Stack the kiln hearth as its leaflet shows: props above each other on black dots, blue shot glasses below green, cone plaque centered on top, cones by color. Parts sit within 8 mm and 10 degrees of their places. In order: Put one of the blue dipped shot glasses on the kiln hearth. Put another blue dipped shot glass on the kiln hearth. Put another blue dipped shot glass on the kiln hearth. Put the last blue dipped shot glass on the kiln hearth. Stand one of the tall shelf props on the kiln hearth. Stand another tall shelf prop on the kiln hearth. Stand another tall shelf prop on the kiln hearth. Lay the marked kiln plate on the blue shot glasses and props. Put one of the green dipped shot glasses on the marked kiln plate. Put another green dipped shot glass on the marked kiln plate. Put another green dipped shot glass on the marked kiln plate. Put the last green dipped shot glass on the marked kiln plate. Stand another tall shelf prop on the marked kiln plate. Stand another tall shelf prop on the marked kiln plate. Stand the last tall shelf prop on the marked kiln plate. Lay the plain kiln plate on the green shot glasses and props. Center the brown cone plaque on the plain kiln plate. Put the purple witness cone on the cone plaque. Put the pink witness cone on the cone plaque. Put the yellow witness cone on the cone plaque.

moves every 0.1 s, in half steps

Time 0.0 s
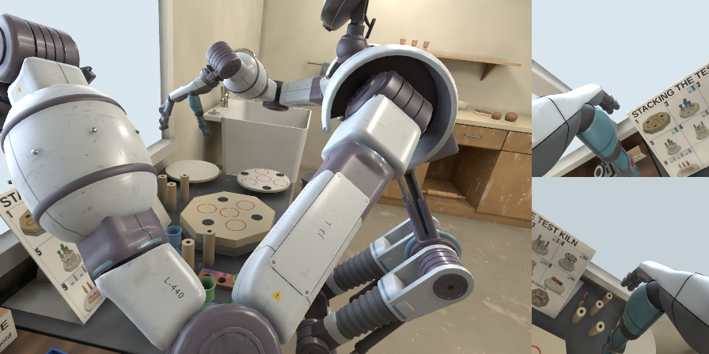C524 R441576510499600500401499517119t521486652i530630654m506630655e519559603 L399569372500600500599500483119t522514652i530370654m506370654e497584314

hold
R500496500 L500494500
R500484500e499512490 L500484500e503480494
R500468500e500512483 L500468500e506460492
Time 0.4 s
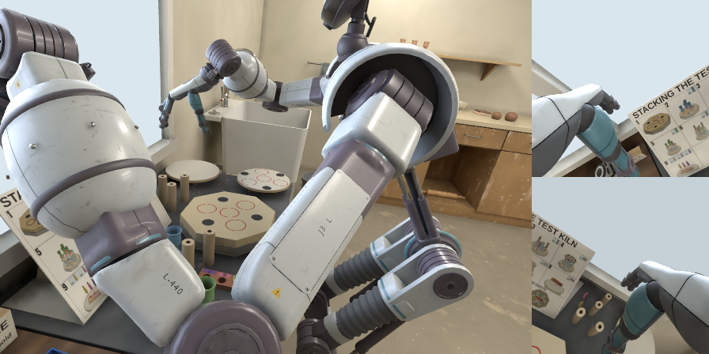C524 R441574510499600500401499517119t521486652i530630654m506630655e519559603 L399566372500600500599500483119t522514652i530370654m506370654e497583314

R500456500501500501500e501498482 L500454500e507446493
R500446500e501484482 L501444499500500503500e506442494
R500436500501500501500e497476480 L500436500e503438494
R500438500e500472483 L500438500e501438496
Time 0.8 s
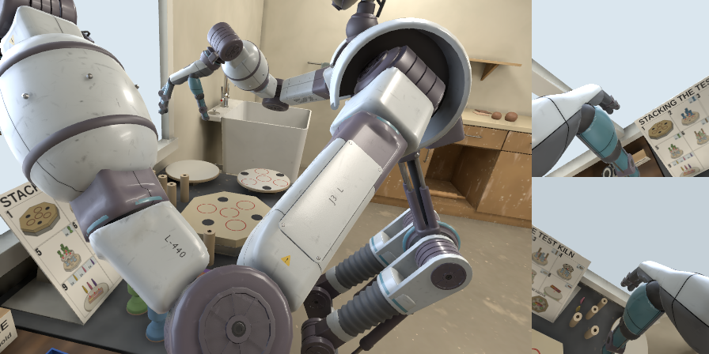C524 R441561510498600500401498517119t521486652i530630654m506630655e519557599 L399553372499600500599501483119t522514652i530370654m506370654e497570312

R500448500e504468487 L500448500e504444499
R500456500500500500500e508466489 L500454500e507448499
R500456500e510464490 L501456501e510450499
R500452500500500503500e510462490 L500450500501500501500e508446500
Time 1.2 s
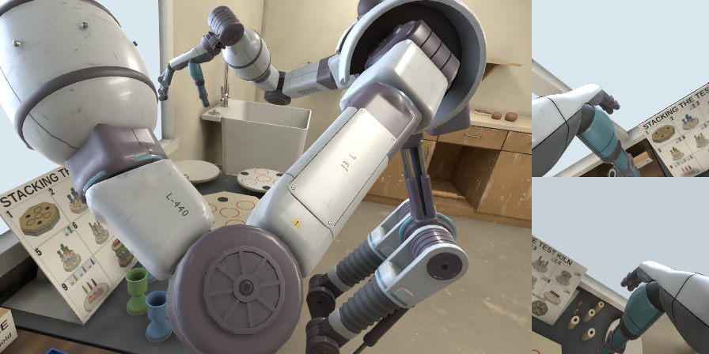C524 R441551510498600500401498517119t521486652i530630654m506630655e520550596 L399543372499600500599501483119t522514652i530370654m506370654e498558312

R501452499e511464489 L500452500e508448500
R501458499e513466487 L501460499e511450500
R500462500e516466487 L500462500e513452501
R500464500e517466486 L500462500e513452504
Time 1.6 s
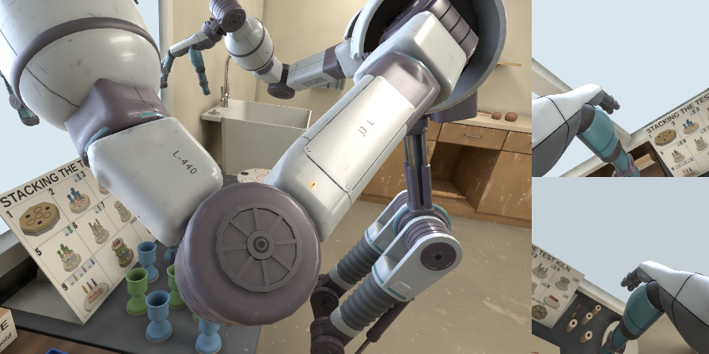C524 R441542510497600500402497517119t521486652i530630654m506630655e523542594 L399534372498600500599502483119t522514652i530370654m506370654e500548312

R500466500e520470483 L500466500e513452504
R500474500500500497500e524474482 L501476501499500499500e517456506
R500490500e525486480 L500490500e517464506
R500506500500500497500e517506483 L500508500500500497500e511484503
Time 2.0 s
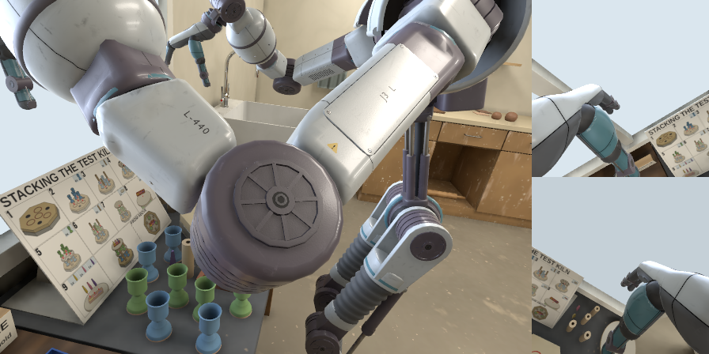C524 R441537510499600500401499517119t521486652i530630654m506630655e527536590 L400530372499600500599501483119t522514652i530370654m506370654e503538313

R500514500 L500516500
L497506500
hold
hold
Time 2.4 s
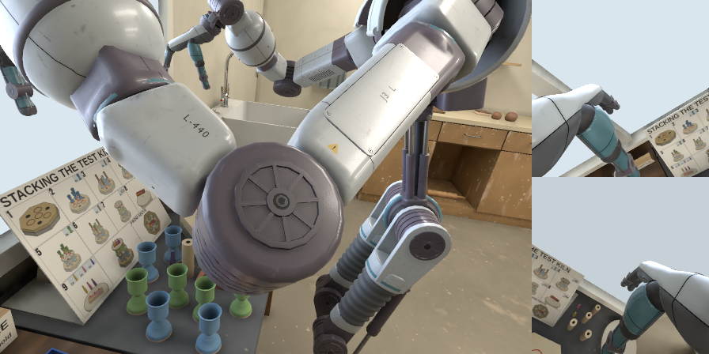C524 R441539510500600500401500517119t521486652i530630654m506630655e528538589 L399532372500600500599500483119t522514652i530370654m506370654e504539313

hold
B498497504
B494492511
B489486520
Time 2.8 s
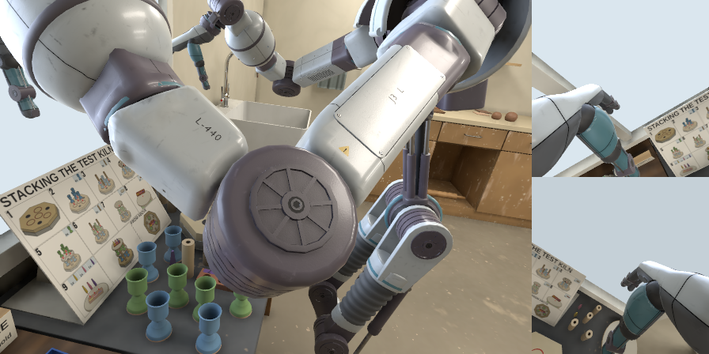C524 R441539509500600500401500515119t521486652i530630654m506630655e527538589 L402532370500600500599500485119t522514652i530370654m506370654e507539314

B484481528
B480475535
B477471541
B475467546
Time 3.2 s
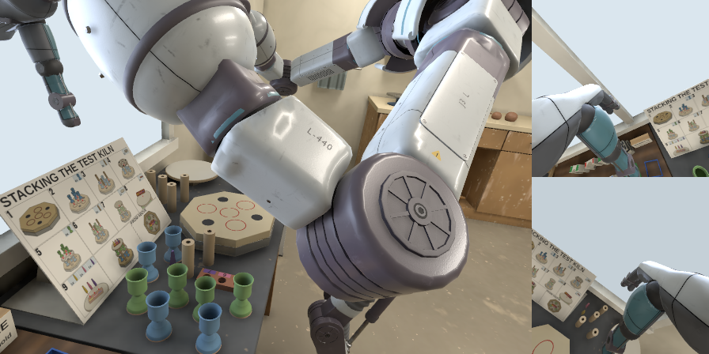C524 R447539502500600500400500504119t521486652i530630654m506630655e523538591 L423531360500600500600500496119t522514652i530370654m506370654e530538315

B473464550
B472462553
B471461555
R501498501 B471461555
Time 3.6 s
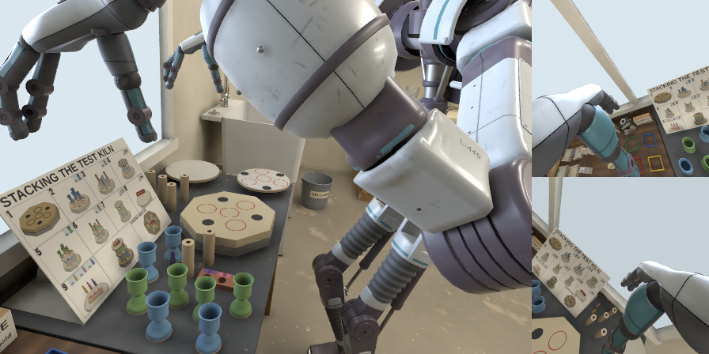C524 R454539494500600500401500489119t521486652i530630654m506630655e516538593 L452531349500600500599500511119t522514652i530370654m506370654e565539321

B472462554
B473464551
B475467548
B477470543
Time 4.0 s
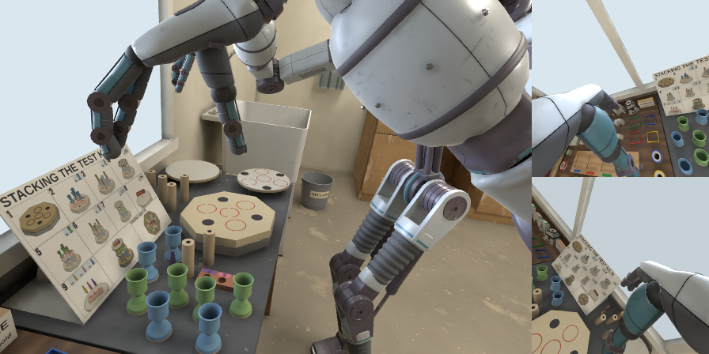C524 R462539487499600500403499474119t521486652i530630654m506630655e508538594 L482531344500600500597500526119t522514652i530370654m506370654e598539333

B480474537
B483479529
B488485522
B492491514
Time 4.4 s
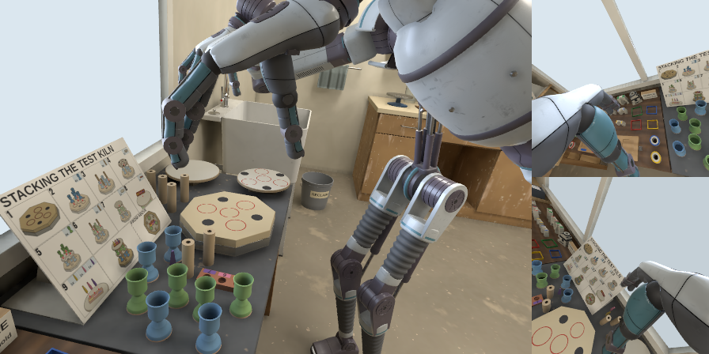C524 R467538484499600500406499466119t521486652i530630654m506630655e504538594 L498531343500600500594500534119t522514652i530370654m506370654e617539342

hold
hold
hold
hold
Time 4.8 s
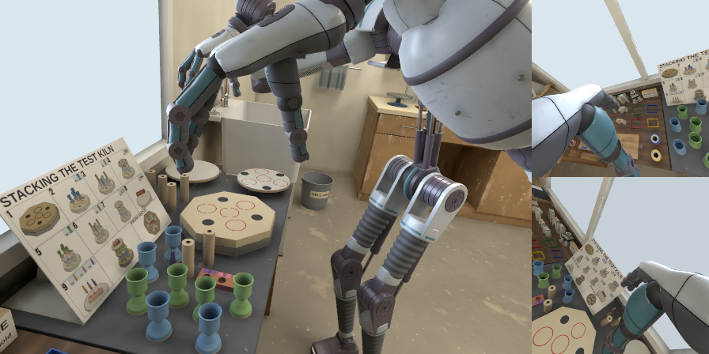C524 R467539482499600500406500466119t521486652i530630654m506630655e504538594 L499532342500600500594500534119t522514652i530370654m506370654e619539343

hold
hold
L494500514t500497501i500503501m500503500
L484506530t500494501i500507501m500507500
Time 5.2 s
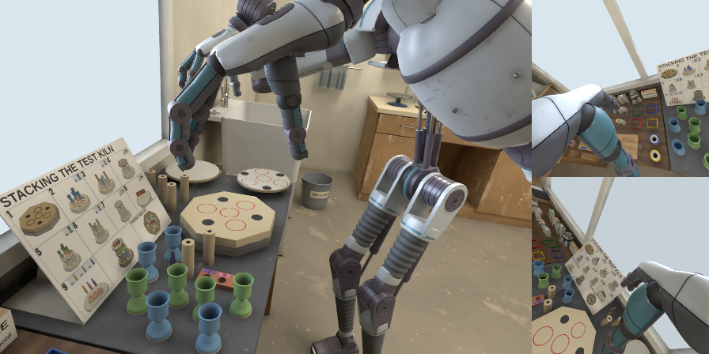C524 R467539483499600500406499466119t521486652i530630654m506630655e504538594 L498531344500600500594500534119t522512652i530372654m506372654e618539343

L472526551500502500500t500491501i500509501m500510500
L462548569t500490500i500510500m500511500
L456564583500504500500t500489500i500509500m500511500
L453570592500506500500t500489500i500510500m500511500
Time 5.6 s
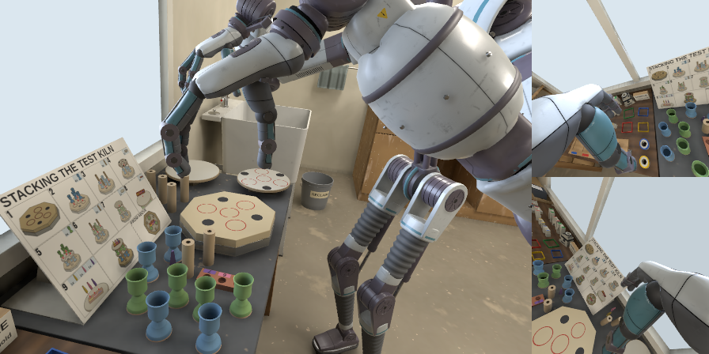C524 R467539483499600500406499466119t521486652i530630654m506630655e504538594 L490542359500600500595500532093t522499653i530386655m506386654e612545348

L452572593500506500500t500489500i500510500m500510500
L453574592500506500500t500489500i500511500m500510500
L453574592500506500500t500489500i500511500m500510500
L453574592500506500500t500493500i500503500m500502500
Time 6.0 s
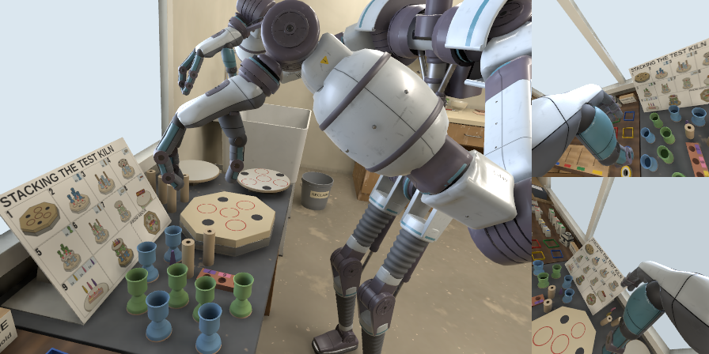C524 R467539483499600500406499466119t521486652i530630654m506630655e504538594 L480557378501600500596499528066t522485653i530399655m506398654e604554356

L452572593499508501500t500501500m500501500
L453572592500508503500t499500500i500502500m500502500
L453572592501506501500t500497500m500502500
L453572592500506500500t501483498i500511499m500505499
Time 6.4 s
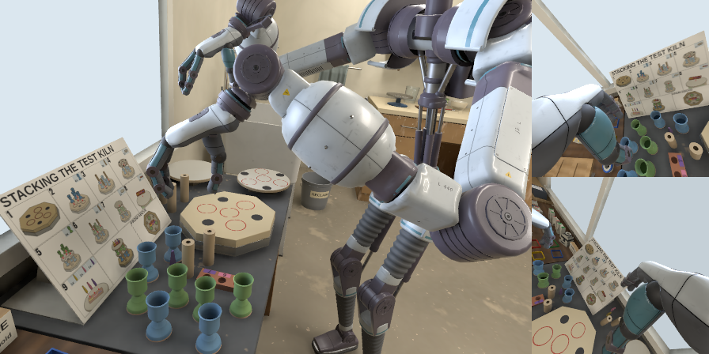C524 R467539483499600500406499466119t521486652i530630654m506630655e504538594 L470573398501600500597499523062t522483653i530401655m506400654e596563367

L453572592499506501500t500498500i500501500m500502500
L453574592500506503500
L455576591501506501500e467530555
L456578586500506500500e467528555
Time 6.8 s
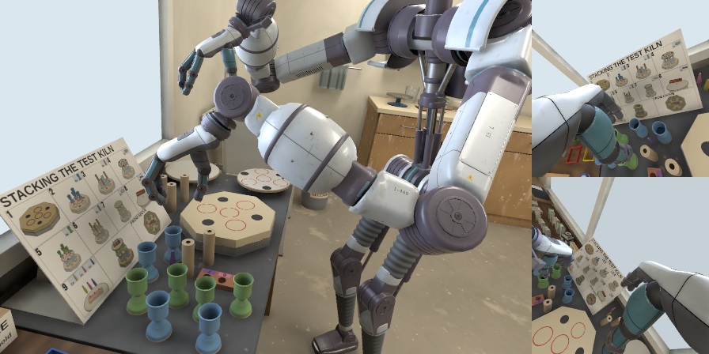C524 R467539483499600500406499466119t521486652i530630654m506630655e504538594 L461588417501600500598499519060t521482653i530402655m506401654e588570379

L458584579499504501500e472528557
R500502500 L462590575t500501500e480530557
L469586559
L477578542
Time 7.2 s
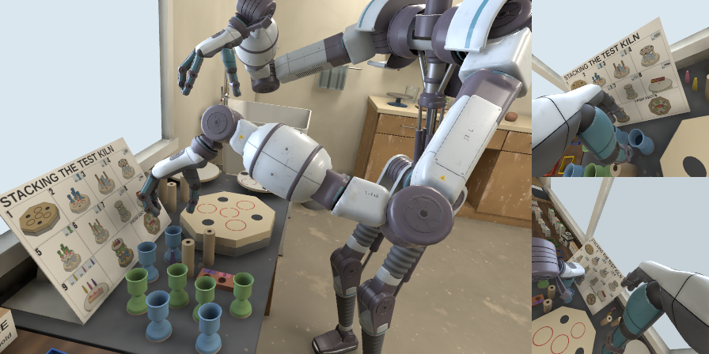C524 R467539483499600500406499466119t521486652i530630654m506630655e504538594 L453606431501600499598499518061t521483653i530402655m506401654e582575391

L489566523
L496550510
L500528500
hold
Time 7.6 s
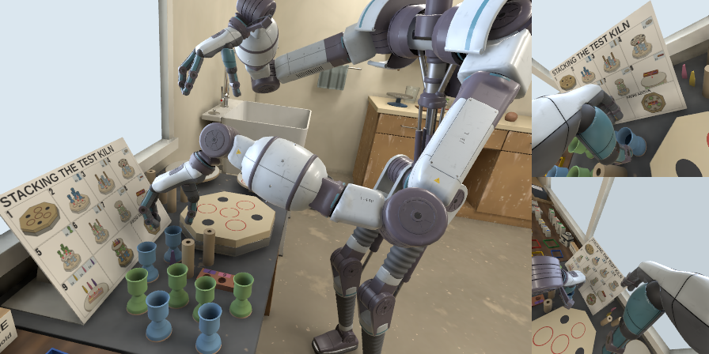C524 R467539483499600500406499466119t521486652i530630654m506630655e504538594 L452615434501600500598500518061t521483653i530402655m506401654e583579395

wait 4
L499500499
hold
L499498499
hold
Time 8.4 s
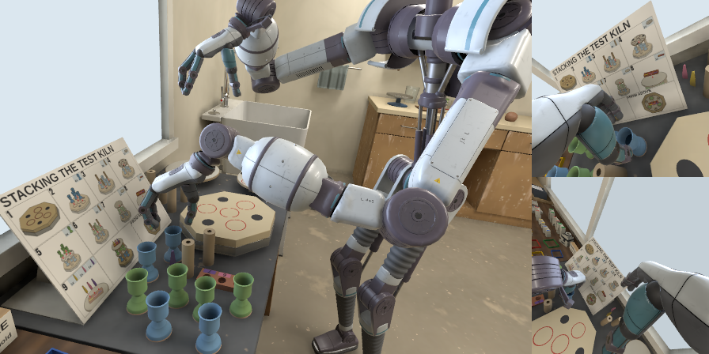C524 R467539483499600500406499466119t521486652i530630654m506630655e504538594 L452615433500600500598500518061t521483653i530402655m506401654e583579395

hold
hold
L501528496t500497500i500504500m500503500
L501554493500502500500t500495500i500506500m500505500
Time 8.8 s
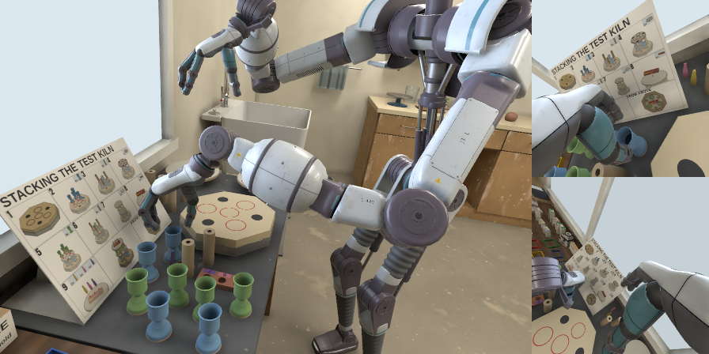C524 R467539483499600500406499466119t521486652i530630654m506630655e504538594 L452619433500600500598500518058t521481653i530404655m506403654e583579395

L501560496m500505500
L500542497t500496500i500506500m500505500
L500522500t500496500i500506500m500505500
L501510501t500496500i500506500m500505500
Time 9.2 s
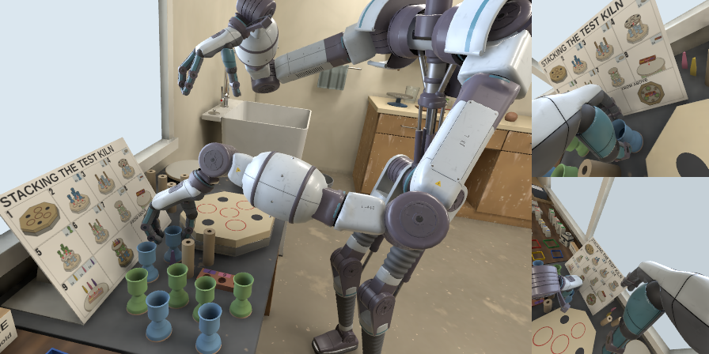C524 R467539483499600500406499466119t521486652i530630654m506630655e504538594 L452626432500600500599500517045t521476653i530412655m506410654e585581397

Lt500496500i500506500m500505500
Lt500496500i500506500m500505500
Lt500496500i500506500m500505500
Lt500496500i500506500m500505500
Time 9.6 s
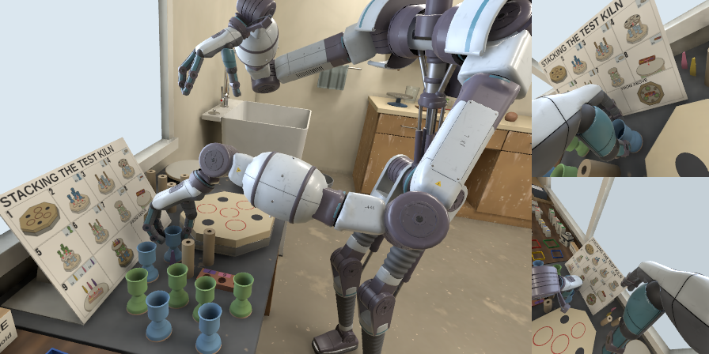C524 R467539483499600500406499466119t521486652i530630654m506630655e504538594 L452627433500600500599500517035t521472653i530418655m506416654e585581397

Lt500501500i500501500m500505500
Lt500501500i500501499m500505500
Lm500505500
Lm500505500
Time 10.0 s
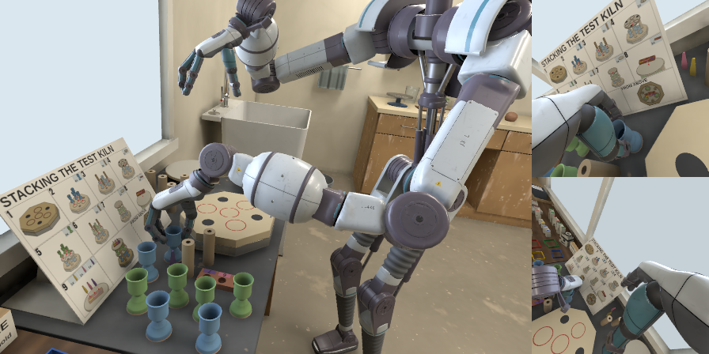C524 R467539483499600500406499466119t521486652i530630654m506630655e504538594 L452627433500600500599500517033t521474654i530418655m506422655e585581397

Lt500495500i500502500m500500499
Lt501489498i500505499m500501499
Lt501484497i500508498m500502498
L500496500t501487497m500504498
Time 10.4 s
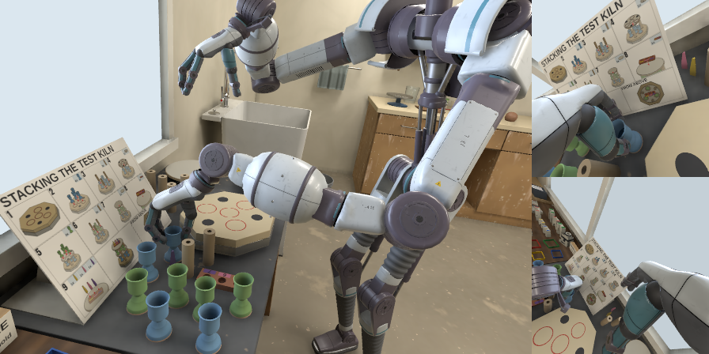C524 R467539483499600500406499466119t521486652i530630654m506630655e504538594 L452627433500600500599500517030t522471653i530419655m506421654e585581397

L500480500t500490498m500504499
L500460500e493488487
L500434500e487482482
L504416507
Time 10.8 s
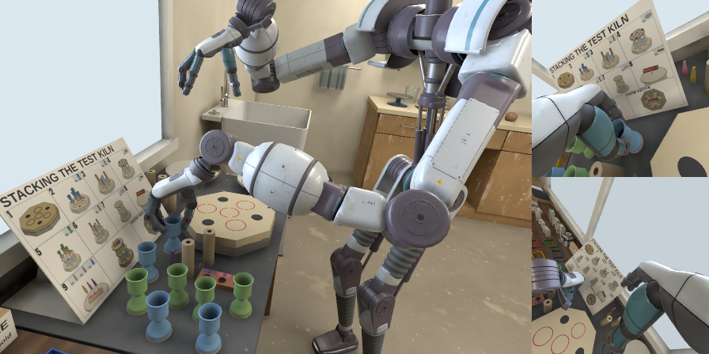C524 R467539483499600500406499466119t521486652i530630654m506630655e504538594 L452616433500600499599500517030t521471653i530419655m506421654e584579395

L525422531501502499500t501488498i500509498
L547438558501506499500t501487497m500504498
L568462585500516500500t501486497i499510497m500505498
L579480599500528500500e528514497
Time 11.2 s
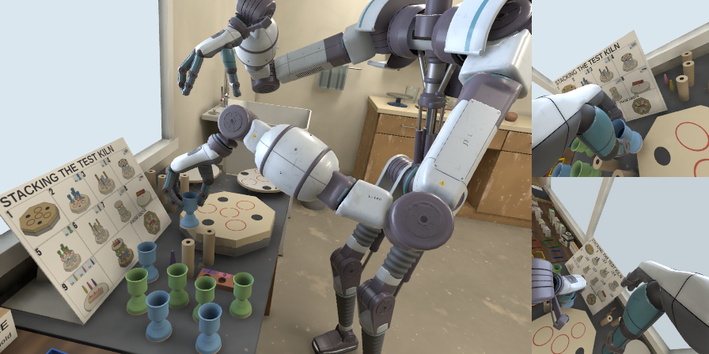C524 R467539483499600500406499466119t521486652i530630654m506630655e504538594 L463605446499600500600501509030t521471653i530419655m505422654e586580394

L586494606500534497500e530512496
L585496602500534497500e524512499
L578500595500530497500
L567506581501524499500
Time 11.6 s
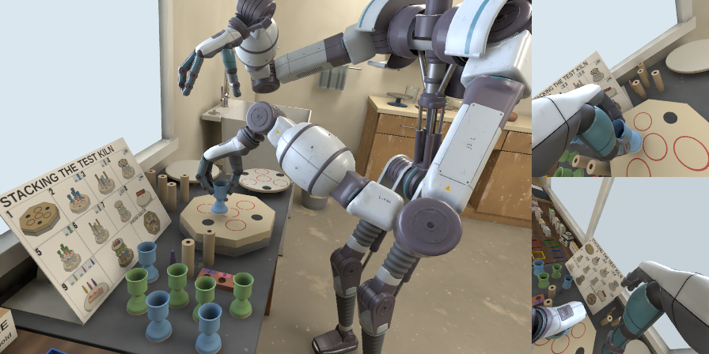C524 R467539483500600500406500466119t521486652i530630654m506630655e504539594 L480604466499600499599501487030t521471653i529419655m505422654e592583394

L547510561501514499500
L531518540
L514514520
hold
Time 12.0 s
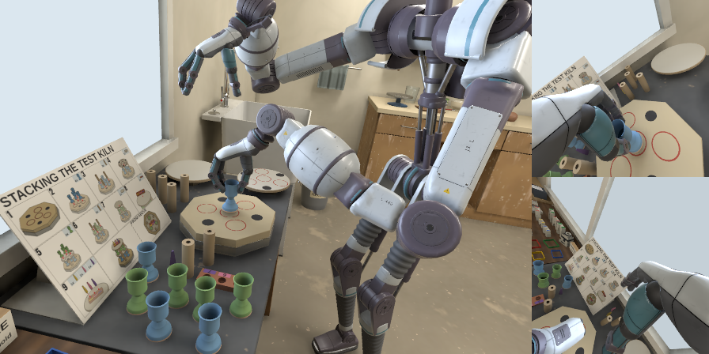C524 R467539483499600500406499466119t521486652i530630654m506630655e504538594 L485607473500600499599500483030t521471653i529419655m505422654e594585397

L500500500
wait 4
L501500501
hold
hold
hold
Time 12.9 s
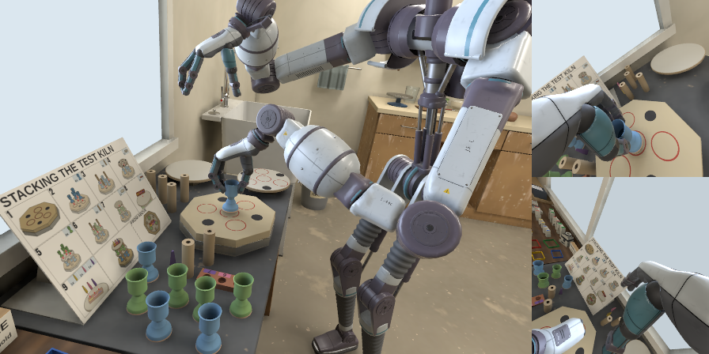C524 R467539483499600500406499466119t521486652i530630654m506630655e504538594 L485607473500600500599500483030t521471653i529419655m505422654e594585397

L499514501
L497528503
L499524501
hold
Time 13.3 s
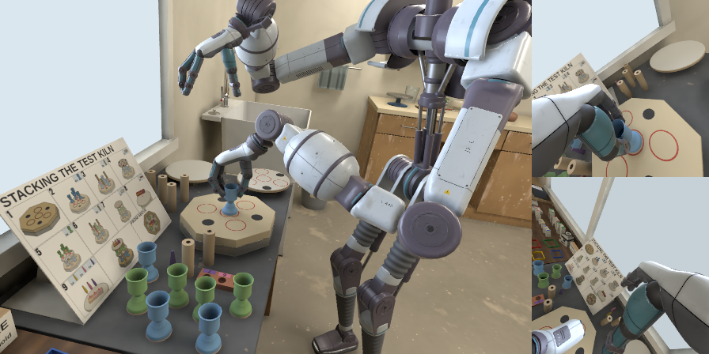C524 R467539483499600500406499466119t521486652i530630654m506630655e504538594 L485611474500600500599500483030t521471653i529420654m505422654e595586398

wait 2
Lt500493499i500505499m500502500
L500500500t500501500i500501500m500501500
Li500499500m500499500
hold
Lt500500499i500499500m500498500
L500498500t500501500i500499500
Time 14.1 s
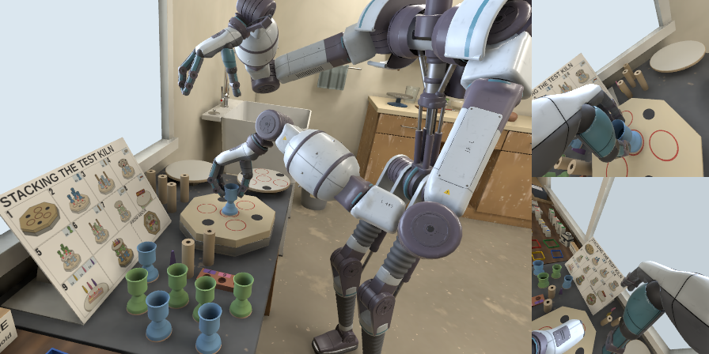C524 R467539483499600500406499466119t521486652i530630654m506630655e504538594 L485611474500600500599500483034t521473653i529418655m505421654e596586398

L500482500t500505500i500494500m500494500
L497464497t500507500i500488500m500488500
L489450486t500509500i500487500m500485500
L477452469t500508500i500489500m500487500
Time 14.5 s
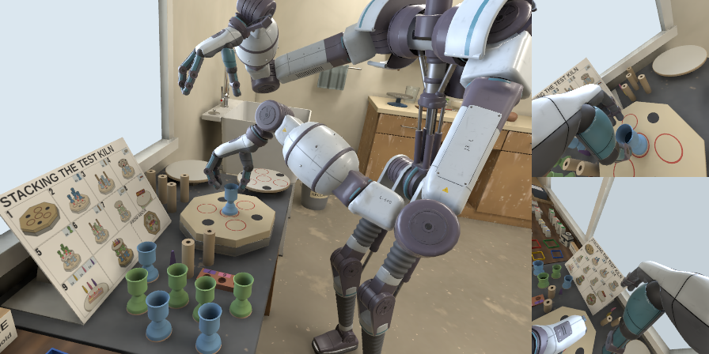C524 R467539483499600500406499466119t521486652i530630654m506630655e504538594 L484603472500600500599500483055t521482653i530405655m505407654e593585397

L456470439t500504500
L438496410i500498500e483466458
L426516393t500499500
L422522388
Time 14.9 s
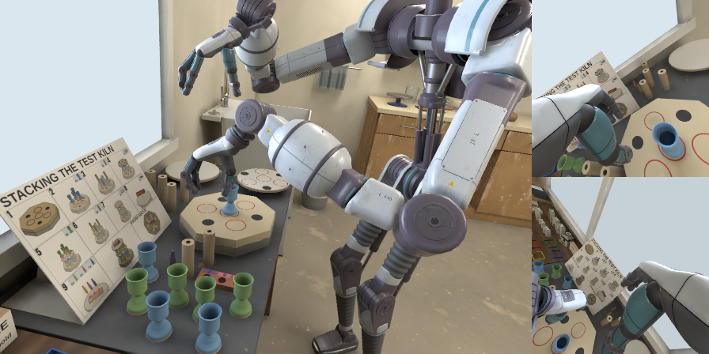C524 R467539483499600500406499466119t521486652i530630654m506630655e504538594 L471602453501600500598499483062t521484653i530402655m505402654e589578389

L424528390
L424528390
L422528391
L425528391
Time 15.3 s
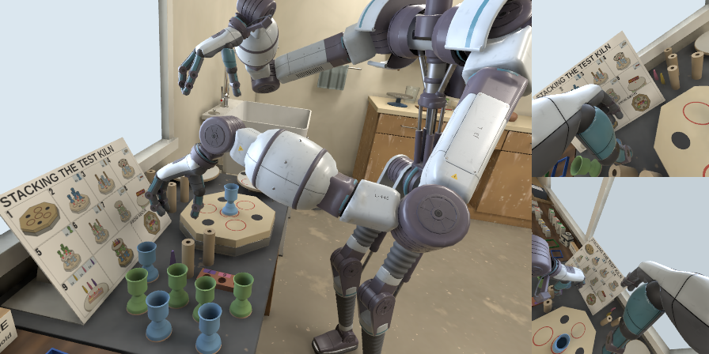C524 R467539483499600500406499466119t521486652i530630654m506630655e504538594 L454608431501600500598499483061t521483653i530402655m505402654e585572384

L431528400
L441528412
L458528438
L473528462
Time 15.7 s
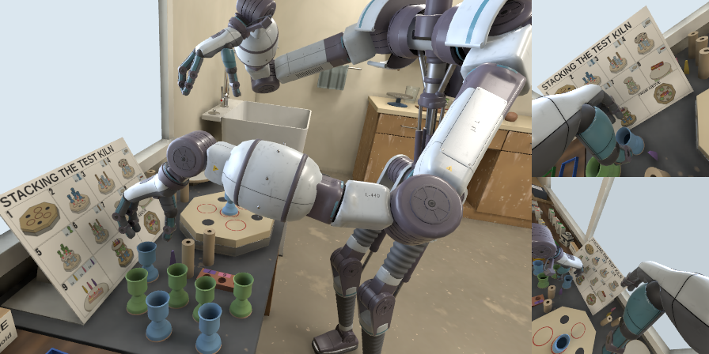C524 R467539483499600500406499466119t521486652i530630654m506630655e504538594 L443614414501600500598499483061t521483653i530402655m505402654e579567383

L487520484
hold
hold
hold
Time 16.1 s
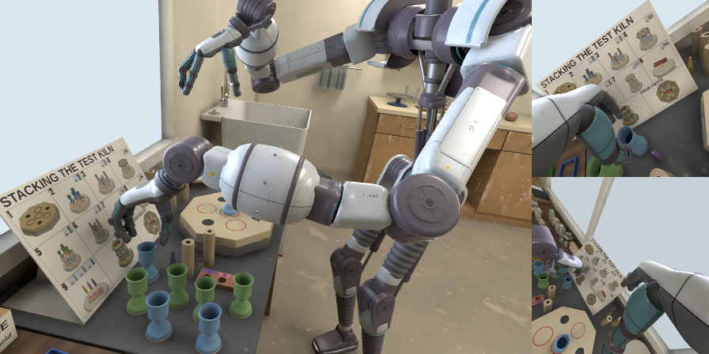C524 R467539483499600500406499466119t521486652i530630654m506630655e504538594 L442616413500600500598500483061t521483653i530402655m505402654e578567384

L501524501t500498500i500502500m501502500
L499544501t500495500i500505500m501505500
L500554503t500495500i500505500
L500542500t500495500i500505500m500505500
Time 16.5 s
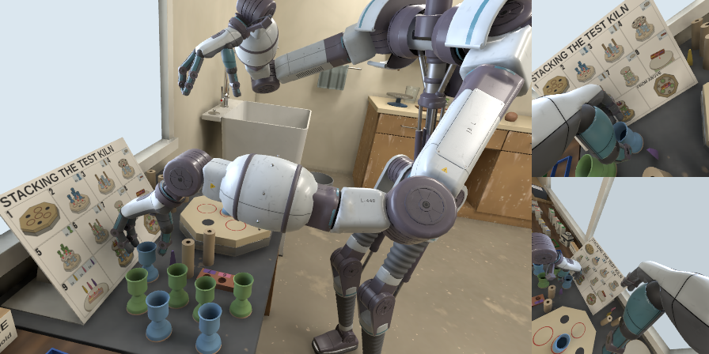C524 R467539483499600500406499466119t521486652i530630654m506630655e504539594 L442624414501600500598500483052t521479653i530406655m506406654e578569386

L500524500t500496500i500505500m500505500e503502500
Lt500496500i500505500m500505500
Lt500496500i500505500m500505500
Lt500496500i500505500m500505500
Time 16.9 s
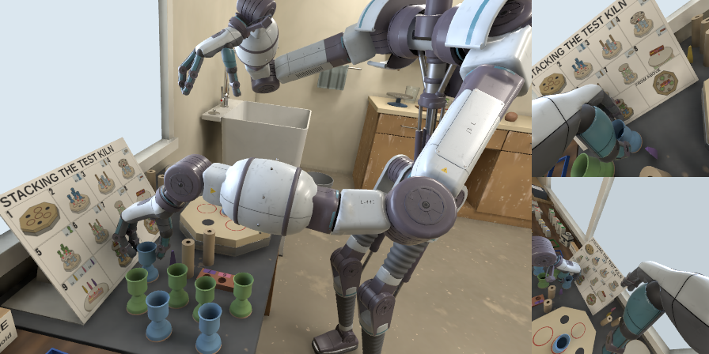C524 R467539483499600500406499466119t521486652i530630654m506630655e503538594 L442626413500600500598500483041t521474653i529413655m506413654e578569386

Lt500496500i500505500m500505500
Lt500496500i500505500m500505500
Lt500496500i500505500m500505500
Lt500499500i500502500m500505500
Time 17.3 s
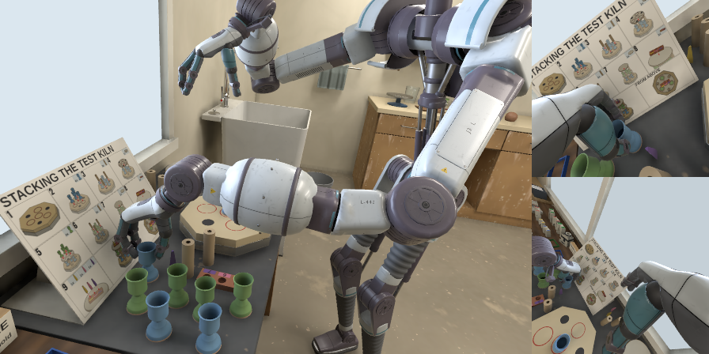C524 R467539483499600500406499466119t521486652i530630654m506630655e503539594 L442626413500600500598500483033t521471653i529417655m506418655e579570386

Lt500498500i500502500m499500500
Lt501492498i500505498m500501499
Lt501487497i500508497m500502498
Li500508498
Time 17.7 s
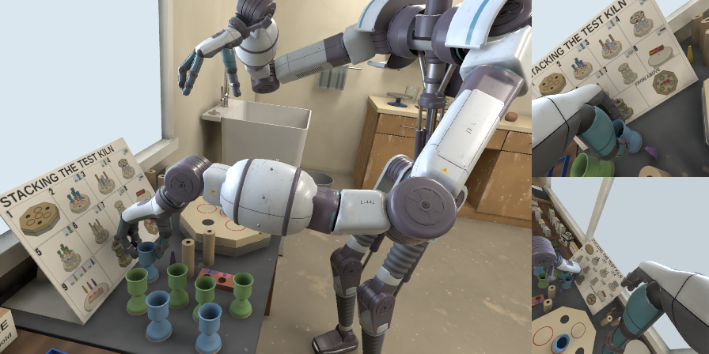C524 R467539483499600500406499466119t521486652i530630654m506630655e504539594 L442626413500600500598500483031t522469653i530418654m506418654e579570386

Lt500488498m500504499
L500496500
L500482500i500508498
L501462501
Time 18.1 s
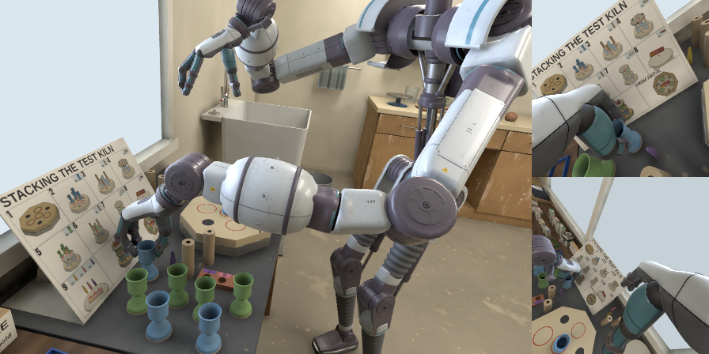C524 R467539483499600500406499466119t521486652i530630654m506630655e503539594 L442624413500600500598500483030t521469653i530419655m506418654e579569386

L504432510
L511414525
L518418549500496500500t501487497i499509497m501505498
L525438571500494500500
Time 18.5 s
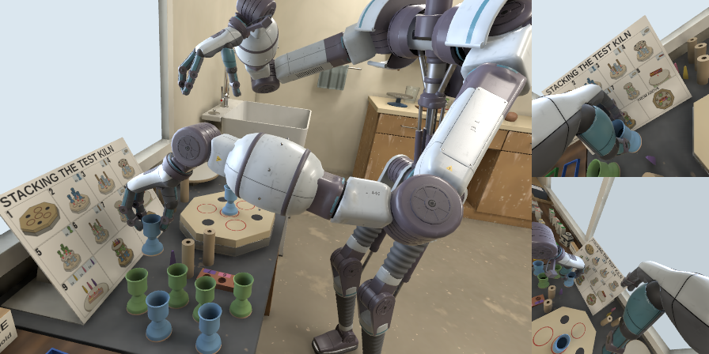C524 R467539483499600500406499466119t521486652i530630654m506630655e504538594 L445608420499600500599501485030t521469653i530419654m506418654e579567383

L527466572500492500500i499509498
L523482559501492499500i500509498
L518494547500494497500
L518498541499494499500
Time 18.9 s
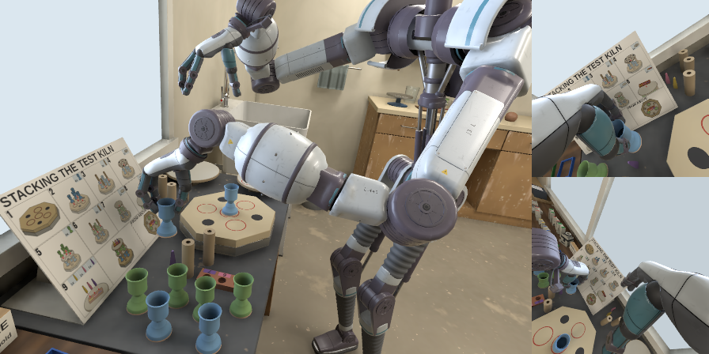C524 R467539483499600500406499466119t521486652i530630654m506630655e503539594 L449604432500600500599500490030t521469653i530419654m506418654e579571386

L535500555500488500500
L558500572501484499500
L582496579500480500500e540538523
L598496572500478500500e550538518
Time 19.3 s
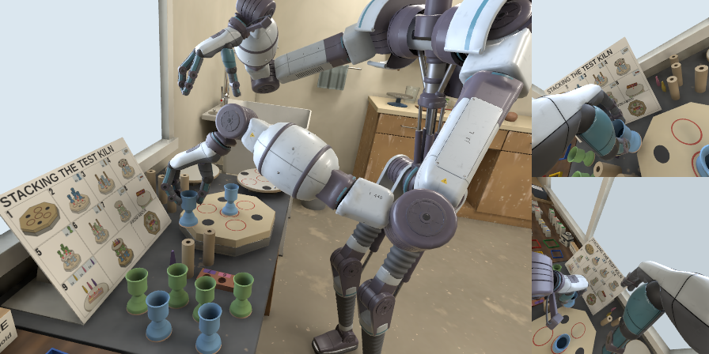C524 R467539483499600500406499466119t521486652i530630654m506630655e504538594 L463604446499600500600501503030t521469653i530419654m506418654e585577391

L603498555499480499500
L596500540500482497500
L576500525500488497500
L558500518500492497500
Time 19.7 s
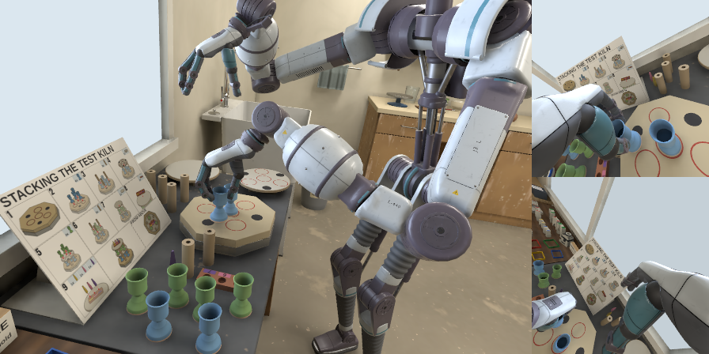C524 R467539483499600500406499466119t521486652i530630654m506630655e504538594 L481604454499600500599501514030t521469653i530419654m506418654e596584394

L550502513499494499500
L547504513499494499500
L542512511
L533516507
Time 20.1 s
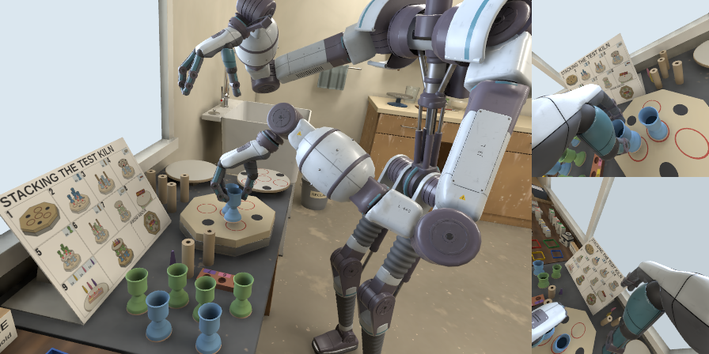C524 R467539483499600500406499466119t521486652i530630654m506630655e504538594 L490605456499600500598501517030t521469653i530419654m506418654e603587394

L520514503
L506506500e504498493
hold
hold
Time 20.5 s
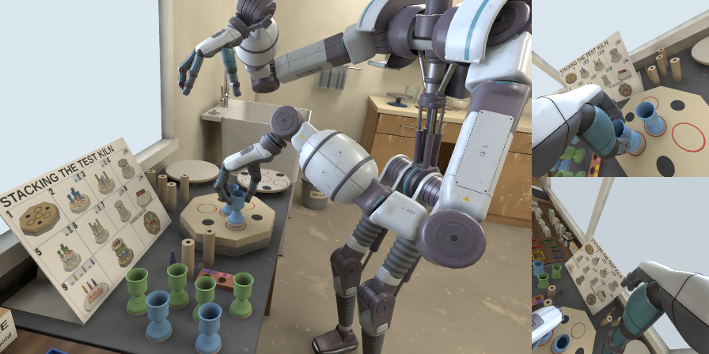C524 R467539483499600500406499466119t521486652i530630654m506630655e504538594 L492607456500600500598500517030t521469653i530419654m506418654e605587393

L500516503
L501526501
L501522501
hold
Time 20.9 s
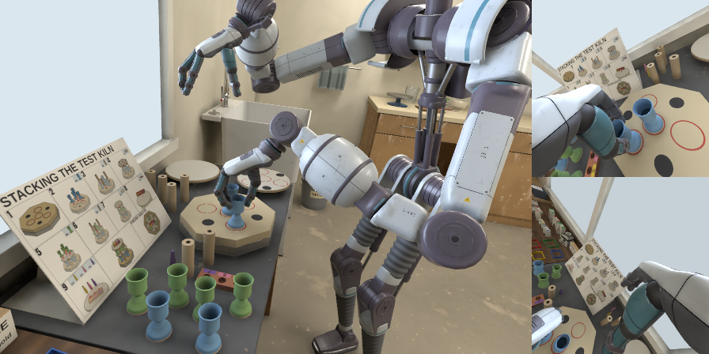C524 R467539483499600500406499466119t521486652i530630654m506630655e504538594 L492610456500600500598500517030t521469653i530419654m506418654e606588394

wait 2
Lt501493499i499504499m500502499
Lt500501500i500501500m500501500
Li500499500m500499500
hold
Lt500501500i500499500m500499500
L500498500i500499500m500498500
L500482500t500505500i500494500m500494500
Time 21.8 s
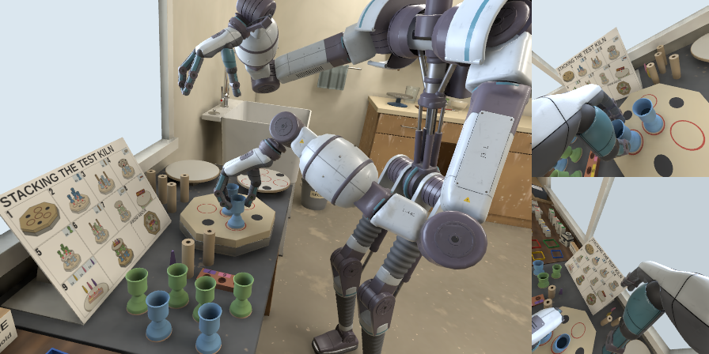C524 R467539483499600500406499466119t521486652i530630654m506630655e504538594 L492610457500600500599500517034t521472653i530417655m506416654e606588394

L500464497t500508500i500488500m500489500
L493450484t500510500i500487500m500489500
L486450463t500508500i500490500m500491500
L472468426500502500500t500504500m500495500e491470455
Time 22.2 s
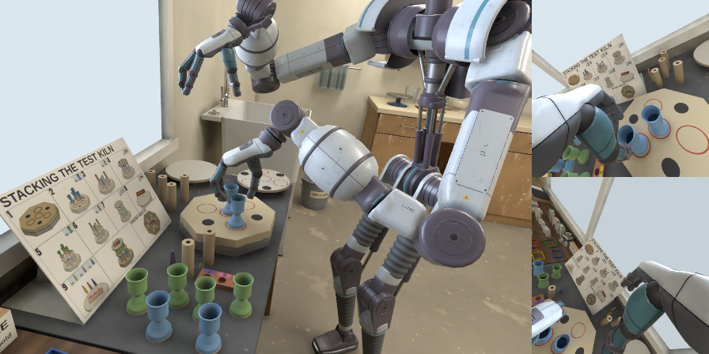C524 R467539483499600500406499466119t521486652i530630654m506630655e504538594 L491601453500600500598500517057t521481653i530403655m506404654e603586392

L462492397500504500500e506464438
L455512376500506500500
L455520373500508500500
L453524371501508501500
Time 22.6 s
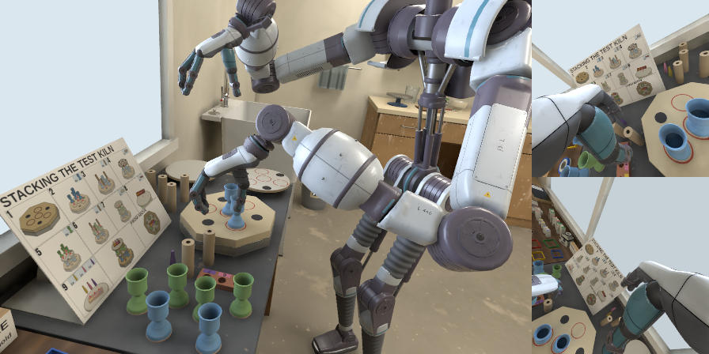C524 R467539483499600500406499466119t521486652i530630654m506630655e504539594 L482602430500600499599500513061t521483653i530402655m506402654e605578379

L453524371501510501500
L453526371501510501500
L453524371500510500500
L453526371499508501500
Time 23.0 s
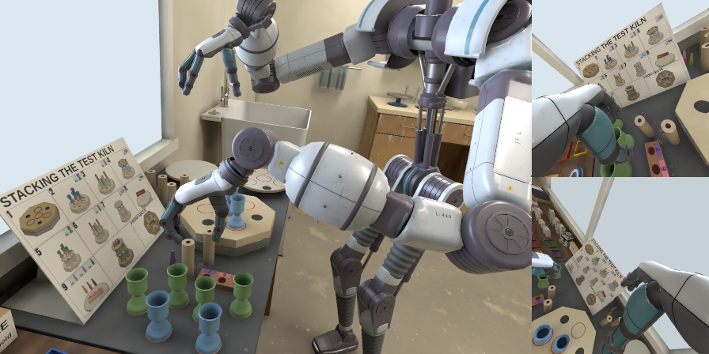C524 R467539483499600500406499466119t521486652i530630654m506630655e504538594 L472607403501600500600499505061t521483653i530402655m506402654e605571370

L455526373500508503500
L460526384501506501500
L465524400
L475526429499502501500
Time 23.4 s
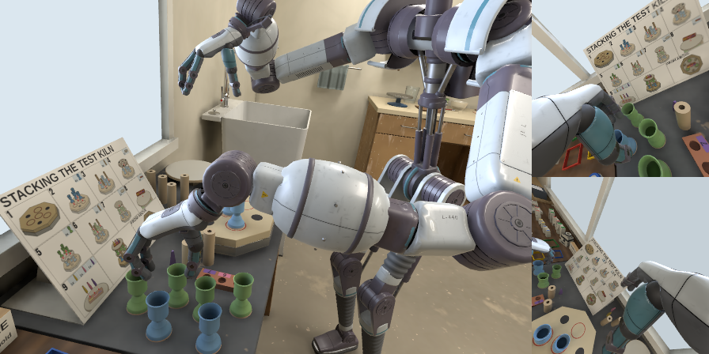C524 R467539483499600500406499466119t521486652i530630654m506630655e504538594 L463612379501600501600499501061t521483653i530402655m506402654e602565366

L483526455
L492518480
L497508494
hold
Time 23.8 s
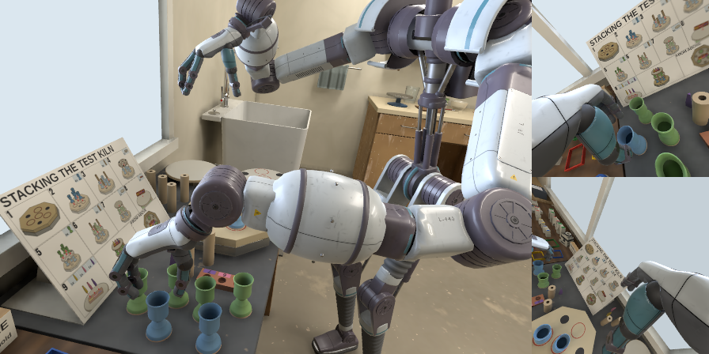C524 R467539483499600500406499466119t521486652i530630654m506630655e503538594 L461616373500600500600500500061t521483653i530402655m506402654e600564366

hold
L501522501t500496500i499502500m500501500
L500544503t500493500i499505500m500505500e501508507
L500554503i500505500
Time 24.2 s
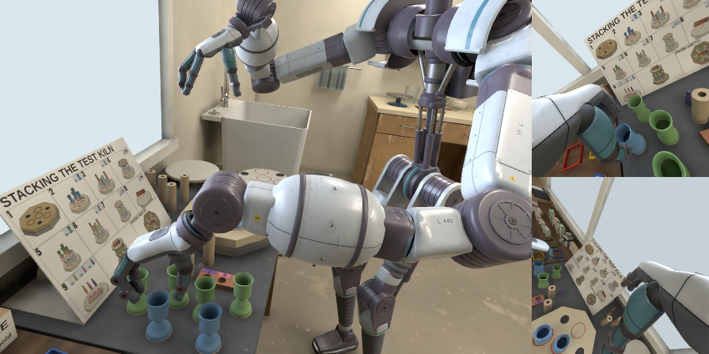C524 R467539483499600500406499466119t521486652i530630654m506630655e504539594 L461620374500600500600500500055t521479653i530404655m506403654e600565367

L499540499t500496500i500505500m500505500
L500524500t500496500i500505500m500505500
Li500505500m500505500
Lt500497500i500505500m500505500
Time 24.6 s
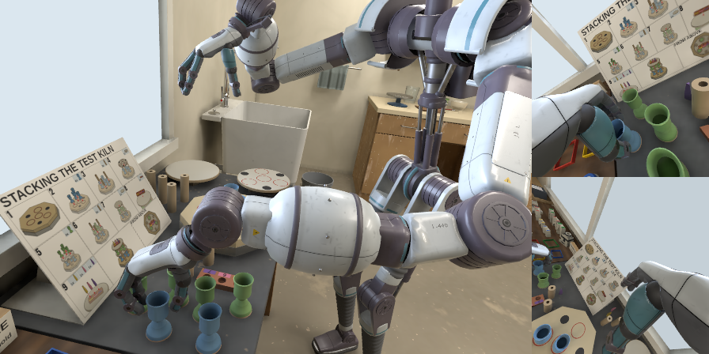C524 R467539483499600500406499466119t521486652i530630654m506630655e503538594 L461626374500600500600500500044t521474653i530410655m506410654e600567368

Lt500496500i500505500m500505500
Lt500496500i500505500m500504500
Lt500496500i500505500m500505500
Lt500499500i500505500m500504500
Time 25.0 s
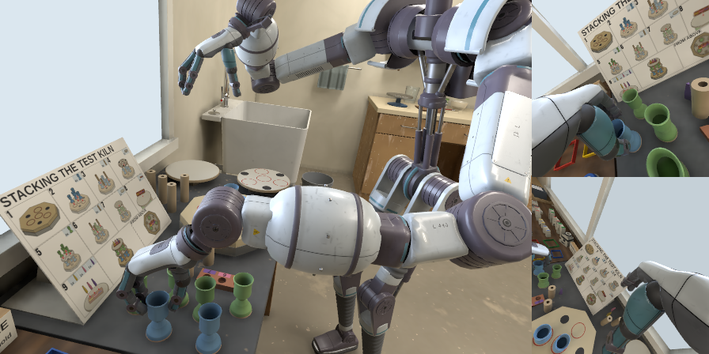C524 R467539483499600500406499466119t521486652i530630654m506630655e504538594 L461626374500600500600500500034t521471653i530416655m506416654e600567368

Lt500501500i500501500m500505500
Lt500497499i500502499m500500499
Lt501490498i500505498m500500499
Lt501485497i500508498m500502499
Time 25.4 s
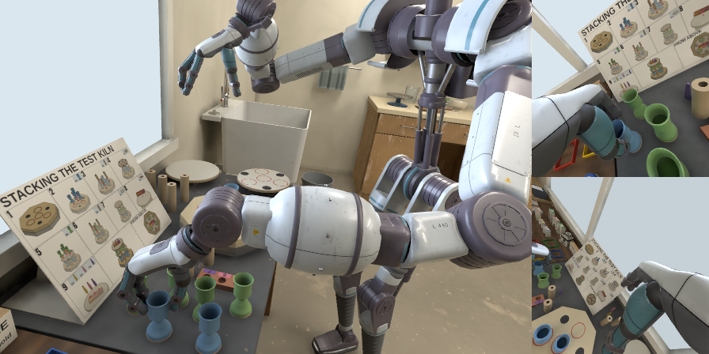C524 R467539483499600500406499466119t521486652i530630654m506630655e504539594 L461626374500600500600500500032t521470653i530418654m506417654e600567368

L500496500
L500482500t501489498m500504499
L500460500
L499430499
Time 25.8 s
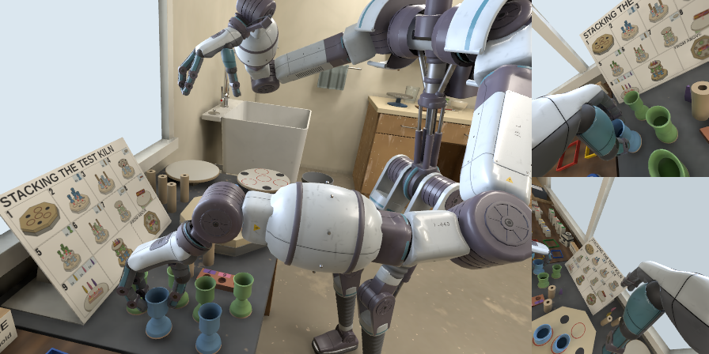C524 R467539483499600500406499466119t521486652i530630654m506630655e503538594 L461622374500600500600500500031t521469653i530418654m506417654e600566367

L500408500t502488498
L500402508t502487497i500509498m500504499
L503410523
L506430557501508499500t502486497i499510498m500505499
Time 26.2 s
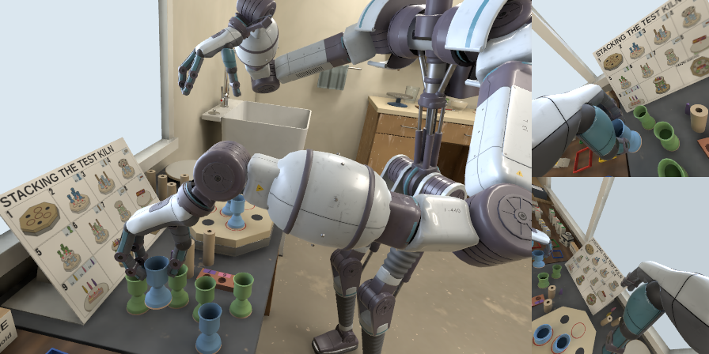C524 R467539483499600500406499466119t521486652i530630654m506630655e504538594 L461603376499600500600501500030t521468653i530418655m506417654e599561363

L507448592501518499500
L507468617500530500500
L507480626500540500500e479498510
L511492630501550499500
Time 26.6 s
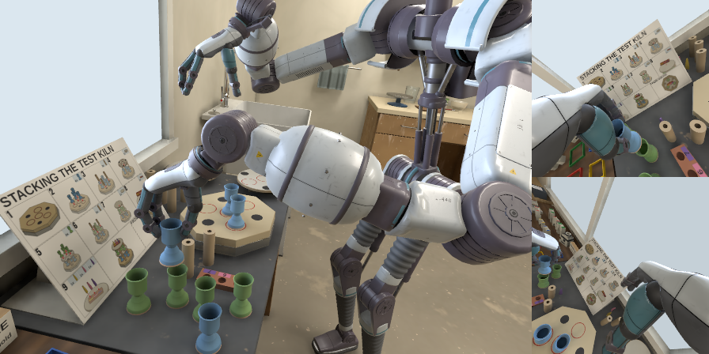C524 R467539483499600500406499466119t521486652i530630654m506630655e504538594 L463595398499600499598501480030t521468653i529418655m506418655e597561365

L509494630501558499500
L510498632501562499500
L509496630501564499500
L509496630501564499500
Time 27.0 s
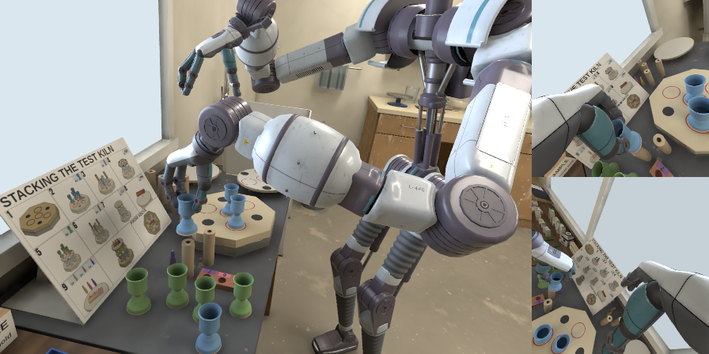C524 R467539483499600500406499466119t521486652i530630654m506630655e504538594 L465594425500600499581500441030t521468653i529418655m506418655e588561369

L509496630501562499500
L510498632501558499500
L509502630501552499500
L507512629501544499500
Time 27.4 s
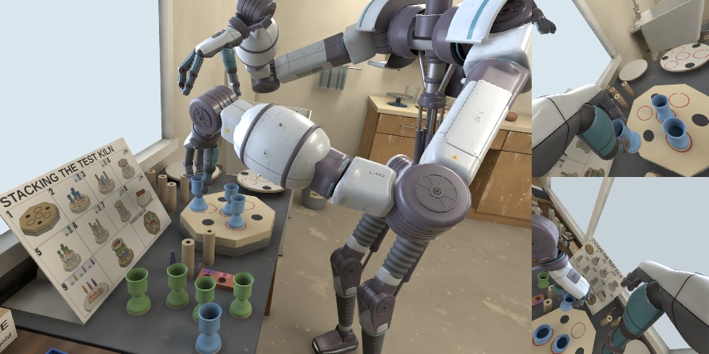C524 R467539483499600500406499466119t521486652i530630654m506630655e504538594 L467594452500600499549499413030t521468653i529418655m506418655e575561379

L504520623501536499500
L504536603501520499500
L501546578
L501548547
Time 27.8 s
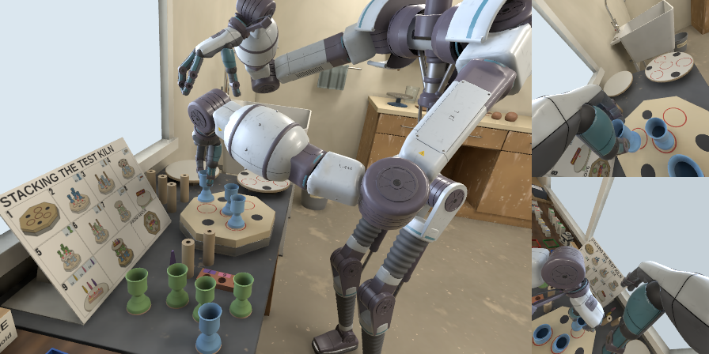C524 R467539483499600500406499466119t521486652i530630654m506630655e504538594 L468601474501600499534499406030t521468653i529418655m506418655e567564391

L499538521501500501500
L500522506
hold
hold
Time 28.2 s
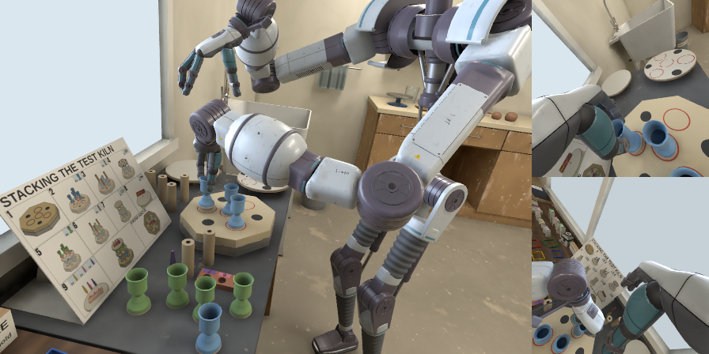C524 R467539483499600500406499466119t521486652i530630654m506630655e504538594 L468607477500600500534500406030t521468653i529418655m506418655e568567394

L500500500
L500502500
L501508501
L503516503
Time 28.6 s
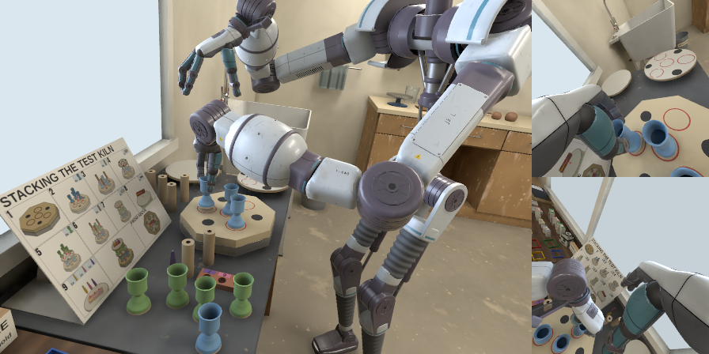C524 R467539483499600500406499466119t521486652i530630654m506630655e504538594 L468607477500600500534500406030t521468653i529418655m506418655e568567394

L503520503
L500516500
L499508499t501486497i500510497m501506498
hold
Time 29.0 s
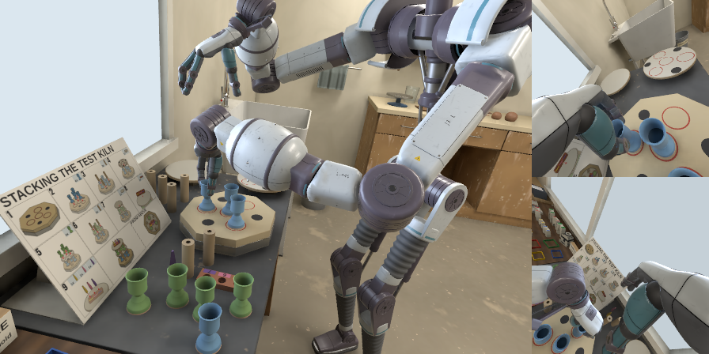C524 R467539483499600500406499466119t521486652i530630654m506630655e504538594 L468610477500600500534500406030t521469653i530419655m506418654e569568394

L500504500
L500504500
Lt501489498i500507499m500503499
Lt500496500i500502500m500501500
L500502500t500501500i500499500m500499500
hold
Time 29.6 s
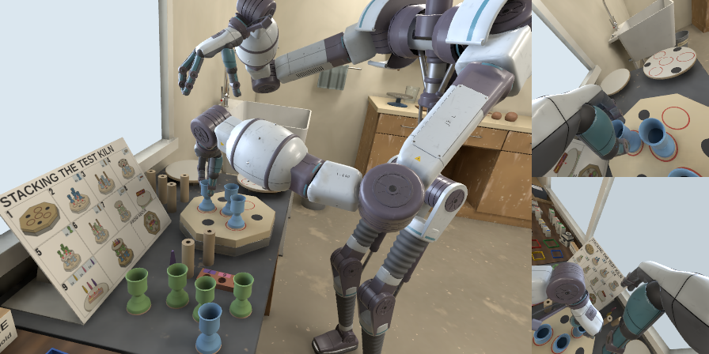C524 R467539483499600500406499466119t521486652i530630654m506630655e504538594 L468610477500600500534500406033t521471654i530418655m506417654e569568394

Li500499500m500499500
Lt500501500i500499500m500499500
L499498499t500503500i500497500m500497500
L499484499t500506500i500492500m500492500
L500466497t500509500i500489500m500490500
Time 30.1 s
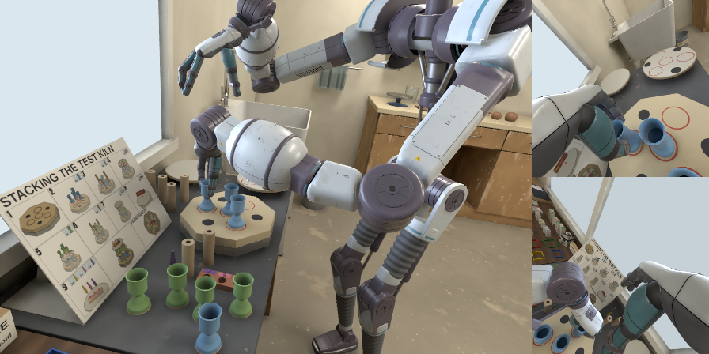C524 R467539483499600500406499466119t521486652i530630654m506630655e504538594 L468609477500600500534500406040t521474653i530414655m506413654e569568394

L504444482t501510500i500488500m500489500
L508432460i500491500m500492500
L514442424500494500500t500503500
L518464394500486500500
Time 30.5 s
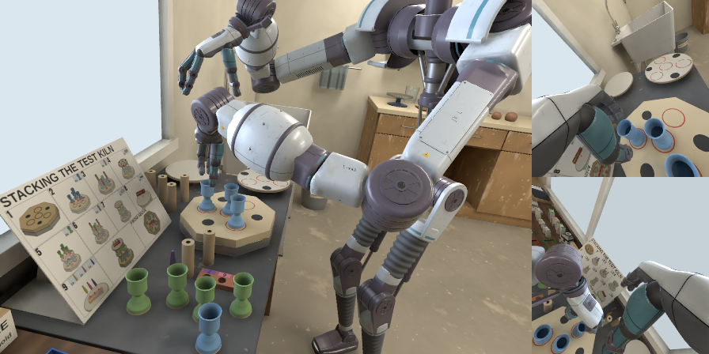C524 R467539483499600500406499466119t521486652i530630654m506630655e504538594 L470597469499600500536500407061t522483653i530402655m506402655e570563387

L523492376501478499500
L523506373501470499500
L524518374501464499500e581496433
L523522376500458500500
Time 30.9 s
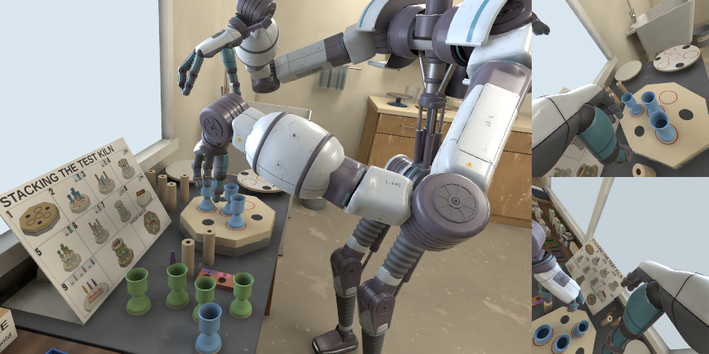C524 R467539483499600500406499466119t521486652i530630654m506630655e504538594 L474597442500600501554501416062t521483653i530401655m506401655e586562372

L523526376499456499500
L523526376499454499500
L523528376500452500500
L524528377500452500500
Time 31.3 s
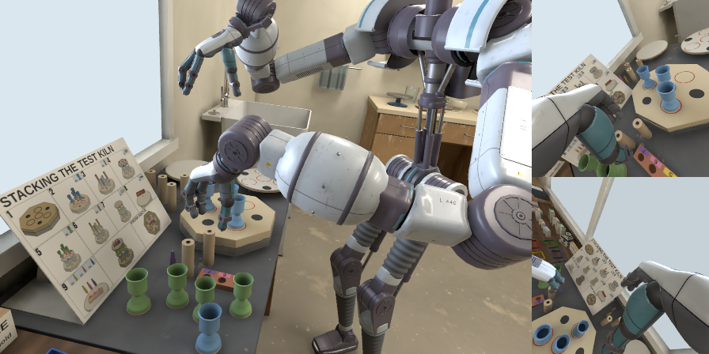C524 R467539483499600500406499466119t521486652i530630654m506630655e504538594 L479602416500600500579500439062t521483653i530401655m506401655e603562362

L521528377499454501500
L521528377499456501500
L523530378500460500500
L521528380499464499500
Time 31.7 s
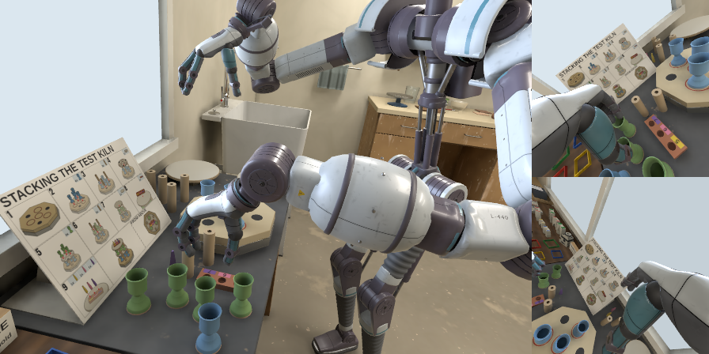C524 R467539483499600500406499466119t521486652i530630654m506630655e504539594 L484608390500600501594500467062t521483653i530401655m506401655e618560357

L518526391497472500500
L517526407497480500500
L513528436499488501500
L508526460
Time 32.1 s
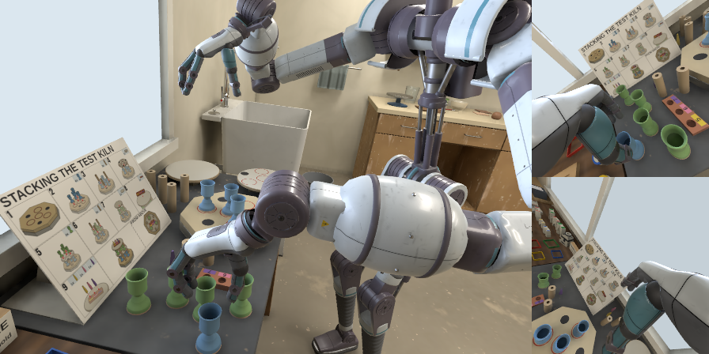C524 R467539483499600500406499466119t521486652i530630654m506630655e504539594 L487613370500600501598500482062t521483653i530401655m506401655e625559354

L504518482
hold
hold
hold
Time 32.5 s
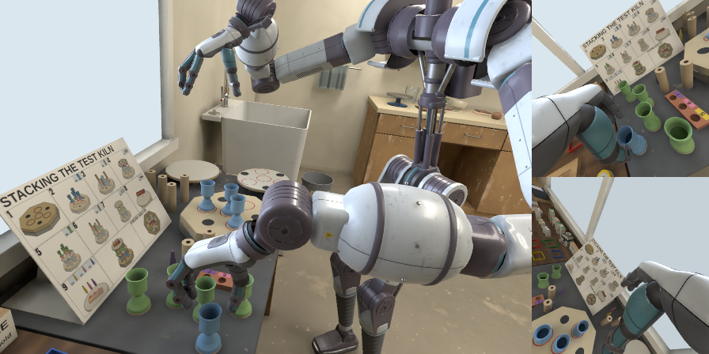C524 R467539483499600500406499466119t521486652i530630654m506630655e503538594 L487616368500600500599500483062t521483653i530401655m506401655e626559354

L500512500t500495500i500504500m500504500
L499526499t500493500i500505500m500505500
L499538499i500505500m500505500
L500542497t500495500i500506500m500505500
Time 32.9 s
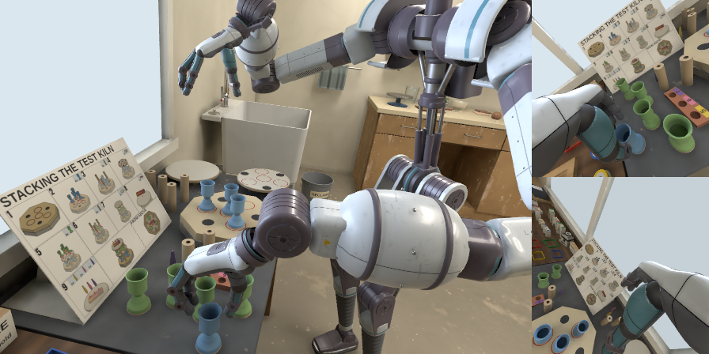C524 R467539483499600500406499466119t521486652i530630654m506630655e504539594 L487619368500600500598500483053t521478653i530405655m506405654e625560355

L500536500t500496500i500506500m500505500
L500524500t500496500i500506500m500505500
L500510500t500496500i500506500m500505500
L500504500t500496500i500506500m500505500
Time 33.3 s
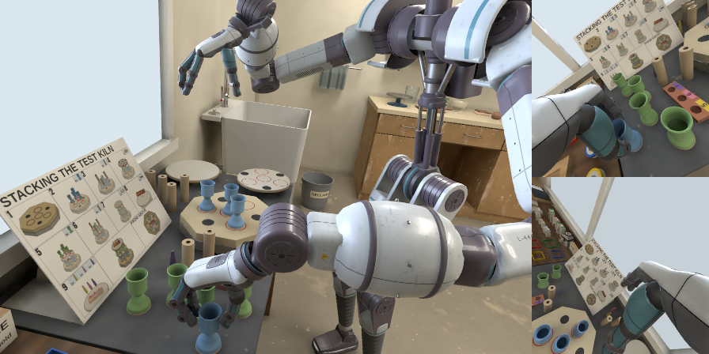C524 R467539483499600500406499466119t521486652i530630654m506630655e503538594 L487626368500600500598500483040t521473654i530413655m506412654e625562357

Lt500495500i500506500m500505500
Lt500495500i500501500m500505500
Lt500500499m500505500
Lm500505500
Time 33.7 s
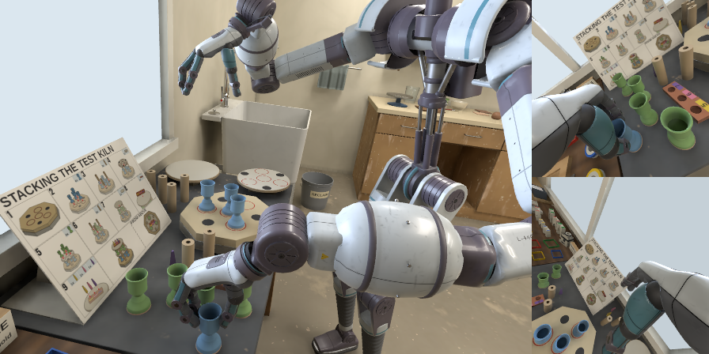C524 R467539483499600500406499466119t521486652i530630654m506630655e504539594 L487626368500600500598500483033t521470654i530415655m506418655e625562357

Lt500496499i500504499m500500499
Lt501489499i500507499m500501499
hold
L500496500t501489498i500507498m500503499
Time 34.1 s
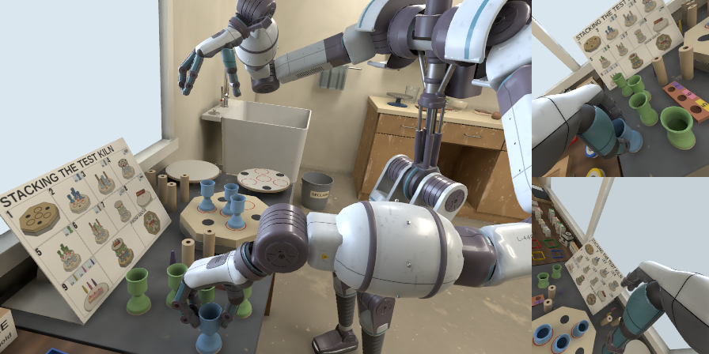C524 R467539483499600500406499466119t521486652i530630654m506630655e503538594 L487626368500600500598500483031t522469653i530417655m506418654e625562357

L500482500t500489498i499508498
L500458500
L500424500
L500396506
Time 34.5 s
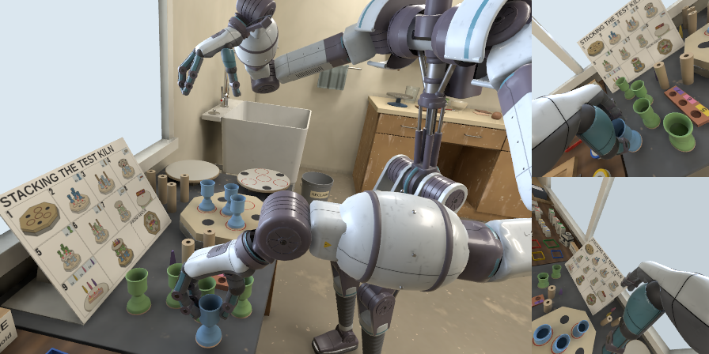C524 R467539483499600500406499466119t521486652i530630654m506630655e503539594 L487618368499600500598501483030t521469653i530417655m506419654e626559355

L503382525t501487497i500509498m500504499
L507386549t502486497i500510498
L511402579501502499500t502485496i500511497
L514422602501506499500
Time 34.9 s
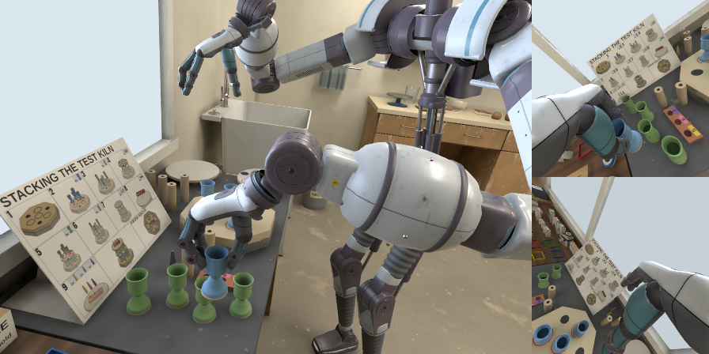C524 R467539483499600500406499466119t521486652i530630654m506630655e504538594 L489594377499600500598501483030t521468653i530417655m506419654e625554351

L516442620500510497500t501486497
L517454627500516497500
L517466630501520499500e466510514
L517476633501524499500
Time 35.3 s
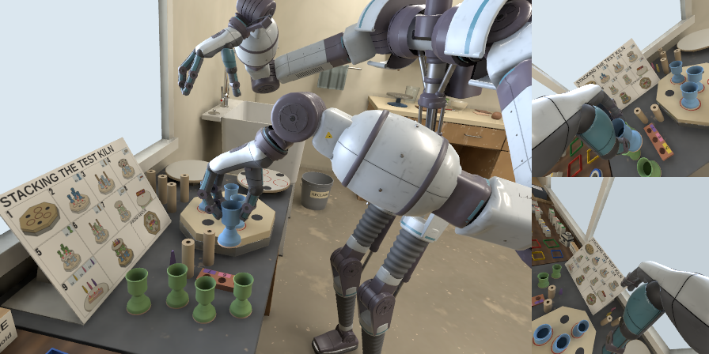C524 R467539483499600500406499466119t521486652i530630654m506630655e504538594 L492584403500600499596500473030t521468653i530417655m506419654e620556353

L517480633501524499500
L520486636501526499500
L518488634501526499500
L517488633500526500500
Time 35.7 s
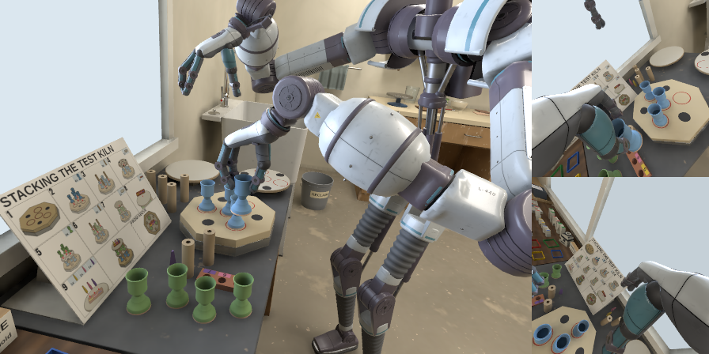C524 R467539483499600500406499466119t521486652i530630654m506630655e504538594 L497581431500600499590500456030t521468653i530417655m506419654e610561359

L517492633501526501500
L517496633503524500500
L516502634501522499500
L511510633501518499500
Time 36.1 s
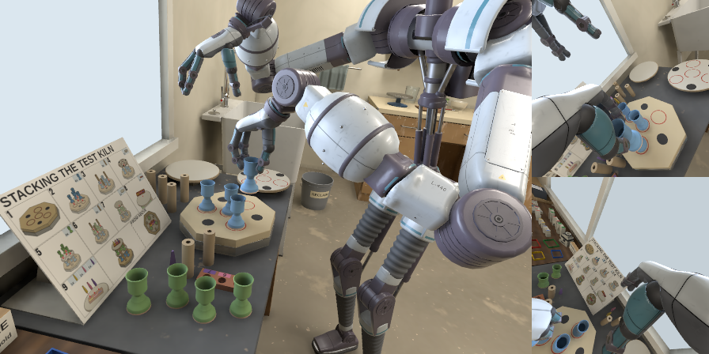C524 R467539483499600500406499466119t521486652i530630654m506630655e504538594 L500580459500600499581500441030t521468653i530417655m506419654e597567370

L507522629500512500500
L503536619500508500500
L496550592
L490556561
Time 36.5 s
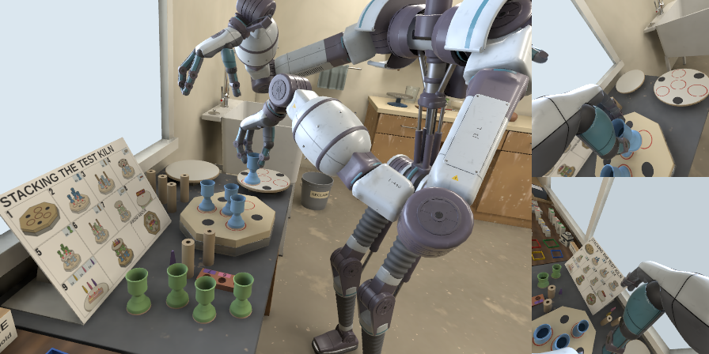C524 R467539483499600500406499466119t521486652i530630654m506630655e504538594 L501588483500600499576499436030t521468653i530417655m506419654e587575385

L489550528
L490542510
L492546500
L493556501
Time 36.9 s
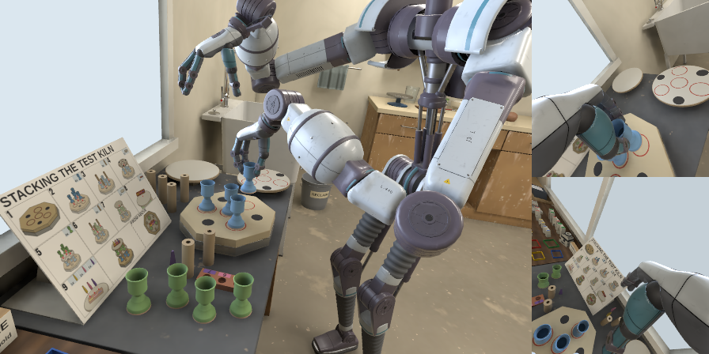C524 R467539483499600500406499466119t521486652i530630654m506630655e504538594 L498598487500600499576499436030t521468653i530417655m506419654e589578389

L494554500
L497540500
L499520499
hold
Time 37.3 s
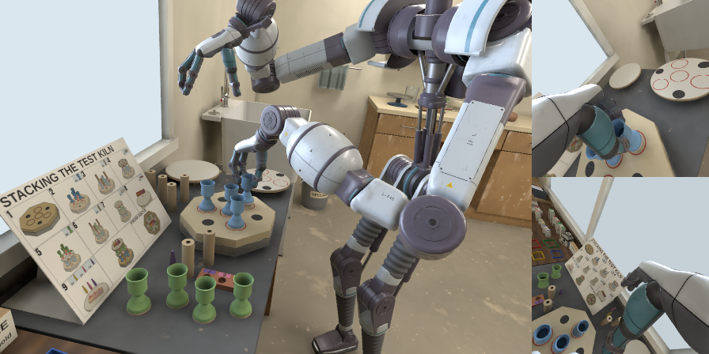C524 R467539483499600500406499466119t521486652i530630654m506630655e504538594 L498607488500600499576499436030t521468653i530417655m506419654e592580390

L501498499501500501500
hold
hold
L499514501
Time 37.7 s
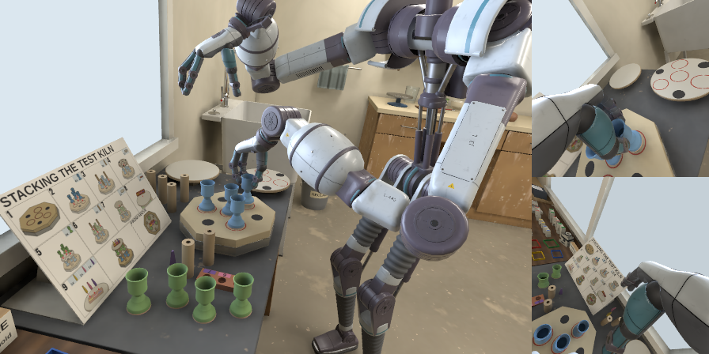C524 R467539483499600500406499466119t521486652i530630654m506630655e504538594 L498607487500600500576500436030t521468653i530417655m506419654e593580390

L497528503
L499524501
hold
hold
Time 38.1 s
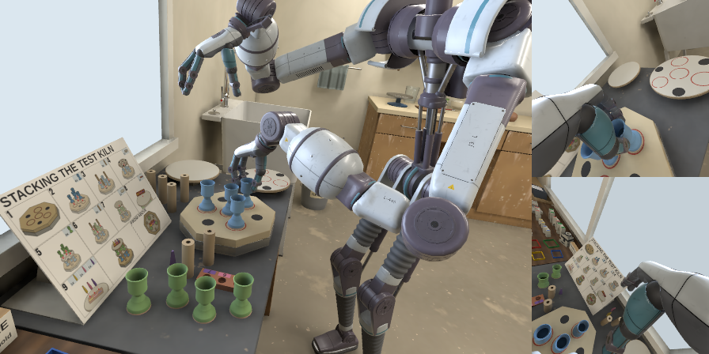C524 R467539483499600500406499466119t521486652i530630654m506630655e504538594 L498610488500600500576500436030t521468653i530418655m506419654e594581391

hold
Lt501489498i499507498
L500500500t500496499i500503499m500501499
Lt500501500i500499500m500499500
hold
Lt500501500m500499500
L500496500t500501500i500499500m500499500
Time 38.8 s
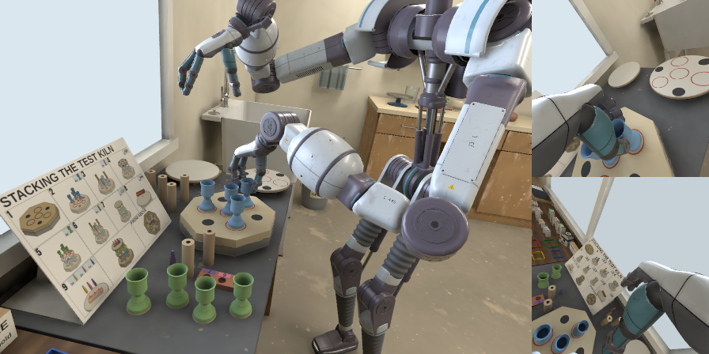C524 R467539483499600500406499466119t521486652i530630654m506630655e504538594 L498610488500600500576500436033t521470653i530416655m506418654e594581391

L500484500t500503500i500497500m500497500
L499470499t500506500i500493500m500492500
L496454490t500508500i500491500m500489500
L492446475t500508500i500491500m500490500
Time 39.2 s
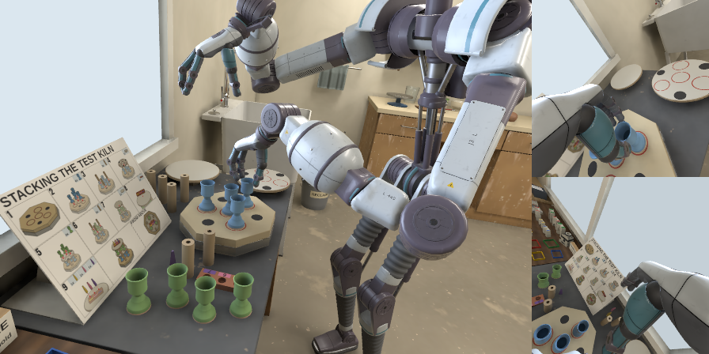C524 R467539483499600500406499466119t521486652i530630654m506630655e504538594 L497603486500600500577500436049t521477653i530407655m505408654e592580390

L480454443500494500500t500505500m500494500
L469472412500488500500i499498500
L462490391501480499500
L458498384501472499500
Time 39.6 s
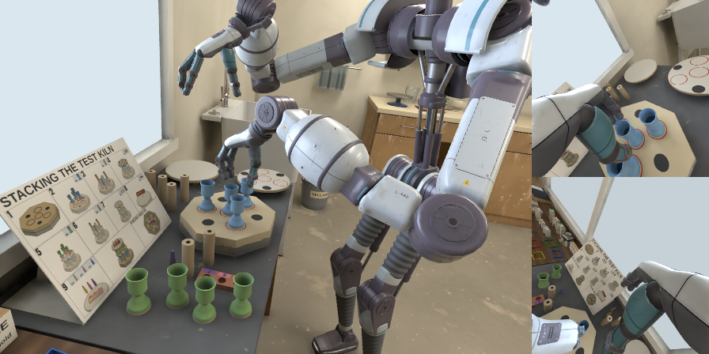C524 R467539483499600500406499466119t521486652i530630654m506630655e504538594 L490598468500600501583501444056t521481653i530404655m505404654e593575382

L458506384499470499500
L459512385497470500500
L459520388499474501500
L460530393499478501500
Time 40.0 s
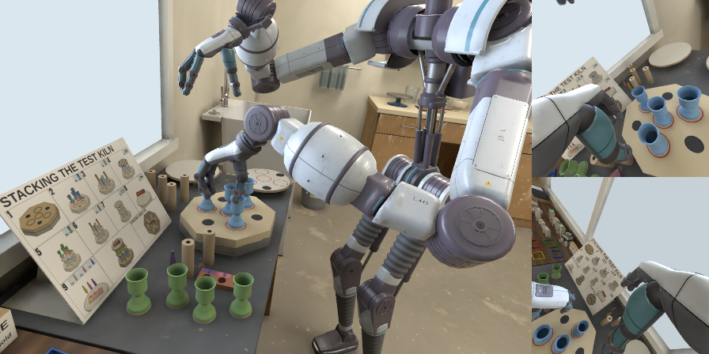C524 R467539483499600500406499466119t521486652i530630654m506630655e504538594 L481601444500600500593500462056t521481653i530404655m505404654e599572375

L469542410499486501500e520488477
L477552432
L486550460
L493542482
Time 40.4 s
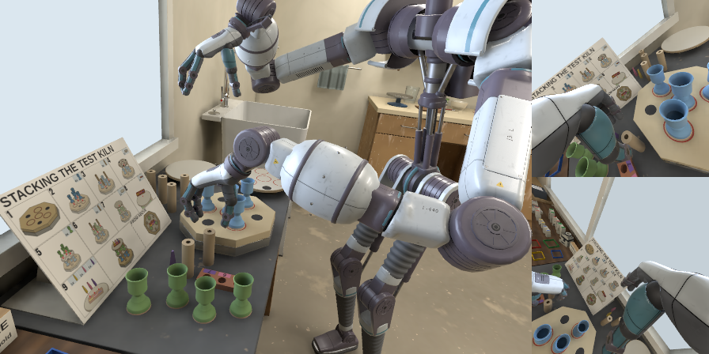C524 R467539483499600500406499466119t521486652i530630654m506630655e504538594 L477611431500600500594500466056t521481653i530404655m505404654e602571372

L497524497
L500510500
hold
hold
L501528501t500495500i500504500m500503500
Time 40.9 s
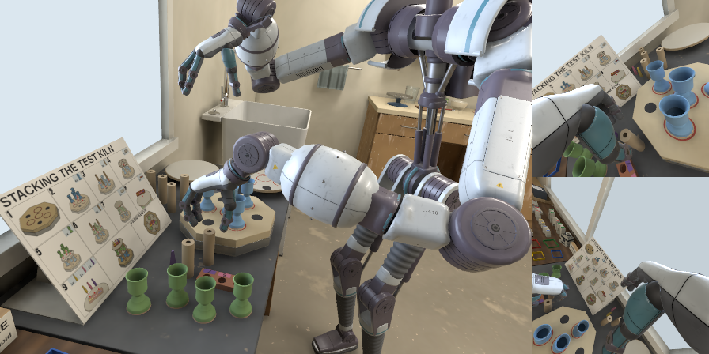C524 R467539483499600500406499466119t521486652i530630654m506630655e504538594 L477613431500600500594500466056t521481653i530404655m505404654e603571372

L500554503t500494500i500506500m500505500
L501560504t500494500
L500540500500500500500t500495500i500506500m500505500
L500522500t500496500i500506500m500505500
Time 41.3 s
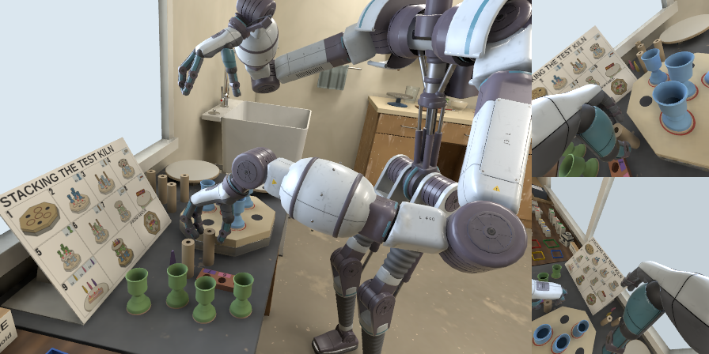C524 R467539483499600500406499466119t521486652i530630654m506630655e504538594 L477623431500600500594500466044t521474653i529411655m506409654e604574375

Lt500496500i500506500m500505500
Lt500496500i500506500m500505500
Lt500495500i500506500m500505500
Lt500495500i500506500m500505500
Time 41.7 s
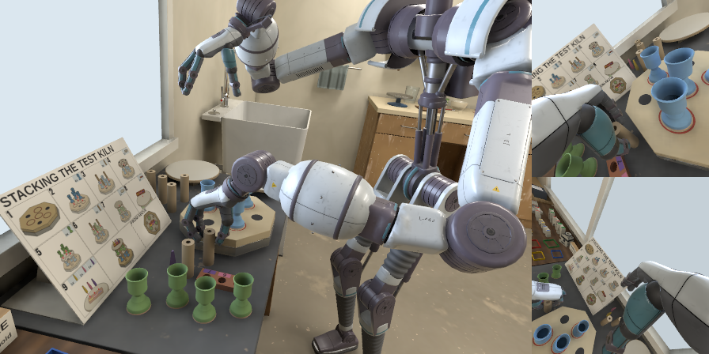C524 R467539483499600500406499466119t521486652i530630654m506630655e504538594 L477624431500600500594500466032t521469654i529419655m506416654e604574375

Lt500495500i500506500m500505500
Lt500495500i500506500m500505500
Lt500500499i500501500m500505500
Lm500505500
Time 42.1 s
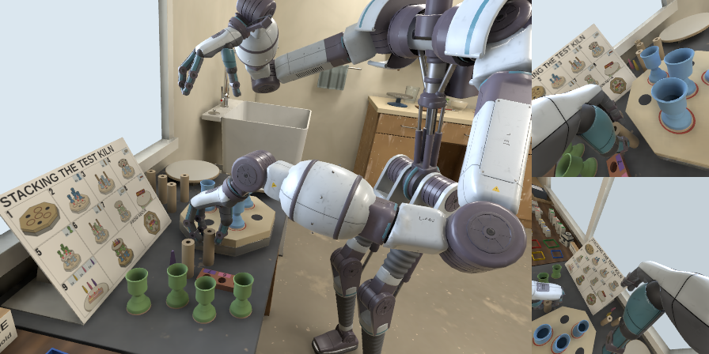C524 R467539483499600500406499466119t521486652i530630654m506630655e504538594 L477624431500600500594500466024t521466654i530422656m506422654e604574375

Lm500505500
Lt500496500i500505499m500500499
Lt501490499i500508498m500500499
hold
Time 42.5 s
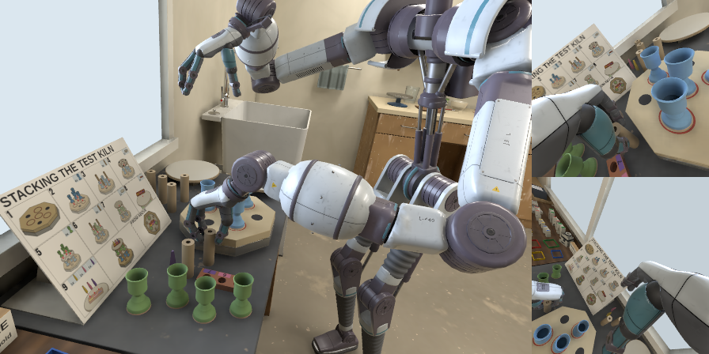C524 R467539483499600500406499466119t521486652i530630654m506630655e504538594 L477624431500600500594500466022t521466653i530424655m505424654e604574375

L500498500t501489498i500507498m500502499
L500482500i500508498m501503499
L499462501
L497430511t501489497i500509497
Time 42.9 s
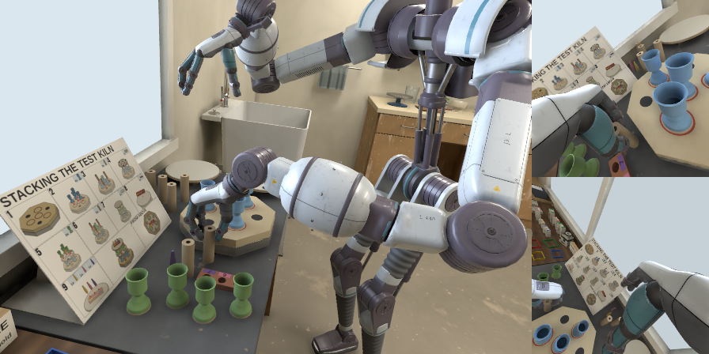C524 R467539483499600500406499466119t521486652i530630654m506630655e504538594 L477620431500600500594500466021t521465653i530424655m506424654e604574374

L496412527500502500500m500503499
L489416551500508500500t501488497i499509497
L486438571499516499500t501486497i499510497m500504499
L487462572499518499500
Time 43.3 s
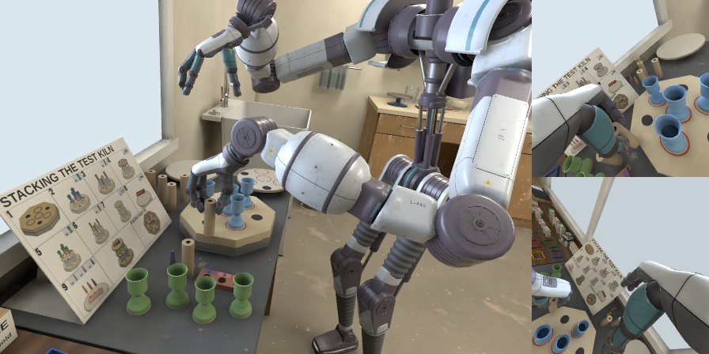C524 R467539483499600500406499466119t521486652i530630654m506630655e504538594 L475604441500600500592500461021t521465653i530424655m506424654e596571375

L487480558500516500500
L490494550501514499500t501486496m500504498
L493500544501512499500
L493506538
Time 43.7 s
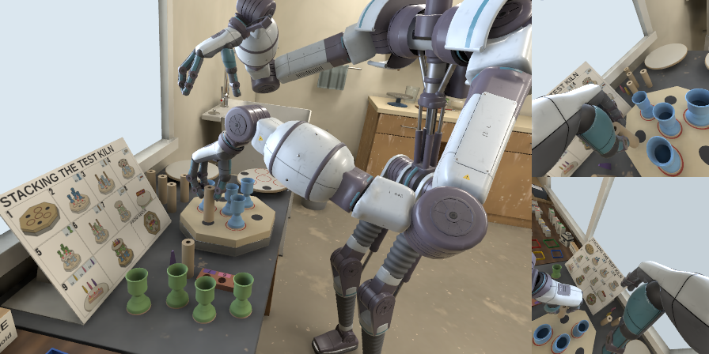C524 R467539483499600500406499466119t521486652i530630654m506630655e504538594 L473602452500600500587500451020t521465653i530424655m506424654e589571380

L493516533
L496514521501502501500
L499506507
hold
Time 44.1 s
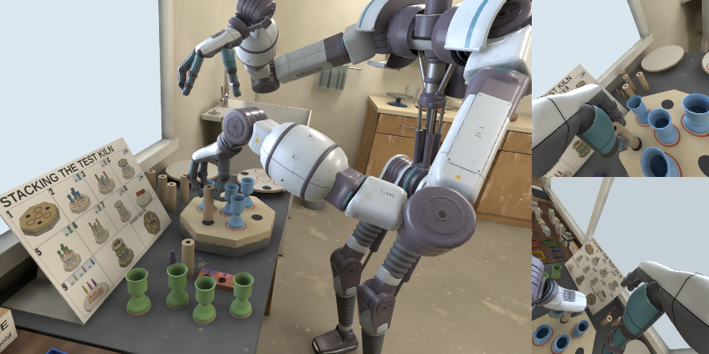C524 R467539483499600500406499466119t521486652i530630654m506630655e504538594 L472605457500600500586500450020t521465653i530424655m506424654e587572383

hold
hold
hold
L500512500
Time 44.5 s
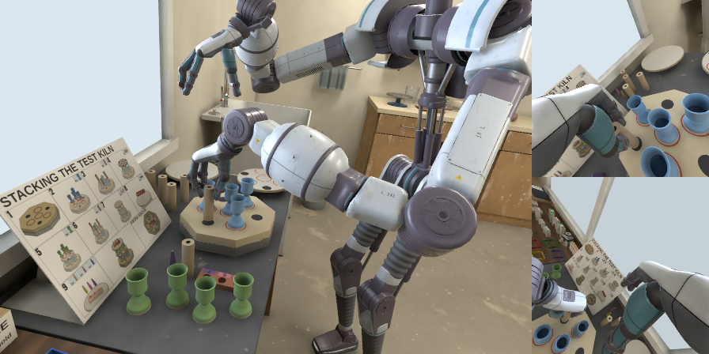C524 R467539483499600500406499466119t521486652i530630654m506630655e504538594 L472605457500600500586501450020t521465653i530424655m506424654e587572383

L500524500
L501522499
hold
hold
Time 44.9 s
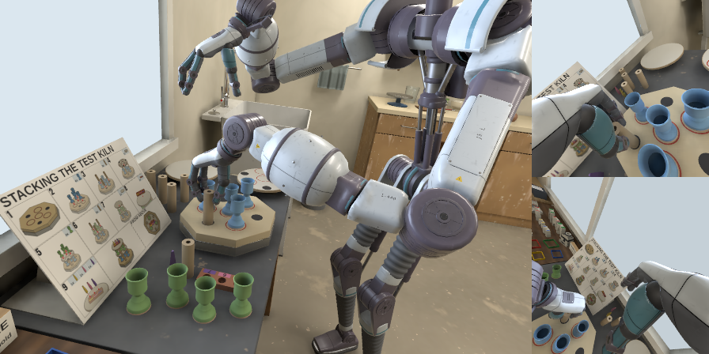C524 R467539483499600500406499466119t521486652i530630654m506630655e504538594 L472608457500600500586500450020t521465653i530424655m506424654e588573383

hold
R496492513 Lt501490498i500508498m500503499
R490486530 L500498500t500497499i500503499m500501499
R482488558500498500500 Lt500501500i500499500m500499500
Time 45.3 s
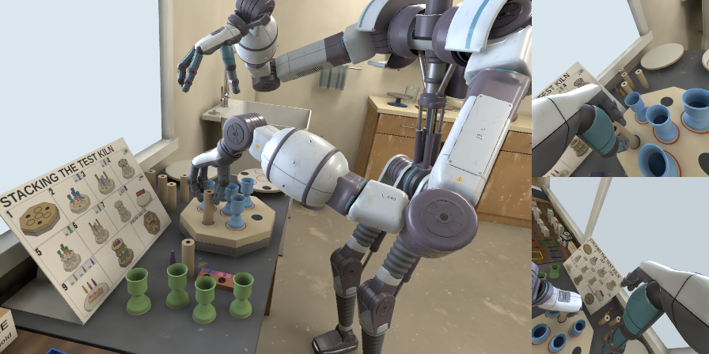C524 R466537487499600500406499466119t521486652i530630654m506630655e504537596 L472608456500600500586500450022t521466653i530424655m505424654e589573383

R475500582500494500500
R468506600500492500500 Li500499500m500499500
R466510607499492499500 L500496503t500501500i500499500m500499500
R465512609499492499500 L499482501t500503500i500497500m500497500
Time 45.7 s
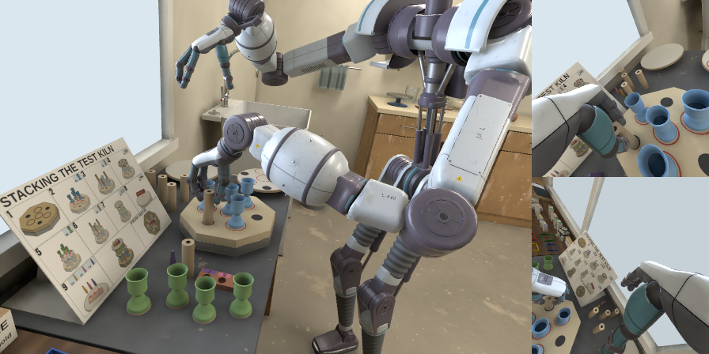C524 R459538508500600500408500461119t521486652i530630654m506630655e514533616 L472607457500600500586500450025t521467653i530422655m505422654e588573383

R466512605500492500500 L500464497t500507500i500492499m500491500
R470512592500492500500 L499448484t500509500i500489499m500489500
R476514578e550460569 L496446467499504499500t500510500i500488500m500488500
R482520555 L493462445499518499500t500506500
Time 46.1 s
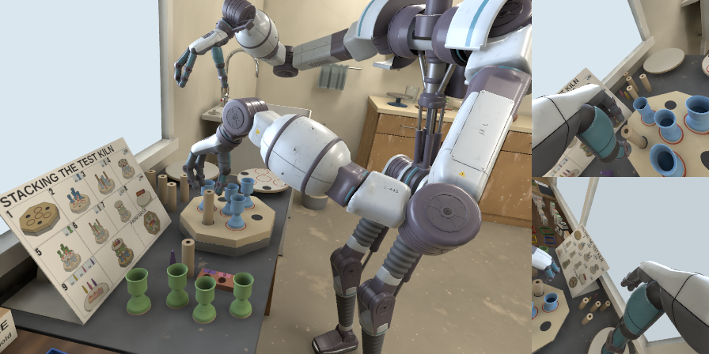C524 R453541527500600500410500456119t521486652i530630654m506630655e526525634 L472597452500600500585500448048t521477653i530409655m505409654e586570380

R486522534500500500500 L491482432500532500500t500502500
R493514513 L490496439501534499500t500499500
L491502452501532499500
R500500500 L491508452500538500500
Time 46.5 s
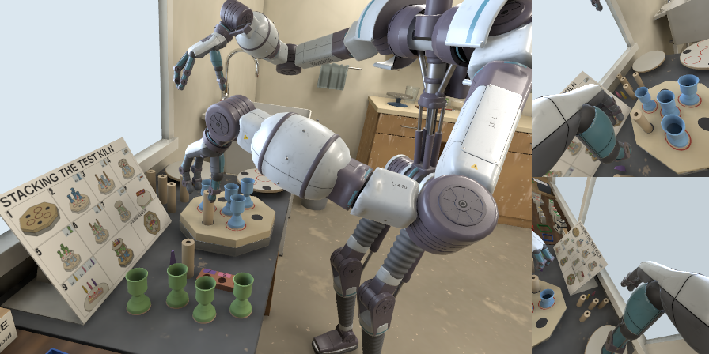C524 R452544529500600500410500456119t521486652i530630654m506630655e530523638 L470596441500600500570500428050t521477653i530407655m505407654e586563373

R501500501 L491510441500546500500
L489518426500554497500
L489530415500556497500
L487546419500538500500
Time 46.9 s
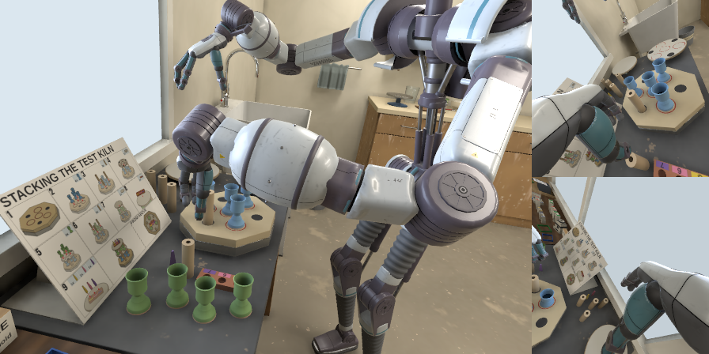C524 R452544530500600500410500456119t521486652i530630654m506630655e530523638 L468601425500600500538500407050t521477653i530407655m505407654e581557370

L490558434500518500500
L496560459
L500548480
L500528494
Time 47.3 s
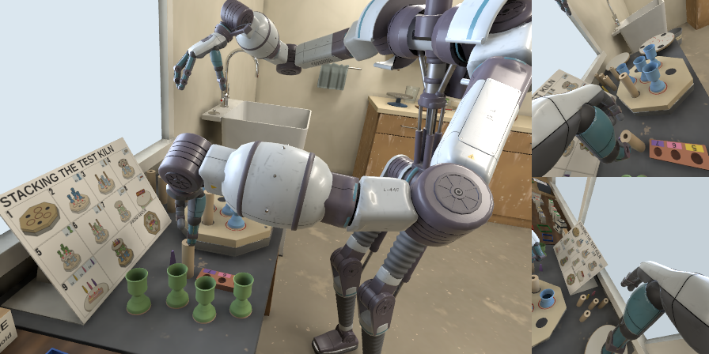C524 R452544529500600500410500456119t521486652i530630654m506630655e530523638 L467612417500600501534501406050t521477653i530407655m505407654e581558371

hold
L500500500
hold
L500502500
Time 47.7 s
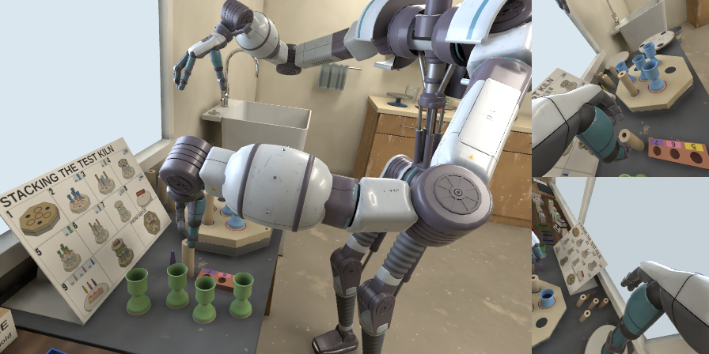C524 R452544529500600500410500456119t521486652i530630654m506630655e530523638 L467613417500600500534500406050t521477653i530407655m505407654e581558372

hold
L500514500t500496500i499505500m500503500
L500540500t500495500i499506500m500505500
L500554500t500495500i500506499
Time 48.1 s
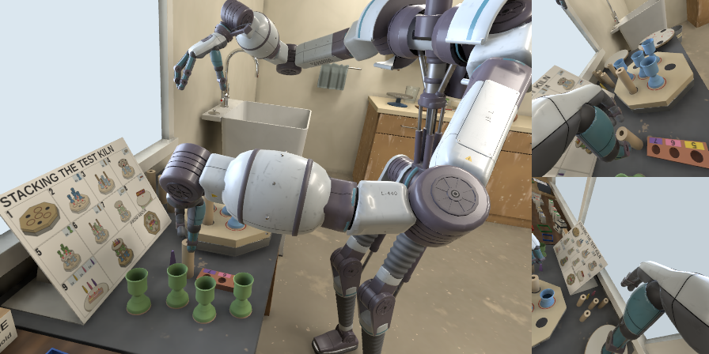C524 R452544529500600500410500456119t521486652i530630654m506630655e530523638 L467618417500600500534500406042t521474653i530412655m505411654e581560373

L500548500t500496500i500507500m500505500e499508510
L500530500t500496500m500505500
L500514500t500496500i500505500m500505500
Lt500496500i500506500m500505500
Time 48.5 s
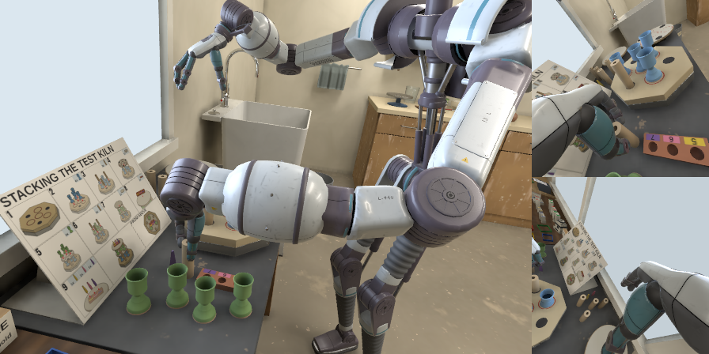C524 R452544529500600500410500456119t521486652i530630654m506630655e530523638 L467624417500600500534500406031t521469653i530419655m505417654e581561374

Lt500496500i500506500m500505500
L500498500t500495500i500506500m500505500
Lt500495500m500505500
Lt500501500i500501499m500505500
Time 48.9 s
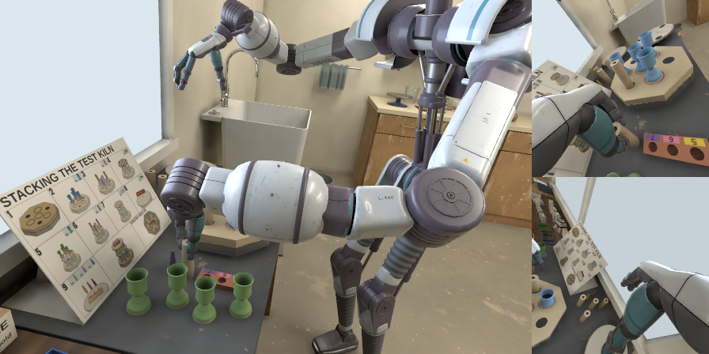C524 R452544529500600500410500456119t521486652i530630654m506630655e530523638 L467624417500600500534500406023t521466654i530422655m505423654e581561374

Lm500505500
Lt500496499i500504499m501500500
Lt501489498i500506499m500499500
Lt501485497i500508498m500501499
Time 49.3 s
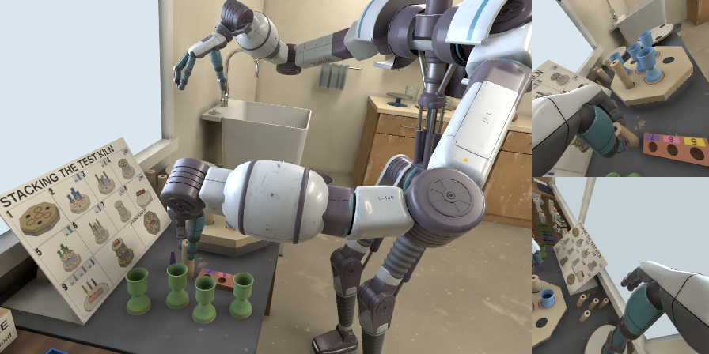C524 R452544529500600500410500456119t521486652i530630654m506630655e530523638 L467624417500600500534500406022t521465653i530423655m506423655e581561374

hold
L500490500t501489497m500503498
L500472500i499509498
L499440501
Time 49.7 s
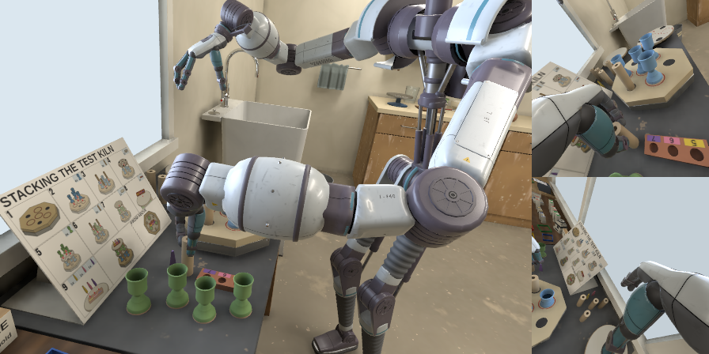C524 R452544529500600500410500456119t521486652i530630654m506630655e530523638 L467620417500600500534500406021t521465653i530423655m505423654e581560374

L499406501
L501384510t501488497i500510497m501504499
L504374527t502486497
L509382554500498497500t502485496i500511496
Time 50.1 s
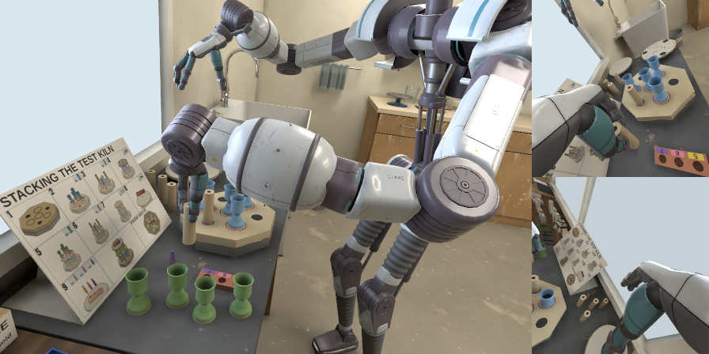C524 R452544529500600500410500456119t521486652i530630654m506630655e530523638 L467596421499600500535500406021t521465653i530424655m506424654e580554369

L511396579500496497500e479476493
L514414599501492499500e479486504
L516430609501486499500e479498513
L514444607503482500500e480504520
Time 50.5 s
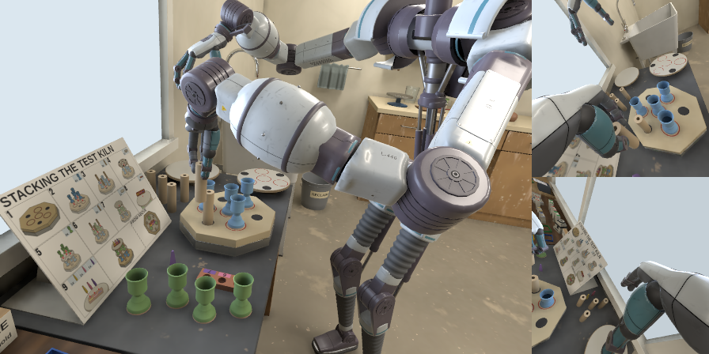C524 R452544529500600500410500456119t521486652i530630654m506630655e530523638 L470578442500600499542499409020t521465653i531424655m506424654e576551370

L514464596503482500500
L511474574500484500500
L509484554500488500500
L507488549501490501500
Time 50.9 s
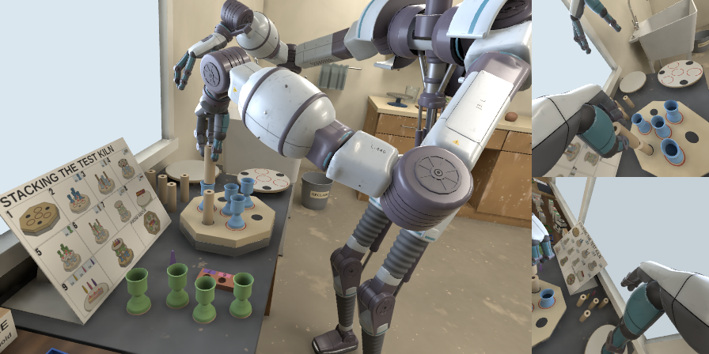C524 R452544529500600500410500456119t521486652i530630654m506630655e530523638 L472574456500600499552499414020t521465653i531424655m506424654e572552374

L511486562501488501500
L516486589500484500500
L518490615500482500500
L518510626500484500500
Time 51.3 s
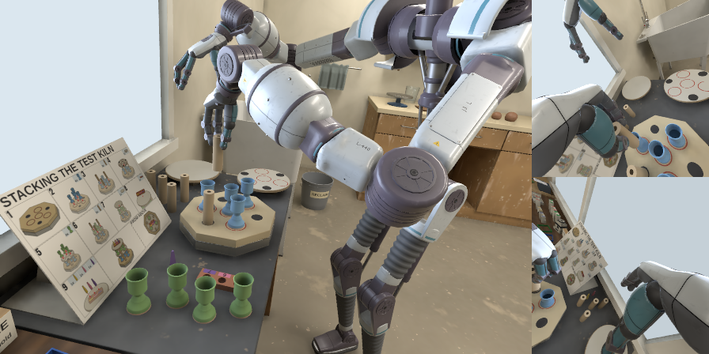C524 R452544529500600500410500456119t521486652i530630654m506630655e530523638 L475572473500600500560500420020t521465653i531424655m506424654e567555381

L517536622500490500500
L514568596501496501500
L510598558501498501500t503485497m500505498
L507612527
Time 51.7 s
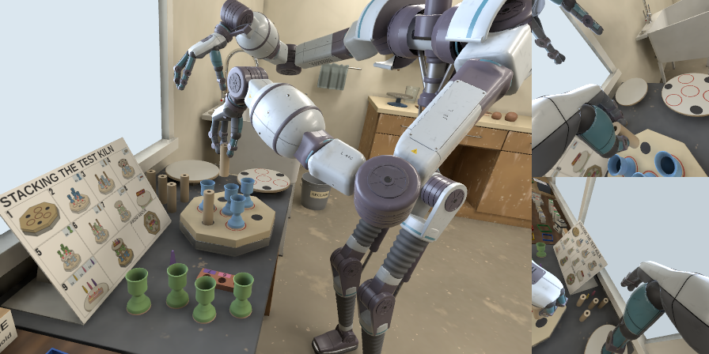C524 R452544530500600500410500456119t521486652i530630654m506630655e530523638 L478588494501600500564499424020t522465653i531424655m506424654e566564393

L504604507
L501580499
L499556496
L499532499
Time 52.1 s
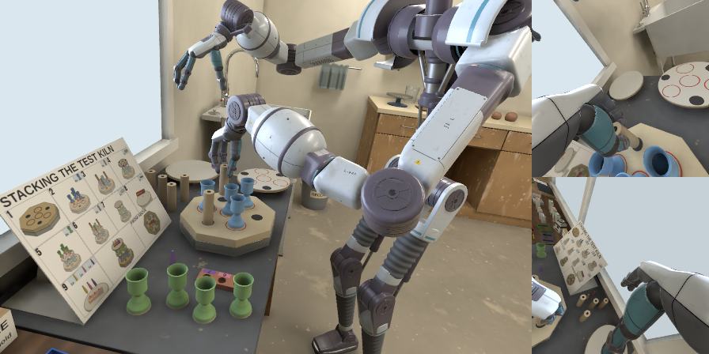C524 R452544529500600500410500456119t521486652i530630654m506630655e530523638 L478603494501600500564500423020t522465654i531424655m506424654e571571395

L500514500
hold
hold
hold
L500516497
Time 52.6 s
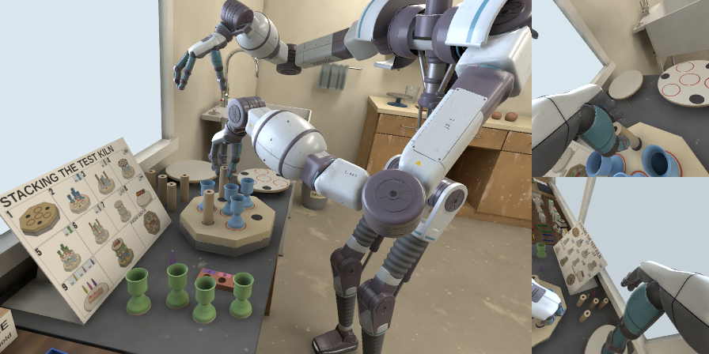C524 R452544529500600500410500456119t521486652i530630654m506630655e530523638 L479604494500600500564500423020t522465654i531424655m506424654e572571395

L500528497
L501524499
hold
hold
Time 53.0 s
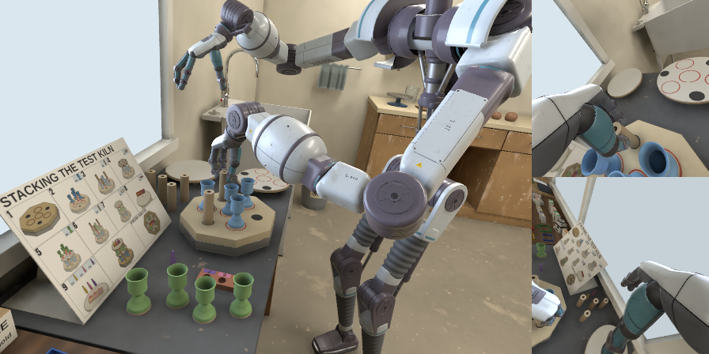C524 R452544529500600500410500456119t521486652i530630654m506630655e530523638 L479608494500600500564500423020t522465654i531424655m506424654e573572396

hold
R493504487t500503501i500497501m500497500 Lt501492498i499505498m500502499
R487508476500502500500t500506501i500493501m500493500 L500500500t501500500i500501500m500501500
R484520470500504500500t500510501i500490501m500490500 Lt500501500i500499500m500499500
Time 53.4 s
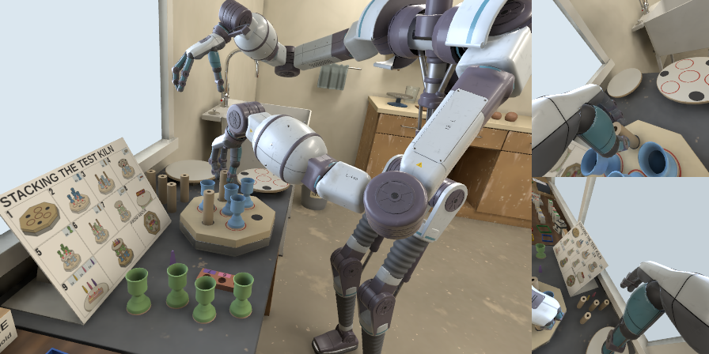C524 R451545526500600500410500457112t522491653i530623655m506625654e528525635 L479608494500600500564500423022t523466654i530423655m506424654e573572396

R484530470500506500500t500510500i500490500m500489500
R483536469500508500500t500510500i500491500m500489500 Lt500501500i500499500m500498500
R483542466500510500500t500510500i500491500m500490500 L499498501i500499500
R476560453500516500500t500511500i500490500m500490500 L500484500t500505500i500495500m500494500
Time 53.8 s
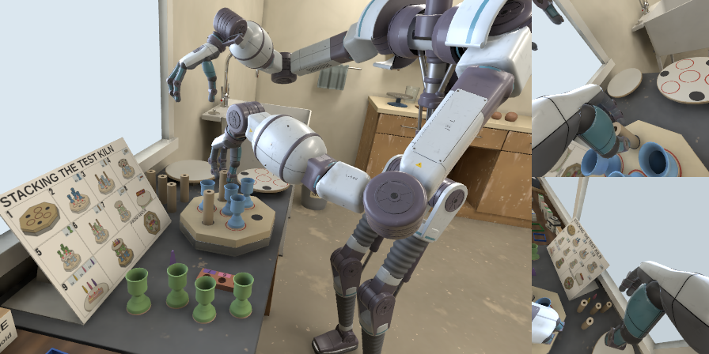C524 R447553519501600500407500463086t522504653i530611655m506611654e524532628 L479607494500600500564500423026t522467654i531421655m506422654e573572396

R469582441501522501500t500511500i500490500m500489500 L500466497t499508499i500491499m500491500
R466596432501524501500t500511500i500490500m500489500 L501450484t499509499i499489499m500489500
R466604432501524501500t500511500i500490500m500489500 L504442467t499505500i499492500m500492500
R470610436501518501500t500510500i500490500m500495500 L511448432500496500500
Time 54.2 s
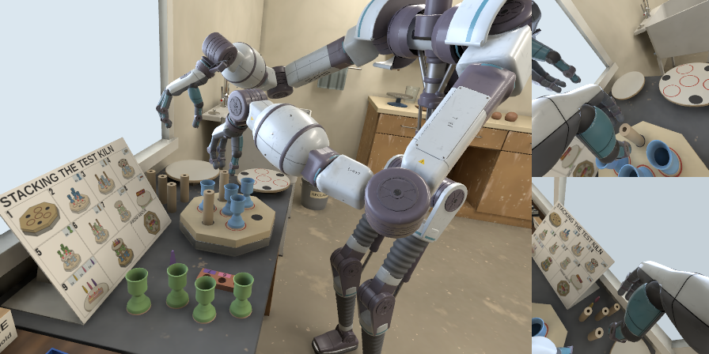C524 R440574506501600500402501479059t522518653i530598655m506598655e519546613 L479597490500600500564500424046t521476653i530410655m506410654e572569392

R473614442500510503500t500502500i500495500m500495500e499554439 L518464400500492500500m500498500
R477618452500506503500t500502500i500497500m500496500e506548455 L523480381501488499500t500499500
R482616462i500497500m500499500e511544463 L523490376501486499500
R489610477t500510499i500492499m500497499 L523496373500484497500
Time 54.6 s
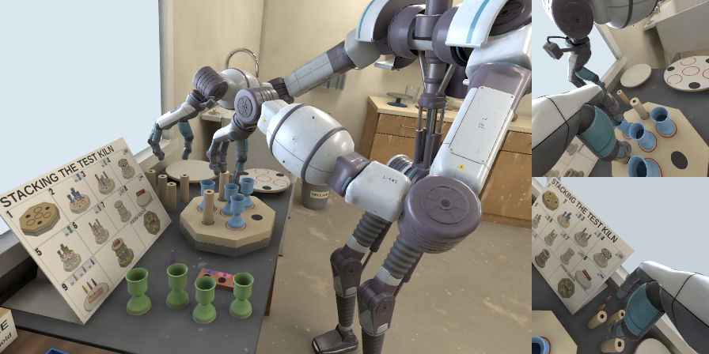C524 R435598496501600500401501483051t522521653i530592655m506594654e519556601 L484593465500600500571501430046t521476653i530409655m506409654e584566377

R494594492t500501500i500500499m500499500 L521494371499484499500
R500574500t500499500i500502500 L524494374499484499500e574468429
R501552501t500497500 L523496376500484500500e574466435
R500526500t500499500 L521494374500484500500
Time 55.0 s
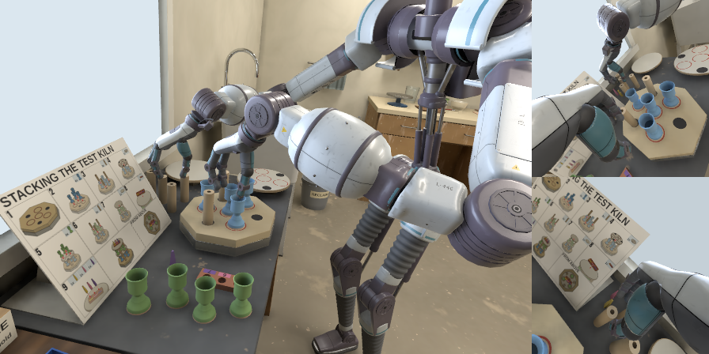C524 R435611496500600500402501483049t521523653i530593655m506593654e523562599 L488591438499600500579501439046t521475653i530409655m506409654e599559362

L523500376499486499500
L520510390499490499500
L517520409500494500500
L510530439
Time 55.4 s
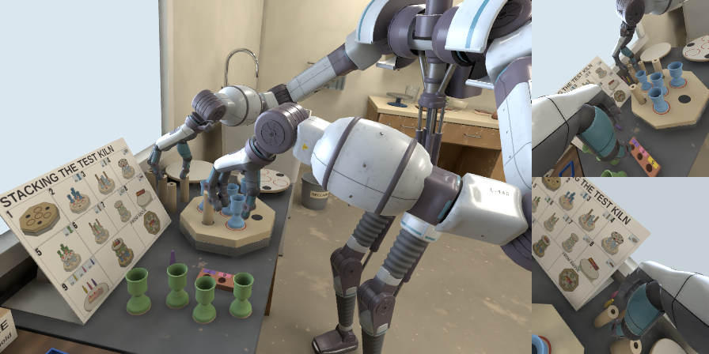C524 R435612495500600500401500483049t521523653i530593655m506593654e523562599 L492594416500600500583500444046t521475653i530409655m506409654e613553353

L506534466
L501524487
hold
hold
hold
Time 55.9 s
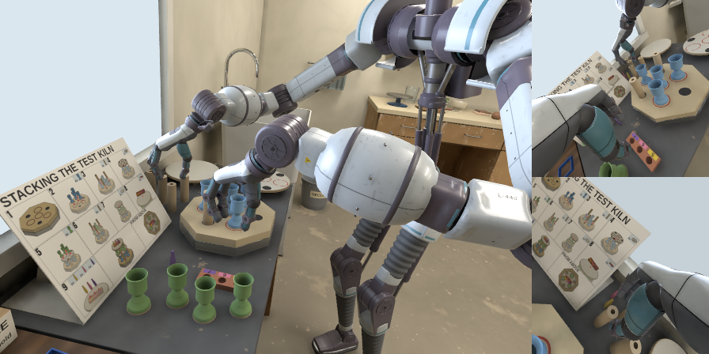C524 R435612496500600500401500483049t521523653i530593655m506593654e523562599 L492598413500600500583500444046t521475653i530409655m506409654e616553352

R504526496t500502500i500498500m500498500
R506552492t500505500i500495500m500495500
R506560492i500495500m500495500
R500542497t500504500i500495500m500495500
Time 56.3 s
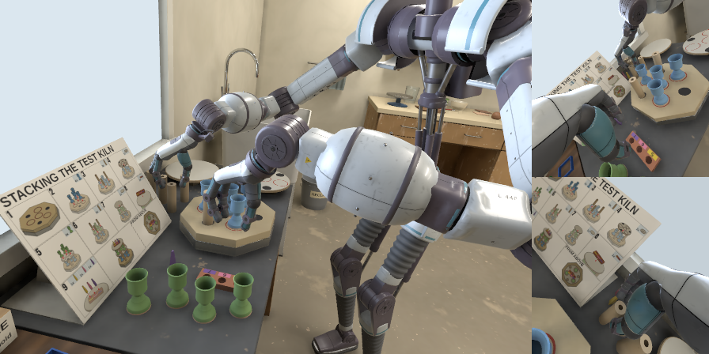C524 R436620494501600500401501483041t522527653i530589655m506589654e525565597 L493598414500600500583500444046t521475653i530409655m506409654e616554352

R499520499t500503500i500495500m500495500
Rt500503500i500495500m500495500
Rt500503500i500494500m500495500
Rt500504500i500494500m500495500
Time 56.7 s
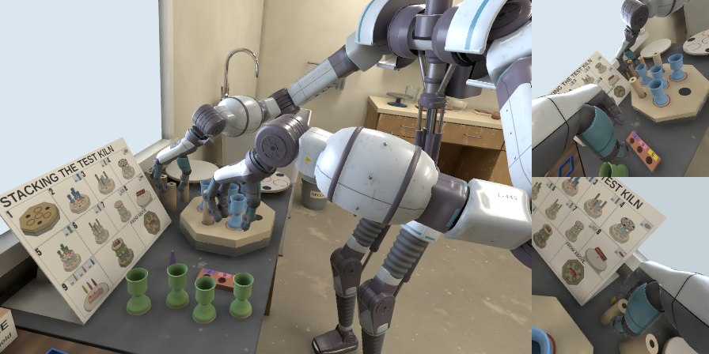C524 R436623494500600500401500483032t522530653i530582655m506583654e526566596 L492598414500600500583500444046t521475653i530409655m506409654e616553352

R500502500t500504500i500494500m500495500
Rt500504500i500494500m500495500
Rt499504500i500497500m500495500
Rt500499500i500500499m500495500
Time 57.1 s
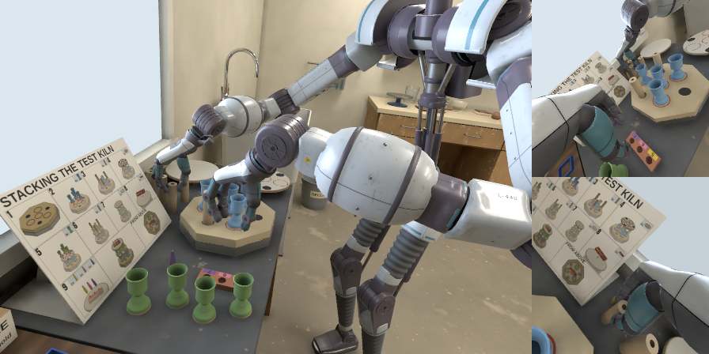C524 R436623494500600500401500483023t522533653i530577655m506577655e526566596 L492598413500600500583500444046t521475653i530409655m506409654e616553352

Rt500499500i500500499m500495500
Rt500504499i500495499m500500499
Rt501511498i500492499m500500499
R500498500
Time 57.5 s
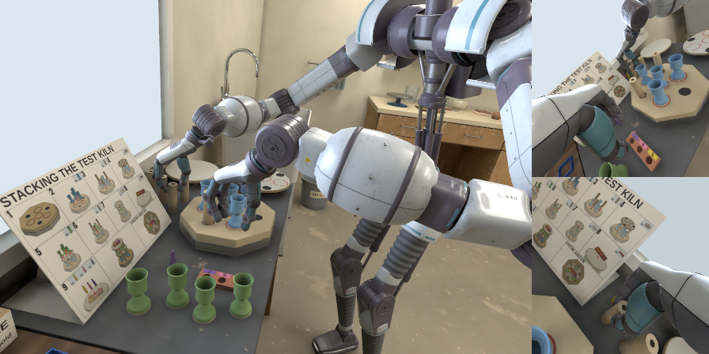C524 R436623494500600500401500483022t522533653i530576655m506575654e526566596 L492598414500600500583500444046t521475653i530409655m506409654e616553352

R500482500t501511498i500493498m500498499
R500460500i500492497m500497499e489484508
R500426500t500511498i499491497e480472511
R503402497e476468510
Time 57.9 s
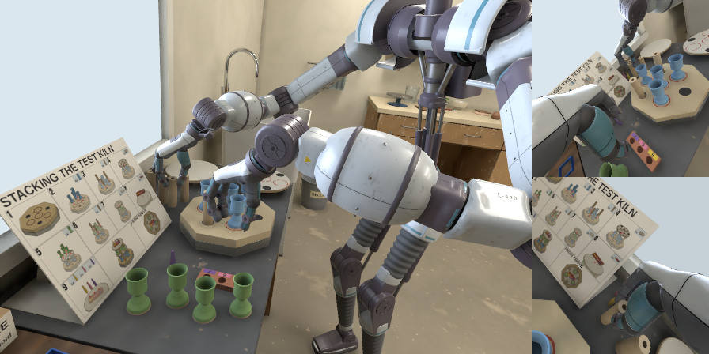C524 R436615494500600500401500483020t522534653i530576655m506575654e524564598 L492598413500600500583500444046t521475653i530409655m506409654e616553352

R514384494t501513497i499491497e475468508
R527382490t501514497i500490497m500497499e476470507
R545394483501496499500t502515496i500489497e482474504
R561410479501490499500e486480506
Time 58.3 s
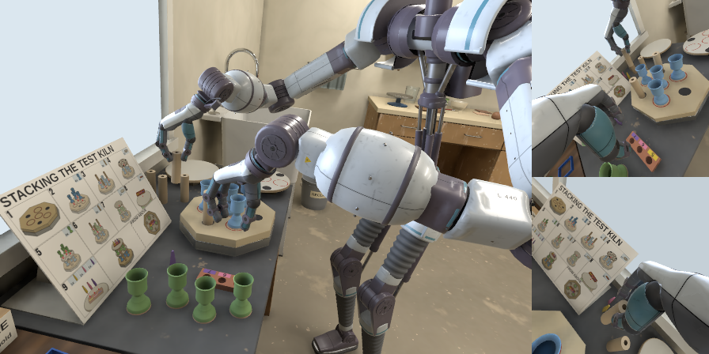C524 R441592492499600500402499482020t521535653i530576655m506575654e520557600 L492598413500600500583500444046t521475653i530409655m506409654e616553352

R576428475501470499500t501514496e493478518
R586440473501450499500e496472533
R588446472499438499500
R583458473500434497500
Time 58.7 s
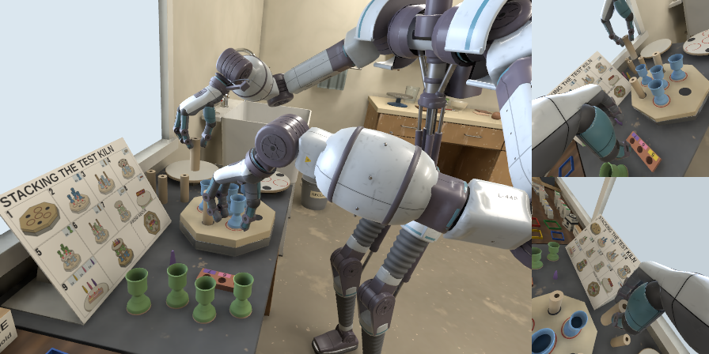C524 R458578487499600500412499453019t522536653i530576655m505575654e519552606 L492598413500600500583500444046t521475653i530409655m506409654e616553352

R574470475500438497500
R561476479499446496500
R547486484499458496500
R535490487497466497500
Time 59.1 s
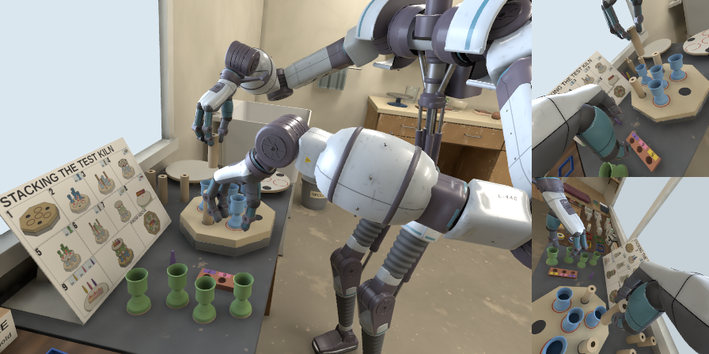C524 R471573482499600501436500423019t522536653i530576655m505575654e518548610 L492598413500600500583500444046t521475653i530409655m506409654e616554352

R544490484499462499500
R557486480499452499500
R576486475499440499500
R589490470500434497500
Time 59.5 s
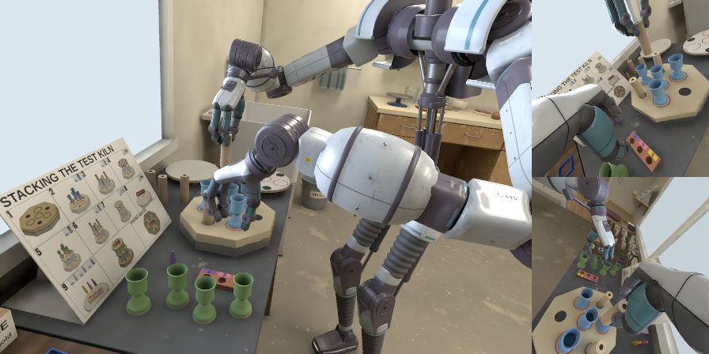C524 R483571478499600500465500406019t522536653i530576655m505575654e517545610 L492598414500600500583500444046t521475653i530409655m506409654e616553352

R592500470500440497500
R589512470500452497500
R582536472500472497500
R574558475500488497500
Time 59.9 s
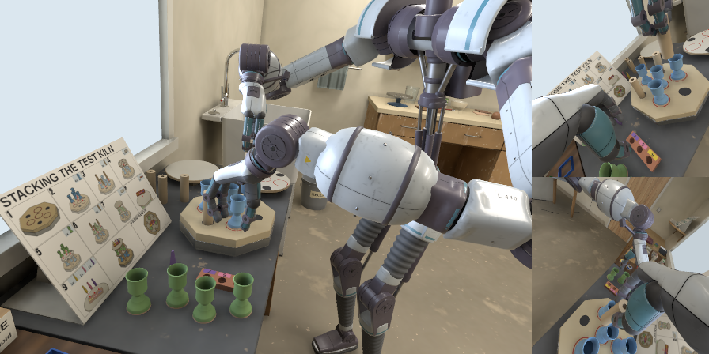C524 R499572473499600500498500400019t522536653i530576655m505575654e516548606 L492598413500600500583500444046t521475653i530409655m506409654e616553352

R552586484
R531604492e535538507
R511604497e533530510
R503586500t501512497i499488496m501496498
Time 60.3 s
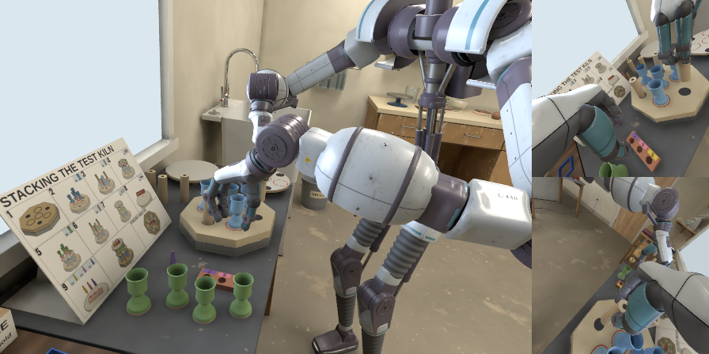C524 R509594470500600501500501400019t522536653i530576655m505575654e523556606 L492598414500600500583500444046t521475653i530409655m506409654e616553352

R499562501
R500540500
R500518500
hold
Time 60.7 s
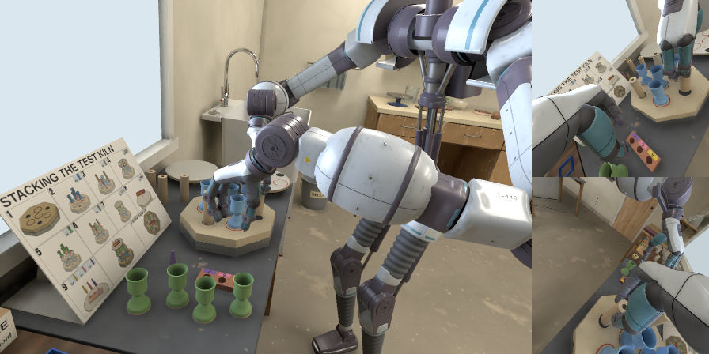C524 R509603470500600500500500400019t522535653i530576655m506575654e525559607 L492598413500600500583500444046t521475653i530409655m506409654e616553352

hold
hold
R499510499
R500520497
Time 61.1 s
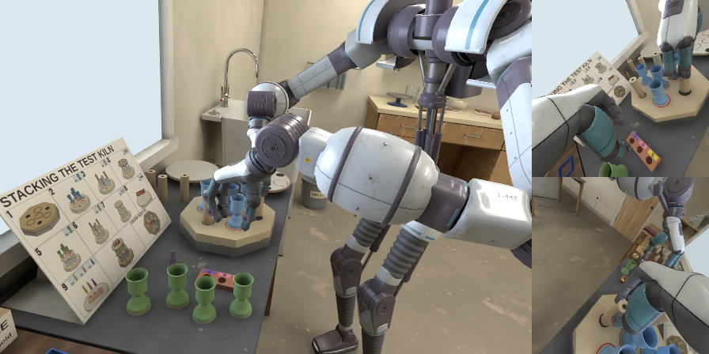C524 R508605470500600500500500400019t522535653i530576655m506575654e526559607 L492598414500600500583500444046t521475653i530409655m506409654e616553352

R500524497
R499518499
R499510499
hold
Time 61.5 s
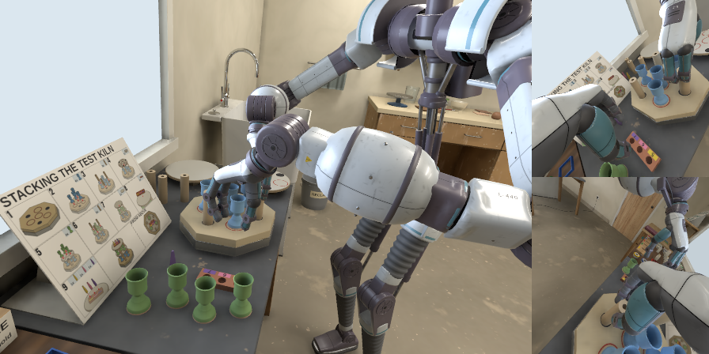C524 R508607469500600500500500400019t522535653i530575655m506574654e527560606 L493598414500600500583500444046t521475653i530409655m506409654e616553352

hold
hold
Rt500510498i499492498m500498500 Lt500501500i500498500m500499500
R500506500t500503499i500497499m500499500 Lt500505500i500495500m500495500
Rt500499500i500501500m500501500 Lt500508500i500492500m500492500
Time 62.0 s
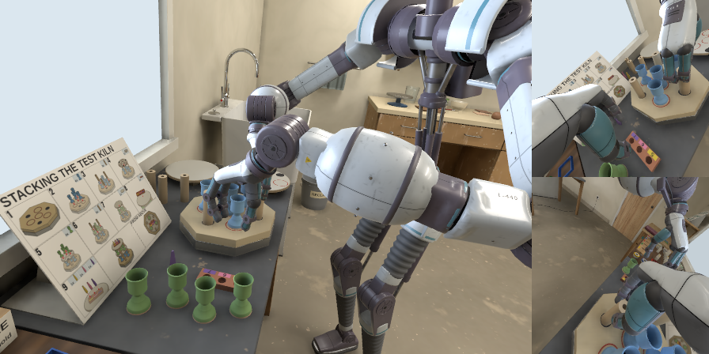C524 R509607469500600500500500400020t522534653i530575655m506574654e527560606 L493598414500600500583500444049t521477653i530407655m506407654e616553352

Lt500510500i500490500m500490500
Ri500501500m500501500 Lt500511500i500489500m500489500e496484490
Rt500499500i500501500m500501500 Lt500511500i500489500m500489500e493472482
Rt500497500i500503500m500503500 Lt500510500i500491500m500490500e494466480
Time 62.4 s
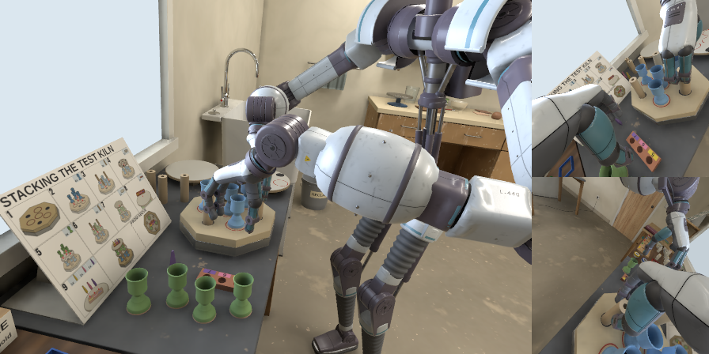C524 R508608469500600500500500400023t521533653i530577655m506576654e527560606 L492598413500600500583500444076t521490654i530393655m506394654e615550350

Rt500493500i500509500m500510500 L501498501e494468483
Rt500491500i500513499m500514500 L501480504e494472486
R500500500i500511500 L506466514
R500484500t500497500 L516452544501496499500
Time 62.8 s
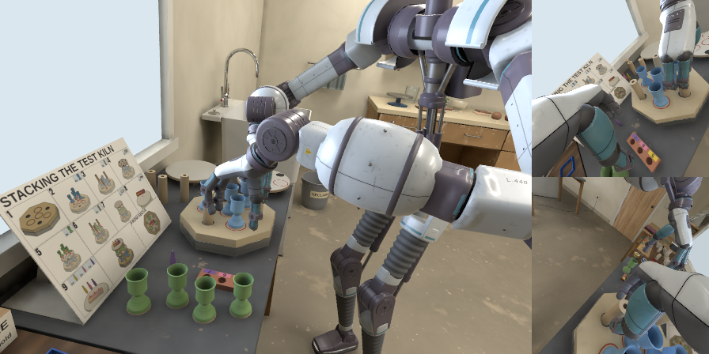C524 R508608469500600500500500400044t521524653i530589654m506589654e527560606 L493594415500600500583500444088t521496653i530388655m505388654e614545348

R500466503t501500500 L525450576503492497500
R497444520t500501500 L534466605508480494500
R492434542 L540486619514468492500
R484446578500504494500 L542502624520458492500
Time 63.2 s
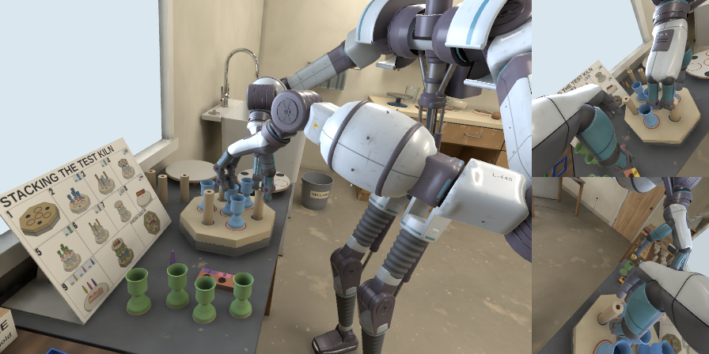C524 R508598473500600500500500400046t521524653i530591655m506591654e525555610 L500587435503600506590500456088t521496653i530388655m505387654e611550351

R477468607500508489500 L542510624523452492500
R472494627500516480500 L544514626525446494500
R469512630499520473500 L545514627527442496500
R469526630496526467500 L547516626530438499500
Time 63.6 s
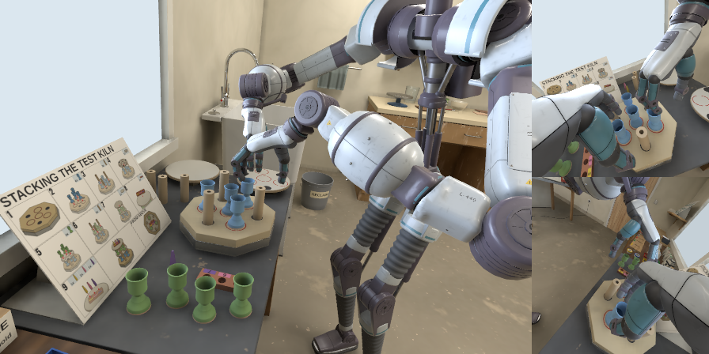C524 R503595498512599499490500400046t521524653i530591655m506591654e533540631 L509589461501597525600500494088t521496653i530388655m506387654e612569366

R466530630494528466500 L548518624530438501500
R466534630493530465500 L550518626528438506500e550616648
R468536632491530463500 L551518627527436510500e562610667
R470536632490530465500 L550520629525438514500e574598681
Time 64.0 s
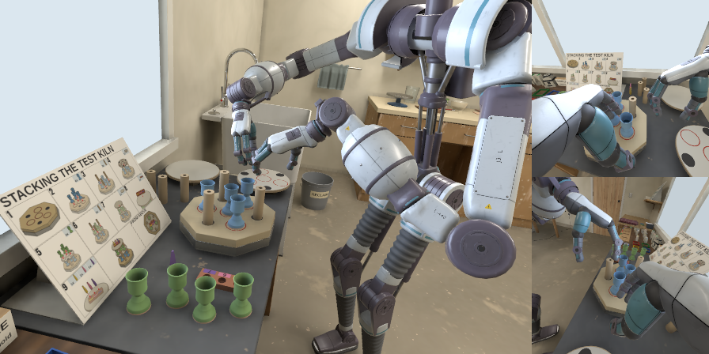C524 R498601524536593488470500405046t521524653i530591655m506591654e545525647 L518592487482588543592500539088t521496653i530388655m506387654e622593396

R470536632489530466500 L551522630523440514500e584580688
R469538630486530469500 L550526632518446516500e576554675
R469542630486528472500 L550532632516450516500e565532656
R473552626487522476500 L547544629513460516500e558520637
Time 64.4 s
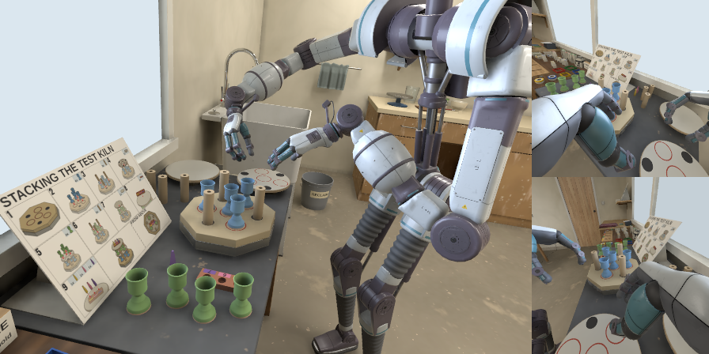C524 R492608551551580470450499413046t521524653i530591655m506591654e553515655 L527597514455578543569499572088t521496653i530388655m506387654e638605431

R476558617489518480500 L544554623508468514500e554510622
R482566598493512487500 L540572610504482507500e540502588
R486568576 L533586595e493500535
R493564544 L521598561e476502496
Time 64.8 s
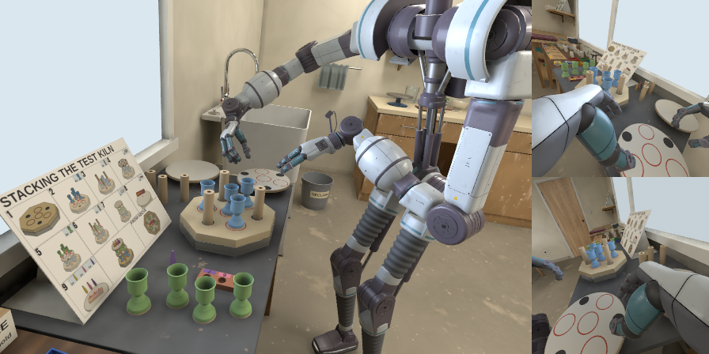C524 R488621573555573460442499419046t521524653i530591655m506591654e555520654 L535610537444573538557500582088t521496653i530388655m506387654e645606449

R497554517 L510596527e487502484
R499532501 L504580507e501500484
L503556500e503498489
R503502500 L503530500e501498493
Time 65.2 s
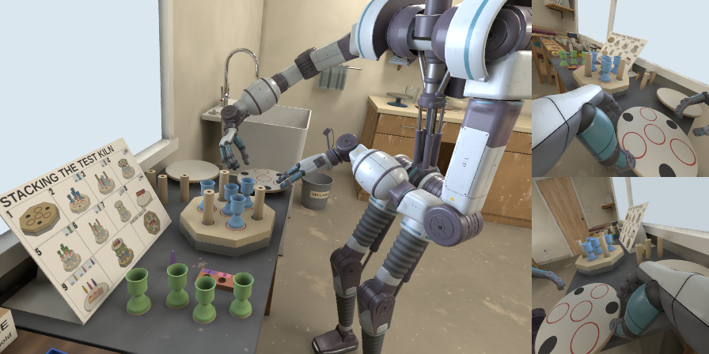C524 R488628575556573460442500418046t521524653i530591655m506591654e555526652 L536627541444573539557500582088t521496653i530388655m506387654e643607447

hold
L500504500
hold
hold
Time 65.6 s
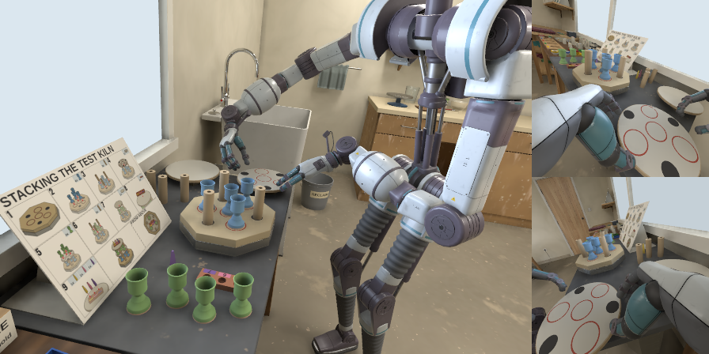C524 R488628575556573461443500418046t521524653i530591655m506591654e555526653 L537628541444573539557500582088t521496653i530388655m506387654e644606447

hold
Li500499500m500501500
Lt500504500i498495500m500513498
Lt500510500i495489500m501542479
Lt500514499i493486498m502551457
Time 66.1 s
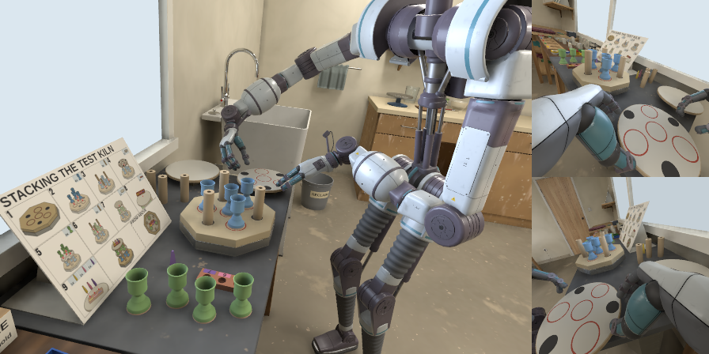C524 R488628575556573461443500418046t521524653i530591655m506591654e555525652 L537628541444573539557500582086t521501654i527382655m506407649e644606447

Lt500513498i494490498m502537449
Li497494498m502516467
hold
Lm501502492
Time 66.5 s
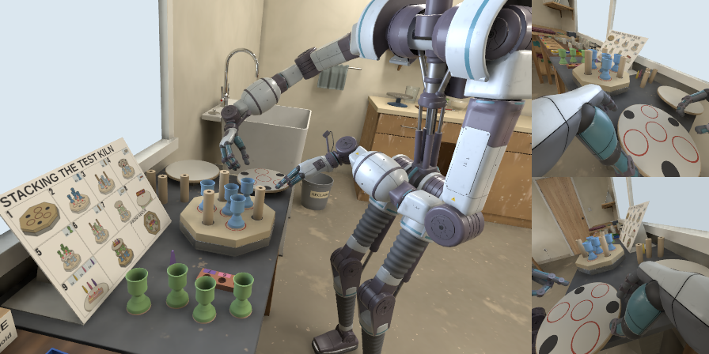C524 R488628575556573461443500418046t521524653i530591655m506591654e555525653 L537628541444573539557500582085t521513652i522371653m508445599e644606447

hold
hold
hold
Rt500498501i499504501m500498499
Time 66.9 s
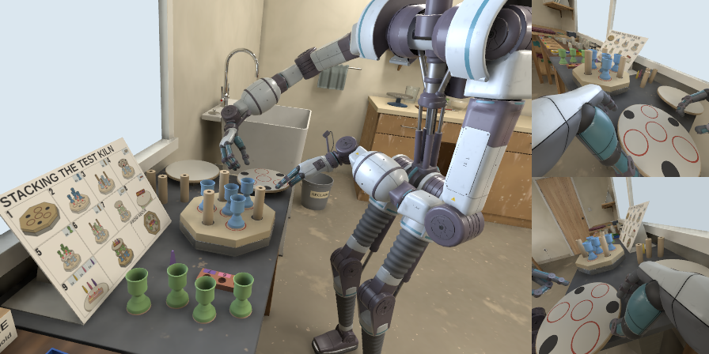C524 R488628575556573461443500418046t521524653i530592655m506591654e555525653 L537628541444573539557500582085t521514652i522371653m509446594e644606447

Rt500487502i497515502m501482488
Rt500476502i494526501m501470469
Rt500470499i493526498m502469452
Rt500475496i497522496m499484458
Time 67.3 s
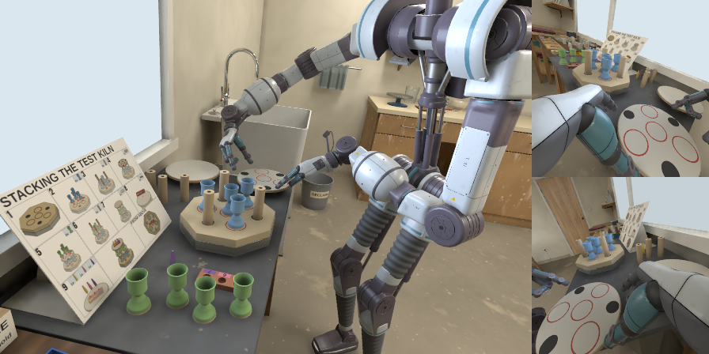C524 R488628575556573461443500418071t521496655i525619656m507557612e555526653 L537628541444573539557500582085t521514652i522371653m509446594e644606447

Ri497514496m501494477
Ri498506498m502497491
Rm501499494
hold
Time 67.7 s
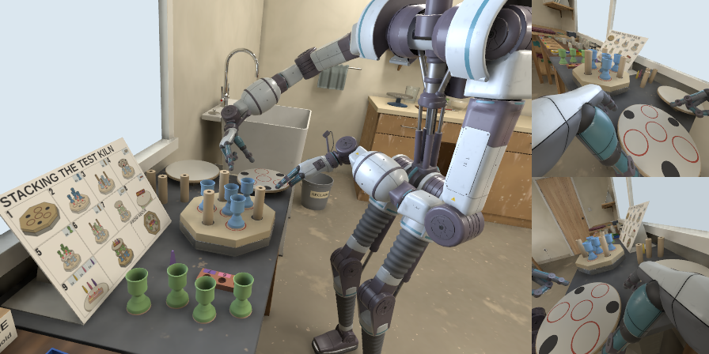C524 R488628575556573461443500418083t521487652i522627654m508554595e555525652 L537628541444573539557500582085t521514652i522371653m509446594e644606447

Rm500501497
hold
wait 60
R501514501t500507502i499499501 L501516499t500493502i499507502
R503528503t500510502i499495501 L501530499t500490502i499512502
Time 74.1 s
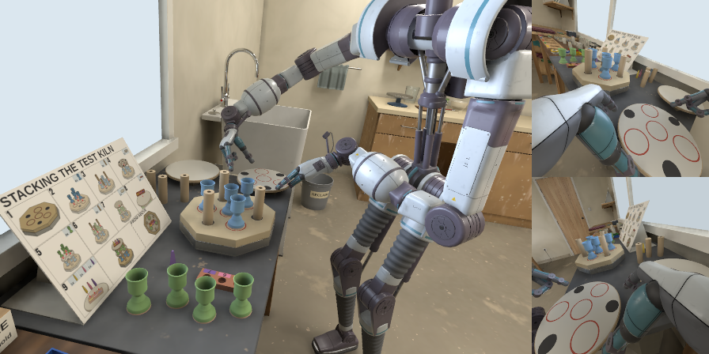C524 R488630575556573461443500418080t521490653i521626654m508554593e555526652 L537630540444573539557500582080t521510653i521375654m509446593e644606447

R504538501t500513501i499492501 L501538499t500488501
R503538503t500512500i500491500 L497534500t500489500i500506500e497500494
R503540500t500503500i500494500 L496532501t500497500i500505500e493500496
R504536499t500503500i500496500 L493528501t500497500i500505500e494500500
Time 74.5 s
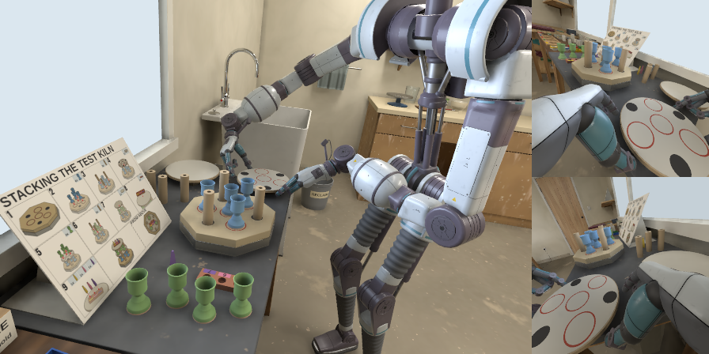C524 R489638575556573461443500418063t521501653i521616655m508554593e556533650 L536637541444573539557500582064t521500653i521386655m509446593e644606446

R508526494t500503500i500499500 L494524503i500501500m500500499e496500504
R511514494m500500499 L494518506m500500498e493502504
R511506492t500501500i500497500m500501500 L493510507i500501500m499500500
R511504492i500498500m500500499 L490506507m499500500
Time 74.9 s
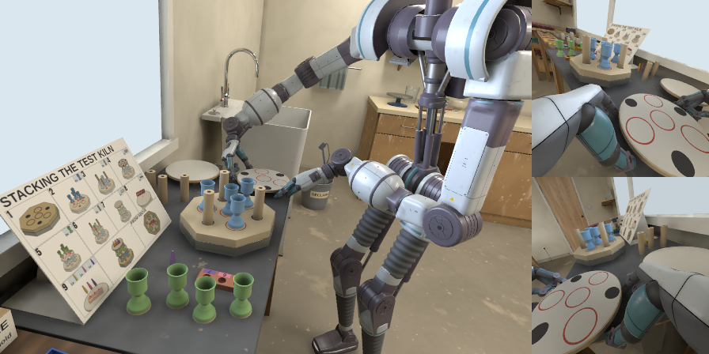C524 R491641574556573461443500418059t521504653i521613655m508555593e556535649 L535641542444573539557500582061t521497653i521387655m508446593e642607447

R510500493m500500501 L489502506m500500499
R510500493i500499500 L490500507m501500500
R508500494 L492500506t500499500m500500501
R507500496 L493498504m500500501
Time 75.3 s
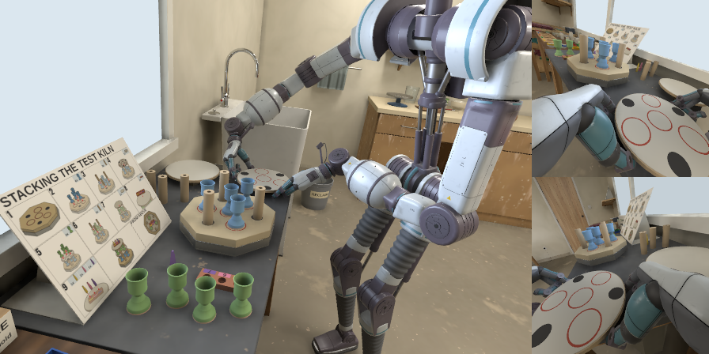C524 R493641573556573461443500418059t521504653i521612654m508554593e557534650 L533641543444573539557500582060t521497653i521388654m508446593e641607448

R504496499 L494496503
R503492497 L496490501
R501486499 L497484503
R501480499t502500500 L499478501i502500501
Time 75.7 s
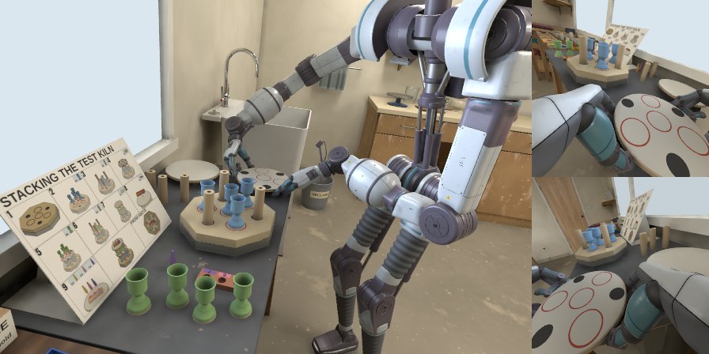C524 R493640573555573461442500418059t520504653i520612654m508554593e557533650 L532639543444573539557500582060t520497653i520387654m509446593e641607449

R503474497i502499500 L499474501t502500500
R503472497 L499472501i502501500e494500500
R503480497t503500500 L499478501i501501500m500500499
Ri502500501
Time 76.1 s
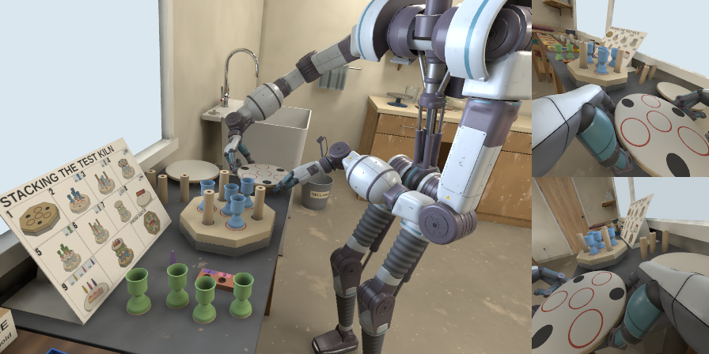C524 R493635572555574461442500418059t520503653i521612654m508554593e557529652 L532635543444573539557500582060t520497653i521387654m509446592e640607449

Rt503501500 Lm500500498
hold
R504498499t503501500 L499496501
R504490499i502499500 L497488500
R504480499501500499500t504500500 L497478500500502500500
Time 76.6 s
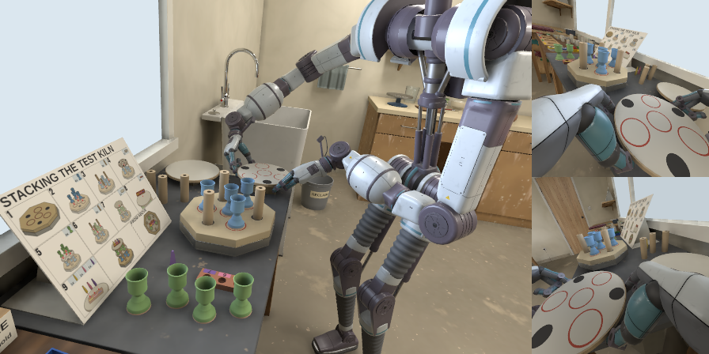C524 R493634573555573461442500418059t521504653i521613655m508554593e557529652 L532634543444573539557500582061t520497653i520387655m509446591e641607449

R506466500501502499500e496460513 L497464497500504500500
R507452501499506499500 L494450494500508500500
R506434497500508500500t503500501 L490434487500510500500e483500475
R507426490500510500500i501499500 L487424476500512500500e479500465
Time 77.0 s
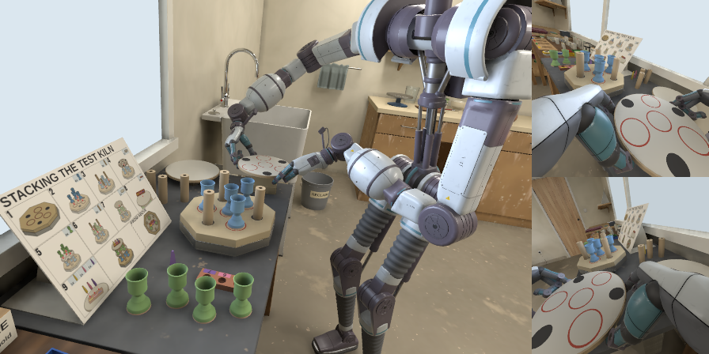C524 R494624573553573458438500422060t522503653i522612655m508554593e557518656 L531623541447574542561500579061t520497653i520387654m509446591e639607447

R503424475500514500500t503501501 L480422458500516503500e476498448
R500428460499516499500 L475428441499518501500e473494431
R497436449499518499500 L469436426500520500500e467490417
R494444443500518500500 L465442419500520500500e465484405
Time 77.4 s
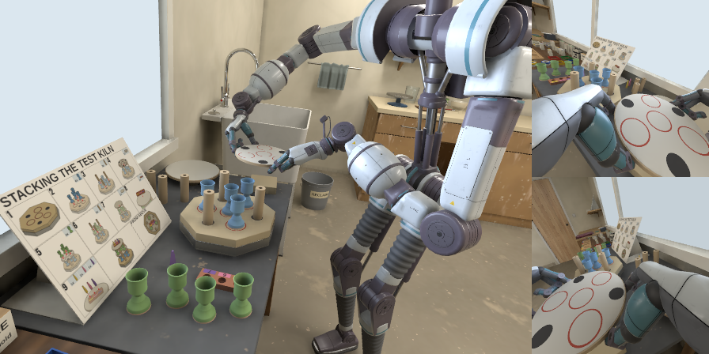C524 R493610565548573452429500430059t522503654i522612654m508554593e557502659 L526609528452573548571500571061t520497653i520386654m509446591e634605433

R496456436500520500500 L462454414500522500500e463478393
R494460432499522501500 L460458410501522501500e463470384
R494466429499522501500t503502500 L458464407501522501500e466460378
R496468428500522500500i500499501 L458466407500524500500e466450376
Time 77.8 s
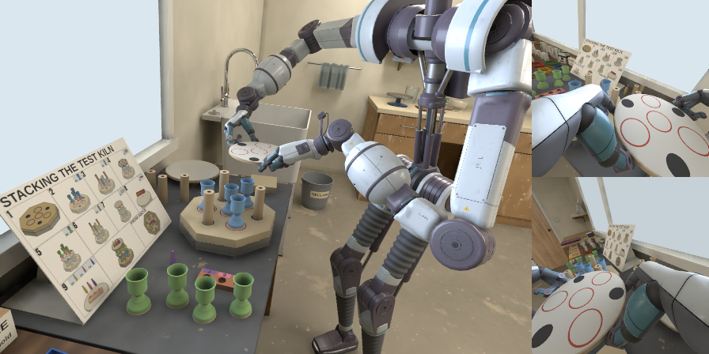C524 R490602551540573445419500441059t522504654i522613654m508554593e556497659 L518602510460573555581500559061t520497653i520386654m509446591e627600410

R496472425500522500500 L456470405500524500500e467440374
R497478426500522500500t502501500 L459476408500524500500e473436377
R497482438499520501500t501501500i501499500 L465480422500520500500e479440400
R497484452499516501500t500501500m500500498 L472482441501514501500e484450422
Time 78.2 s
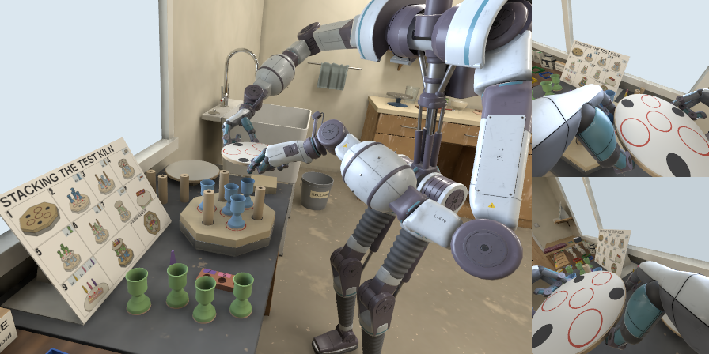C524 R489598537532573440411500454059t521504653i521613655m508554593e555500659 L510598493469573560588500547061t520497653i520386654m509446591e621587387

R500488460500512500500 L476486451501512501500e489454438
R500490460500510500500m500500498 L479490453500512500500
R497488463499510501500 L479488456500512500500
R500490466499508501500 L483492463500510500500
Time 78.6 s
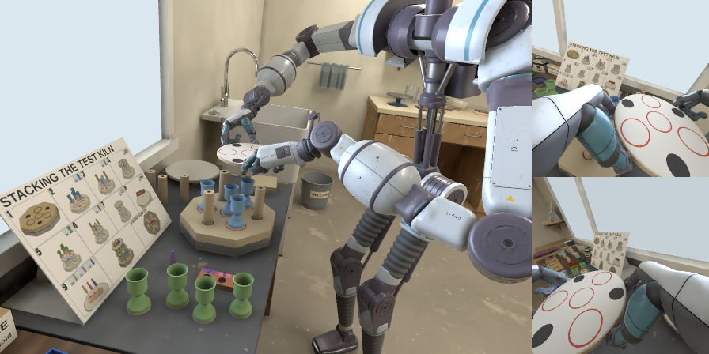C524 R488597530527573438408501461059t520504653i521613655m509554591e554502658 L506596484474573563592500539061t520497653i521387655m509446591e619578375

R499490467499508501500 L484492465500508500500
R500492469500508500500 L484492465500508500500
R500492466500508500500 L482492465500508500500
R497492455500510500500 L477492452500512500500e490450451
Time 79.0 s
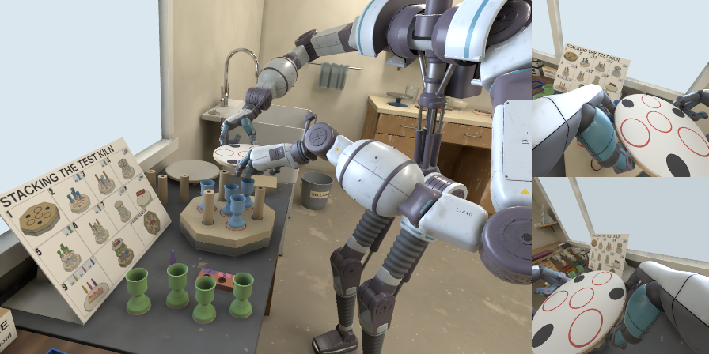C524 R487595524523573436406501467059t520504653i521613654m509554591e553507657 L503595477477573564594500534061t520497653i521387655m509446591e618572367

R496490439500512500500 L469492435500514500500e489432438
R494492426499516501500 L462494419500516500500
R490496419500518503500 L459496414500518500500
R493506422501516501500 L463506418501516499500
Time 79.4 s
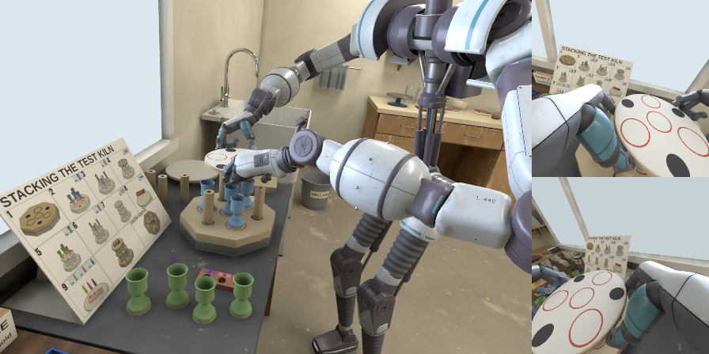C524 R485595509516573434403501478059t520504653i521614654m509554591e555527652 L495594460485574566598500522061t520498653i521387655m509446591e616557355

R491512429499512501500 L467514425501512501500
R491522443499510501500 L475524441500510500500
R494530460500508503500 L482530459500508500500
R499532476500506503500 L487530476
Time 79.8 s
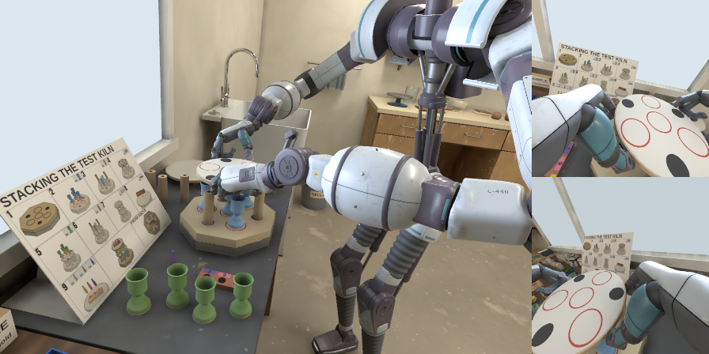C524 R483601499511573433401501484059t520504653i521614654m509554591e557547642 L490600449490573567599500515061t520498653i521387655m509446591e614547349

R503526489500504500500 L494530489500504500500
R503516494500504500500 L499520496
R501506499
hold
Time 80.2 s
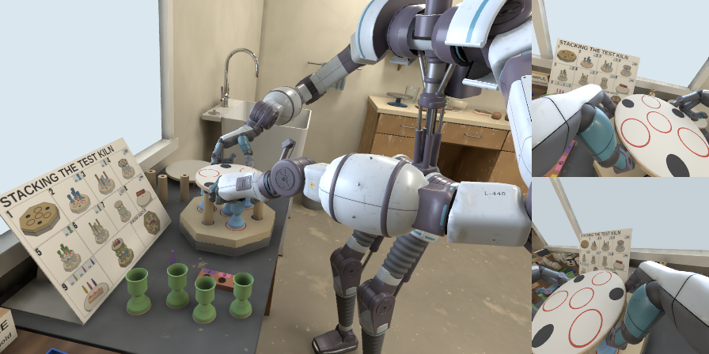C524 R484604498510573432401501486059t520504653i521613655m509554591e559553640 L489604448491573568599500514061t520498653i521387655m509446591e613547349

hold
hold
R497508503e494496500 L496508504500500497500
R494514506501500499500 L493516507
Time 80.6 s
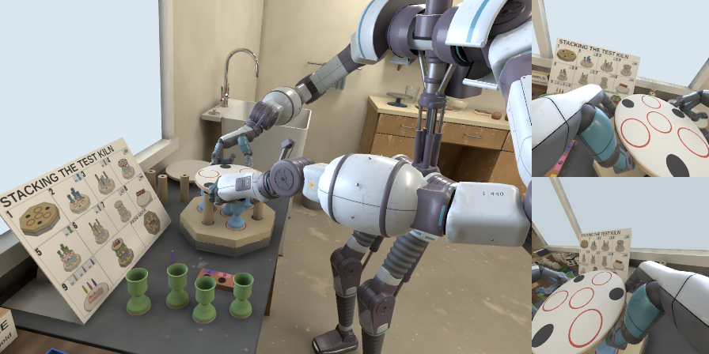C524 R483605498510573433401501486059t520504653i521613655m509554591e559552640 L489605449491573568599499514061t519498653i521387655m509446591e613547349

R496514504 L496516507e490502504
R497506500 L500508503
R501502499
L503502500
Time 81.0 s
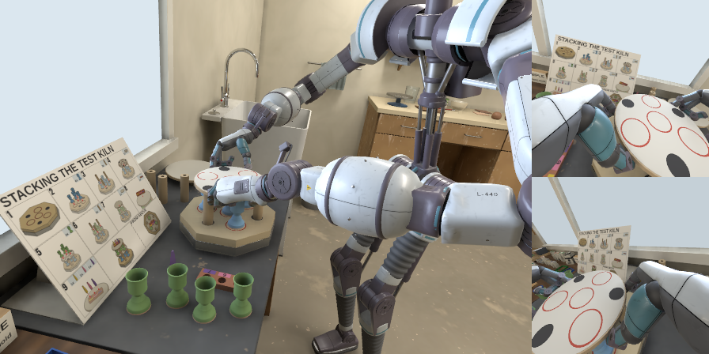C524 R483607498510573433401502486059t520504653i521613655m509554591e558552640 L489606449491573568599499514061t520498653i521386655m509446591e611547350

hold
hold
R499504507i500499500m500500499 L501502493
R497504517t501499500i500500501m500499500 L503502483t501500500i501500500
R496498533t501496500i500503500m500500501 L506496466t501503500i500497500m500500501
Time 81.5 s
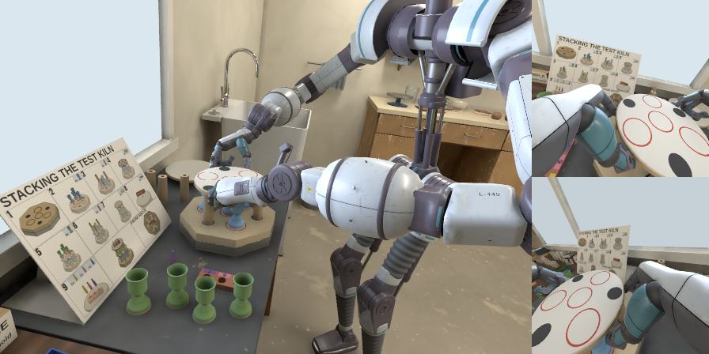C524 R482607500510573433401502486059t521504653i521613655m509554591e559551641 L489607447491573568599499514061t521497653i522387655m509446591e612547349

R496484541t500494500i500505500m500500502 L507486456t500505500i500495500m500500502
R496458538 L506460460
R496438527 L504440473
R497438520 L501438482
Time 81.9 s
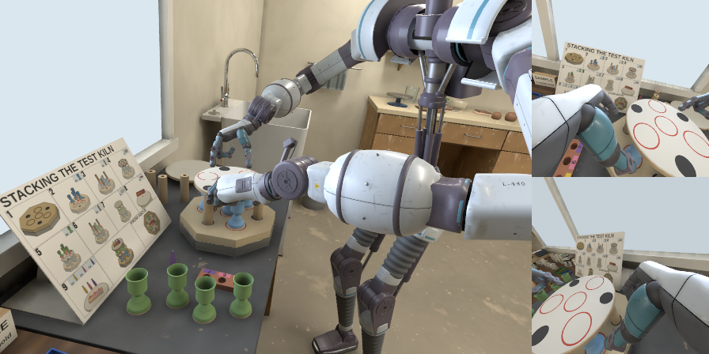C524 R482600507510573433401501487067t521498653i521618655m509554592e558540647 L490599440491573568599499514068t521502653i521382655m509446593e615539344

R497454514 L501454484
R499474507 L501472493501500499500
hold
hold
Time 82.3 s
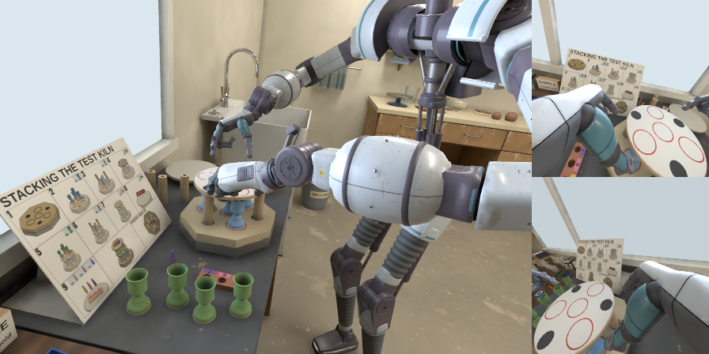C524 R481593509510574433401502486067t521498653i521618655m509554592e557534649 L490593438492573568599499514068t521502653i521382655m509446593e616536342

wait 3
Li500499500m500500501
Lt500503500i502496500m499499514
Lt500507500i505493500m498486539
Lt500509499i507491499m497450555
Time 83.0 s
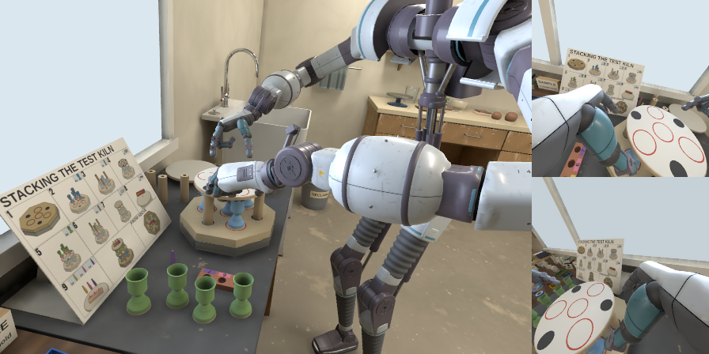C524 R481593509510573433401501486067t521498653i521618655m509554592e557534649 L490593438492573568599499514075t521506653i524377655m508444611e616536342

Lt501508499i506493499m498435545
Lm499448519
Lm500473502
Lm500485499
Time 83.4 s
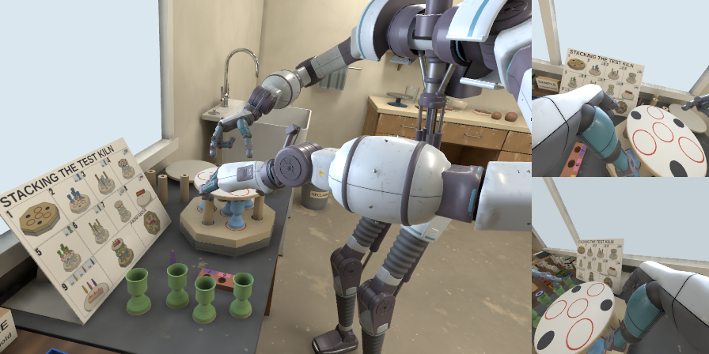C524 R481593509510573433401501486067t521498653i521618655m509554592e557534649 L490593438492573568599499514118t522514652i530371654m505379655e616536342

hold
hold
hold
L503496483497502500500t500494502i500502501m500502500
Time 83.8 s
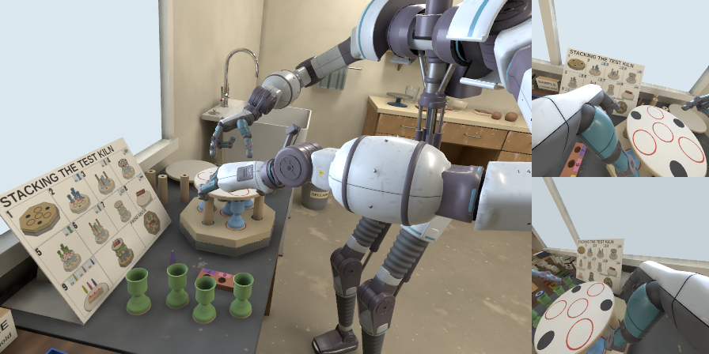C524 R481593509510573433401501486067t521498653i521618655m509554592e557534649 L490593438492573568599499514119t522514652i530371654m505370654e616536342

L507496465493508499500t500490502i500506501m500506500
L510508445483522500500t500488501i500509501m500509500
R500500500 L513524436473536499500t499489500i500510500m500510500
L511528432466546503500t499491499i500509499m500510500
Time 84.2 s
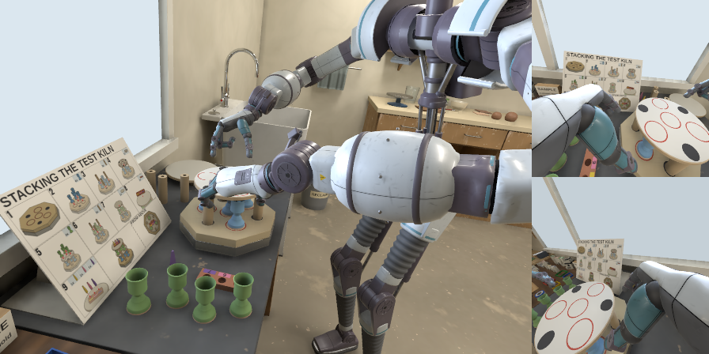C524 R481593509510573433401501486067t521498653i521618655m509554592e557534649 L493595428501580560600499500100t522501654i529382655m505379654e615527339

L511526438462552504500t500491499i500509499m500510500
L514528441458556509500t500490500i500510500m500511500
L516528442459560513500t500490500i500510500m500511500e480482497
L518530439460560517500t500495500i500506500m500511500
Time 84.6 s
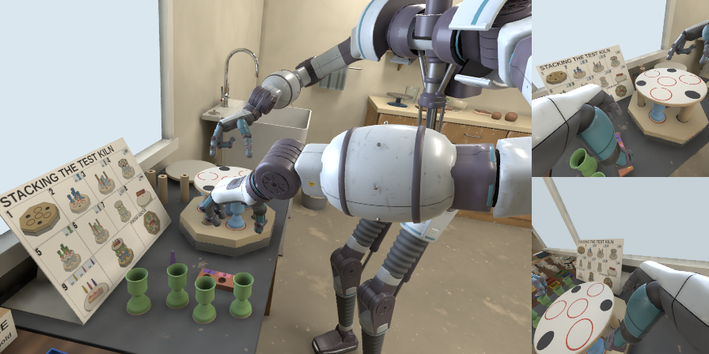C524 R481593509510573433401501486067t521498653i521618655m509554592e557534650 L496602414513594531592500461075t521489653i529394655m505392654e611522338

L520532435462558521500t500497500i500505500m500505500
L521534434466554523500t500497500i500505500m500505500
L523538432472548523500t500497500
L520538441480534517500i500502500m500502500
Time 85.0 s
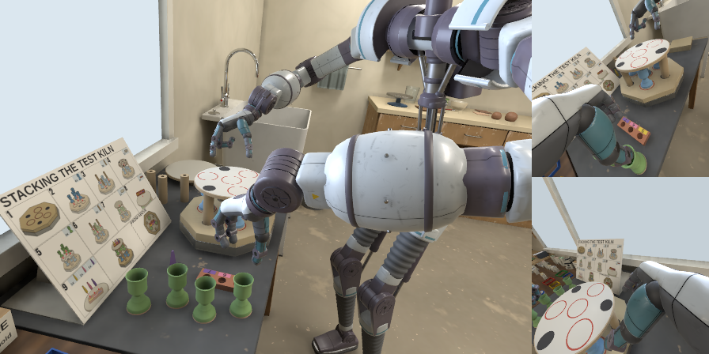C524 R481593509510573433401501486067t521498653i521618655m509554592e557534650 L500609399503600504570500428064t521484653i529401654m505400655e614522337

L514538458t500493500i500504500m500503500
L506528477499504501500t500499500i500501500m500501500
L500514492i500499500
hold
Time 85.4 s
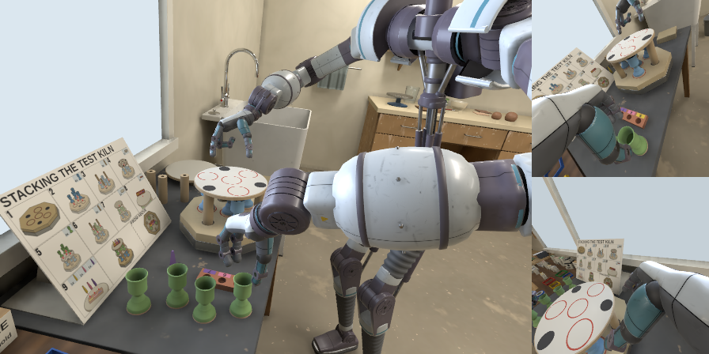C524 R481593509510573433401501486067t521498653i521618655m509554592e557534650 L502615392500600500564500423059t521482653i529402654m506402655e617524337

hold
L501504501i501500500
L503526500t500496500i500504500m500504500e494504503
L503550500t500495500i500505500m500505500e490514507
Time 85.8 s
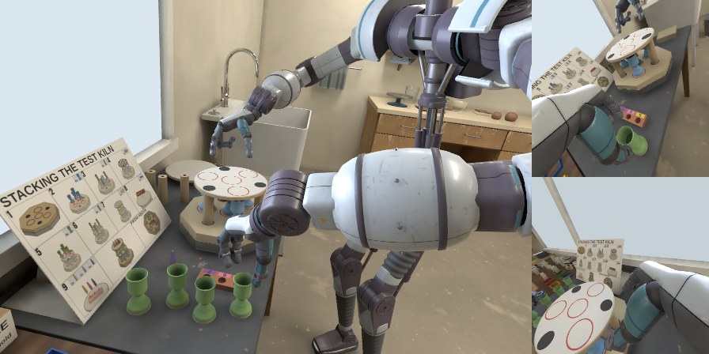C524 R481593509510573433401501486067t521498653i521618655m509554592e557534650 L502617392500600500564500423059t521482653i530402654m506402655e616524338

L500554500i500505500m500505500
L500542500t500496500i500505500m500505500
L500520500t500496500i500505500m500505500
L500508500i500505500m500505500
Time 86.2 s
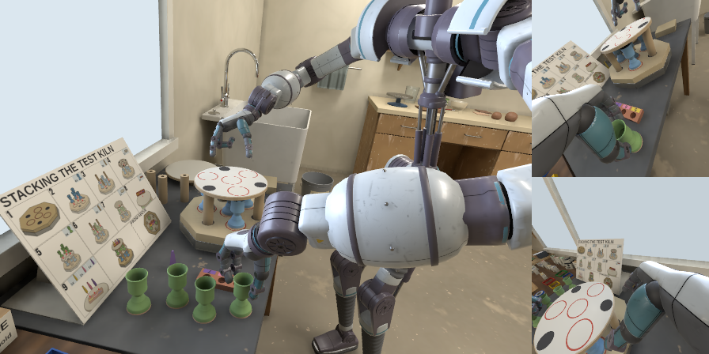C524 R481593509510573433401501486067t521498653i521618655m509554592e557534650 L502626392500600500564500423047t521476653i530409654m506409654e614528339

Lt500496500i500505500m500505500
Lt500496500i500505500m500505500
Lt500496500i500505500m500505500
Lt500496500i500505500m500505500
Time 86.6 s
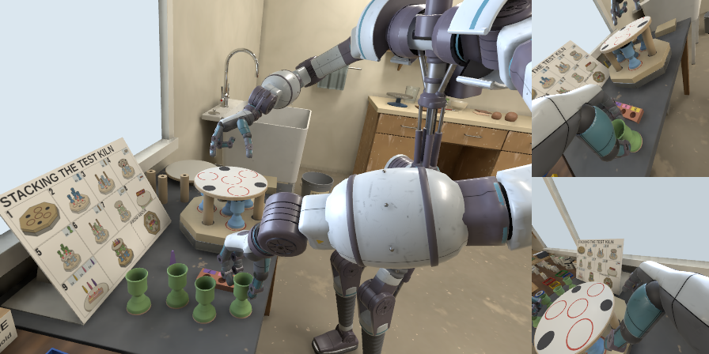C524 R481593509510573433401501486067t521498653i521618655m509554592e557534650 L502626392500600500564500424036t522472653i530415654m506416654e614528339

Lt500496500i500505500m500505500
Lt500501500i501500500m500505500
Lt500497499i500502499m500501499
Lt500491499i500505499m500501499
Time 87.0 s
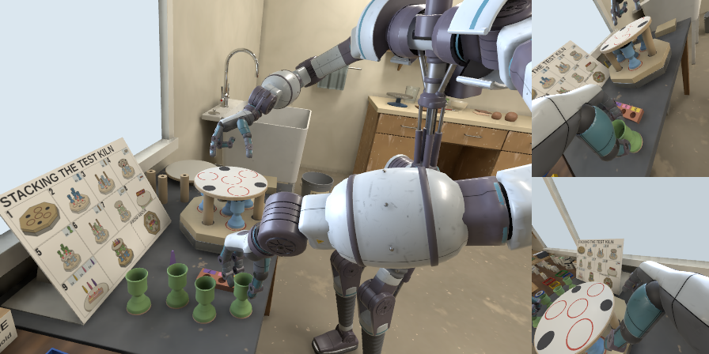C524 R481593509510573433401501486067t521498653i521618655m509554592e557534650 L502626392500600500564500423032t522471653i530418654m506419655e614528339

Lt501488498i500506499m500501499
Lt500490498m500503499
Lt500490498i500507498m500505499
L501496501t500490498i499508498
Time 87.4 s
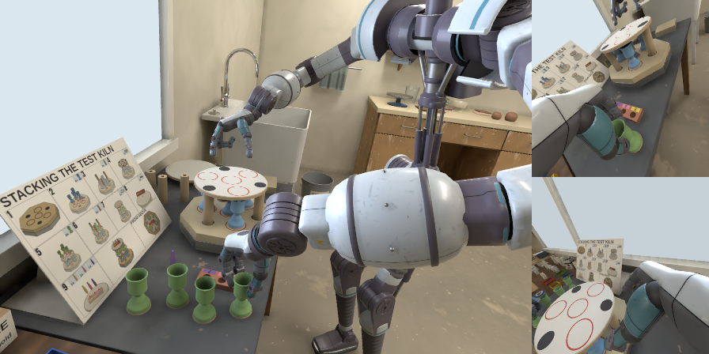C524 R481593509510573433401501486067t521498653i521618655m509554592e557534650 L502626392500600500564500424030t521469653i530418654m505419655e614528339

L500482500
L500460500t501489498
L500426500t501488497i500508498
L500398506t501487497i500509498e511454483
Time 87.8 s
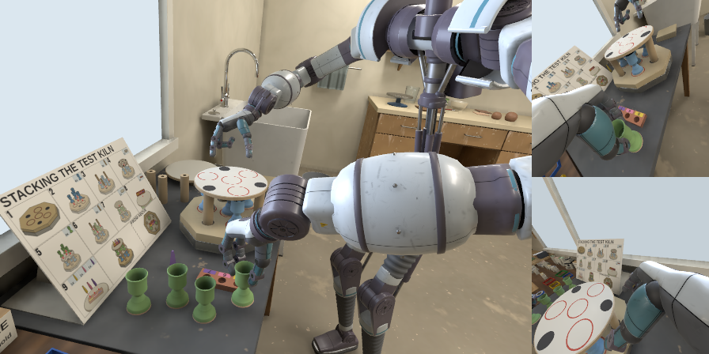C524 R481593509510573433401501486067t521498653i521618655m509554592e557534650 L502615392500600500564500424030t522469653i530418654m505419655e616524338

L494380520t501486497i500510498m501505498e504450484
L489382545e492458489
L484396572t501486497e475472497
L479412595e458482503
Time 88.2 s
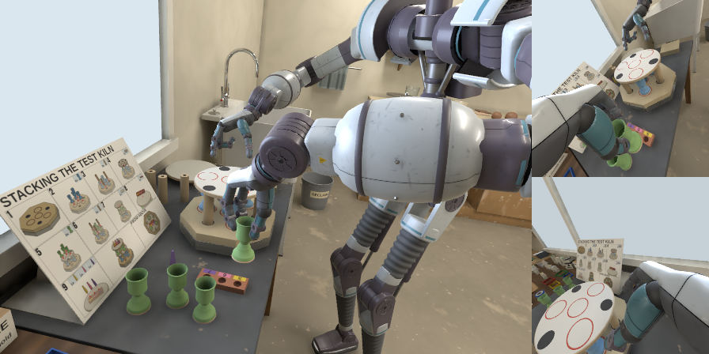C524 R481593509510573433401501486067t521498653i521618655m509554592e557535650 L500592404500600500565500424029t521469653i530419655m506420655e615516335

L476428609e442490510
L476444617e432498517
L476452623e422504524
L473458626e417506530
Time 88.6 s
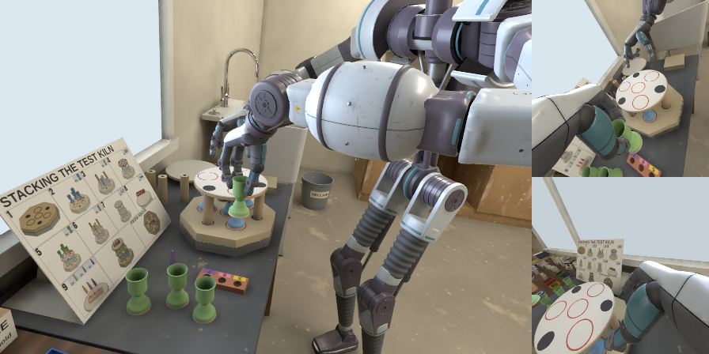C524 R481593509510574433401501486067t521498653i521618655m509554592e557534650 L495580428500600500565500424029t521469653i530419655m506420655e601514339

L475470627e411512535
L475470627e408510544
L476476629e405512550
L475480624e407512557
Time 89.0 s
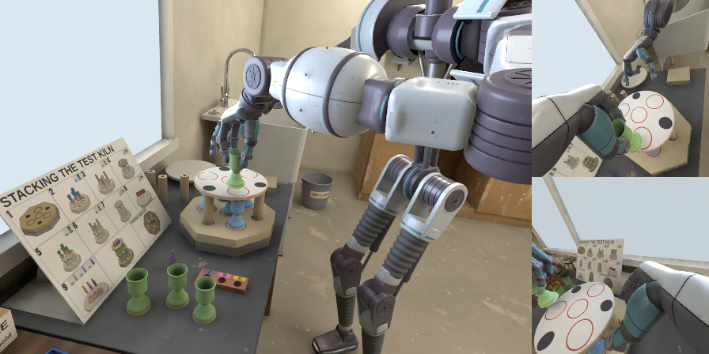C524 R481593509510574433401501486067t521498653i521618655m509554592e557534650 L489574455500600500565500424029t521469653i530419655m506420655e582517348

L477494613e415518557
L480502596e431518552
L489520565
L493526535
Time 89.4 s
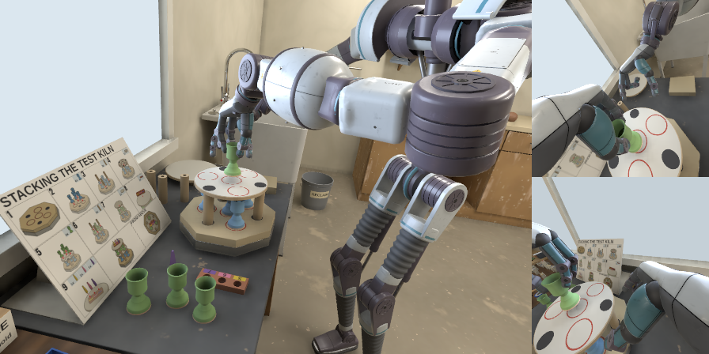C524 R481593510510573433401501486067t521498653i521618655m509554592e557535650 L486576473500600500565499424029t521469653i530419655m506420655e567521359

L497520511
hold
L501500499
hold
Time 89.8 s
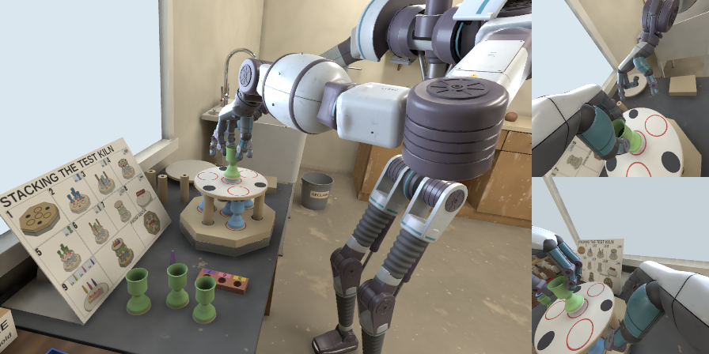C524 R481593509510573433401501486067t521498653i521618655m509554592e557534650 L486578474500600500565500424029t521469653i530419655m506420655e566522360

L500502500
L499510501
L497520503
L500522503
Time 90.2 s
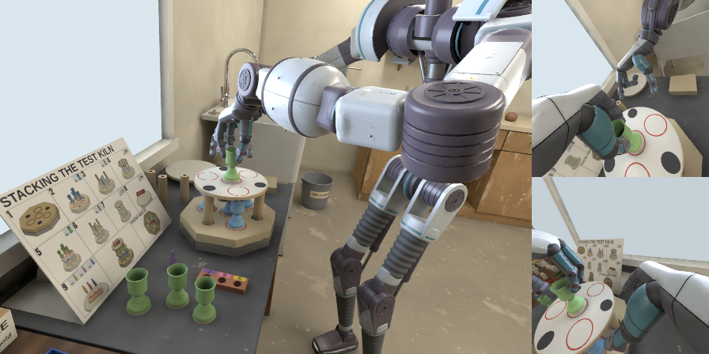C524 R481593509510573433401501486067t521498653i521618655m509554592e557534650 L485581474500600500565500424029t521469653i530419655m506420655e566524360

L500518500
L500508500
hold
hold
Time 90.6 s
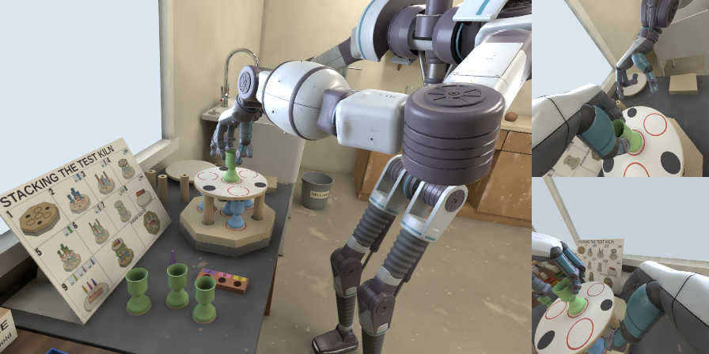C524 R481593509510573433401501486067t521498653i521618655m509554592e557534650 L485582474500600500565501424029t521469653i530419655m506420654e567525361

hold
L500506500499500499500t502489498i499507498m500503499
Lt501496500i500502500m500501500
Lt500501500i500499500m500499500
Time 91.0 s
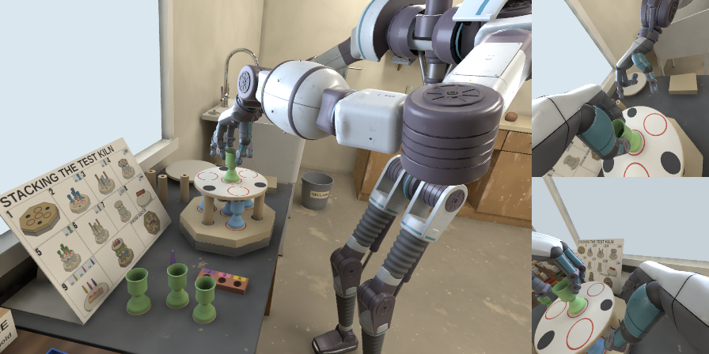C524 R481593509510573433401501486067t521498653i521618655m509554592e557535650 L485582474500600500565500424031t521470653i530419655m506420654e566525361

hold
Li500499500m500499500
L500498500t500500499i500499500m500499500
L500484500t500502500i500497500m500497500
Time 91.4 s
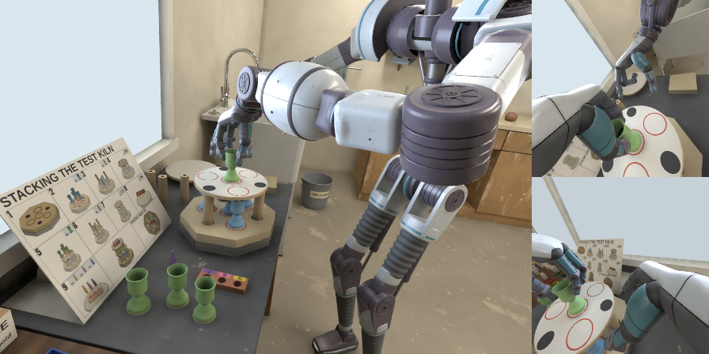C524 R481593509510573433401501486067t521498653i521618655m509554592e557534650 L485582474500600500565500424034t521472653i531417655m506418655e566525361

L500466497t500506500i500491500m500490500
L496444482t500509500i500489500m500488500
L490438459t500510500i499489500m500488500
L480456424500506500500t500508500i499492500m500492500e528460466
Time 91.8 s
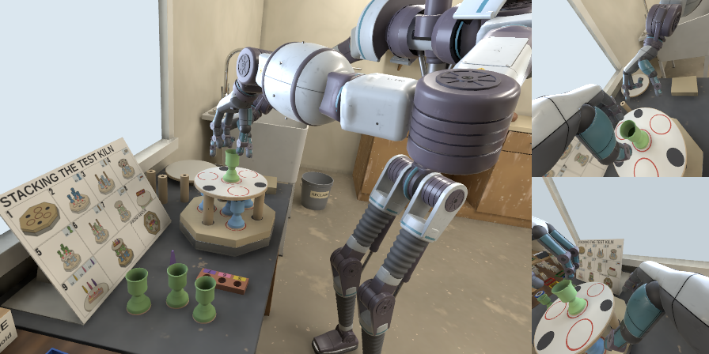C524 R481593510510573433401501486067t521498653i521618655m509554592e557534650 L484571469500600500564500423057t521481653i530405655m505404655e567520358

L474488393500516500500t500504500e542470460
L469514376501526499500t500501500
L467530374501534499500t500499500
L466540378500542500500
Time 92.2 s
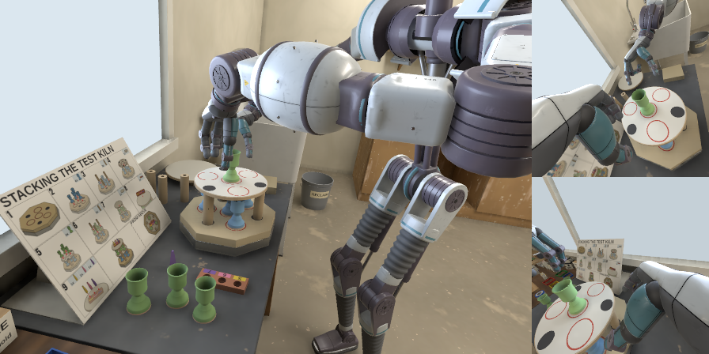C524 R481593509510573433401501486067t521498653i521618655m509554592e557534650 L478574443500600500547501412061t521483653i530402655m505401655e576516351

L469548381499546499500
L470552383499546499500
L472554384499546499500e482516518
L472562387497542500500e473514524
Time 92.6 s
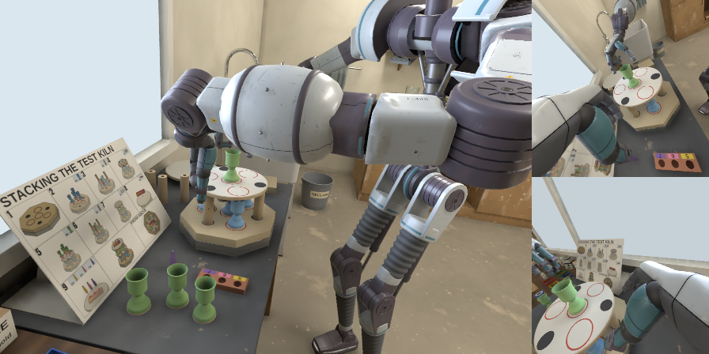C524 R481593509510574433401501486067t521498653i521618655m509554592e557534650 L471585419500600501515501401061t521483653i530401655m505401655e576521353

L470568391497536500500e466516528
L475580401496524499500e467524530
L479588414496512499500e473528530
L484590436e479528530
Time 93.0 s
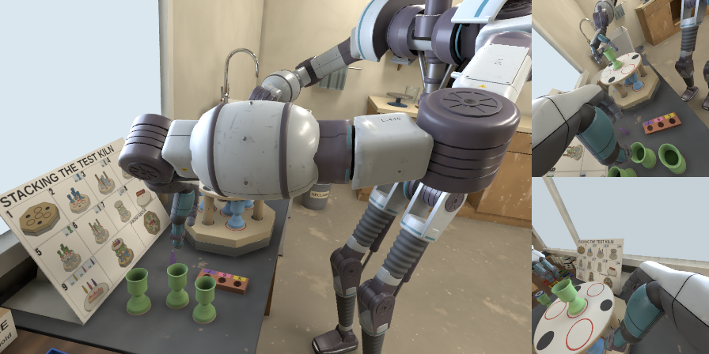C524 R481593509510574433401501486067t521498653i521618655m509554592e557535650 L466602399500600502500502400061t521483653i530401655m505401655e570526359

L491586460e483528528
L497572483
L500552497
L499526501
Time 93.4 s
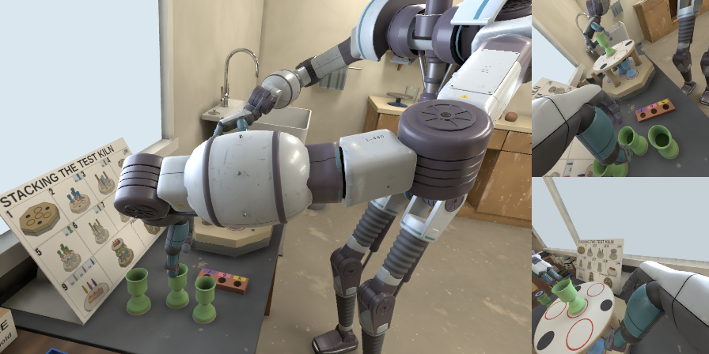C524 R481593509510573433401501486067t521498653i521618655m509554592e557534650 L465615395500600501500501400061t521483653i530401655m505401655e567532364

hold
hold
hold
L501514501t500498500i500502500m500502500
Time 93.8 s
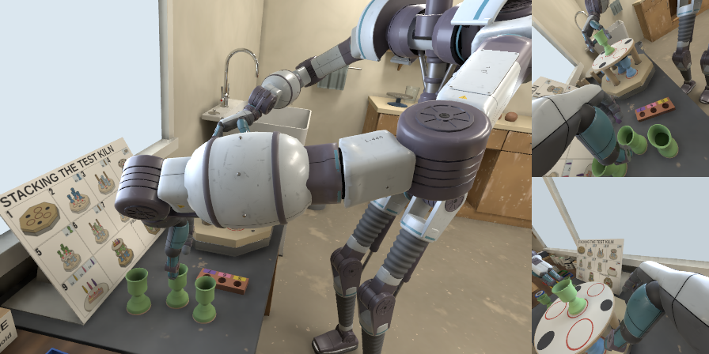C524 R481593509510573433401501486067t521498653i521618655m509554592e557534650 L465615395500600500500500400061t521483653i530401655m505401655e567532364

L501528501t500495500i500506500m500505500
L501540501t500495500m500505500
L500540500t500496500i500506500m500505500
L500534500t500496500i500506500m500505500
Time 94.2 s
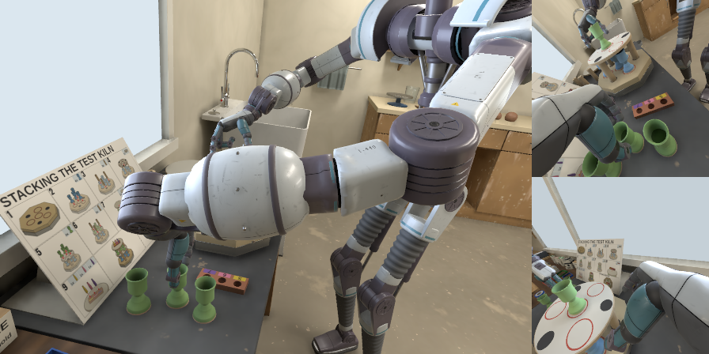C524 R481593509510573433401501486067t521498653i521618655m509554592e557534650 L465623396500600500500500400049t521478653i530409655m506408655e566535367

L501526501i500507500m500505500
L500512500t500496500i500507500m500505500
Lt500496500i500507500m500505500
Lt500496500i500507500m500505500
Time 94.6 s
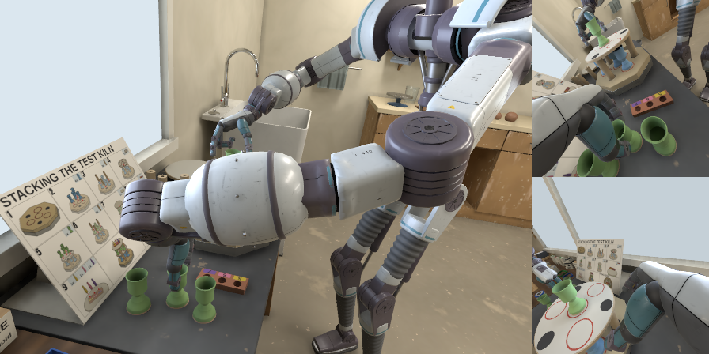C524 R481593509510573433401501486067t521498653i521618655m509554592e557534650 L465626396500600500500500400037t522473653i529417655m506414655e566537368

Lt500496500i500507500m500505500
Lt500496500i500502499m500505500
Lt500501500m500505500
Lt500501500m500505500
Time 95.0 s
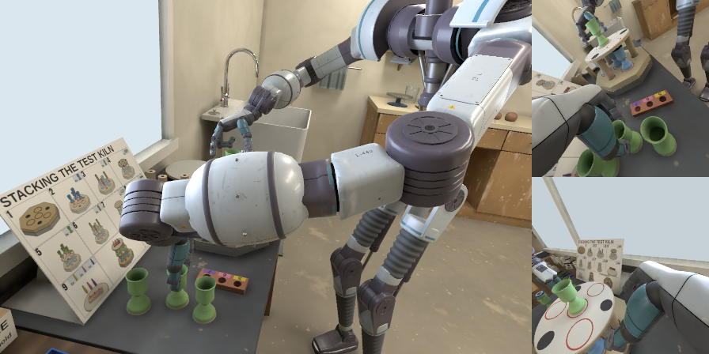C524 R481593509510573433401501486067t521498653i521618655m509554592e557534650 L466626396500600500500500400033t521473653i530419655m506420655e566537368

Lt500495499i500505499m500501499
Lt501488498i500508499
Lt501486498i500508499m500501499
Lt501488498i500508498
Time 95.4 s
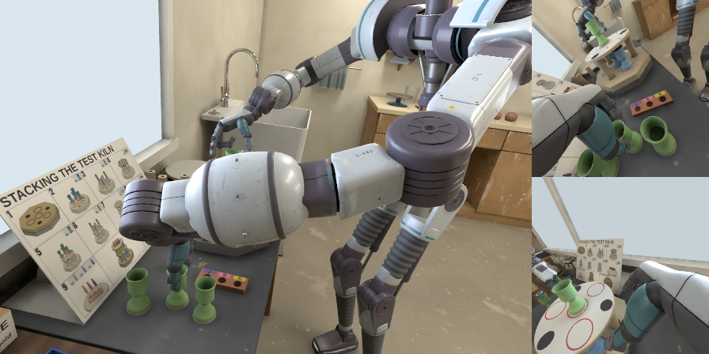C524 R481593509510573433401501486067t521498653i521618655m509554592e557534650 L466626396500600500500500400030t521471653i530421655m505419654e566537368

L500498500m500503499
L500484500e501486490
L500462503
L499426507i500509498
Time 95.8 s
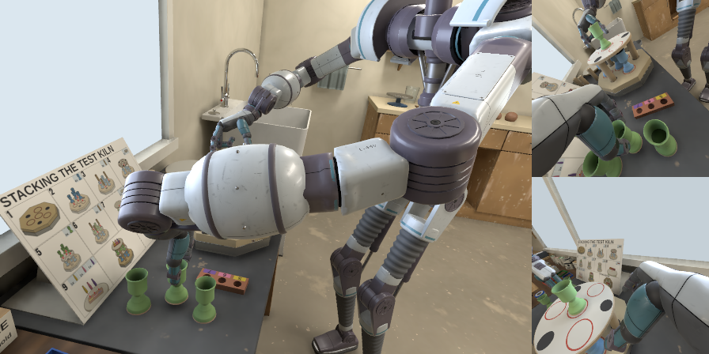C524 R481593509510573433401501486067t521498653i521618655m509554592e557534650 L465620396500600500500500400030t521471653i530421655m505419654e566535366

L501404518t501488498m501504499
L501392538t501486497i499510497e510456470
L501396566t502485497i499511497e503458477
L501408586e496466487
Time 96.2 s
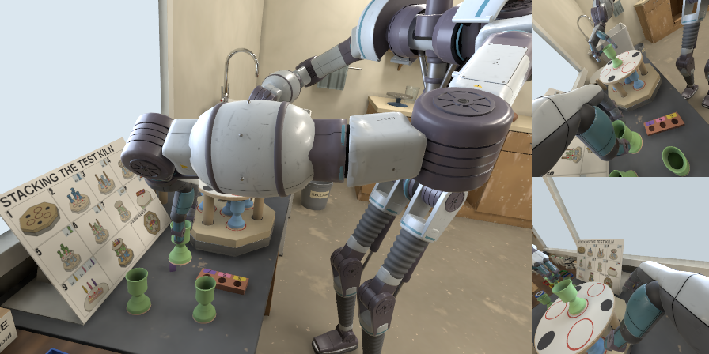C524 R481593509510573433401501486067t521498653i521618655m509554592e557534650 L466598406499600499500499400030t521471653i530421655m506420655e569526360

L501420600m500504498e489474497
L503428607e482478504
L503434613e476482513
L503440616e470486518
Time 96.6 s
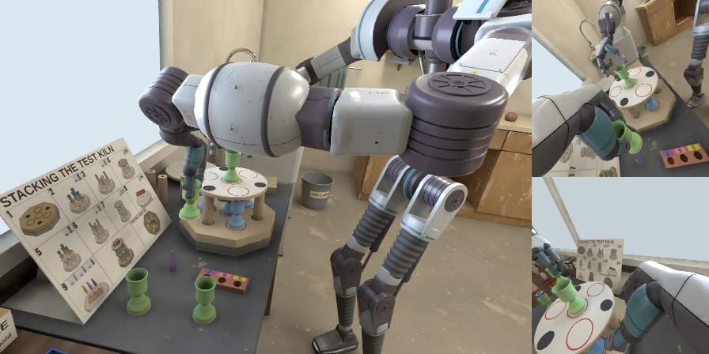C524 R481593509510573433401501486067t521498653i521618655m509554592e557534650 L466584429500600499500499400030t521471653i530421655m506420654e565521361

L503446619e465486524
L503452622e460488528
L501454623e458488534
L504462623e455490540
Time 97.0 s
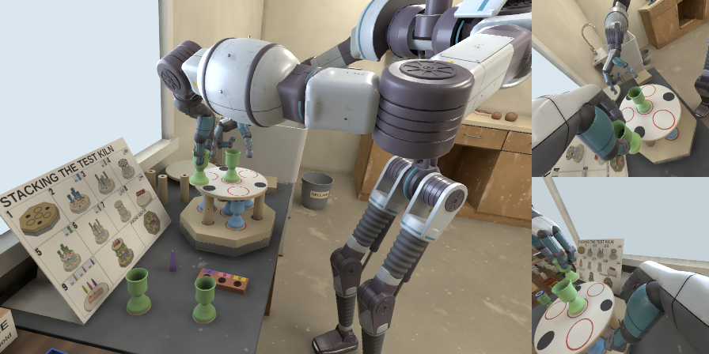C524 R481593509510573433401501486067t521498653i521618655m509554592e557534650 L467574454500600499500499400030t521471653i530421655m506420654e557518367

L503472622e455494545
L504496609e460504545
L503518588e469514540
L501534555e483520528
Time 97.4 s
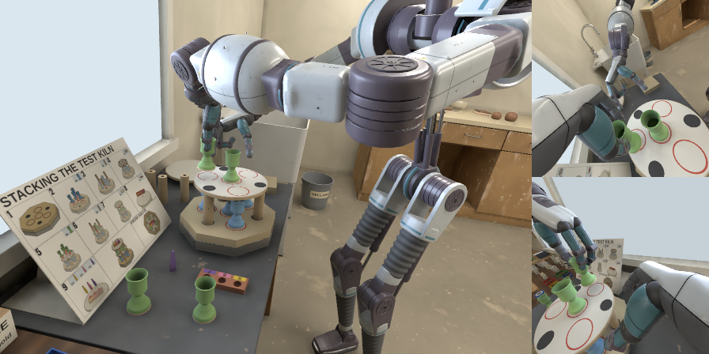C524 R481593510510573433401502486067t521498653i521618655m509554592e557534650 L468574476500600499500499400030t521471653i530421655m506420654e549518376

L500536525e494520514
L499522504
L501510499
hold
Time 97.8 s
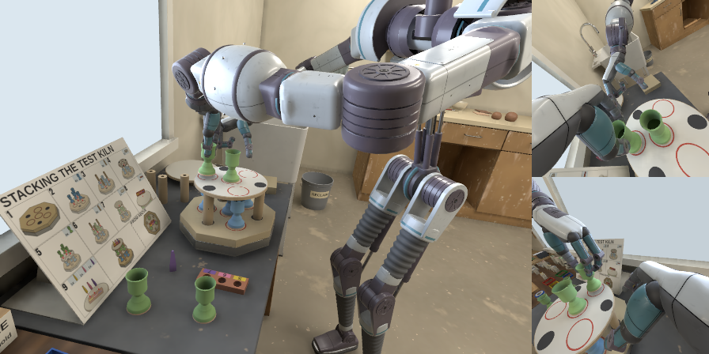C524 R481593509510573433401501486067t521498653i521618655m509554592e557534650 L468578477500600499500499400030t521471653i530421655m506420654e548521378

hold
L501514501501500499500
L501526501501500496500
L500522500501500496500
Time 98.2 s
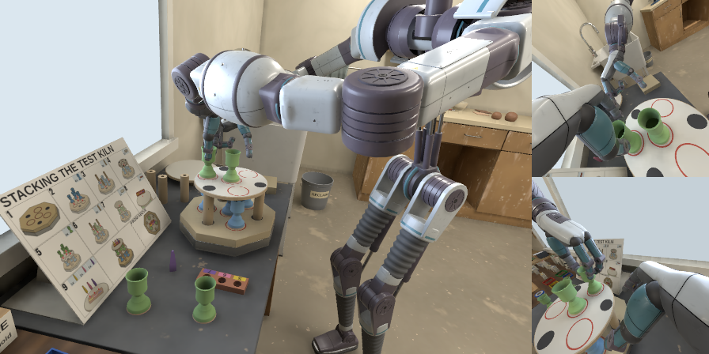C524 R481593509510573433401501486067t521498653i521618655m509554592e557534650 L468582477502600500500500400030t521471653i530421655m506420654e548523379

L500506500
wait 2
Lt502488498i500508498m500502500
Lt501496499i500503499m500501500
L500502500t500501500i500499500m500500499
Lm500499500
Lt500501500i500499500m500499500
L500498500i500499500m500499500
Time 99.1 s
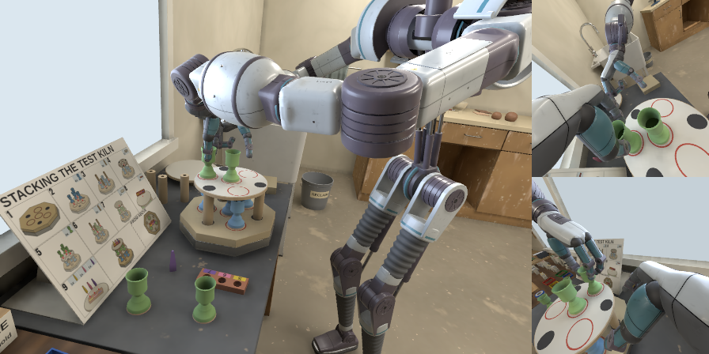C524 R481593509510573433401501486067t521498653i521618655m509554592e557534650 L468582477502600500500500400033t521473653i530420655m506418654e548523379

L500484500t500503500i500497500m500497500
L500468497t500506500i500492500m500492500
L503446483t500508500i500487500m500489501
L507438462t501509500i500487499m500488500e513464470
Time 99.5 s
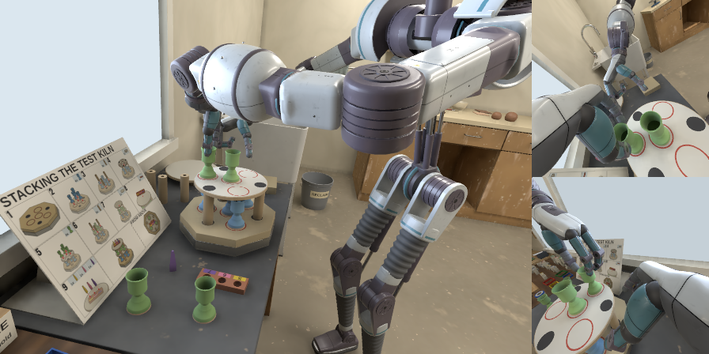C524 R481593509510573433401501486067t521498653i521618655m509554592e557534650 L468576476502600500500500400047t521478653i530412655m506411654e548521377

L511452426500498500500t501507500i500490499m500491500e531468452
L517480395t500504500e551484441
L521510380501496499500t500501500e564502436
L518522377500492500500t500498500m500499500e566506439
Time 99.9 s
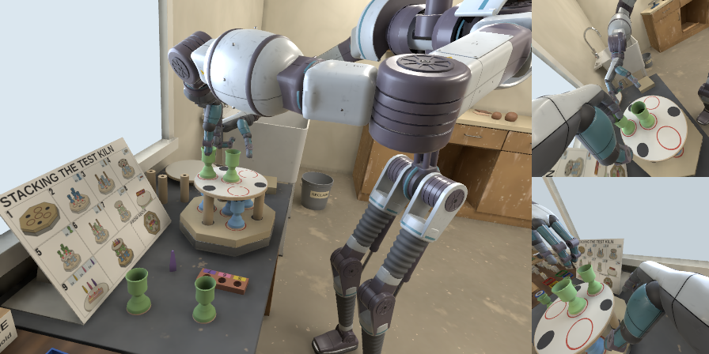C524 R481593509510573433401501486067t521498653i521618655m509554592e557534650 L472570457501600501502501400062t521485653i530402654m506402654e558517366

L520536378500490500500t500498500e568510443
L520540381500492500500e568510449
L520540381500492500500e566508456
L518544383497490500500e564508462
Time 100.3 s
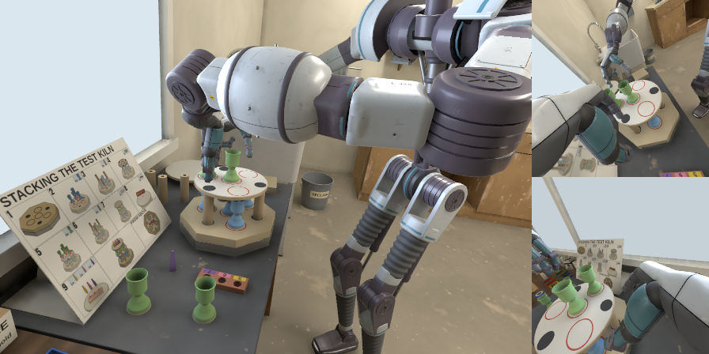C524 R481593509510573433401501486067t521498653i521618655m509554592e557534650 L475578432501600501508501400061t521483653i530402654m506401654e572519354

L518548383497490500500e559510466
L520552384499490501500e555510470
L520556387499492501500e552512476
L518562391499494501500e542514483
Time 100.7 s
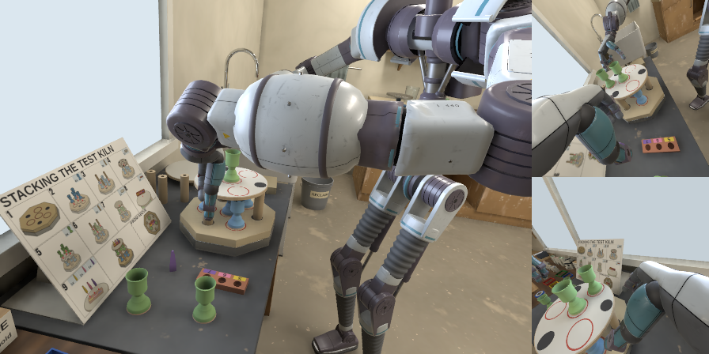C524 R481593509510573433401501486067t521498653i521618655m509554592e557534650 L479587410500600500515500401061t521483653i530402654m506401654e584521348

L517576404499496499500e531522492
L514584415e520526500
L510584439e508528506
L506580463e501528510
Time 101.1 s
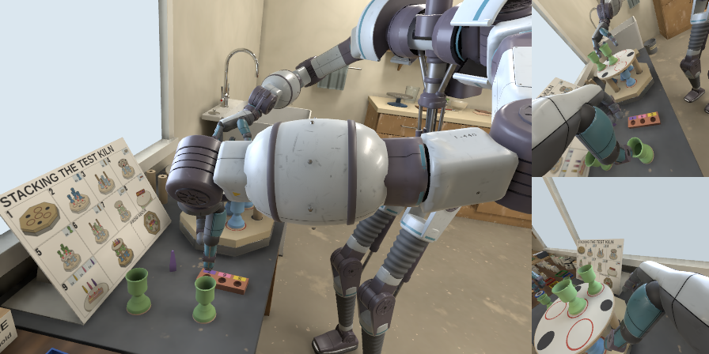C524 R481593509510573433401501486067t521498653i521618655m509554592e557534650 L482605389500600501517501401061t521483653i530402654m506401654e589526347

L501566487
L500546497
L499520501
hold
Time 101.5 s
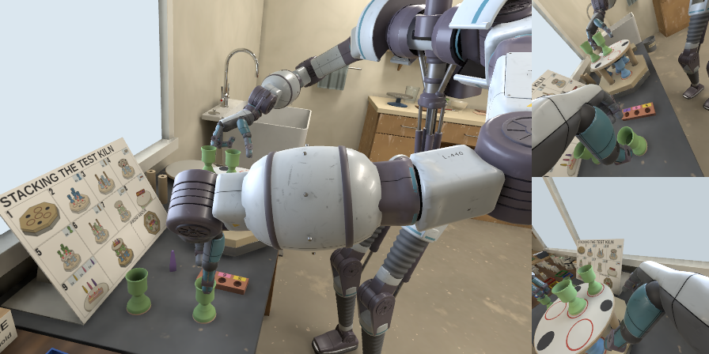C524 R481593509510573433401501486067t521498653i521618655m509554592e557534650 L482615387500600500517500401061t521483653i530402654m506401654e588531350

L500500500
hold
L500504500t500498500i500502500m500502500
L500514500t500495500i500505500m500505500
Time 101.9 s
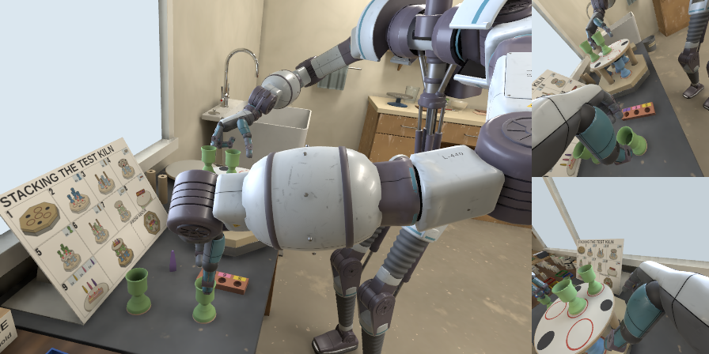C524 R481593509510573433401501486067t521498653i521618655m509554592e557534650 L482616387500600500517500401060t521483653i530402654m506402654e588531350

L501526499
L500536497t500495500i500505500m500505500
L499540499t500496500i500504500m500505500
L499536501t500496500i500504500m500505500
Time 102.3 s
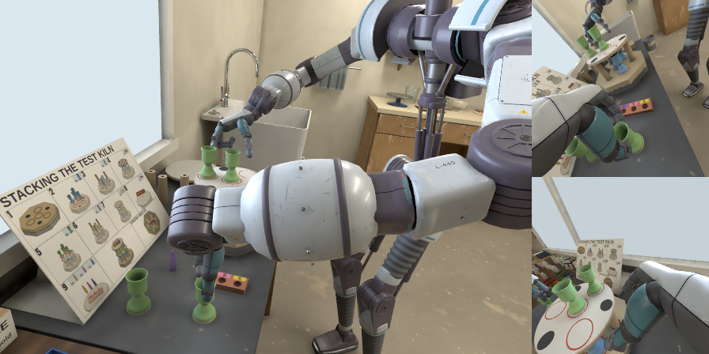C524 R481593509510573433401501486067t521498653i521618655m509554592e557534650 L482622387501600500517500401048t522477653i530408654m506408654e587534352

L500526503t500496500i500504500m500505500
Lt500496500i500504500m500505500
Lt500496500i500504500m500505500
L501500499t500495500i500504500m500505500
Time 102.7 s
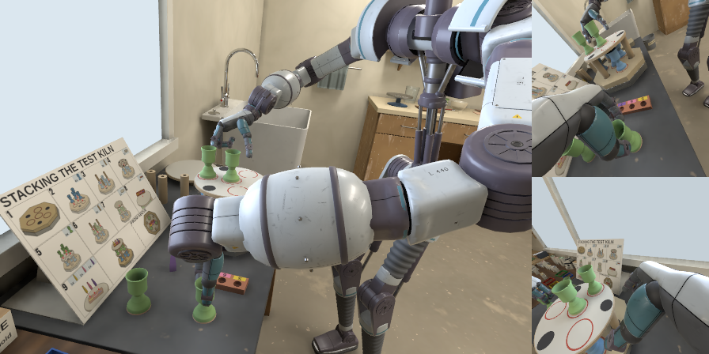C524 R481593509510573433401501486067t521498653i521618655m509554592e557534650 L482626387500600500517500401038t522472653i530413654m506415654e587536353

Lt500495500i500504500m500505500
L500502500t500499500i500504500m500505500
Lt500501500i500504501m500499500
Li500504500
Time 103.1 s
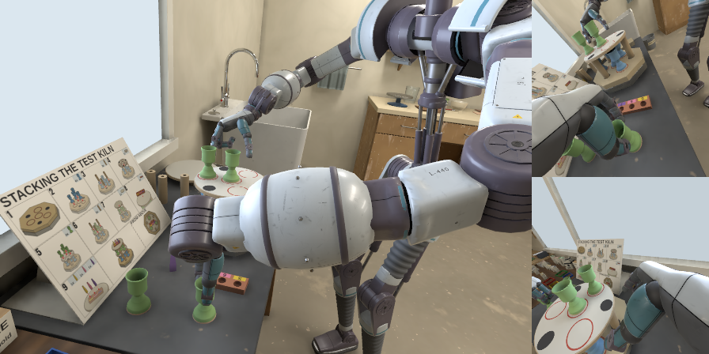C524 R481593509510573433401501486067t521498653i521618655m509554592e557534650 L482626387500600500517500401033t522471654i530418655m506418655e587536353

Lt500494499i500500499m500502499
Lt500489498i499503499m500505499
hold
Lt501490498i500505499
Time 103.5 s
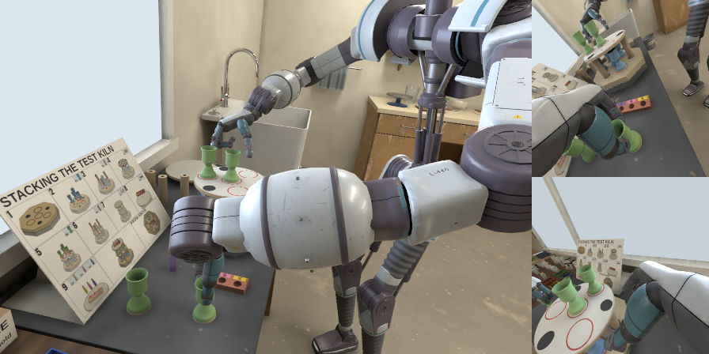C524 R481593509510573433401501486067t521498653i521618655m509554592e557534650 L483626387500600500517500401031t522469653i530418655m505418655e587536353

L500496500t501490498m501505499
L500484500e501486493
L499464501t500490498e504476487
L499432504t500489498i499505498m500505498e510466482
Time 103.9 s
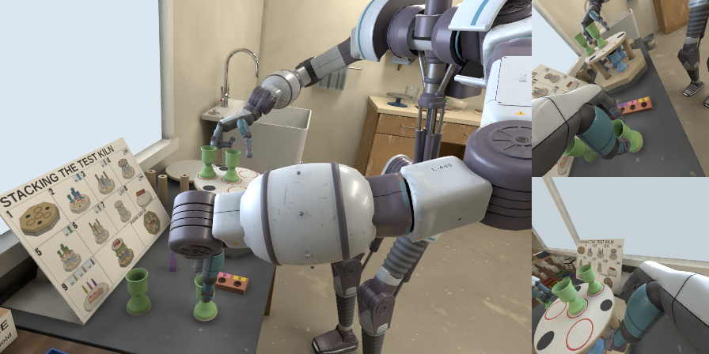C524 R481593509510573433401501486067t521498653i521618655m509554592e557534650 L482622387500600500517500401030t522469653i530418655m506418655e587534351

L503410514t500488497i499506498e514462477
L504398535t500486497i499507498m500506498e516458476
L509404557500498500500i500508498e513462479
L509418571501490499500e514470483
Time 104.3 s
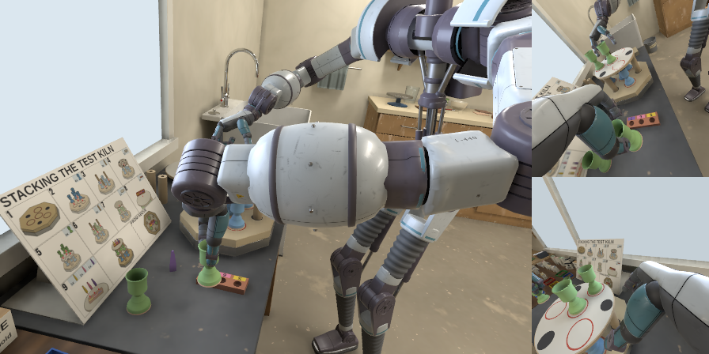C524 R481593509510573433401501486067t521498653i521618655m509554592e557534650 L483603394500600499518499402030t522468653i530418654m505418655e590525346

L509430574501478499500e518474484
L511442579503460500500e528476480
L511448579501446501500
L511456576501440501500
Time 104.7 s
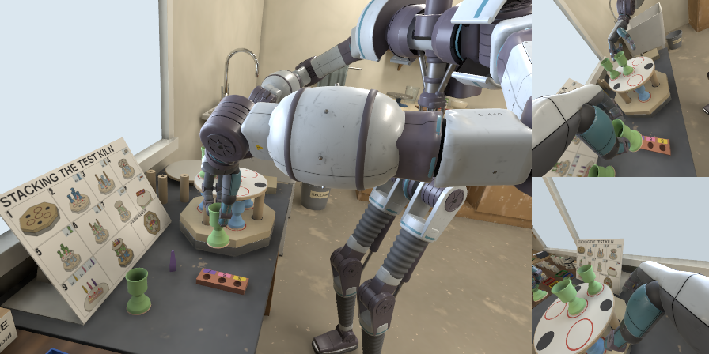C524 R481593509510573433401502486067t521498653i521618655m509554592e557534650 L486590410500600499543499410030t522468653i530418654m505418655e595520342

L510462569501442501500
L510470566503444500500e516498493
L509472565503444500500e513530504
L509474568501444501500e506562517
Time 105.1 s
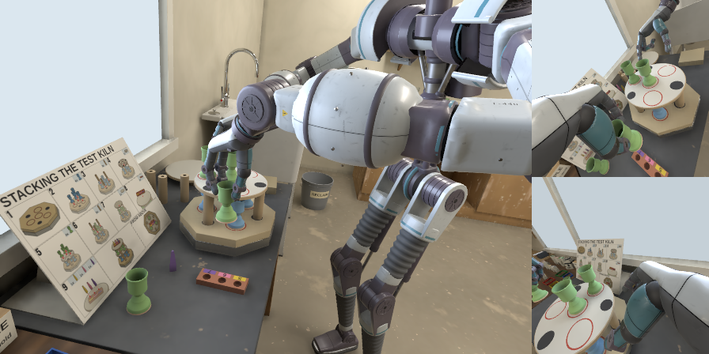C524 R481593509510573433401501486067t521498653i521618655m509554592e557534650 L488583424501600500576499435030t522468653i530418654m505418655e598520341

L510472572500438503500e494582531
L510472578499434501500e473576541
L509470588499434501500e448560550
L509472593499440501500e428550558
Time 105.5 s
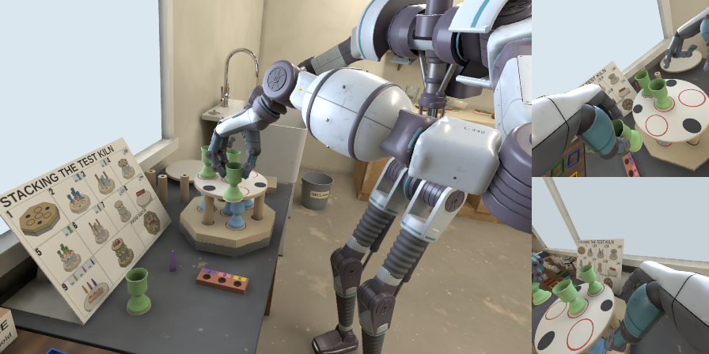C524 R481593509510573433401501486067t521498653i521618655m509554592e557534650 L490577440501600501597500476030t522468653i530418654m505418655e593534349

L510486589499454501500e426546559
L509498576497472500500
L507514552497488500500
L506524528497496500500
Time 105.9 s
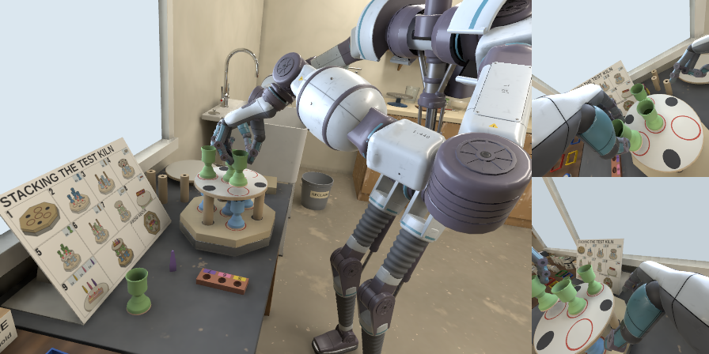C524 R481593510510573433401501486067t521498653i521618655m509554592e557534650 L492576456500600500600500500030t522468653i530418654m505418655e581542360

L504520510
hold
hold
hold
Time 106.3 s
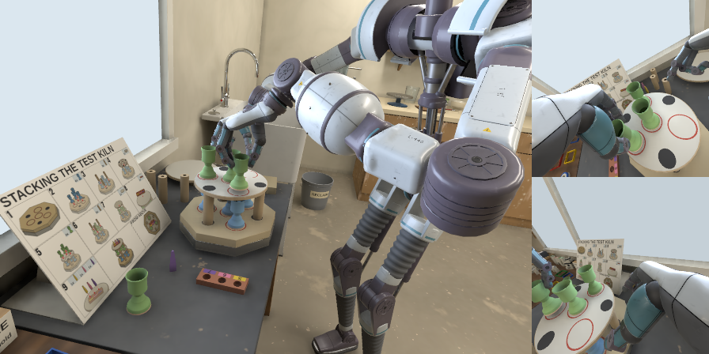C524 R481593509510573433401501486067t521498653i521618655m509554592e557534650 L492578457500600500600500500030t522468653i530418654m505418655e581544361

L500512500m501507497
L499522499
L499520499
hold
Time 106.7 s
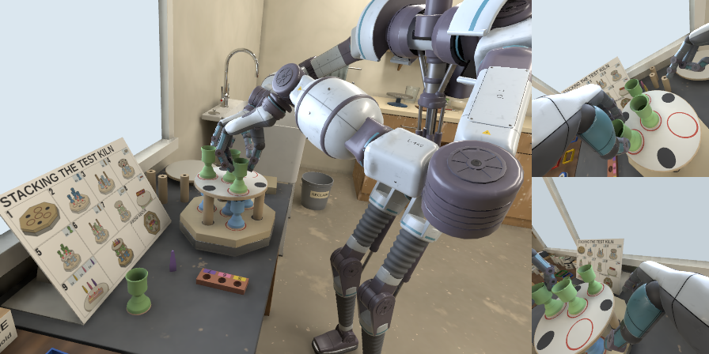C524 R481593509510573433401501486067t521498653i521618655m509554592e557534650 L492582457500600500600500500029t522468653i530419654m506419654e582545361

hold
hold
Lt500493499i500503499m500503499
L500498500t500499500i500501500m500501500
Lt500501500i500499500m500499500
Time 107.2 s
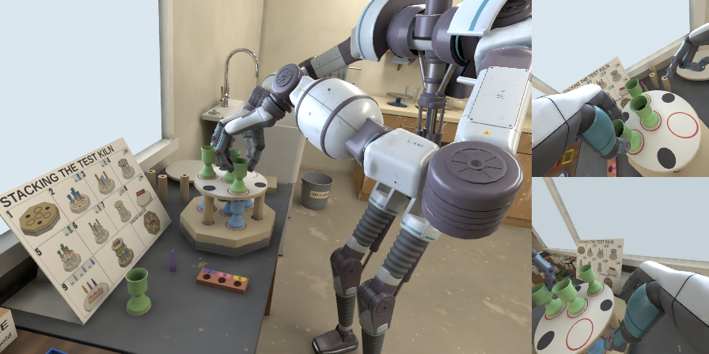C524 R481593509510573433401501486067t521498653i521618655m509554592e557534650 L492582457500600500600500500031t522470654i530418654m506418655e582545361

hold
Lt500500499i500499500m500499500
L500496500t500501500i500499500m500499500
L500484500t500505500i500495500m500494500
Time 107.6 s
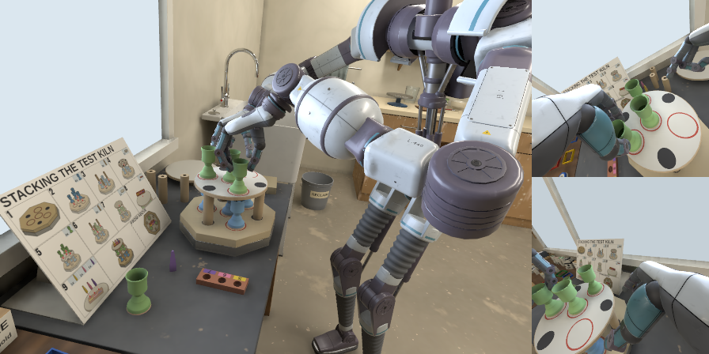C524 R481593509510573433401501486067t521498653i521618655m509554592e557534650 L492581457500600500600500500035t522471653i530416654m506416655e582545361

L500468497t500508500i500490500m500490500
L493452487t500509500i500488500m500488500e489470489
L480446472t500508500i499489500m500490500
L460466443i499494500
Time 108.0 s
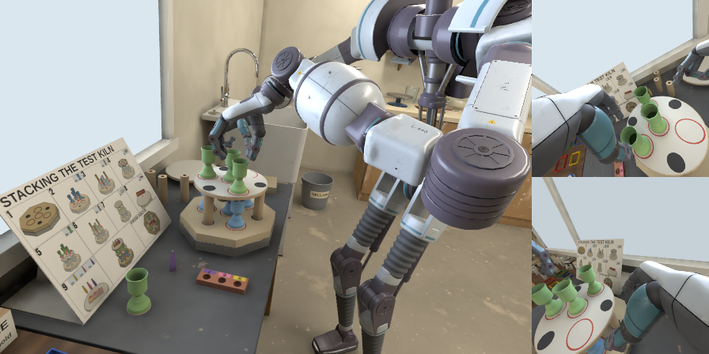C524 R481593509510573433401501486067t521498653i521618655m509554592e557534650 L489571453500600500600500500058t522481653i530403654m506403655e580540359

L445502419500502500500
L438532407501504499500
L436548405500506500500e531490477
L436558408501508501500e527494482
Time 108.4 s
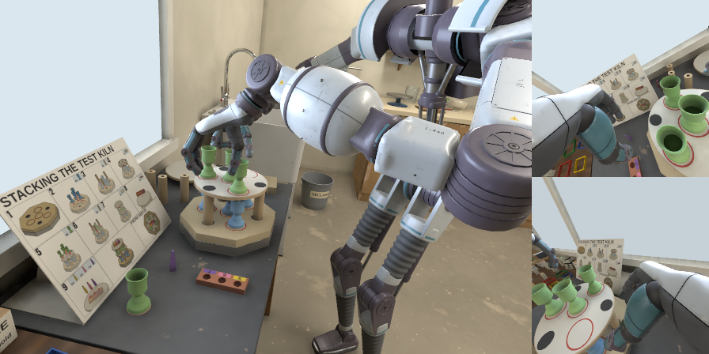C524 R481593509510573433401501486067t521498653i521618655m509554592e557534650 L476578434501600499600499496061t522483653i529402654m506401655e585537355

L439564411501508501500e521498487
L441568412501508501500
L439566411500510503500
L439568411500510503500
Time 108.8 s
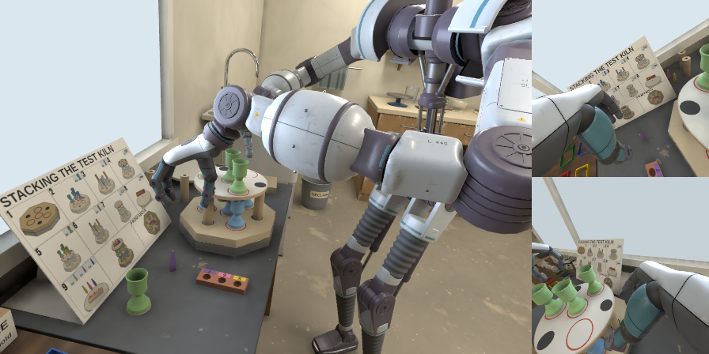C524 R481593509510573433401501486067t521498653i521618655m509554592e557534650 L463592415501600500599499489061t522483653i529402654m506401655e587537353

L439570411500508503500
L441568412500506503500
L442566414499506501500e477504514
L448562422499506501500e475502517
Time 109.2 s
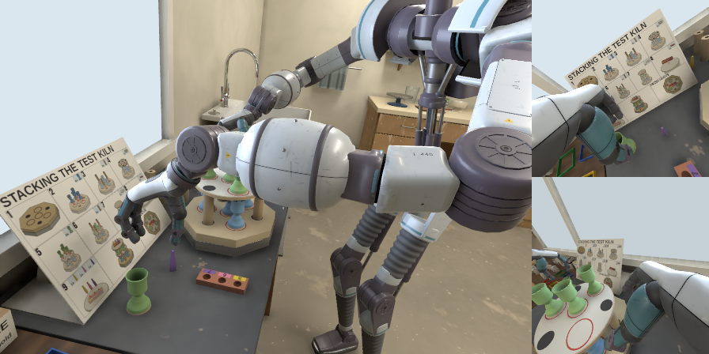C524 R481593509510574433401501486067t521498653i521618655m509554592e557534650 L451606397501600500599499484061t522483653i529402654m506401655e584538356

L455556435e476508518
L470548456500502503500e483512517
L483540475
L492522489
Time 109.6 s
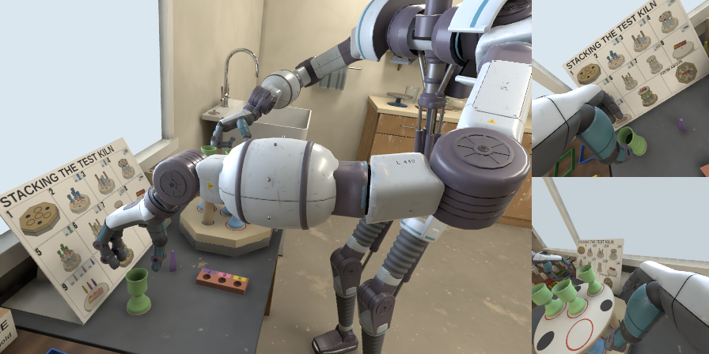C524 R481593509510573433401501486067t521498653i521618655m509554592e557534650 L445615389501600501598500483061t522483653i529402654m506401655e579540359

hold
hold
hold
L500526500t500496500i500502501m500502500
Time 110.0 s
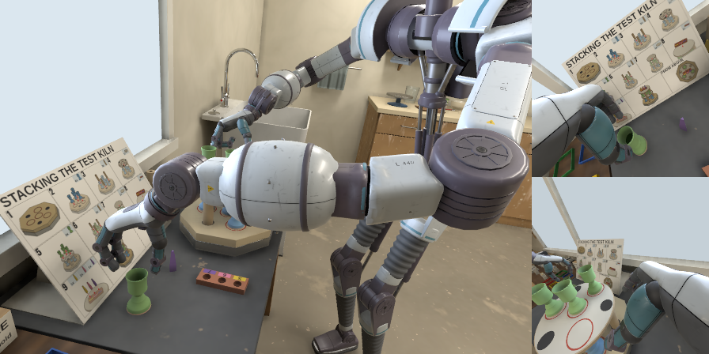C524 R481593509510573433401501486067t521498653i521618655m509554592e557534650 L445615389500600500598500483061t522483653i529402654m506401655e579540360

L500550500t500493500i500505501m500506500
L501556501i500505500
L499538501499500501500t499495500i500506500m500506500
L500520500t499496500i500507500m500506500
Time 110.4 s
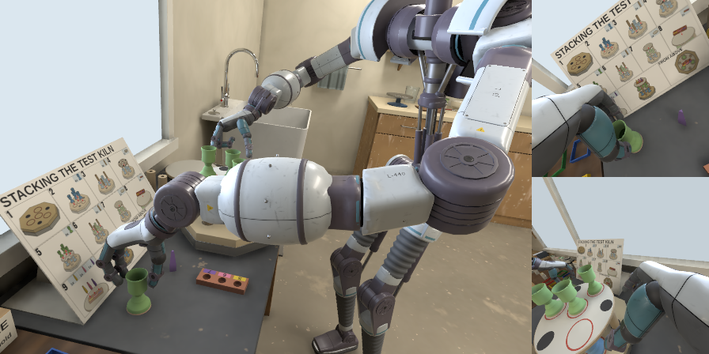C524 R481593509510573433401501486067t521498653i521618655m509554592e557534650 L445626389500600500598500483047t521475653i529408655m506408655e579544362

Lt500496500m500506500
L500500500t500496500i500507500m500506500
Lt500496500i500507500m500506500
Lt500496500i500507500m500506500
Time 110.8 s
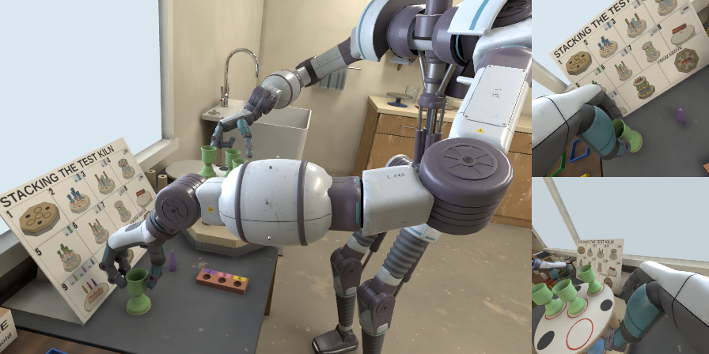C524 R481593509510573433401501486067t521498653i521618655m509554592e557534650 L445626389500600500598500483034t521471653i529417655m506416655e579545363

Lt500495500i500507500m500506500
Lt500499499i500503499m500501499
Lt500493498i500505498m500502498
Lt501487497i500508497m500503498
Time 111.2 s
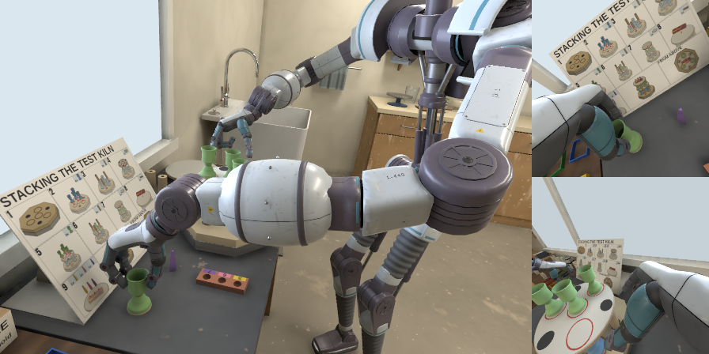C524 R481593509510573433401501486067t521498653i521618655m509554592e557534650 L445626389500600500598500483032t521471653i529419655m506418654e579545363

Lt501484497i500510498m500504499
Li500510498
L500496500m501505499
L500480500t502486497i500510497
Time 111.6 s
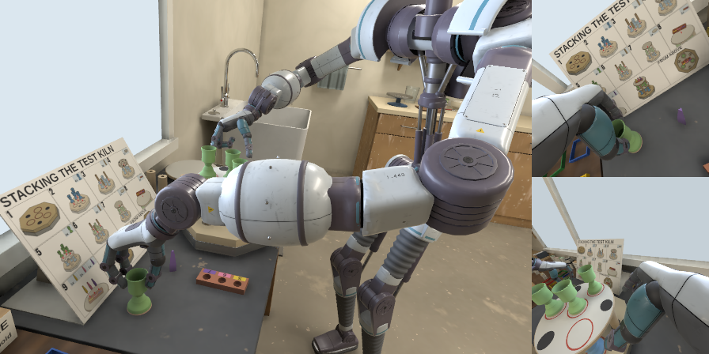C524 R481593509510573433401501486067t521498653i521618655m509554592e557534650 L445626389500600500598500483030t521469653i530419655m506418655e579545363

L500458500
L500424500e503466477
L500398500e503454472
L500376503e503448469
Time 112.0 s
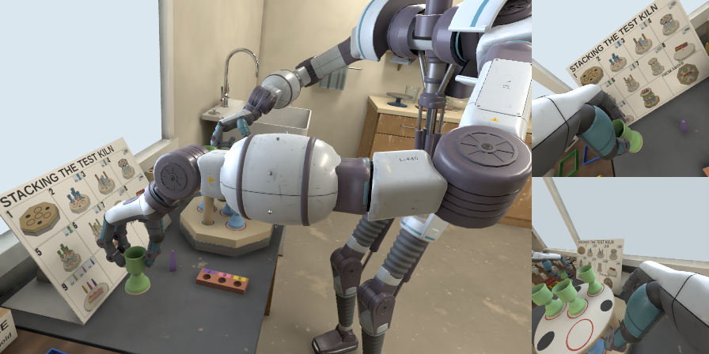C524 R481593509510573433401501486067t521498653i521618655m509554592e557534650 L445608389499600500599501483030t521469653i530420655m506418655e580539358

L504372510e503450472
L513374527e504454473
L524380547e506458477
L535396569e507466482
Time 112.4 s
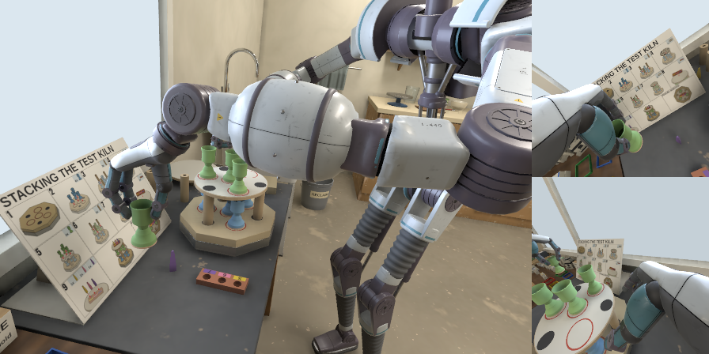C524 R481593509510573433401501486067t521498653i521618655m509554592e557534650 L448583396499600499599501483030t521469653i530420655m506418655e581529353

L544406583501504499500e503470486
L548420596501510499500
L551428602500516497500
L555436606500522497500
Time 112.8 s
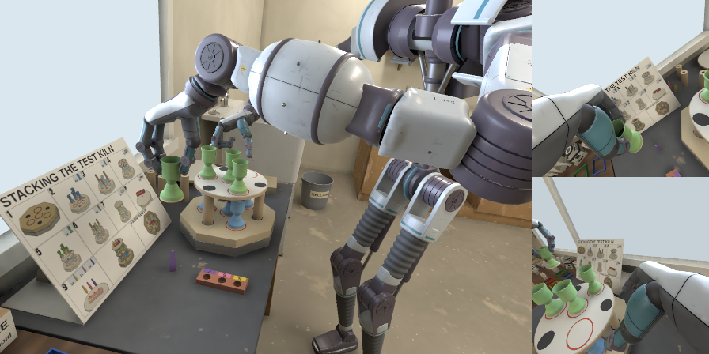C524 R481593509510573433401501486067t521498653i521618655m509554592e557534650 L459566416499600499597501475030t521469653i530420655m506418655e582524350

L557444610501524499500
L558450612503526497500e482486504
L559454613503528497500e475484508
L558458615500528497500
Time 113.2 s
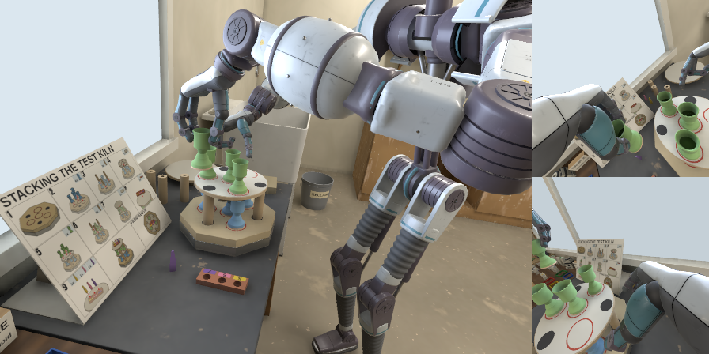C524 R481593509510573433401501486067t521498653i521618655m509554592e557534650 L470557436499600500591501460030t521469653i530420655m506418655e579522351

L558462617500528497500
L559466619501526499500
L562472619501526499500t503485497
L562482619501522499500e455500534
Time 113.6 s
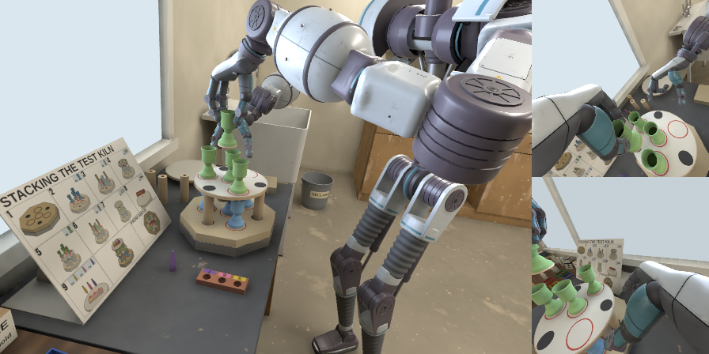C524 R481593509510573433401501486067t521498653i521618655m509554592e557534650 L484549463499600499581500441030t522469653i530420655m506419655e571521356

L561492617501518499500
L558516612501512499500
L552542600
L538576572
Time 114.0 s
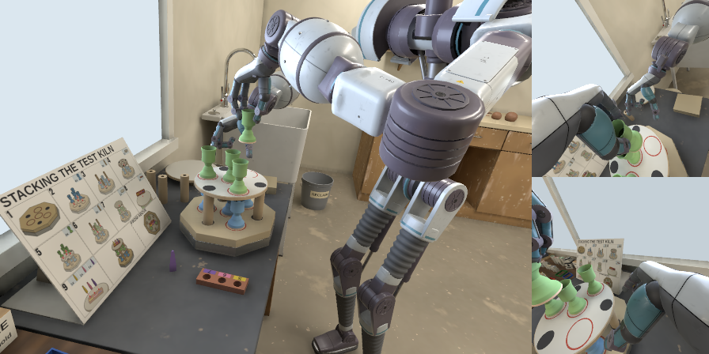C524 R481593510510573433401502486067t521498653i521618655m509554592e557534649 L495555485500600500577500436030t522470653i530419655m506419655e562526365

L521598541
L510602516e520552508
L504588501
L501562499
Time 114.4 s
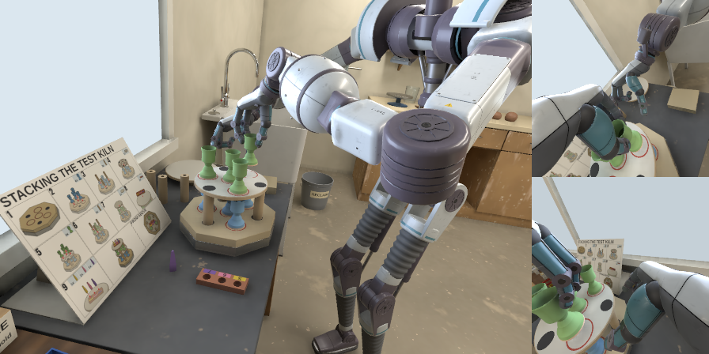C524 R481593509510574433401501486067t521498653i521618655m509554592e557534650 L497575488500600500577500436030t522470653i530419655m506419655e564536369

L501542499
L500520500
hold
hold
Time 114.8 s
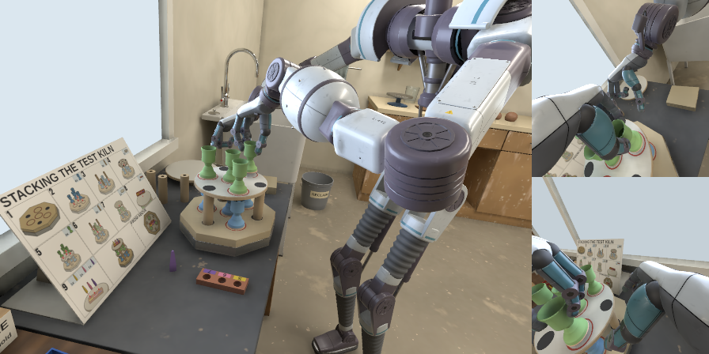C524 R481593509510573433401501486067t521498653i521618655m509554592e557534650 L497578488500600500577500436030t522470653i530419655m506419655e567540369

hold
hold
L496514499
L494526497
L499522499
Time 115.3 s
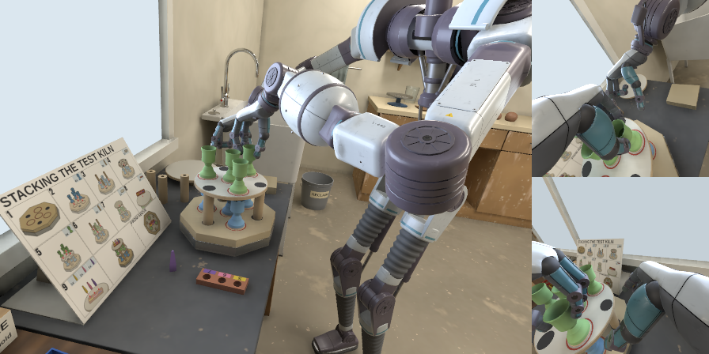C524 R481593509510573433401501486067t521498653i521618655m509554592e557534650 L497582488500600500577500436030t523470653i530419655m506419655e567541369

hold
L500502500
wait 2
Rt500498500i501502500m500500505
Rt500495500i504506500m499504525
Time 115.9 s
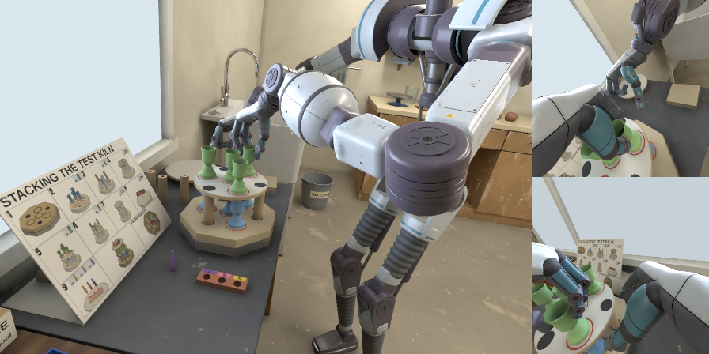C524 R481593509510573433401501486068t521497653i521619655m509554594e557534650 L497582488500600500577500436030t522470653i530419655m506419655e567541369

Rt500491499i507509499m497529550
Rt501491499i507508499m497566553
Ri505505499m499562533
Rm500543510
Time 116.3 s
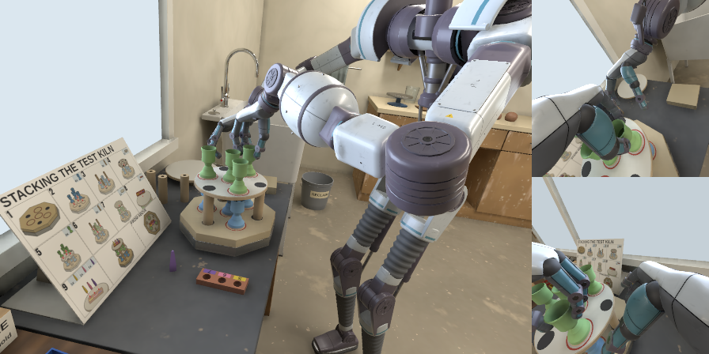C524 R481593509510573433401501486112t522487652i529630654m505611654e557534650 L497582488500600500577500436030t522470653i530419655m506419655e567541369

Rt500499500m500520500
hold
Ri500503499m500504499
hold
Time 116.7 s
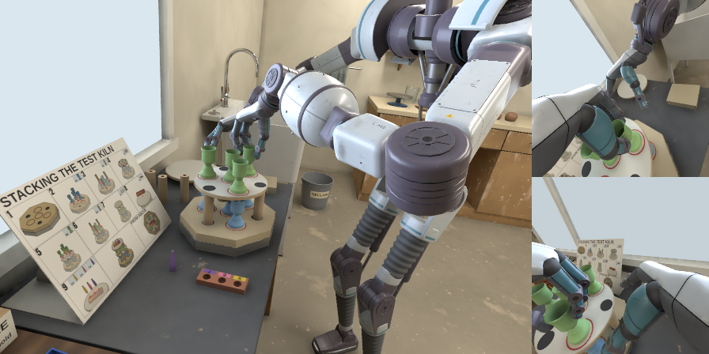C524 R481593509510573433401501486119t522486652i530627654m505630655e557534650 L497582488500600500577500436030t522470653i530419655m506419655e567541369

hold
R484496501500496500500t500506501i500498500m500498500 Lt500489498i499507498m500503499
R470496504504492501500t500510501i500494500m500495500 L500500500t500496499i500503499m500501499
R455502506513480504500t500512501i500492500m500492500e456480487 Lt500501500i500499500m500499500
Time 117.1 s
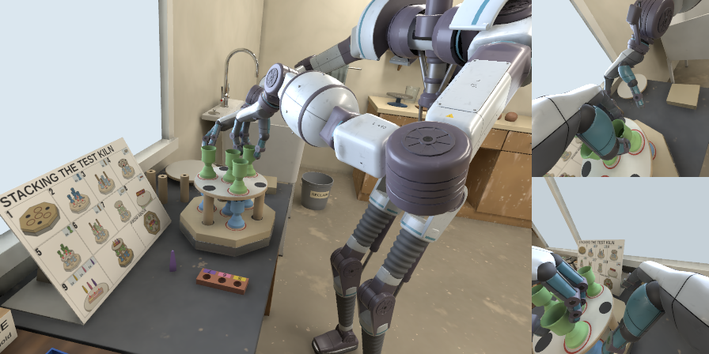C524 R479593510512574434401501484113t522492653i530624655m506628654e554533649 L497582488500600500577500436031t522470653i530419655m506418655e567541369

R448514504521466504500t500511500i500492499m500490500e450494476
R445516501524456507500t499510500i500491499m500489500e446506466 Lt500501500i500499500m500499500
R449516500525450511500t499510500i500490500m500489500 L499500499i500499500m500499500
R453520501528446517500t500511500i500490500m500489500 L501498499t500503500i500497500m500497500
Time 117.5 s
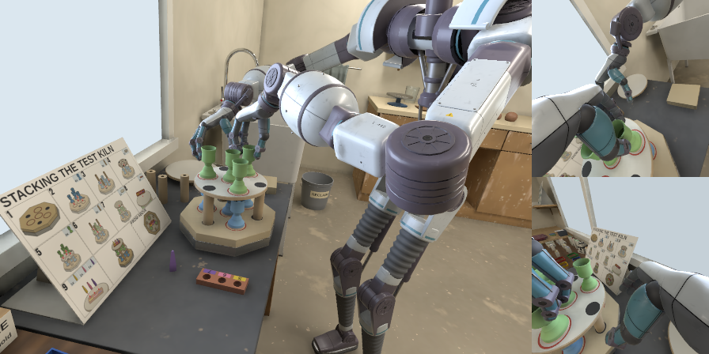C524 R469597511525585453410501456087t521506653i530612654m506614654e543533643 L497582488500600500577500436034t522472653i530417655m506417655e568541369

R452516500527442521500t500511500i500490500m500489500 L500480500t500506500i500492500m500492500
R455518500527440524500t500511500i500490500m500489500 L500462497t500508500i500489500m500489500
R458520500524440527500t500510500i500489500m500489500 L501450487t500508500i500490500m500490500
R458522500521440530500t500502500i500495500m500490500 L506446466t499504500
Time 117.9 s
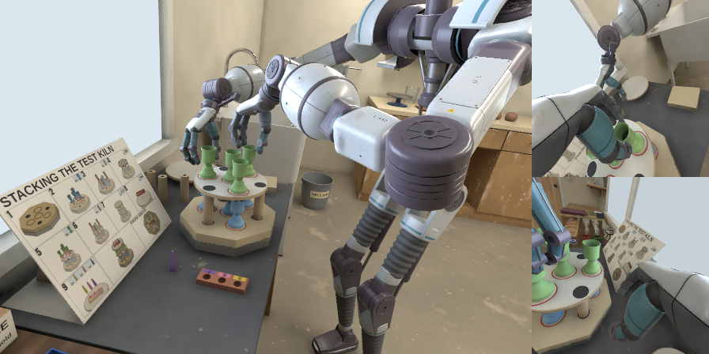C524 R459601512523595481437500422060t521519653i530599654m506600654e532537633 L497575487500600500577500436053t522479653i530406655m506406655e567538368

R456524501520440531500t500501500i500495500m500495500 L513456431500498500500
R453526501516444533500t500502500i500497500m500497500 L518472402500496500500e564462431
R452528503510448530500 L521486385501496499500
R455532506507460524500m500498500 L521494380501494499500
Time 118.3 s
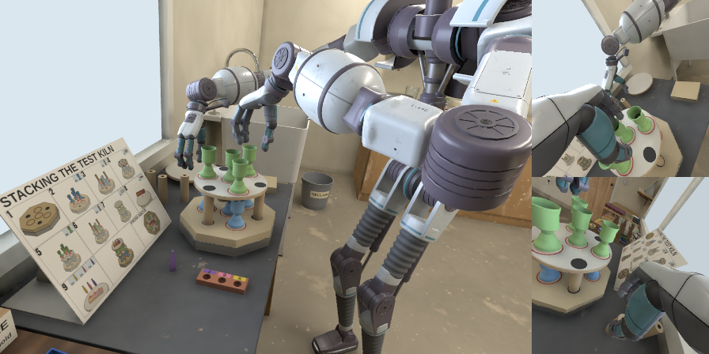C524 R448607513506600498474499403052t521521653i530594654m506594654e525541624 L500568469499600500578501438057t521481653i530404655m506404655e579531355

R463534506504480513500t500499500m500499500 L521500380500492497500t500499500
R476530504501494504500t500501500i500499500 L520502381499492499500
R489516503t500506500i500496500m500498500 L520504381499494499500e600460448
R496504501t500501500i500500501m500500501 L523510381500494500500e600460453
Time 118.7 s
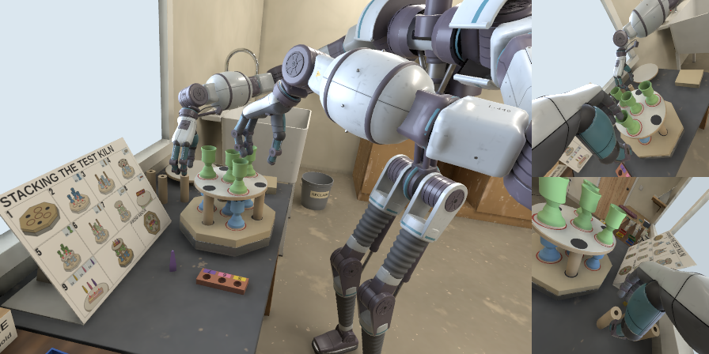C524 R443613514501600499483499401048t521523653i530592654m506593654e523543619 L504569444500600500581500442056t521480653i530404655m506404655e600524342

Ri500501500m500501500 L521518383500494500500e599464460
Rm500501500 L521534394
L514540412
L508550438
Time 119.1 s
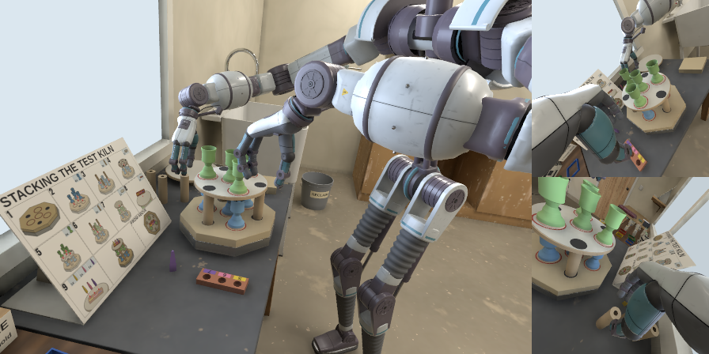C524 R442612514500600499483499401050t521523653i530593654m506593654e523543619 L508574421499600500583500444056t521480653i530404655m506404655e619518335

L506550466
L501536487
L501518499
L500504500500498500500
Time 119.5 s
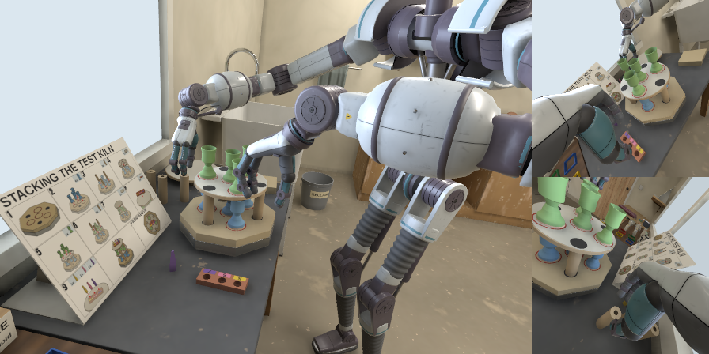C524 R442613514500600500483500401050t521523653i530593654m506593654e523543619 L509582417500600500583500444056t521480653i530404655m506404655e622520335

hold
hold
R499528499t500503500i500498500m500497500
R497552500t500505500i500496500m500495500
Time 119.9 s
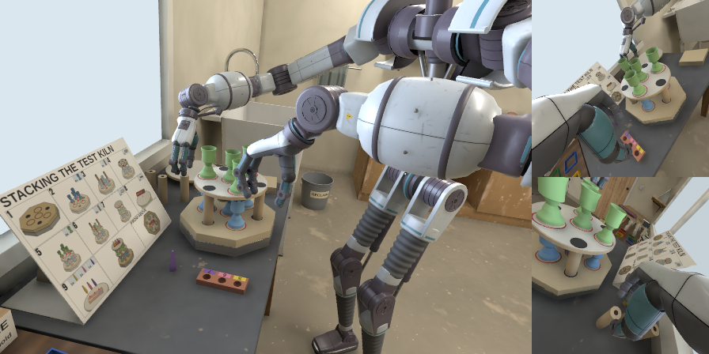C524 R442614514500600499483499401049t521523653i530593654m506593654e523544619 L509582417500600500583500444056t521480653i530404655m506404655e622520335

R500558500t500505500i500496500m500495500
R499540501t500504500i500496500m500495500
R500522500t500504500i500496500m500495500
R500508500t500504500i500496500m500495500
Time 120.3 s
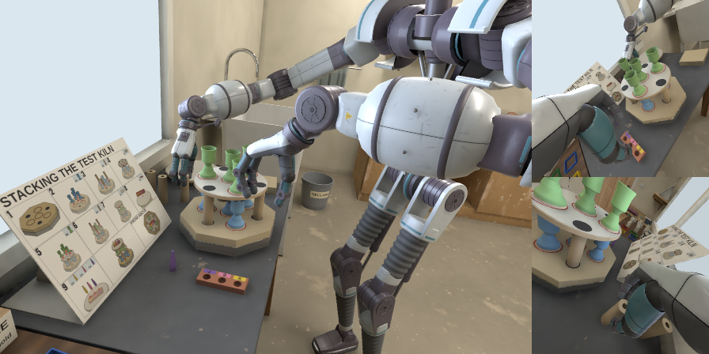C524 R442624514501600499483500401037t521529653i530588654m506586654e524548616 L509582417500600500583500444056t521480653i530404655m506404655e622520335

Rt500504500i500496500m500495500
Rt500504500i500496500m500495500
Rt500504500i500496500m500495500
Rt500504500i500496500m500495500
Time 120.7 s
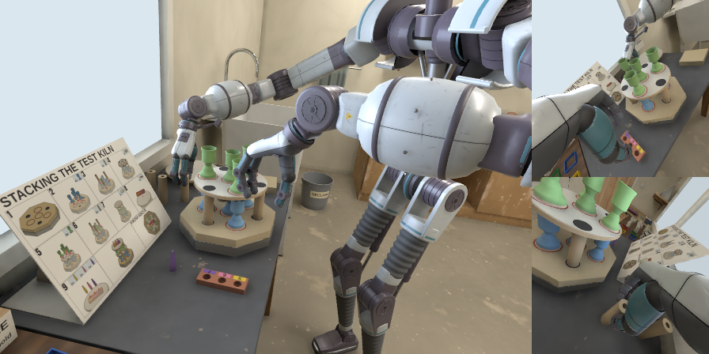C524 R442624514500600499483500401027t521534653i530582654m506579655e524548616 L509582417500600500583500444056t521480653i530404655m506404655e622520335

Rt500504500i500496500m500495500
Rt499500500i500496500m500499500
Ri500496500
Rt500500499i500498500
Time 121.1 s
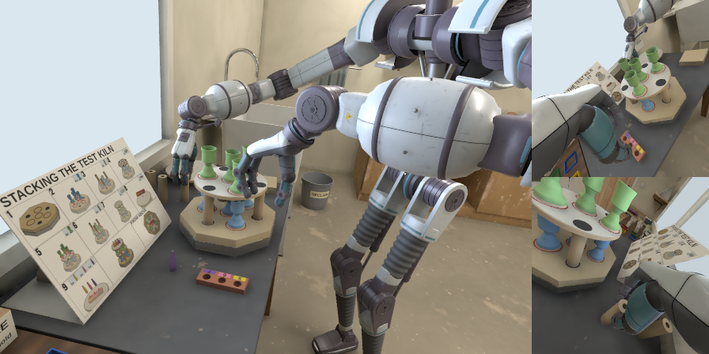C524 R442624514500600499483500401023t521534654i530578655m506577655e524548616 L509582417500600500583500444056t521480653i530404655m506404655e622520335

Rt501508498i500498499m500497499
R500498500t501512498i500496499m500495499
R500482500t501508499i500498499m500496499e494486506
R500458500t501508499i500496499
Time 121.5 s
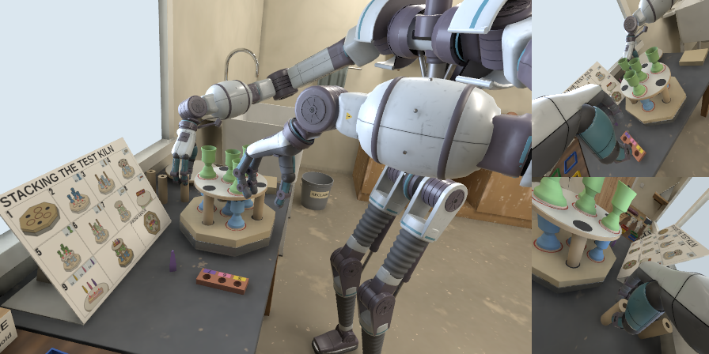C524 R442623514500600500483500401020t522537653i530578655m505577655e524547617 L509582417500600500583500444056t521480653i530404655m506404655e622520335

R500422500t500509498i500494498m501496498
R504398499t500510497m501495498
R513376490t500512497i500493498
R527372482t501513497i499492498m500494498
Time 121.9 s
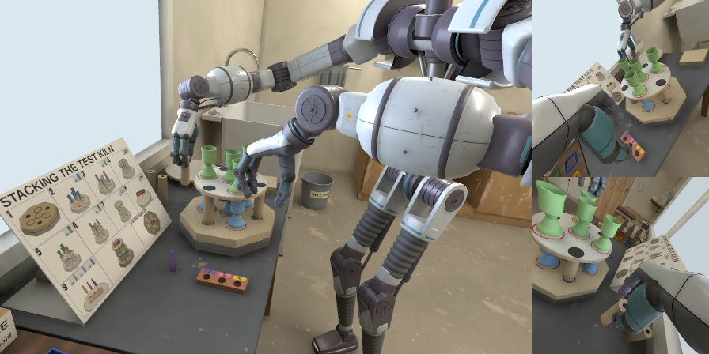C524 R443602514500600499483499401019t522537653i530578654m506577655e522539621 L509582417500600500583500444056t521480653i530404655m506404655e622520335

R545380472e489456520
R559388460501498499500e489460514
R571398452501496499500t501514496
R579404446499492499500
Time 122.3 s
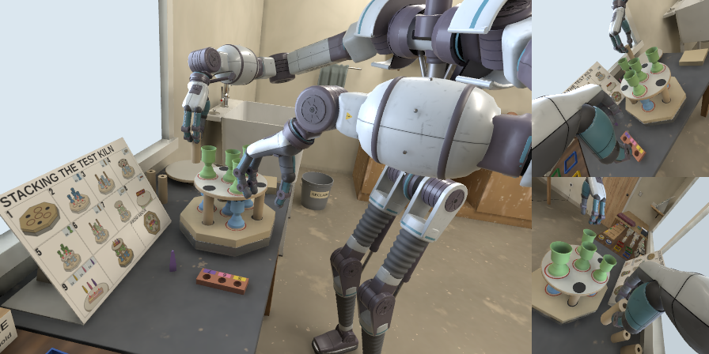C524 R455578506499600500484500401019t522537653i529578654m505576655e520531625 L509582417500600500583500444056t521480653i530404655m506404655e622520335

R582418446500490497500
R579428446500490497500
R568442455499492499500
R554456463499492499500
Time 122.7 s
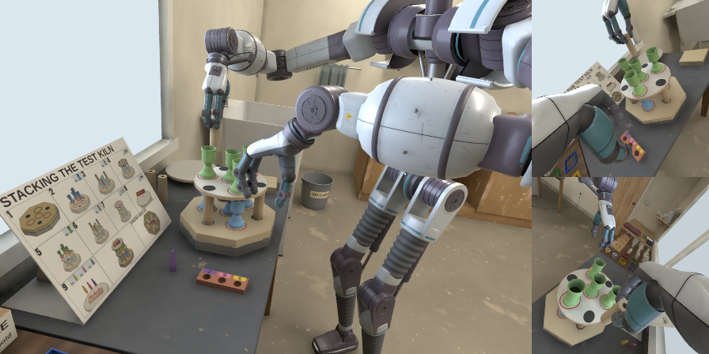C524 R471563495499600500490500400019t522537653i529578655m505576655e517529623 L509582417500600500583500444056t521480653i530404655m506404655e622520335

R541468473
R537474475500496497500
R549468467500494497500
R569458453500492500500
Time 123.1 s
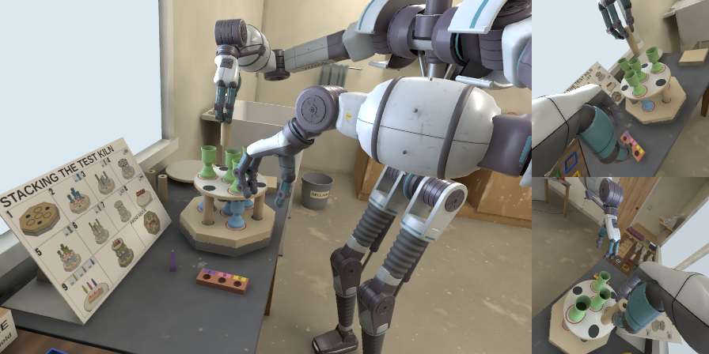C524 R480557489500600500494500400019t522537653i529578655m505576655e514529619 L509582417500600500583500444056t521480653i530404655m506404655e622520335

R588454441500490500500e470498459
R599460432500492500500
R599484435501494499500t500513496
R589518442
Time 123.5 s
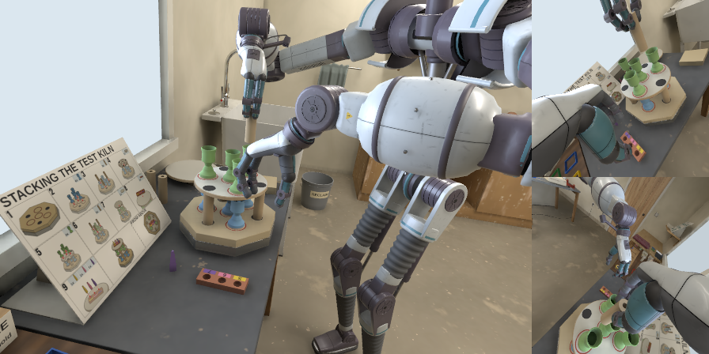C524 R499549476500600500500500400019t522537653i529578655m505576655e508531609 L509582417500600500583500444056t521480653i530404655m506404655e622520335

R562560460499498499500
R534592477
R513602493
R503590500
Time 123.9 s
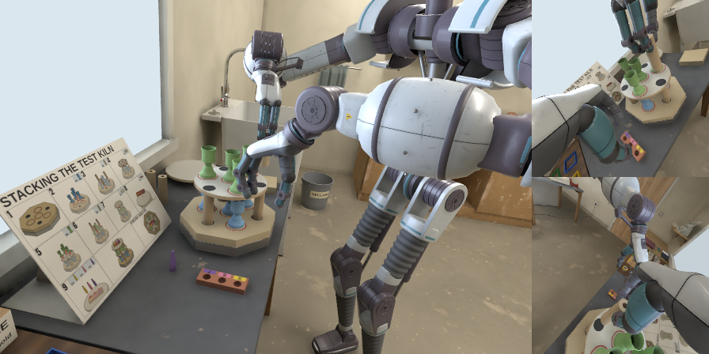C524 R509566470500600500500500400019t522537653i529578654m505576655e511540605 L509582417500600500583500444056t521480653i530404655m506404655e622520335

R500566503 L500500500
R500544500
R500520500
R500506500
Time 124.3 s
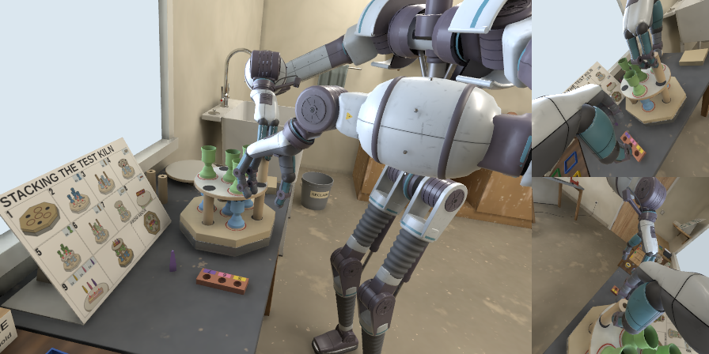C524 R509576470500600500500500400019t522537653i529578654m505576655e514544607 L509582417500600500583500444056t521480653i530404655m506404655e622520335

hold
hold
R499508501496500501500
R497516503494500503500
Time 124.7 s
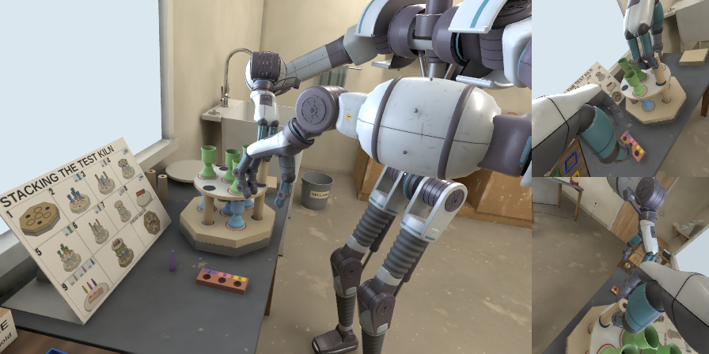C524 R508577470500600499500499400019t522537653i529578654m505576655e515544608 L509582417500600500583500444056t521480653i530404655m506404655e622520335

R497520503496500501500
R497514500
R500510500
hold
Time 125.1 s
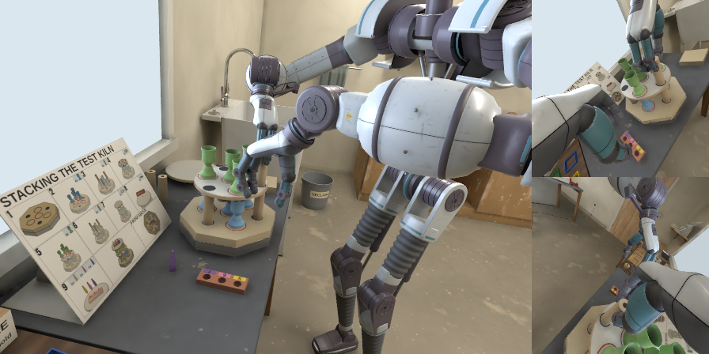C524 R508579470499600497501497400019t522537653i529578654m505576655e517546609 L509582417500600500583500444056t521480653i530404655m506404655e622520335

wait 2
R499504501t500509498i500494498m501496498
Rt500503499i500498499m500498499
R500502500t500499500i500501500m500501500
hold
Ri500501500m500501500
R500500500t500499500i500501500m500501500
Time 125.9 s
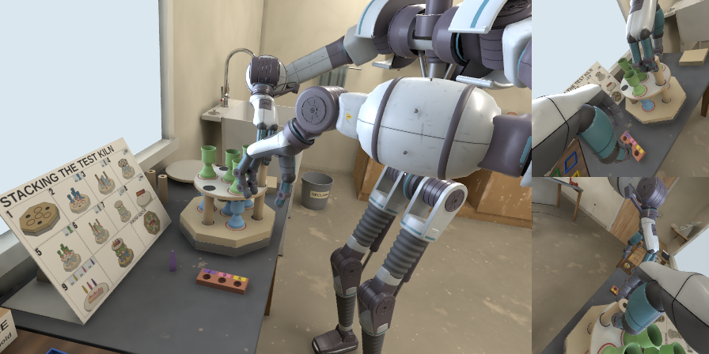C524 R508579470499600497500497400022t522536653i530579654m505578655e517546609 L509582417500600500583500444056t521480653i530404655m506404655e622520335

R500486500t500497500i500503500m500503500
R499470501t500493500i500507500m500509500
R489452506t500490500i500510500m500513499
R475446511t500489500i500511500m500512499
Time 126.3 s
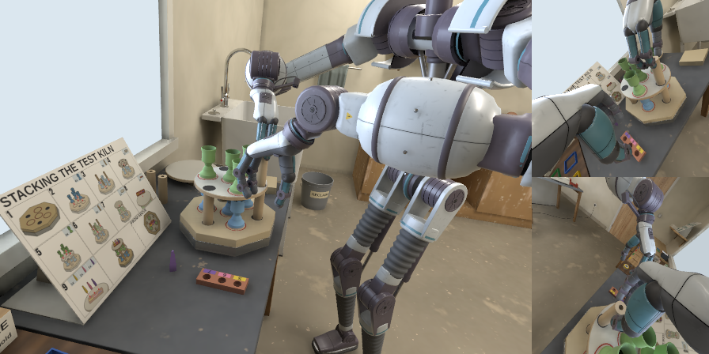C524 R507574471499600497501497400037t522529653i530586654m505586655e515543609 L509582417500600500583500444056t521480653i530404655m506404655e622520335

R442458524500504500500t500493500i500507500m500507500
R412476537500508500500t500497500
R394494547501512499500e501466533
R387502551501516499500
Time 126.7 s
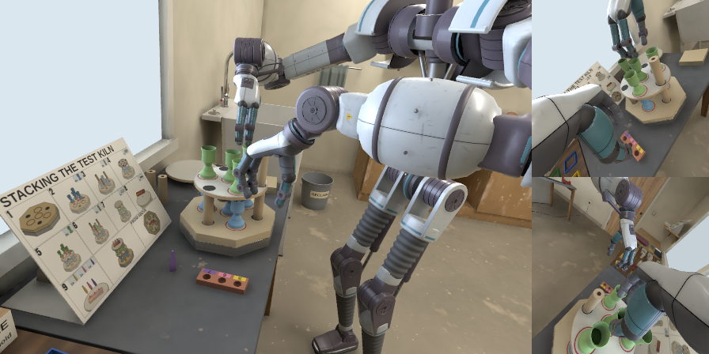C524 R491568478499600497496497400050t521522653i530593655m505593655e514537614 L509582417500600500583500444056t521480653i530404655m506404655e622520335

R385508550501518499500
R385510550503520500500
R385512550503520500500
R385516550501522501500
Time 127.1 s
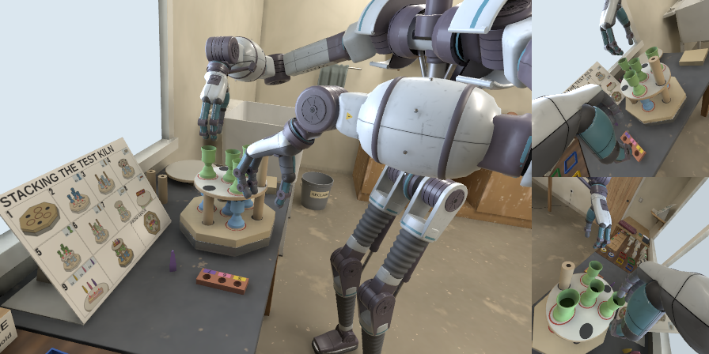C524 R467570488500600499482499402050t521522653i530593655m505593655e515533617 L509582417500600500583500444056t521480653i530404655m506404655e622520335

R388522550501520501500
R388528550501518501500
R390534548501516501500
R394546547501514501500
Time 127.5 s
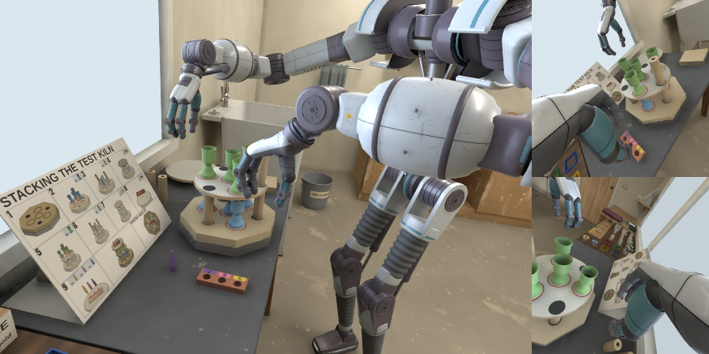C524 R443575499501600499469499405050t521522653i530593655m505593655e514533616 L509582417500600500583500444056t521480653i530404655m506404655e622520335

R402562541
R417580535e492518475
R441598525e496526476
R465610516e503534477
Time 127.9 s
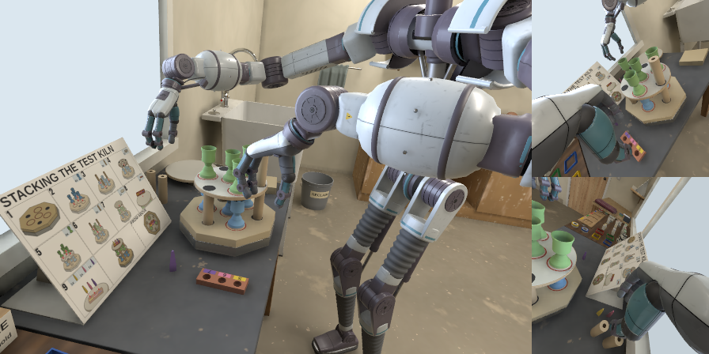C524 R426591507501600499466500406050t521522653i530593655m505593655e513537611 L509582417500600500583500444056t521480653i530404655m506404655e622520335

R484606507
R496590501
R501568499
R503550497
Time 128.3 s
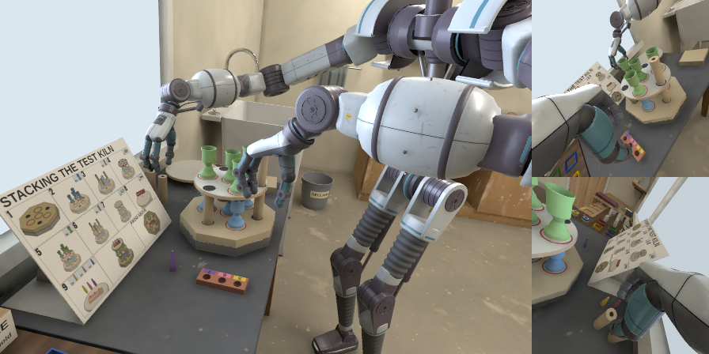C524 R424610508501600499466500406050t521522653i530593655m505593655e514544607 L509582417500600500583500444056t521480653i530404655m506404655e622520335

R501524499
hold
hold
hold
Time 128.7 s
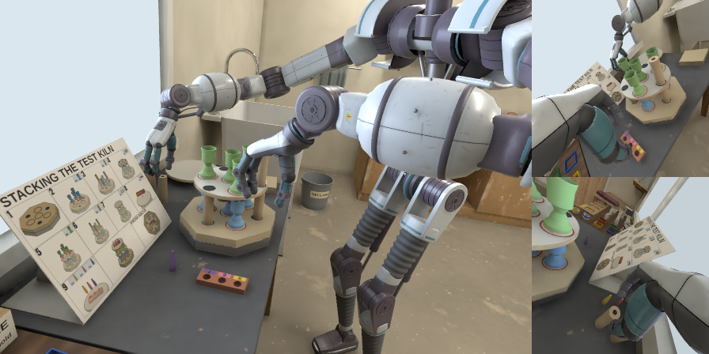C524 R424613508500600500466500406050t521522653i530593655m505593655e515546606 L509582417500600500583500444056t521480653i530404655m506404655e622520335

R503528500t500502500i500499500m500498500
R504552501t500506500i500495500m500495500
R506558500
R500538500i500495500m500495500
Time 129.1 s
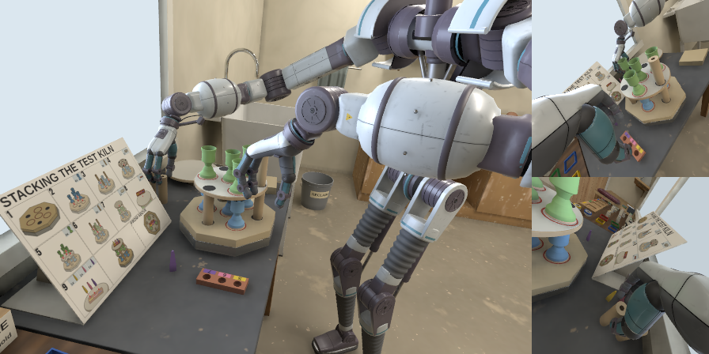C524 R425622508501600500466500406042t522527653i530589655m505589655e516549605 L509582417500600500583500444056t521480653i530404655m506404655e622520335

R500520500t500503500i500495500m500495500
Rt500503500i500495500m500495500
Rt500503500i500495500m500495500
Rt500503500i500495500m500495500
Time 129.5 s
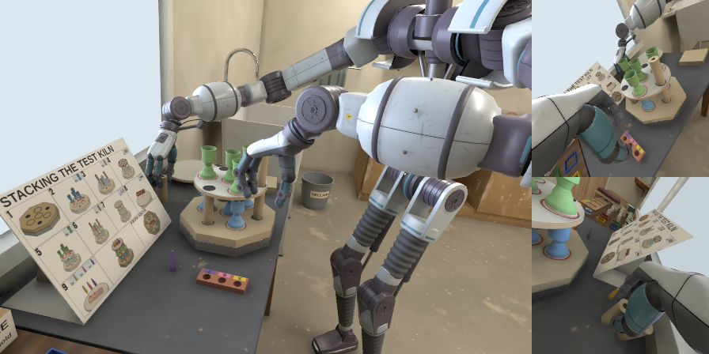C524 R425624508500600500466500406032t522530653i530583655m505583655e516550604 L509582417500600500583500444056t521480653i530404655m506404655e622520335

Rt500504500i500495500m500495500
Ri500495500m500495500
Rt499504500i500495500m500495500
Rt499504500i500495500m500495500
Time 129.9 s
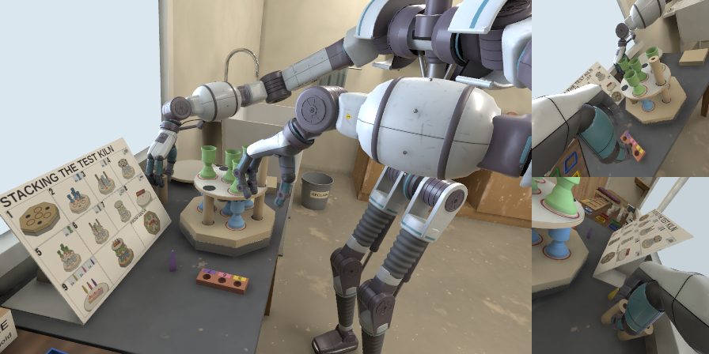C524 R425624508500600500466500406023t522534653i530578655m505577655e516550604 L509582417500600500583500444056t521480653i530404655m506404655e622520335

Rt500499500i500501500m500494500
Rt501505499i500497499m501499499
Rt501511497i500494498m501498498
R500498500t500509498i500495499m500500499
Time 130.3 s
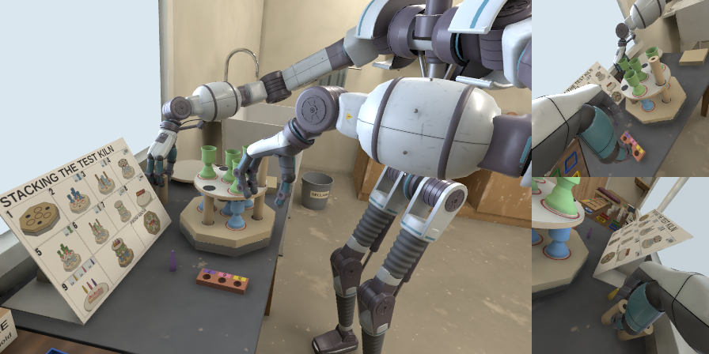C524 R425624508500600500466500406021t522535653i530577655m506576655e516550604 L509582417500600500583500444056t521480653i530404655m506404655e622520335

R500484500t500509498i500494498m500497499
R500462500
R500430497t501510498i500493498m500496498
R504404490e486460520
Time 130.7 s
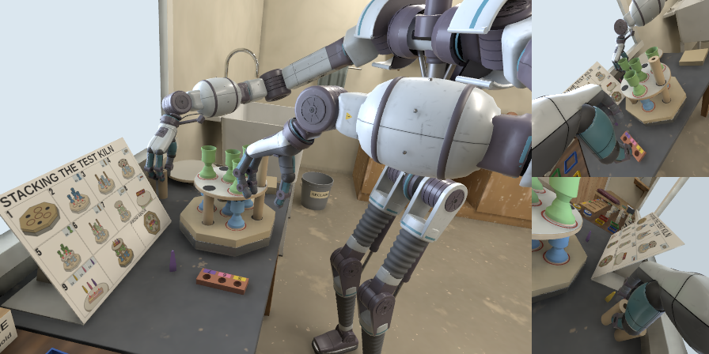C524 R425617508500600500466500406020t522535653i530576654m506576655e516547606 L509582417500600500583500444056t521480653i530404655m506404655e622520335

R508390475500502500500t501512497i499493498m500496498e480456514
R513390459500504500500t501513496i499492497
R518410439501510499500t501514496i499491497m501494498
R520430432501516499500
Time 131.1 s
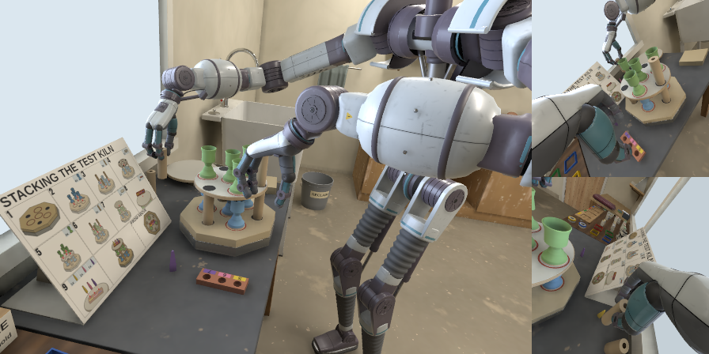C524 R427595500500600500462500407019t522536653i530576654m505575654e512540607 L509582417500600500583500444056t521480653i530404655m506404655e622520335

R518456436499516499500t501513497
R516472448499514499500
R513482459500512500500
R514482460500514500500
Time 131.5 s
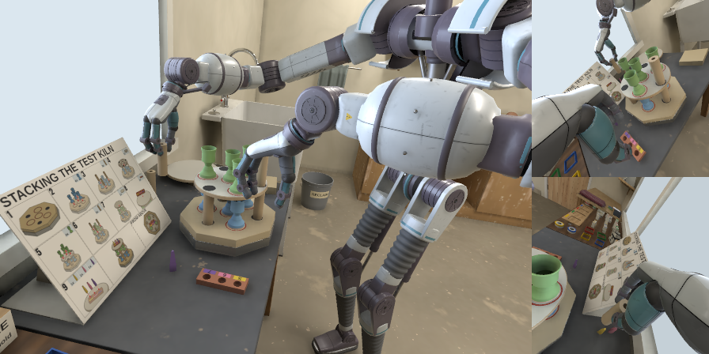C524 R430588488500600500453500412019t522536653i530576654m506575654e509540603 L509582417500600500583500444056t521480653i530404655m506404655e622520335

R528480446500520500500
R544472428500528500500
R565464418500536500500
R582460418501540501500
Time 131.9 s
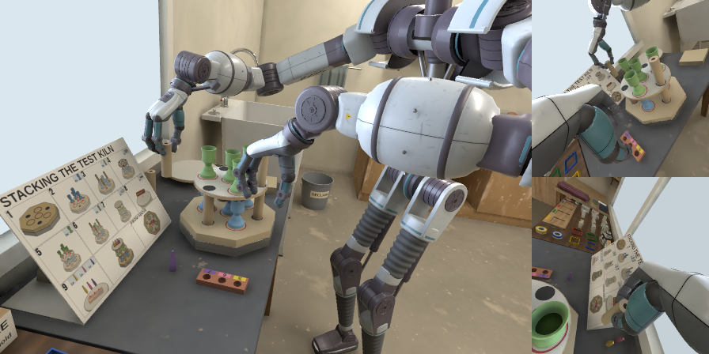C524 R439582475501600500436500423019t522536653i530576654m506575654e507543596 L509582417500600500583500444056t521480653i530404655m506404655e622520335

R588462432501538501500
R585466446501532501500
R571474463500524500500e494512466
R558480473500518500500
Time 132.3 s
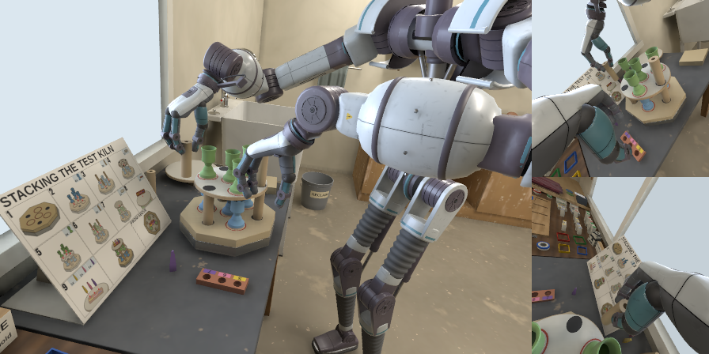C524 R456575462500600499420499441019t522536653i530576654m506575655e506547588 L509582417500600500583500444056t521480653i530404655m506404655e622520335

R544484482501512499500
R542490483501508499500
R551496480501508499500
R559504477501508499500
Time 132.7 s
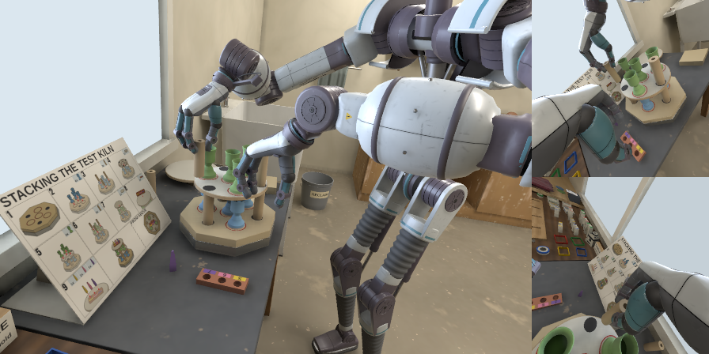C524 R465572459500600499415500448019t522536653i530576654m506575654e506550584 L509582417500600500583500444056t521480653i530404655m506404655e622520335

R547516482503506500500
R527526490501502501500
R511522497
R503510500
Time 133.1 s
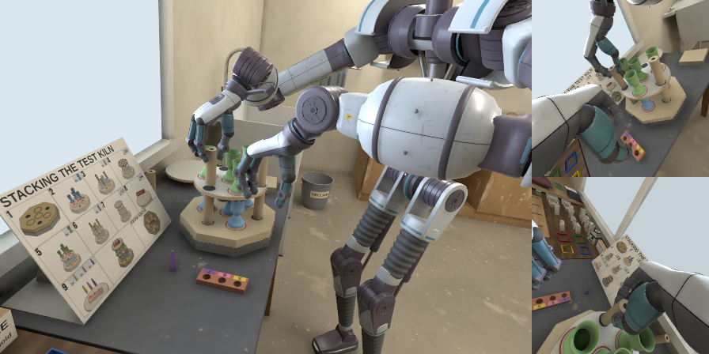C524 R473577456500600500414500450019t522536653i530576654m506575654e508554581 L509582417500600500583500444056t521480653i530404655m506404655e622520335

hold
hold
R499514499
R497526497
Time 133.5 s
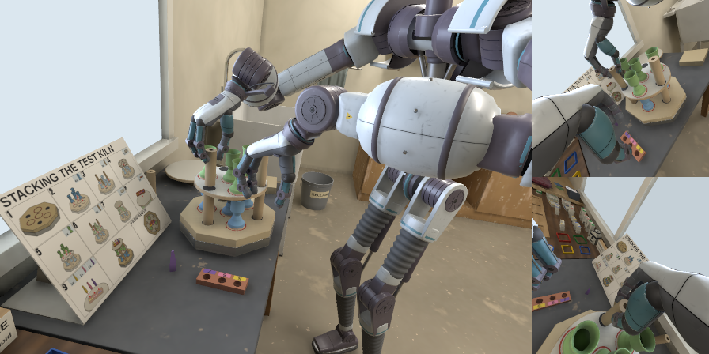C524 R472577456500600500414500450019t522536653i530576654m506575654e508554581 L509582417500600500583500444056t521480653i530404655m506404655e622520335

R499522499
hold
hold
hold
Rt500510498i500494499m500496499
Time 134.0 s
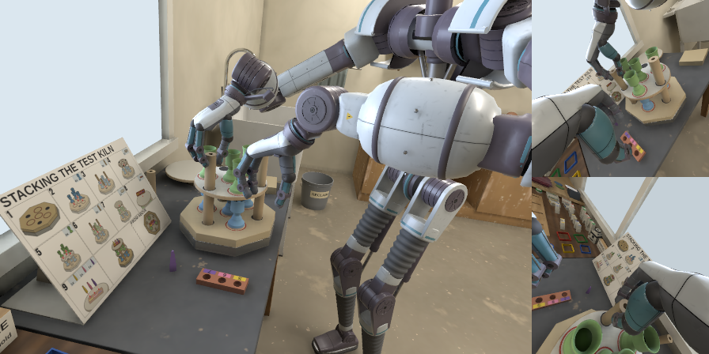C524 R472580456500600500414500450019t522536653i530575654m506575654e509555581 L509582417500600500583500444056t521480653i530404655m506404655e622520335

R500502500t500504499i500498499m500499499
Rt500499500i500501500m500501500
hold
Rt500499500i500501500m500501500
R500500500i500501500m500501500
R500484500t500497500i500503500m500503500e492488500
R497464503t500493500i500509500m500510500
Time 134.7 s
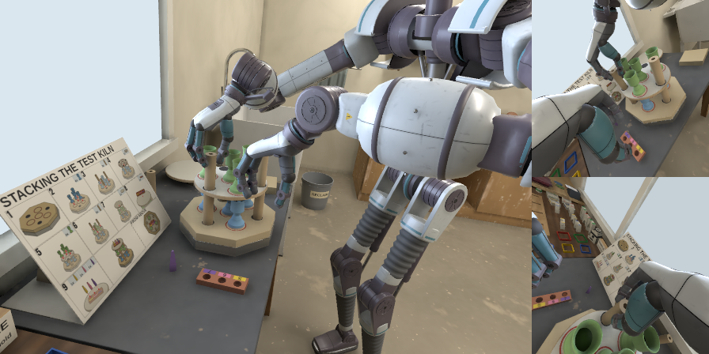C524 R472579456500600500414500450024t522533653i530578654m505578655e508554581 L509582417500600500583500444056t521480653i530404655m506404655e622520335

R482442516t500491500i500512500m501514500
R467438533500498500500t500490500i500512500m500513500
R442456558501490501500t500495500m500507500
R422484578504478501500
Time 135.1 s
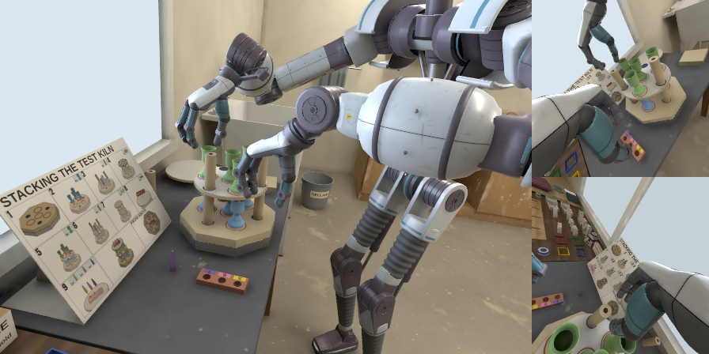C524 R465568462499600500415499447049t522522653i530592654m506592654e506547586 L509582417500600500583500444056t521480653i530404655m506404655e622520335

R411514589507462504500t500501500e511452591
R410528591508448508500
R411538589508440511500
R415542588507436513500
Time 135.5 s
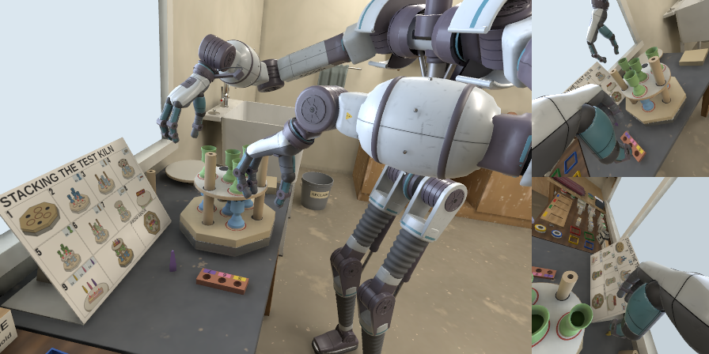C524 R449571479494600506434500425049t522523653i530593654m506593655e508538604 L509582417500600500583500444056t521480653i530404655m506404655e622520335

R421544582506438514500e511460557
R424544579504442513500e509462542
R425550578501446513500e507478527
R421556579501448513500
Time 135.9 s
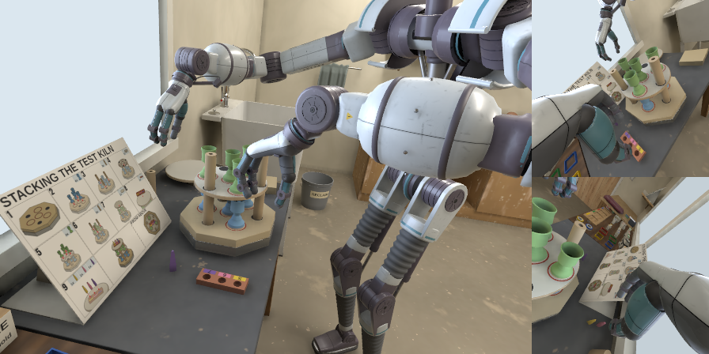C524 R430582498480598504477500403049t522523653i530593654m506593655e511531613 L509582417500600500583500444056t521480653i530404655m506404655e622520335

R424572579501458510500
R426578574500472508500
R439586561500486506500
R458592542
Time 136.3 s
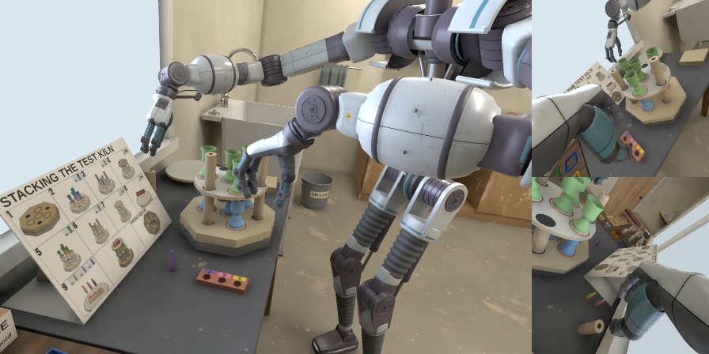C524 R415598513475597499500499400049t522523653i530593654m506593655e511535611 L509582417500600500583500444056t521480653i530404655m506404655e622520335

R476582524
R492564508
R499540501
hold
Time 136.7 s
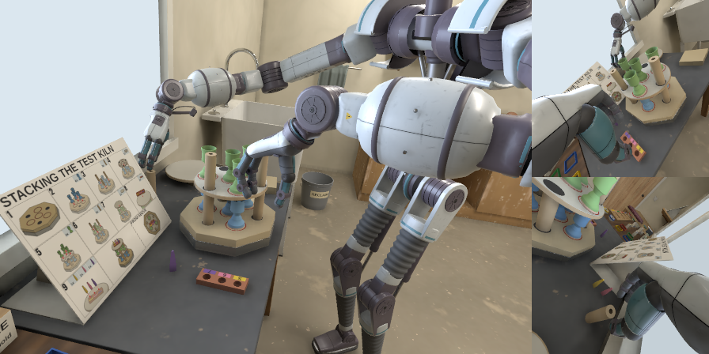C524 R412612516474597500500500400049t522523653i530593654m506593655e512541607 L509582417500600500583500444056t521480653i530404655m506404655e622520335

R501504499
hold
hold
hold
hold
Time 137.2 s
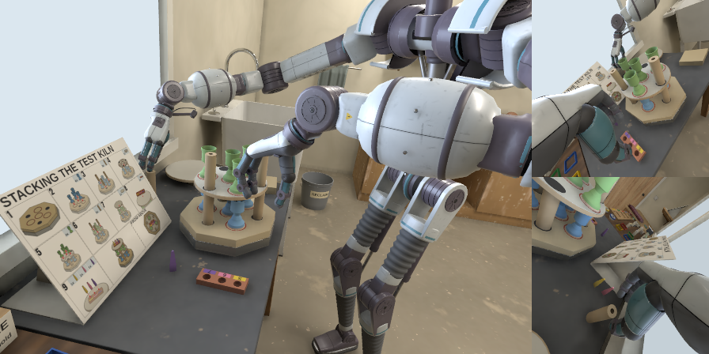C524 R412612516474597500500500400049t522523653i530593654m506593655e512541607 L509582417500600500583500444056t521480653i530404655m506404655e622520335

hold
hold
R501518499t500503500i500498500m500497500e499500496
R501538499t500505500i500496500m500495500
R501548499i500496500m500495500
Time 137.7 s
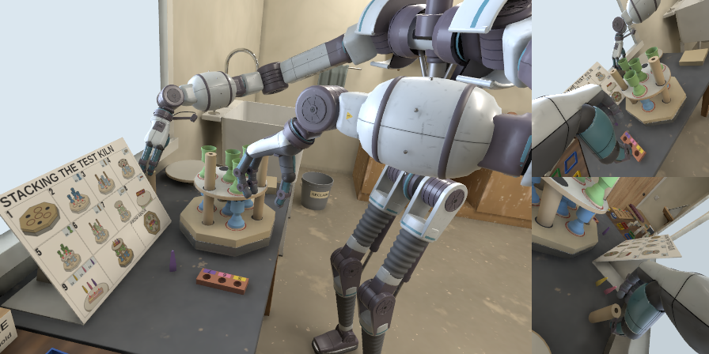C524 R413617515474597500500500400042t522527653i530590654m506589655e512542606 L509582417500600500583500444056t521480653i530404655m506404655e622520335

R500548500t500504500i500496500m500495500
R500536500t500503500i500496500m500495500
R501526501t500503500i500496500m500495500
Rt499503500i500496500m500495500
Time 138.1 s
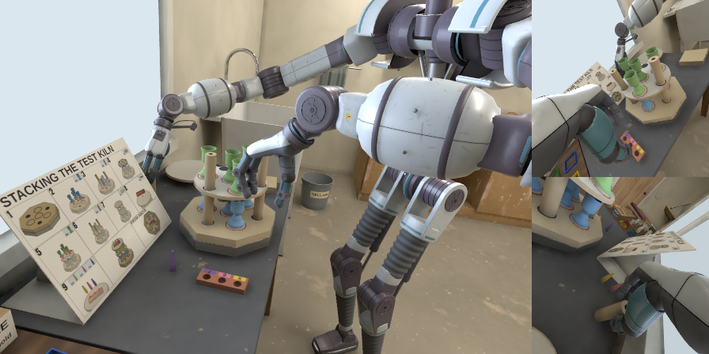C524 R413624516474597500500500400033t522530653i530585654m506583655e513545604 L509582417500600500583500444056t521480653i530404655m506404655e622520335

R500504500t499504500i500496500m500495500
Rt500504500i500496500m500495500
Rt500504500i500496500m500495500
Rt500504500i500496500m500495500
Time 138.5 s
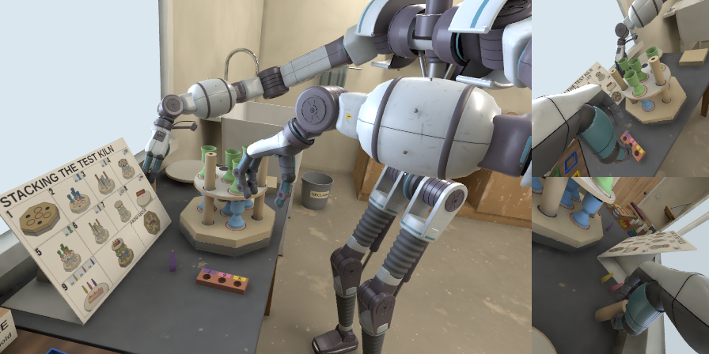C524 R413625516474597500500500400024t521534653i530580654m506577655e513546604 L509582417500600500583500444056t521480653i530404655m506404655e622520335

Rt500499500i500496500m500498500
Ri500496501m500500499
Ri500496500
Rt500504499i500499499m500498499
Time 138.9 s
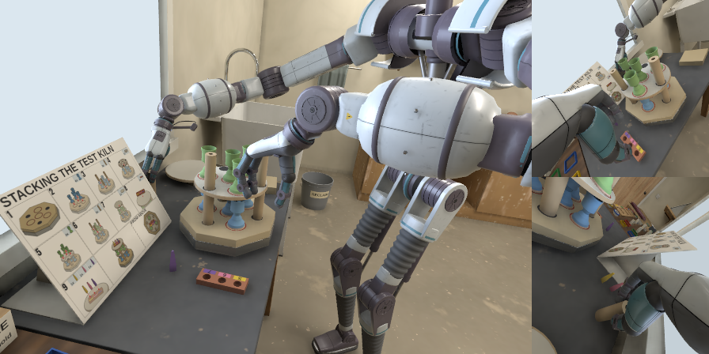C524 R413624515474597500500500400023t521532653i530576655m506577654e513546604 L509582417500600500583500444056t521480653i530404655m506404655e622520335

R500498500t501510498i500497498m500496499
R500484500t501510498
R503462500
R513434496i500496499
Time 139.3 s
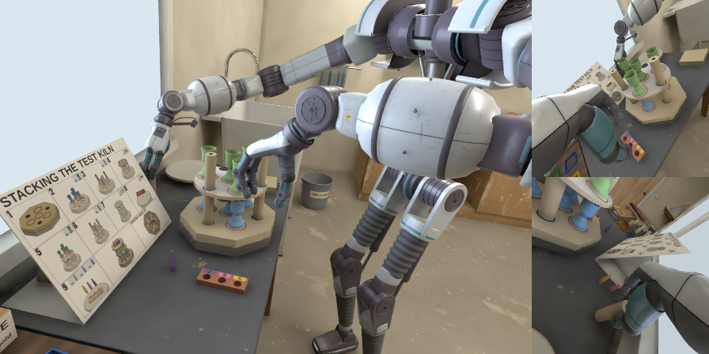C524 R413619515474597500500500400021t522535653i530577654m505576654e513544605 L509582417500600500583500444056t521480653i530404655m506404655e622520335

R528414492t500510498i500495499m501495499e500460540
R551404483501498499500t500511497i499494498
R574406477t500512497i499493498m501494498
R589416470499494499500t501513497i499492498
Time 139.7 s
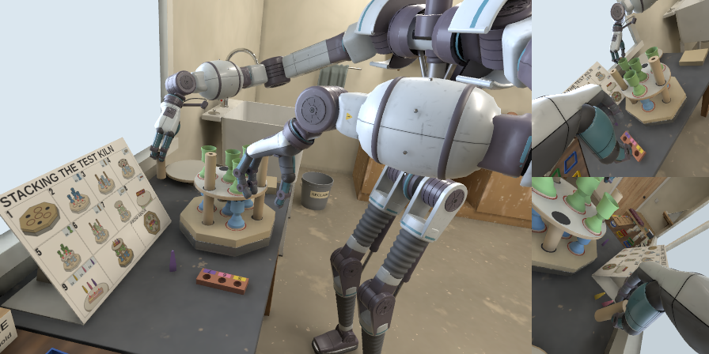C524 R425600512474596500501501400020t522536653i530576654m506576655e515536615 L509582417500600500583500444056t521480653i530404655m506404655e622520335

R598426470499492499500
R602434469500490497500
R605438466500488497500
R606442465499486499500
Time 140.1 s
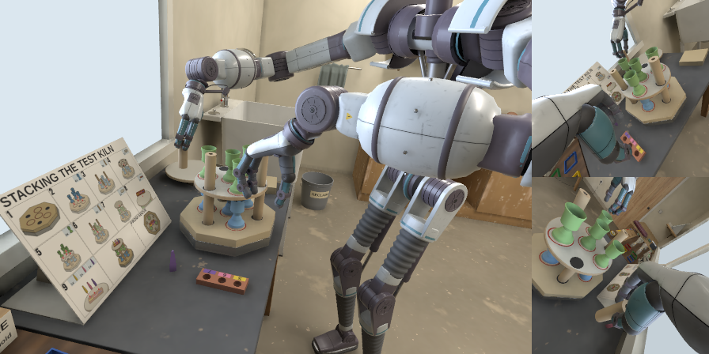C524 R446586505473596498508501400020t522536653i530576654m506576655e519530623 L509582417500600500583500444056t521480653i530404655m506404655e622520335

R609444465499486499500e508476525
R609446465500488497500e506476520
R607450466500490497500
R599464469500492497500
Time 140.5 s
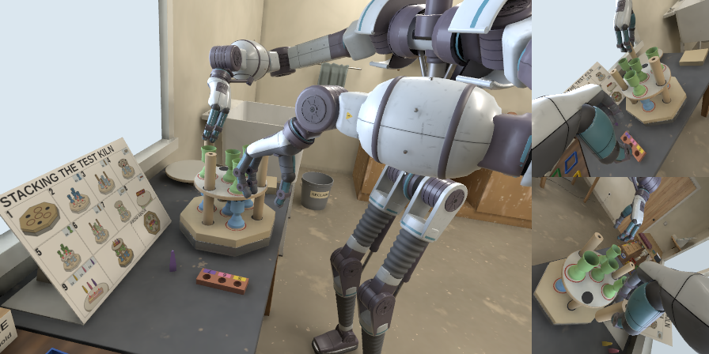C524 R468575497473596496516501401020t522536653i530576654m506576655e520526628 L509582417500600500583500444056t521480653i530404655m506404655e622520335

R586484473
R559506480
R531518489499498499500
R513518496
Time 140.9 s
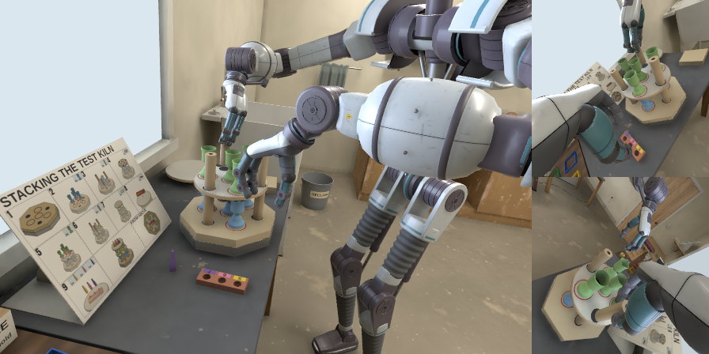C524 R479576494474596496517501401020t522536653i530576654m506576655e522527628 L509582417500600500583500444056t521480653i530404655m506404655e622520335

hold
hold
hold
R501514499t500513497m500493497
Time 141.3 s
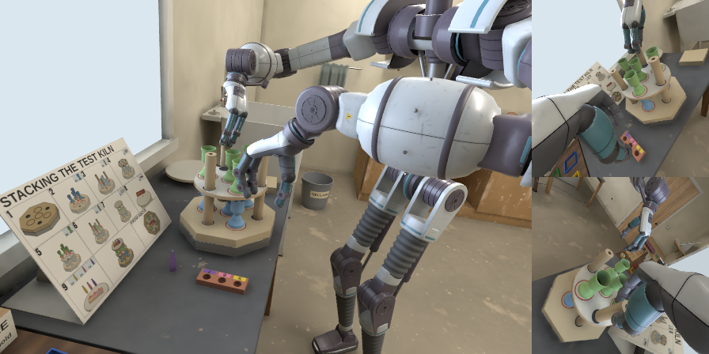C524 R479577494474597495518500402020t522536653i530576654m506576655e522527628 L509582417500600500583500444056t521480653i530404655m506404655e622520335

R501526499
R500524500
hold
hold
hold
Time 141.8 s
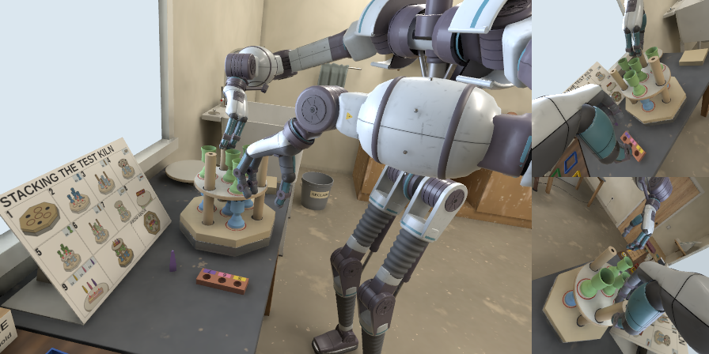C524 R479580494474597495518500402019t521535653i529576654m506575654e522529628 L509582417500600500583500444056t521480653i530404655m506404655e622520335

R499502499t500507499i500497499m500497499 L499480499
Rt501500500i501500500m500499500 L496456496
Rt500499500i500501500m500501500 L486426489
R500502500 L479406482500496500500
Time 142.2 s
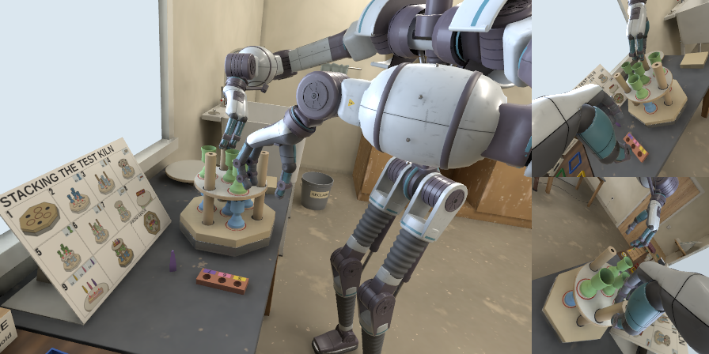C524 R479580494474597495518500402022t521533654i530576654m505576655e522529628 L508574416500600500583500444056t521480653i530404655m506404655e622517335

Ri499501500m500501500 L472400472500484500500e484462493
R500498500t500499500i500502500m500502500 L467408467500474500500e483464494
R500486500t500496500i500506500m500506500 L470428470500474500500
R499466501t500491499i500510500m500512499 L475442475500478500500
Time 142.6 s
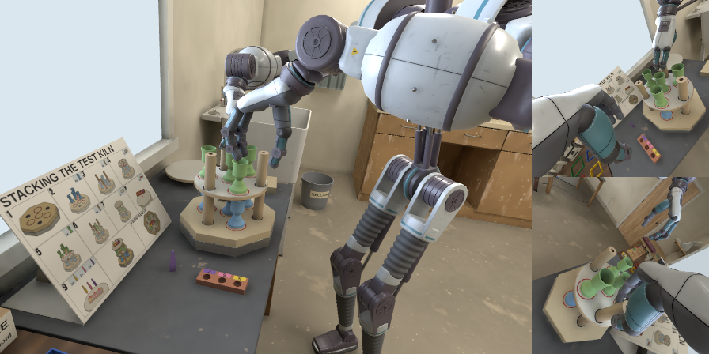C524 R479579494474597495518500402027t521532653i530579654m505579655e522529628 L502555410499600500590501457056t521480653i530404655m506404655e619510333

R496446513t500491500i500511500m500512500 L480460480499484499500
R494432528t500495500i500508500 L482468482499488499500
R492440545501506499500t500499500 L482478482500492500500
R489460559501514496500t500501500 L483486483500494500500
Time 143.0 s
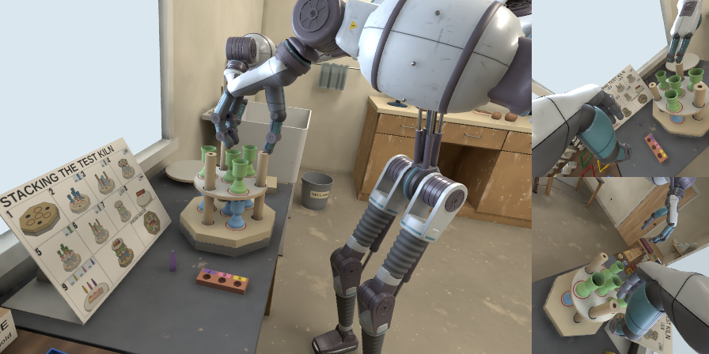C524 R478567499474596496516500401046t521524653i530590654m505591654e523522632 L498548405500600500594500466056t521480653i530404655m506404655e616508333

R486482571500532492500
R483492576499550487500 L497498497
R483502574499560484500 L500500500
R484506566499562484500
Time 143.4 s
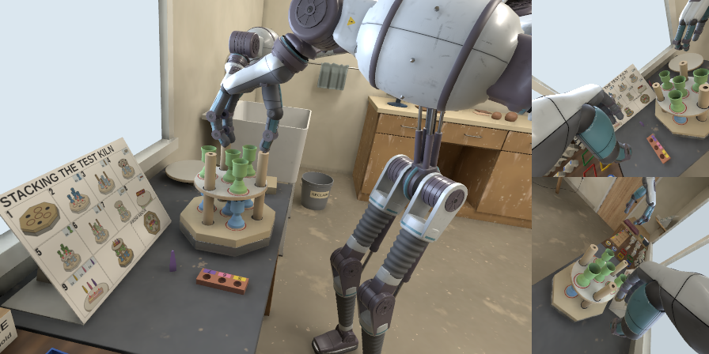C524 R475565515483598502484500401045t521525653i530591654m505591655e532513643 L497547404500600500595500467056t521480653i530404655m506404655e616508334

R486508557497556486500
R487508547496548487500
R490508538497538492500
R493508535497532494500
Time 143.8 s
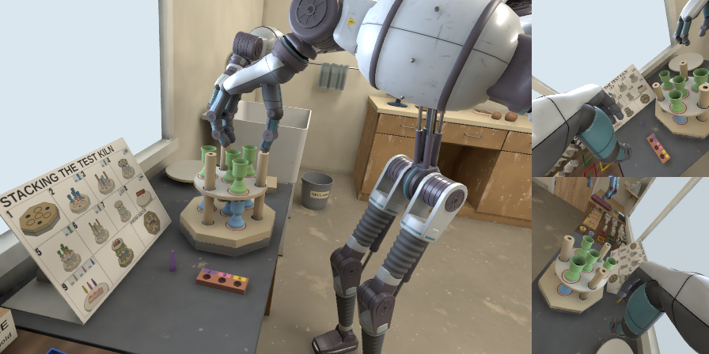C524 R473567525493600504450500413045t521525653i530591654m505591655e539508649 L497547404500600500595500467056t521480653i530404655m506404655e616508334

R490512544496538493500
R487518558494544492500
R487528561494536494500 L500500500
R489536557496524496500
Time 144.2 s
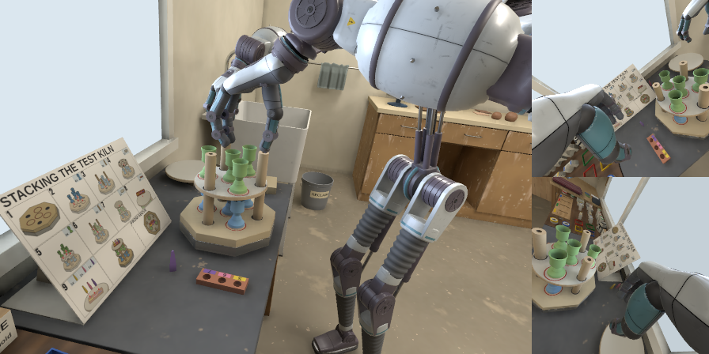C524 R471571536499600501428500430045t521525653i530591654m505591655e545501654 L497547404500600500595500467056t521480653i530404655m506404655e616508334

R492540540499512499500
R494538523
R497524508
R500510503500500500500
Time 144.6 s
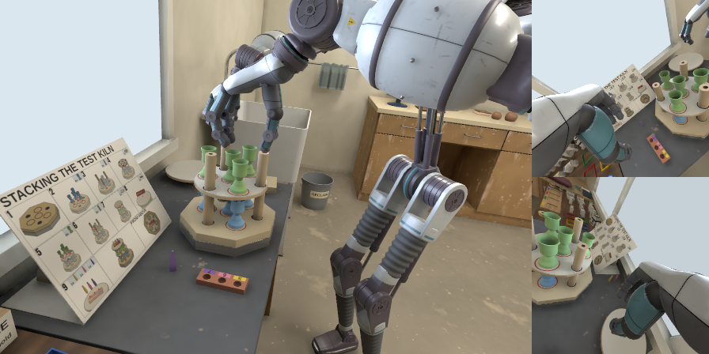C524 R470578542500600500425501434045t521525653i530591654m505591655e548499656 L496547404500600500595500467056t521480653i530404655m506404655e616508334

R501500499
hold
hold
hold
B500499500
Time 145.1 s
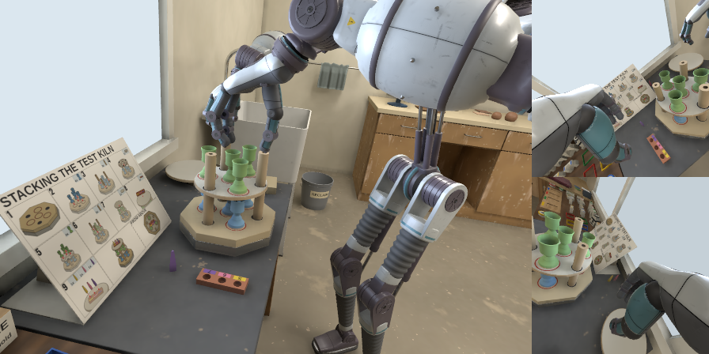C524 R470578542500600500425500434045t521525653i530591654m505591655e548499656 L497547404500600500595500467056t521480653i530404655m506404655e616508334

B498496500
B494490500
B491484500
B488479500
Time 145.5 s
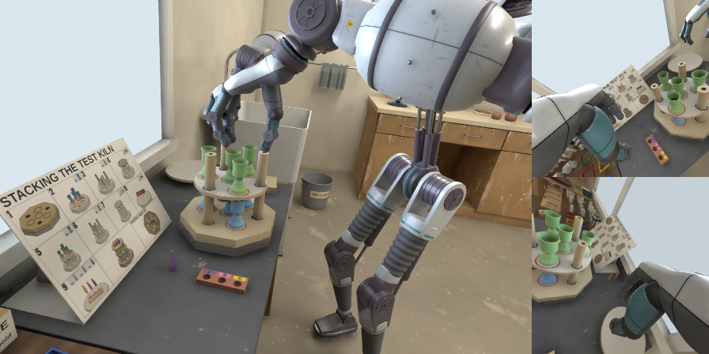C524 R471578545500600501425501434045t521525653i530591654m505591655e549499660 L497548407500600500595500467056t521480653i530404655m506404655e616508338

B486474501
B484470501
B482467501
B480465500
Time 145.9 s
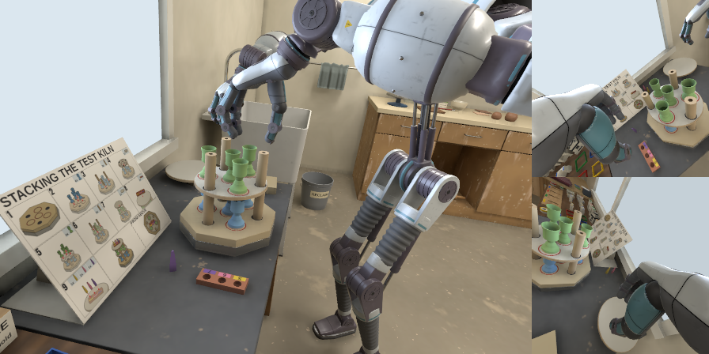C524 R473578559500600500425500434045t521525653i530591654m505591655e551499673 L499547421500600500595500468056t521480653i530404655m506404655e619508351

B479464501
B479463501
B480462501
B480463500
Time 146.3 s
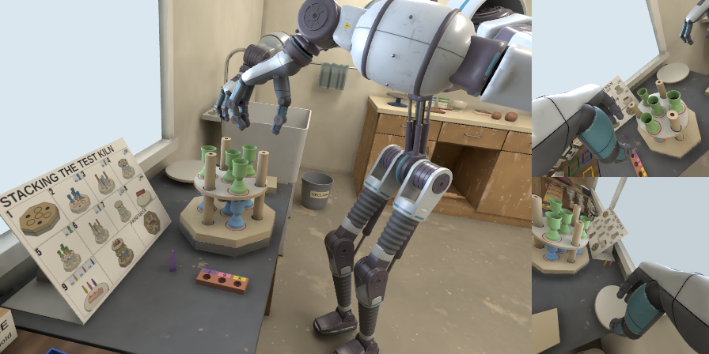C524 R476578576500600500425500434045t521525653i530591654m505591655e553499691 L503547439500600500595500468056t521480653i530404655m506404655e622508369

B481465501
B482468501
B484472501
B486476500
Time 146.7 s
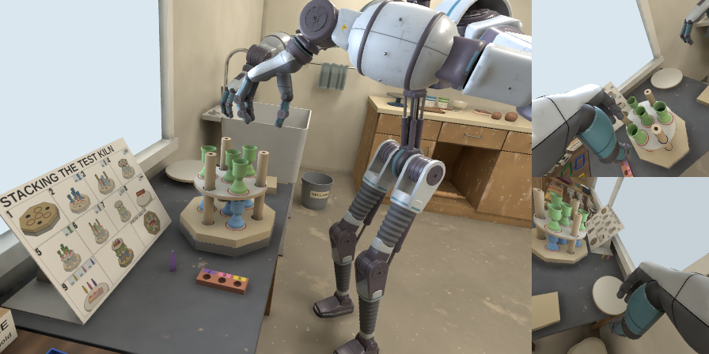C524 R478578592500600500425500434045t521525653i530591654m505591655e555499706 L505547455500600500595500468056t521480653i530404655m506404655e625508384

B489480500
B492484500
B495490500
B497496500
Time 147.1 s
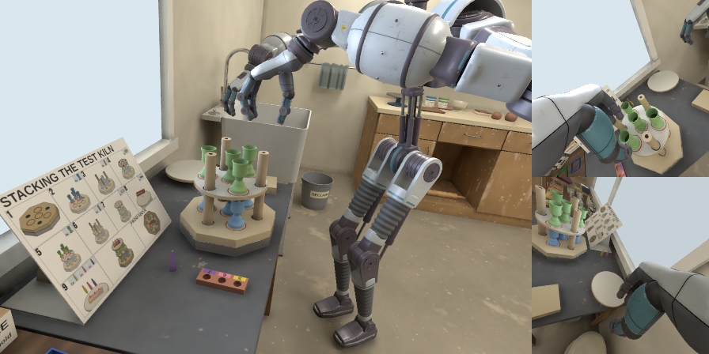C524 R479578600500600500425500434045t521525653i530591654m505591655e556499714 L507547463500600500595500468056t521480653i530404655m506404655e626508392

hold
hold
hold
hold
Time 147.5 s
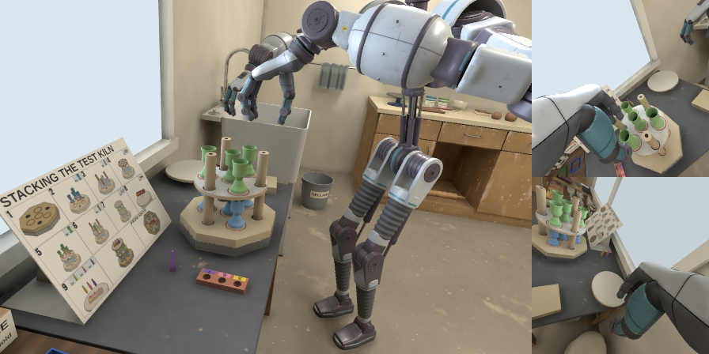C524 R480578599500600500425500434045t521525653i530591654m505591655e557499714 L507547462500600500595500468056t521480653i530404655m506404655e626508392

hold
hold
hold
hold
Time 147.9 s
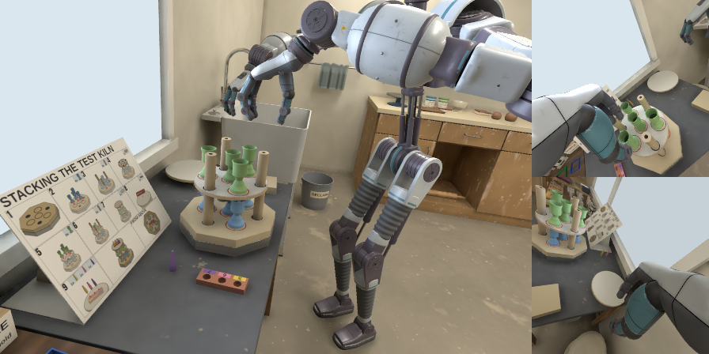C524 R480578600500600500425500434045t521525653i530591654m505591655e557499714 L507547462500600500595500468056t521480653i530404655m506404655e626508392

R483498497499502499500t500499500i500501500m500501500 L492498511t500501500i499499500m500499500
R462500496494506494500t500495500i500505500m500505500 L480498528503496500500t500504500i499495500m500496500
R432518494480520486500t500492500i500508500m500508500 L462514552508488497500t500508500i500492500m500492500
R411538496469534477500t500490500i500510500m500510500 L448532569516480496500t500510500i500490500m500490500
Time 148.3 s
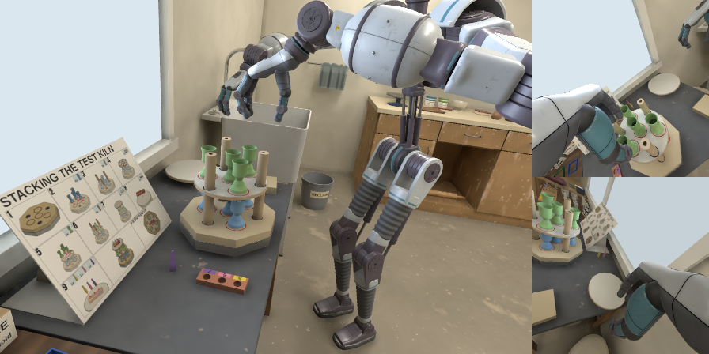C524 R473579598505600494421500439054t521521653i530595654m505596655e554503712 L503547468501600503596500472064t521484653i530399655m506400655e620510394

R405548499458542475500t500489500i500511500m500511500 L438548585523472494500t500511500i500490500m500489500
R408546499450546476500t500489500i500511500m500511500 L436550589527464496500t500509500i500492500m500492500e426554537
R414546499448548479500t500489500i500510500m500510500 L439554589533460499500m500495500e436560541
R417548499448548484500t500493500 L441552591535456501500e449570545
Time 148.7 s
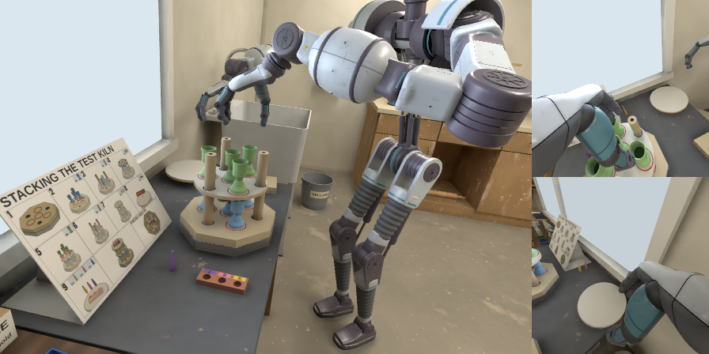C524 R454588596516589458406501466081t521507653i530609655m505609655e550514707 L490558487502597522600499496086t521495653i530389655m506389655e605522402

R419550499453544490500 L442556589537454506500e456584552
R425552499462536496500 L441558591537452508500e463594559
R443552497476522499500 L442564589535454510500
R460538497490510501500 L443562591534454514500
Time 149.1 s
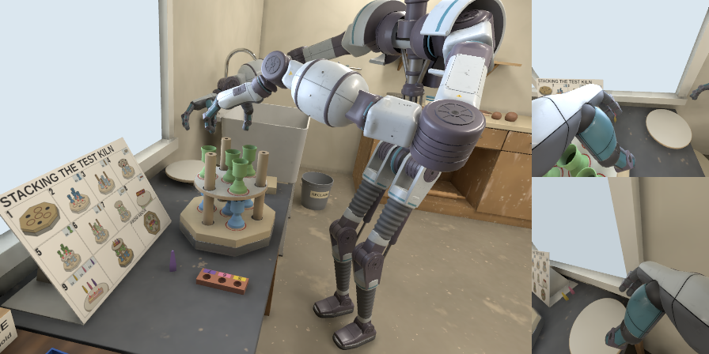C524 R439598594508574433401501489088t521504653i530612655m505612655e548526702 L477570506487588546596499528088t521496653i530388655m506388655e596540414

R482524499499504501500 L448568589530458516500
L449574588527462516500e484614600
L451578586520470514500e486600602
L452584582514476511500e486588602
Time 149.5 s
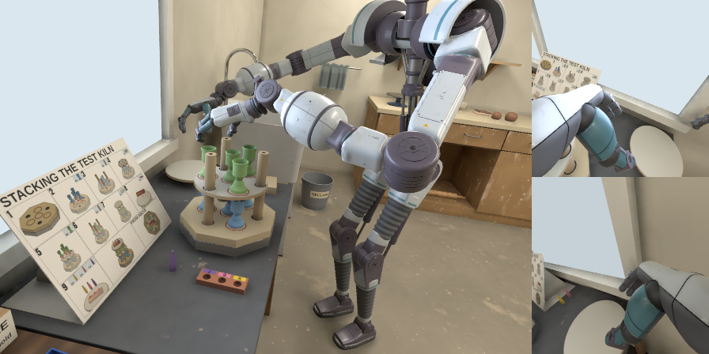C524 R436601594506573432400500491088t521504653i530612655m505612655e547529700 L465584525467576556585499552088t521496653i530388655m506388655e592563434

L455594574507486507500e486570593
L459604561e487554581
L470612541e499544564
L483618525e510540549
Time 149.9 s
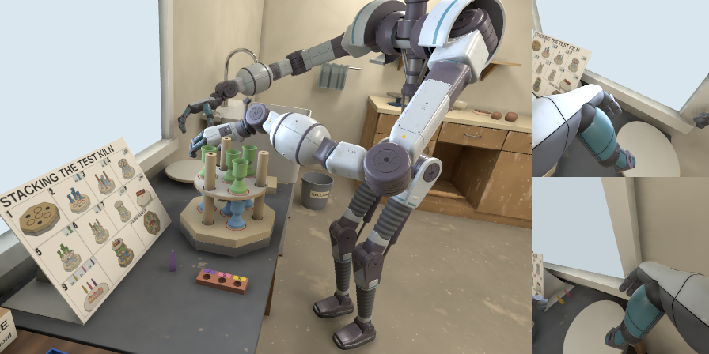C524 R436601594506573432400500491088t521504653i530612655m505612655e547529700 L456605538462573556582499557088t521496653i530388655m506388655e589574451

L494608511e517536537
L500590503e518528530
L503570497e517522520
L501548499e511514514
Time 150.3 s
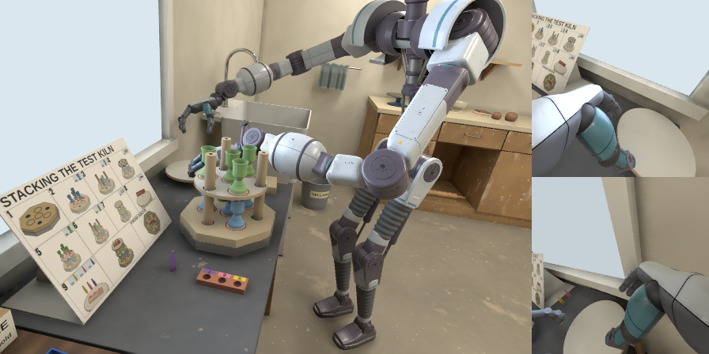C524 R436601594506573432400500491088t521504653i530612655m505612655e547529700 L455624540461573556582499557088t521496653i530388655m506388655e592580457

L503528500
L499508499
hold
hold
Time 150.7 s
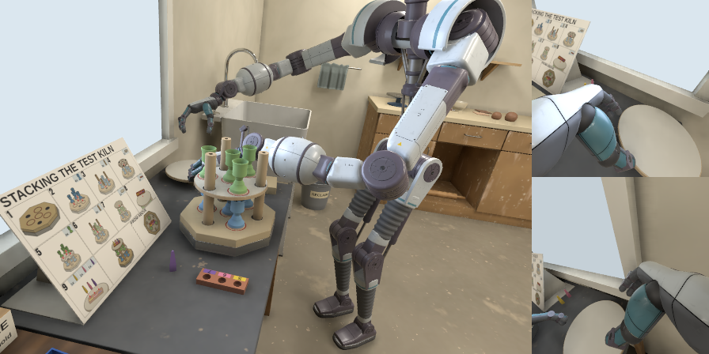C524 R436601594506573432400500491088t521504653i530612655m505612655e547529700 L455627539461573556582500558088t521496653i530388655m506388655e593581458

hold
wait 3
R500500503
hold
hold
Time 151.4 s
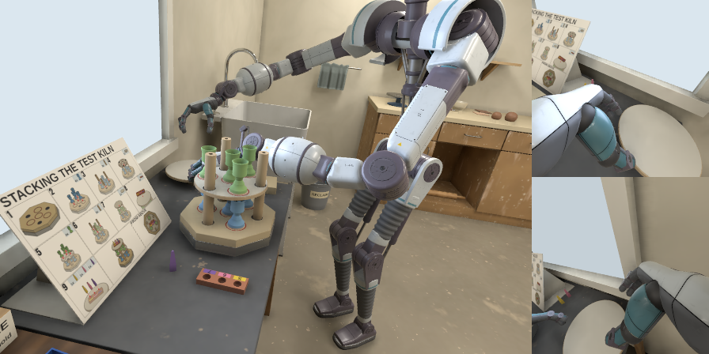C524 R436601594506573432400500491088t521504653i530612655m505612655e547529700 L455628539461573556582500558088t521496653i530388655m506388655e593581458

hold
Lt500501500i499499500m500501500
Lt500504500i498494500m500516496
Lt500510500i495488499m501542478
Lt500514499i493487498m502549456
Lt500513499i494489498m502538451
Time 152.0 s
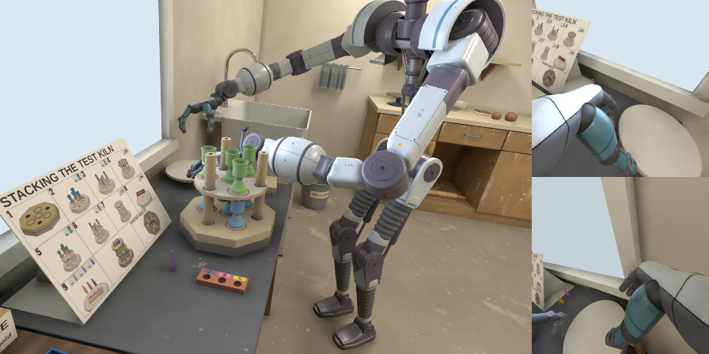C524 R436601594506573432400500491088t521504653i530612655m505612655e547529700 L455628539461573556582500558083t521506653i525376654m507430631e593581458

Lm502516467
hold
Lm500501493
Lm500500494
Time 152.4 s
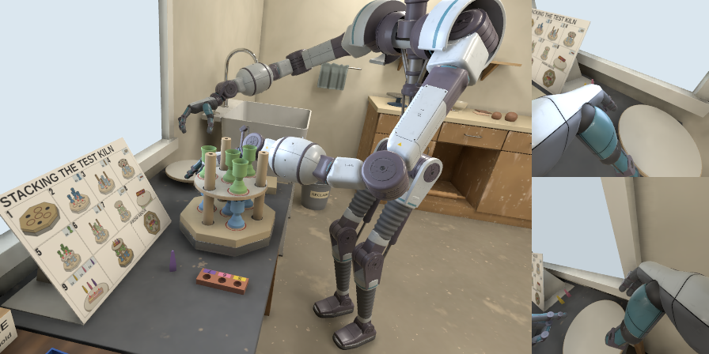C524 R436601594506573432400500491088t521504653i530612655m505612655e547529700 L455628539461573556582500558085t521514652i521370653m509446597e593581458

Lm500500496
hold
Rt500497500i498504500m501487497
Rt501491500i496510500m501467484
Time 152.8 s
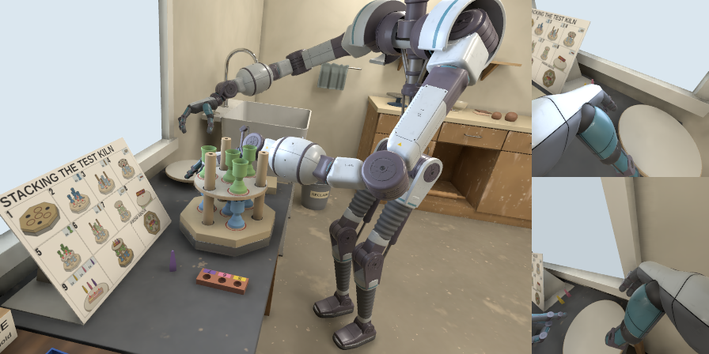C524 R436601594506573432400500491087t521503653i529613655m506609654e547529700 L455628539461573556582500558085t521514652i521370653m509446593e593581458

Rt501486499i494513499m502448458
Rt500487498i494512498m502461450
Rt500492499m502479463
hold
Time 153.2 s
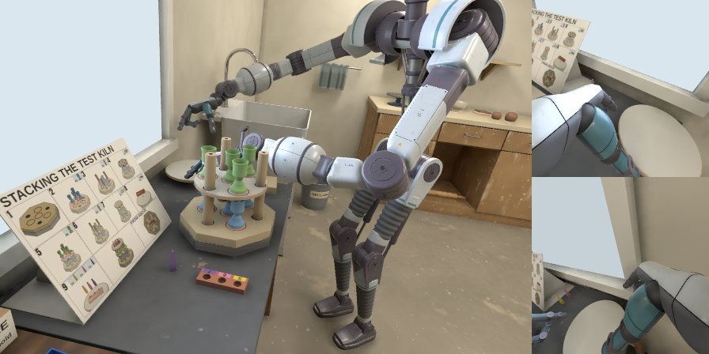C524 R436601594506573432400500491085t521487652i522629653m508557602e547529700 L455628539461573556582500558085t521514652i521370653m509446593e593581458

Rt500499500m501498492
Rm500500494
hold
hold
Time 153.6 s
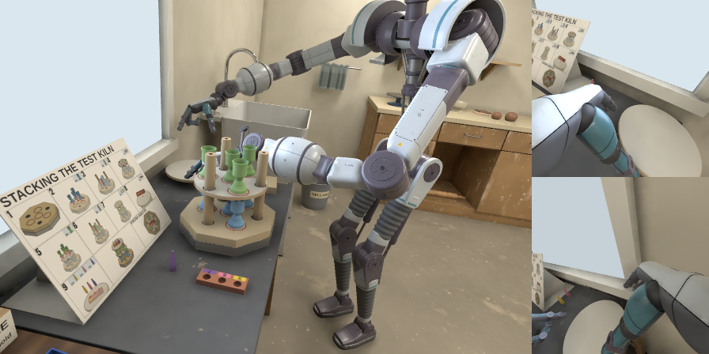C524 R436601594506573432400500491085t521486652i522629653m508555593e547529700 L455628539461573556582500558085t521514652i521370653m509446593e593581458

hold
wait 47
R500520500t500503501i500490502 L500514500t500492502i500510502
R500544500t500506501i500486502 L499528499t500488502i500513502
R501578499t500509501i500486501 L497538500t500486501i500514501
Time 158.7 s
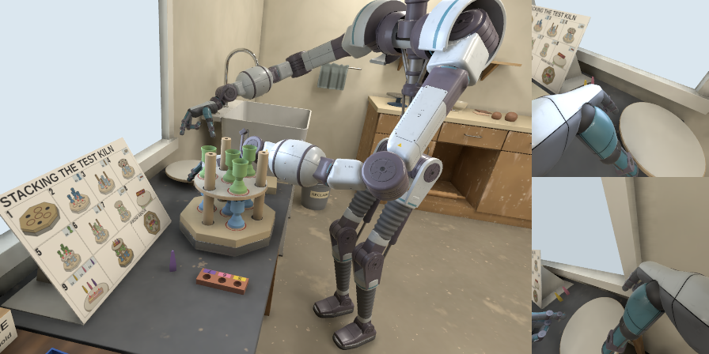C524 R437607594506573432400500491074t521491653i522617655m508555593e547531699 L455631539461573556582499558070t521504654i522382655m509446593e593582460

R499596499t500510500i500494500 L496538499t500489500i500505500
R500612500t500510500i500497500e501562465 L499542501t500498500i500504500e503508514
R500614500t500501500i500498500m500500499e506568460 L497542503501500501500t500498500e501508516
R500602500t500499500i500497500m500500498e510568459 L494528508t501500500i500501500m500500499
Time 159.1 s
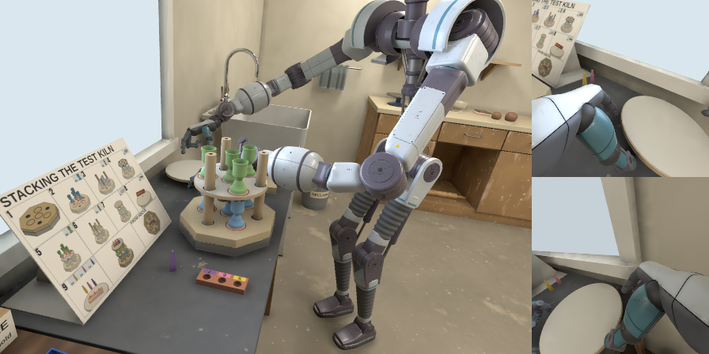C524 R436630594507573432400501491063t522499653i522612655m508555593e548544692 L454640540461573556582500557061t521498654i522388655m509446593e593584463

R501590499t500503500i499500500m500499500e511564460 L493518510t500501500i500501500m500499500
R500562494t500503500i500499500m500499500 L492508511i499500500m500499500
R503540486t500503500m500500499 L492504511t500501500i500501500m500500499
R501518482t500502500i500501500m500500501 L492500511t500499500
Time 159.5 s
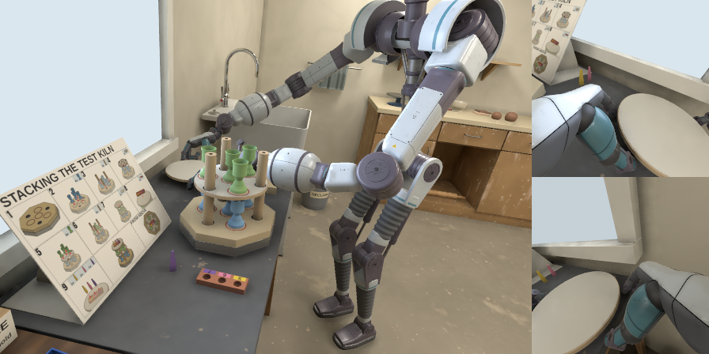C524 R437641592507573432400500491060t522502653i522611655m508554592e549555685 L453641542461573556582500557062t521499654i521388655m509445592e592584466

R503506480i500501500m500500501 L494500508m500501498
R501500482m500500501 L496502507
R501498487 L496500507i500499500m500500501
R500496492 L497496506t500501500i500501500
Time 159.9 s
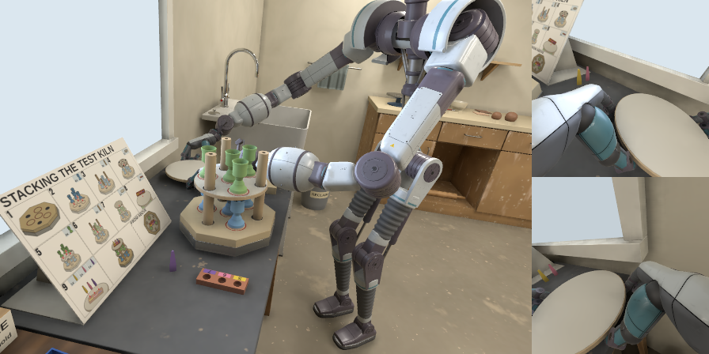C524 R437642588506573432400500491059t522504653i522612655m508554593e548555683 L452641543461573556582500558061t521498654i521388655m509446592e591585468

R500492497 L497492506m500500501
R500486497 L497486503m500500499
R501480499 L499478501t501500500
R501474499 L500472503
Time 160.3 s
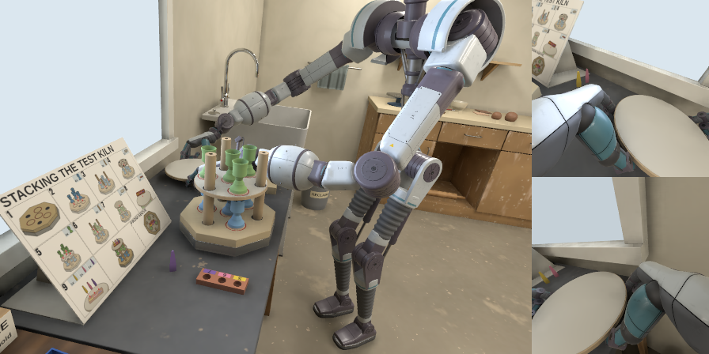C524 R437639588506573432400501491059t521504653i521613654m508554593e547553685 L451639544461573556582500558062t520499653i521388655m509446591e591584467

R501470499 L503470503m500500499
R501478499 L503478503e493490490
Le493492493
Rt502500500
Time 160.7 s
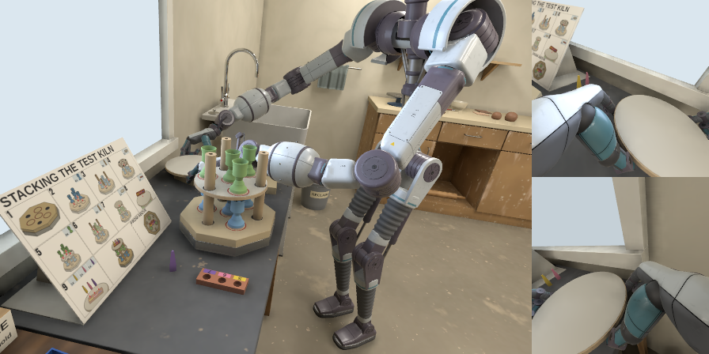C524 R437636588506573432400501491059t520504653i521613654m508554593e546550686 L452636544461573556582500558062t520499653i521388654m509446591e590583466

hold
Ri502499501 L499494501
R501490499 L499488501
R501480499t502500500 L501480501
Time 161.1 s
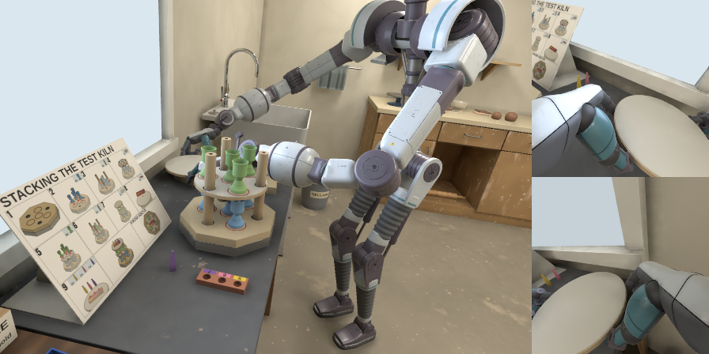C524 R437635588506573432400501491059t521504653i521613655m508554593e546550687 L452635544461573556582499558062t520499653i520388654m509446591e590583465

R503466497i502498500e493470516 L501464501
R506452497t501502500i501500500m500500499 L504450501
R511436497 L508434500
R518426496t500503500i500499500m500500498 L517424500e497484469
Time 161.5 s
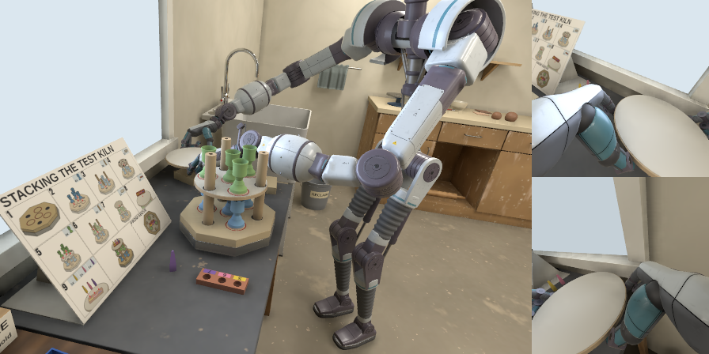C524 R438624588506573432400501491059t521505653i521614655m508554592e545543691 L453624543461573556582499558062t520499653i520388654m509446591e590581462

R524418496t500502500 L521416499e497482463
R527414493 L525414497e499480465
R527414493 L527414499e499480467
R527412493t501499500 L525410497e497478469
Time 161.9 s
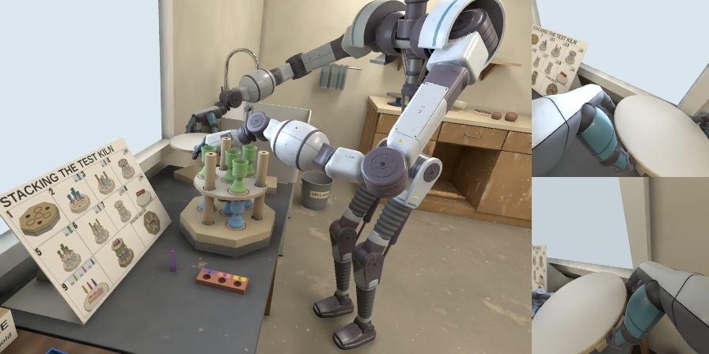C524 R443607587506573432400500492058t520505653i520613654m508554591e548533698 L458607543460573556581500558062t520499653i520388654m509446591e590578455

R528416494t501501500 L525412497e494480472
R527416490 L525414494e493478470
R530418482 L527416487e496476467
R531420472m500500501 L528418477e501472462
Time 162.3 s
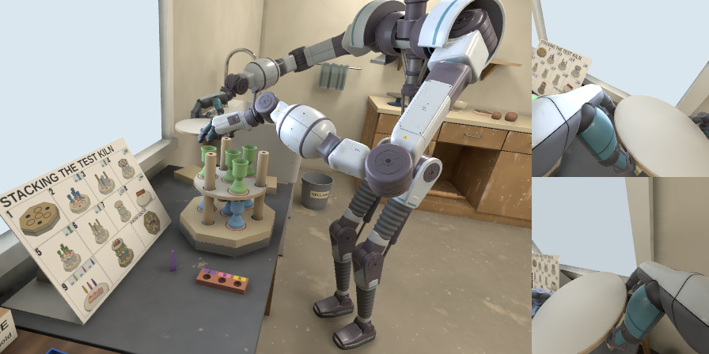C524 R449590585506573432400500492058t520506653i520614654m508554591e550525704 L463590540460573556581500558062t520499653i520388654m509446591e590574449

R534426460 L533426465
R535434450 L534432455
R537444441 L535440445
R535450434 L534446438e527466439
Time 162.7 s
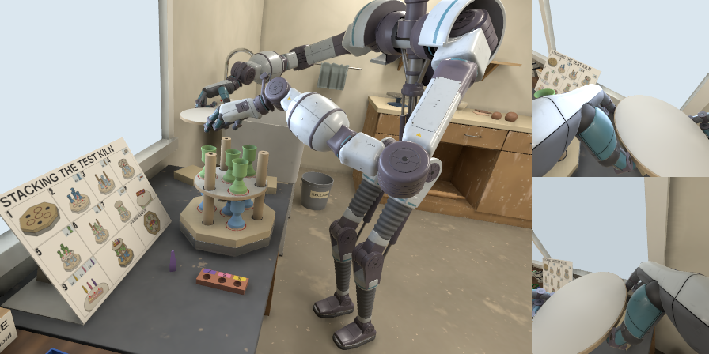C524 R456577575506573432400500492058t520506653i520614654m508554592e551523705 L470577530460573556582500558062t520499653i520388654m509446591e594569439

R535458428 L534454432e532462436
R535462425 L532460428e540464438
R537468421 L532466425e547464439
R535472419 L534470424e551462441
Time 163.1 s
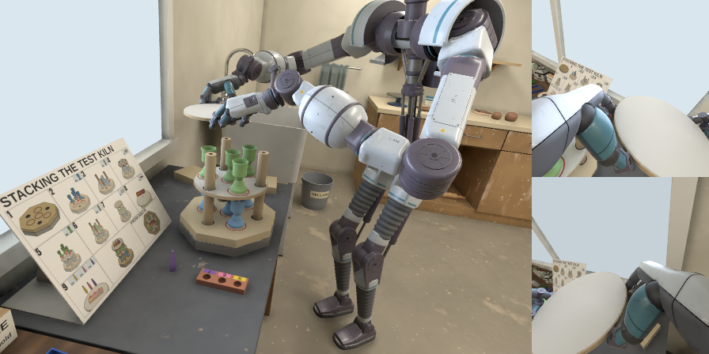C524 R462570560505573432400500492058t520506653i520614654m508554592e547530699 L477570515460573556582500558062t520499653i520388654m509446591e602562426

R534476418 L532474422e555462442
R532480417 L531478421e555462445
R532486417 L531482421e558460448
R531488418 L530484422e559458452
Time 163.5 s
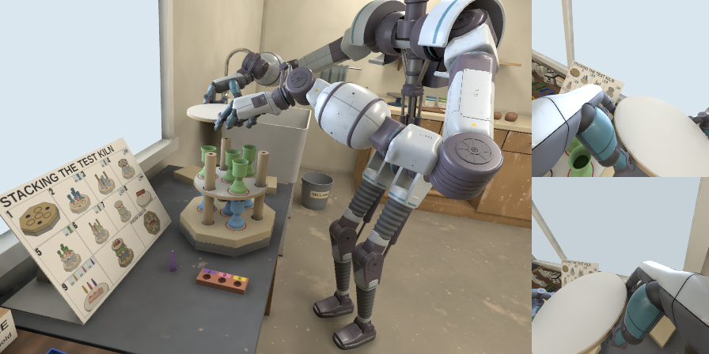C524 R469566543505573432400500492058t520506653i520614654m508554592e541541689 L483566498461573556582500558062t520499653i520388654m509446591e614554415

R530488425 L527484428e555460456
R527492434 L525488435e551464463
R523496443 L521492448e542470472
R517494452t501499501 L516490456
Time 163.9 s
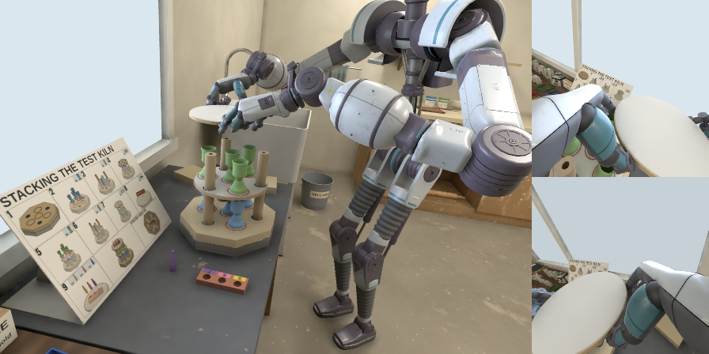C524 R473564530505573432400500492058t520506653i520614654m508554592e536549678 L488564485461573556582500557062t520499653i520388654m509446591e625547407

R514498463t501501501 L513494467
R511498469 L510496473
R513496467t501499500 L511494472
R514498460t501502500i501497501 L514496463
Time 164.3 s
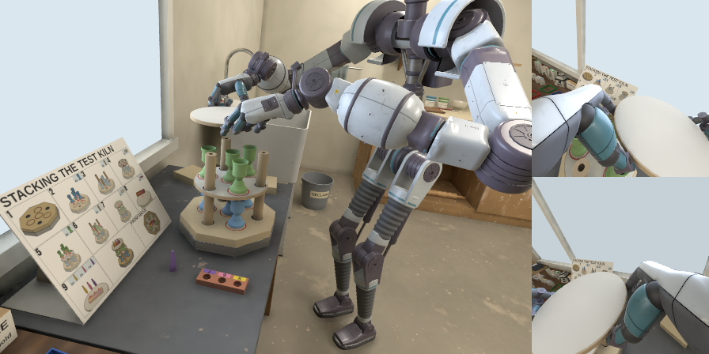C524 R475564524505573432400500492058t520505653i520614654m508554592e534553671 L490564479461573556582500557062t520499653i520388654m509446591e630543404

R520500446t501500500m500500499 L520498449
R525502432 L524500436
R530508422e482532428 L527504425e555452473
R530512419t501503500 L527510422e555450476
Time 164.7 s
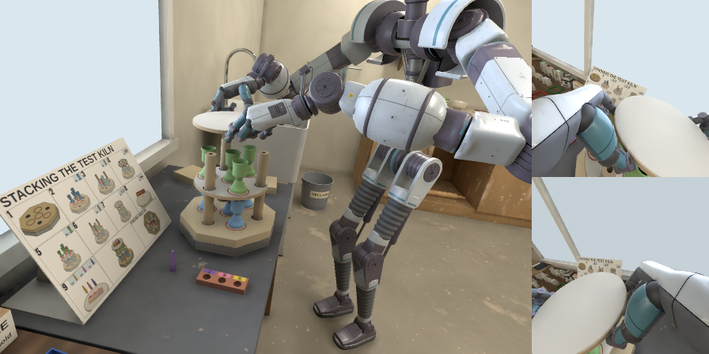C524 R480565510505573432400500492058t520505653i520613655m508554591e531560659 L495565465461573556582500557062t520499653i520388654m509446591e640536399

R525522426i502498500 L524518431e549460482
R523532438t501500500 L523528443
R518536456500498500500 L517534460
R513534470 L510532473
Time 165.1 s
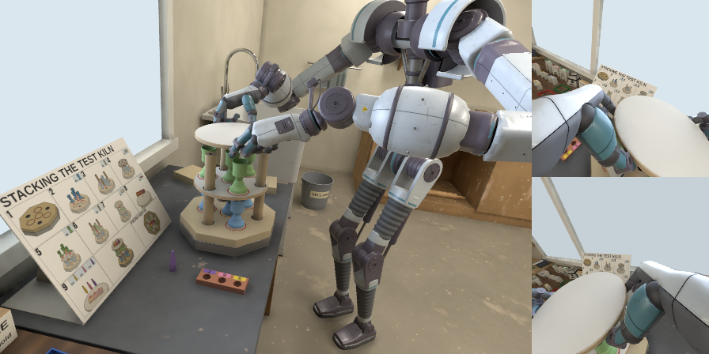C524 R484571499506573432400500492057t520505653i520612654m508554591e531567647 L499571454461573556582500557062t520499653i520388654m509446591e649529396

R507532484t501499500 L506530489
R504528493 L503526497
R501514499 L500514503
hold
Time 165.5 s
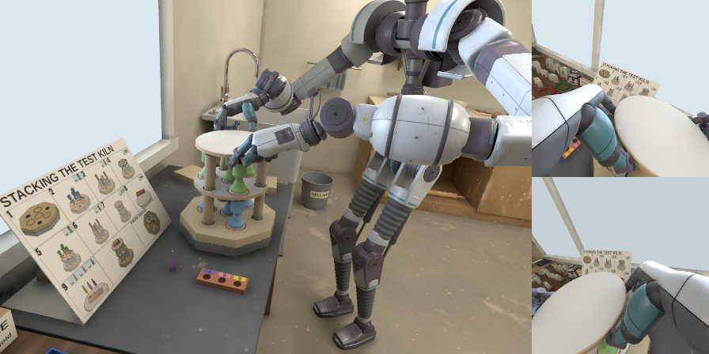C524 R484576497506573432400500492058t520505653i520613654m508554591e533569646 L499576453461573556582500557062t520499653i520388654m509446591e650530397

L500498503
hold
R503502500 L500500503
R501508501500498506500m500500501 L499506504499500504500
R501516501499498510500 L499514507497500508500
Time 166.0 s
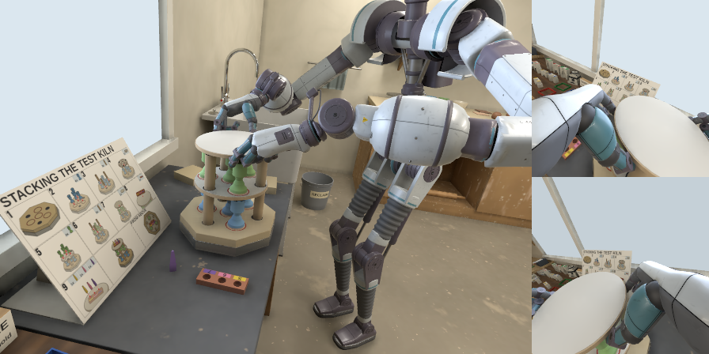C524 R484576497505573432400499492058t521505653i520613654m508554591e534570646 L499576453460573556582501557062t520499653i520388654m509446591e651531397

R501514501 L500514506
R503508500 L501508504
R501500499499500501500 L500500503
R501502499
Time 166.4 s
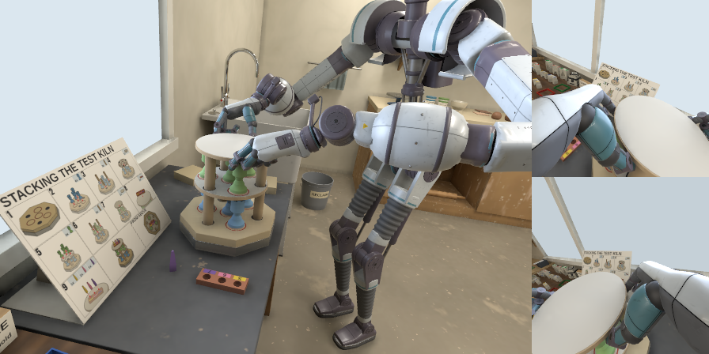C524 R484579498503573431400497492058t521505653i520613654m508554592e535571647 L499579453458572555582503557062t520499653i520388654m509446591e651533398

hold
hold
R501502507t501499500i501500500 L504500496i501500500
R500502517t501497500i501502500e499490521 L510502487t501501500i501498500m500500501
R499496533t501494500i501505500m500500501 L518496476t501502500i501495500m500500502
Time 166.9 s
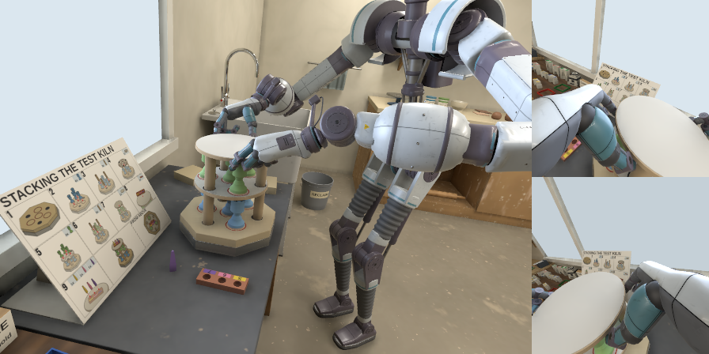C524 R484579499503572431400496492059t521504653i521613654m508554592e536570649 L500579452458572555582504557062t521500653i521388654m509446591e652532398

R497484542t500494500i500505500 L524484467t500503500i500494500
R496460538 L521458467
R497438528 L517438475m500500501
R497438520 L511438483e514450486
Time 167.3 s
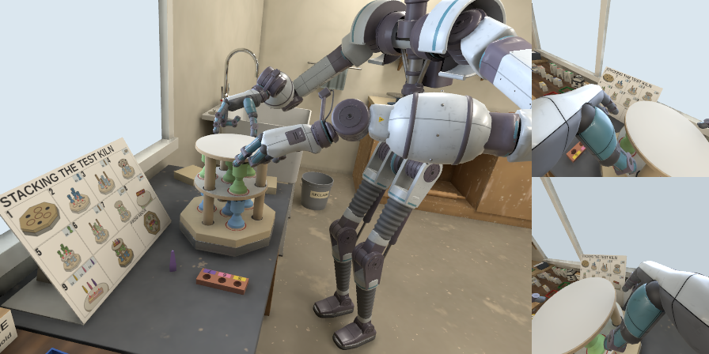C524 R484571507503572431400496492067t521498653i521618654m508554592e535566656 L504571446458572555582504557068t521503653i521382654m509446593e658524395

R497452514 L510454487
R499474507 L504474493500500500500
hold
hold
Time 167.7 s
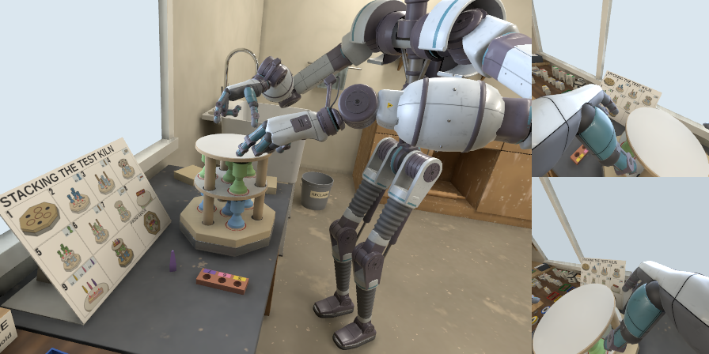C524 R483565509503572431400496492068t521498653i521618654m508554592e533563657 L505565444458572555582504557068t521503653i521382654m509446593e659519393

hold
hold
L500498500
hold
L500496500
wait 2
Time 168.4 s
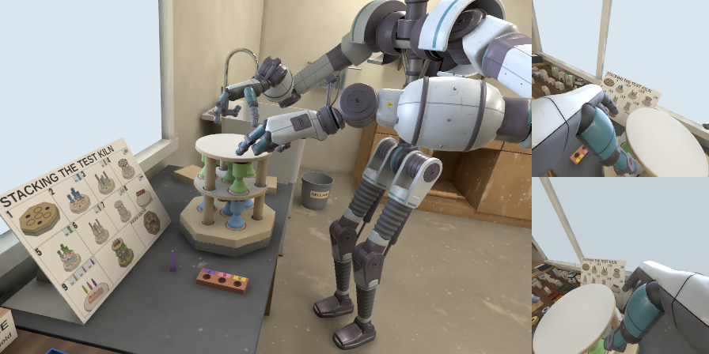C524 R483565509503572431400496491068t521498653i521618654m508554592e533563657 L505565444458572555582504557068t521503653i521382654m509446593e659518393

hold
Lt500501500i500497500m500500501
Lt500511498i502486495m499494513
Lt499525492i505472487m497466540
Lt500532485i507464479m497428542
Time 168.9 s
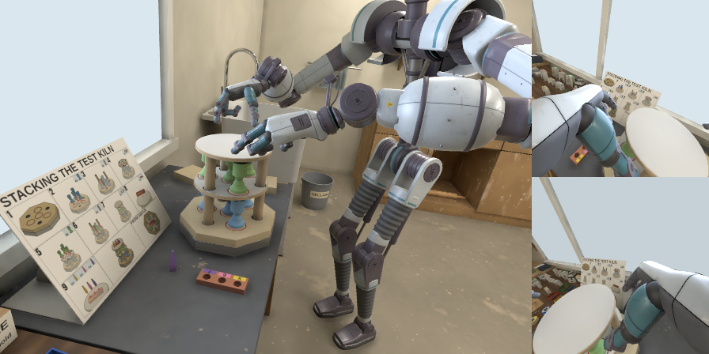C524 R483565509503572431400496491068t521498653i521618654m508554592e533563657 L505565444458572555582504557106t520520649i525361646m506428624e659518393

Lt503530480i506477484m498408522
Lt501518484i504486488m500430499
L500500500t500507492
Lt499502496m501487494
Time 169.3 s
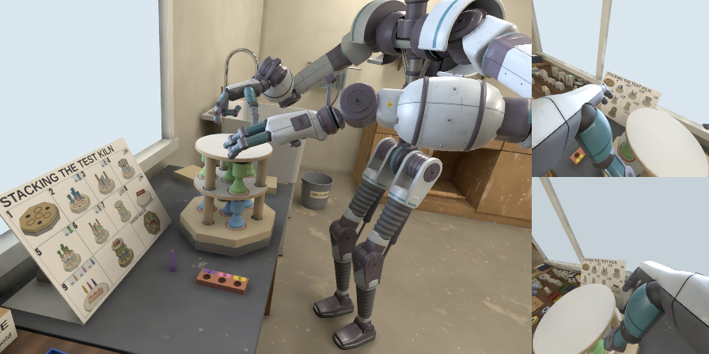C524 R483565509503572431400496491068t521498653i521618654m508554592e533563657 L505565444458572555582504557119t522544631i530341631m506343633e659518393

hold
L497502494t500497502i500504504m500502504
L490504484497504497500t500493506i500507507m500508508
L486512475493508496500t500490510i500510510m500511510
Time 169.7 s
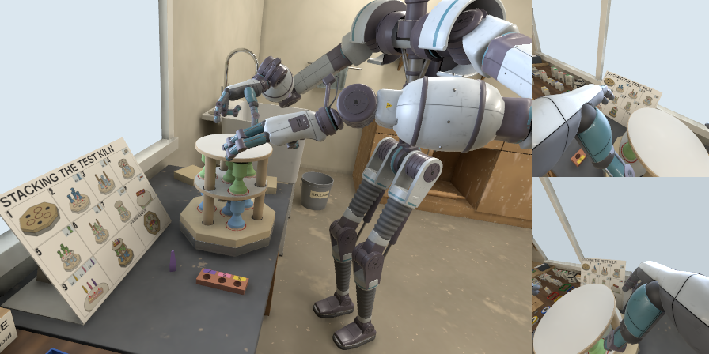C524 R484565509503572431400496491068t521498653i521618654m508554592e533563657 L504565442460573555583504556119t521540634i530345636m506346638e658518393

L483520472487514493500t500489509i500511509m500511509
L482530473484518490500t500489508i500511509m500511509
L480532472482522487500t500491506i500511508m500511508
R499500501 L479540467475530486500i500505504m500505504
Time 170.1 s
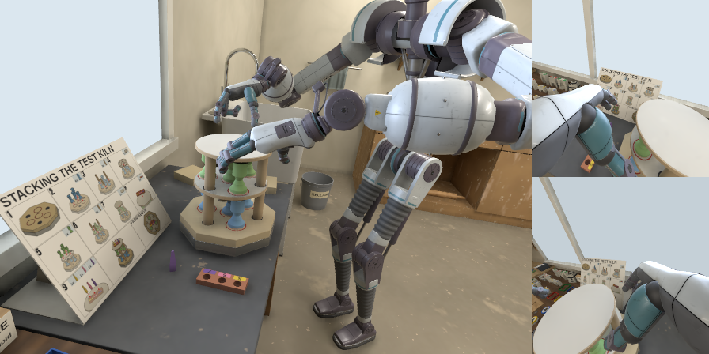C524 R483565509503573431400496492068t521498653i521618654m508554592e533563657 L501572436474582551590503543119t522527645i530359647m506360649e652519393

L472548463463540486500t500496502i500505503m500504502
L469556460455548486500
L470560462450552487500t500498501i500502501
L473566462449552492500t500503498i500504502m500502501
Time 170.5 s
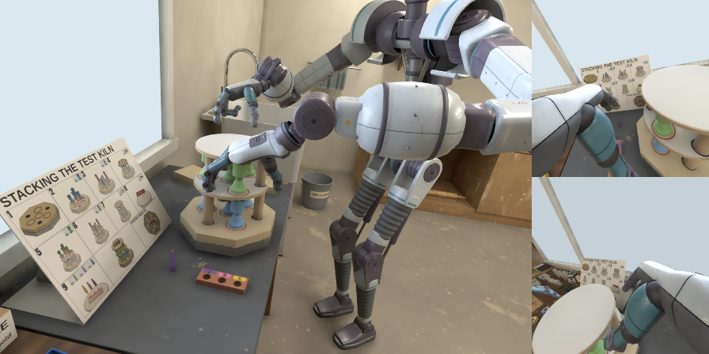C524 R483565509503573431400496492068t521498653i521618654m508554592e533563657 L496585427496596527600502508119t521523646i530362649m506362650e638522394

L475572463449550497500t500505497i500501500m499500500
L477580463458542500500t500498501m500499500
L479584462470528501500t500494502i500502500m500501500e462522513
L480596460484514501500t500489504i500505502m500503501e467528516
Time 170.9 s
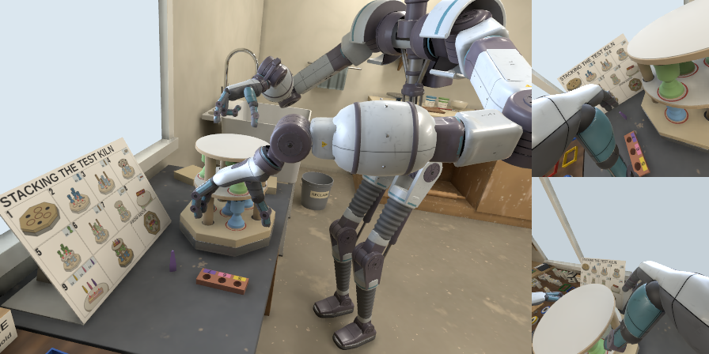C524 R483565509503573431400496492068t521498653i521618654m508554592e533563657 L491602418500600502598500481119t521521647i530365649m506363650e627527397

L482608462493504501500t500488504i500508503m500505501e470540521
L486612472t500502500i500497499m500498500e473546524
L492606483i500494498m500497499e479544524
L496586493
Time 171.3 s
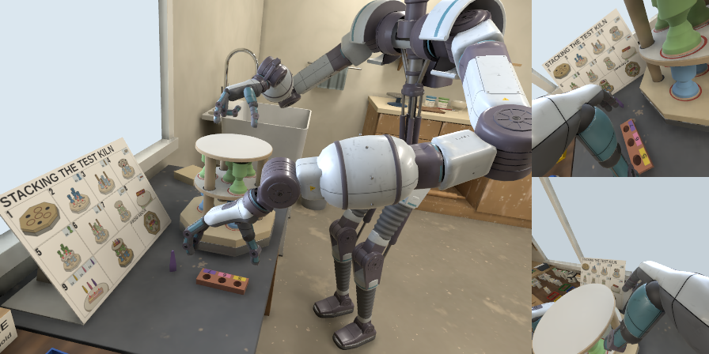C524 R483565509503573431400496491068t521498653i521618654m508554592e533563657 L488625413501600501598500480119t521520648i530363649m506362650e621536402

L500562500
L500538500
hold
hold
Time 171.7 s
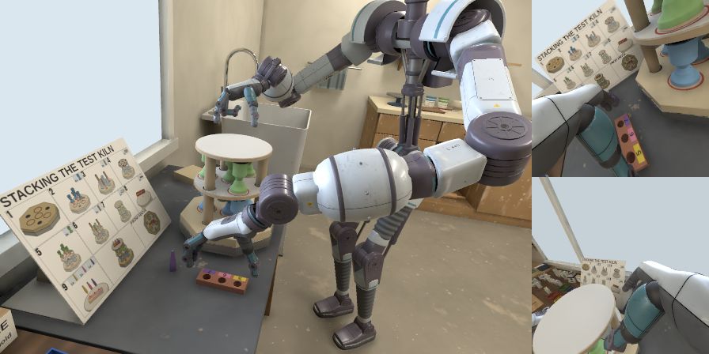C524 R483565509503572431400496491068t521498653i521618654m508554592e533563657 L488632413500600500598500480119t521521647i530363649m506362650e620540405

L500498500
hold
hold
L503520500t500499501i500501501m500501501
L504538501t500495503i500504503m500505503
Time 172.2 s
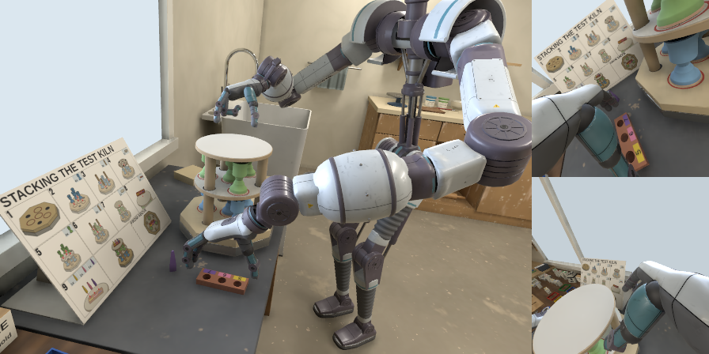C524 R483565509503572431400496491068t521498653i521618654m508554592e533563657 L489634413500600500598500480119t521521648i530363649m506362650e620540405

L503546503i500505503
L500536500t500495503i500507504m500505503
L500522500t500496502i500507503m500505502
Lt500495502m500505501
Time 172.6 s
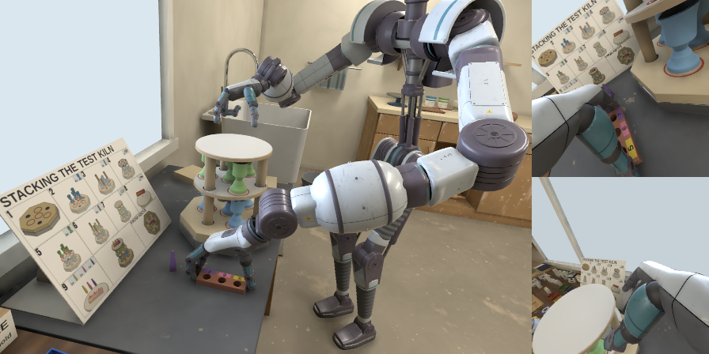C524 R483565509503572431400496491068t521498653i521618654m508554592e533563657 L489641413500600500598500480119t521515651i530370653m506369654e619544407

Lt500494502i500499500m500505501
Lt500499500m500505500
Lt500498501i500502501m500502501
Lt500493502i500506502m500503501
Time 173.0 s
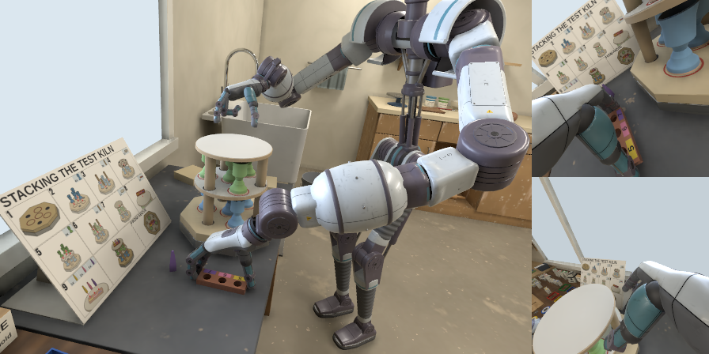C524 R483565509503572431400496491068t521498653i521618654m508554592e533563657 L489641413500600500598500480119t521514652i530370654m506372654e619544407

Lt500487504i500509503m500504501
Lt500485504i500510503m500505501
Lt500485504
Lt500484504i500510503m500507500
hold
Lm500506500
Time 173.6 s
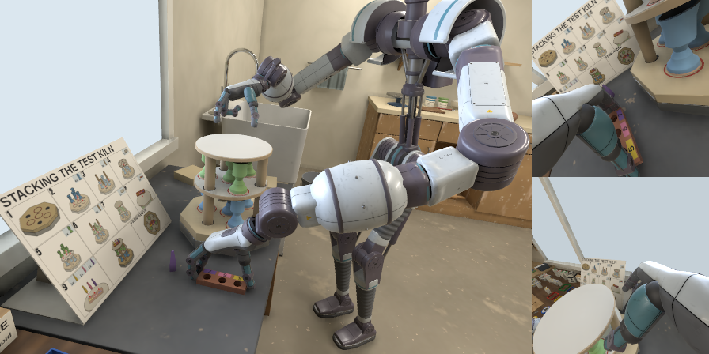C524 R483565509503572431400496491068t521498653i521618654m508554592e533563657 L489640413500600500598500480119t521513652i530372654m506373655e619544407

hold
hold
L500484500
L500460500
L499422499e514460475
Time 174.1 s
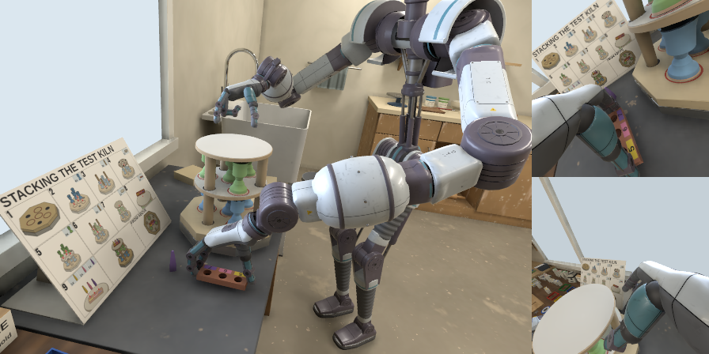C524 R483565509503572431400496491068t521498653i521618654m508554592e533563657 L489635413500600500598500480119t521513652i530372654m506373655e620543406

Re496494501 L499394499
L500378500
L500370500
L500366500
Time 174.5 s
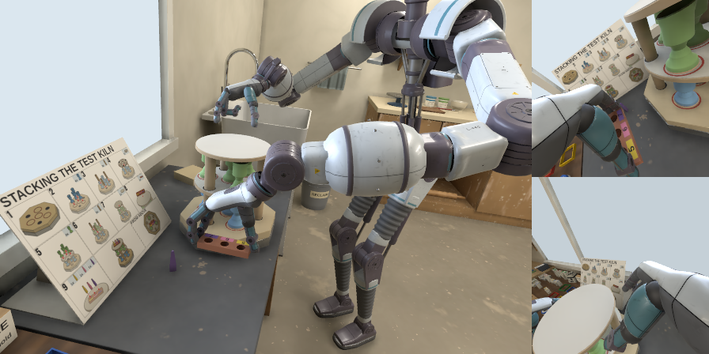C524 R483565509503572431400496491068t521498653i521618654m508554592e532562657 L489613413499600500598501480119t521513652i530372654m506373655e624532400

L500366500e513446476
L499364501e508444480
L499366504e506450483
L497370523e501456487
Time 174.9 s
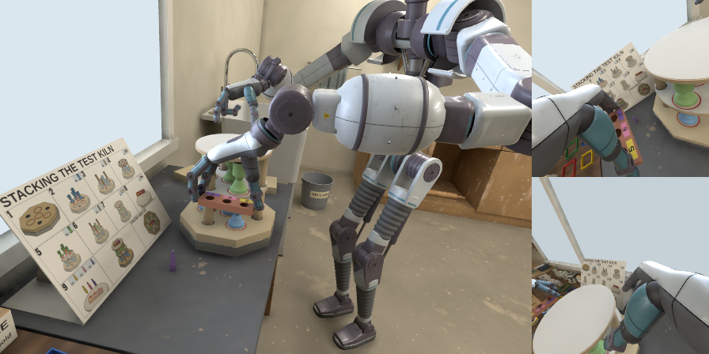C524 R483565509503572431400496491068t521498653i521618654m508554592e532562657 L489581413499600500598501480119t521513652i530372654m506373655e626521395

L499386544e493466490
L496406561e487474496
L496434569501506499500
L496458572501524499500
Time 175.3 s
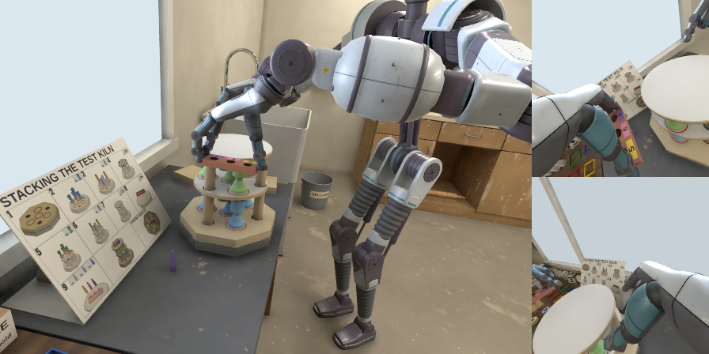C524 R483565509503572431400496491068t521498653i521618654m508554592e532562657 L488564426500600500597500477119t521513652i530372654m506373655e625515394

L496472572500546500500
L496482572500562500500
L496486569501570499500
L494490568501572499500
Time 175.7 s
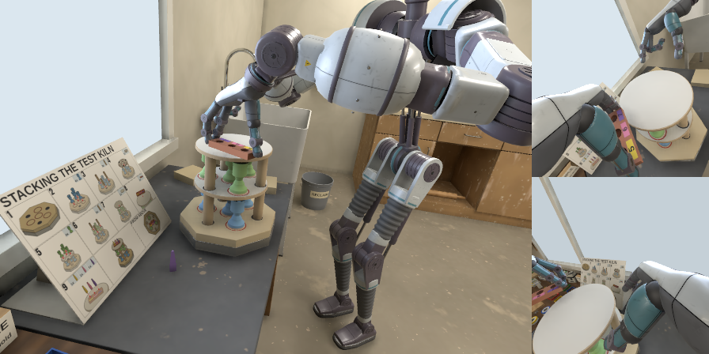C524 R483565509503572431400496491068t521498653i521618654m508554593e532562657 L488561441500600499577500437119t521513652i530372654m506373655e617517397

L494494565501572499500e432510523
L496498564501574499500e426508528
L494500562501574499500e422510533
L494500562501570499500e421508537
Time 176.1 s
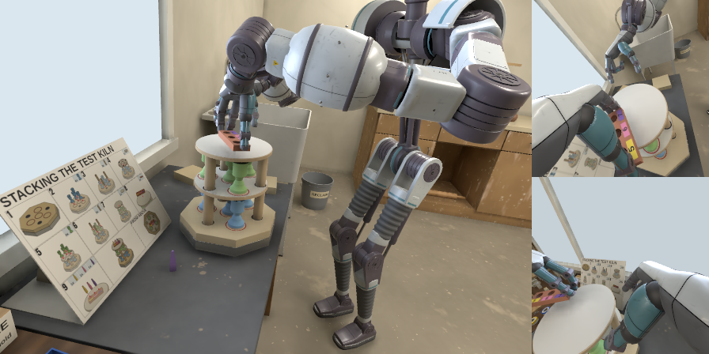C524 R483565509503572431400496491068t521498653i521618654m508554592e532562657 L487560454499600500535500406119t521513652i530372654m506373655e602519402

L497504562500566497500
L497502554500554500500
L497502545500542500500
L497506542499536499500
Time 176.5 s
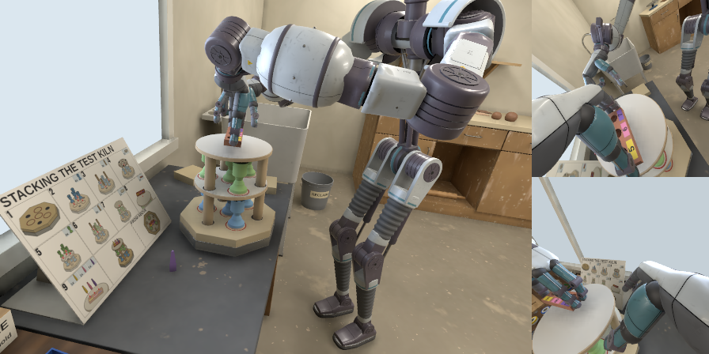C524 R483565509503572431400496491068t521498653i521618654m508554593e532562657 L487561465499600500499500400119t521513652i530372654m506373655e589521409

L497508548499534499500
L497518545500524497500
L499522535501512499500
L500516520
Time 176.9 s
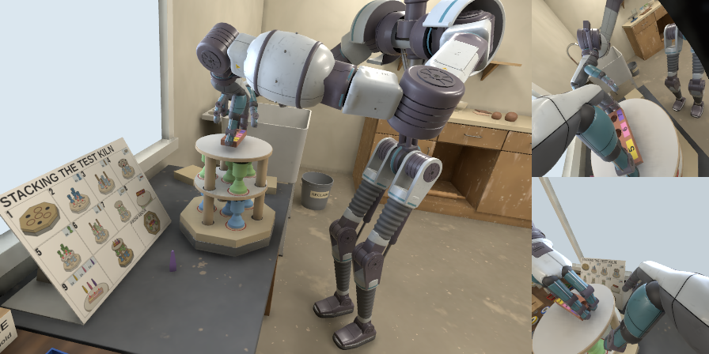C524 R483565509503572431400496491068t521498653i521618654m508554592e532562657 L487565473500600500484500401119t521513652i530372654m506373655e582523415

hold
hold
hold
hold
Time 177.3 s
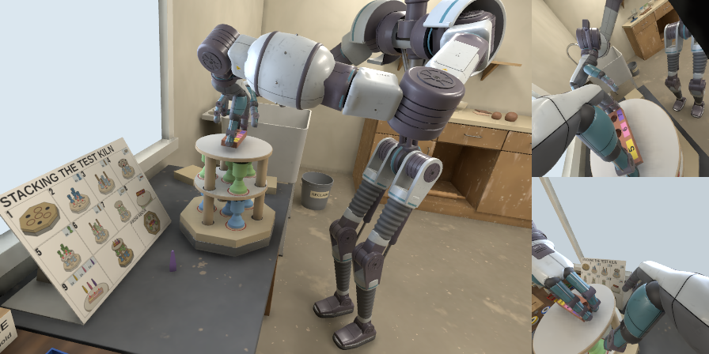C524 R483565509503572431400496491068t521498653i521618654m508554593e532562657 L487565474500600500484500401119t521513652i530372654m506373655e582523415

hold
hold
L500500500
hold
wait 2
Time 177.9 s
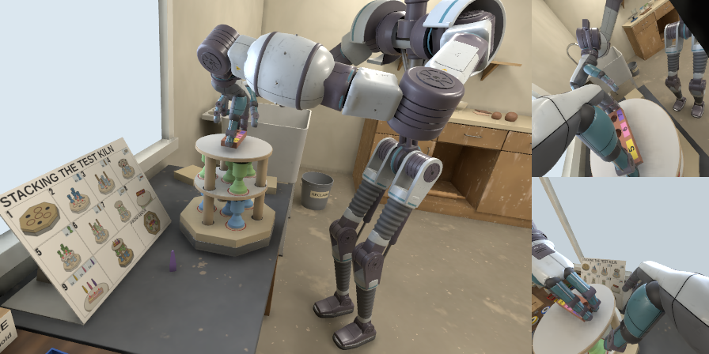C524 R483565509503572431400496491068t521498653i521618654m508554592e532562657 L487565474500600500484500401119t521513652i530372654m506373655e582523415

Le499480493
Le499460487
Le499448484
Le497446486
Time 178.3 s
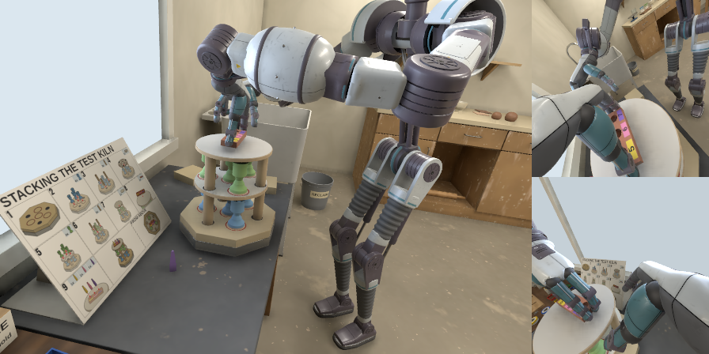C524 R483565509503572431400496491068t521498653i521618654m508554592e532562657 L487565474500600500484500401119t521513652i530372654m506373655e582517413

L500500500500500500500e497446486
Le497446489
Le496446490
Le496446493
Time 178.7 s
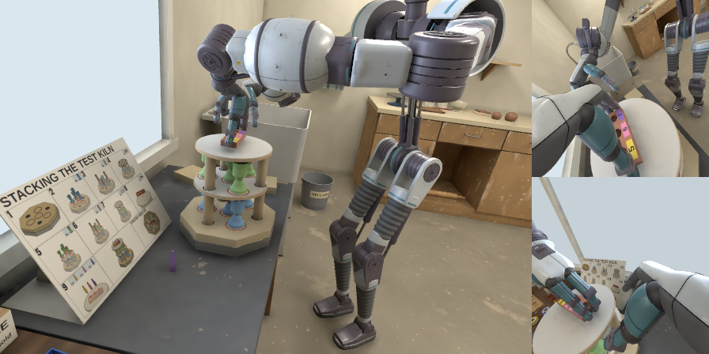C524 R483565509503572431400496491068t521498653i521618654m508554592e532562657 L486565474500600500484500401119t521513652i530372654m506373655e581505410

L501500499e496454496
Le499472499
hold
hold
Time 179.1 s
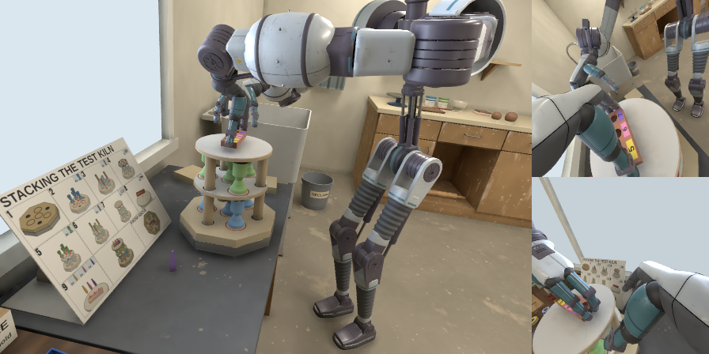C524 R483565509503572431400496491068t521498653i521618654m508554593e532562657 L487565474500600500484500401119t521513652i530372654m506373655e581499410

hold
Lt500483504i499508502m501506500
hold
L501504501499500501500
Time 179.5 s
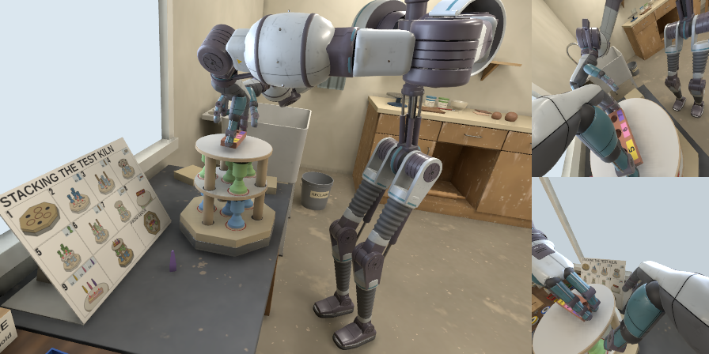C524 R483565509503572431400496491068t521498653i521618654m508554593e532562657 L487565474500600500484500401119t521514652i530373654m506374654e581499410

L501508501496500501500
L501512501496498501500
L500508503
L500506503
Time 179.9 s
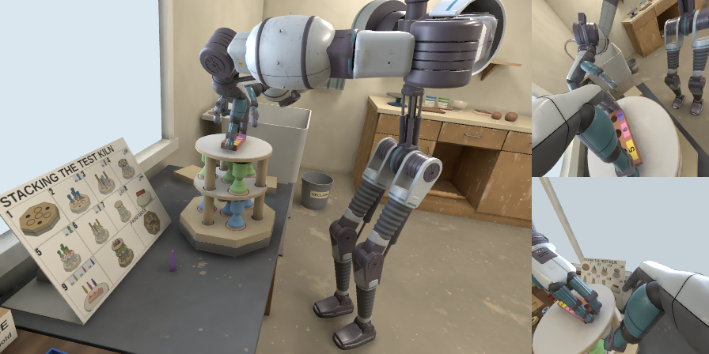C524 R483565509503572431400496491068t521498653i521618654m508554593e532562657 L487567474499600498485498401119t521514652i530373654m506374654e581500410

L499504501
L500506500
L500500500
L500498500
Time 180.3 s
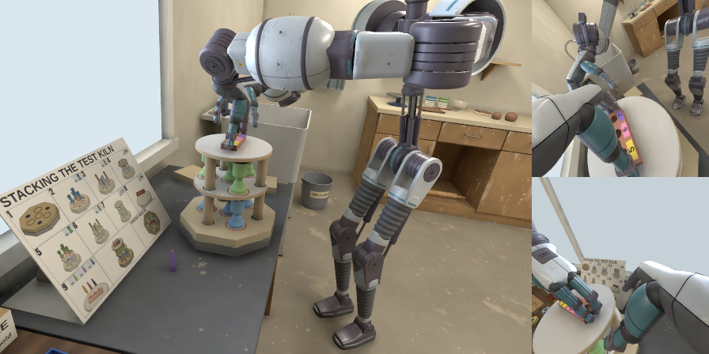C524 R483565509503572431400496491068t521498653i521618654m508554593e532562657 L487568474499600499485499401119t521514652i529373654m506374654e581500410

hold
hold
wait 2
L500498500499500501500t501484504i500506502m500504501
Lt501493502i500502501m500502500
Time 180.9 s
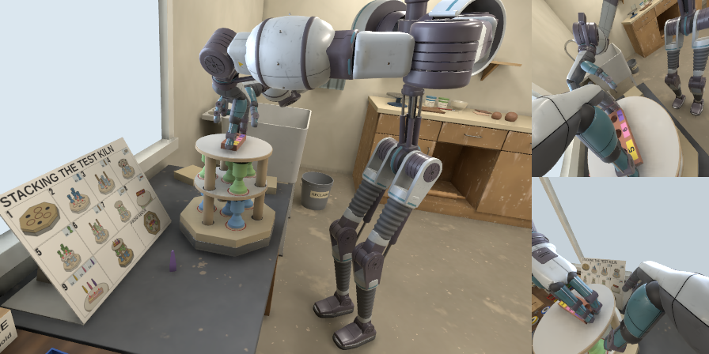C524 R483565509503572431400496491068t521498653i521618654m508554592e532562657 L487568474499600498485498401119t521514652i529373654m506374654e581500410

Lt500501500i500499500m500500499
Lm500499500
Lt499501500i500499500
L500496500
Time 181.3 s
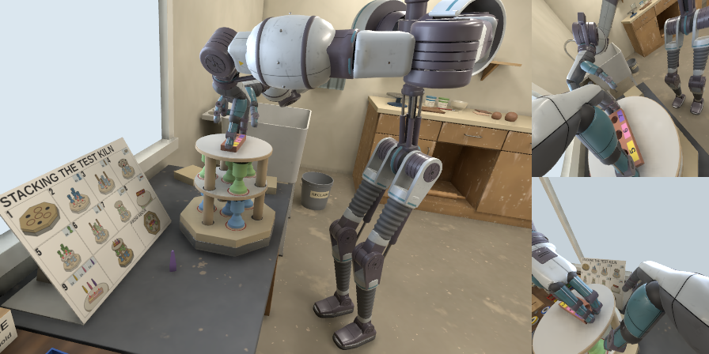C524 R483565509503572431400496491068t521498653i521618654m508554592e532562657 L487567474498600498485498401119t521516651i530372654m506372654e581500410

L499482496t500502499i500497499m500497500
L494466492t500506497i500493497m500492497
L482456470500496500500t500508496i500487494m500490496
L470458448501490499500t500505497
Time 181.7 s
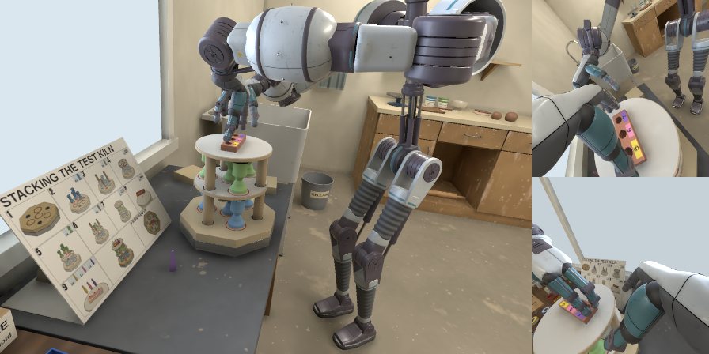C524 R483565509503572431400496491068t521498653i521618654m508554592e532562657 L485561472498600498485498401119t521522648i529369653m506365652e581497410

L462476431503480500500e503488497
L460498429503470500500i501493496e508494494
L469508441503470500500
L476508456503474500500t501499500
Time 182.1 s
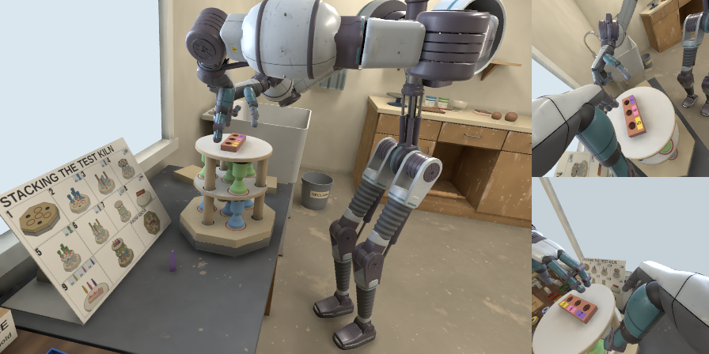C524 R483565509503572431400496491068t521498653i521618654m508554593e532562657 L477559458499600500503500400119t521523647i530364651m506362650e582496409

L479510462501474501500
L476516456503468503500
L466526438506456503500e521510487
L456536419506444503500
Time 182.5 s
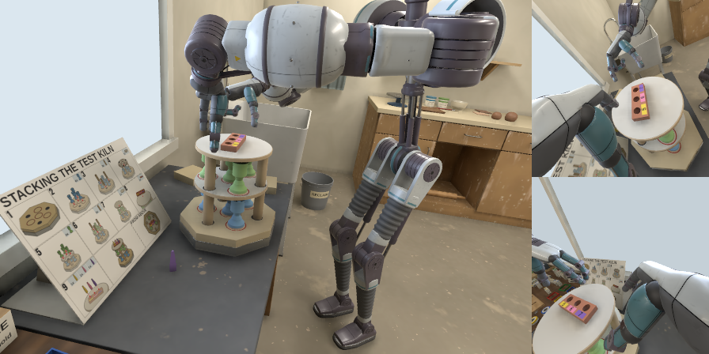C524 R483565509503572431400496491068t521498653i521618654m508554592e532562657 L472562448499600503527503404119t522522648i530364651m506362650e585499407

L450550408506440503500
L449562407506444506500
L453578417503462506500e493538510
L459590428500480506500e472542525
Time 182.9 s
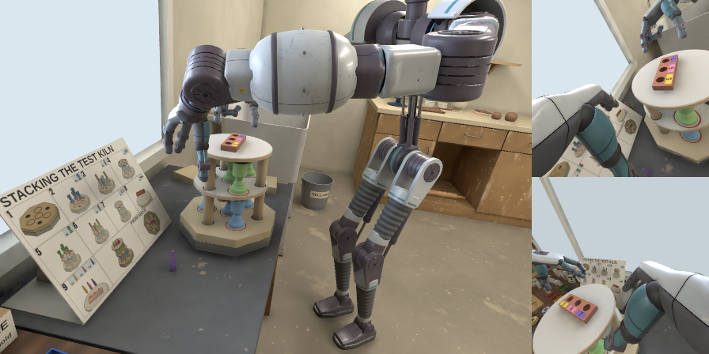C524 R483565509503573431400496491068t521498653i521618654m508554592e532562657 L461575430496600506561508421119t522522648i530364651m506362650e586505408

L467606448e460554537
L479620465e459564544
L489628483497500500500e463568545
L496624493e469564545
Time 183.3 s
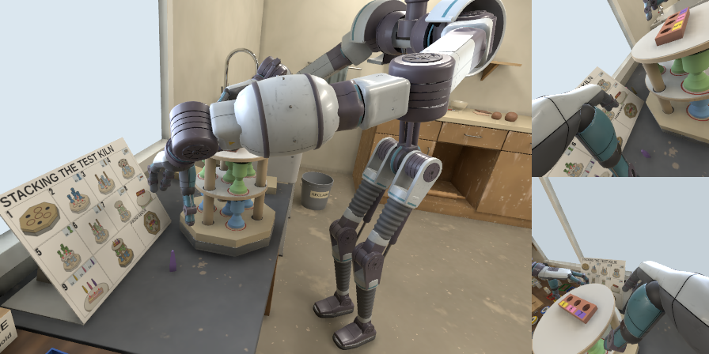C524 R483565509503573431400496492068t521498653i521618654m508554592e532562657 L456599421495600507563508423119t522522648i530364651m506362650e577517417

L500614500e472558545
L499596501e475550542
L499572501e477538537
L500552503
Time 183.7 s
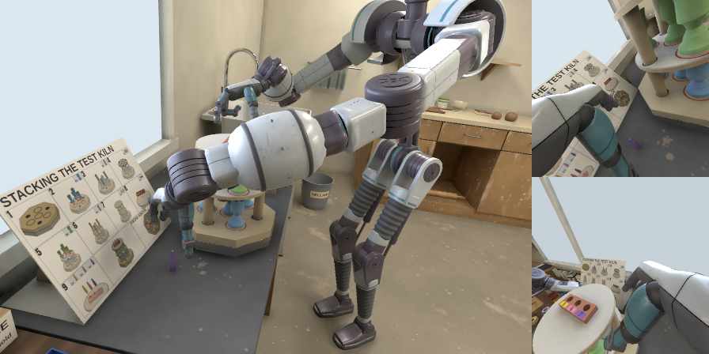C524 R483565509503573431400496491068t521498653i521618654m508554593e532562657 L456619421495600507563508423119t522522648i530364651m506362650e571528426

L500524500
hold
hold
hold
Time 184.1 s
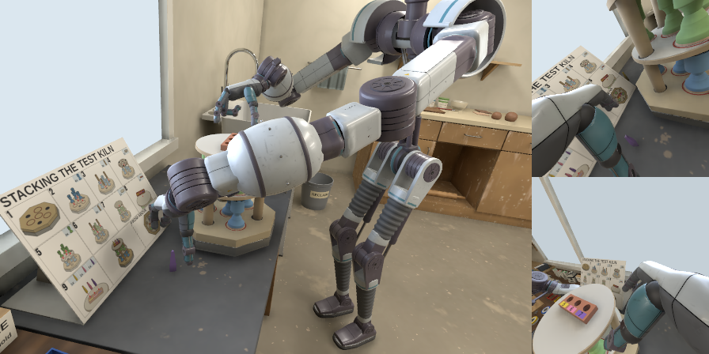C524 R483565509503572431400496491068t521498653i521618654m508554592e532562657 L456622421495600506563508423119t522522648i530364651m506362650e570530428

hold
Lt500499500i500496498
Lt500497502i500502501m499503501
Lt500493504i500505502m499505503
Lt500492504i500505502m500507504
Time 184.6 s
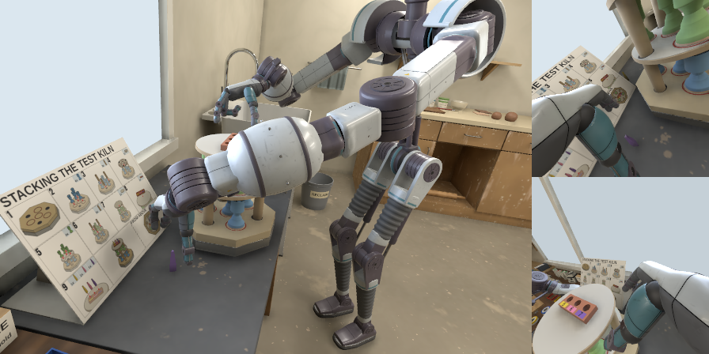C524 R483565509503572431400496491068t521498653i521618654m508554593e532562657 L456622421495600506563508423119t522519650i530366652m506364652e570530428

Lt500495502
Li500502501m500503501
hold
Lm500501500
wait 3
Lt500493501i500504501m500502500
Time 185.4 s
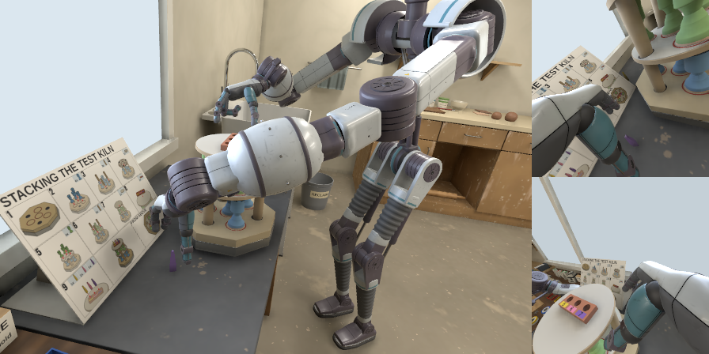C524 R483565509503572431400496491068t521498653i521618654m508554593e532562657 L456622421495600506563508423119t522514652i530371654m506370654e570530428

Lt500490501i500507501m500505500
Lt500488501i500510501m500508500
Lt499489500i500510500m500510500
Lt499489500i500510500m500511500
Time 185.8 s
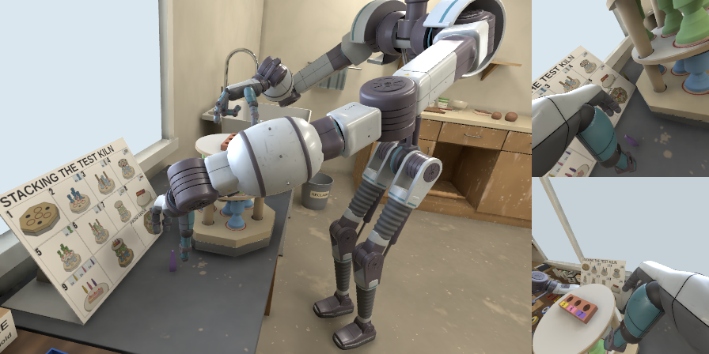C524 R483565509503572431400496491068t521498653i521618654m508554593e532562657 L456622421495600506563508423096t522499653i530384655m506380654e570530428

Lt500489500i500510500m500511500
Lt500489500i500510500m500511500
Lt500489500i500510500m500511500
Lt500489500i500510500m500511500
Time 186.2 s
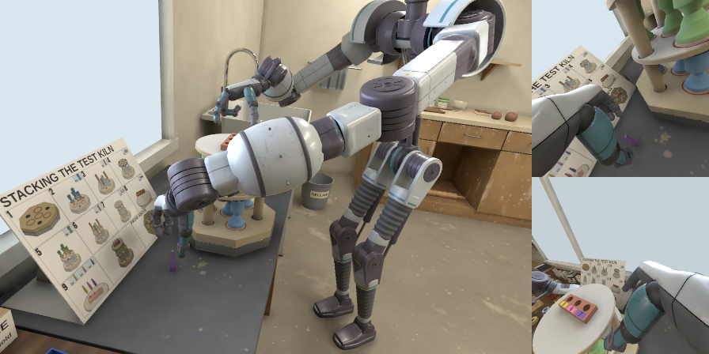C524 R483565509503572431400496491068t521498653i521618654m508554592e532562657 L456622421495600506563508423069t521485653i530397655m506394654e570530428

Lt500490500i500511500m500511500
Lt500491500i500511500m500511500
Lt500492500i500511500m500511500
Lt500492500i500511500m500510500
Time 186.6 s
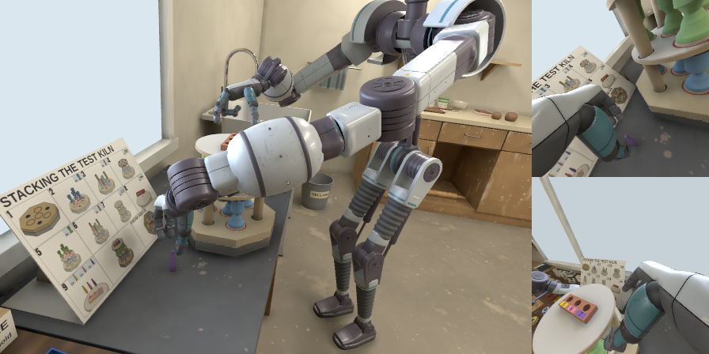C524 R483565509503572431400496491068t521498653i521618654m508554592e532562657 L456622421495600506563508423044t521474653i530411655m506408654e570530428

Lt500492500i500511500m500510500
Lt500491500i500506500m500511500
Lt500498500i500505500m500505500
Lt500497500m500504500
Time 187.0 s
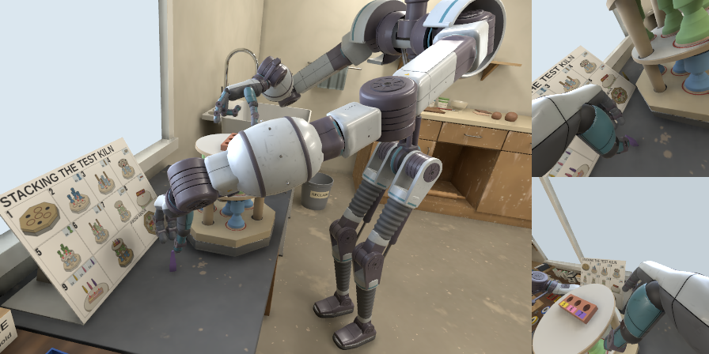C524 R483565509503572431400496491068t521498653i521618654m508554593e532562657 L456622421495600506563508423027t521466653i530420655m506419655e570530428

Lt500501500m500501500
Lt500495499i500504499m500502500
Lt500498500i500500499
Lt500498500i500501500
Lt500495499i500503499m500502499
Lt500500501i500499500m499500500
Lt500501500
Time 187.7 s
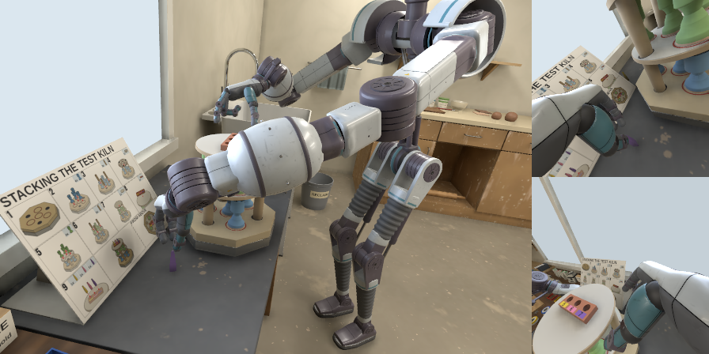C524 R483565509503572431400496491068t521498653i521618654m508554592e532562657 L456622421495600506563508423020t521462653i530423654m506421654e570530428

Lm500499501
L500502500t500498500i500500501m500501500
L500516500500494500500t500496500i500504500m500505500
L503532500500488500500t500496500i500505500
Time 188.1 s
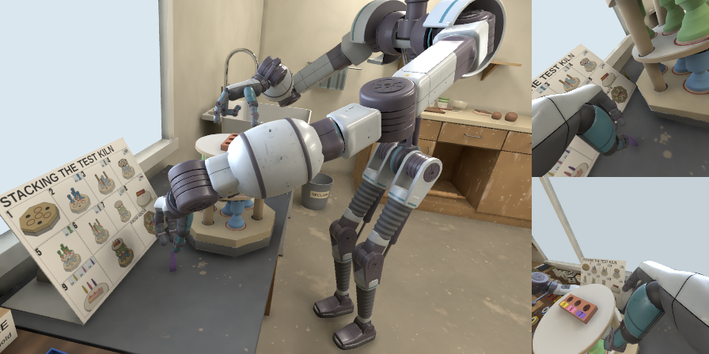C524 R483565509503572431400496491068t521498653i521618654m508554593e532562657 L456624421495600506565508425016t521461653i530424655m505424655e570530428

L503544500500490500500t500496500i500506500m500505500
L501544499t500496500i500505500m500505500
L499536501t500496500i500505500m500505500
L500528500t500496500i500506500m500506500
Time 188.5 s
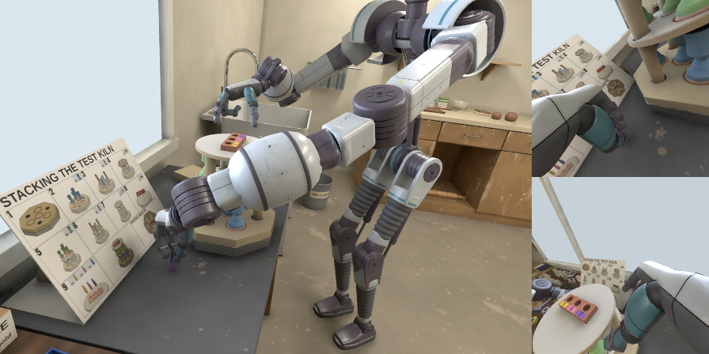C524 R483565509503572431400496491068t521498653i521618654m508554592e532562657 L456633421495600506568508427005t522456653i530430655m505430655e569535432

L500514500t500496500i500505500m500506500
Lt500496500i500505500
Lt500496500
Lt500496500
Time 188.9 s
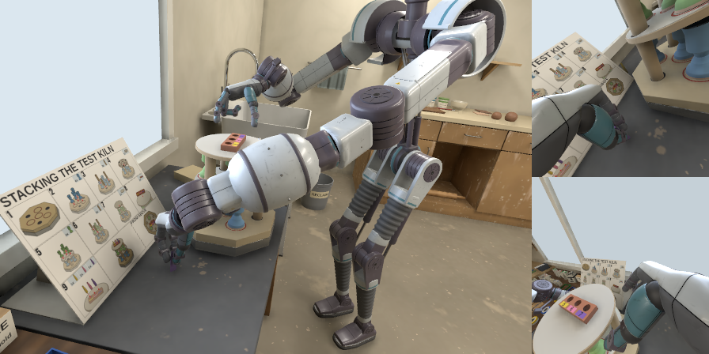C524 R483565509503572431400496491068t521498653i521618654m508554593e532562657 L457634421494600506568508427000t522452653i530435655m505435655e568536434

Lt500499499i500503499m501501499
Lt500498499i500504499m501502499
Lt500497499i500504499m500503499
L500496500
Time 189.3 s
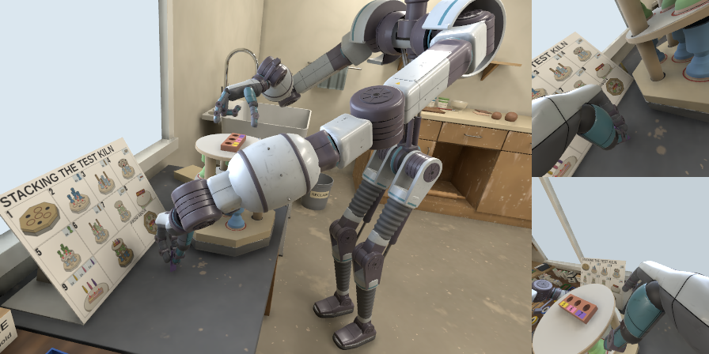C524 R483565509503572431400496491068t521498653i521618654m508554593e532562657 L456634421495600505568508427000t522452653i530437655m506436654e568536434

L500482500
L500460500
L500426500e535454442
L501398499e540438432
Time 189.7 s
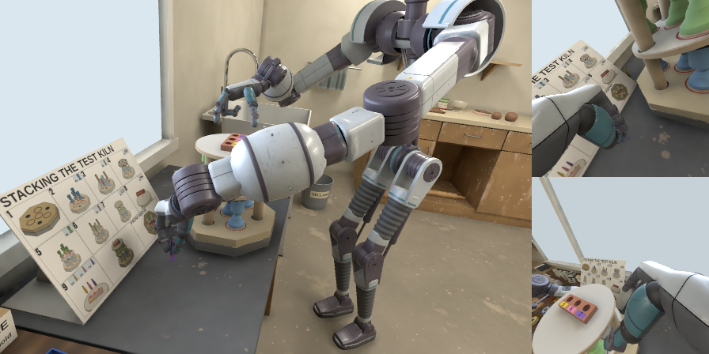C524 R483565509503572431400496491068t521498653i521618654m508554593e532562657 L456623421494600505568507427000t522452653i530437655m505436654e572532427

L501376499e540430435
L501370501e535430445
L501366504e531428452
L504368510503500500500e530430459
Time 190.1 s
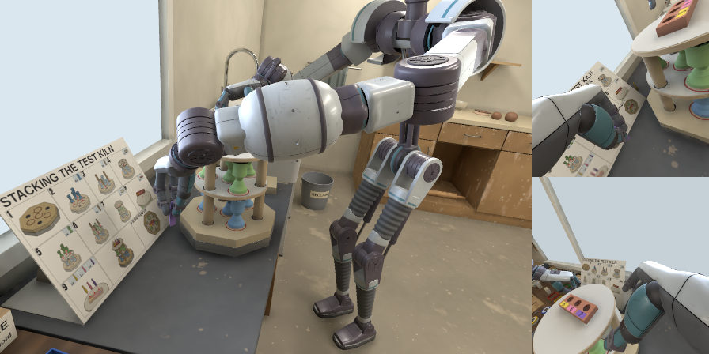C524 R483565509503572431400496491068t521498653i521618654m508554592e532562657 L457595422494600505568507427000t522452653i530437655m505436654e580516414

L513372524e535432459
L521376541e540434460
L531388562501502499500e541442465
L535400578501506499500e538448470
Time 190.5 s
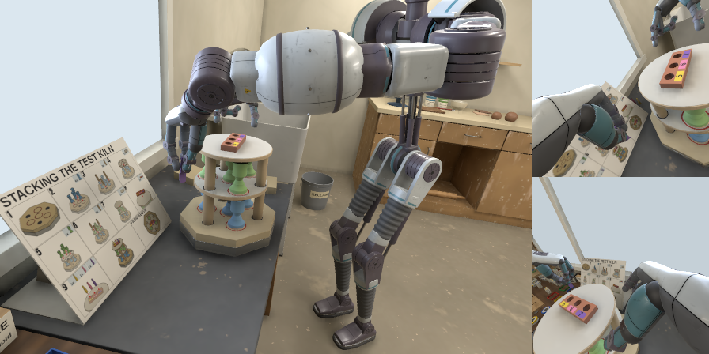C524 R483565509503572431400496491068t521498653i521618654m508554593e532562657 L462570432494600504567507426000t522452653i530437655m505436654e589503405

L541414592501514499500e530456479
L545426599501522499500e521466484
L547436598503526500500e514472492
L547450595503526497500
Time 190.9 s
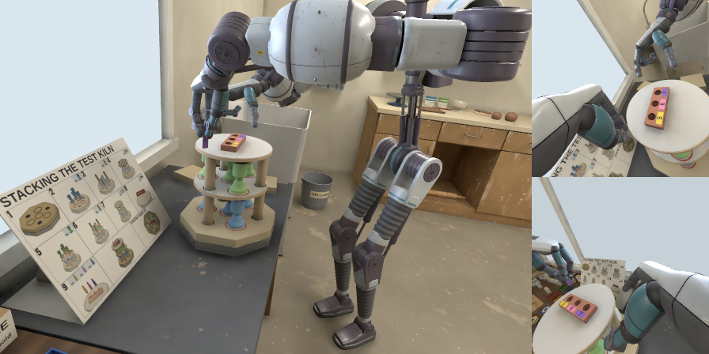C524 R483565509503572431400496491068t521498653i521618654m508554593e532562657 L472556452494600505555507417000t522452653i530437655m505436654e594494401

L538460581503522497500
L530472564501516499500
L521484547501512499500
L520484542501510499500
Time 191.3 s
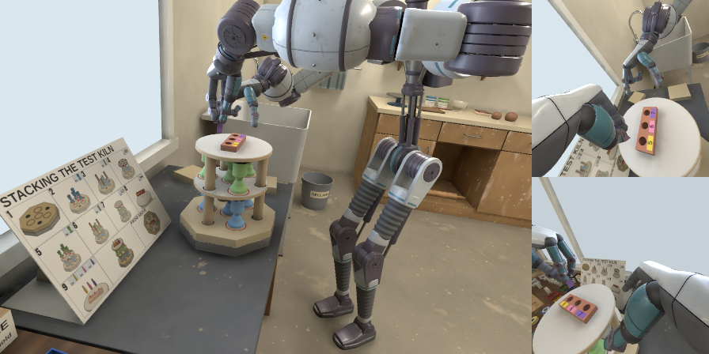C524 R483565509503572431400496491068t521498653i521618654m508554592e532562657 L478550464496600506546507412000t522452653i530437655m505436654e595492401

L527486558501512499500e496490501
L535486578501514499500e496488501
L540502585501512499500e496498501
L535526575e496508501
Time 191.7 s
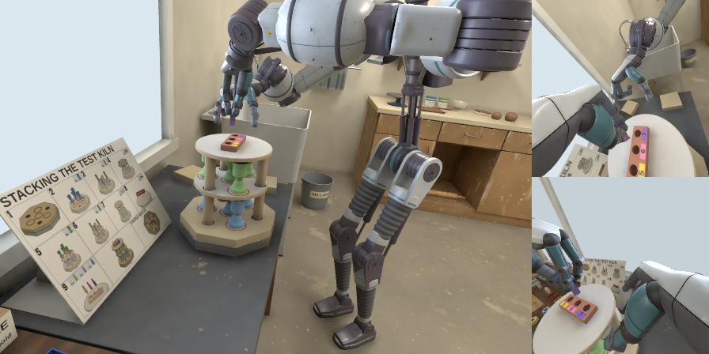C524 R483565509503572431400496491068t521498653i521618654m508554593e532562657 L485549480497600506539507408000t522452653i530437655m505437654e594490401

L523542548e499516501
L510540521501502501500e499518501
L504526504
hold
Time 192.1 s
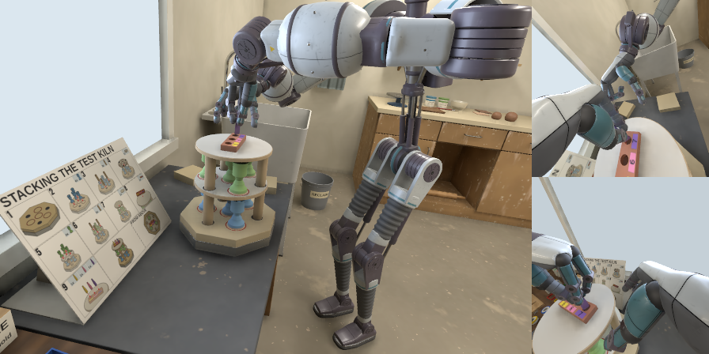C524 R483565509503573431400496491068t521498653i521618654m508554593e532562657 L488556484496600507538508408000t522452653i530437655m505437654e594493402

L500498500
hold
hold
hold
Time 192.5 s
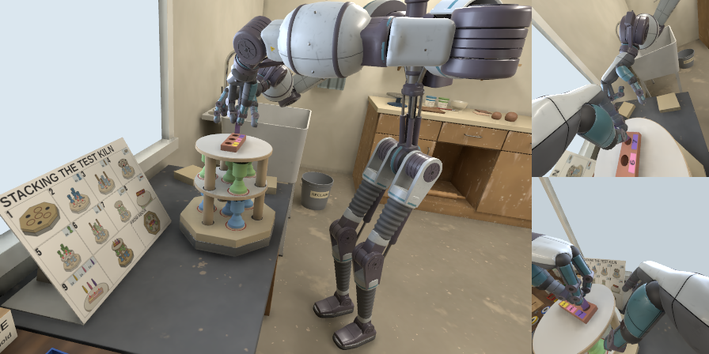C524 R483565509503572431400496491068t521498653i521618654m508554592e532562657 L488556484496600507538508408000t522452653i530437655m505437654e594494402

hold
hold
hold
L501500499
hold
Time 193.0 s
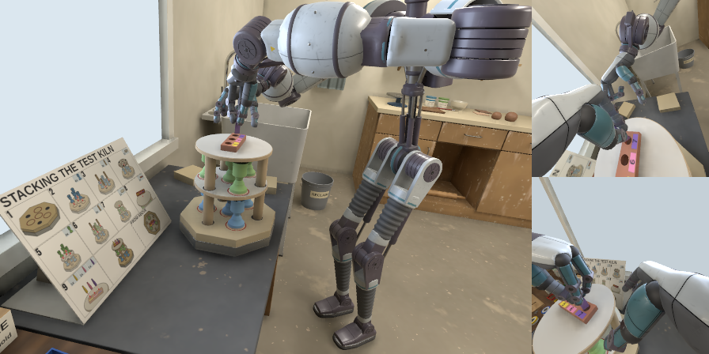C524 R483565509503572431400496491068t521498653i521618654m508554592e532562657 L488556484496600507538508408000t522452653i530437655m505437654e594494402

hold
hold
L499502499501502499500
L496506496501508499500
L496506496500510500500
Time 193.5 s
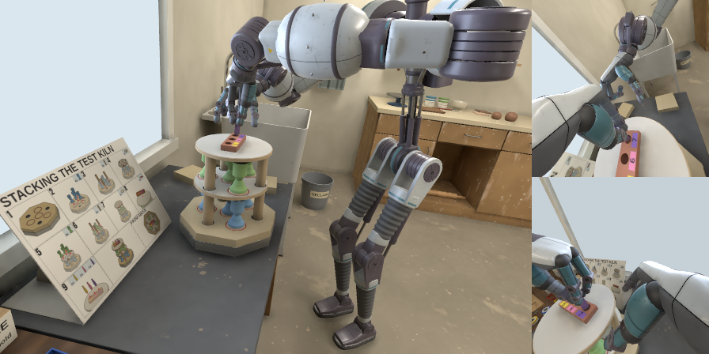C524 R483565509503572431400496491068t521498653i521618654m508554593e532562657 L487557483497600508535508407000t522452653i530437655m505437654e593494402

L496504499
hold
L500504500
L501508499
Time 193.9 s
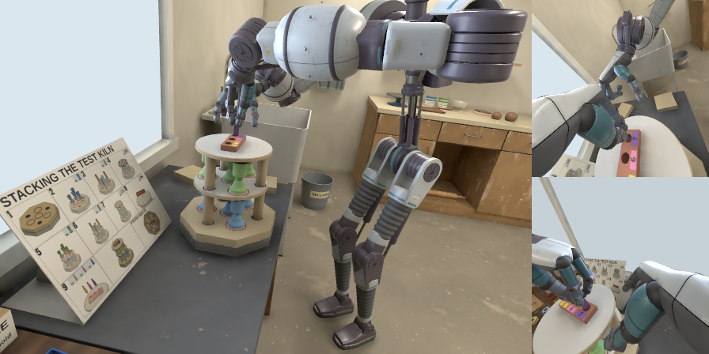C524 R483565509503572431400496491068t521498653i521618654m508554592e532562657 L487558483497600507533508406000t522452653i530437655m505437654e592495402

L500510500t501496499m501500500
L499508499
L499508499
L500508500
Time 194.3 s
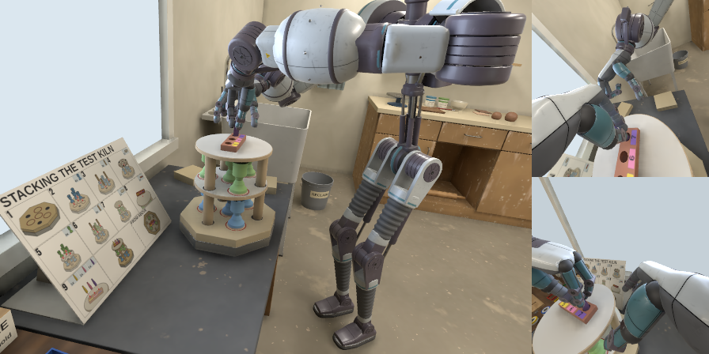C524 R483565509503572431400496491068t521498653i521618654m508554592e532562657 L487559483497600507533508406000t522451653i530437655m506436655e592496402

L501508501
L500506500
L500504500
hold
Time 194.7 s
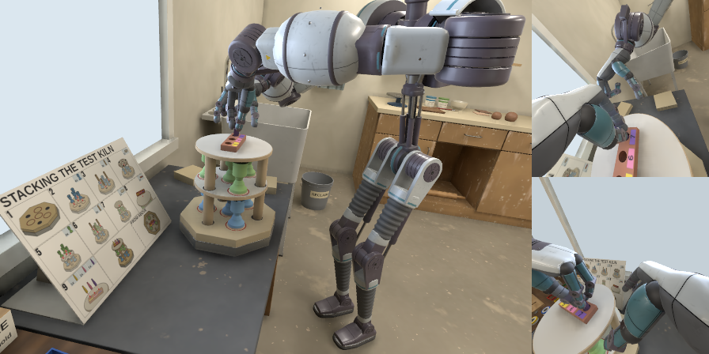C524 R483565509503572431400496491068t521498653i521618654m508554593e532562657 L487560483497600507533508406000t522451653i530437655m506436655e592497403

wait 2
Ri500501500m500500501
Rt500498500i502503500m500501509
Rt500494500i505507500m498513536
Rt500491499i507507500m497546556
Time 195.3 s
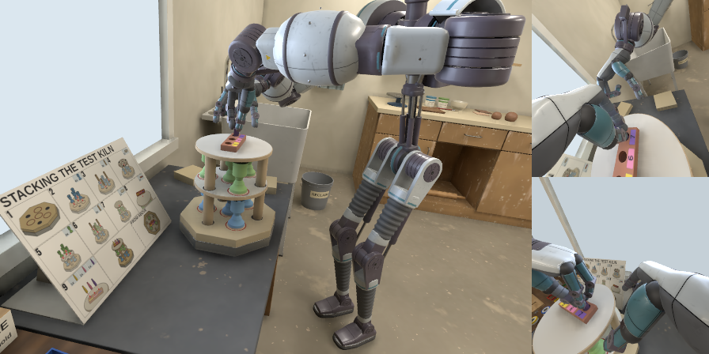C524 R483565509503572431400496491073t521495653i523622654m508555607e532562657 L487560483497600507533508406000t522451653i530437655m506436655e592497403

Rt500491498i506507499m498571547
Rt500495499i504505499m500561522
Rm501528503
Rm500511500
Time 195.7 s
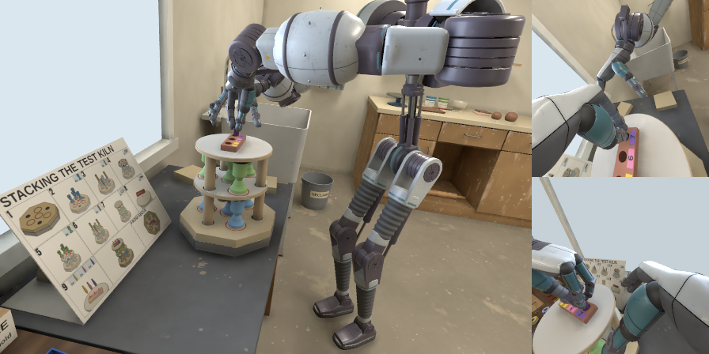C524 R483565509503572431400496491119t521486652i530630653m506626654e532562657 L487560483497600507533508406000t522451653i530437655m506436655e592497403

hold
hold
R486498503500498500500t500502501i500493502m500496500 Lt500498500i500501500
R473498507501496501500t500506501i500490501m500491499 L500500500t500499500i500501500
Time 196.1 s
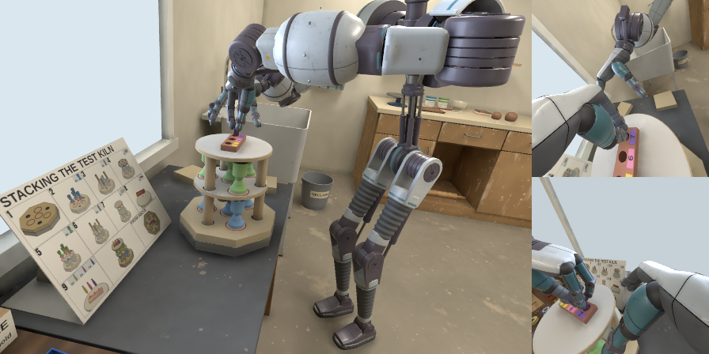C524 R483565509503572431400496491119t521487652i530628654m506629655e532562658 L487560483497600507533508406000t522451653i530436655m506436655e592497403

R463504509504494501500t500509502i500488501m500489500 Lt500501500i500499500m500499500
R460516509506492503500t500511501i500489500m500489500 Li500498500
R458522509507488504500t500510500i500490500m500490500 Lt500501500m500498500
R453528510510486504500i500490500m500489500 Lt500501500i500493502
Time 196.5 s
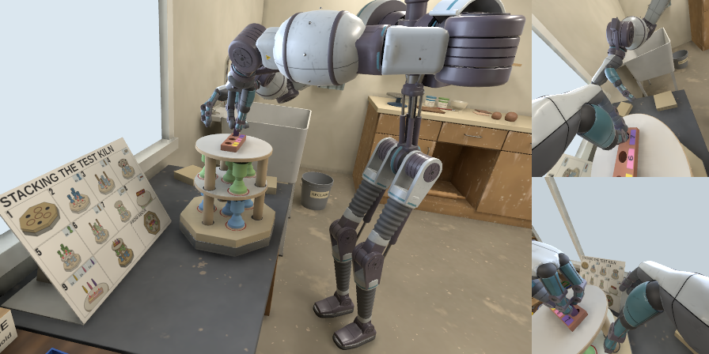C524 R475568511506575435401495484094t521499655i530612655m506615654e529558659 L487560483497600507533508406000t522453654i530438654m506434655e592497403

R436538510514476508500i500490500m500489500 Lt500504500i500489502m500495500
R418554509520466514500t500502498i500489500m500489500e458446497 Lt500508499i500483500m500489500
R401562503524456521500t500506500i500489500m500489500 Lt500510499i500485498m500488499
R395566497525450525500t500509500i500489500m500489500 L499498499t500511500i500487499m500489500
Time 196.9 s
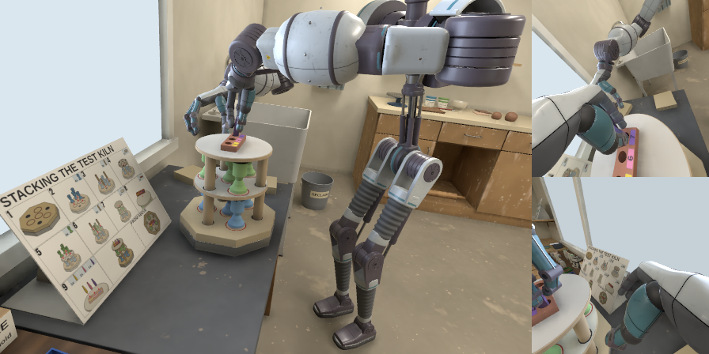C524 R459578513512585448409489460075t521504653i530599655m506601655e521548658 L487560484497600507533508406015t522460653i530425655m506424654e592497403

R401564489523450528500t500510500i500489500m500489500 L499486499t500509500i500492499m500492500
R411560484520452528500t500511500i500489500m500490500 L500472497t500504500i500496500e500482500
R419556479516456530500t500511500i500489500m500490500e456466434 L503458489e504476496
R424554475513458530500t500511500i500494500m500489500e462478428 L504446473e513474493
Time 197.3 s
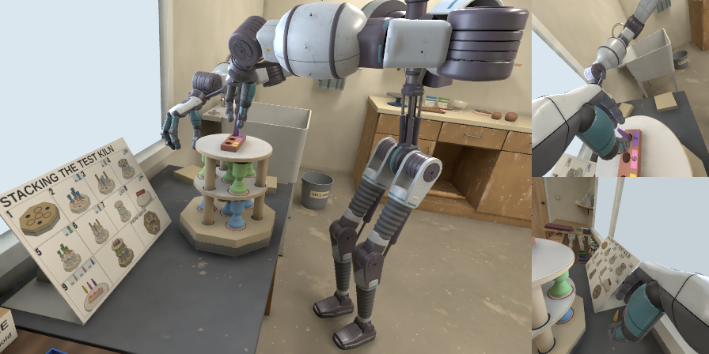C524 R440592510510594466432482429048t521517653i530585655m506587655e511539646 L487555482497600507533508406031t522468653i530417654m506416654e593494402

R431556470511460528500t500511500i500494500m500495500e473500419 L507448456
R436552465507464527500t500511500m500496500e483514415 L510462419499502499500
R443544463504470524500t500511500m500498500 L514482387
R458536469503478517500t500501500 L518508371497504497500
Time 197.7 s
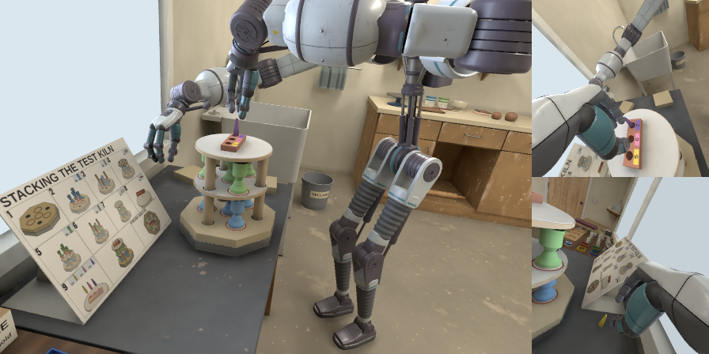C524 R426603504501596473457476413028t521531653i530579655m506580655e506540629 L489547467497600506532507406031t522468653i530417655m506416654e600491399

R469528475501484513500t501504499i500496499m500497499 L518524368496504496500e537508486
R469526477501486513500t500502500i500500499m500499500 L517532373494504497500e528504489
R465534476501488513500t500505500i500501500 L516536377494506497500e521506493
R460550472500488511500t500501500i500501500 L517542376493506496500e516510496
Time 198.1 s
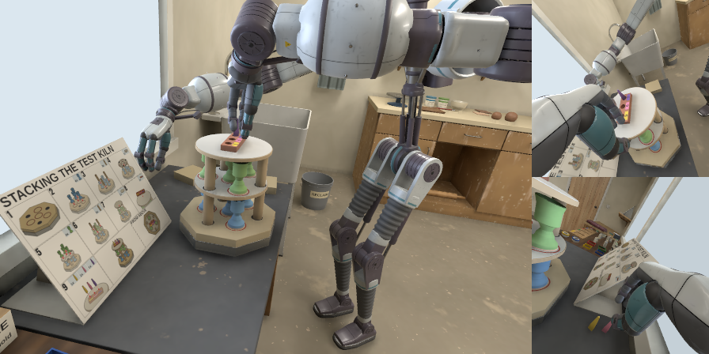C524 R419609499495596474470474408023t521534653i530578654m506579654e506544615 L493553440499600504529504404031t522468653i530417655m506416654e606493396

R460558469500490508500t501505499i500497499m500498499 L516540377493504496500e510510499
R473558476t500502500i500501500m500501500 L514540387494504497500e504510499
R486546486m500501500 L513538405e500510500
R493526499 L510536436
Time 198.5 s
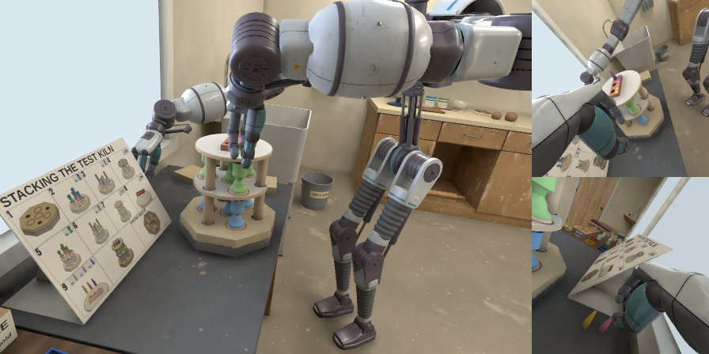C524 R413621494494596473475473407021t522537653i530578654m506579654e508546597 L496561416500600502527502404031t522468653i530417655m506416654e608496396

R497502500500500503500 L506526463
L501516484
R501504501 L499508496497500500500
hold
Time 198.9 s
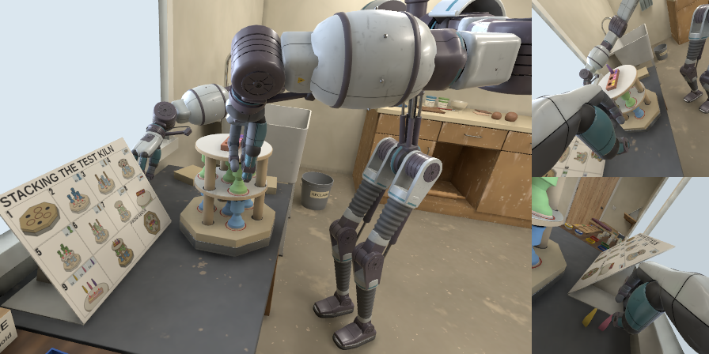C524 R413621494493596473475472407021t522537653i530579654m506579654e508546596 L496565411500600501526501404031t522468653i530417655m506416654e608497396

hold
hold
R501502501500504500500 L501500501
R503510500500520500500t500503500i500497500m500497500
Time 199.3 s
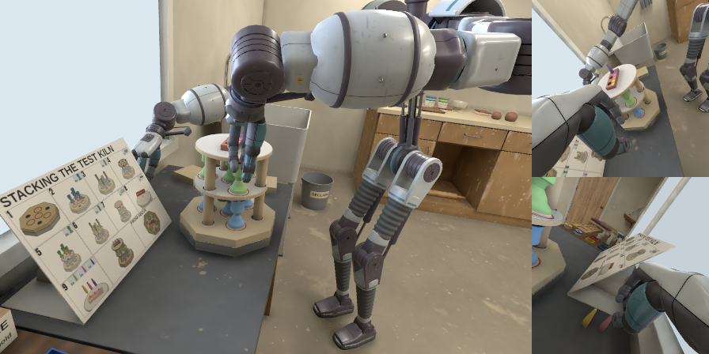C524 R412621494492596473474472407021t522537653i530579654m506579654e508546596 L496565411500600500526500404031t522468653i530417655m506416654e608497396

R507520499500534500500t500504500i500496500m500495500
R508536497500528500500t500504500i500495500
R506550497t500504500i500495500m500495500
R503554497t500504500i500495500m500495500
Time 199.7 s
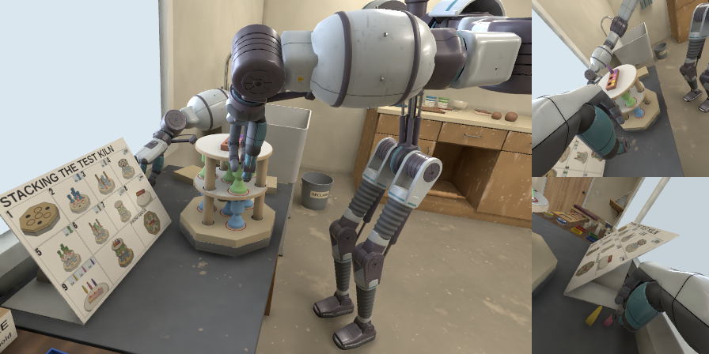C524 R413628494488596475459473413012t522542653i530574655m506574654e510550601 L497565411500600500526500404031t522468653i530417655m506416654e608497396

R503546497t500504500i500495500m500495500
R500526500t500504500i500495500m500495500
Rt499504500i500495500m500495500
Rt499504500i500495500m500495500
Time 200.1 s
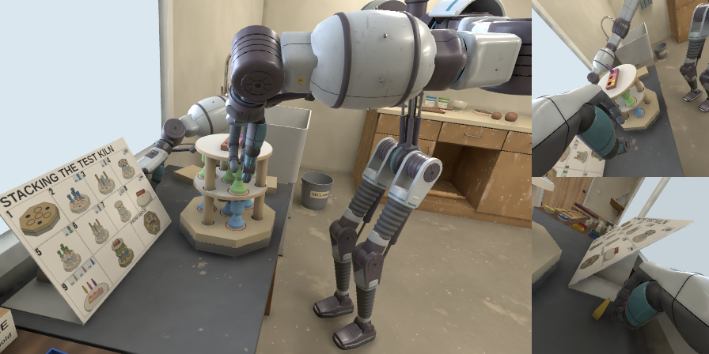C524 R413634493488596475459473413001t522546653i530568655m506567655e512553597 L496565411500600500526500404031t522468653i530417655m506416654e608497396

Rt500504500
Ri500499500m500499500
Rt500503499i500497499m500499499
hold
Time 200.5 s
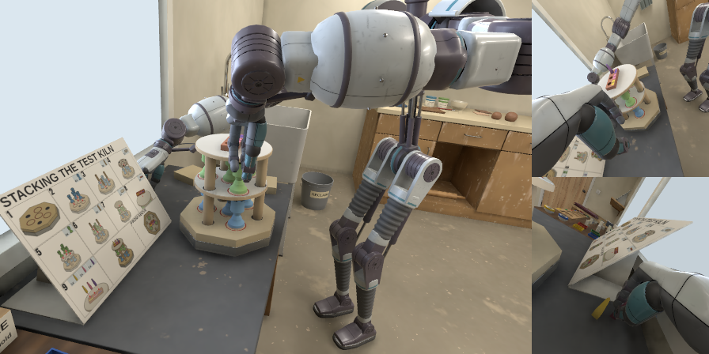C524 R414634493488596475459473413000t521549653i530566655m506565655e512553597 L497565411500600500526500404031t522468653i530417655m506416654e608497396

Rt500503499i500496499m500497499
hold
R500498500m500498500
R500484500e492488514
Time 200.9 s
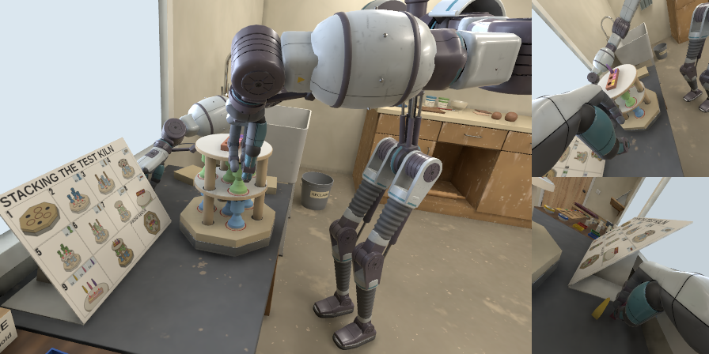C524 R414634493488596475459473413000t521548653i530564655m506564654e512553597 L497565411500600500526500404031t522468653i530417655m506416654e608497396

R499462501
R499428510
R506406520
R507386530
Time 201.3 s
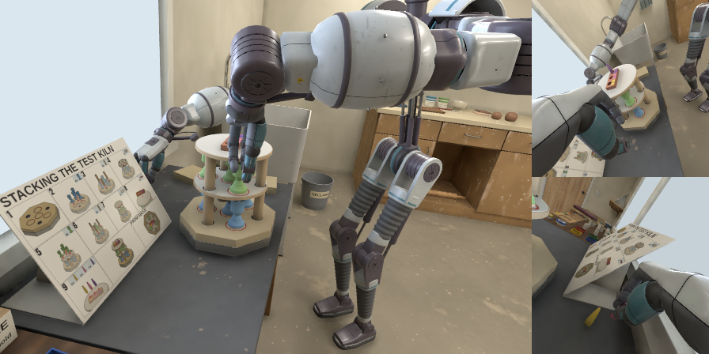C524 R414624495488596476459473413000t521549653i530564655m506564655e508547608 L496565411500600501526501404031t522468653i530417655m506416654e608497396

R510374533e472442591
R524374527e476438586
R540376514e482442578
R559384497e489448565
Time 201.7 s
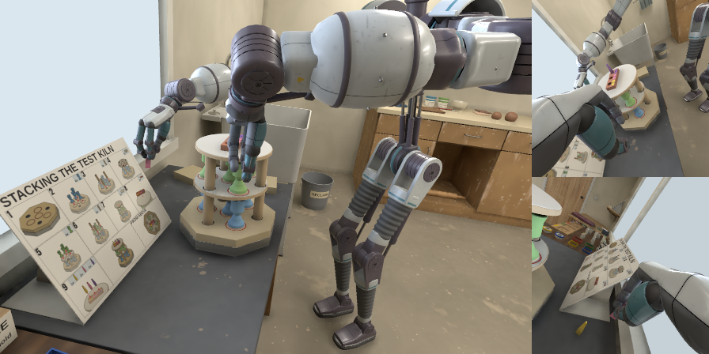C524 R418595501487596476459472413000t521549653i530564655m506564655e503535627 L496565411500600501526500404031t522468653i530417655m506416654e608497396

R574392486500500497500
R586400473503504494500
R595410467507508493500
R600420459510512493500
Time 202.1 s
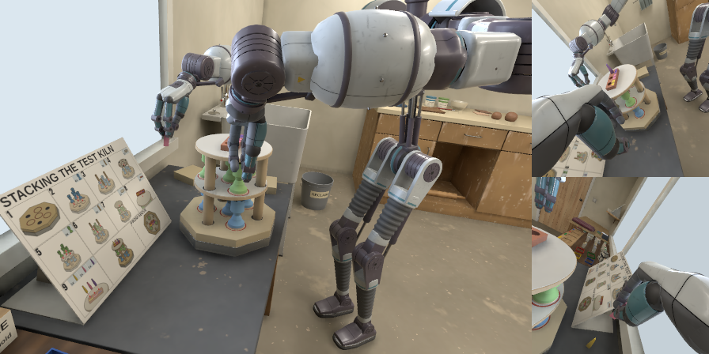C524 R435574496488597478455475414000t521549653i530564655m506564655e502527635 L497565411500600501526500404031t522468653i530417655m506416654e608497396

R599424455510516493500
R595434453511516492500
R583444459510514493500
R565458466508510494500
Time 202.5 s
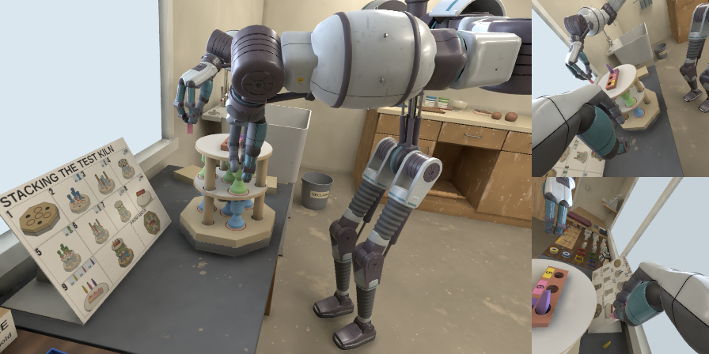C524 R455560488490598486445483419000t521549653i530564655m506564655e499523630 L497565411500600501526500404031t522468653i530417655m506416654e608497396

R551470475507508496500e489480469
R542474477507506496500
R547474476504506496500
R565470466506508494500
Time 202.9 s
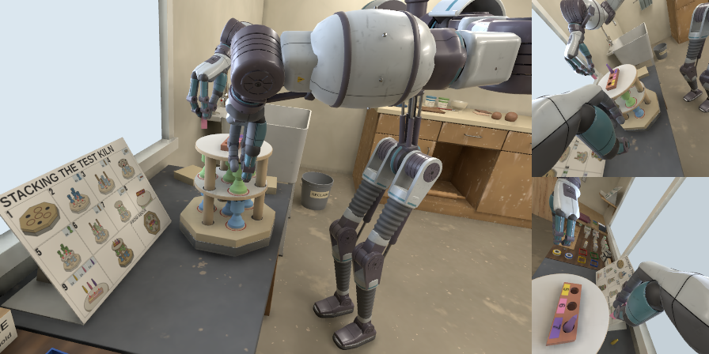C524 R465554483493599490440487421000t521549653i530564655m506564655e497520624 L496565411500600500526500404031t522468653i530417655m506416654e608497396

R585468458507510496500
R592482453506508497500
R583506459504504499500
R555528473e501512467
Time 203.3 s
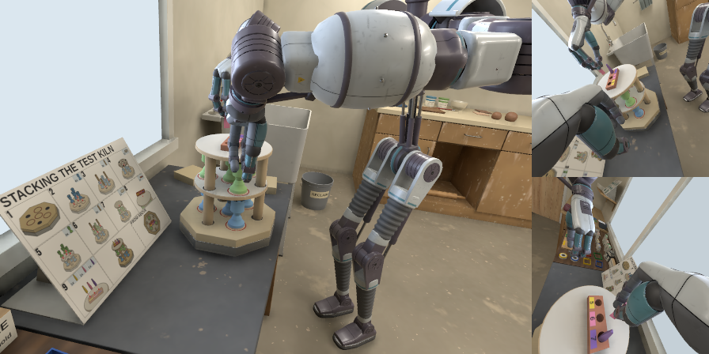C524 R483551474494600494435491424000t521549653i530564655m506564655e496520613 L497565411500600501526500404031t522468653i530417655m506416654e608497396

R525536489501500499500
R507526499
hold
R500500500
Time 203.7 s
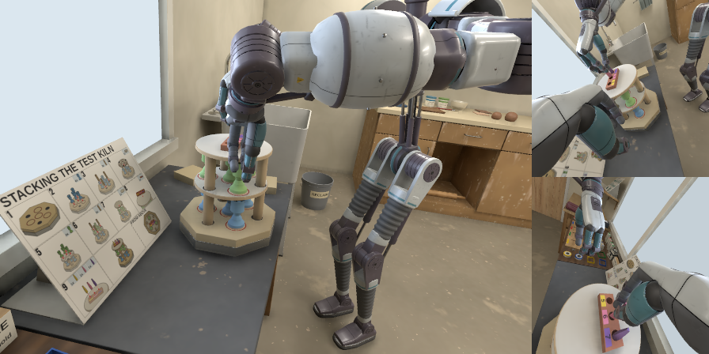C524 R486556473495600494435492424000t521549653i530564655m506564655e497522611 L496565411500600500526500404031t522468653i530417655m506416654e608497396

R501500499
hold
hold
hold
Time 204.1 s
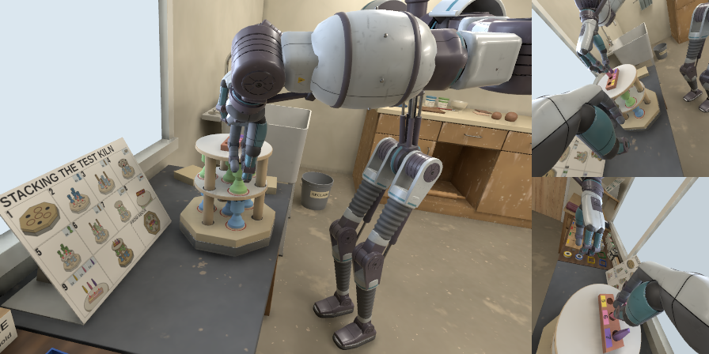C524 R486556473495600494435492424000t521549653i530564655m506564655e497522611 L497565411500600500526500404031t522468653i530417655m506416654e608497396

R497502500501498501500
R496506499501498504500
R497506497500498503500
hold
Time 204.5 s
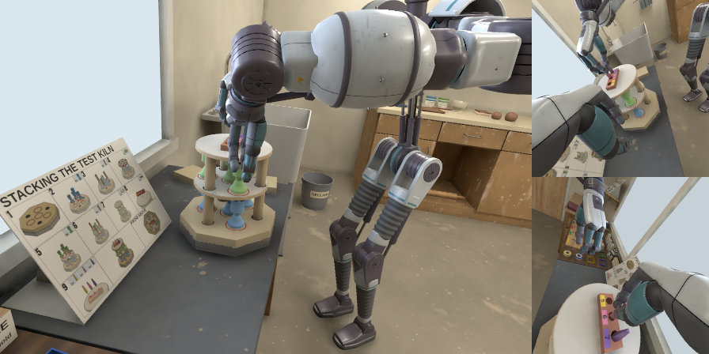C524 R485557473493600495436492423000t521549653i530564655m506564655e497522611 L496565411500600500526500404031t522468653i530417655m506416654e608497396

R499502501
R499506501
R500508500
R501508499
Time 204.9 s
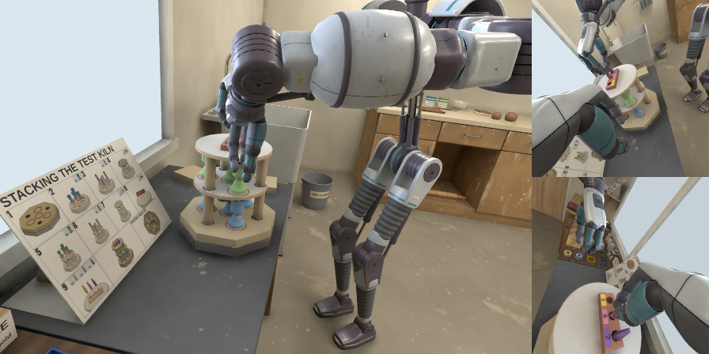C524 R485558473494600494436492423000t521549653i530564655m506564655e497523611 L496565411500600500526500404031t522468653i530417655m506416654e608497396

R500508500
R500510500
R500508500
R500508500
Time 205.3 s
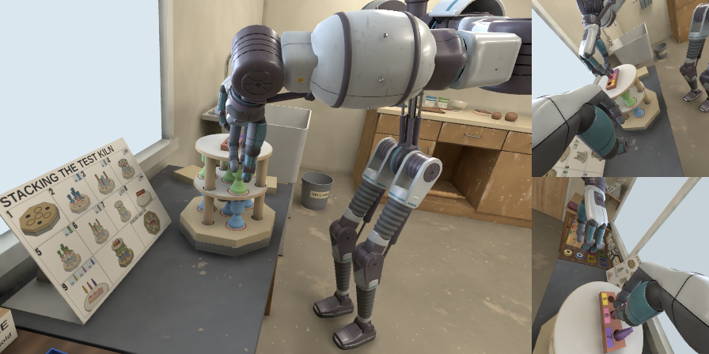C524 R485560473493600494436492423000t521549653i530564655m506564655e498524611 L496565411500600500526500404031t522468653i530417655m506416654e608497396

hold
hold
hold
R500500500t500502499i500499499
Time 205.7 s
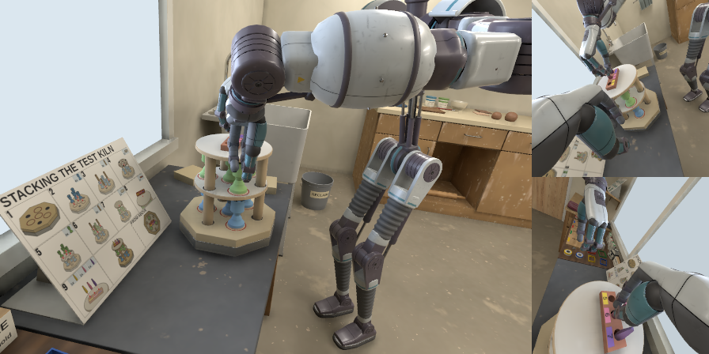C524 R485560473493600494436491423000t521549653i530564655m506564655e498524611 L497565411500600500526500404031t522468653i530417655m506416654e608497396

Rt500501500i500499500m500499500
Rt500499500i500501500m500501500
Ri500501500
Rt500499500i500502500m500502500
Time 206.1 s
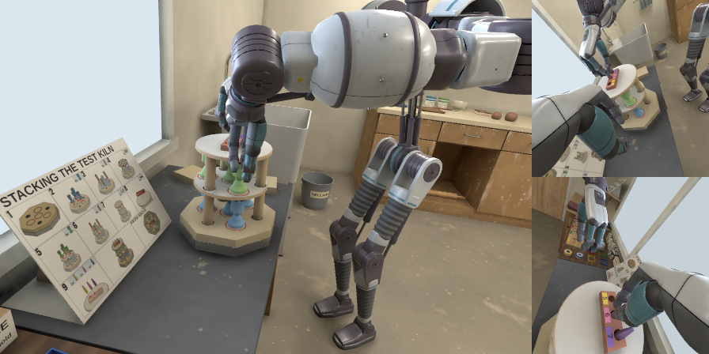C524 R485560473493600494436492423000t521547653i530565655m506565655e498524611 L496565411500600500526500404031t522468653i530417655m506416654e608497396

Rt500498500m500502500
Rt500495500i500505500m500505500
Rt500492500i500509500m500510500
Rt500490500i500512500m500512500
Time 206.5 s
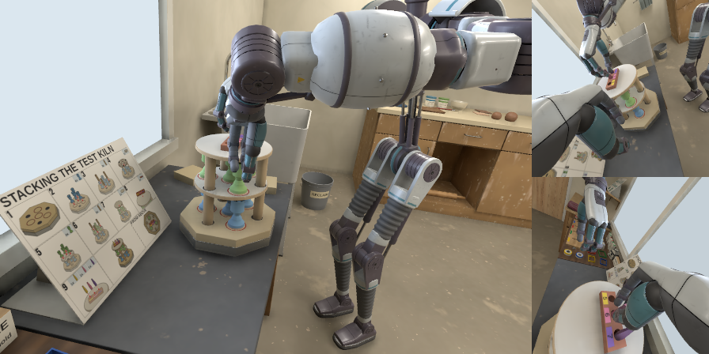C524 R485560473493600494436492423010t521541653i530572655m506572655e498524611 L496565411500600500526500404031t522468653i530417655m506416654e608497396

R500496500t500489500i500512500m500512500
R500482500i500509500m500509500
R499464501
R483446508t501499500e490466504
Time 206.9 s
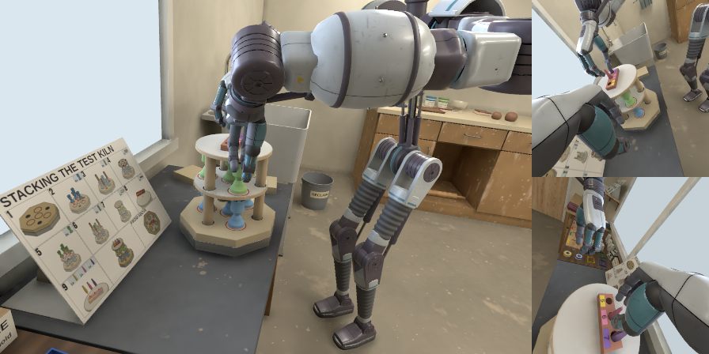C524 R485555473493600494436491423030t521532653i530583655m506583655e497523611 L496565411500600500526500404031t522468653i530417655m506416654e608497396

R463440517e489460514
R434466533499500501500e494476537
R414506544496498501500e503498554
R411532547493498504500
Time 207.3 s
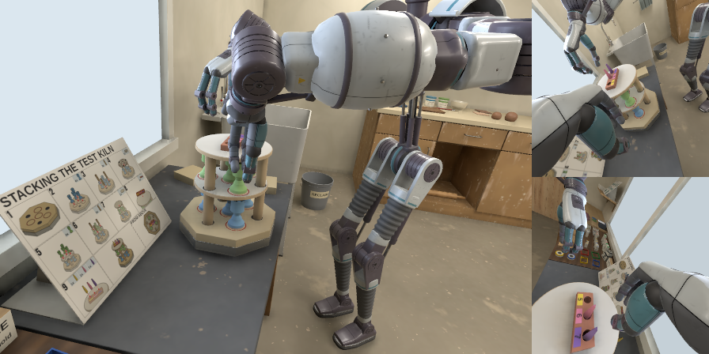C524 R471551480492599493437490423030t522532653i530583655m506584655e496518618 L497565411500600501526500404031t522468653i530417655m506416654e608497396

R422536541492498506500
R445534530493498504500
R459530521494498503500
R460530520494498506500
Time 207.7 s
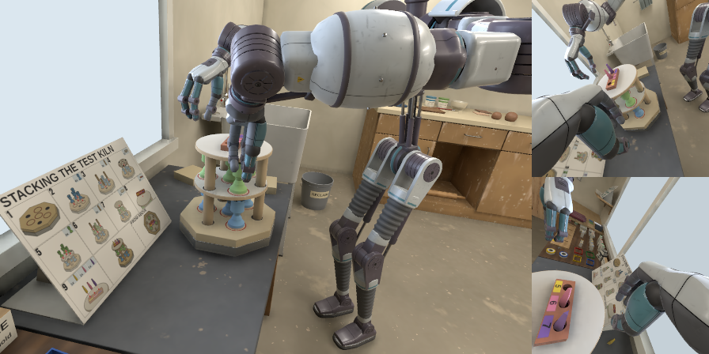C524 R459558486490599488439484422030t522532653i530583655m506584655e498522626 L496565411500600500526500404031t522468653i530417655m506416654e608497396

R448542527494498506500
R429560537492496506500e514524537
R412574542487496507500e517526540
R408590541487496507500
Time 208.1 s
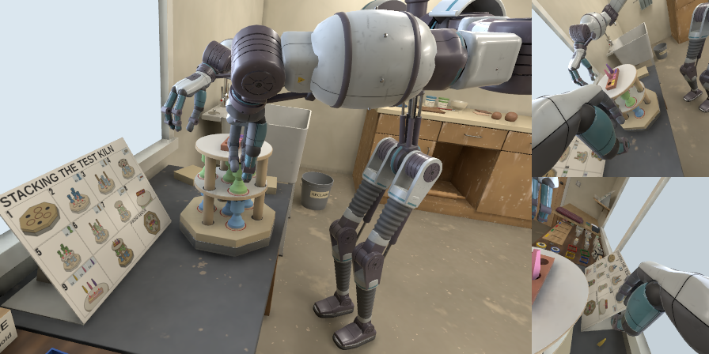C524 R443571493486597482442477422030t522532653i530583655m506584655e501526633 L496565411500600500526500404031t522468653i530417655m506416654e608497396

R412598534489496506500
R419606524493498504500
R431614513e508534475
R448620496e507536456
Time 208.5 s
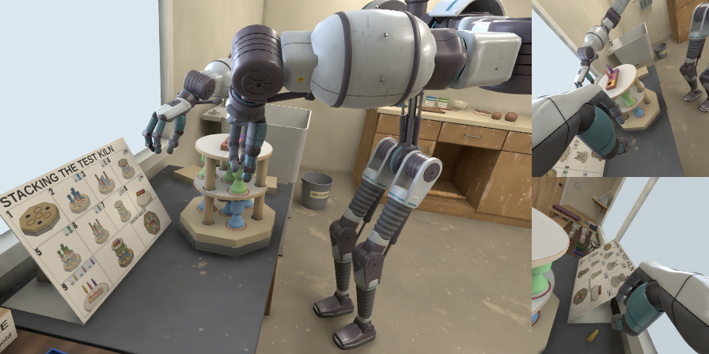C524 R427594497484596478444473422030t522532653i530583655m506584655e503533632 L497565411500600500526500404031t522468653i530417655m506416654e608497396

R466624483e510544445
R483618477e513546445
R493602479e514542452
R499574487e513532465
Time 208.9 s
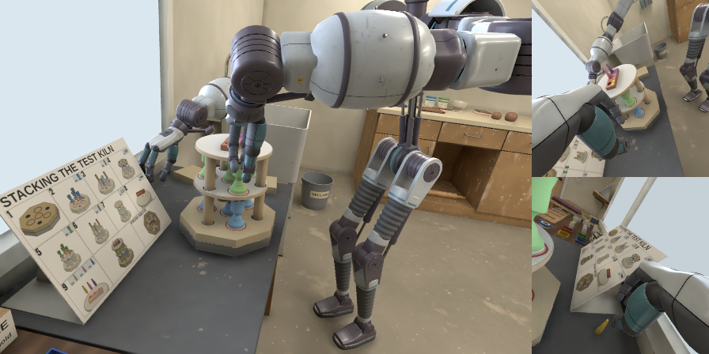C524 R424617493485596478444473422030t522532653i530583655m506584655e505541621 L496565411500600500526500404031t522468653i530417655m506416654e608497396

R501552493e510522479
R501526499e507512490
Re504508496
hold
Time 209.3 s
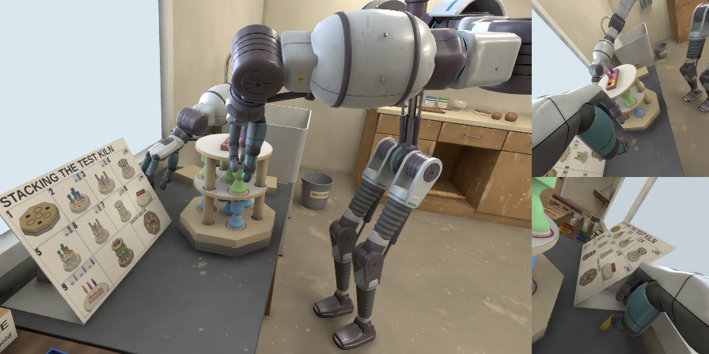C524 R424621493484596478444472422030t522532653i530583655m506584655e507544618 L496565411500600500526500404031t522468653i530417655m506416654e608497396

hold
hold
hold
R499514499500502500500t500504500i500496500m500496500
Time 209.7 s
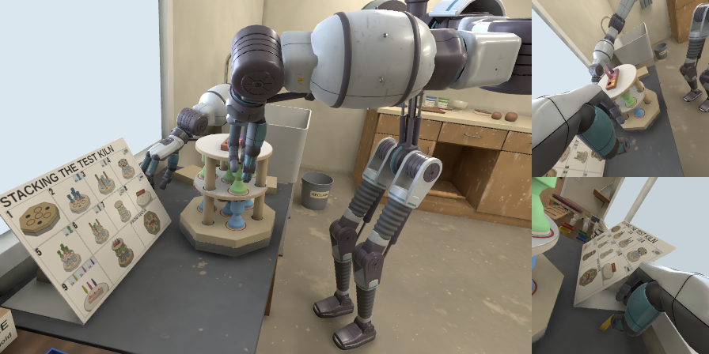C524 R424621493484596478444473422030t522532653i530583655m506584655e507544618 L496565411500600500526500404031t522468653i530417655m506416654e608497396

R500532497t500506500i500495500m500494500
R501550496500502500500i500494500
R500550497t500505500i500494500m500494500
R501544499t500504500i500494500m500494500
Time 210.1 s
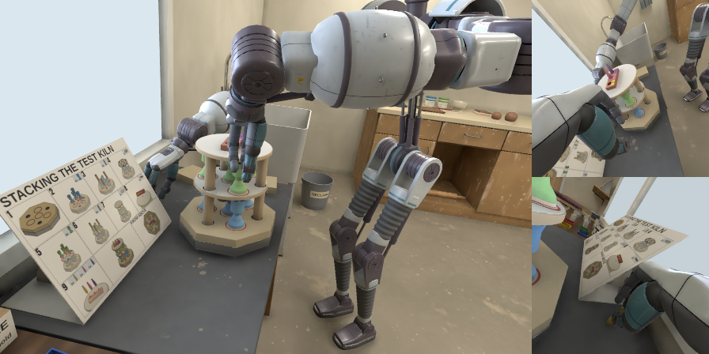C524 R424631492484596478443473423016t522539653i530575655m506576655e509548614 L496565411500600500526500404031t522468653i530417655m506416654e608497396

R499532501t500504500i500494500m500494500
Rt499505500i500494500m500494500
R500504500t499505500i500494500m500494500
Rt500505500i500494500m500494500
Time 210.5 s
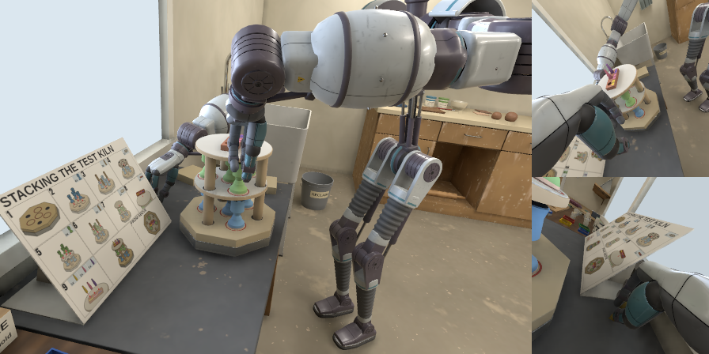C524 R424634492484596478443473423003t521545653i530568655m506568655e509549612 L496565411500600500526500404031t522468653i530417655m506416654e608497396

Rt500505500i500495500m500495500
Rt500505500
Rt500502499i500498499m500499499
R500500500t500503499i499496499m500498499
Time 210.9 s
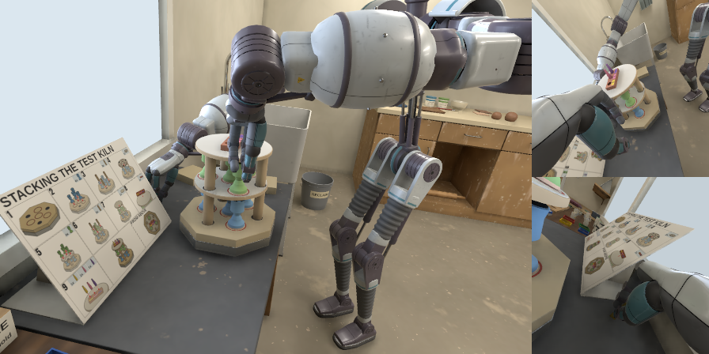C524 R424634492484596478443473423000t521548653i530565655m506565655e509549612 L496565411500600500526500404031t522468653i530417655m506416654e608497396

hold
Rt501504499i500496499
hold
Rt501505499
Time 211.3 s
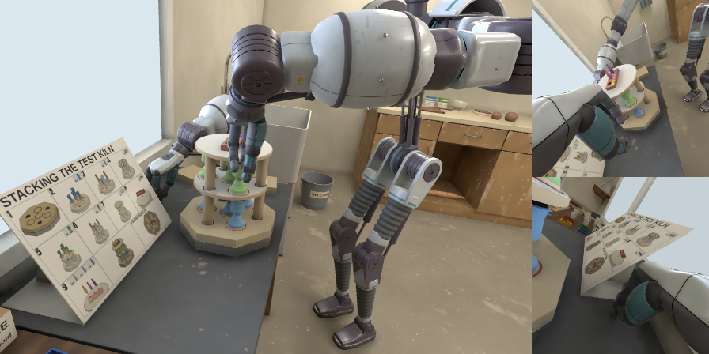C524 R424634492484596478443473423000t521548653i530563655m506564655e509549612 L496565411500600500526500404031t522468653i530417655m506416654e608497396

R500498500m500498500
R500482500
R500462503
R501430510e487474538
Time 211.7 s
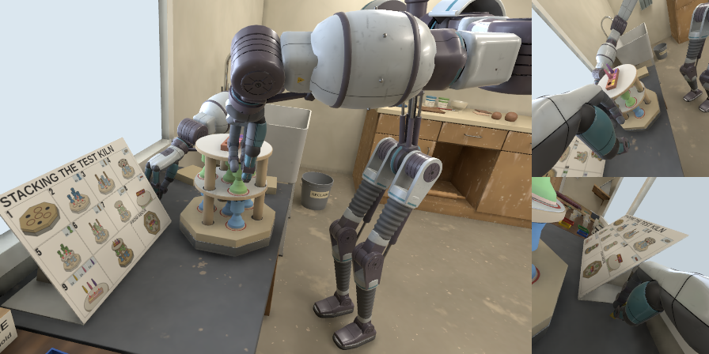C524 R424629493484596478443472423000t521549653i530563655m505563655e509549614 L496565411500600501526500404031t522468653i530417655m506416654e608497396

R504406518e484462555
R506386528e482454566
R510382533
R518378527
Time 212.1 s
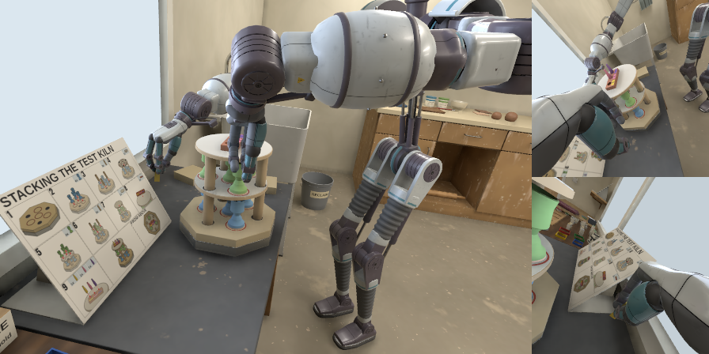C524 R425605498483596478443472423000t521549653i530563655m505563655e506540627 L497565411500600501526500404031t522468653i530417655m506416654e608497396

R531376511
R545380494e489458537
R558388482e487460521
R566396467504500496500
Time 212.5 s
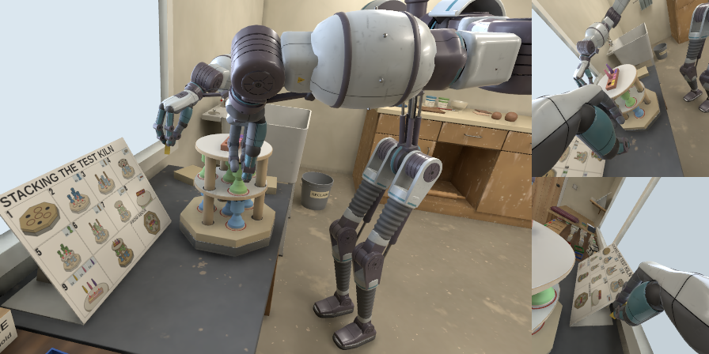C524 R435581497483596478442472423000t521549653i530563655m505563655e504532636 L497565411500600501526500404031t522468653i530417655m506416654e608497396

R574402458507502493500
R579410449508502492500
R581416445511502492500
R574426446511504492500e477462446
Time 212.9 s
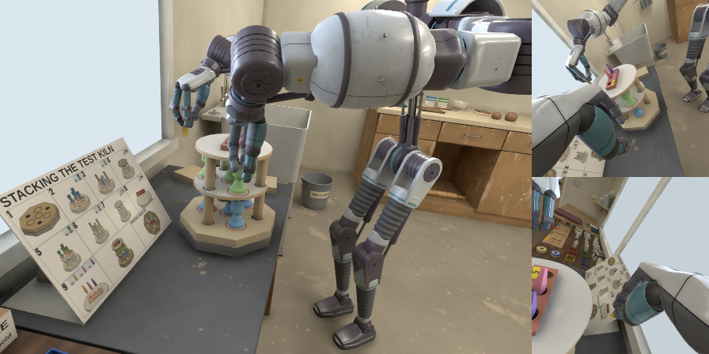C524 R452562487487598484440479423000t521549653i530563655m505563655e501527630 L496565411500600501526500404031t522468653i530417655m506416654e608497396

R564440450510504493500e480464446
R549458462508502494500
R538468470506502494500
R534472475504502496500
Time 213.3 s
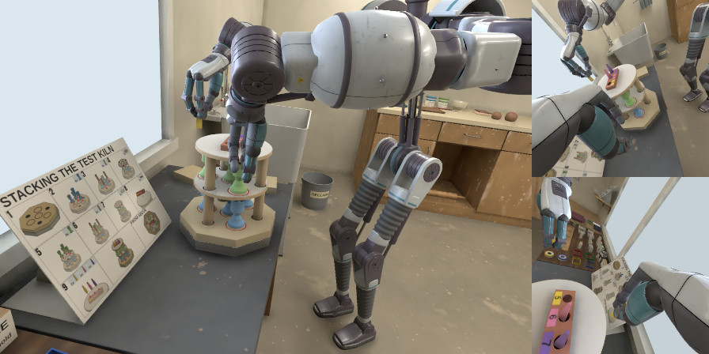C524 R461554479491599489437486424000t521549653i530563655m505563655e497521621 L497565411500600501526500404031t522468653i530417655m506416654e608497396

R538468470504502496500
R559460455506502494500
R576458441508502494500e490472431
R582472438e493480428
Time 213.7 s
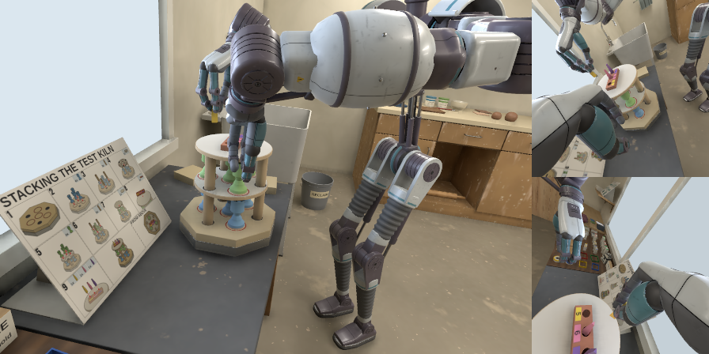C524 R475545470494600493436491424000t521549653i530563655m505563655e496517610 L496565411500600500526500404031t522468653i530417655m506416654e608497396

R574496443504502499500e500496438
R552534462e506518460
R528552480
R508554494
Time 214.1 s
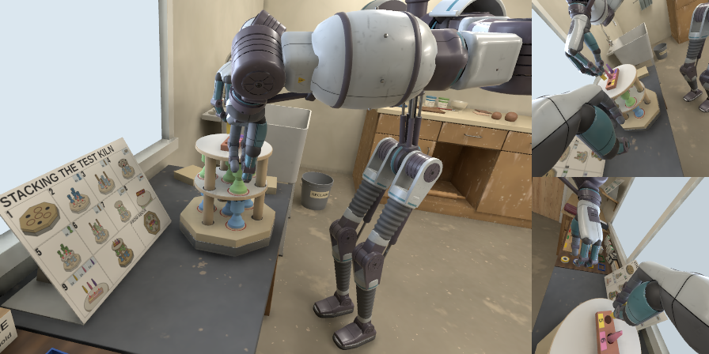C524 R484553463495600495435492425000t521549653i530563655m505563655e496519601 L497565411500600501526500404031t522468653i530417655m506416654e608497396

R503540500
R500516500
hold
hold
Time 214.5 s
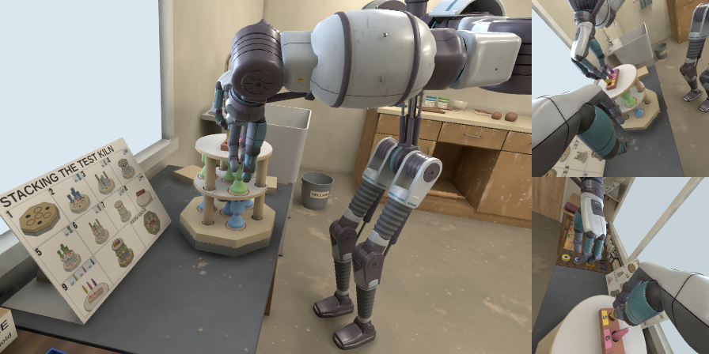C524 R484556463494600494435492425000t521549653i530563655m505563655e497522601 L497565411500600500526500404031t522468653i530417655m506416654e608497396

hold
hold
R499502501500498500500
R499502501500492500500
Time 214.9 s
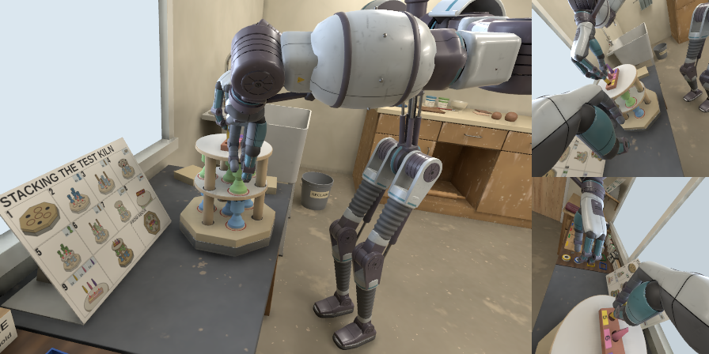C524 R484556463494600494436492424000t521549653i530563655m505563655e497522601 L496565411500600500526500404031t522468653i530417655m506416654e608497396

R499504501499488501500
R499504501497488503500
R497506503497488503500
R497502503499492501500
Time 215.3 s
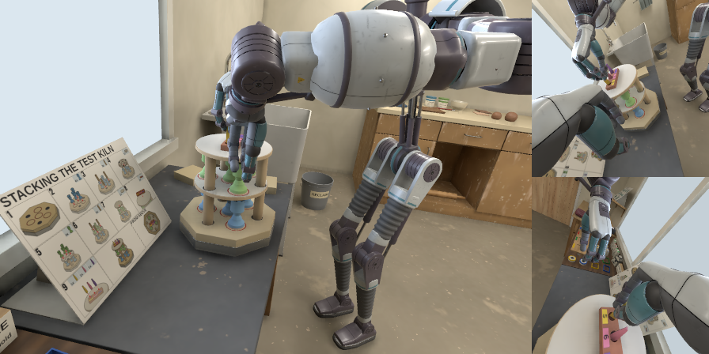C524 R484557463493599492443490419000t521549653i530563655m505563655e497523604 L497565411500600500526500404031t522468653i530417655m506416654e608497396

R499502501
R501502499
R501506499
R500508500
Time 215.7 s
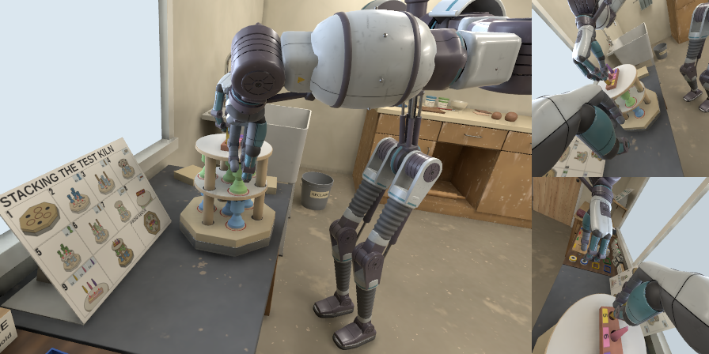C524 R484558463493599492443490418000t521549653i530563655m505563655e497523604 L497565411500600500526500404031t522468653i530417655m506416654e608497396

R500508500
R500508500
R500508500
R500510500
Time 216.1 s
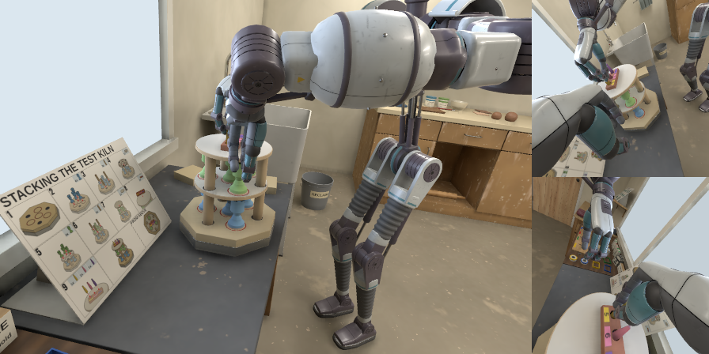C524 R484560463493599492443490418000t521549653i530563655m505563655e498524604 L496565411500600500526500404031t522468653i530417655m506416654e608497396

R500508500
hold
hold
Rt500503499
Rt500501500i500499500m500499500
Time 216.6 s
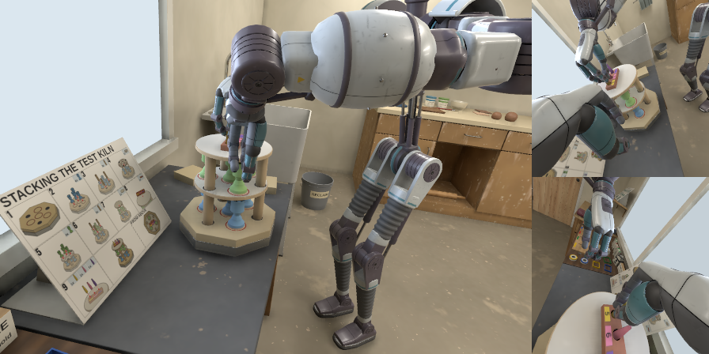C524 R484561463493599492443490418000t521549653i530563655m505563655e498525604 L496565411500600500526500404031t522468653i530417655m506416654e608497396

Rt500499500i500501500m500501500
hold
R499500499t500499500i500504501m500502500
Ri500504501
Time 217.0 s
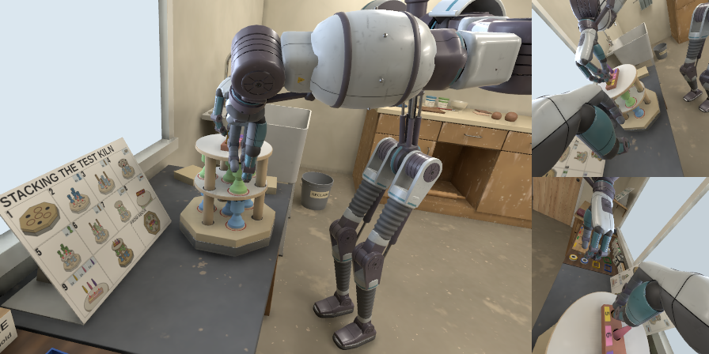C524 R484561463493599492443490418000t521546654i530562655m505564655e498525604 L497565411500600500526500404031t522468653i530417655m506416654e608497396

Rt501498500i500505500m500504500
Rt500494499i500512499m500510500
Rt500490499i500520499m500512499
R500498500t500489500i500517500m500511500
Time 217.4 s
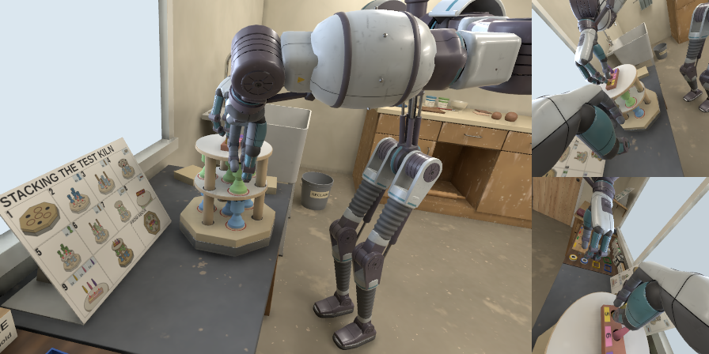C524 R484561463493599492443490418011t521541653i530572654m505573655e498525604 L496565411500600500526500404031t522468653i530417655m506416654e608497396

R500490500t500494500i500508500
R500476500t500499500e494480500
R500458500i500498500
R500442500i500499500
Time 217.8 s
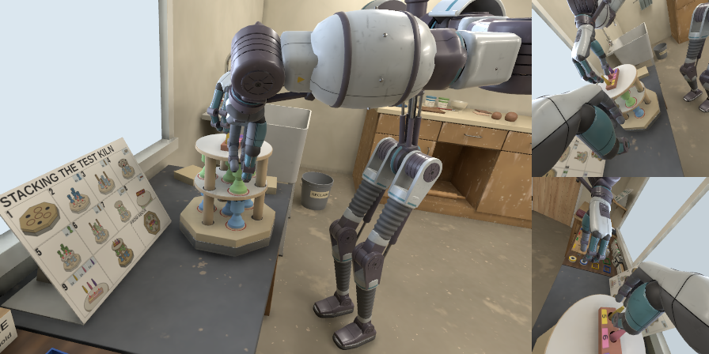C524 R483556463493599492443490418023t521536653i530580655m505580655e497521604 L496565411500600500526500404031t522468653i530417655m506416654e608497396

R501444501t500501500
R500450500
R500472500
R501490499
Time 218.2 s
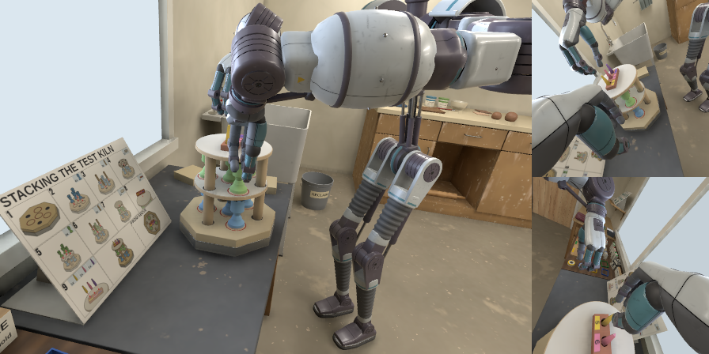C524 R484546463493599492443490418022t521537653i530579655m505580655e496517603 L497565411500600500526500404031t522468653i530417655m506416654e608497396

R500500500
hold
R497498503t500498500i500502500m500501499
R492494517t500495500i500505500m500505499
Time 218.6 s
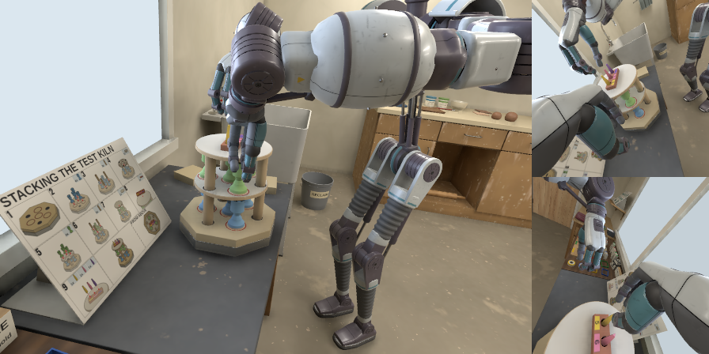C524 R484546463493599492443490418023t521536653i530580655m505580655e496517603 L496565411500600500526500404031t522468653i530417655m506416654e608497396

R482492535t500492500i500508500m500508500
R466504565501498499500t500490500i500510500m500510500e497492565
R453520592503496497500t500489500i500511500m500511500
R445530609504496496500t500489500i500511500m500511500
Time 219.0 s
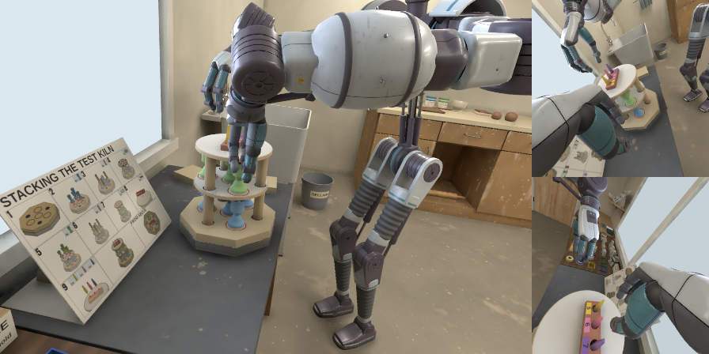C524 R477547475494600493444491417045t521526653i530591655m505591654e495516616 L497565411500600501526501404031t522468653i530417655m506416654e608497396

R442532615504496496500t500488500i500511500m501511500
R441534613504494496500t500488500i500511500m501511500e516498603
R441534613506494494500t500489500i500510500m500510500
R441536613506494494500
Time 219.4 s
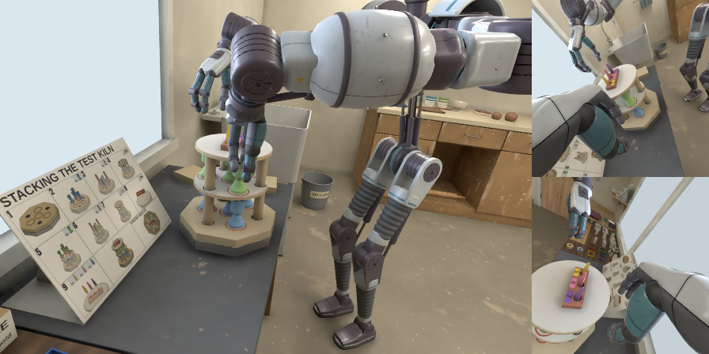C524 R465554500497600496447495415073t521511653i530605655m506605654e499517637 L496565411500600500526500404031t522468653i530417655m506416654e608497396

R442538612504496496500
R442546609504496496500e528500579
R446554605e528500571
R456564586e525508557
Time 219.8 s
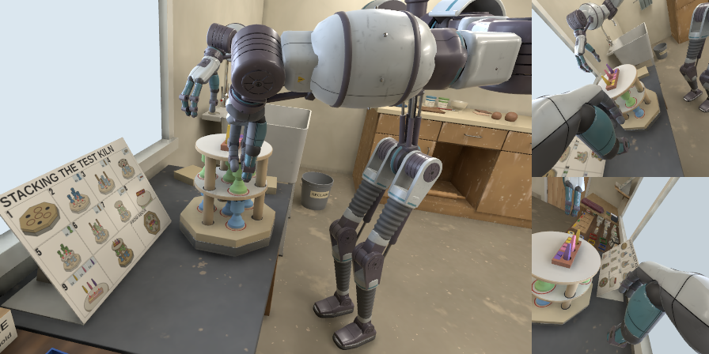C524 R453563523500600499450499413079t521508653i530608655m506608654e505517654 L496565411500600500526500404031t522468653i530417655m506416654e608497396

R468570564501500499500
R480562537
R487546518501500501500
R497528506
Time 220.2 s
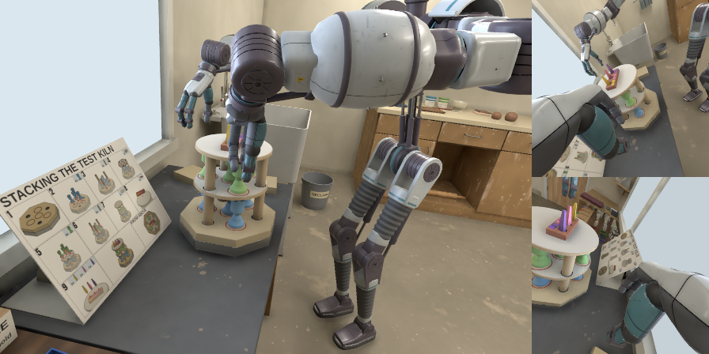C524 R449576532500600500450500413079t521508653i530608655m506608654e509521660 L496565411500600500526500404031t522468653i530417655m506416654e608497396

hold
hold
hold
hold
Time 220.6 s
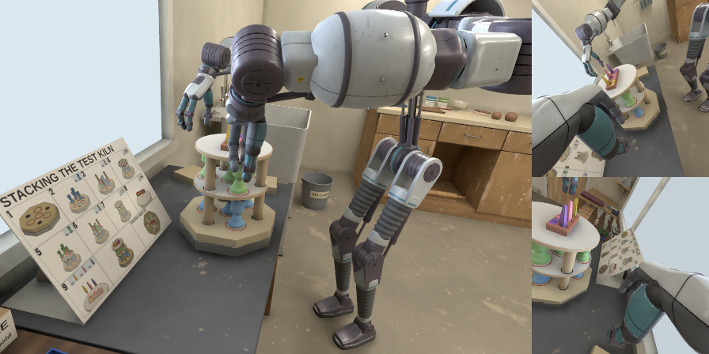C524 R449577533500600500450500413079t521508653i530608655m506608654e509521660 L497565411500600500526500404031t522468653i530417655m506416654e608497396

hold
hold
hold
hold
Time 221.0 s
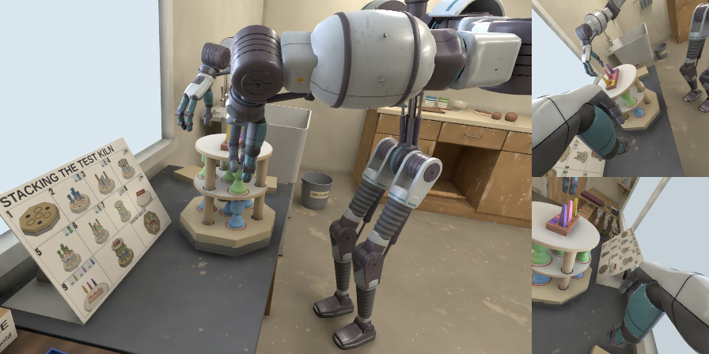C524 R449577533500600500450500413079t521508653i530608655m506608654e509521660 L496565411500600500526500404031t522468653i530417655m506416654e608497396

hold
hold
hold
hold
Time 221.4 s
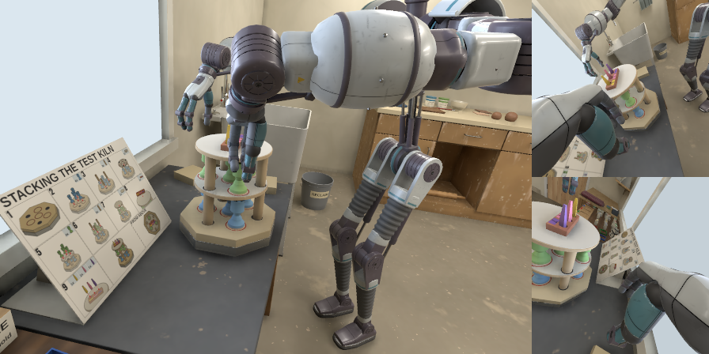C524 R449577533500600500450500413079t521508653i530608655m506608654e509521660 L497565411500600500526500404031t522468653i530417655m506416654e608497396

done
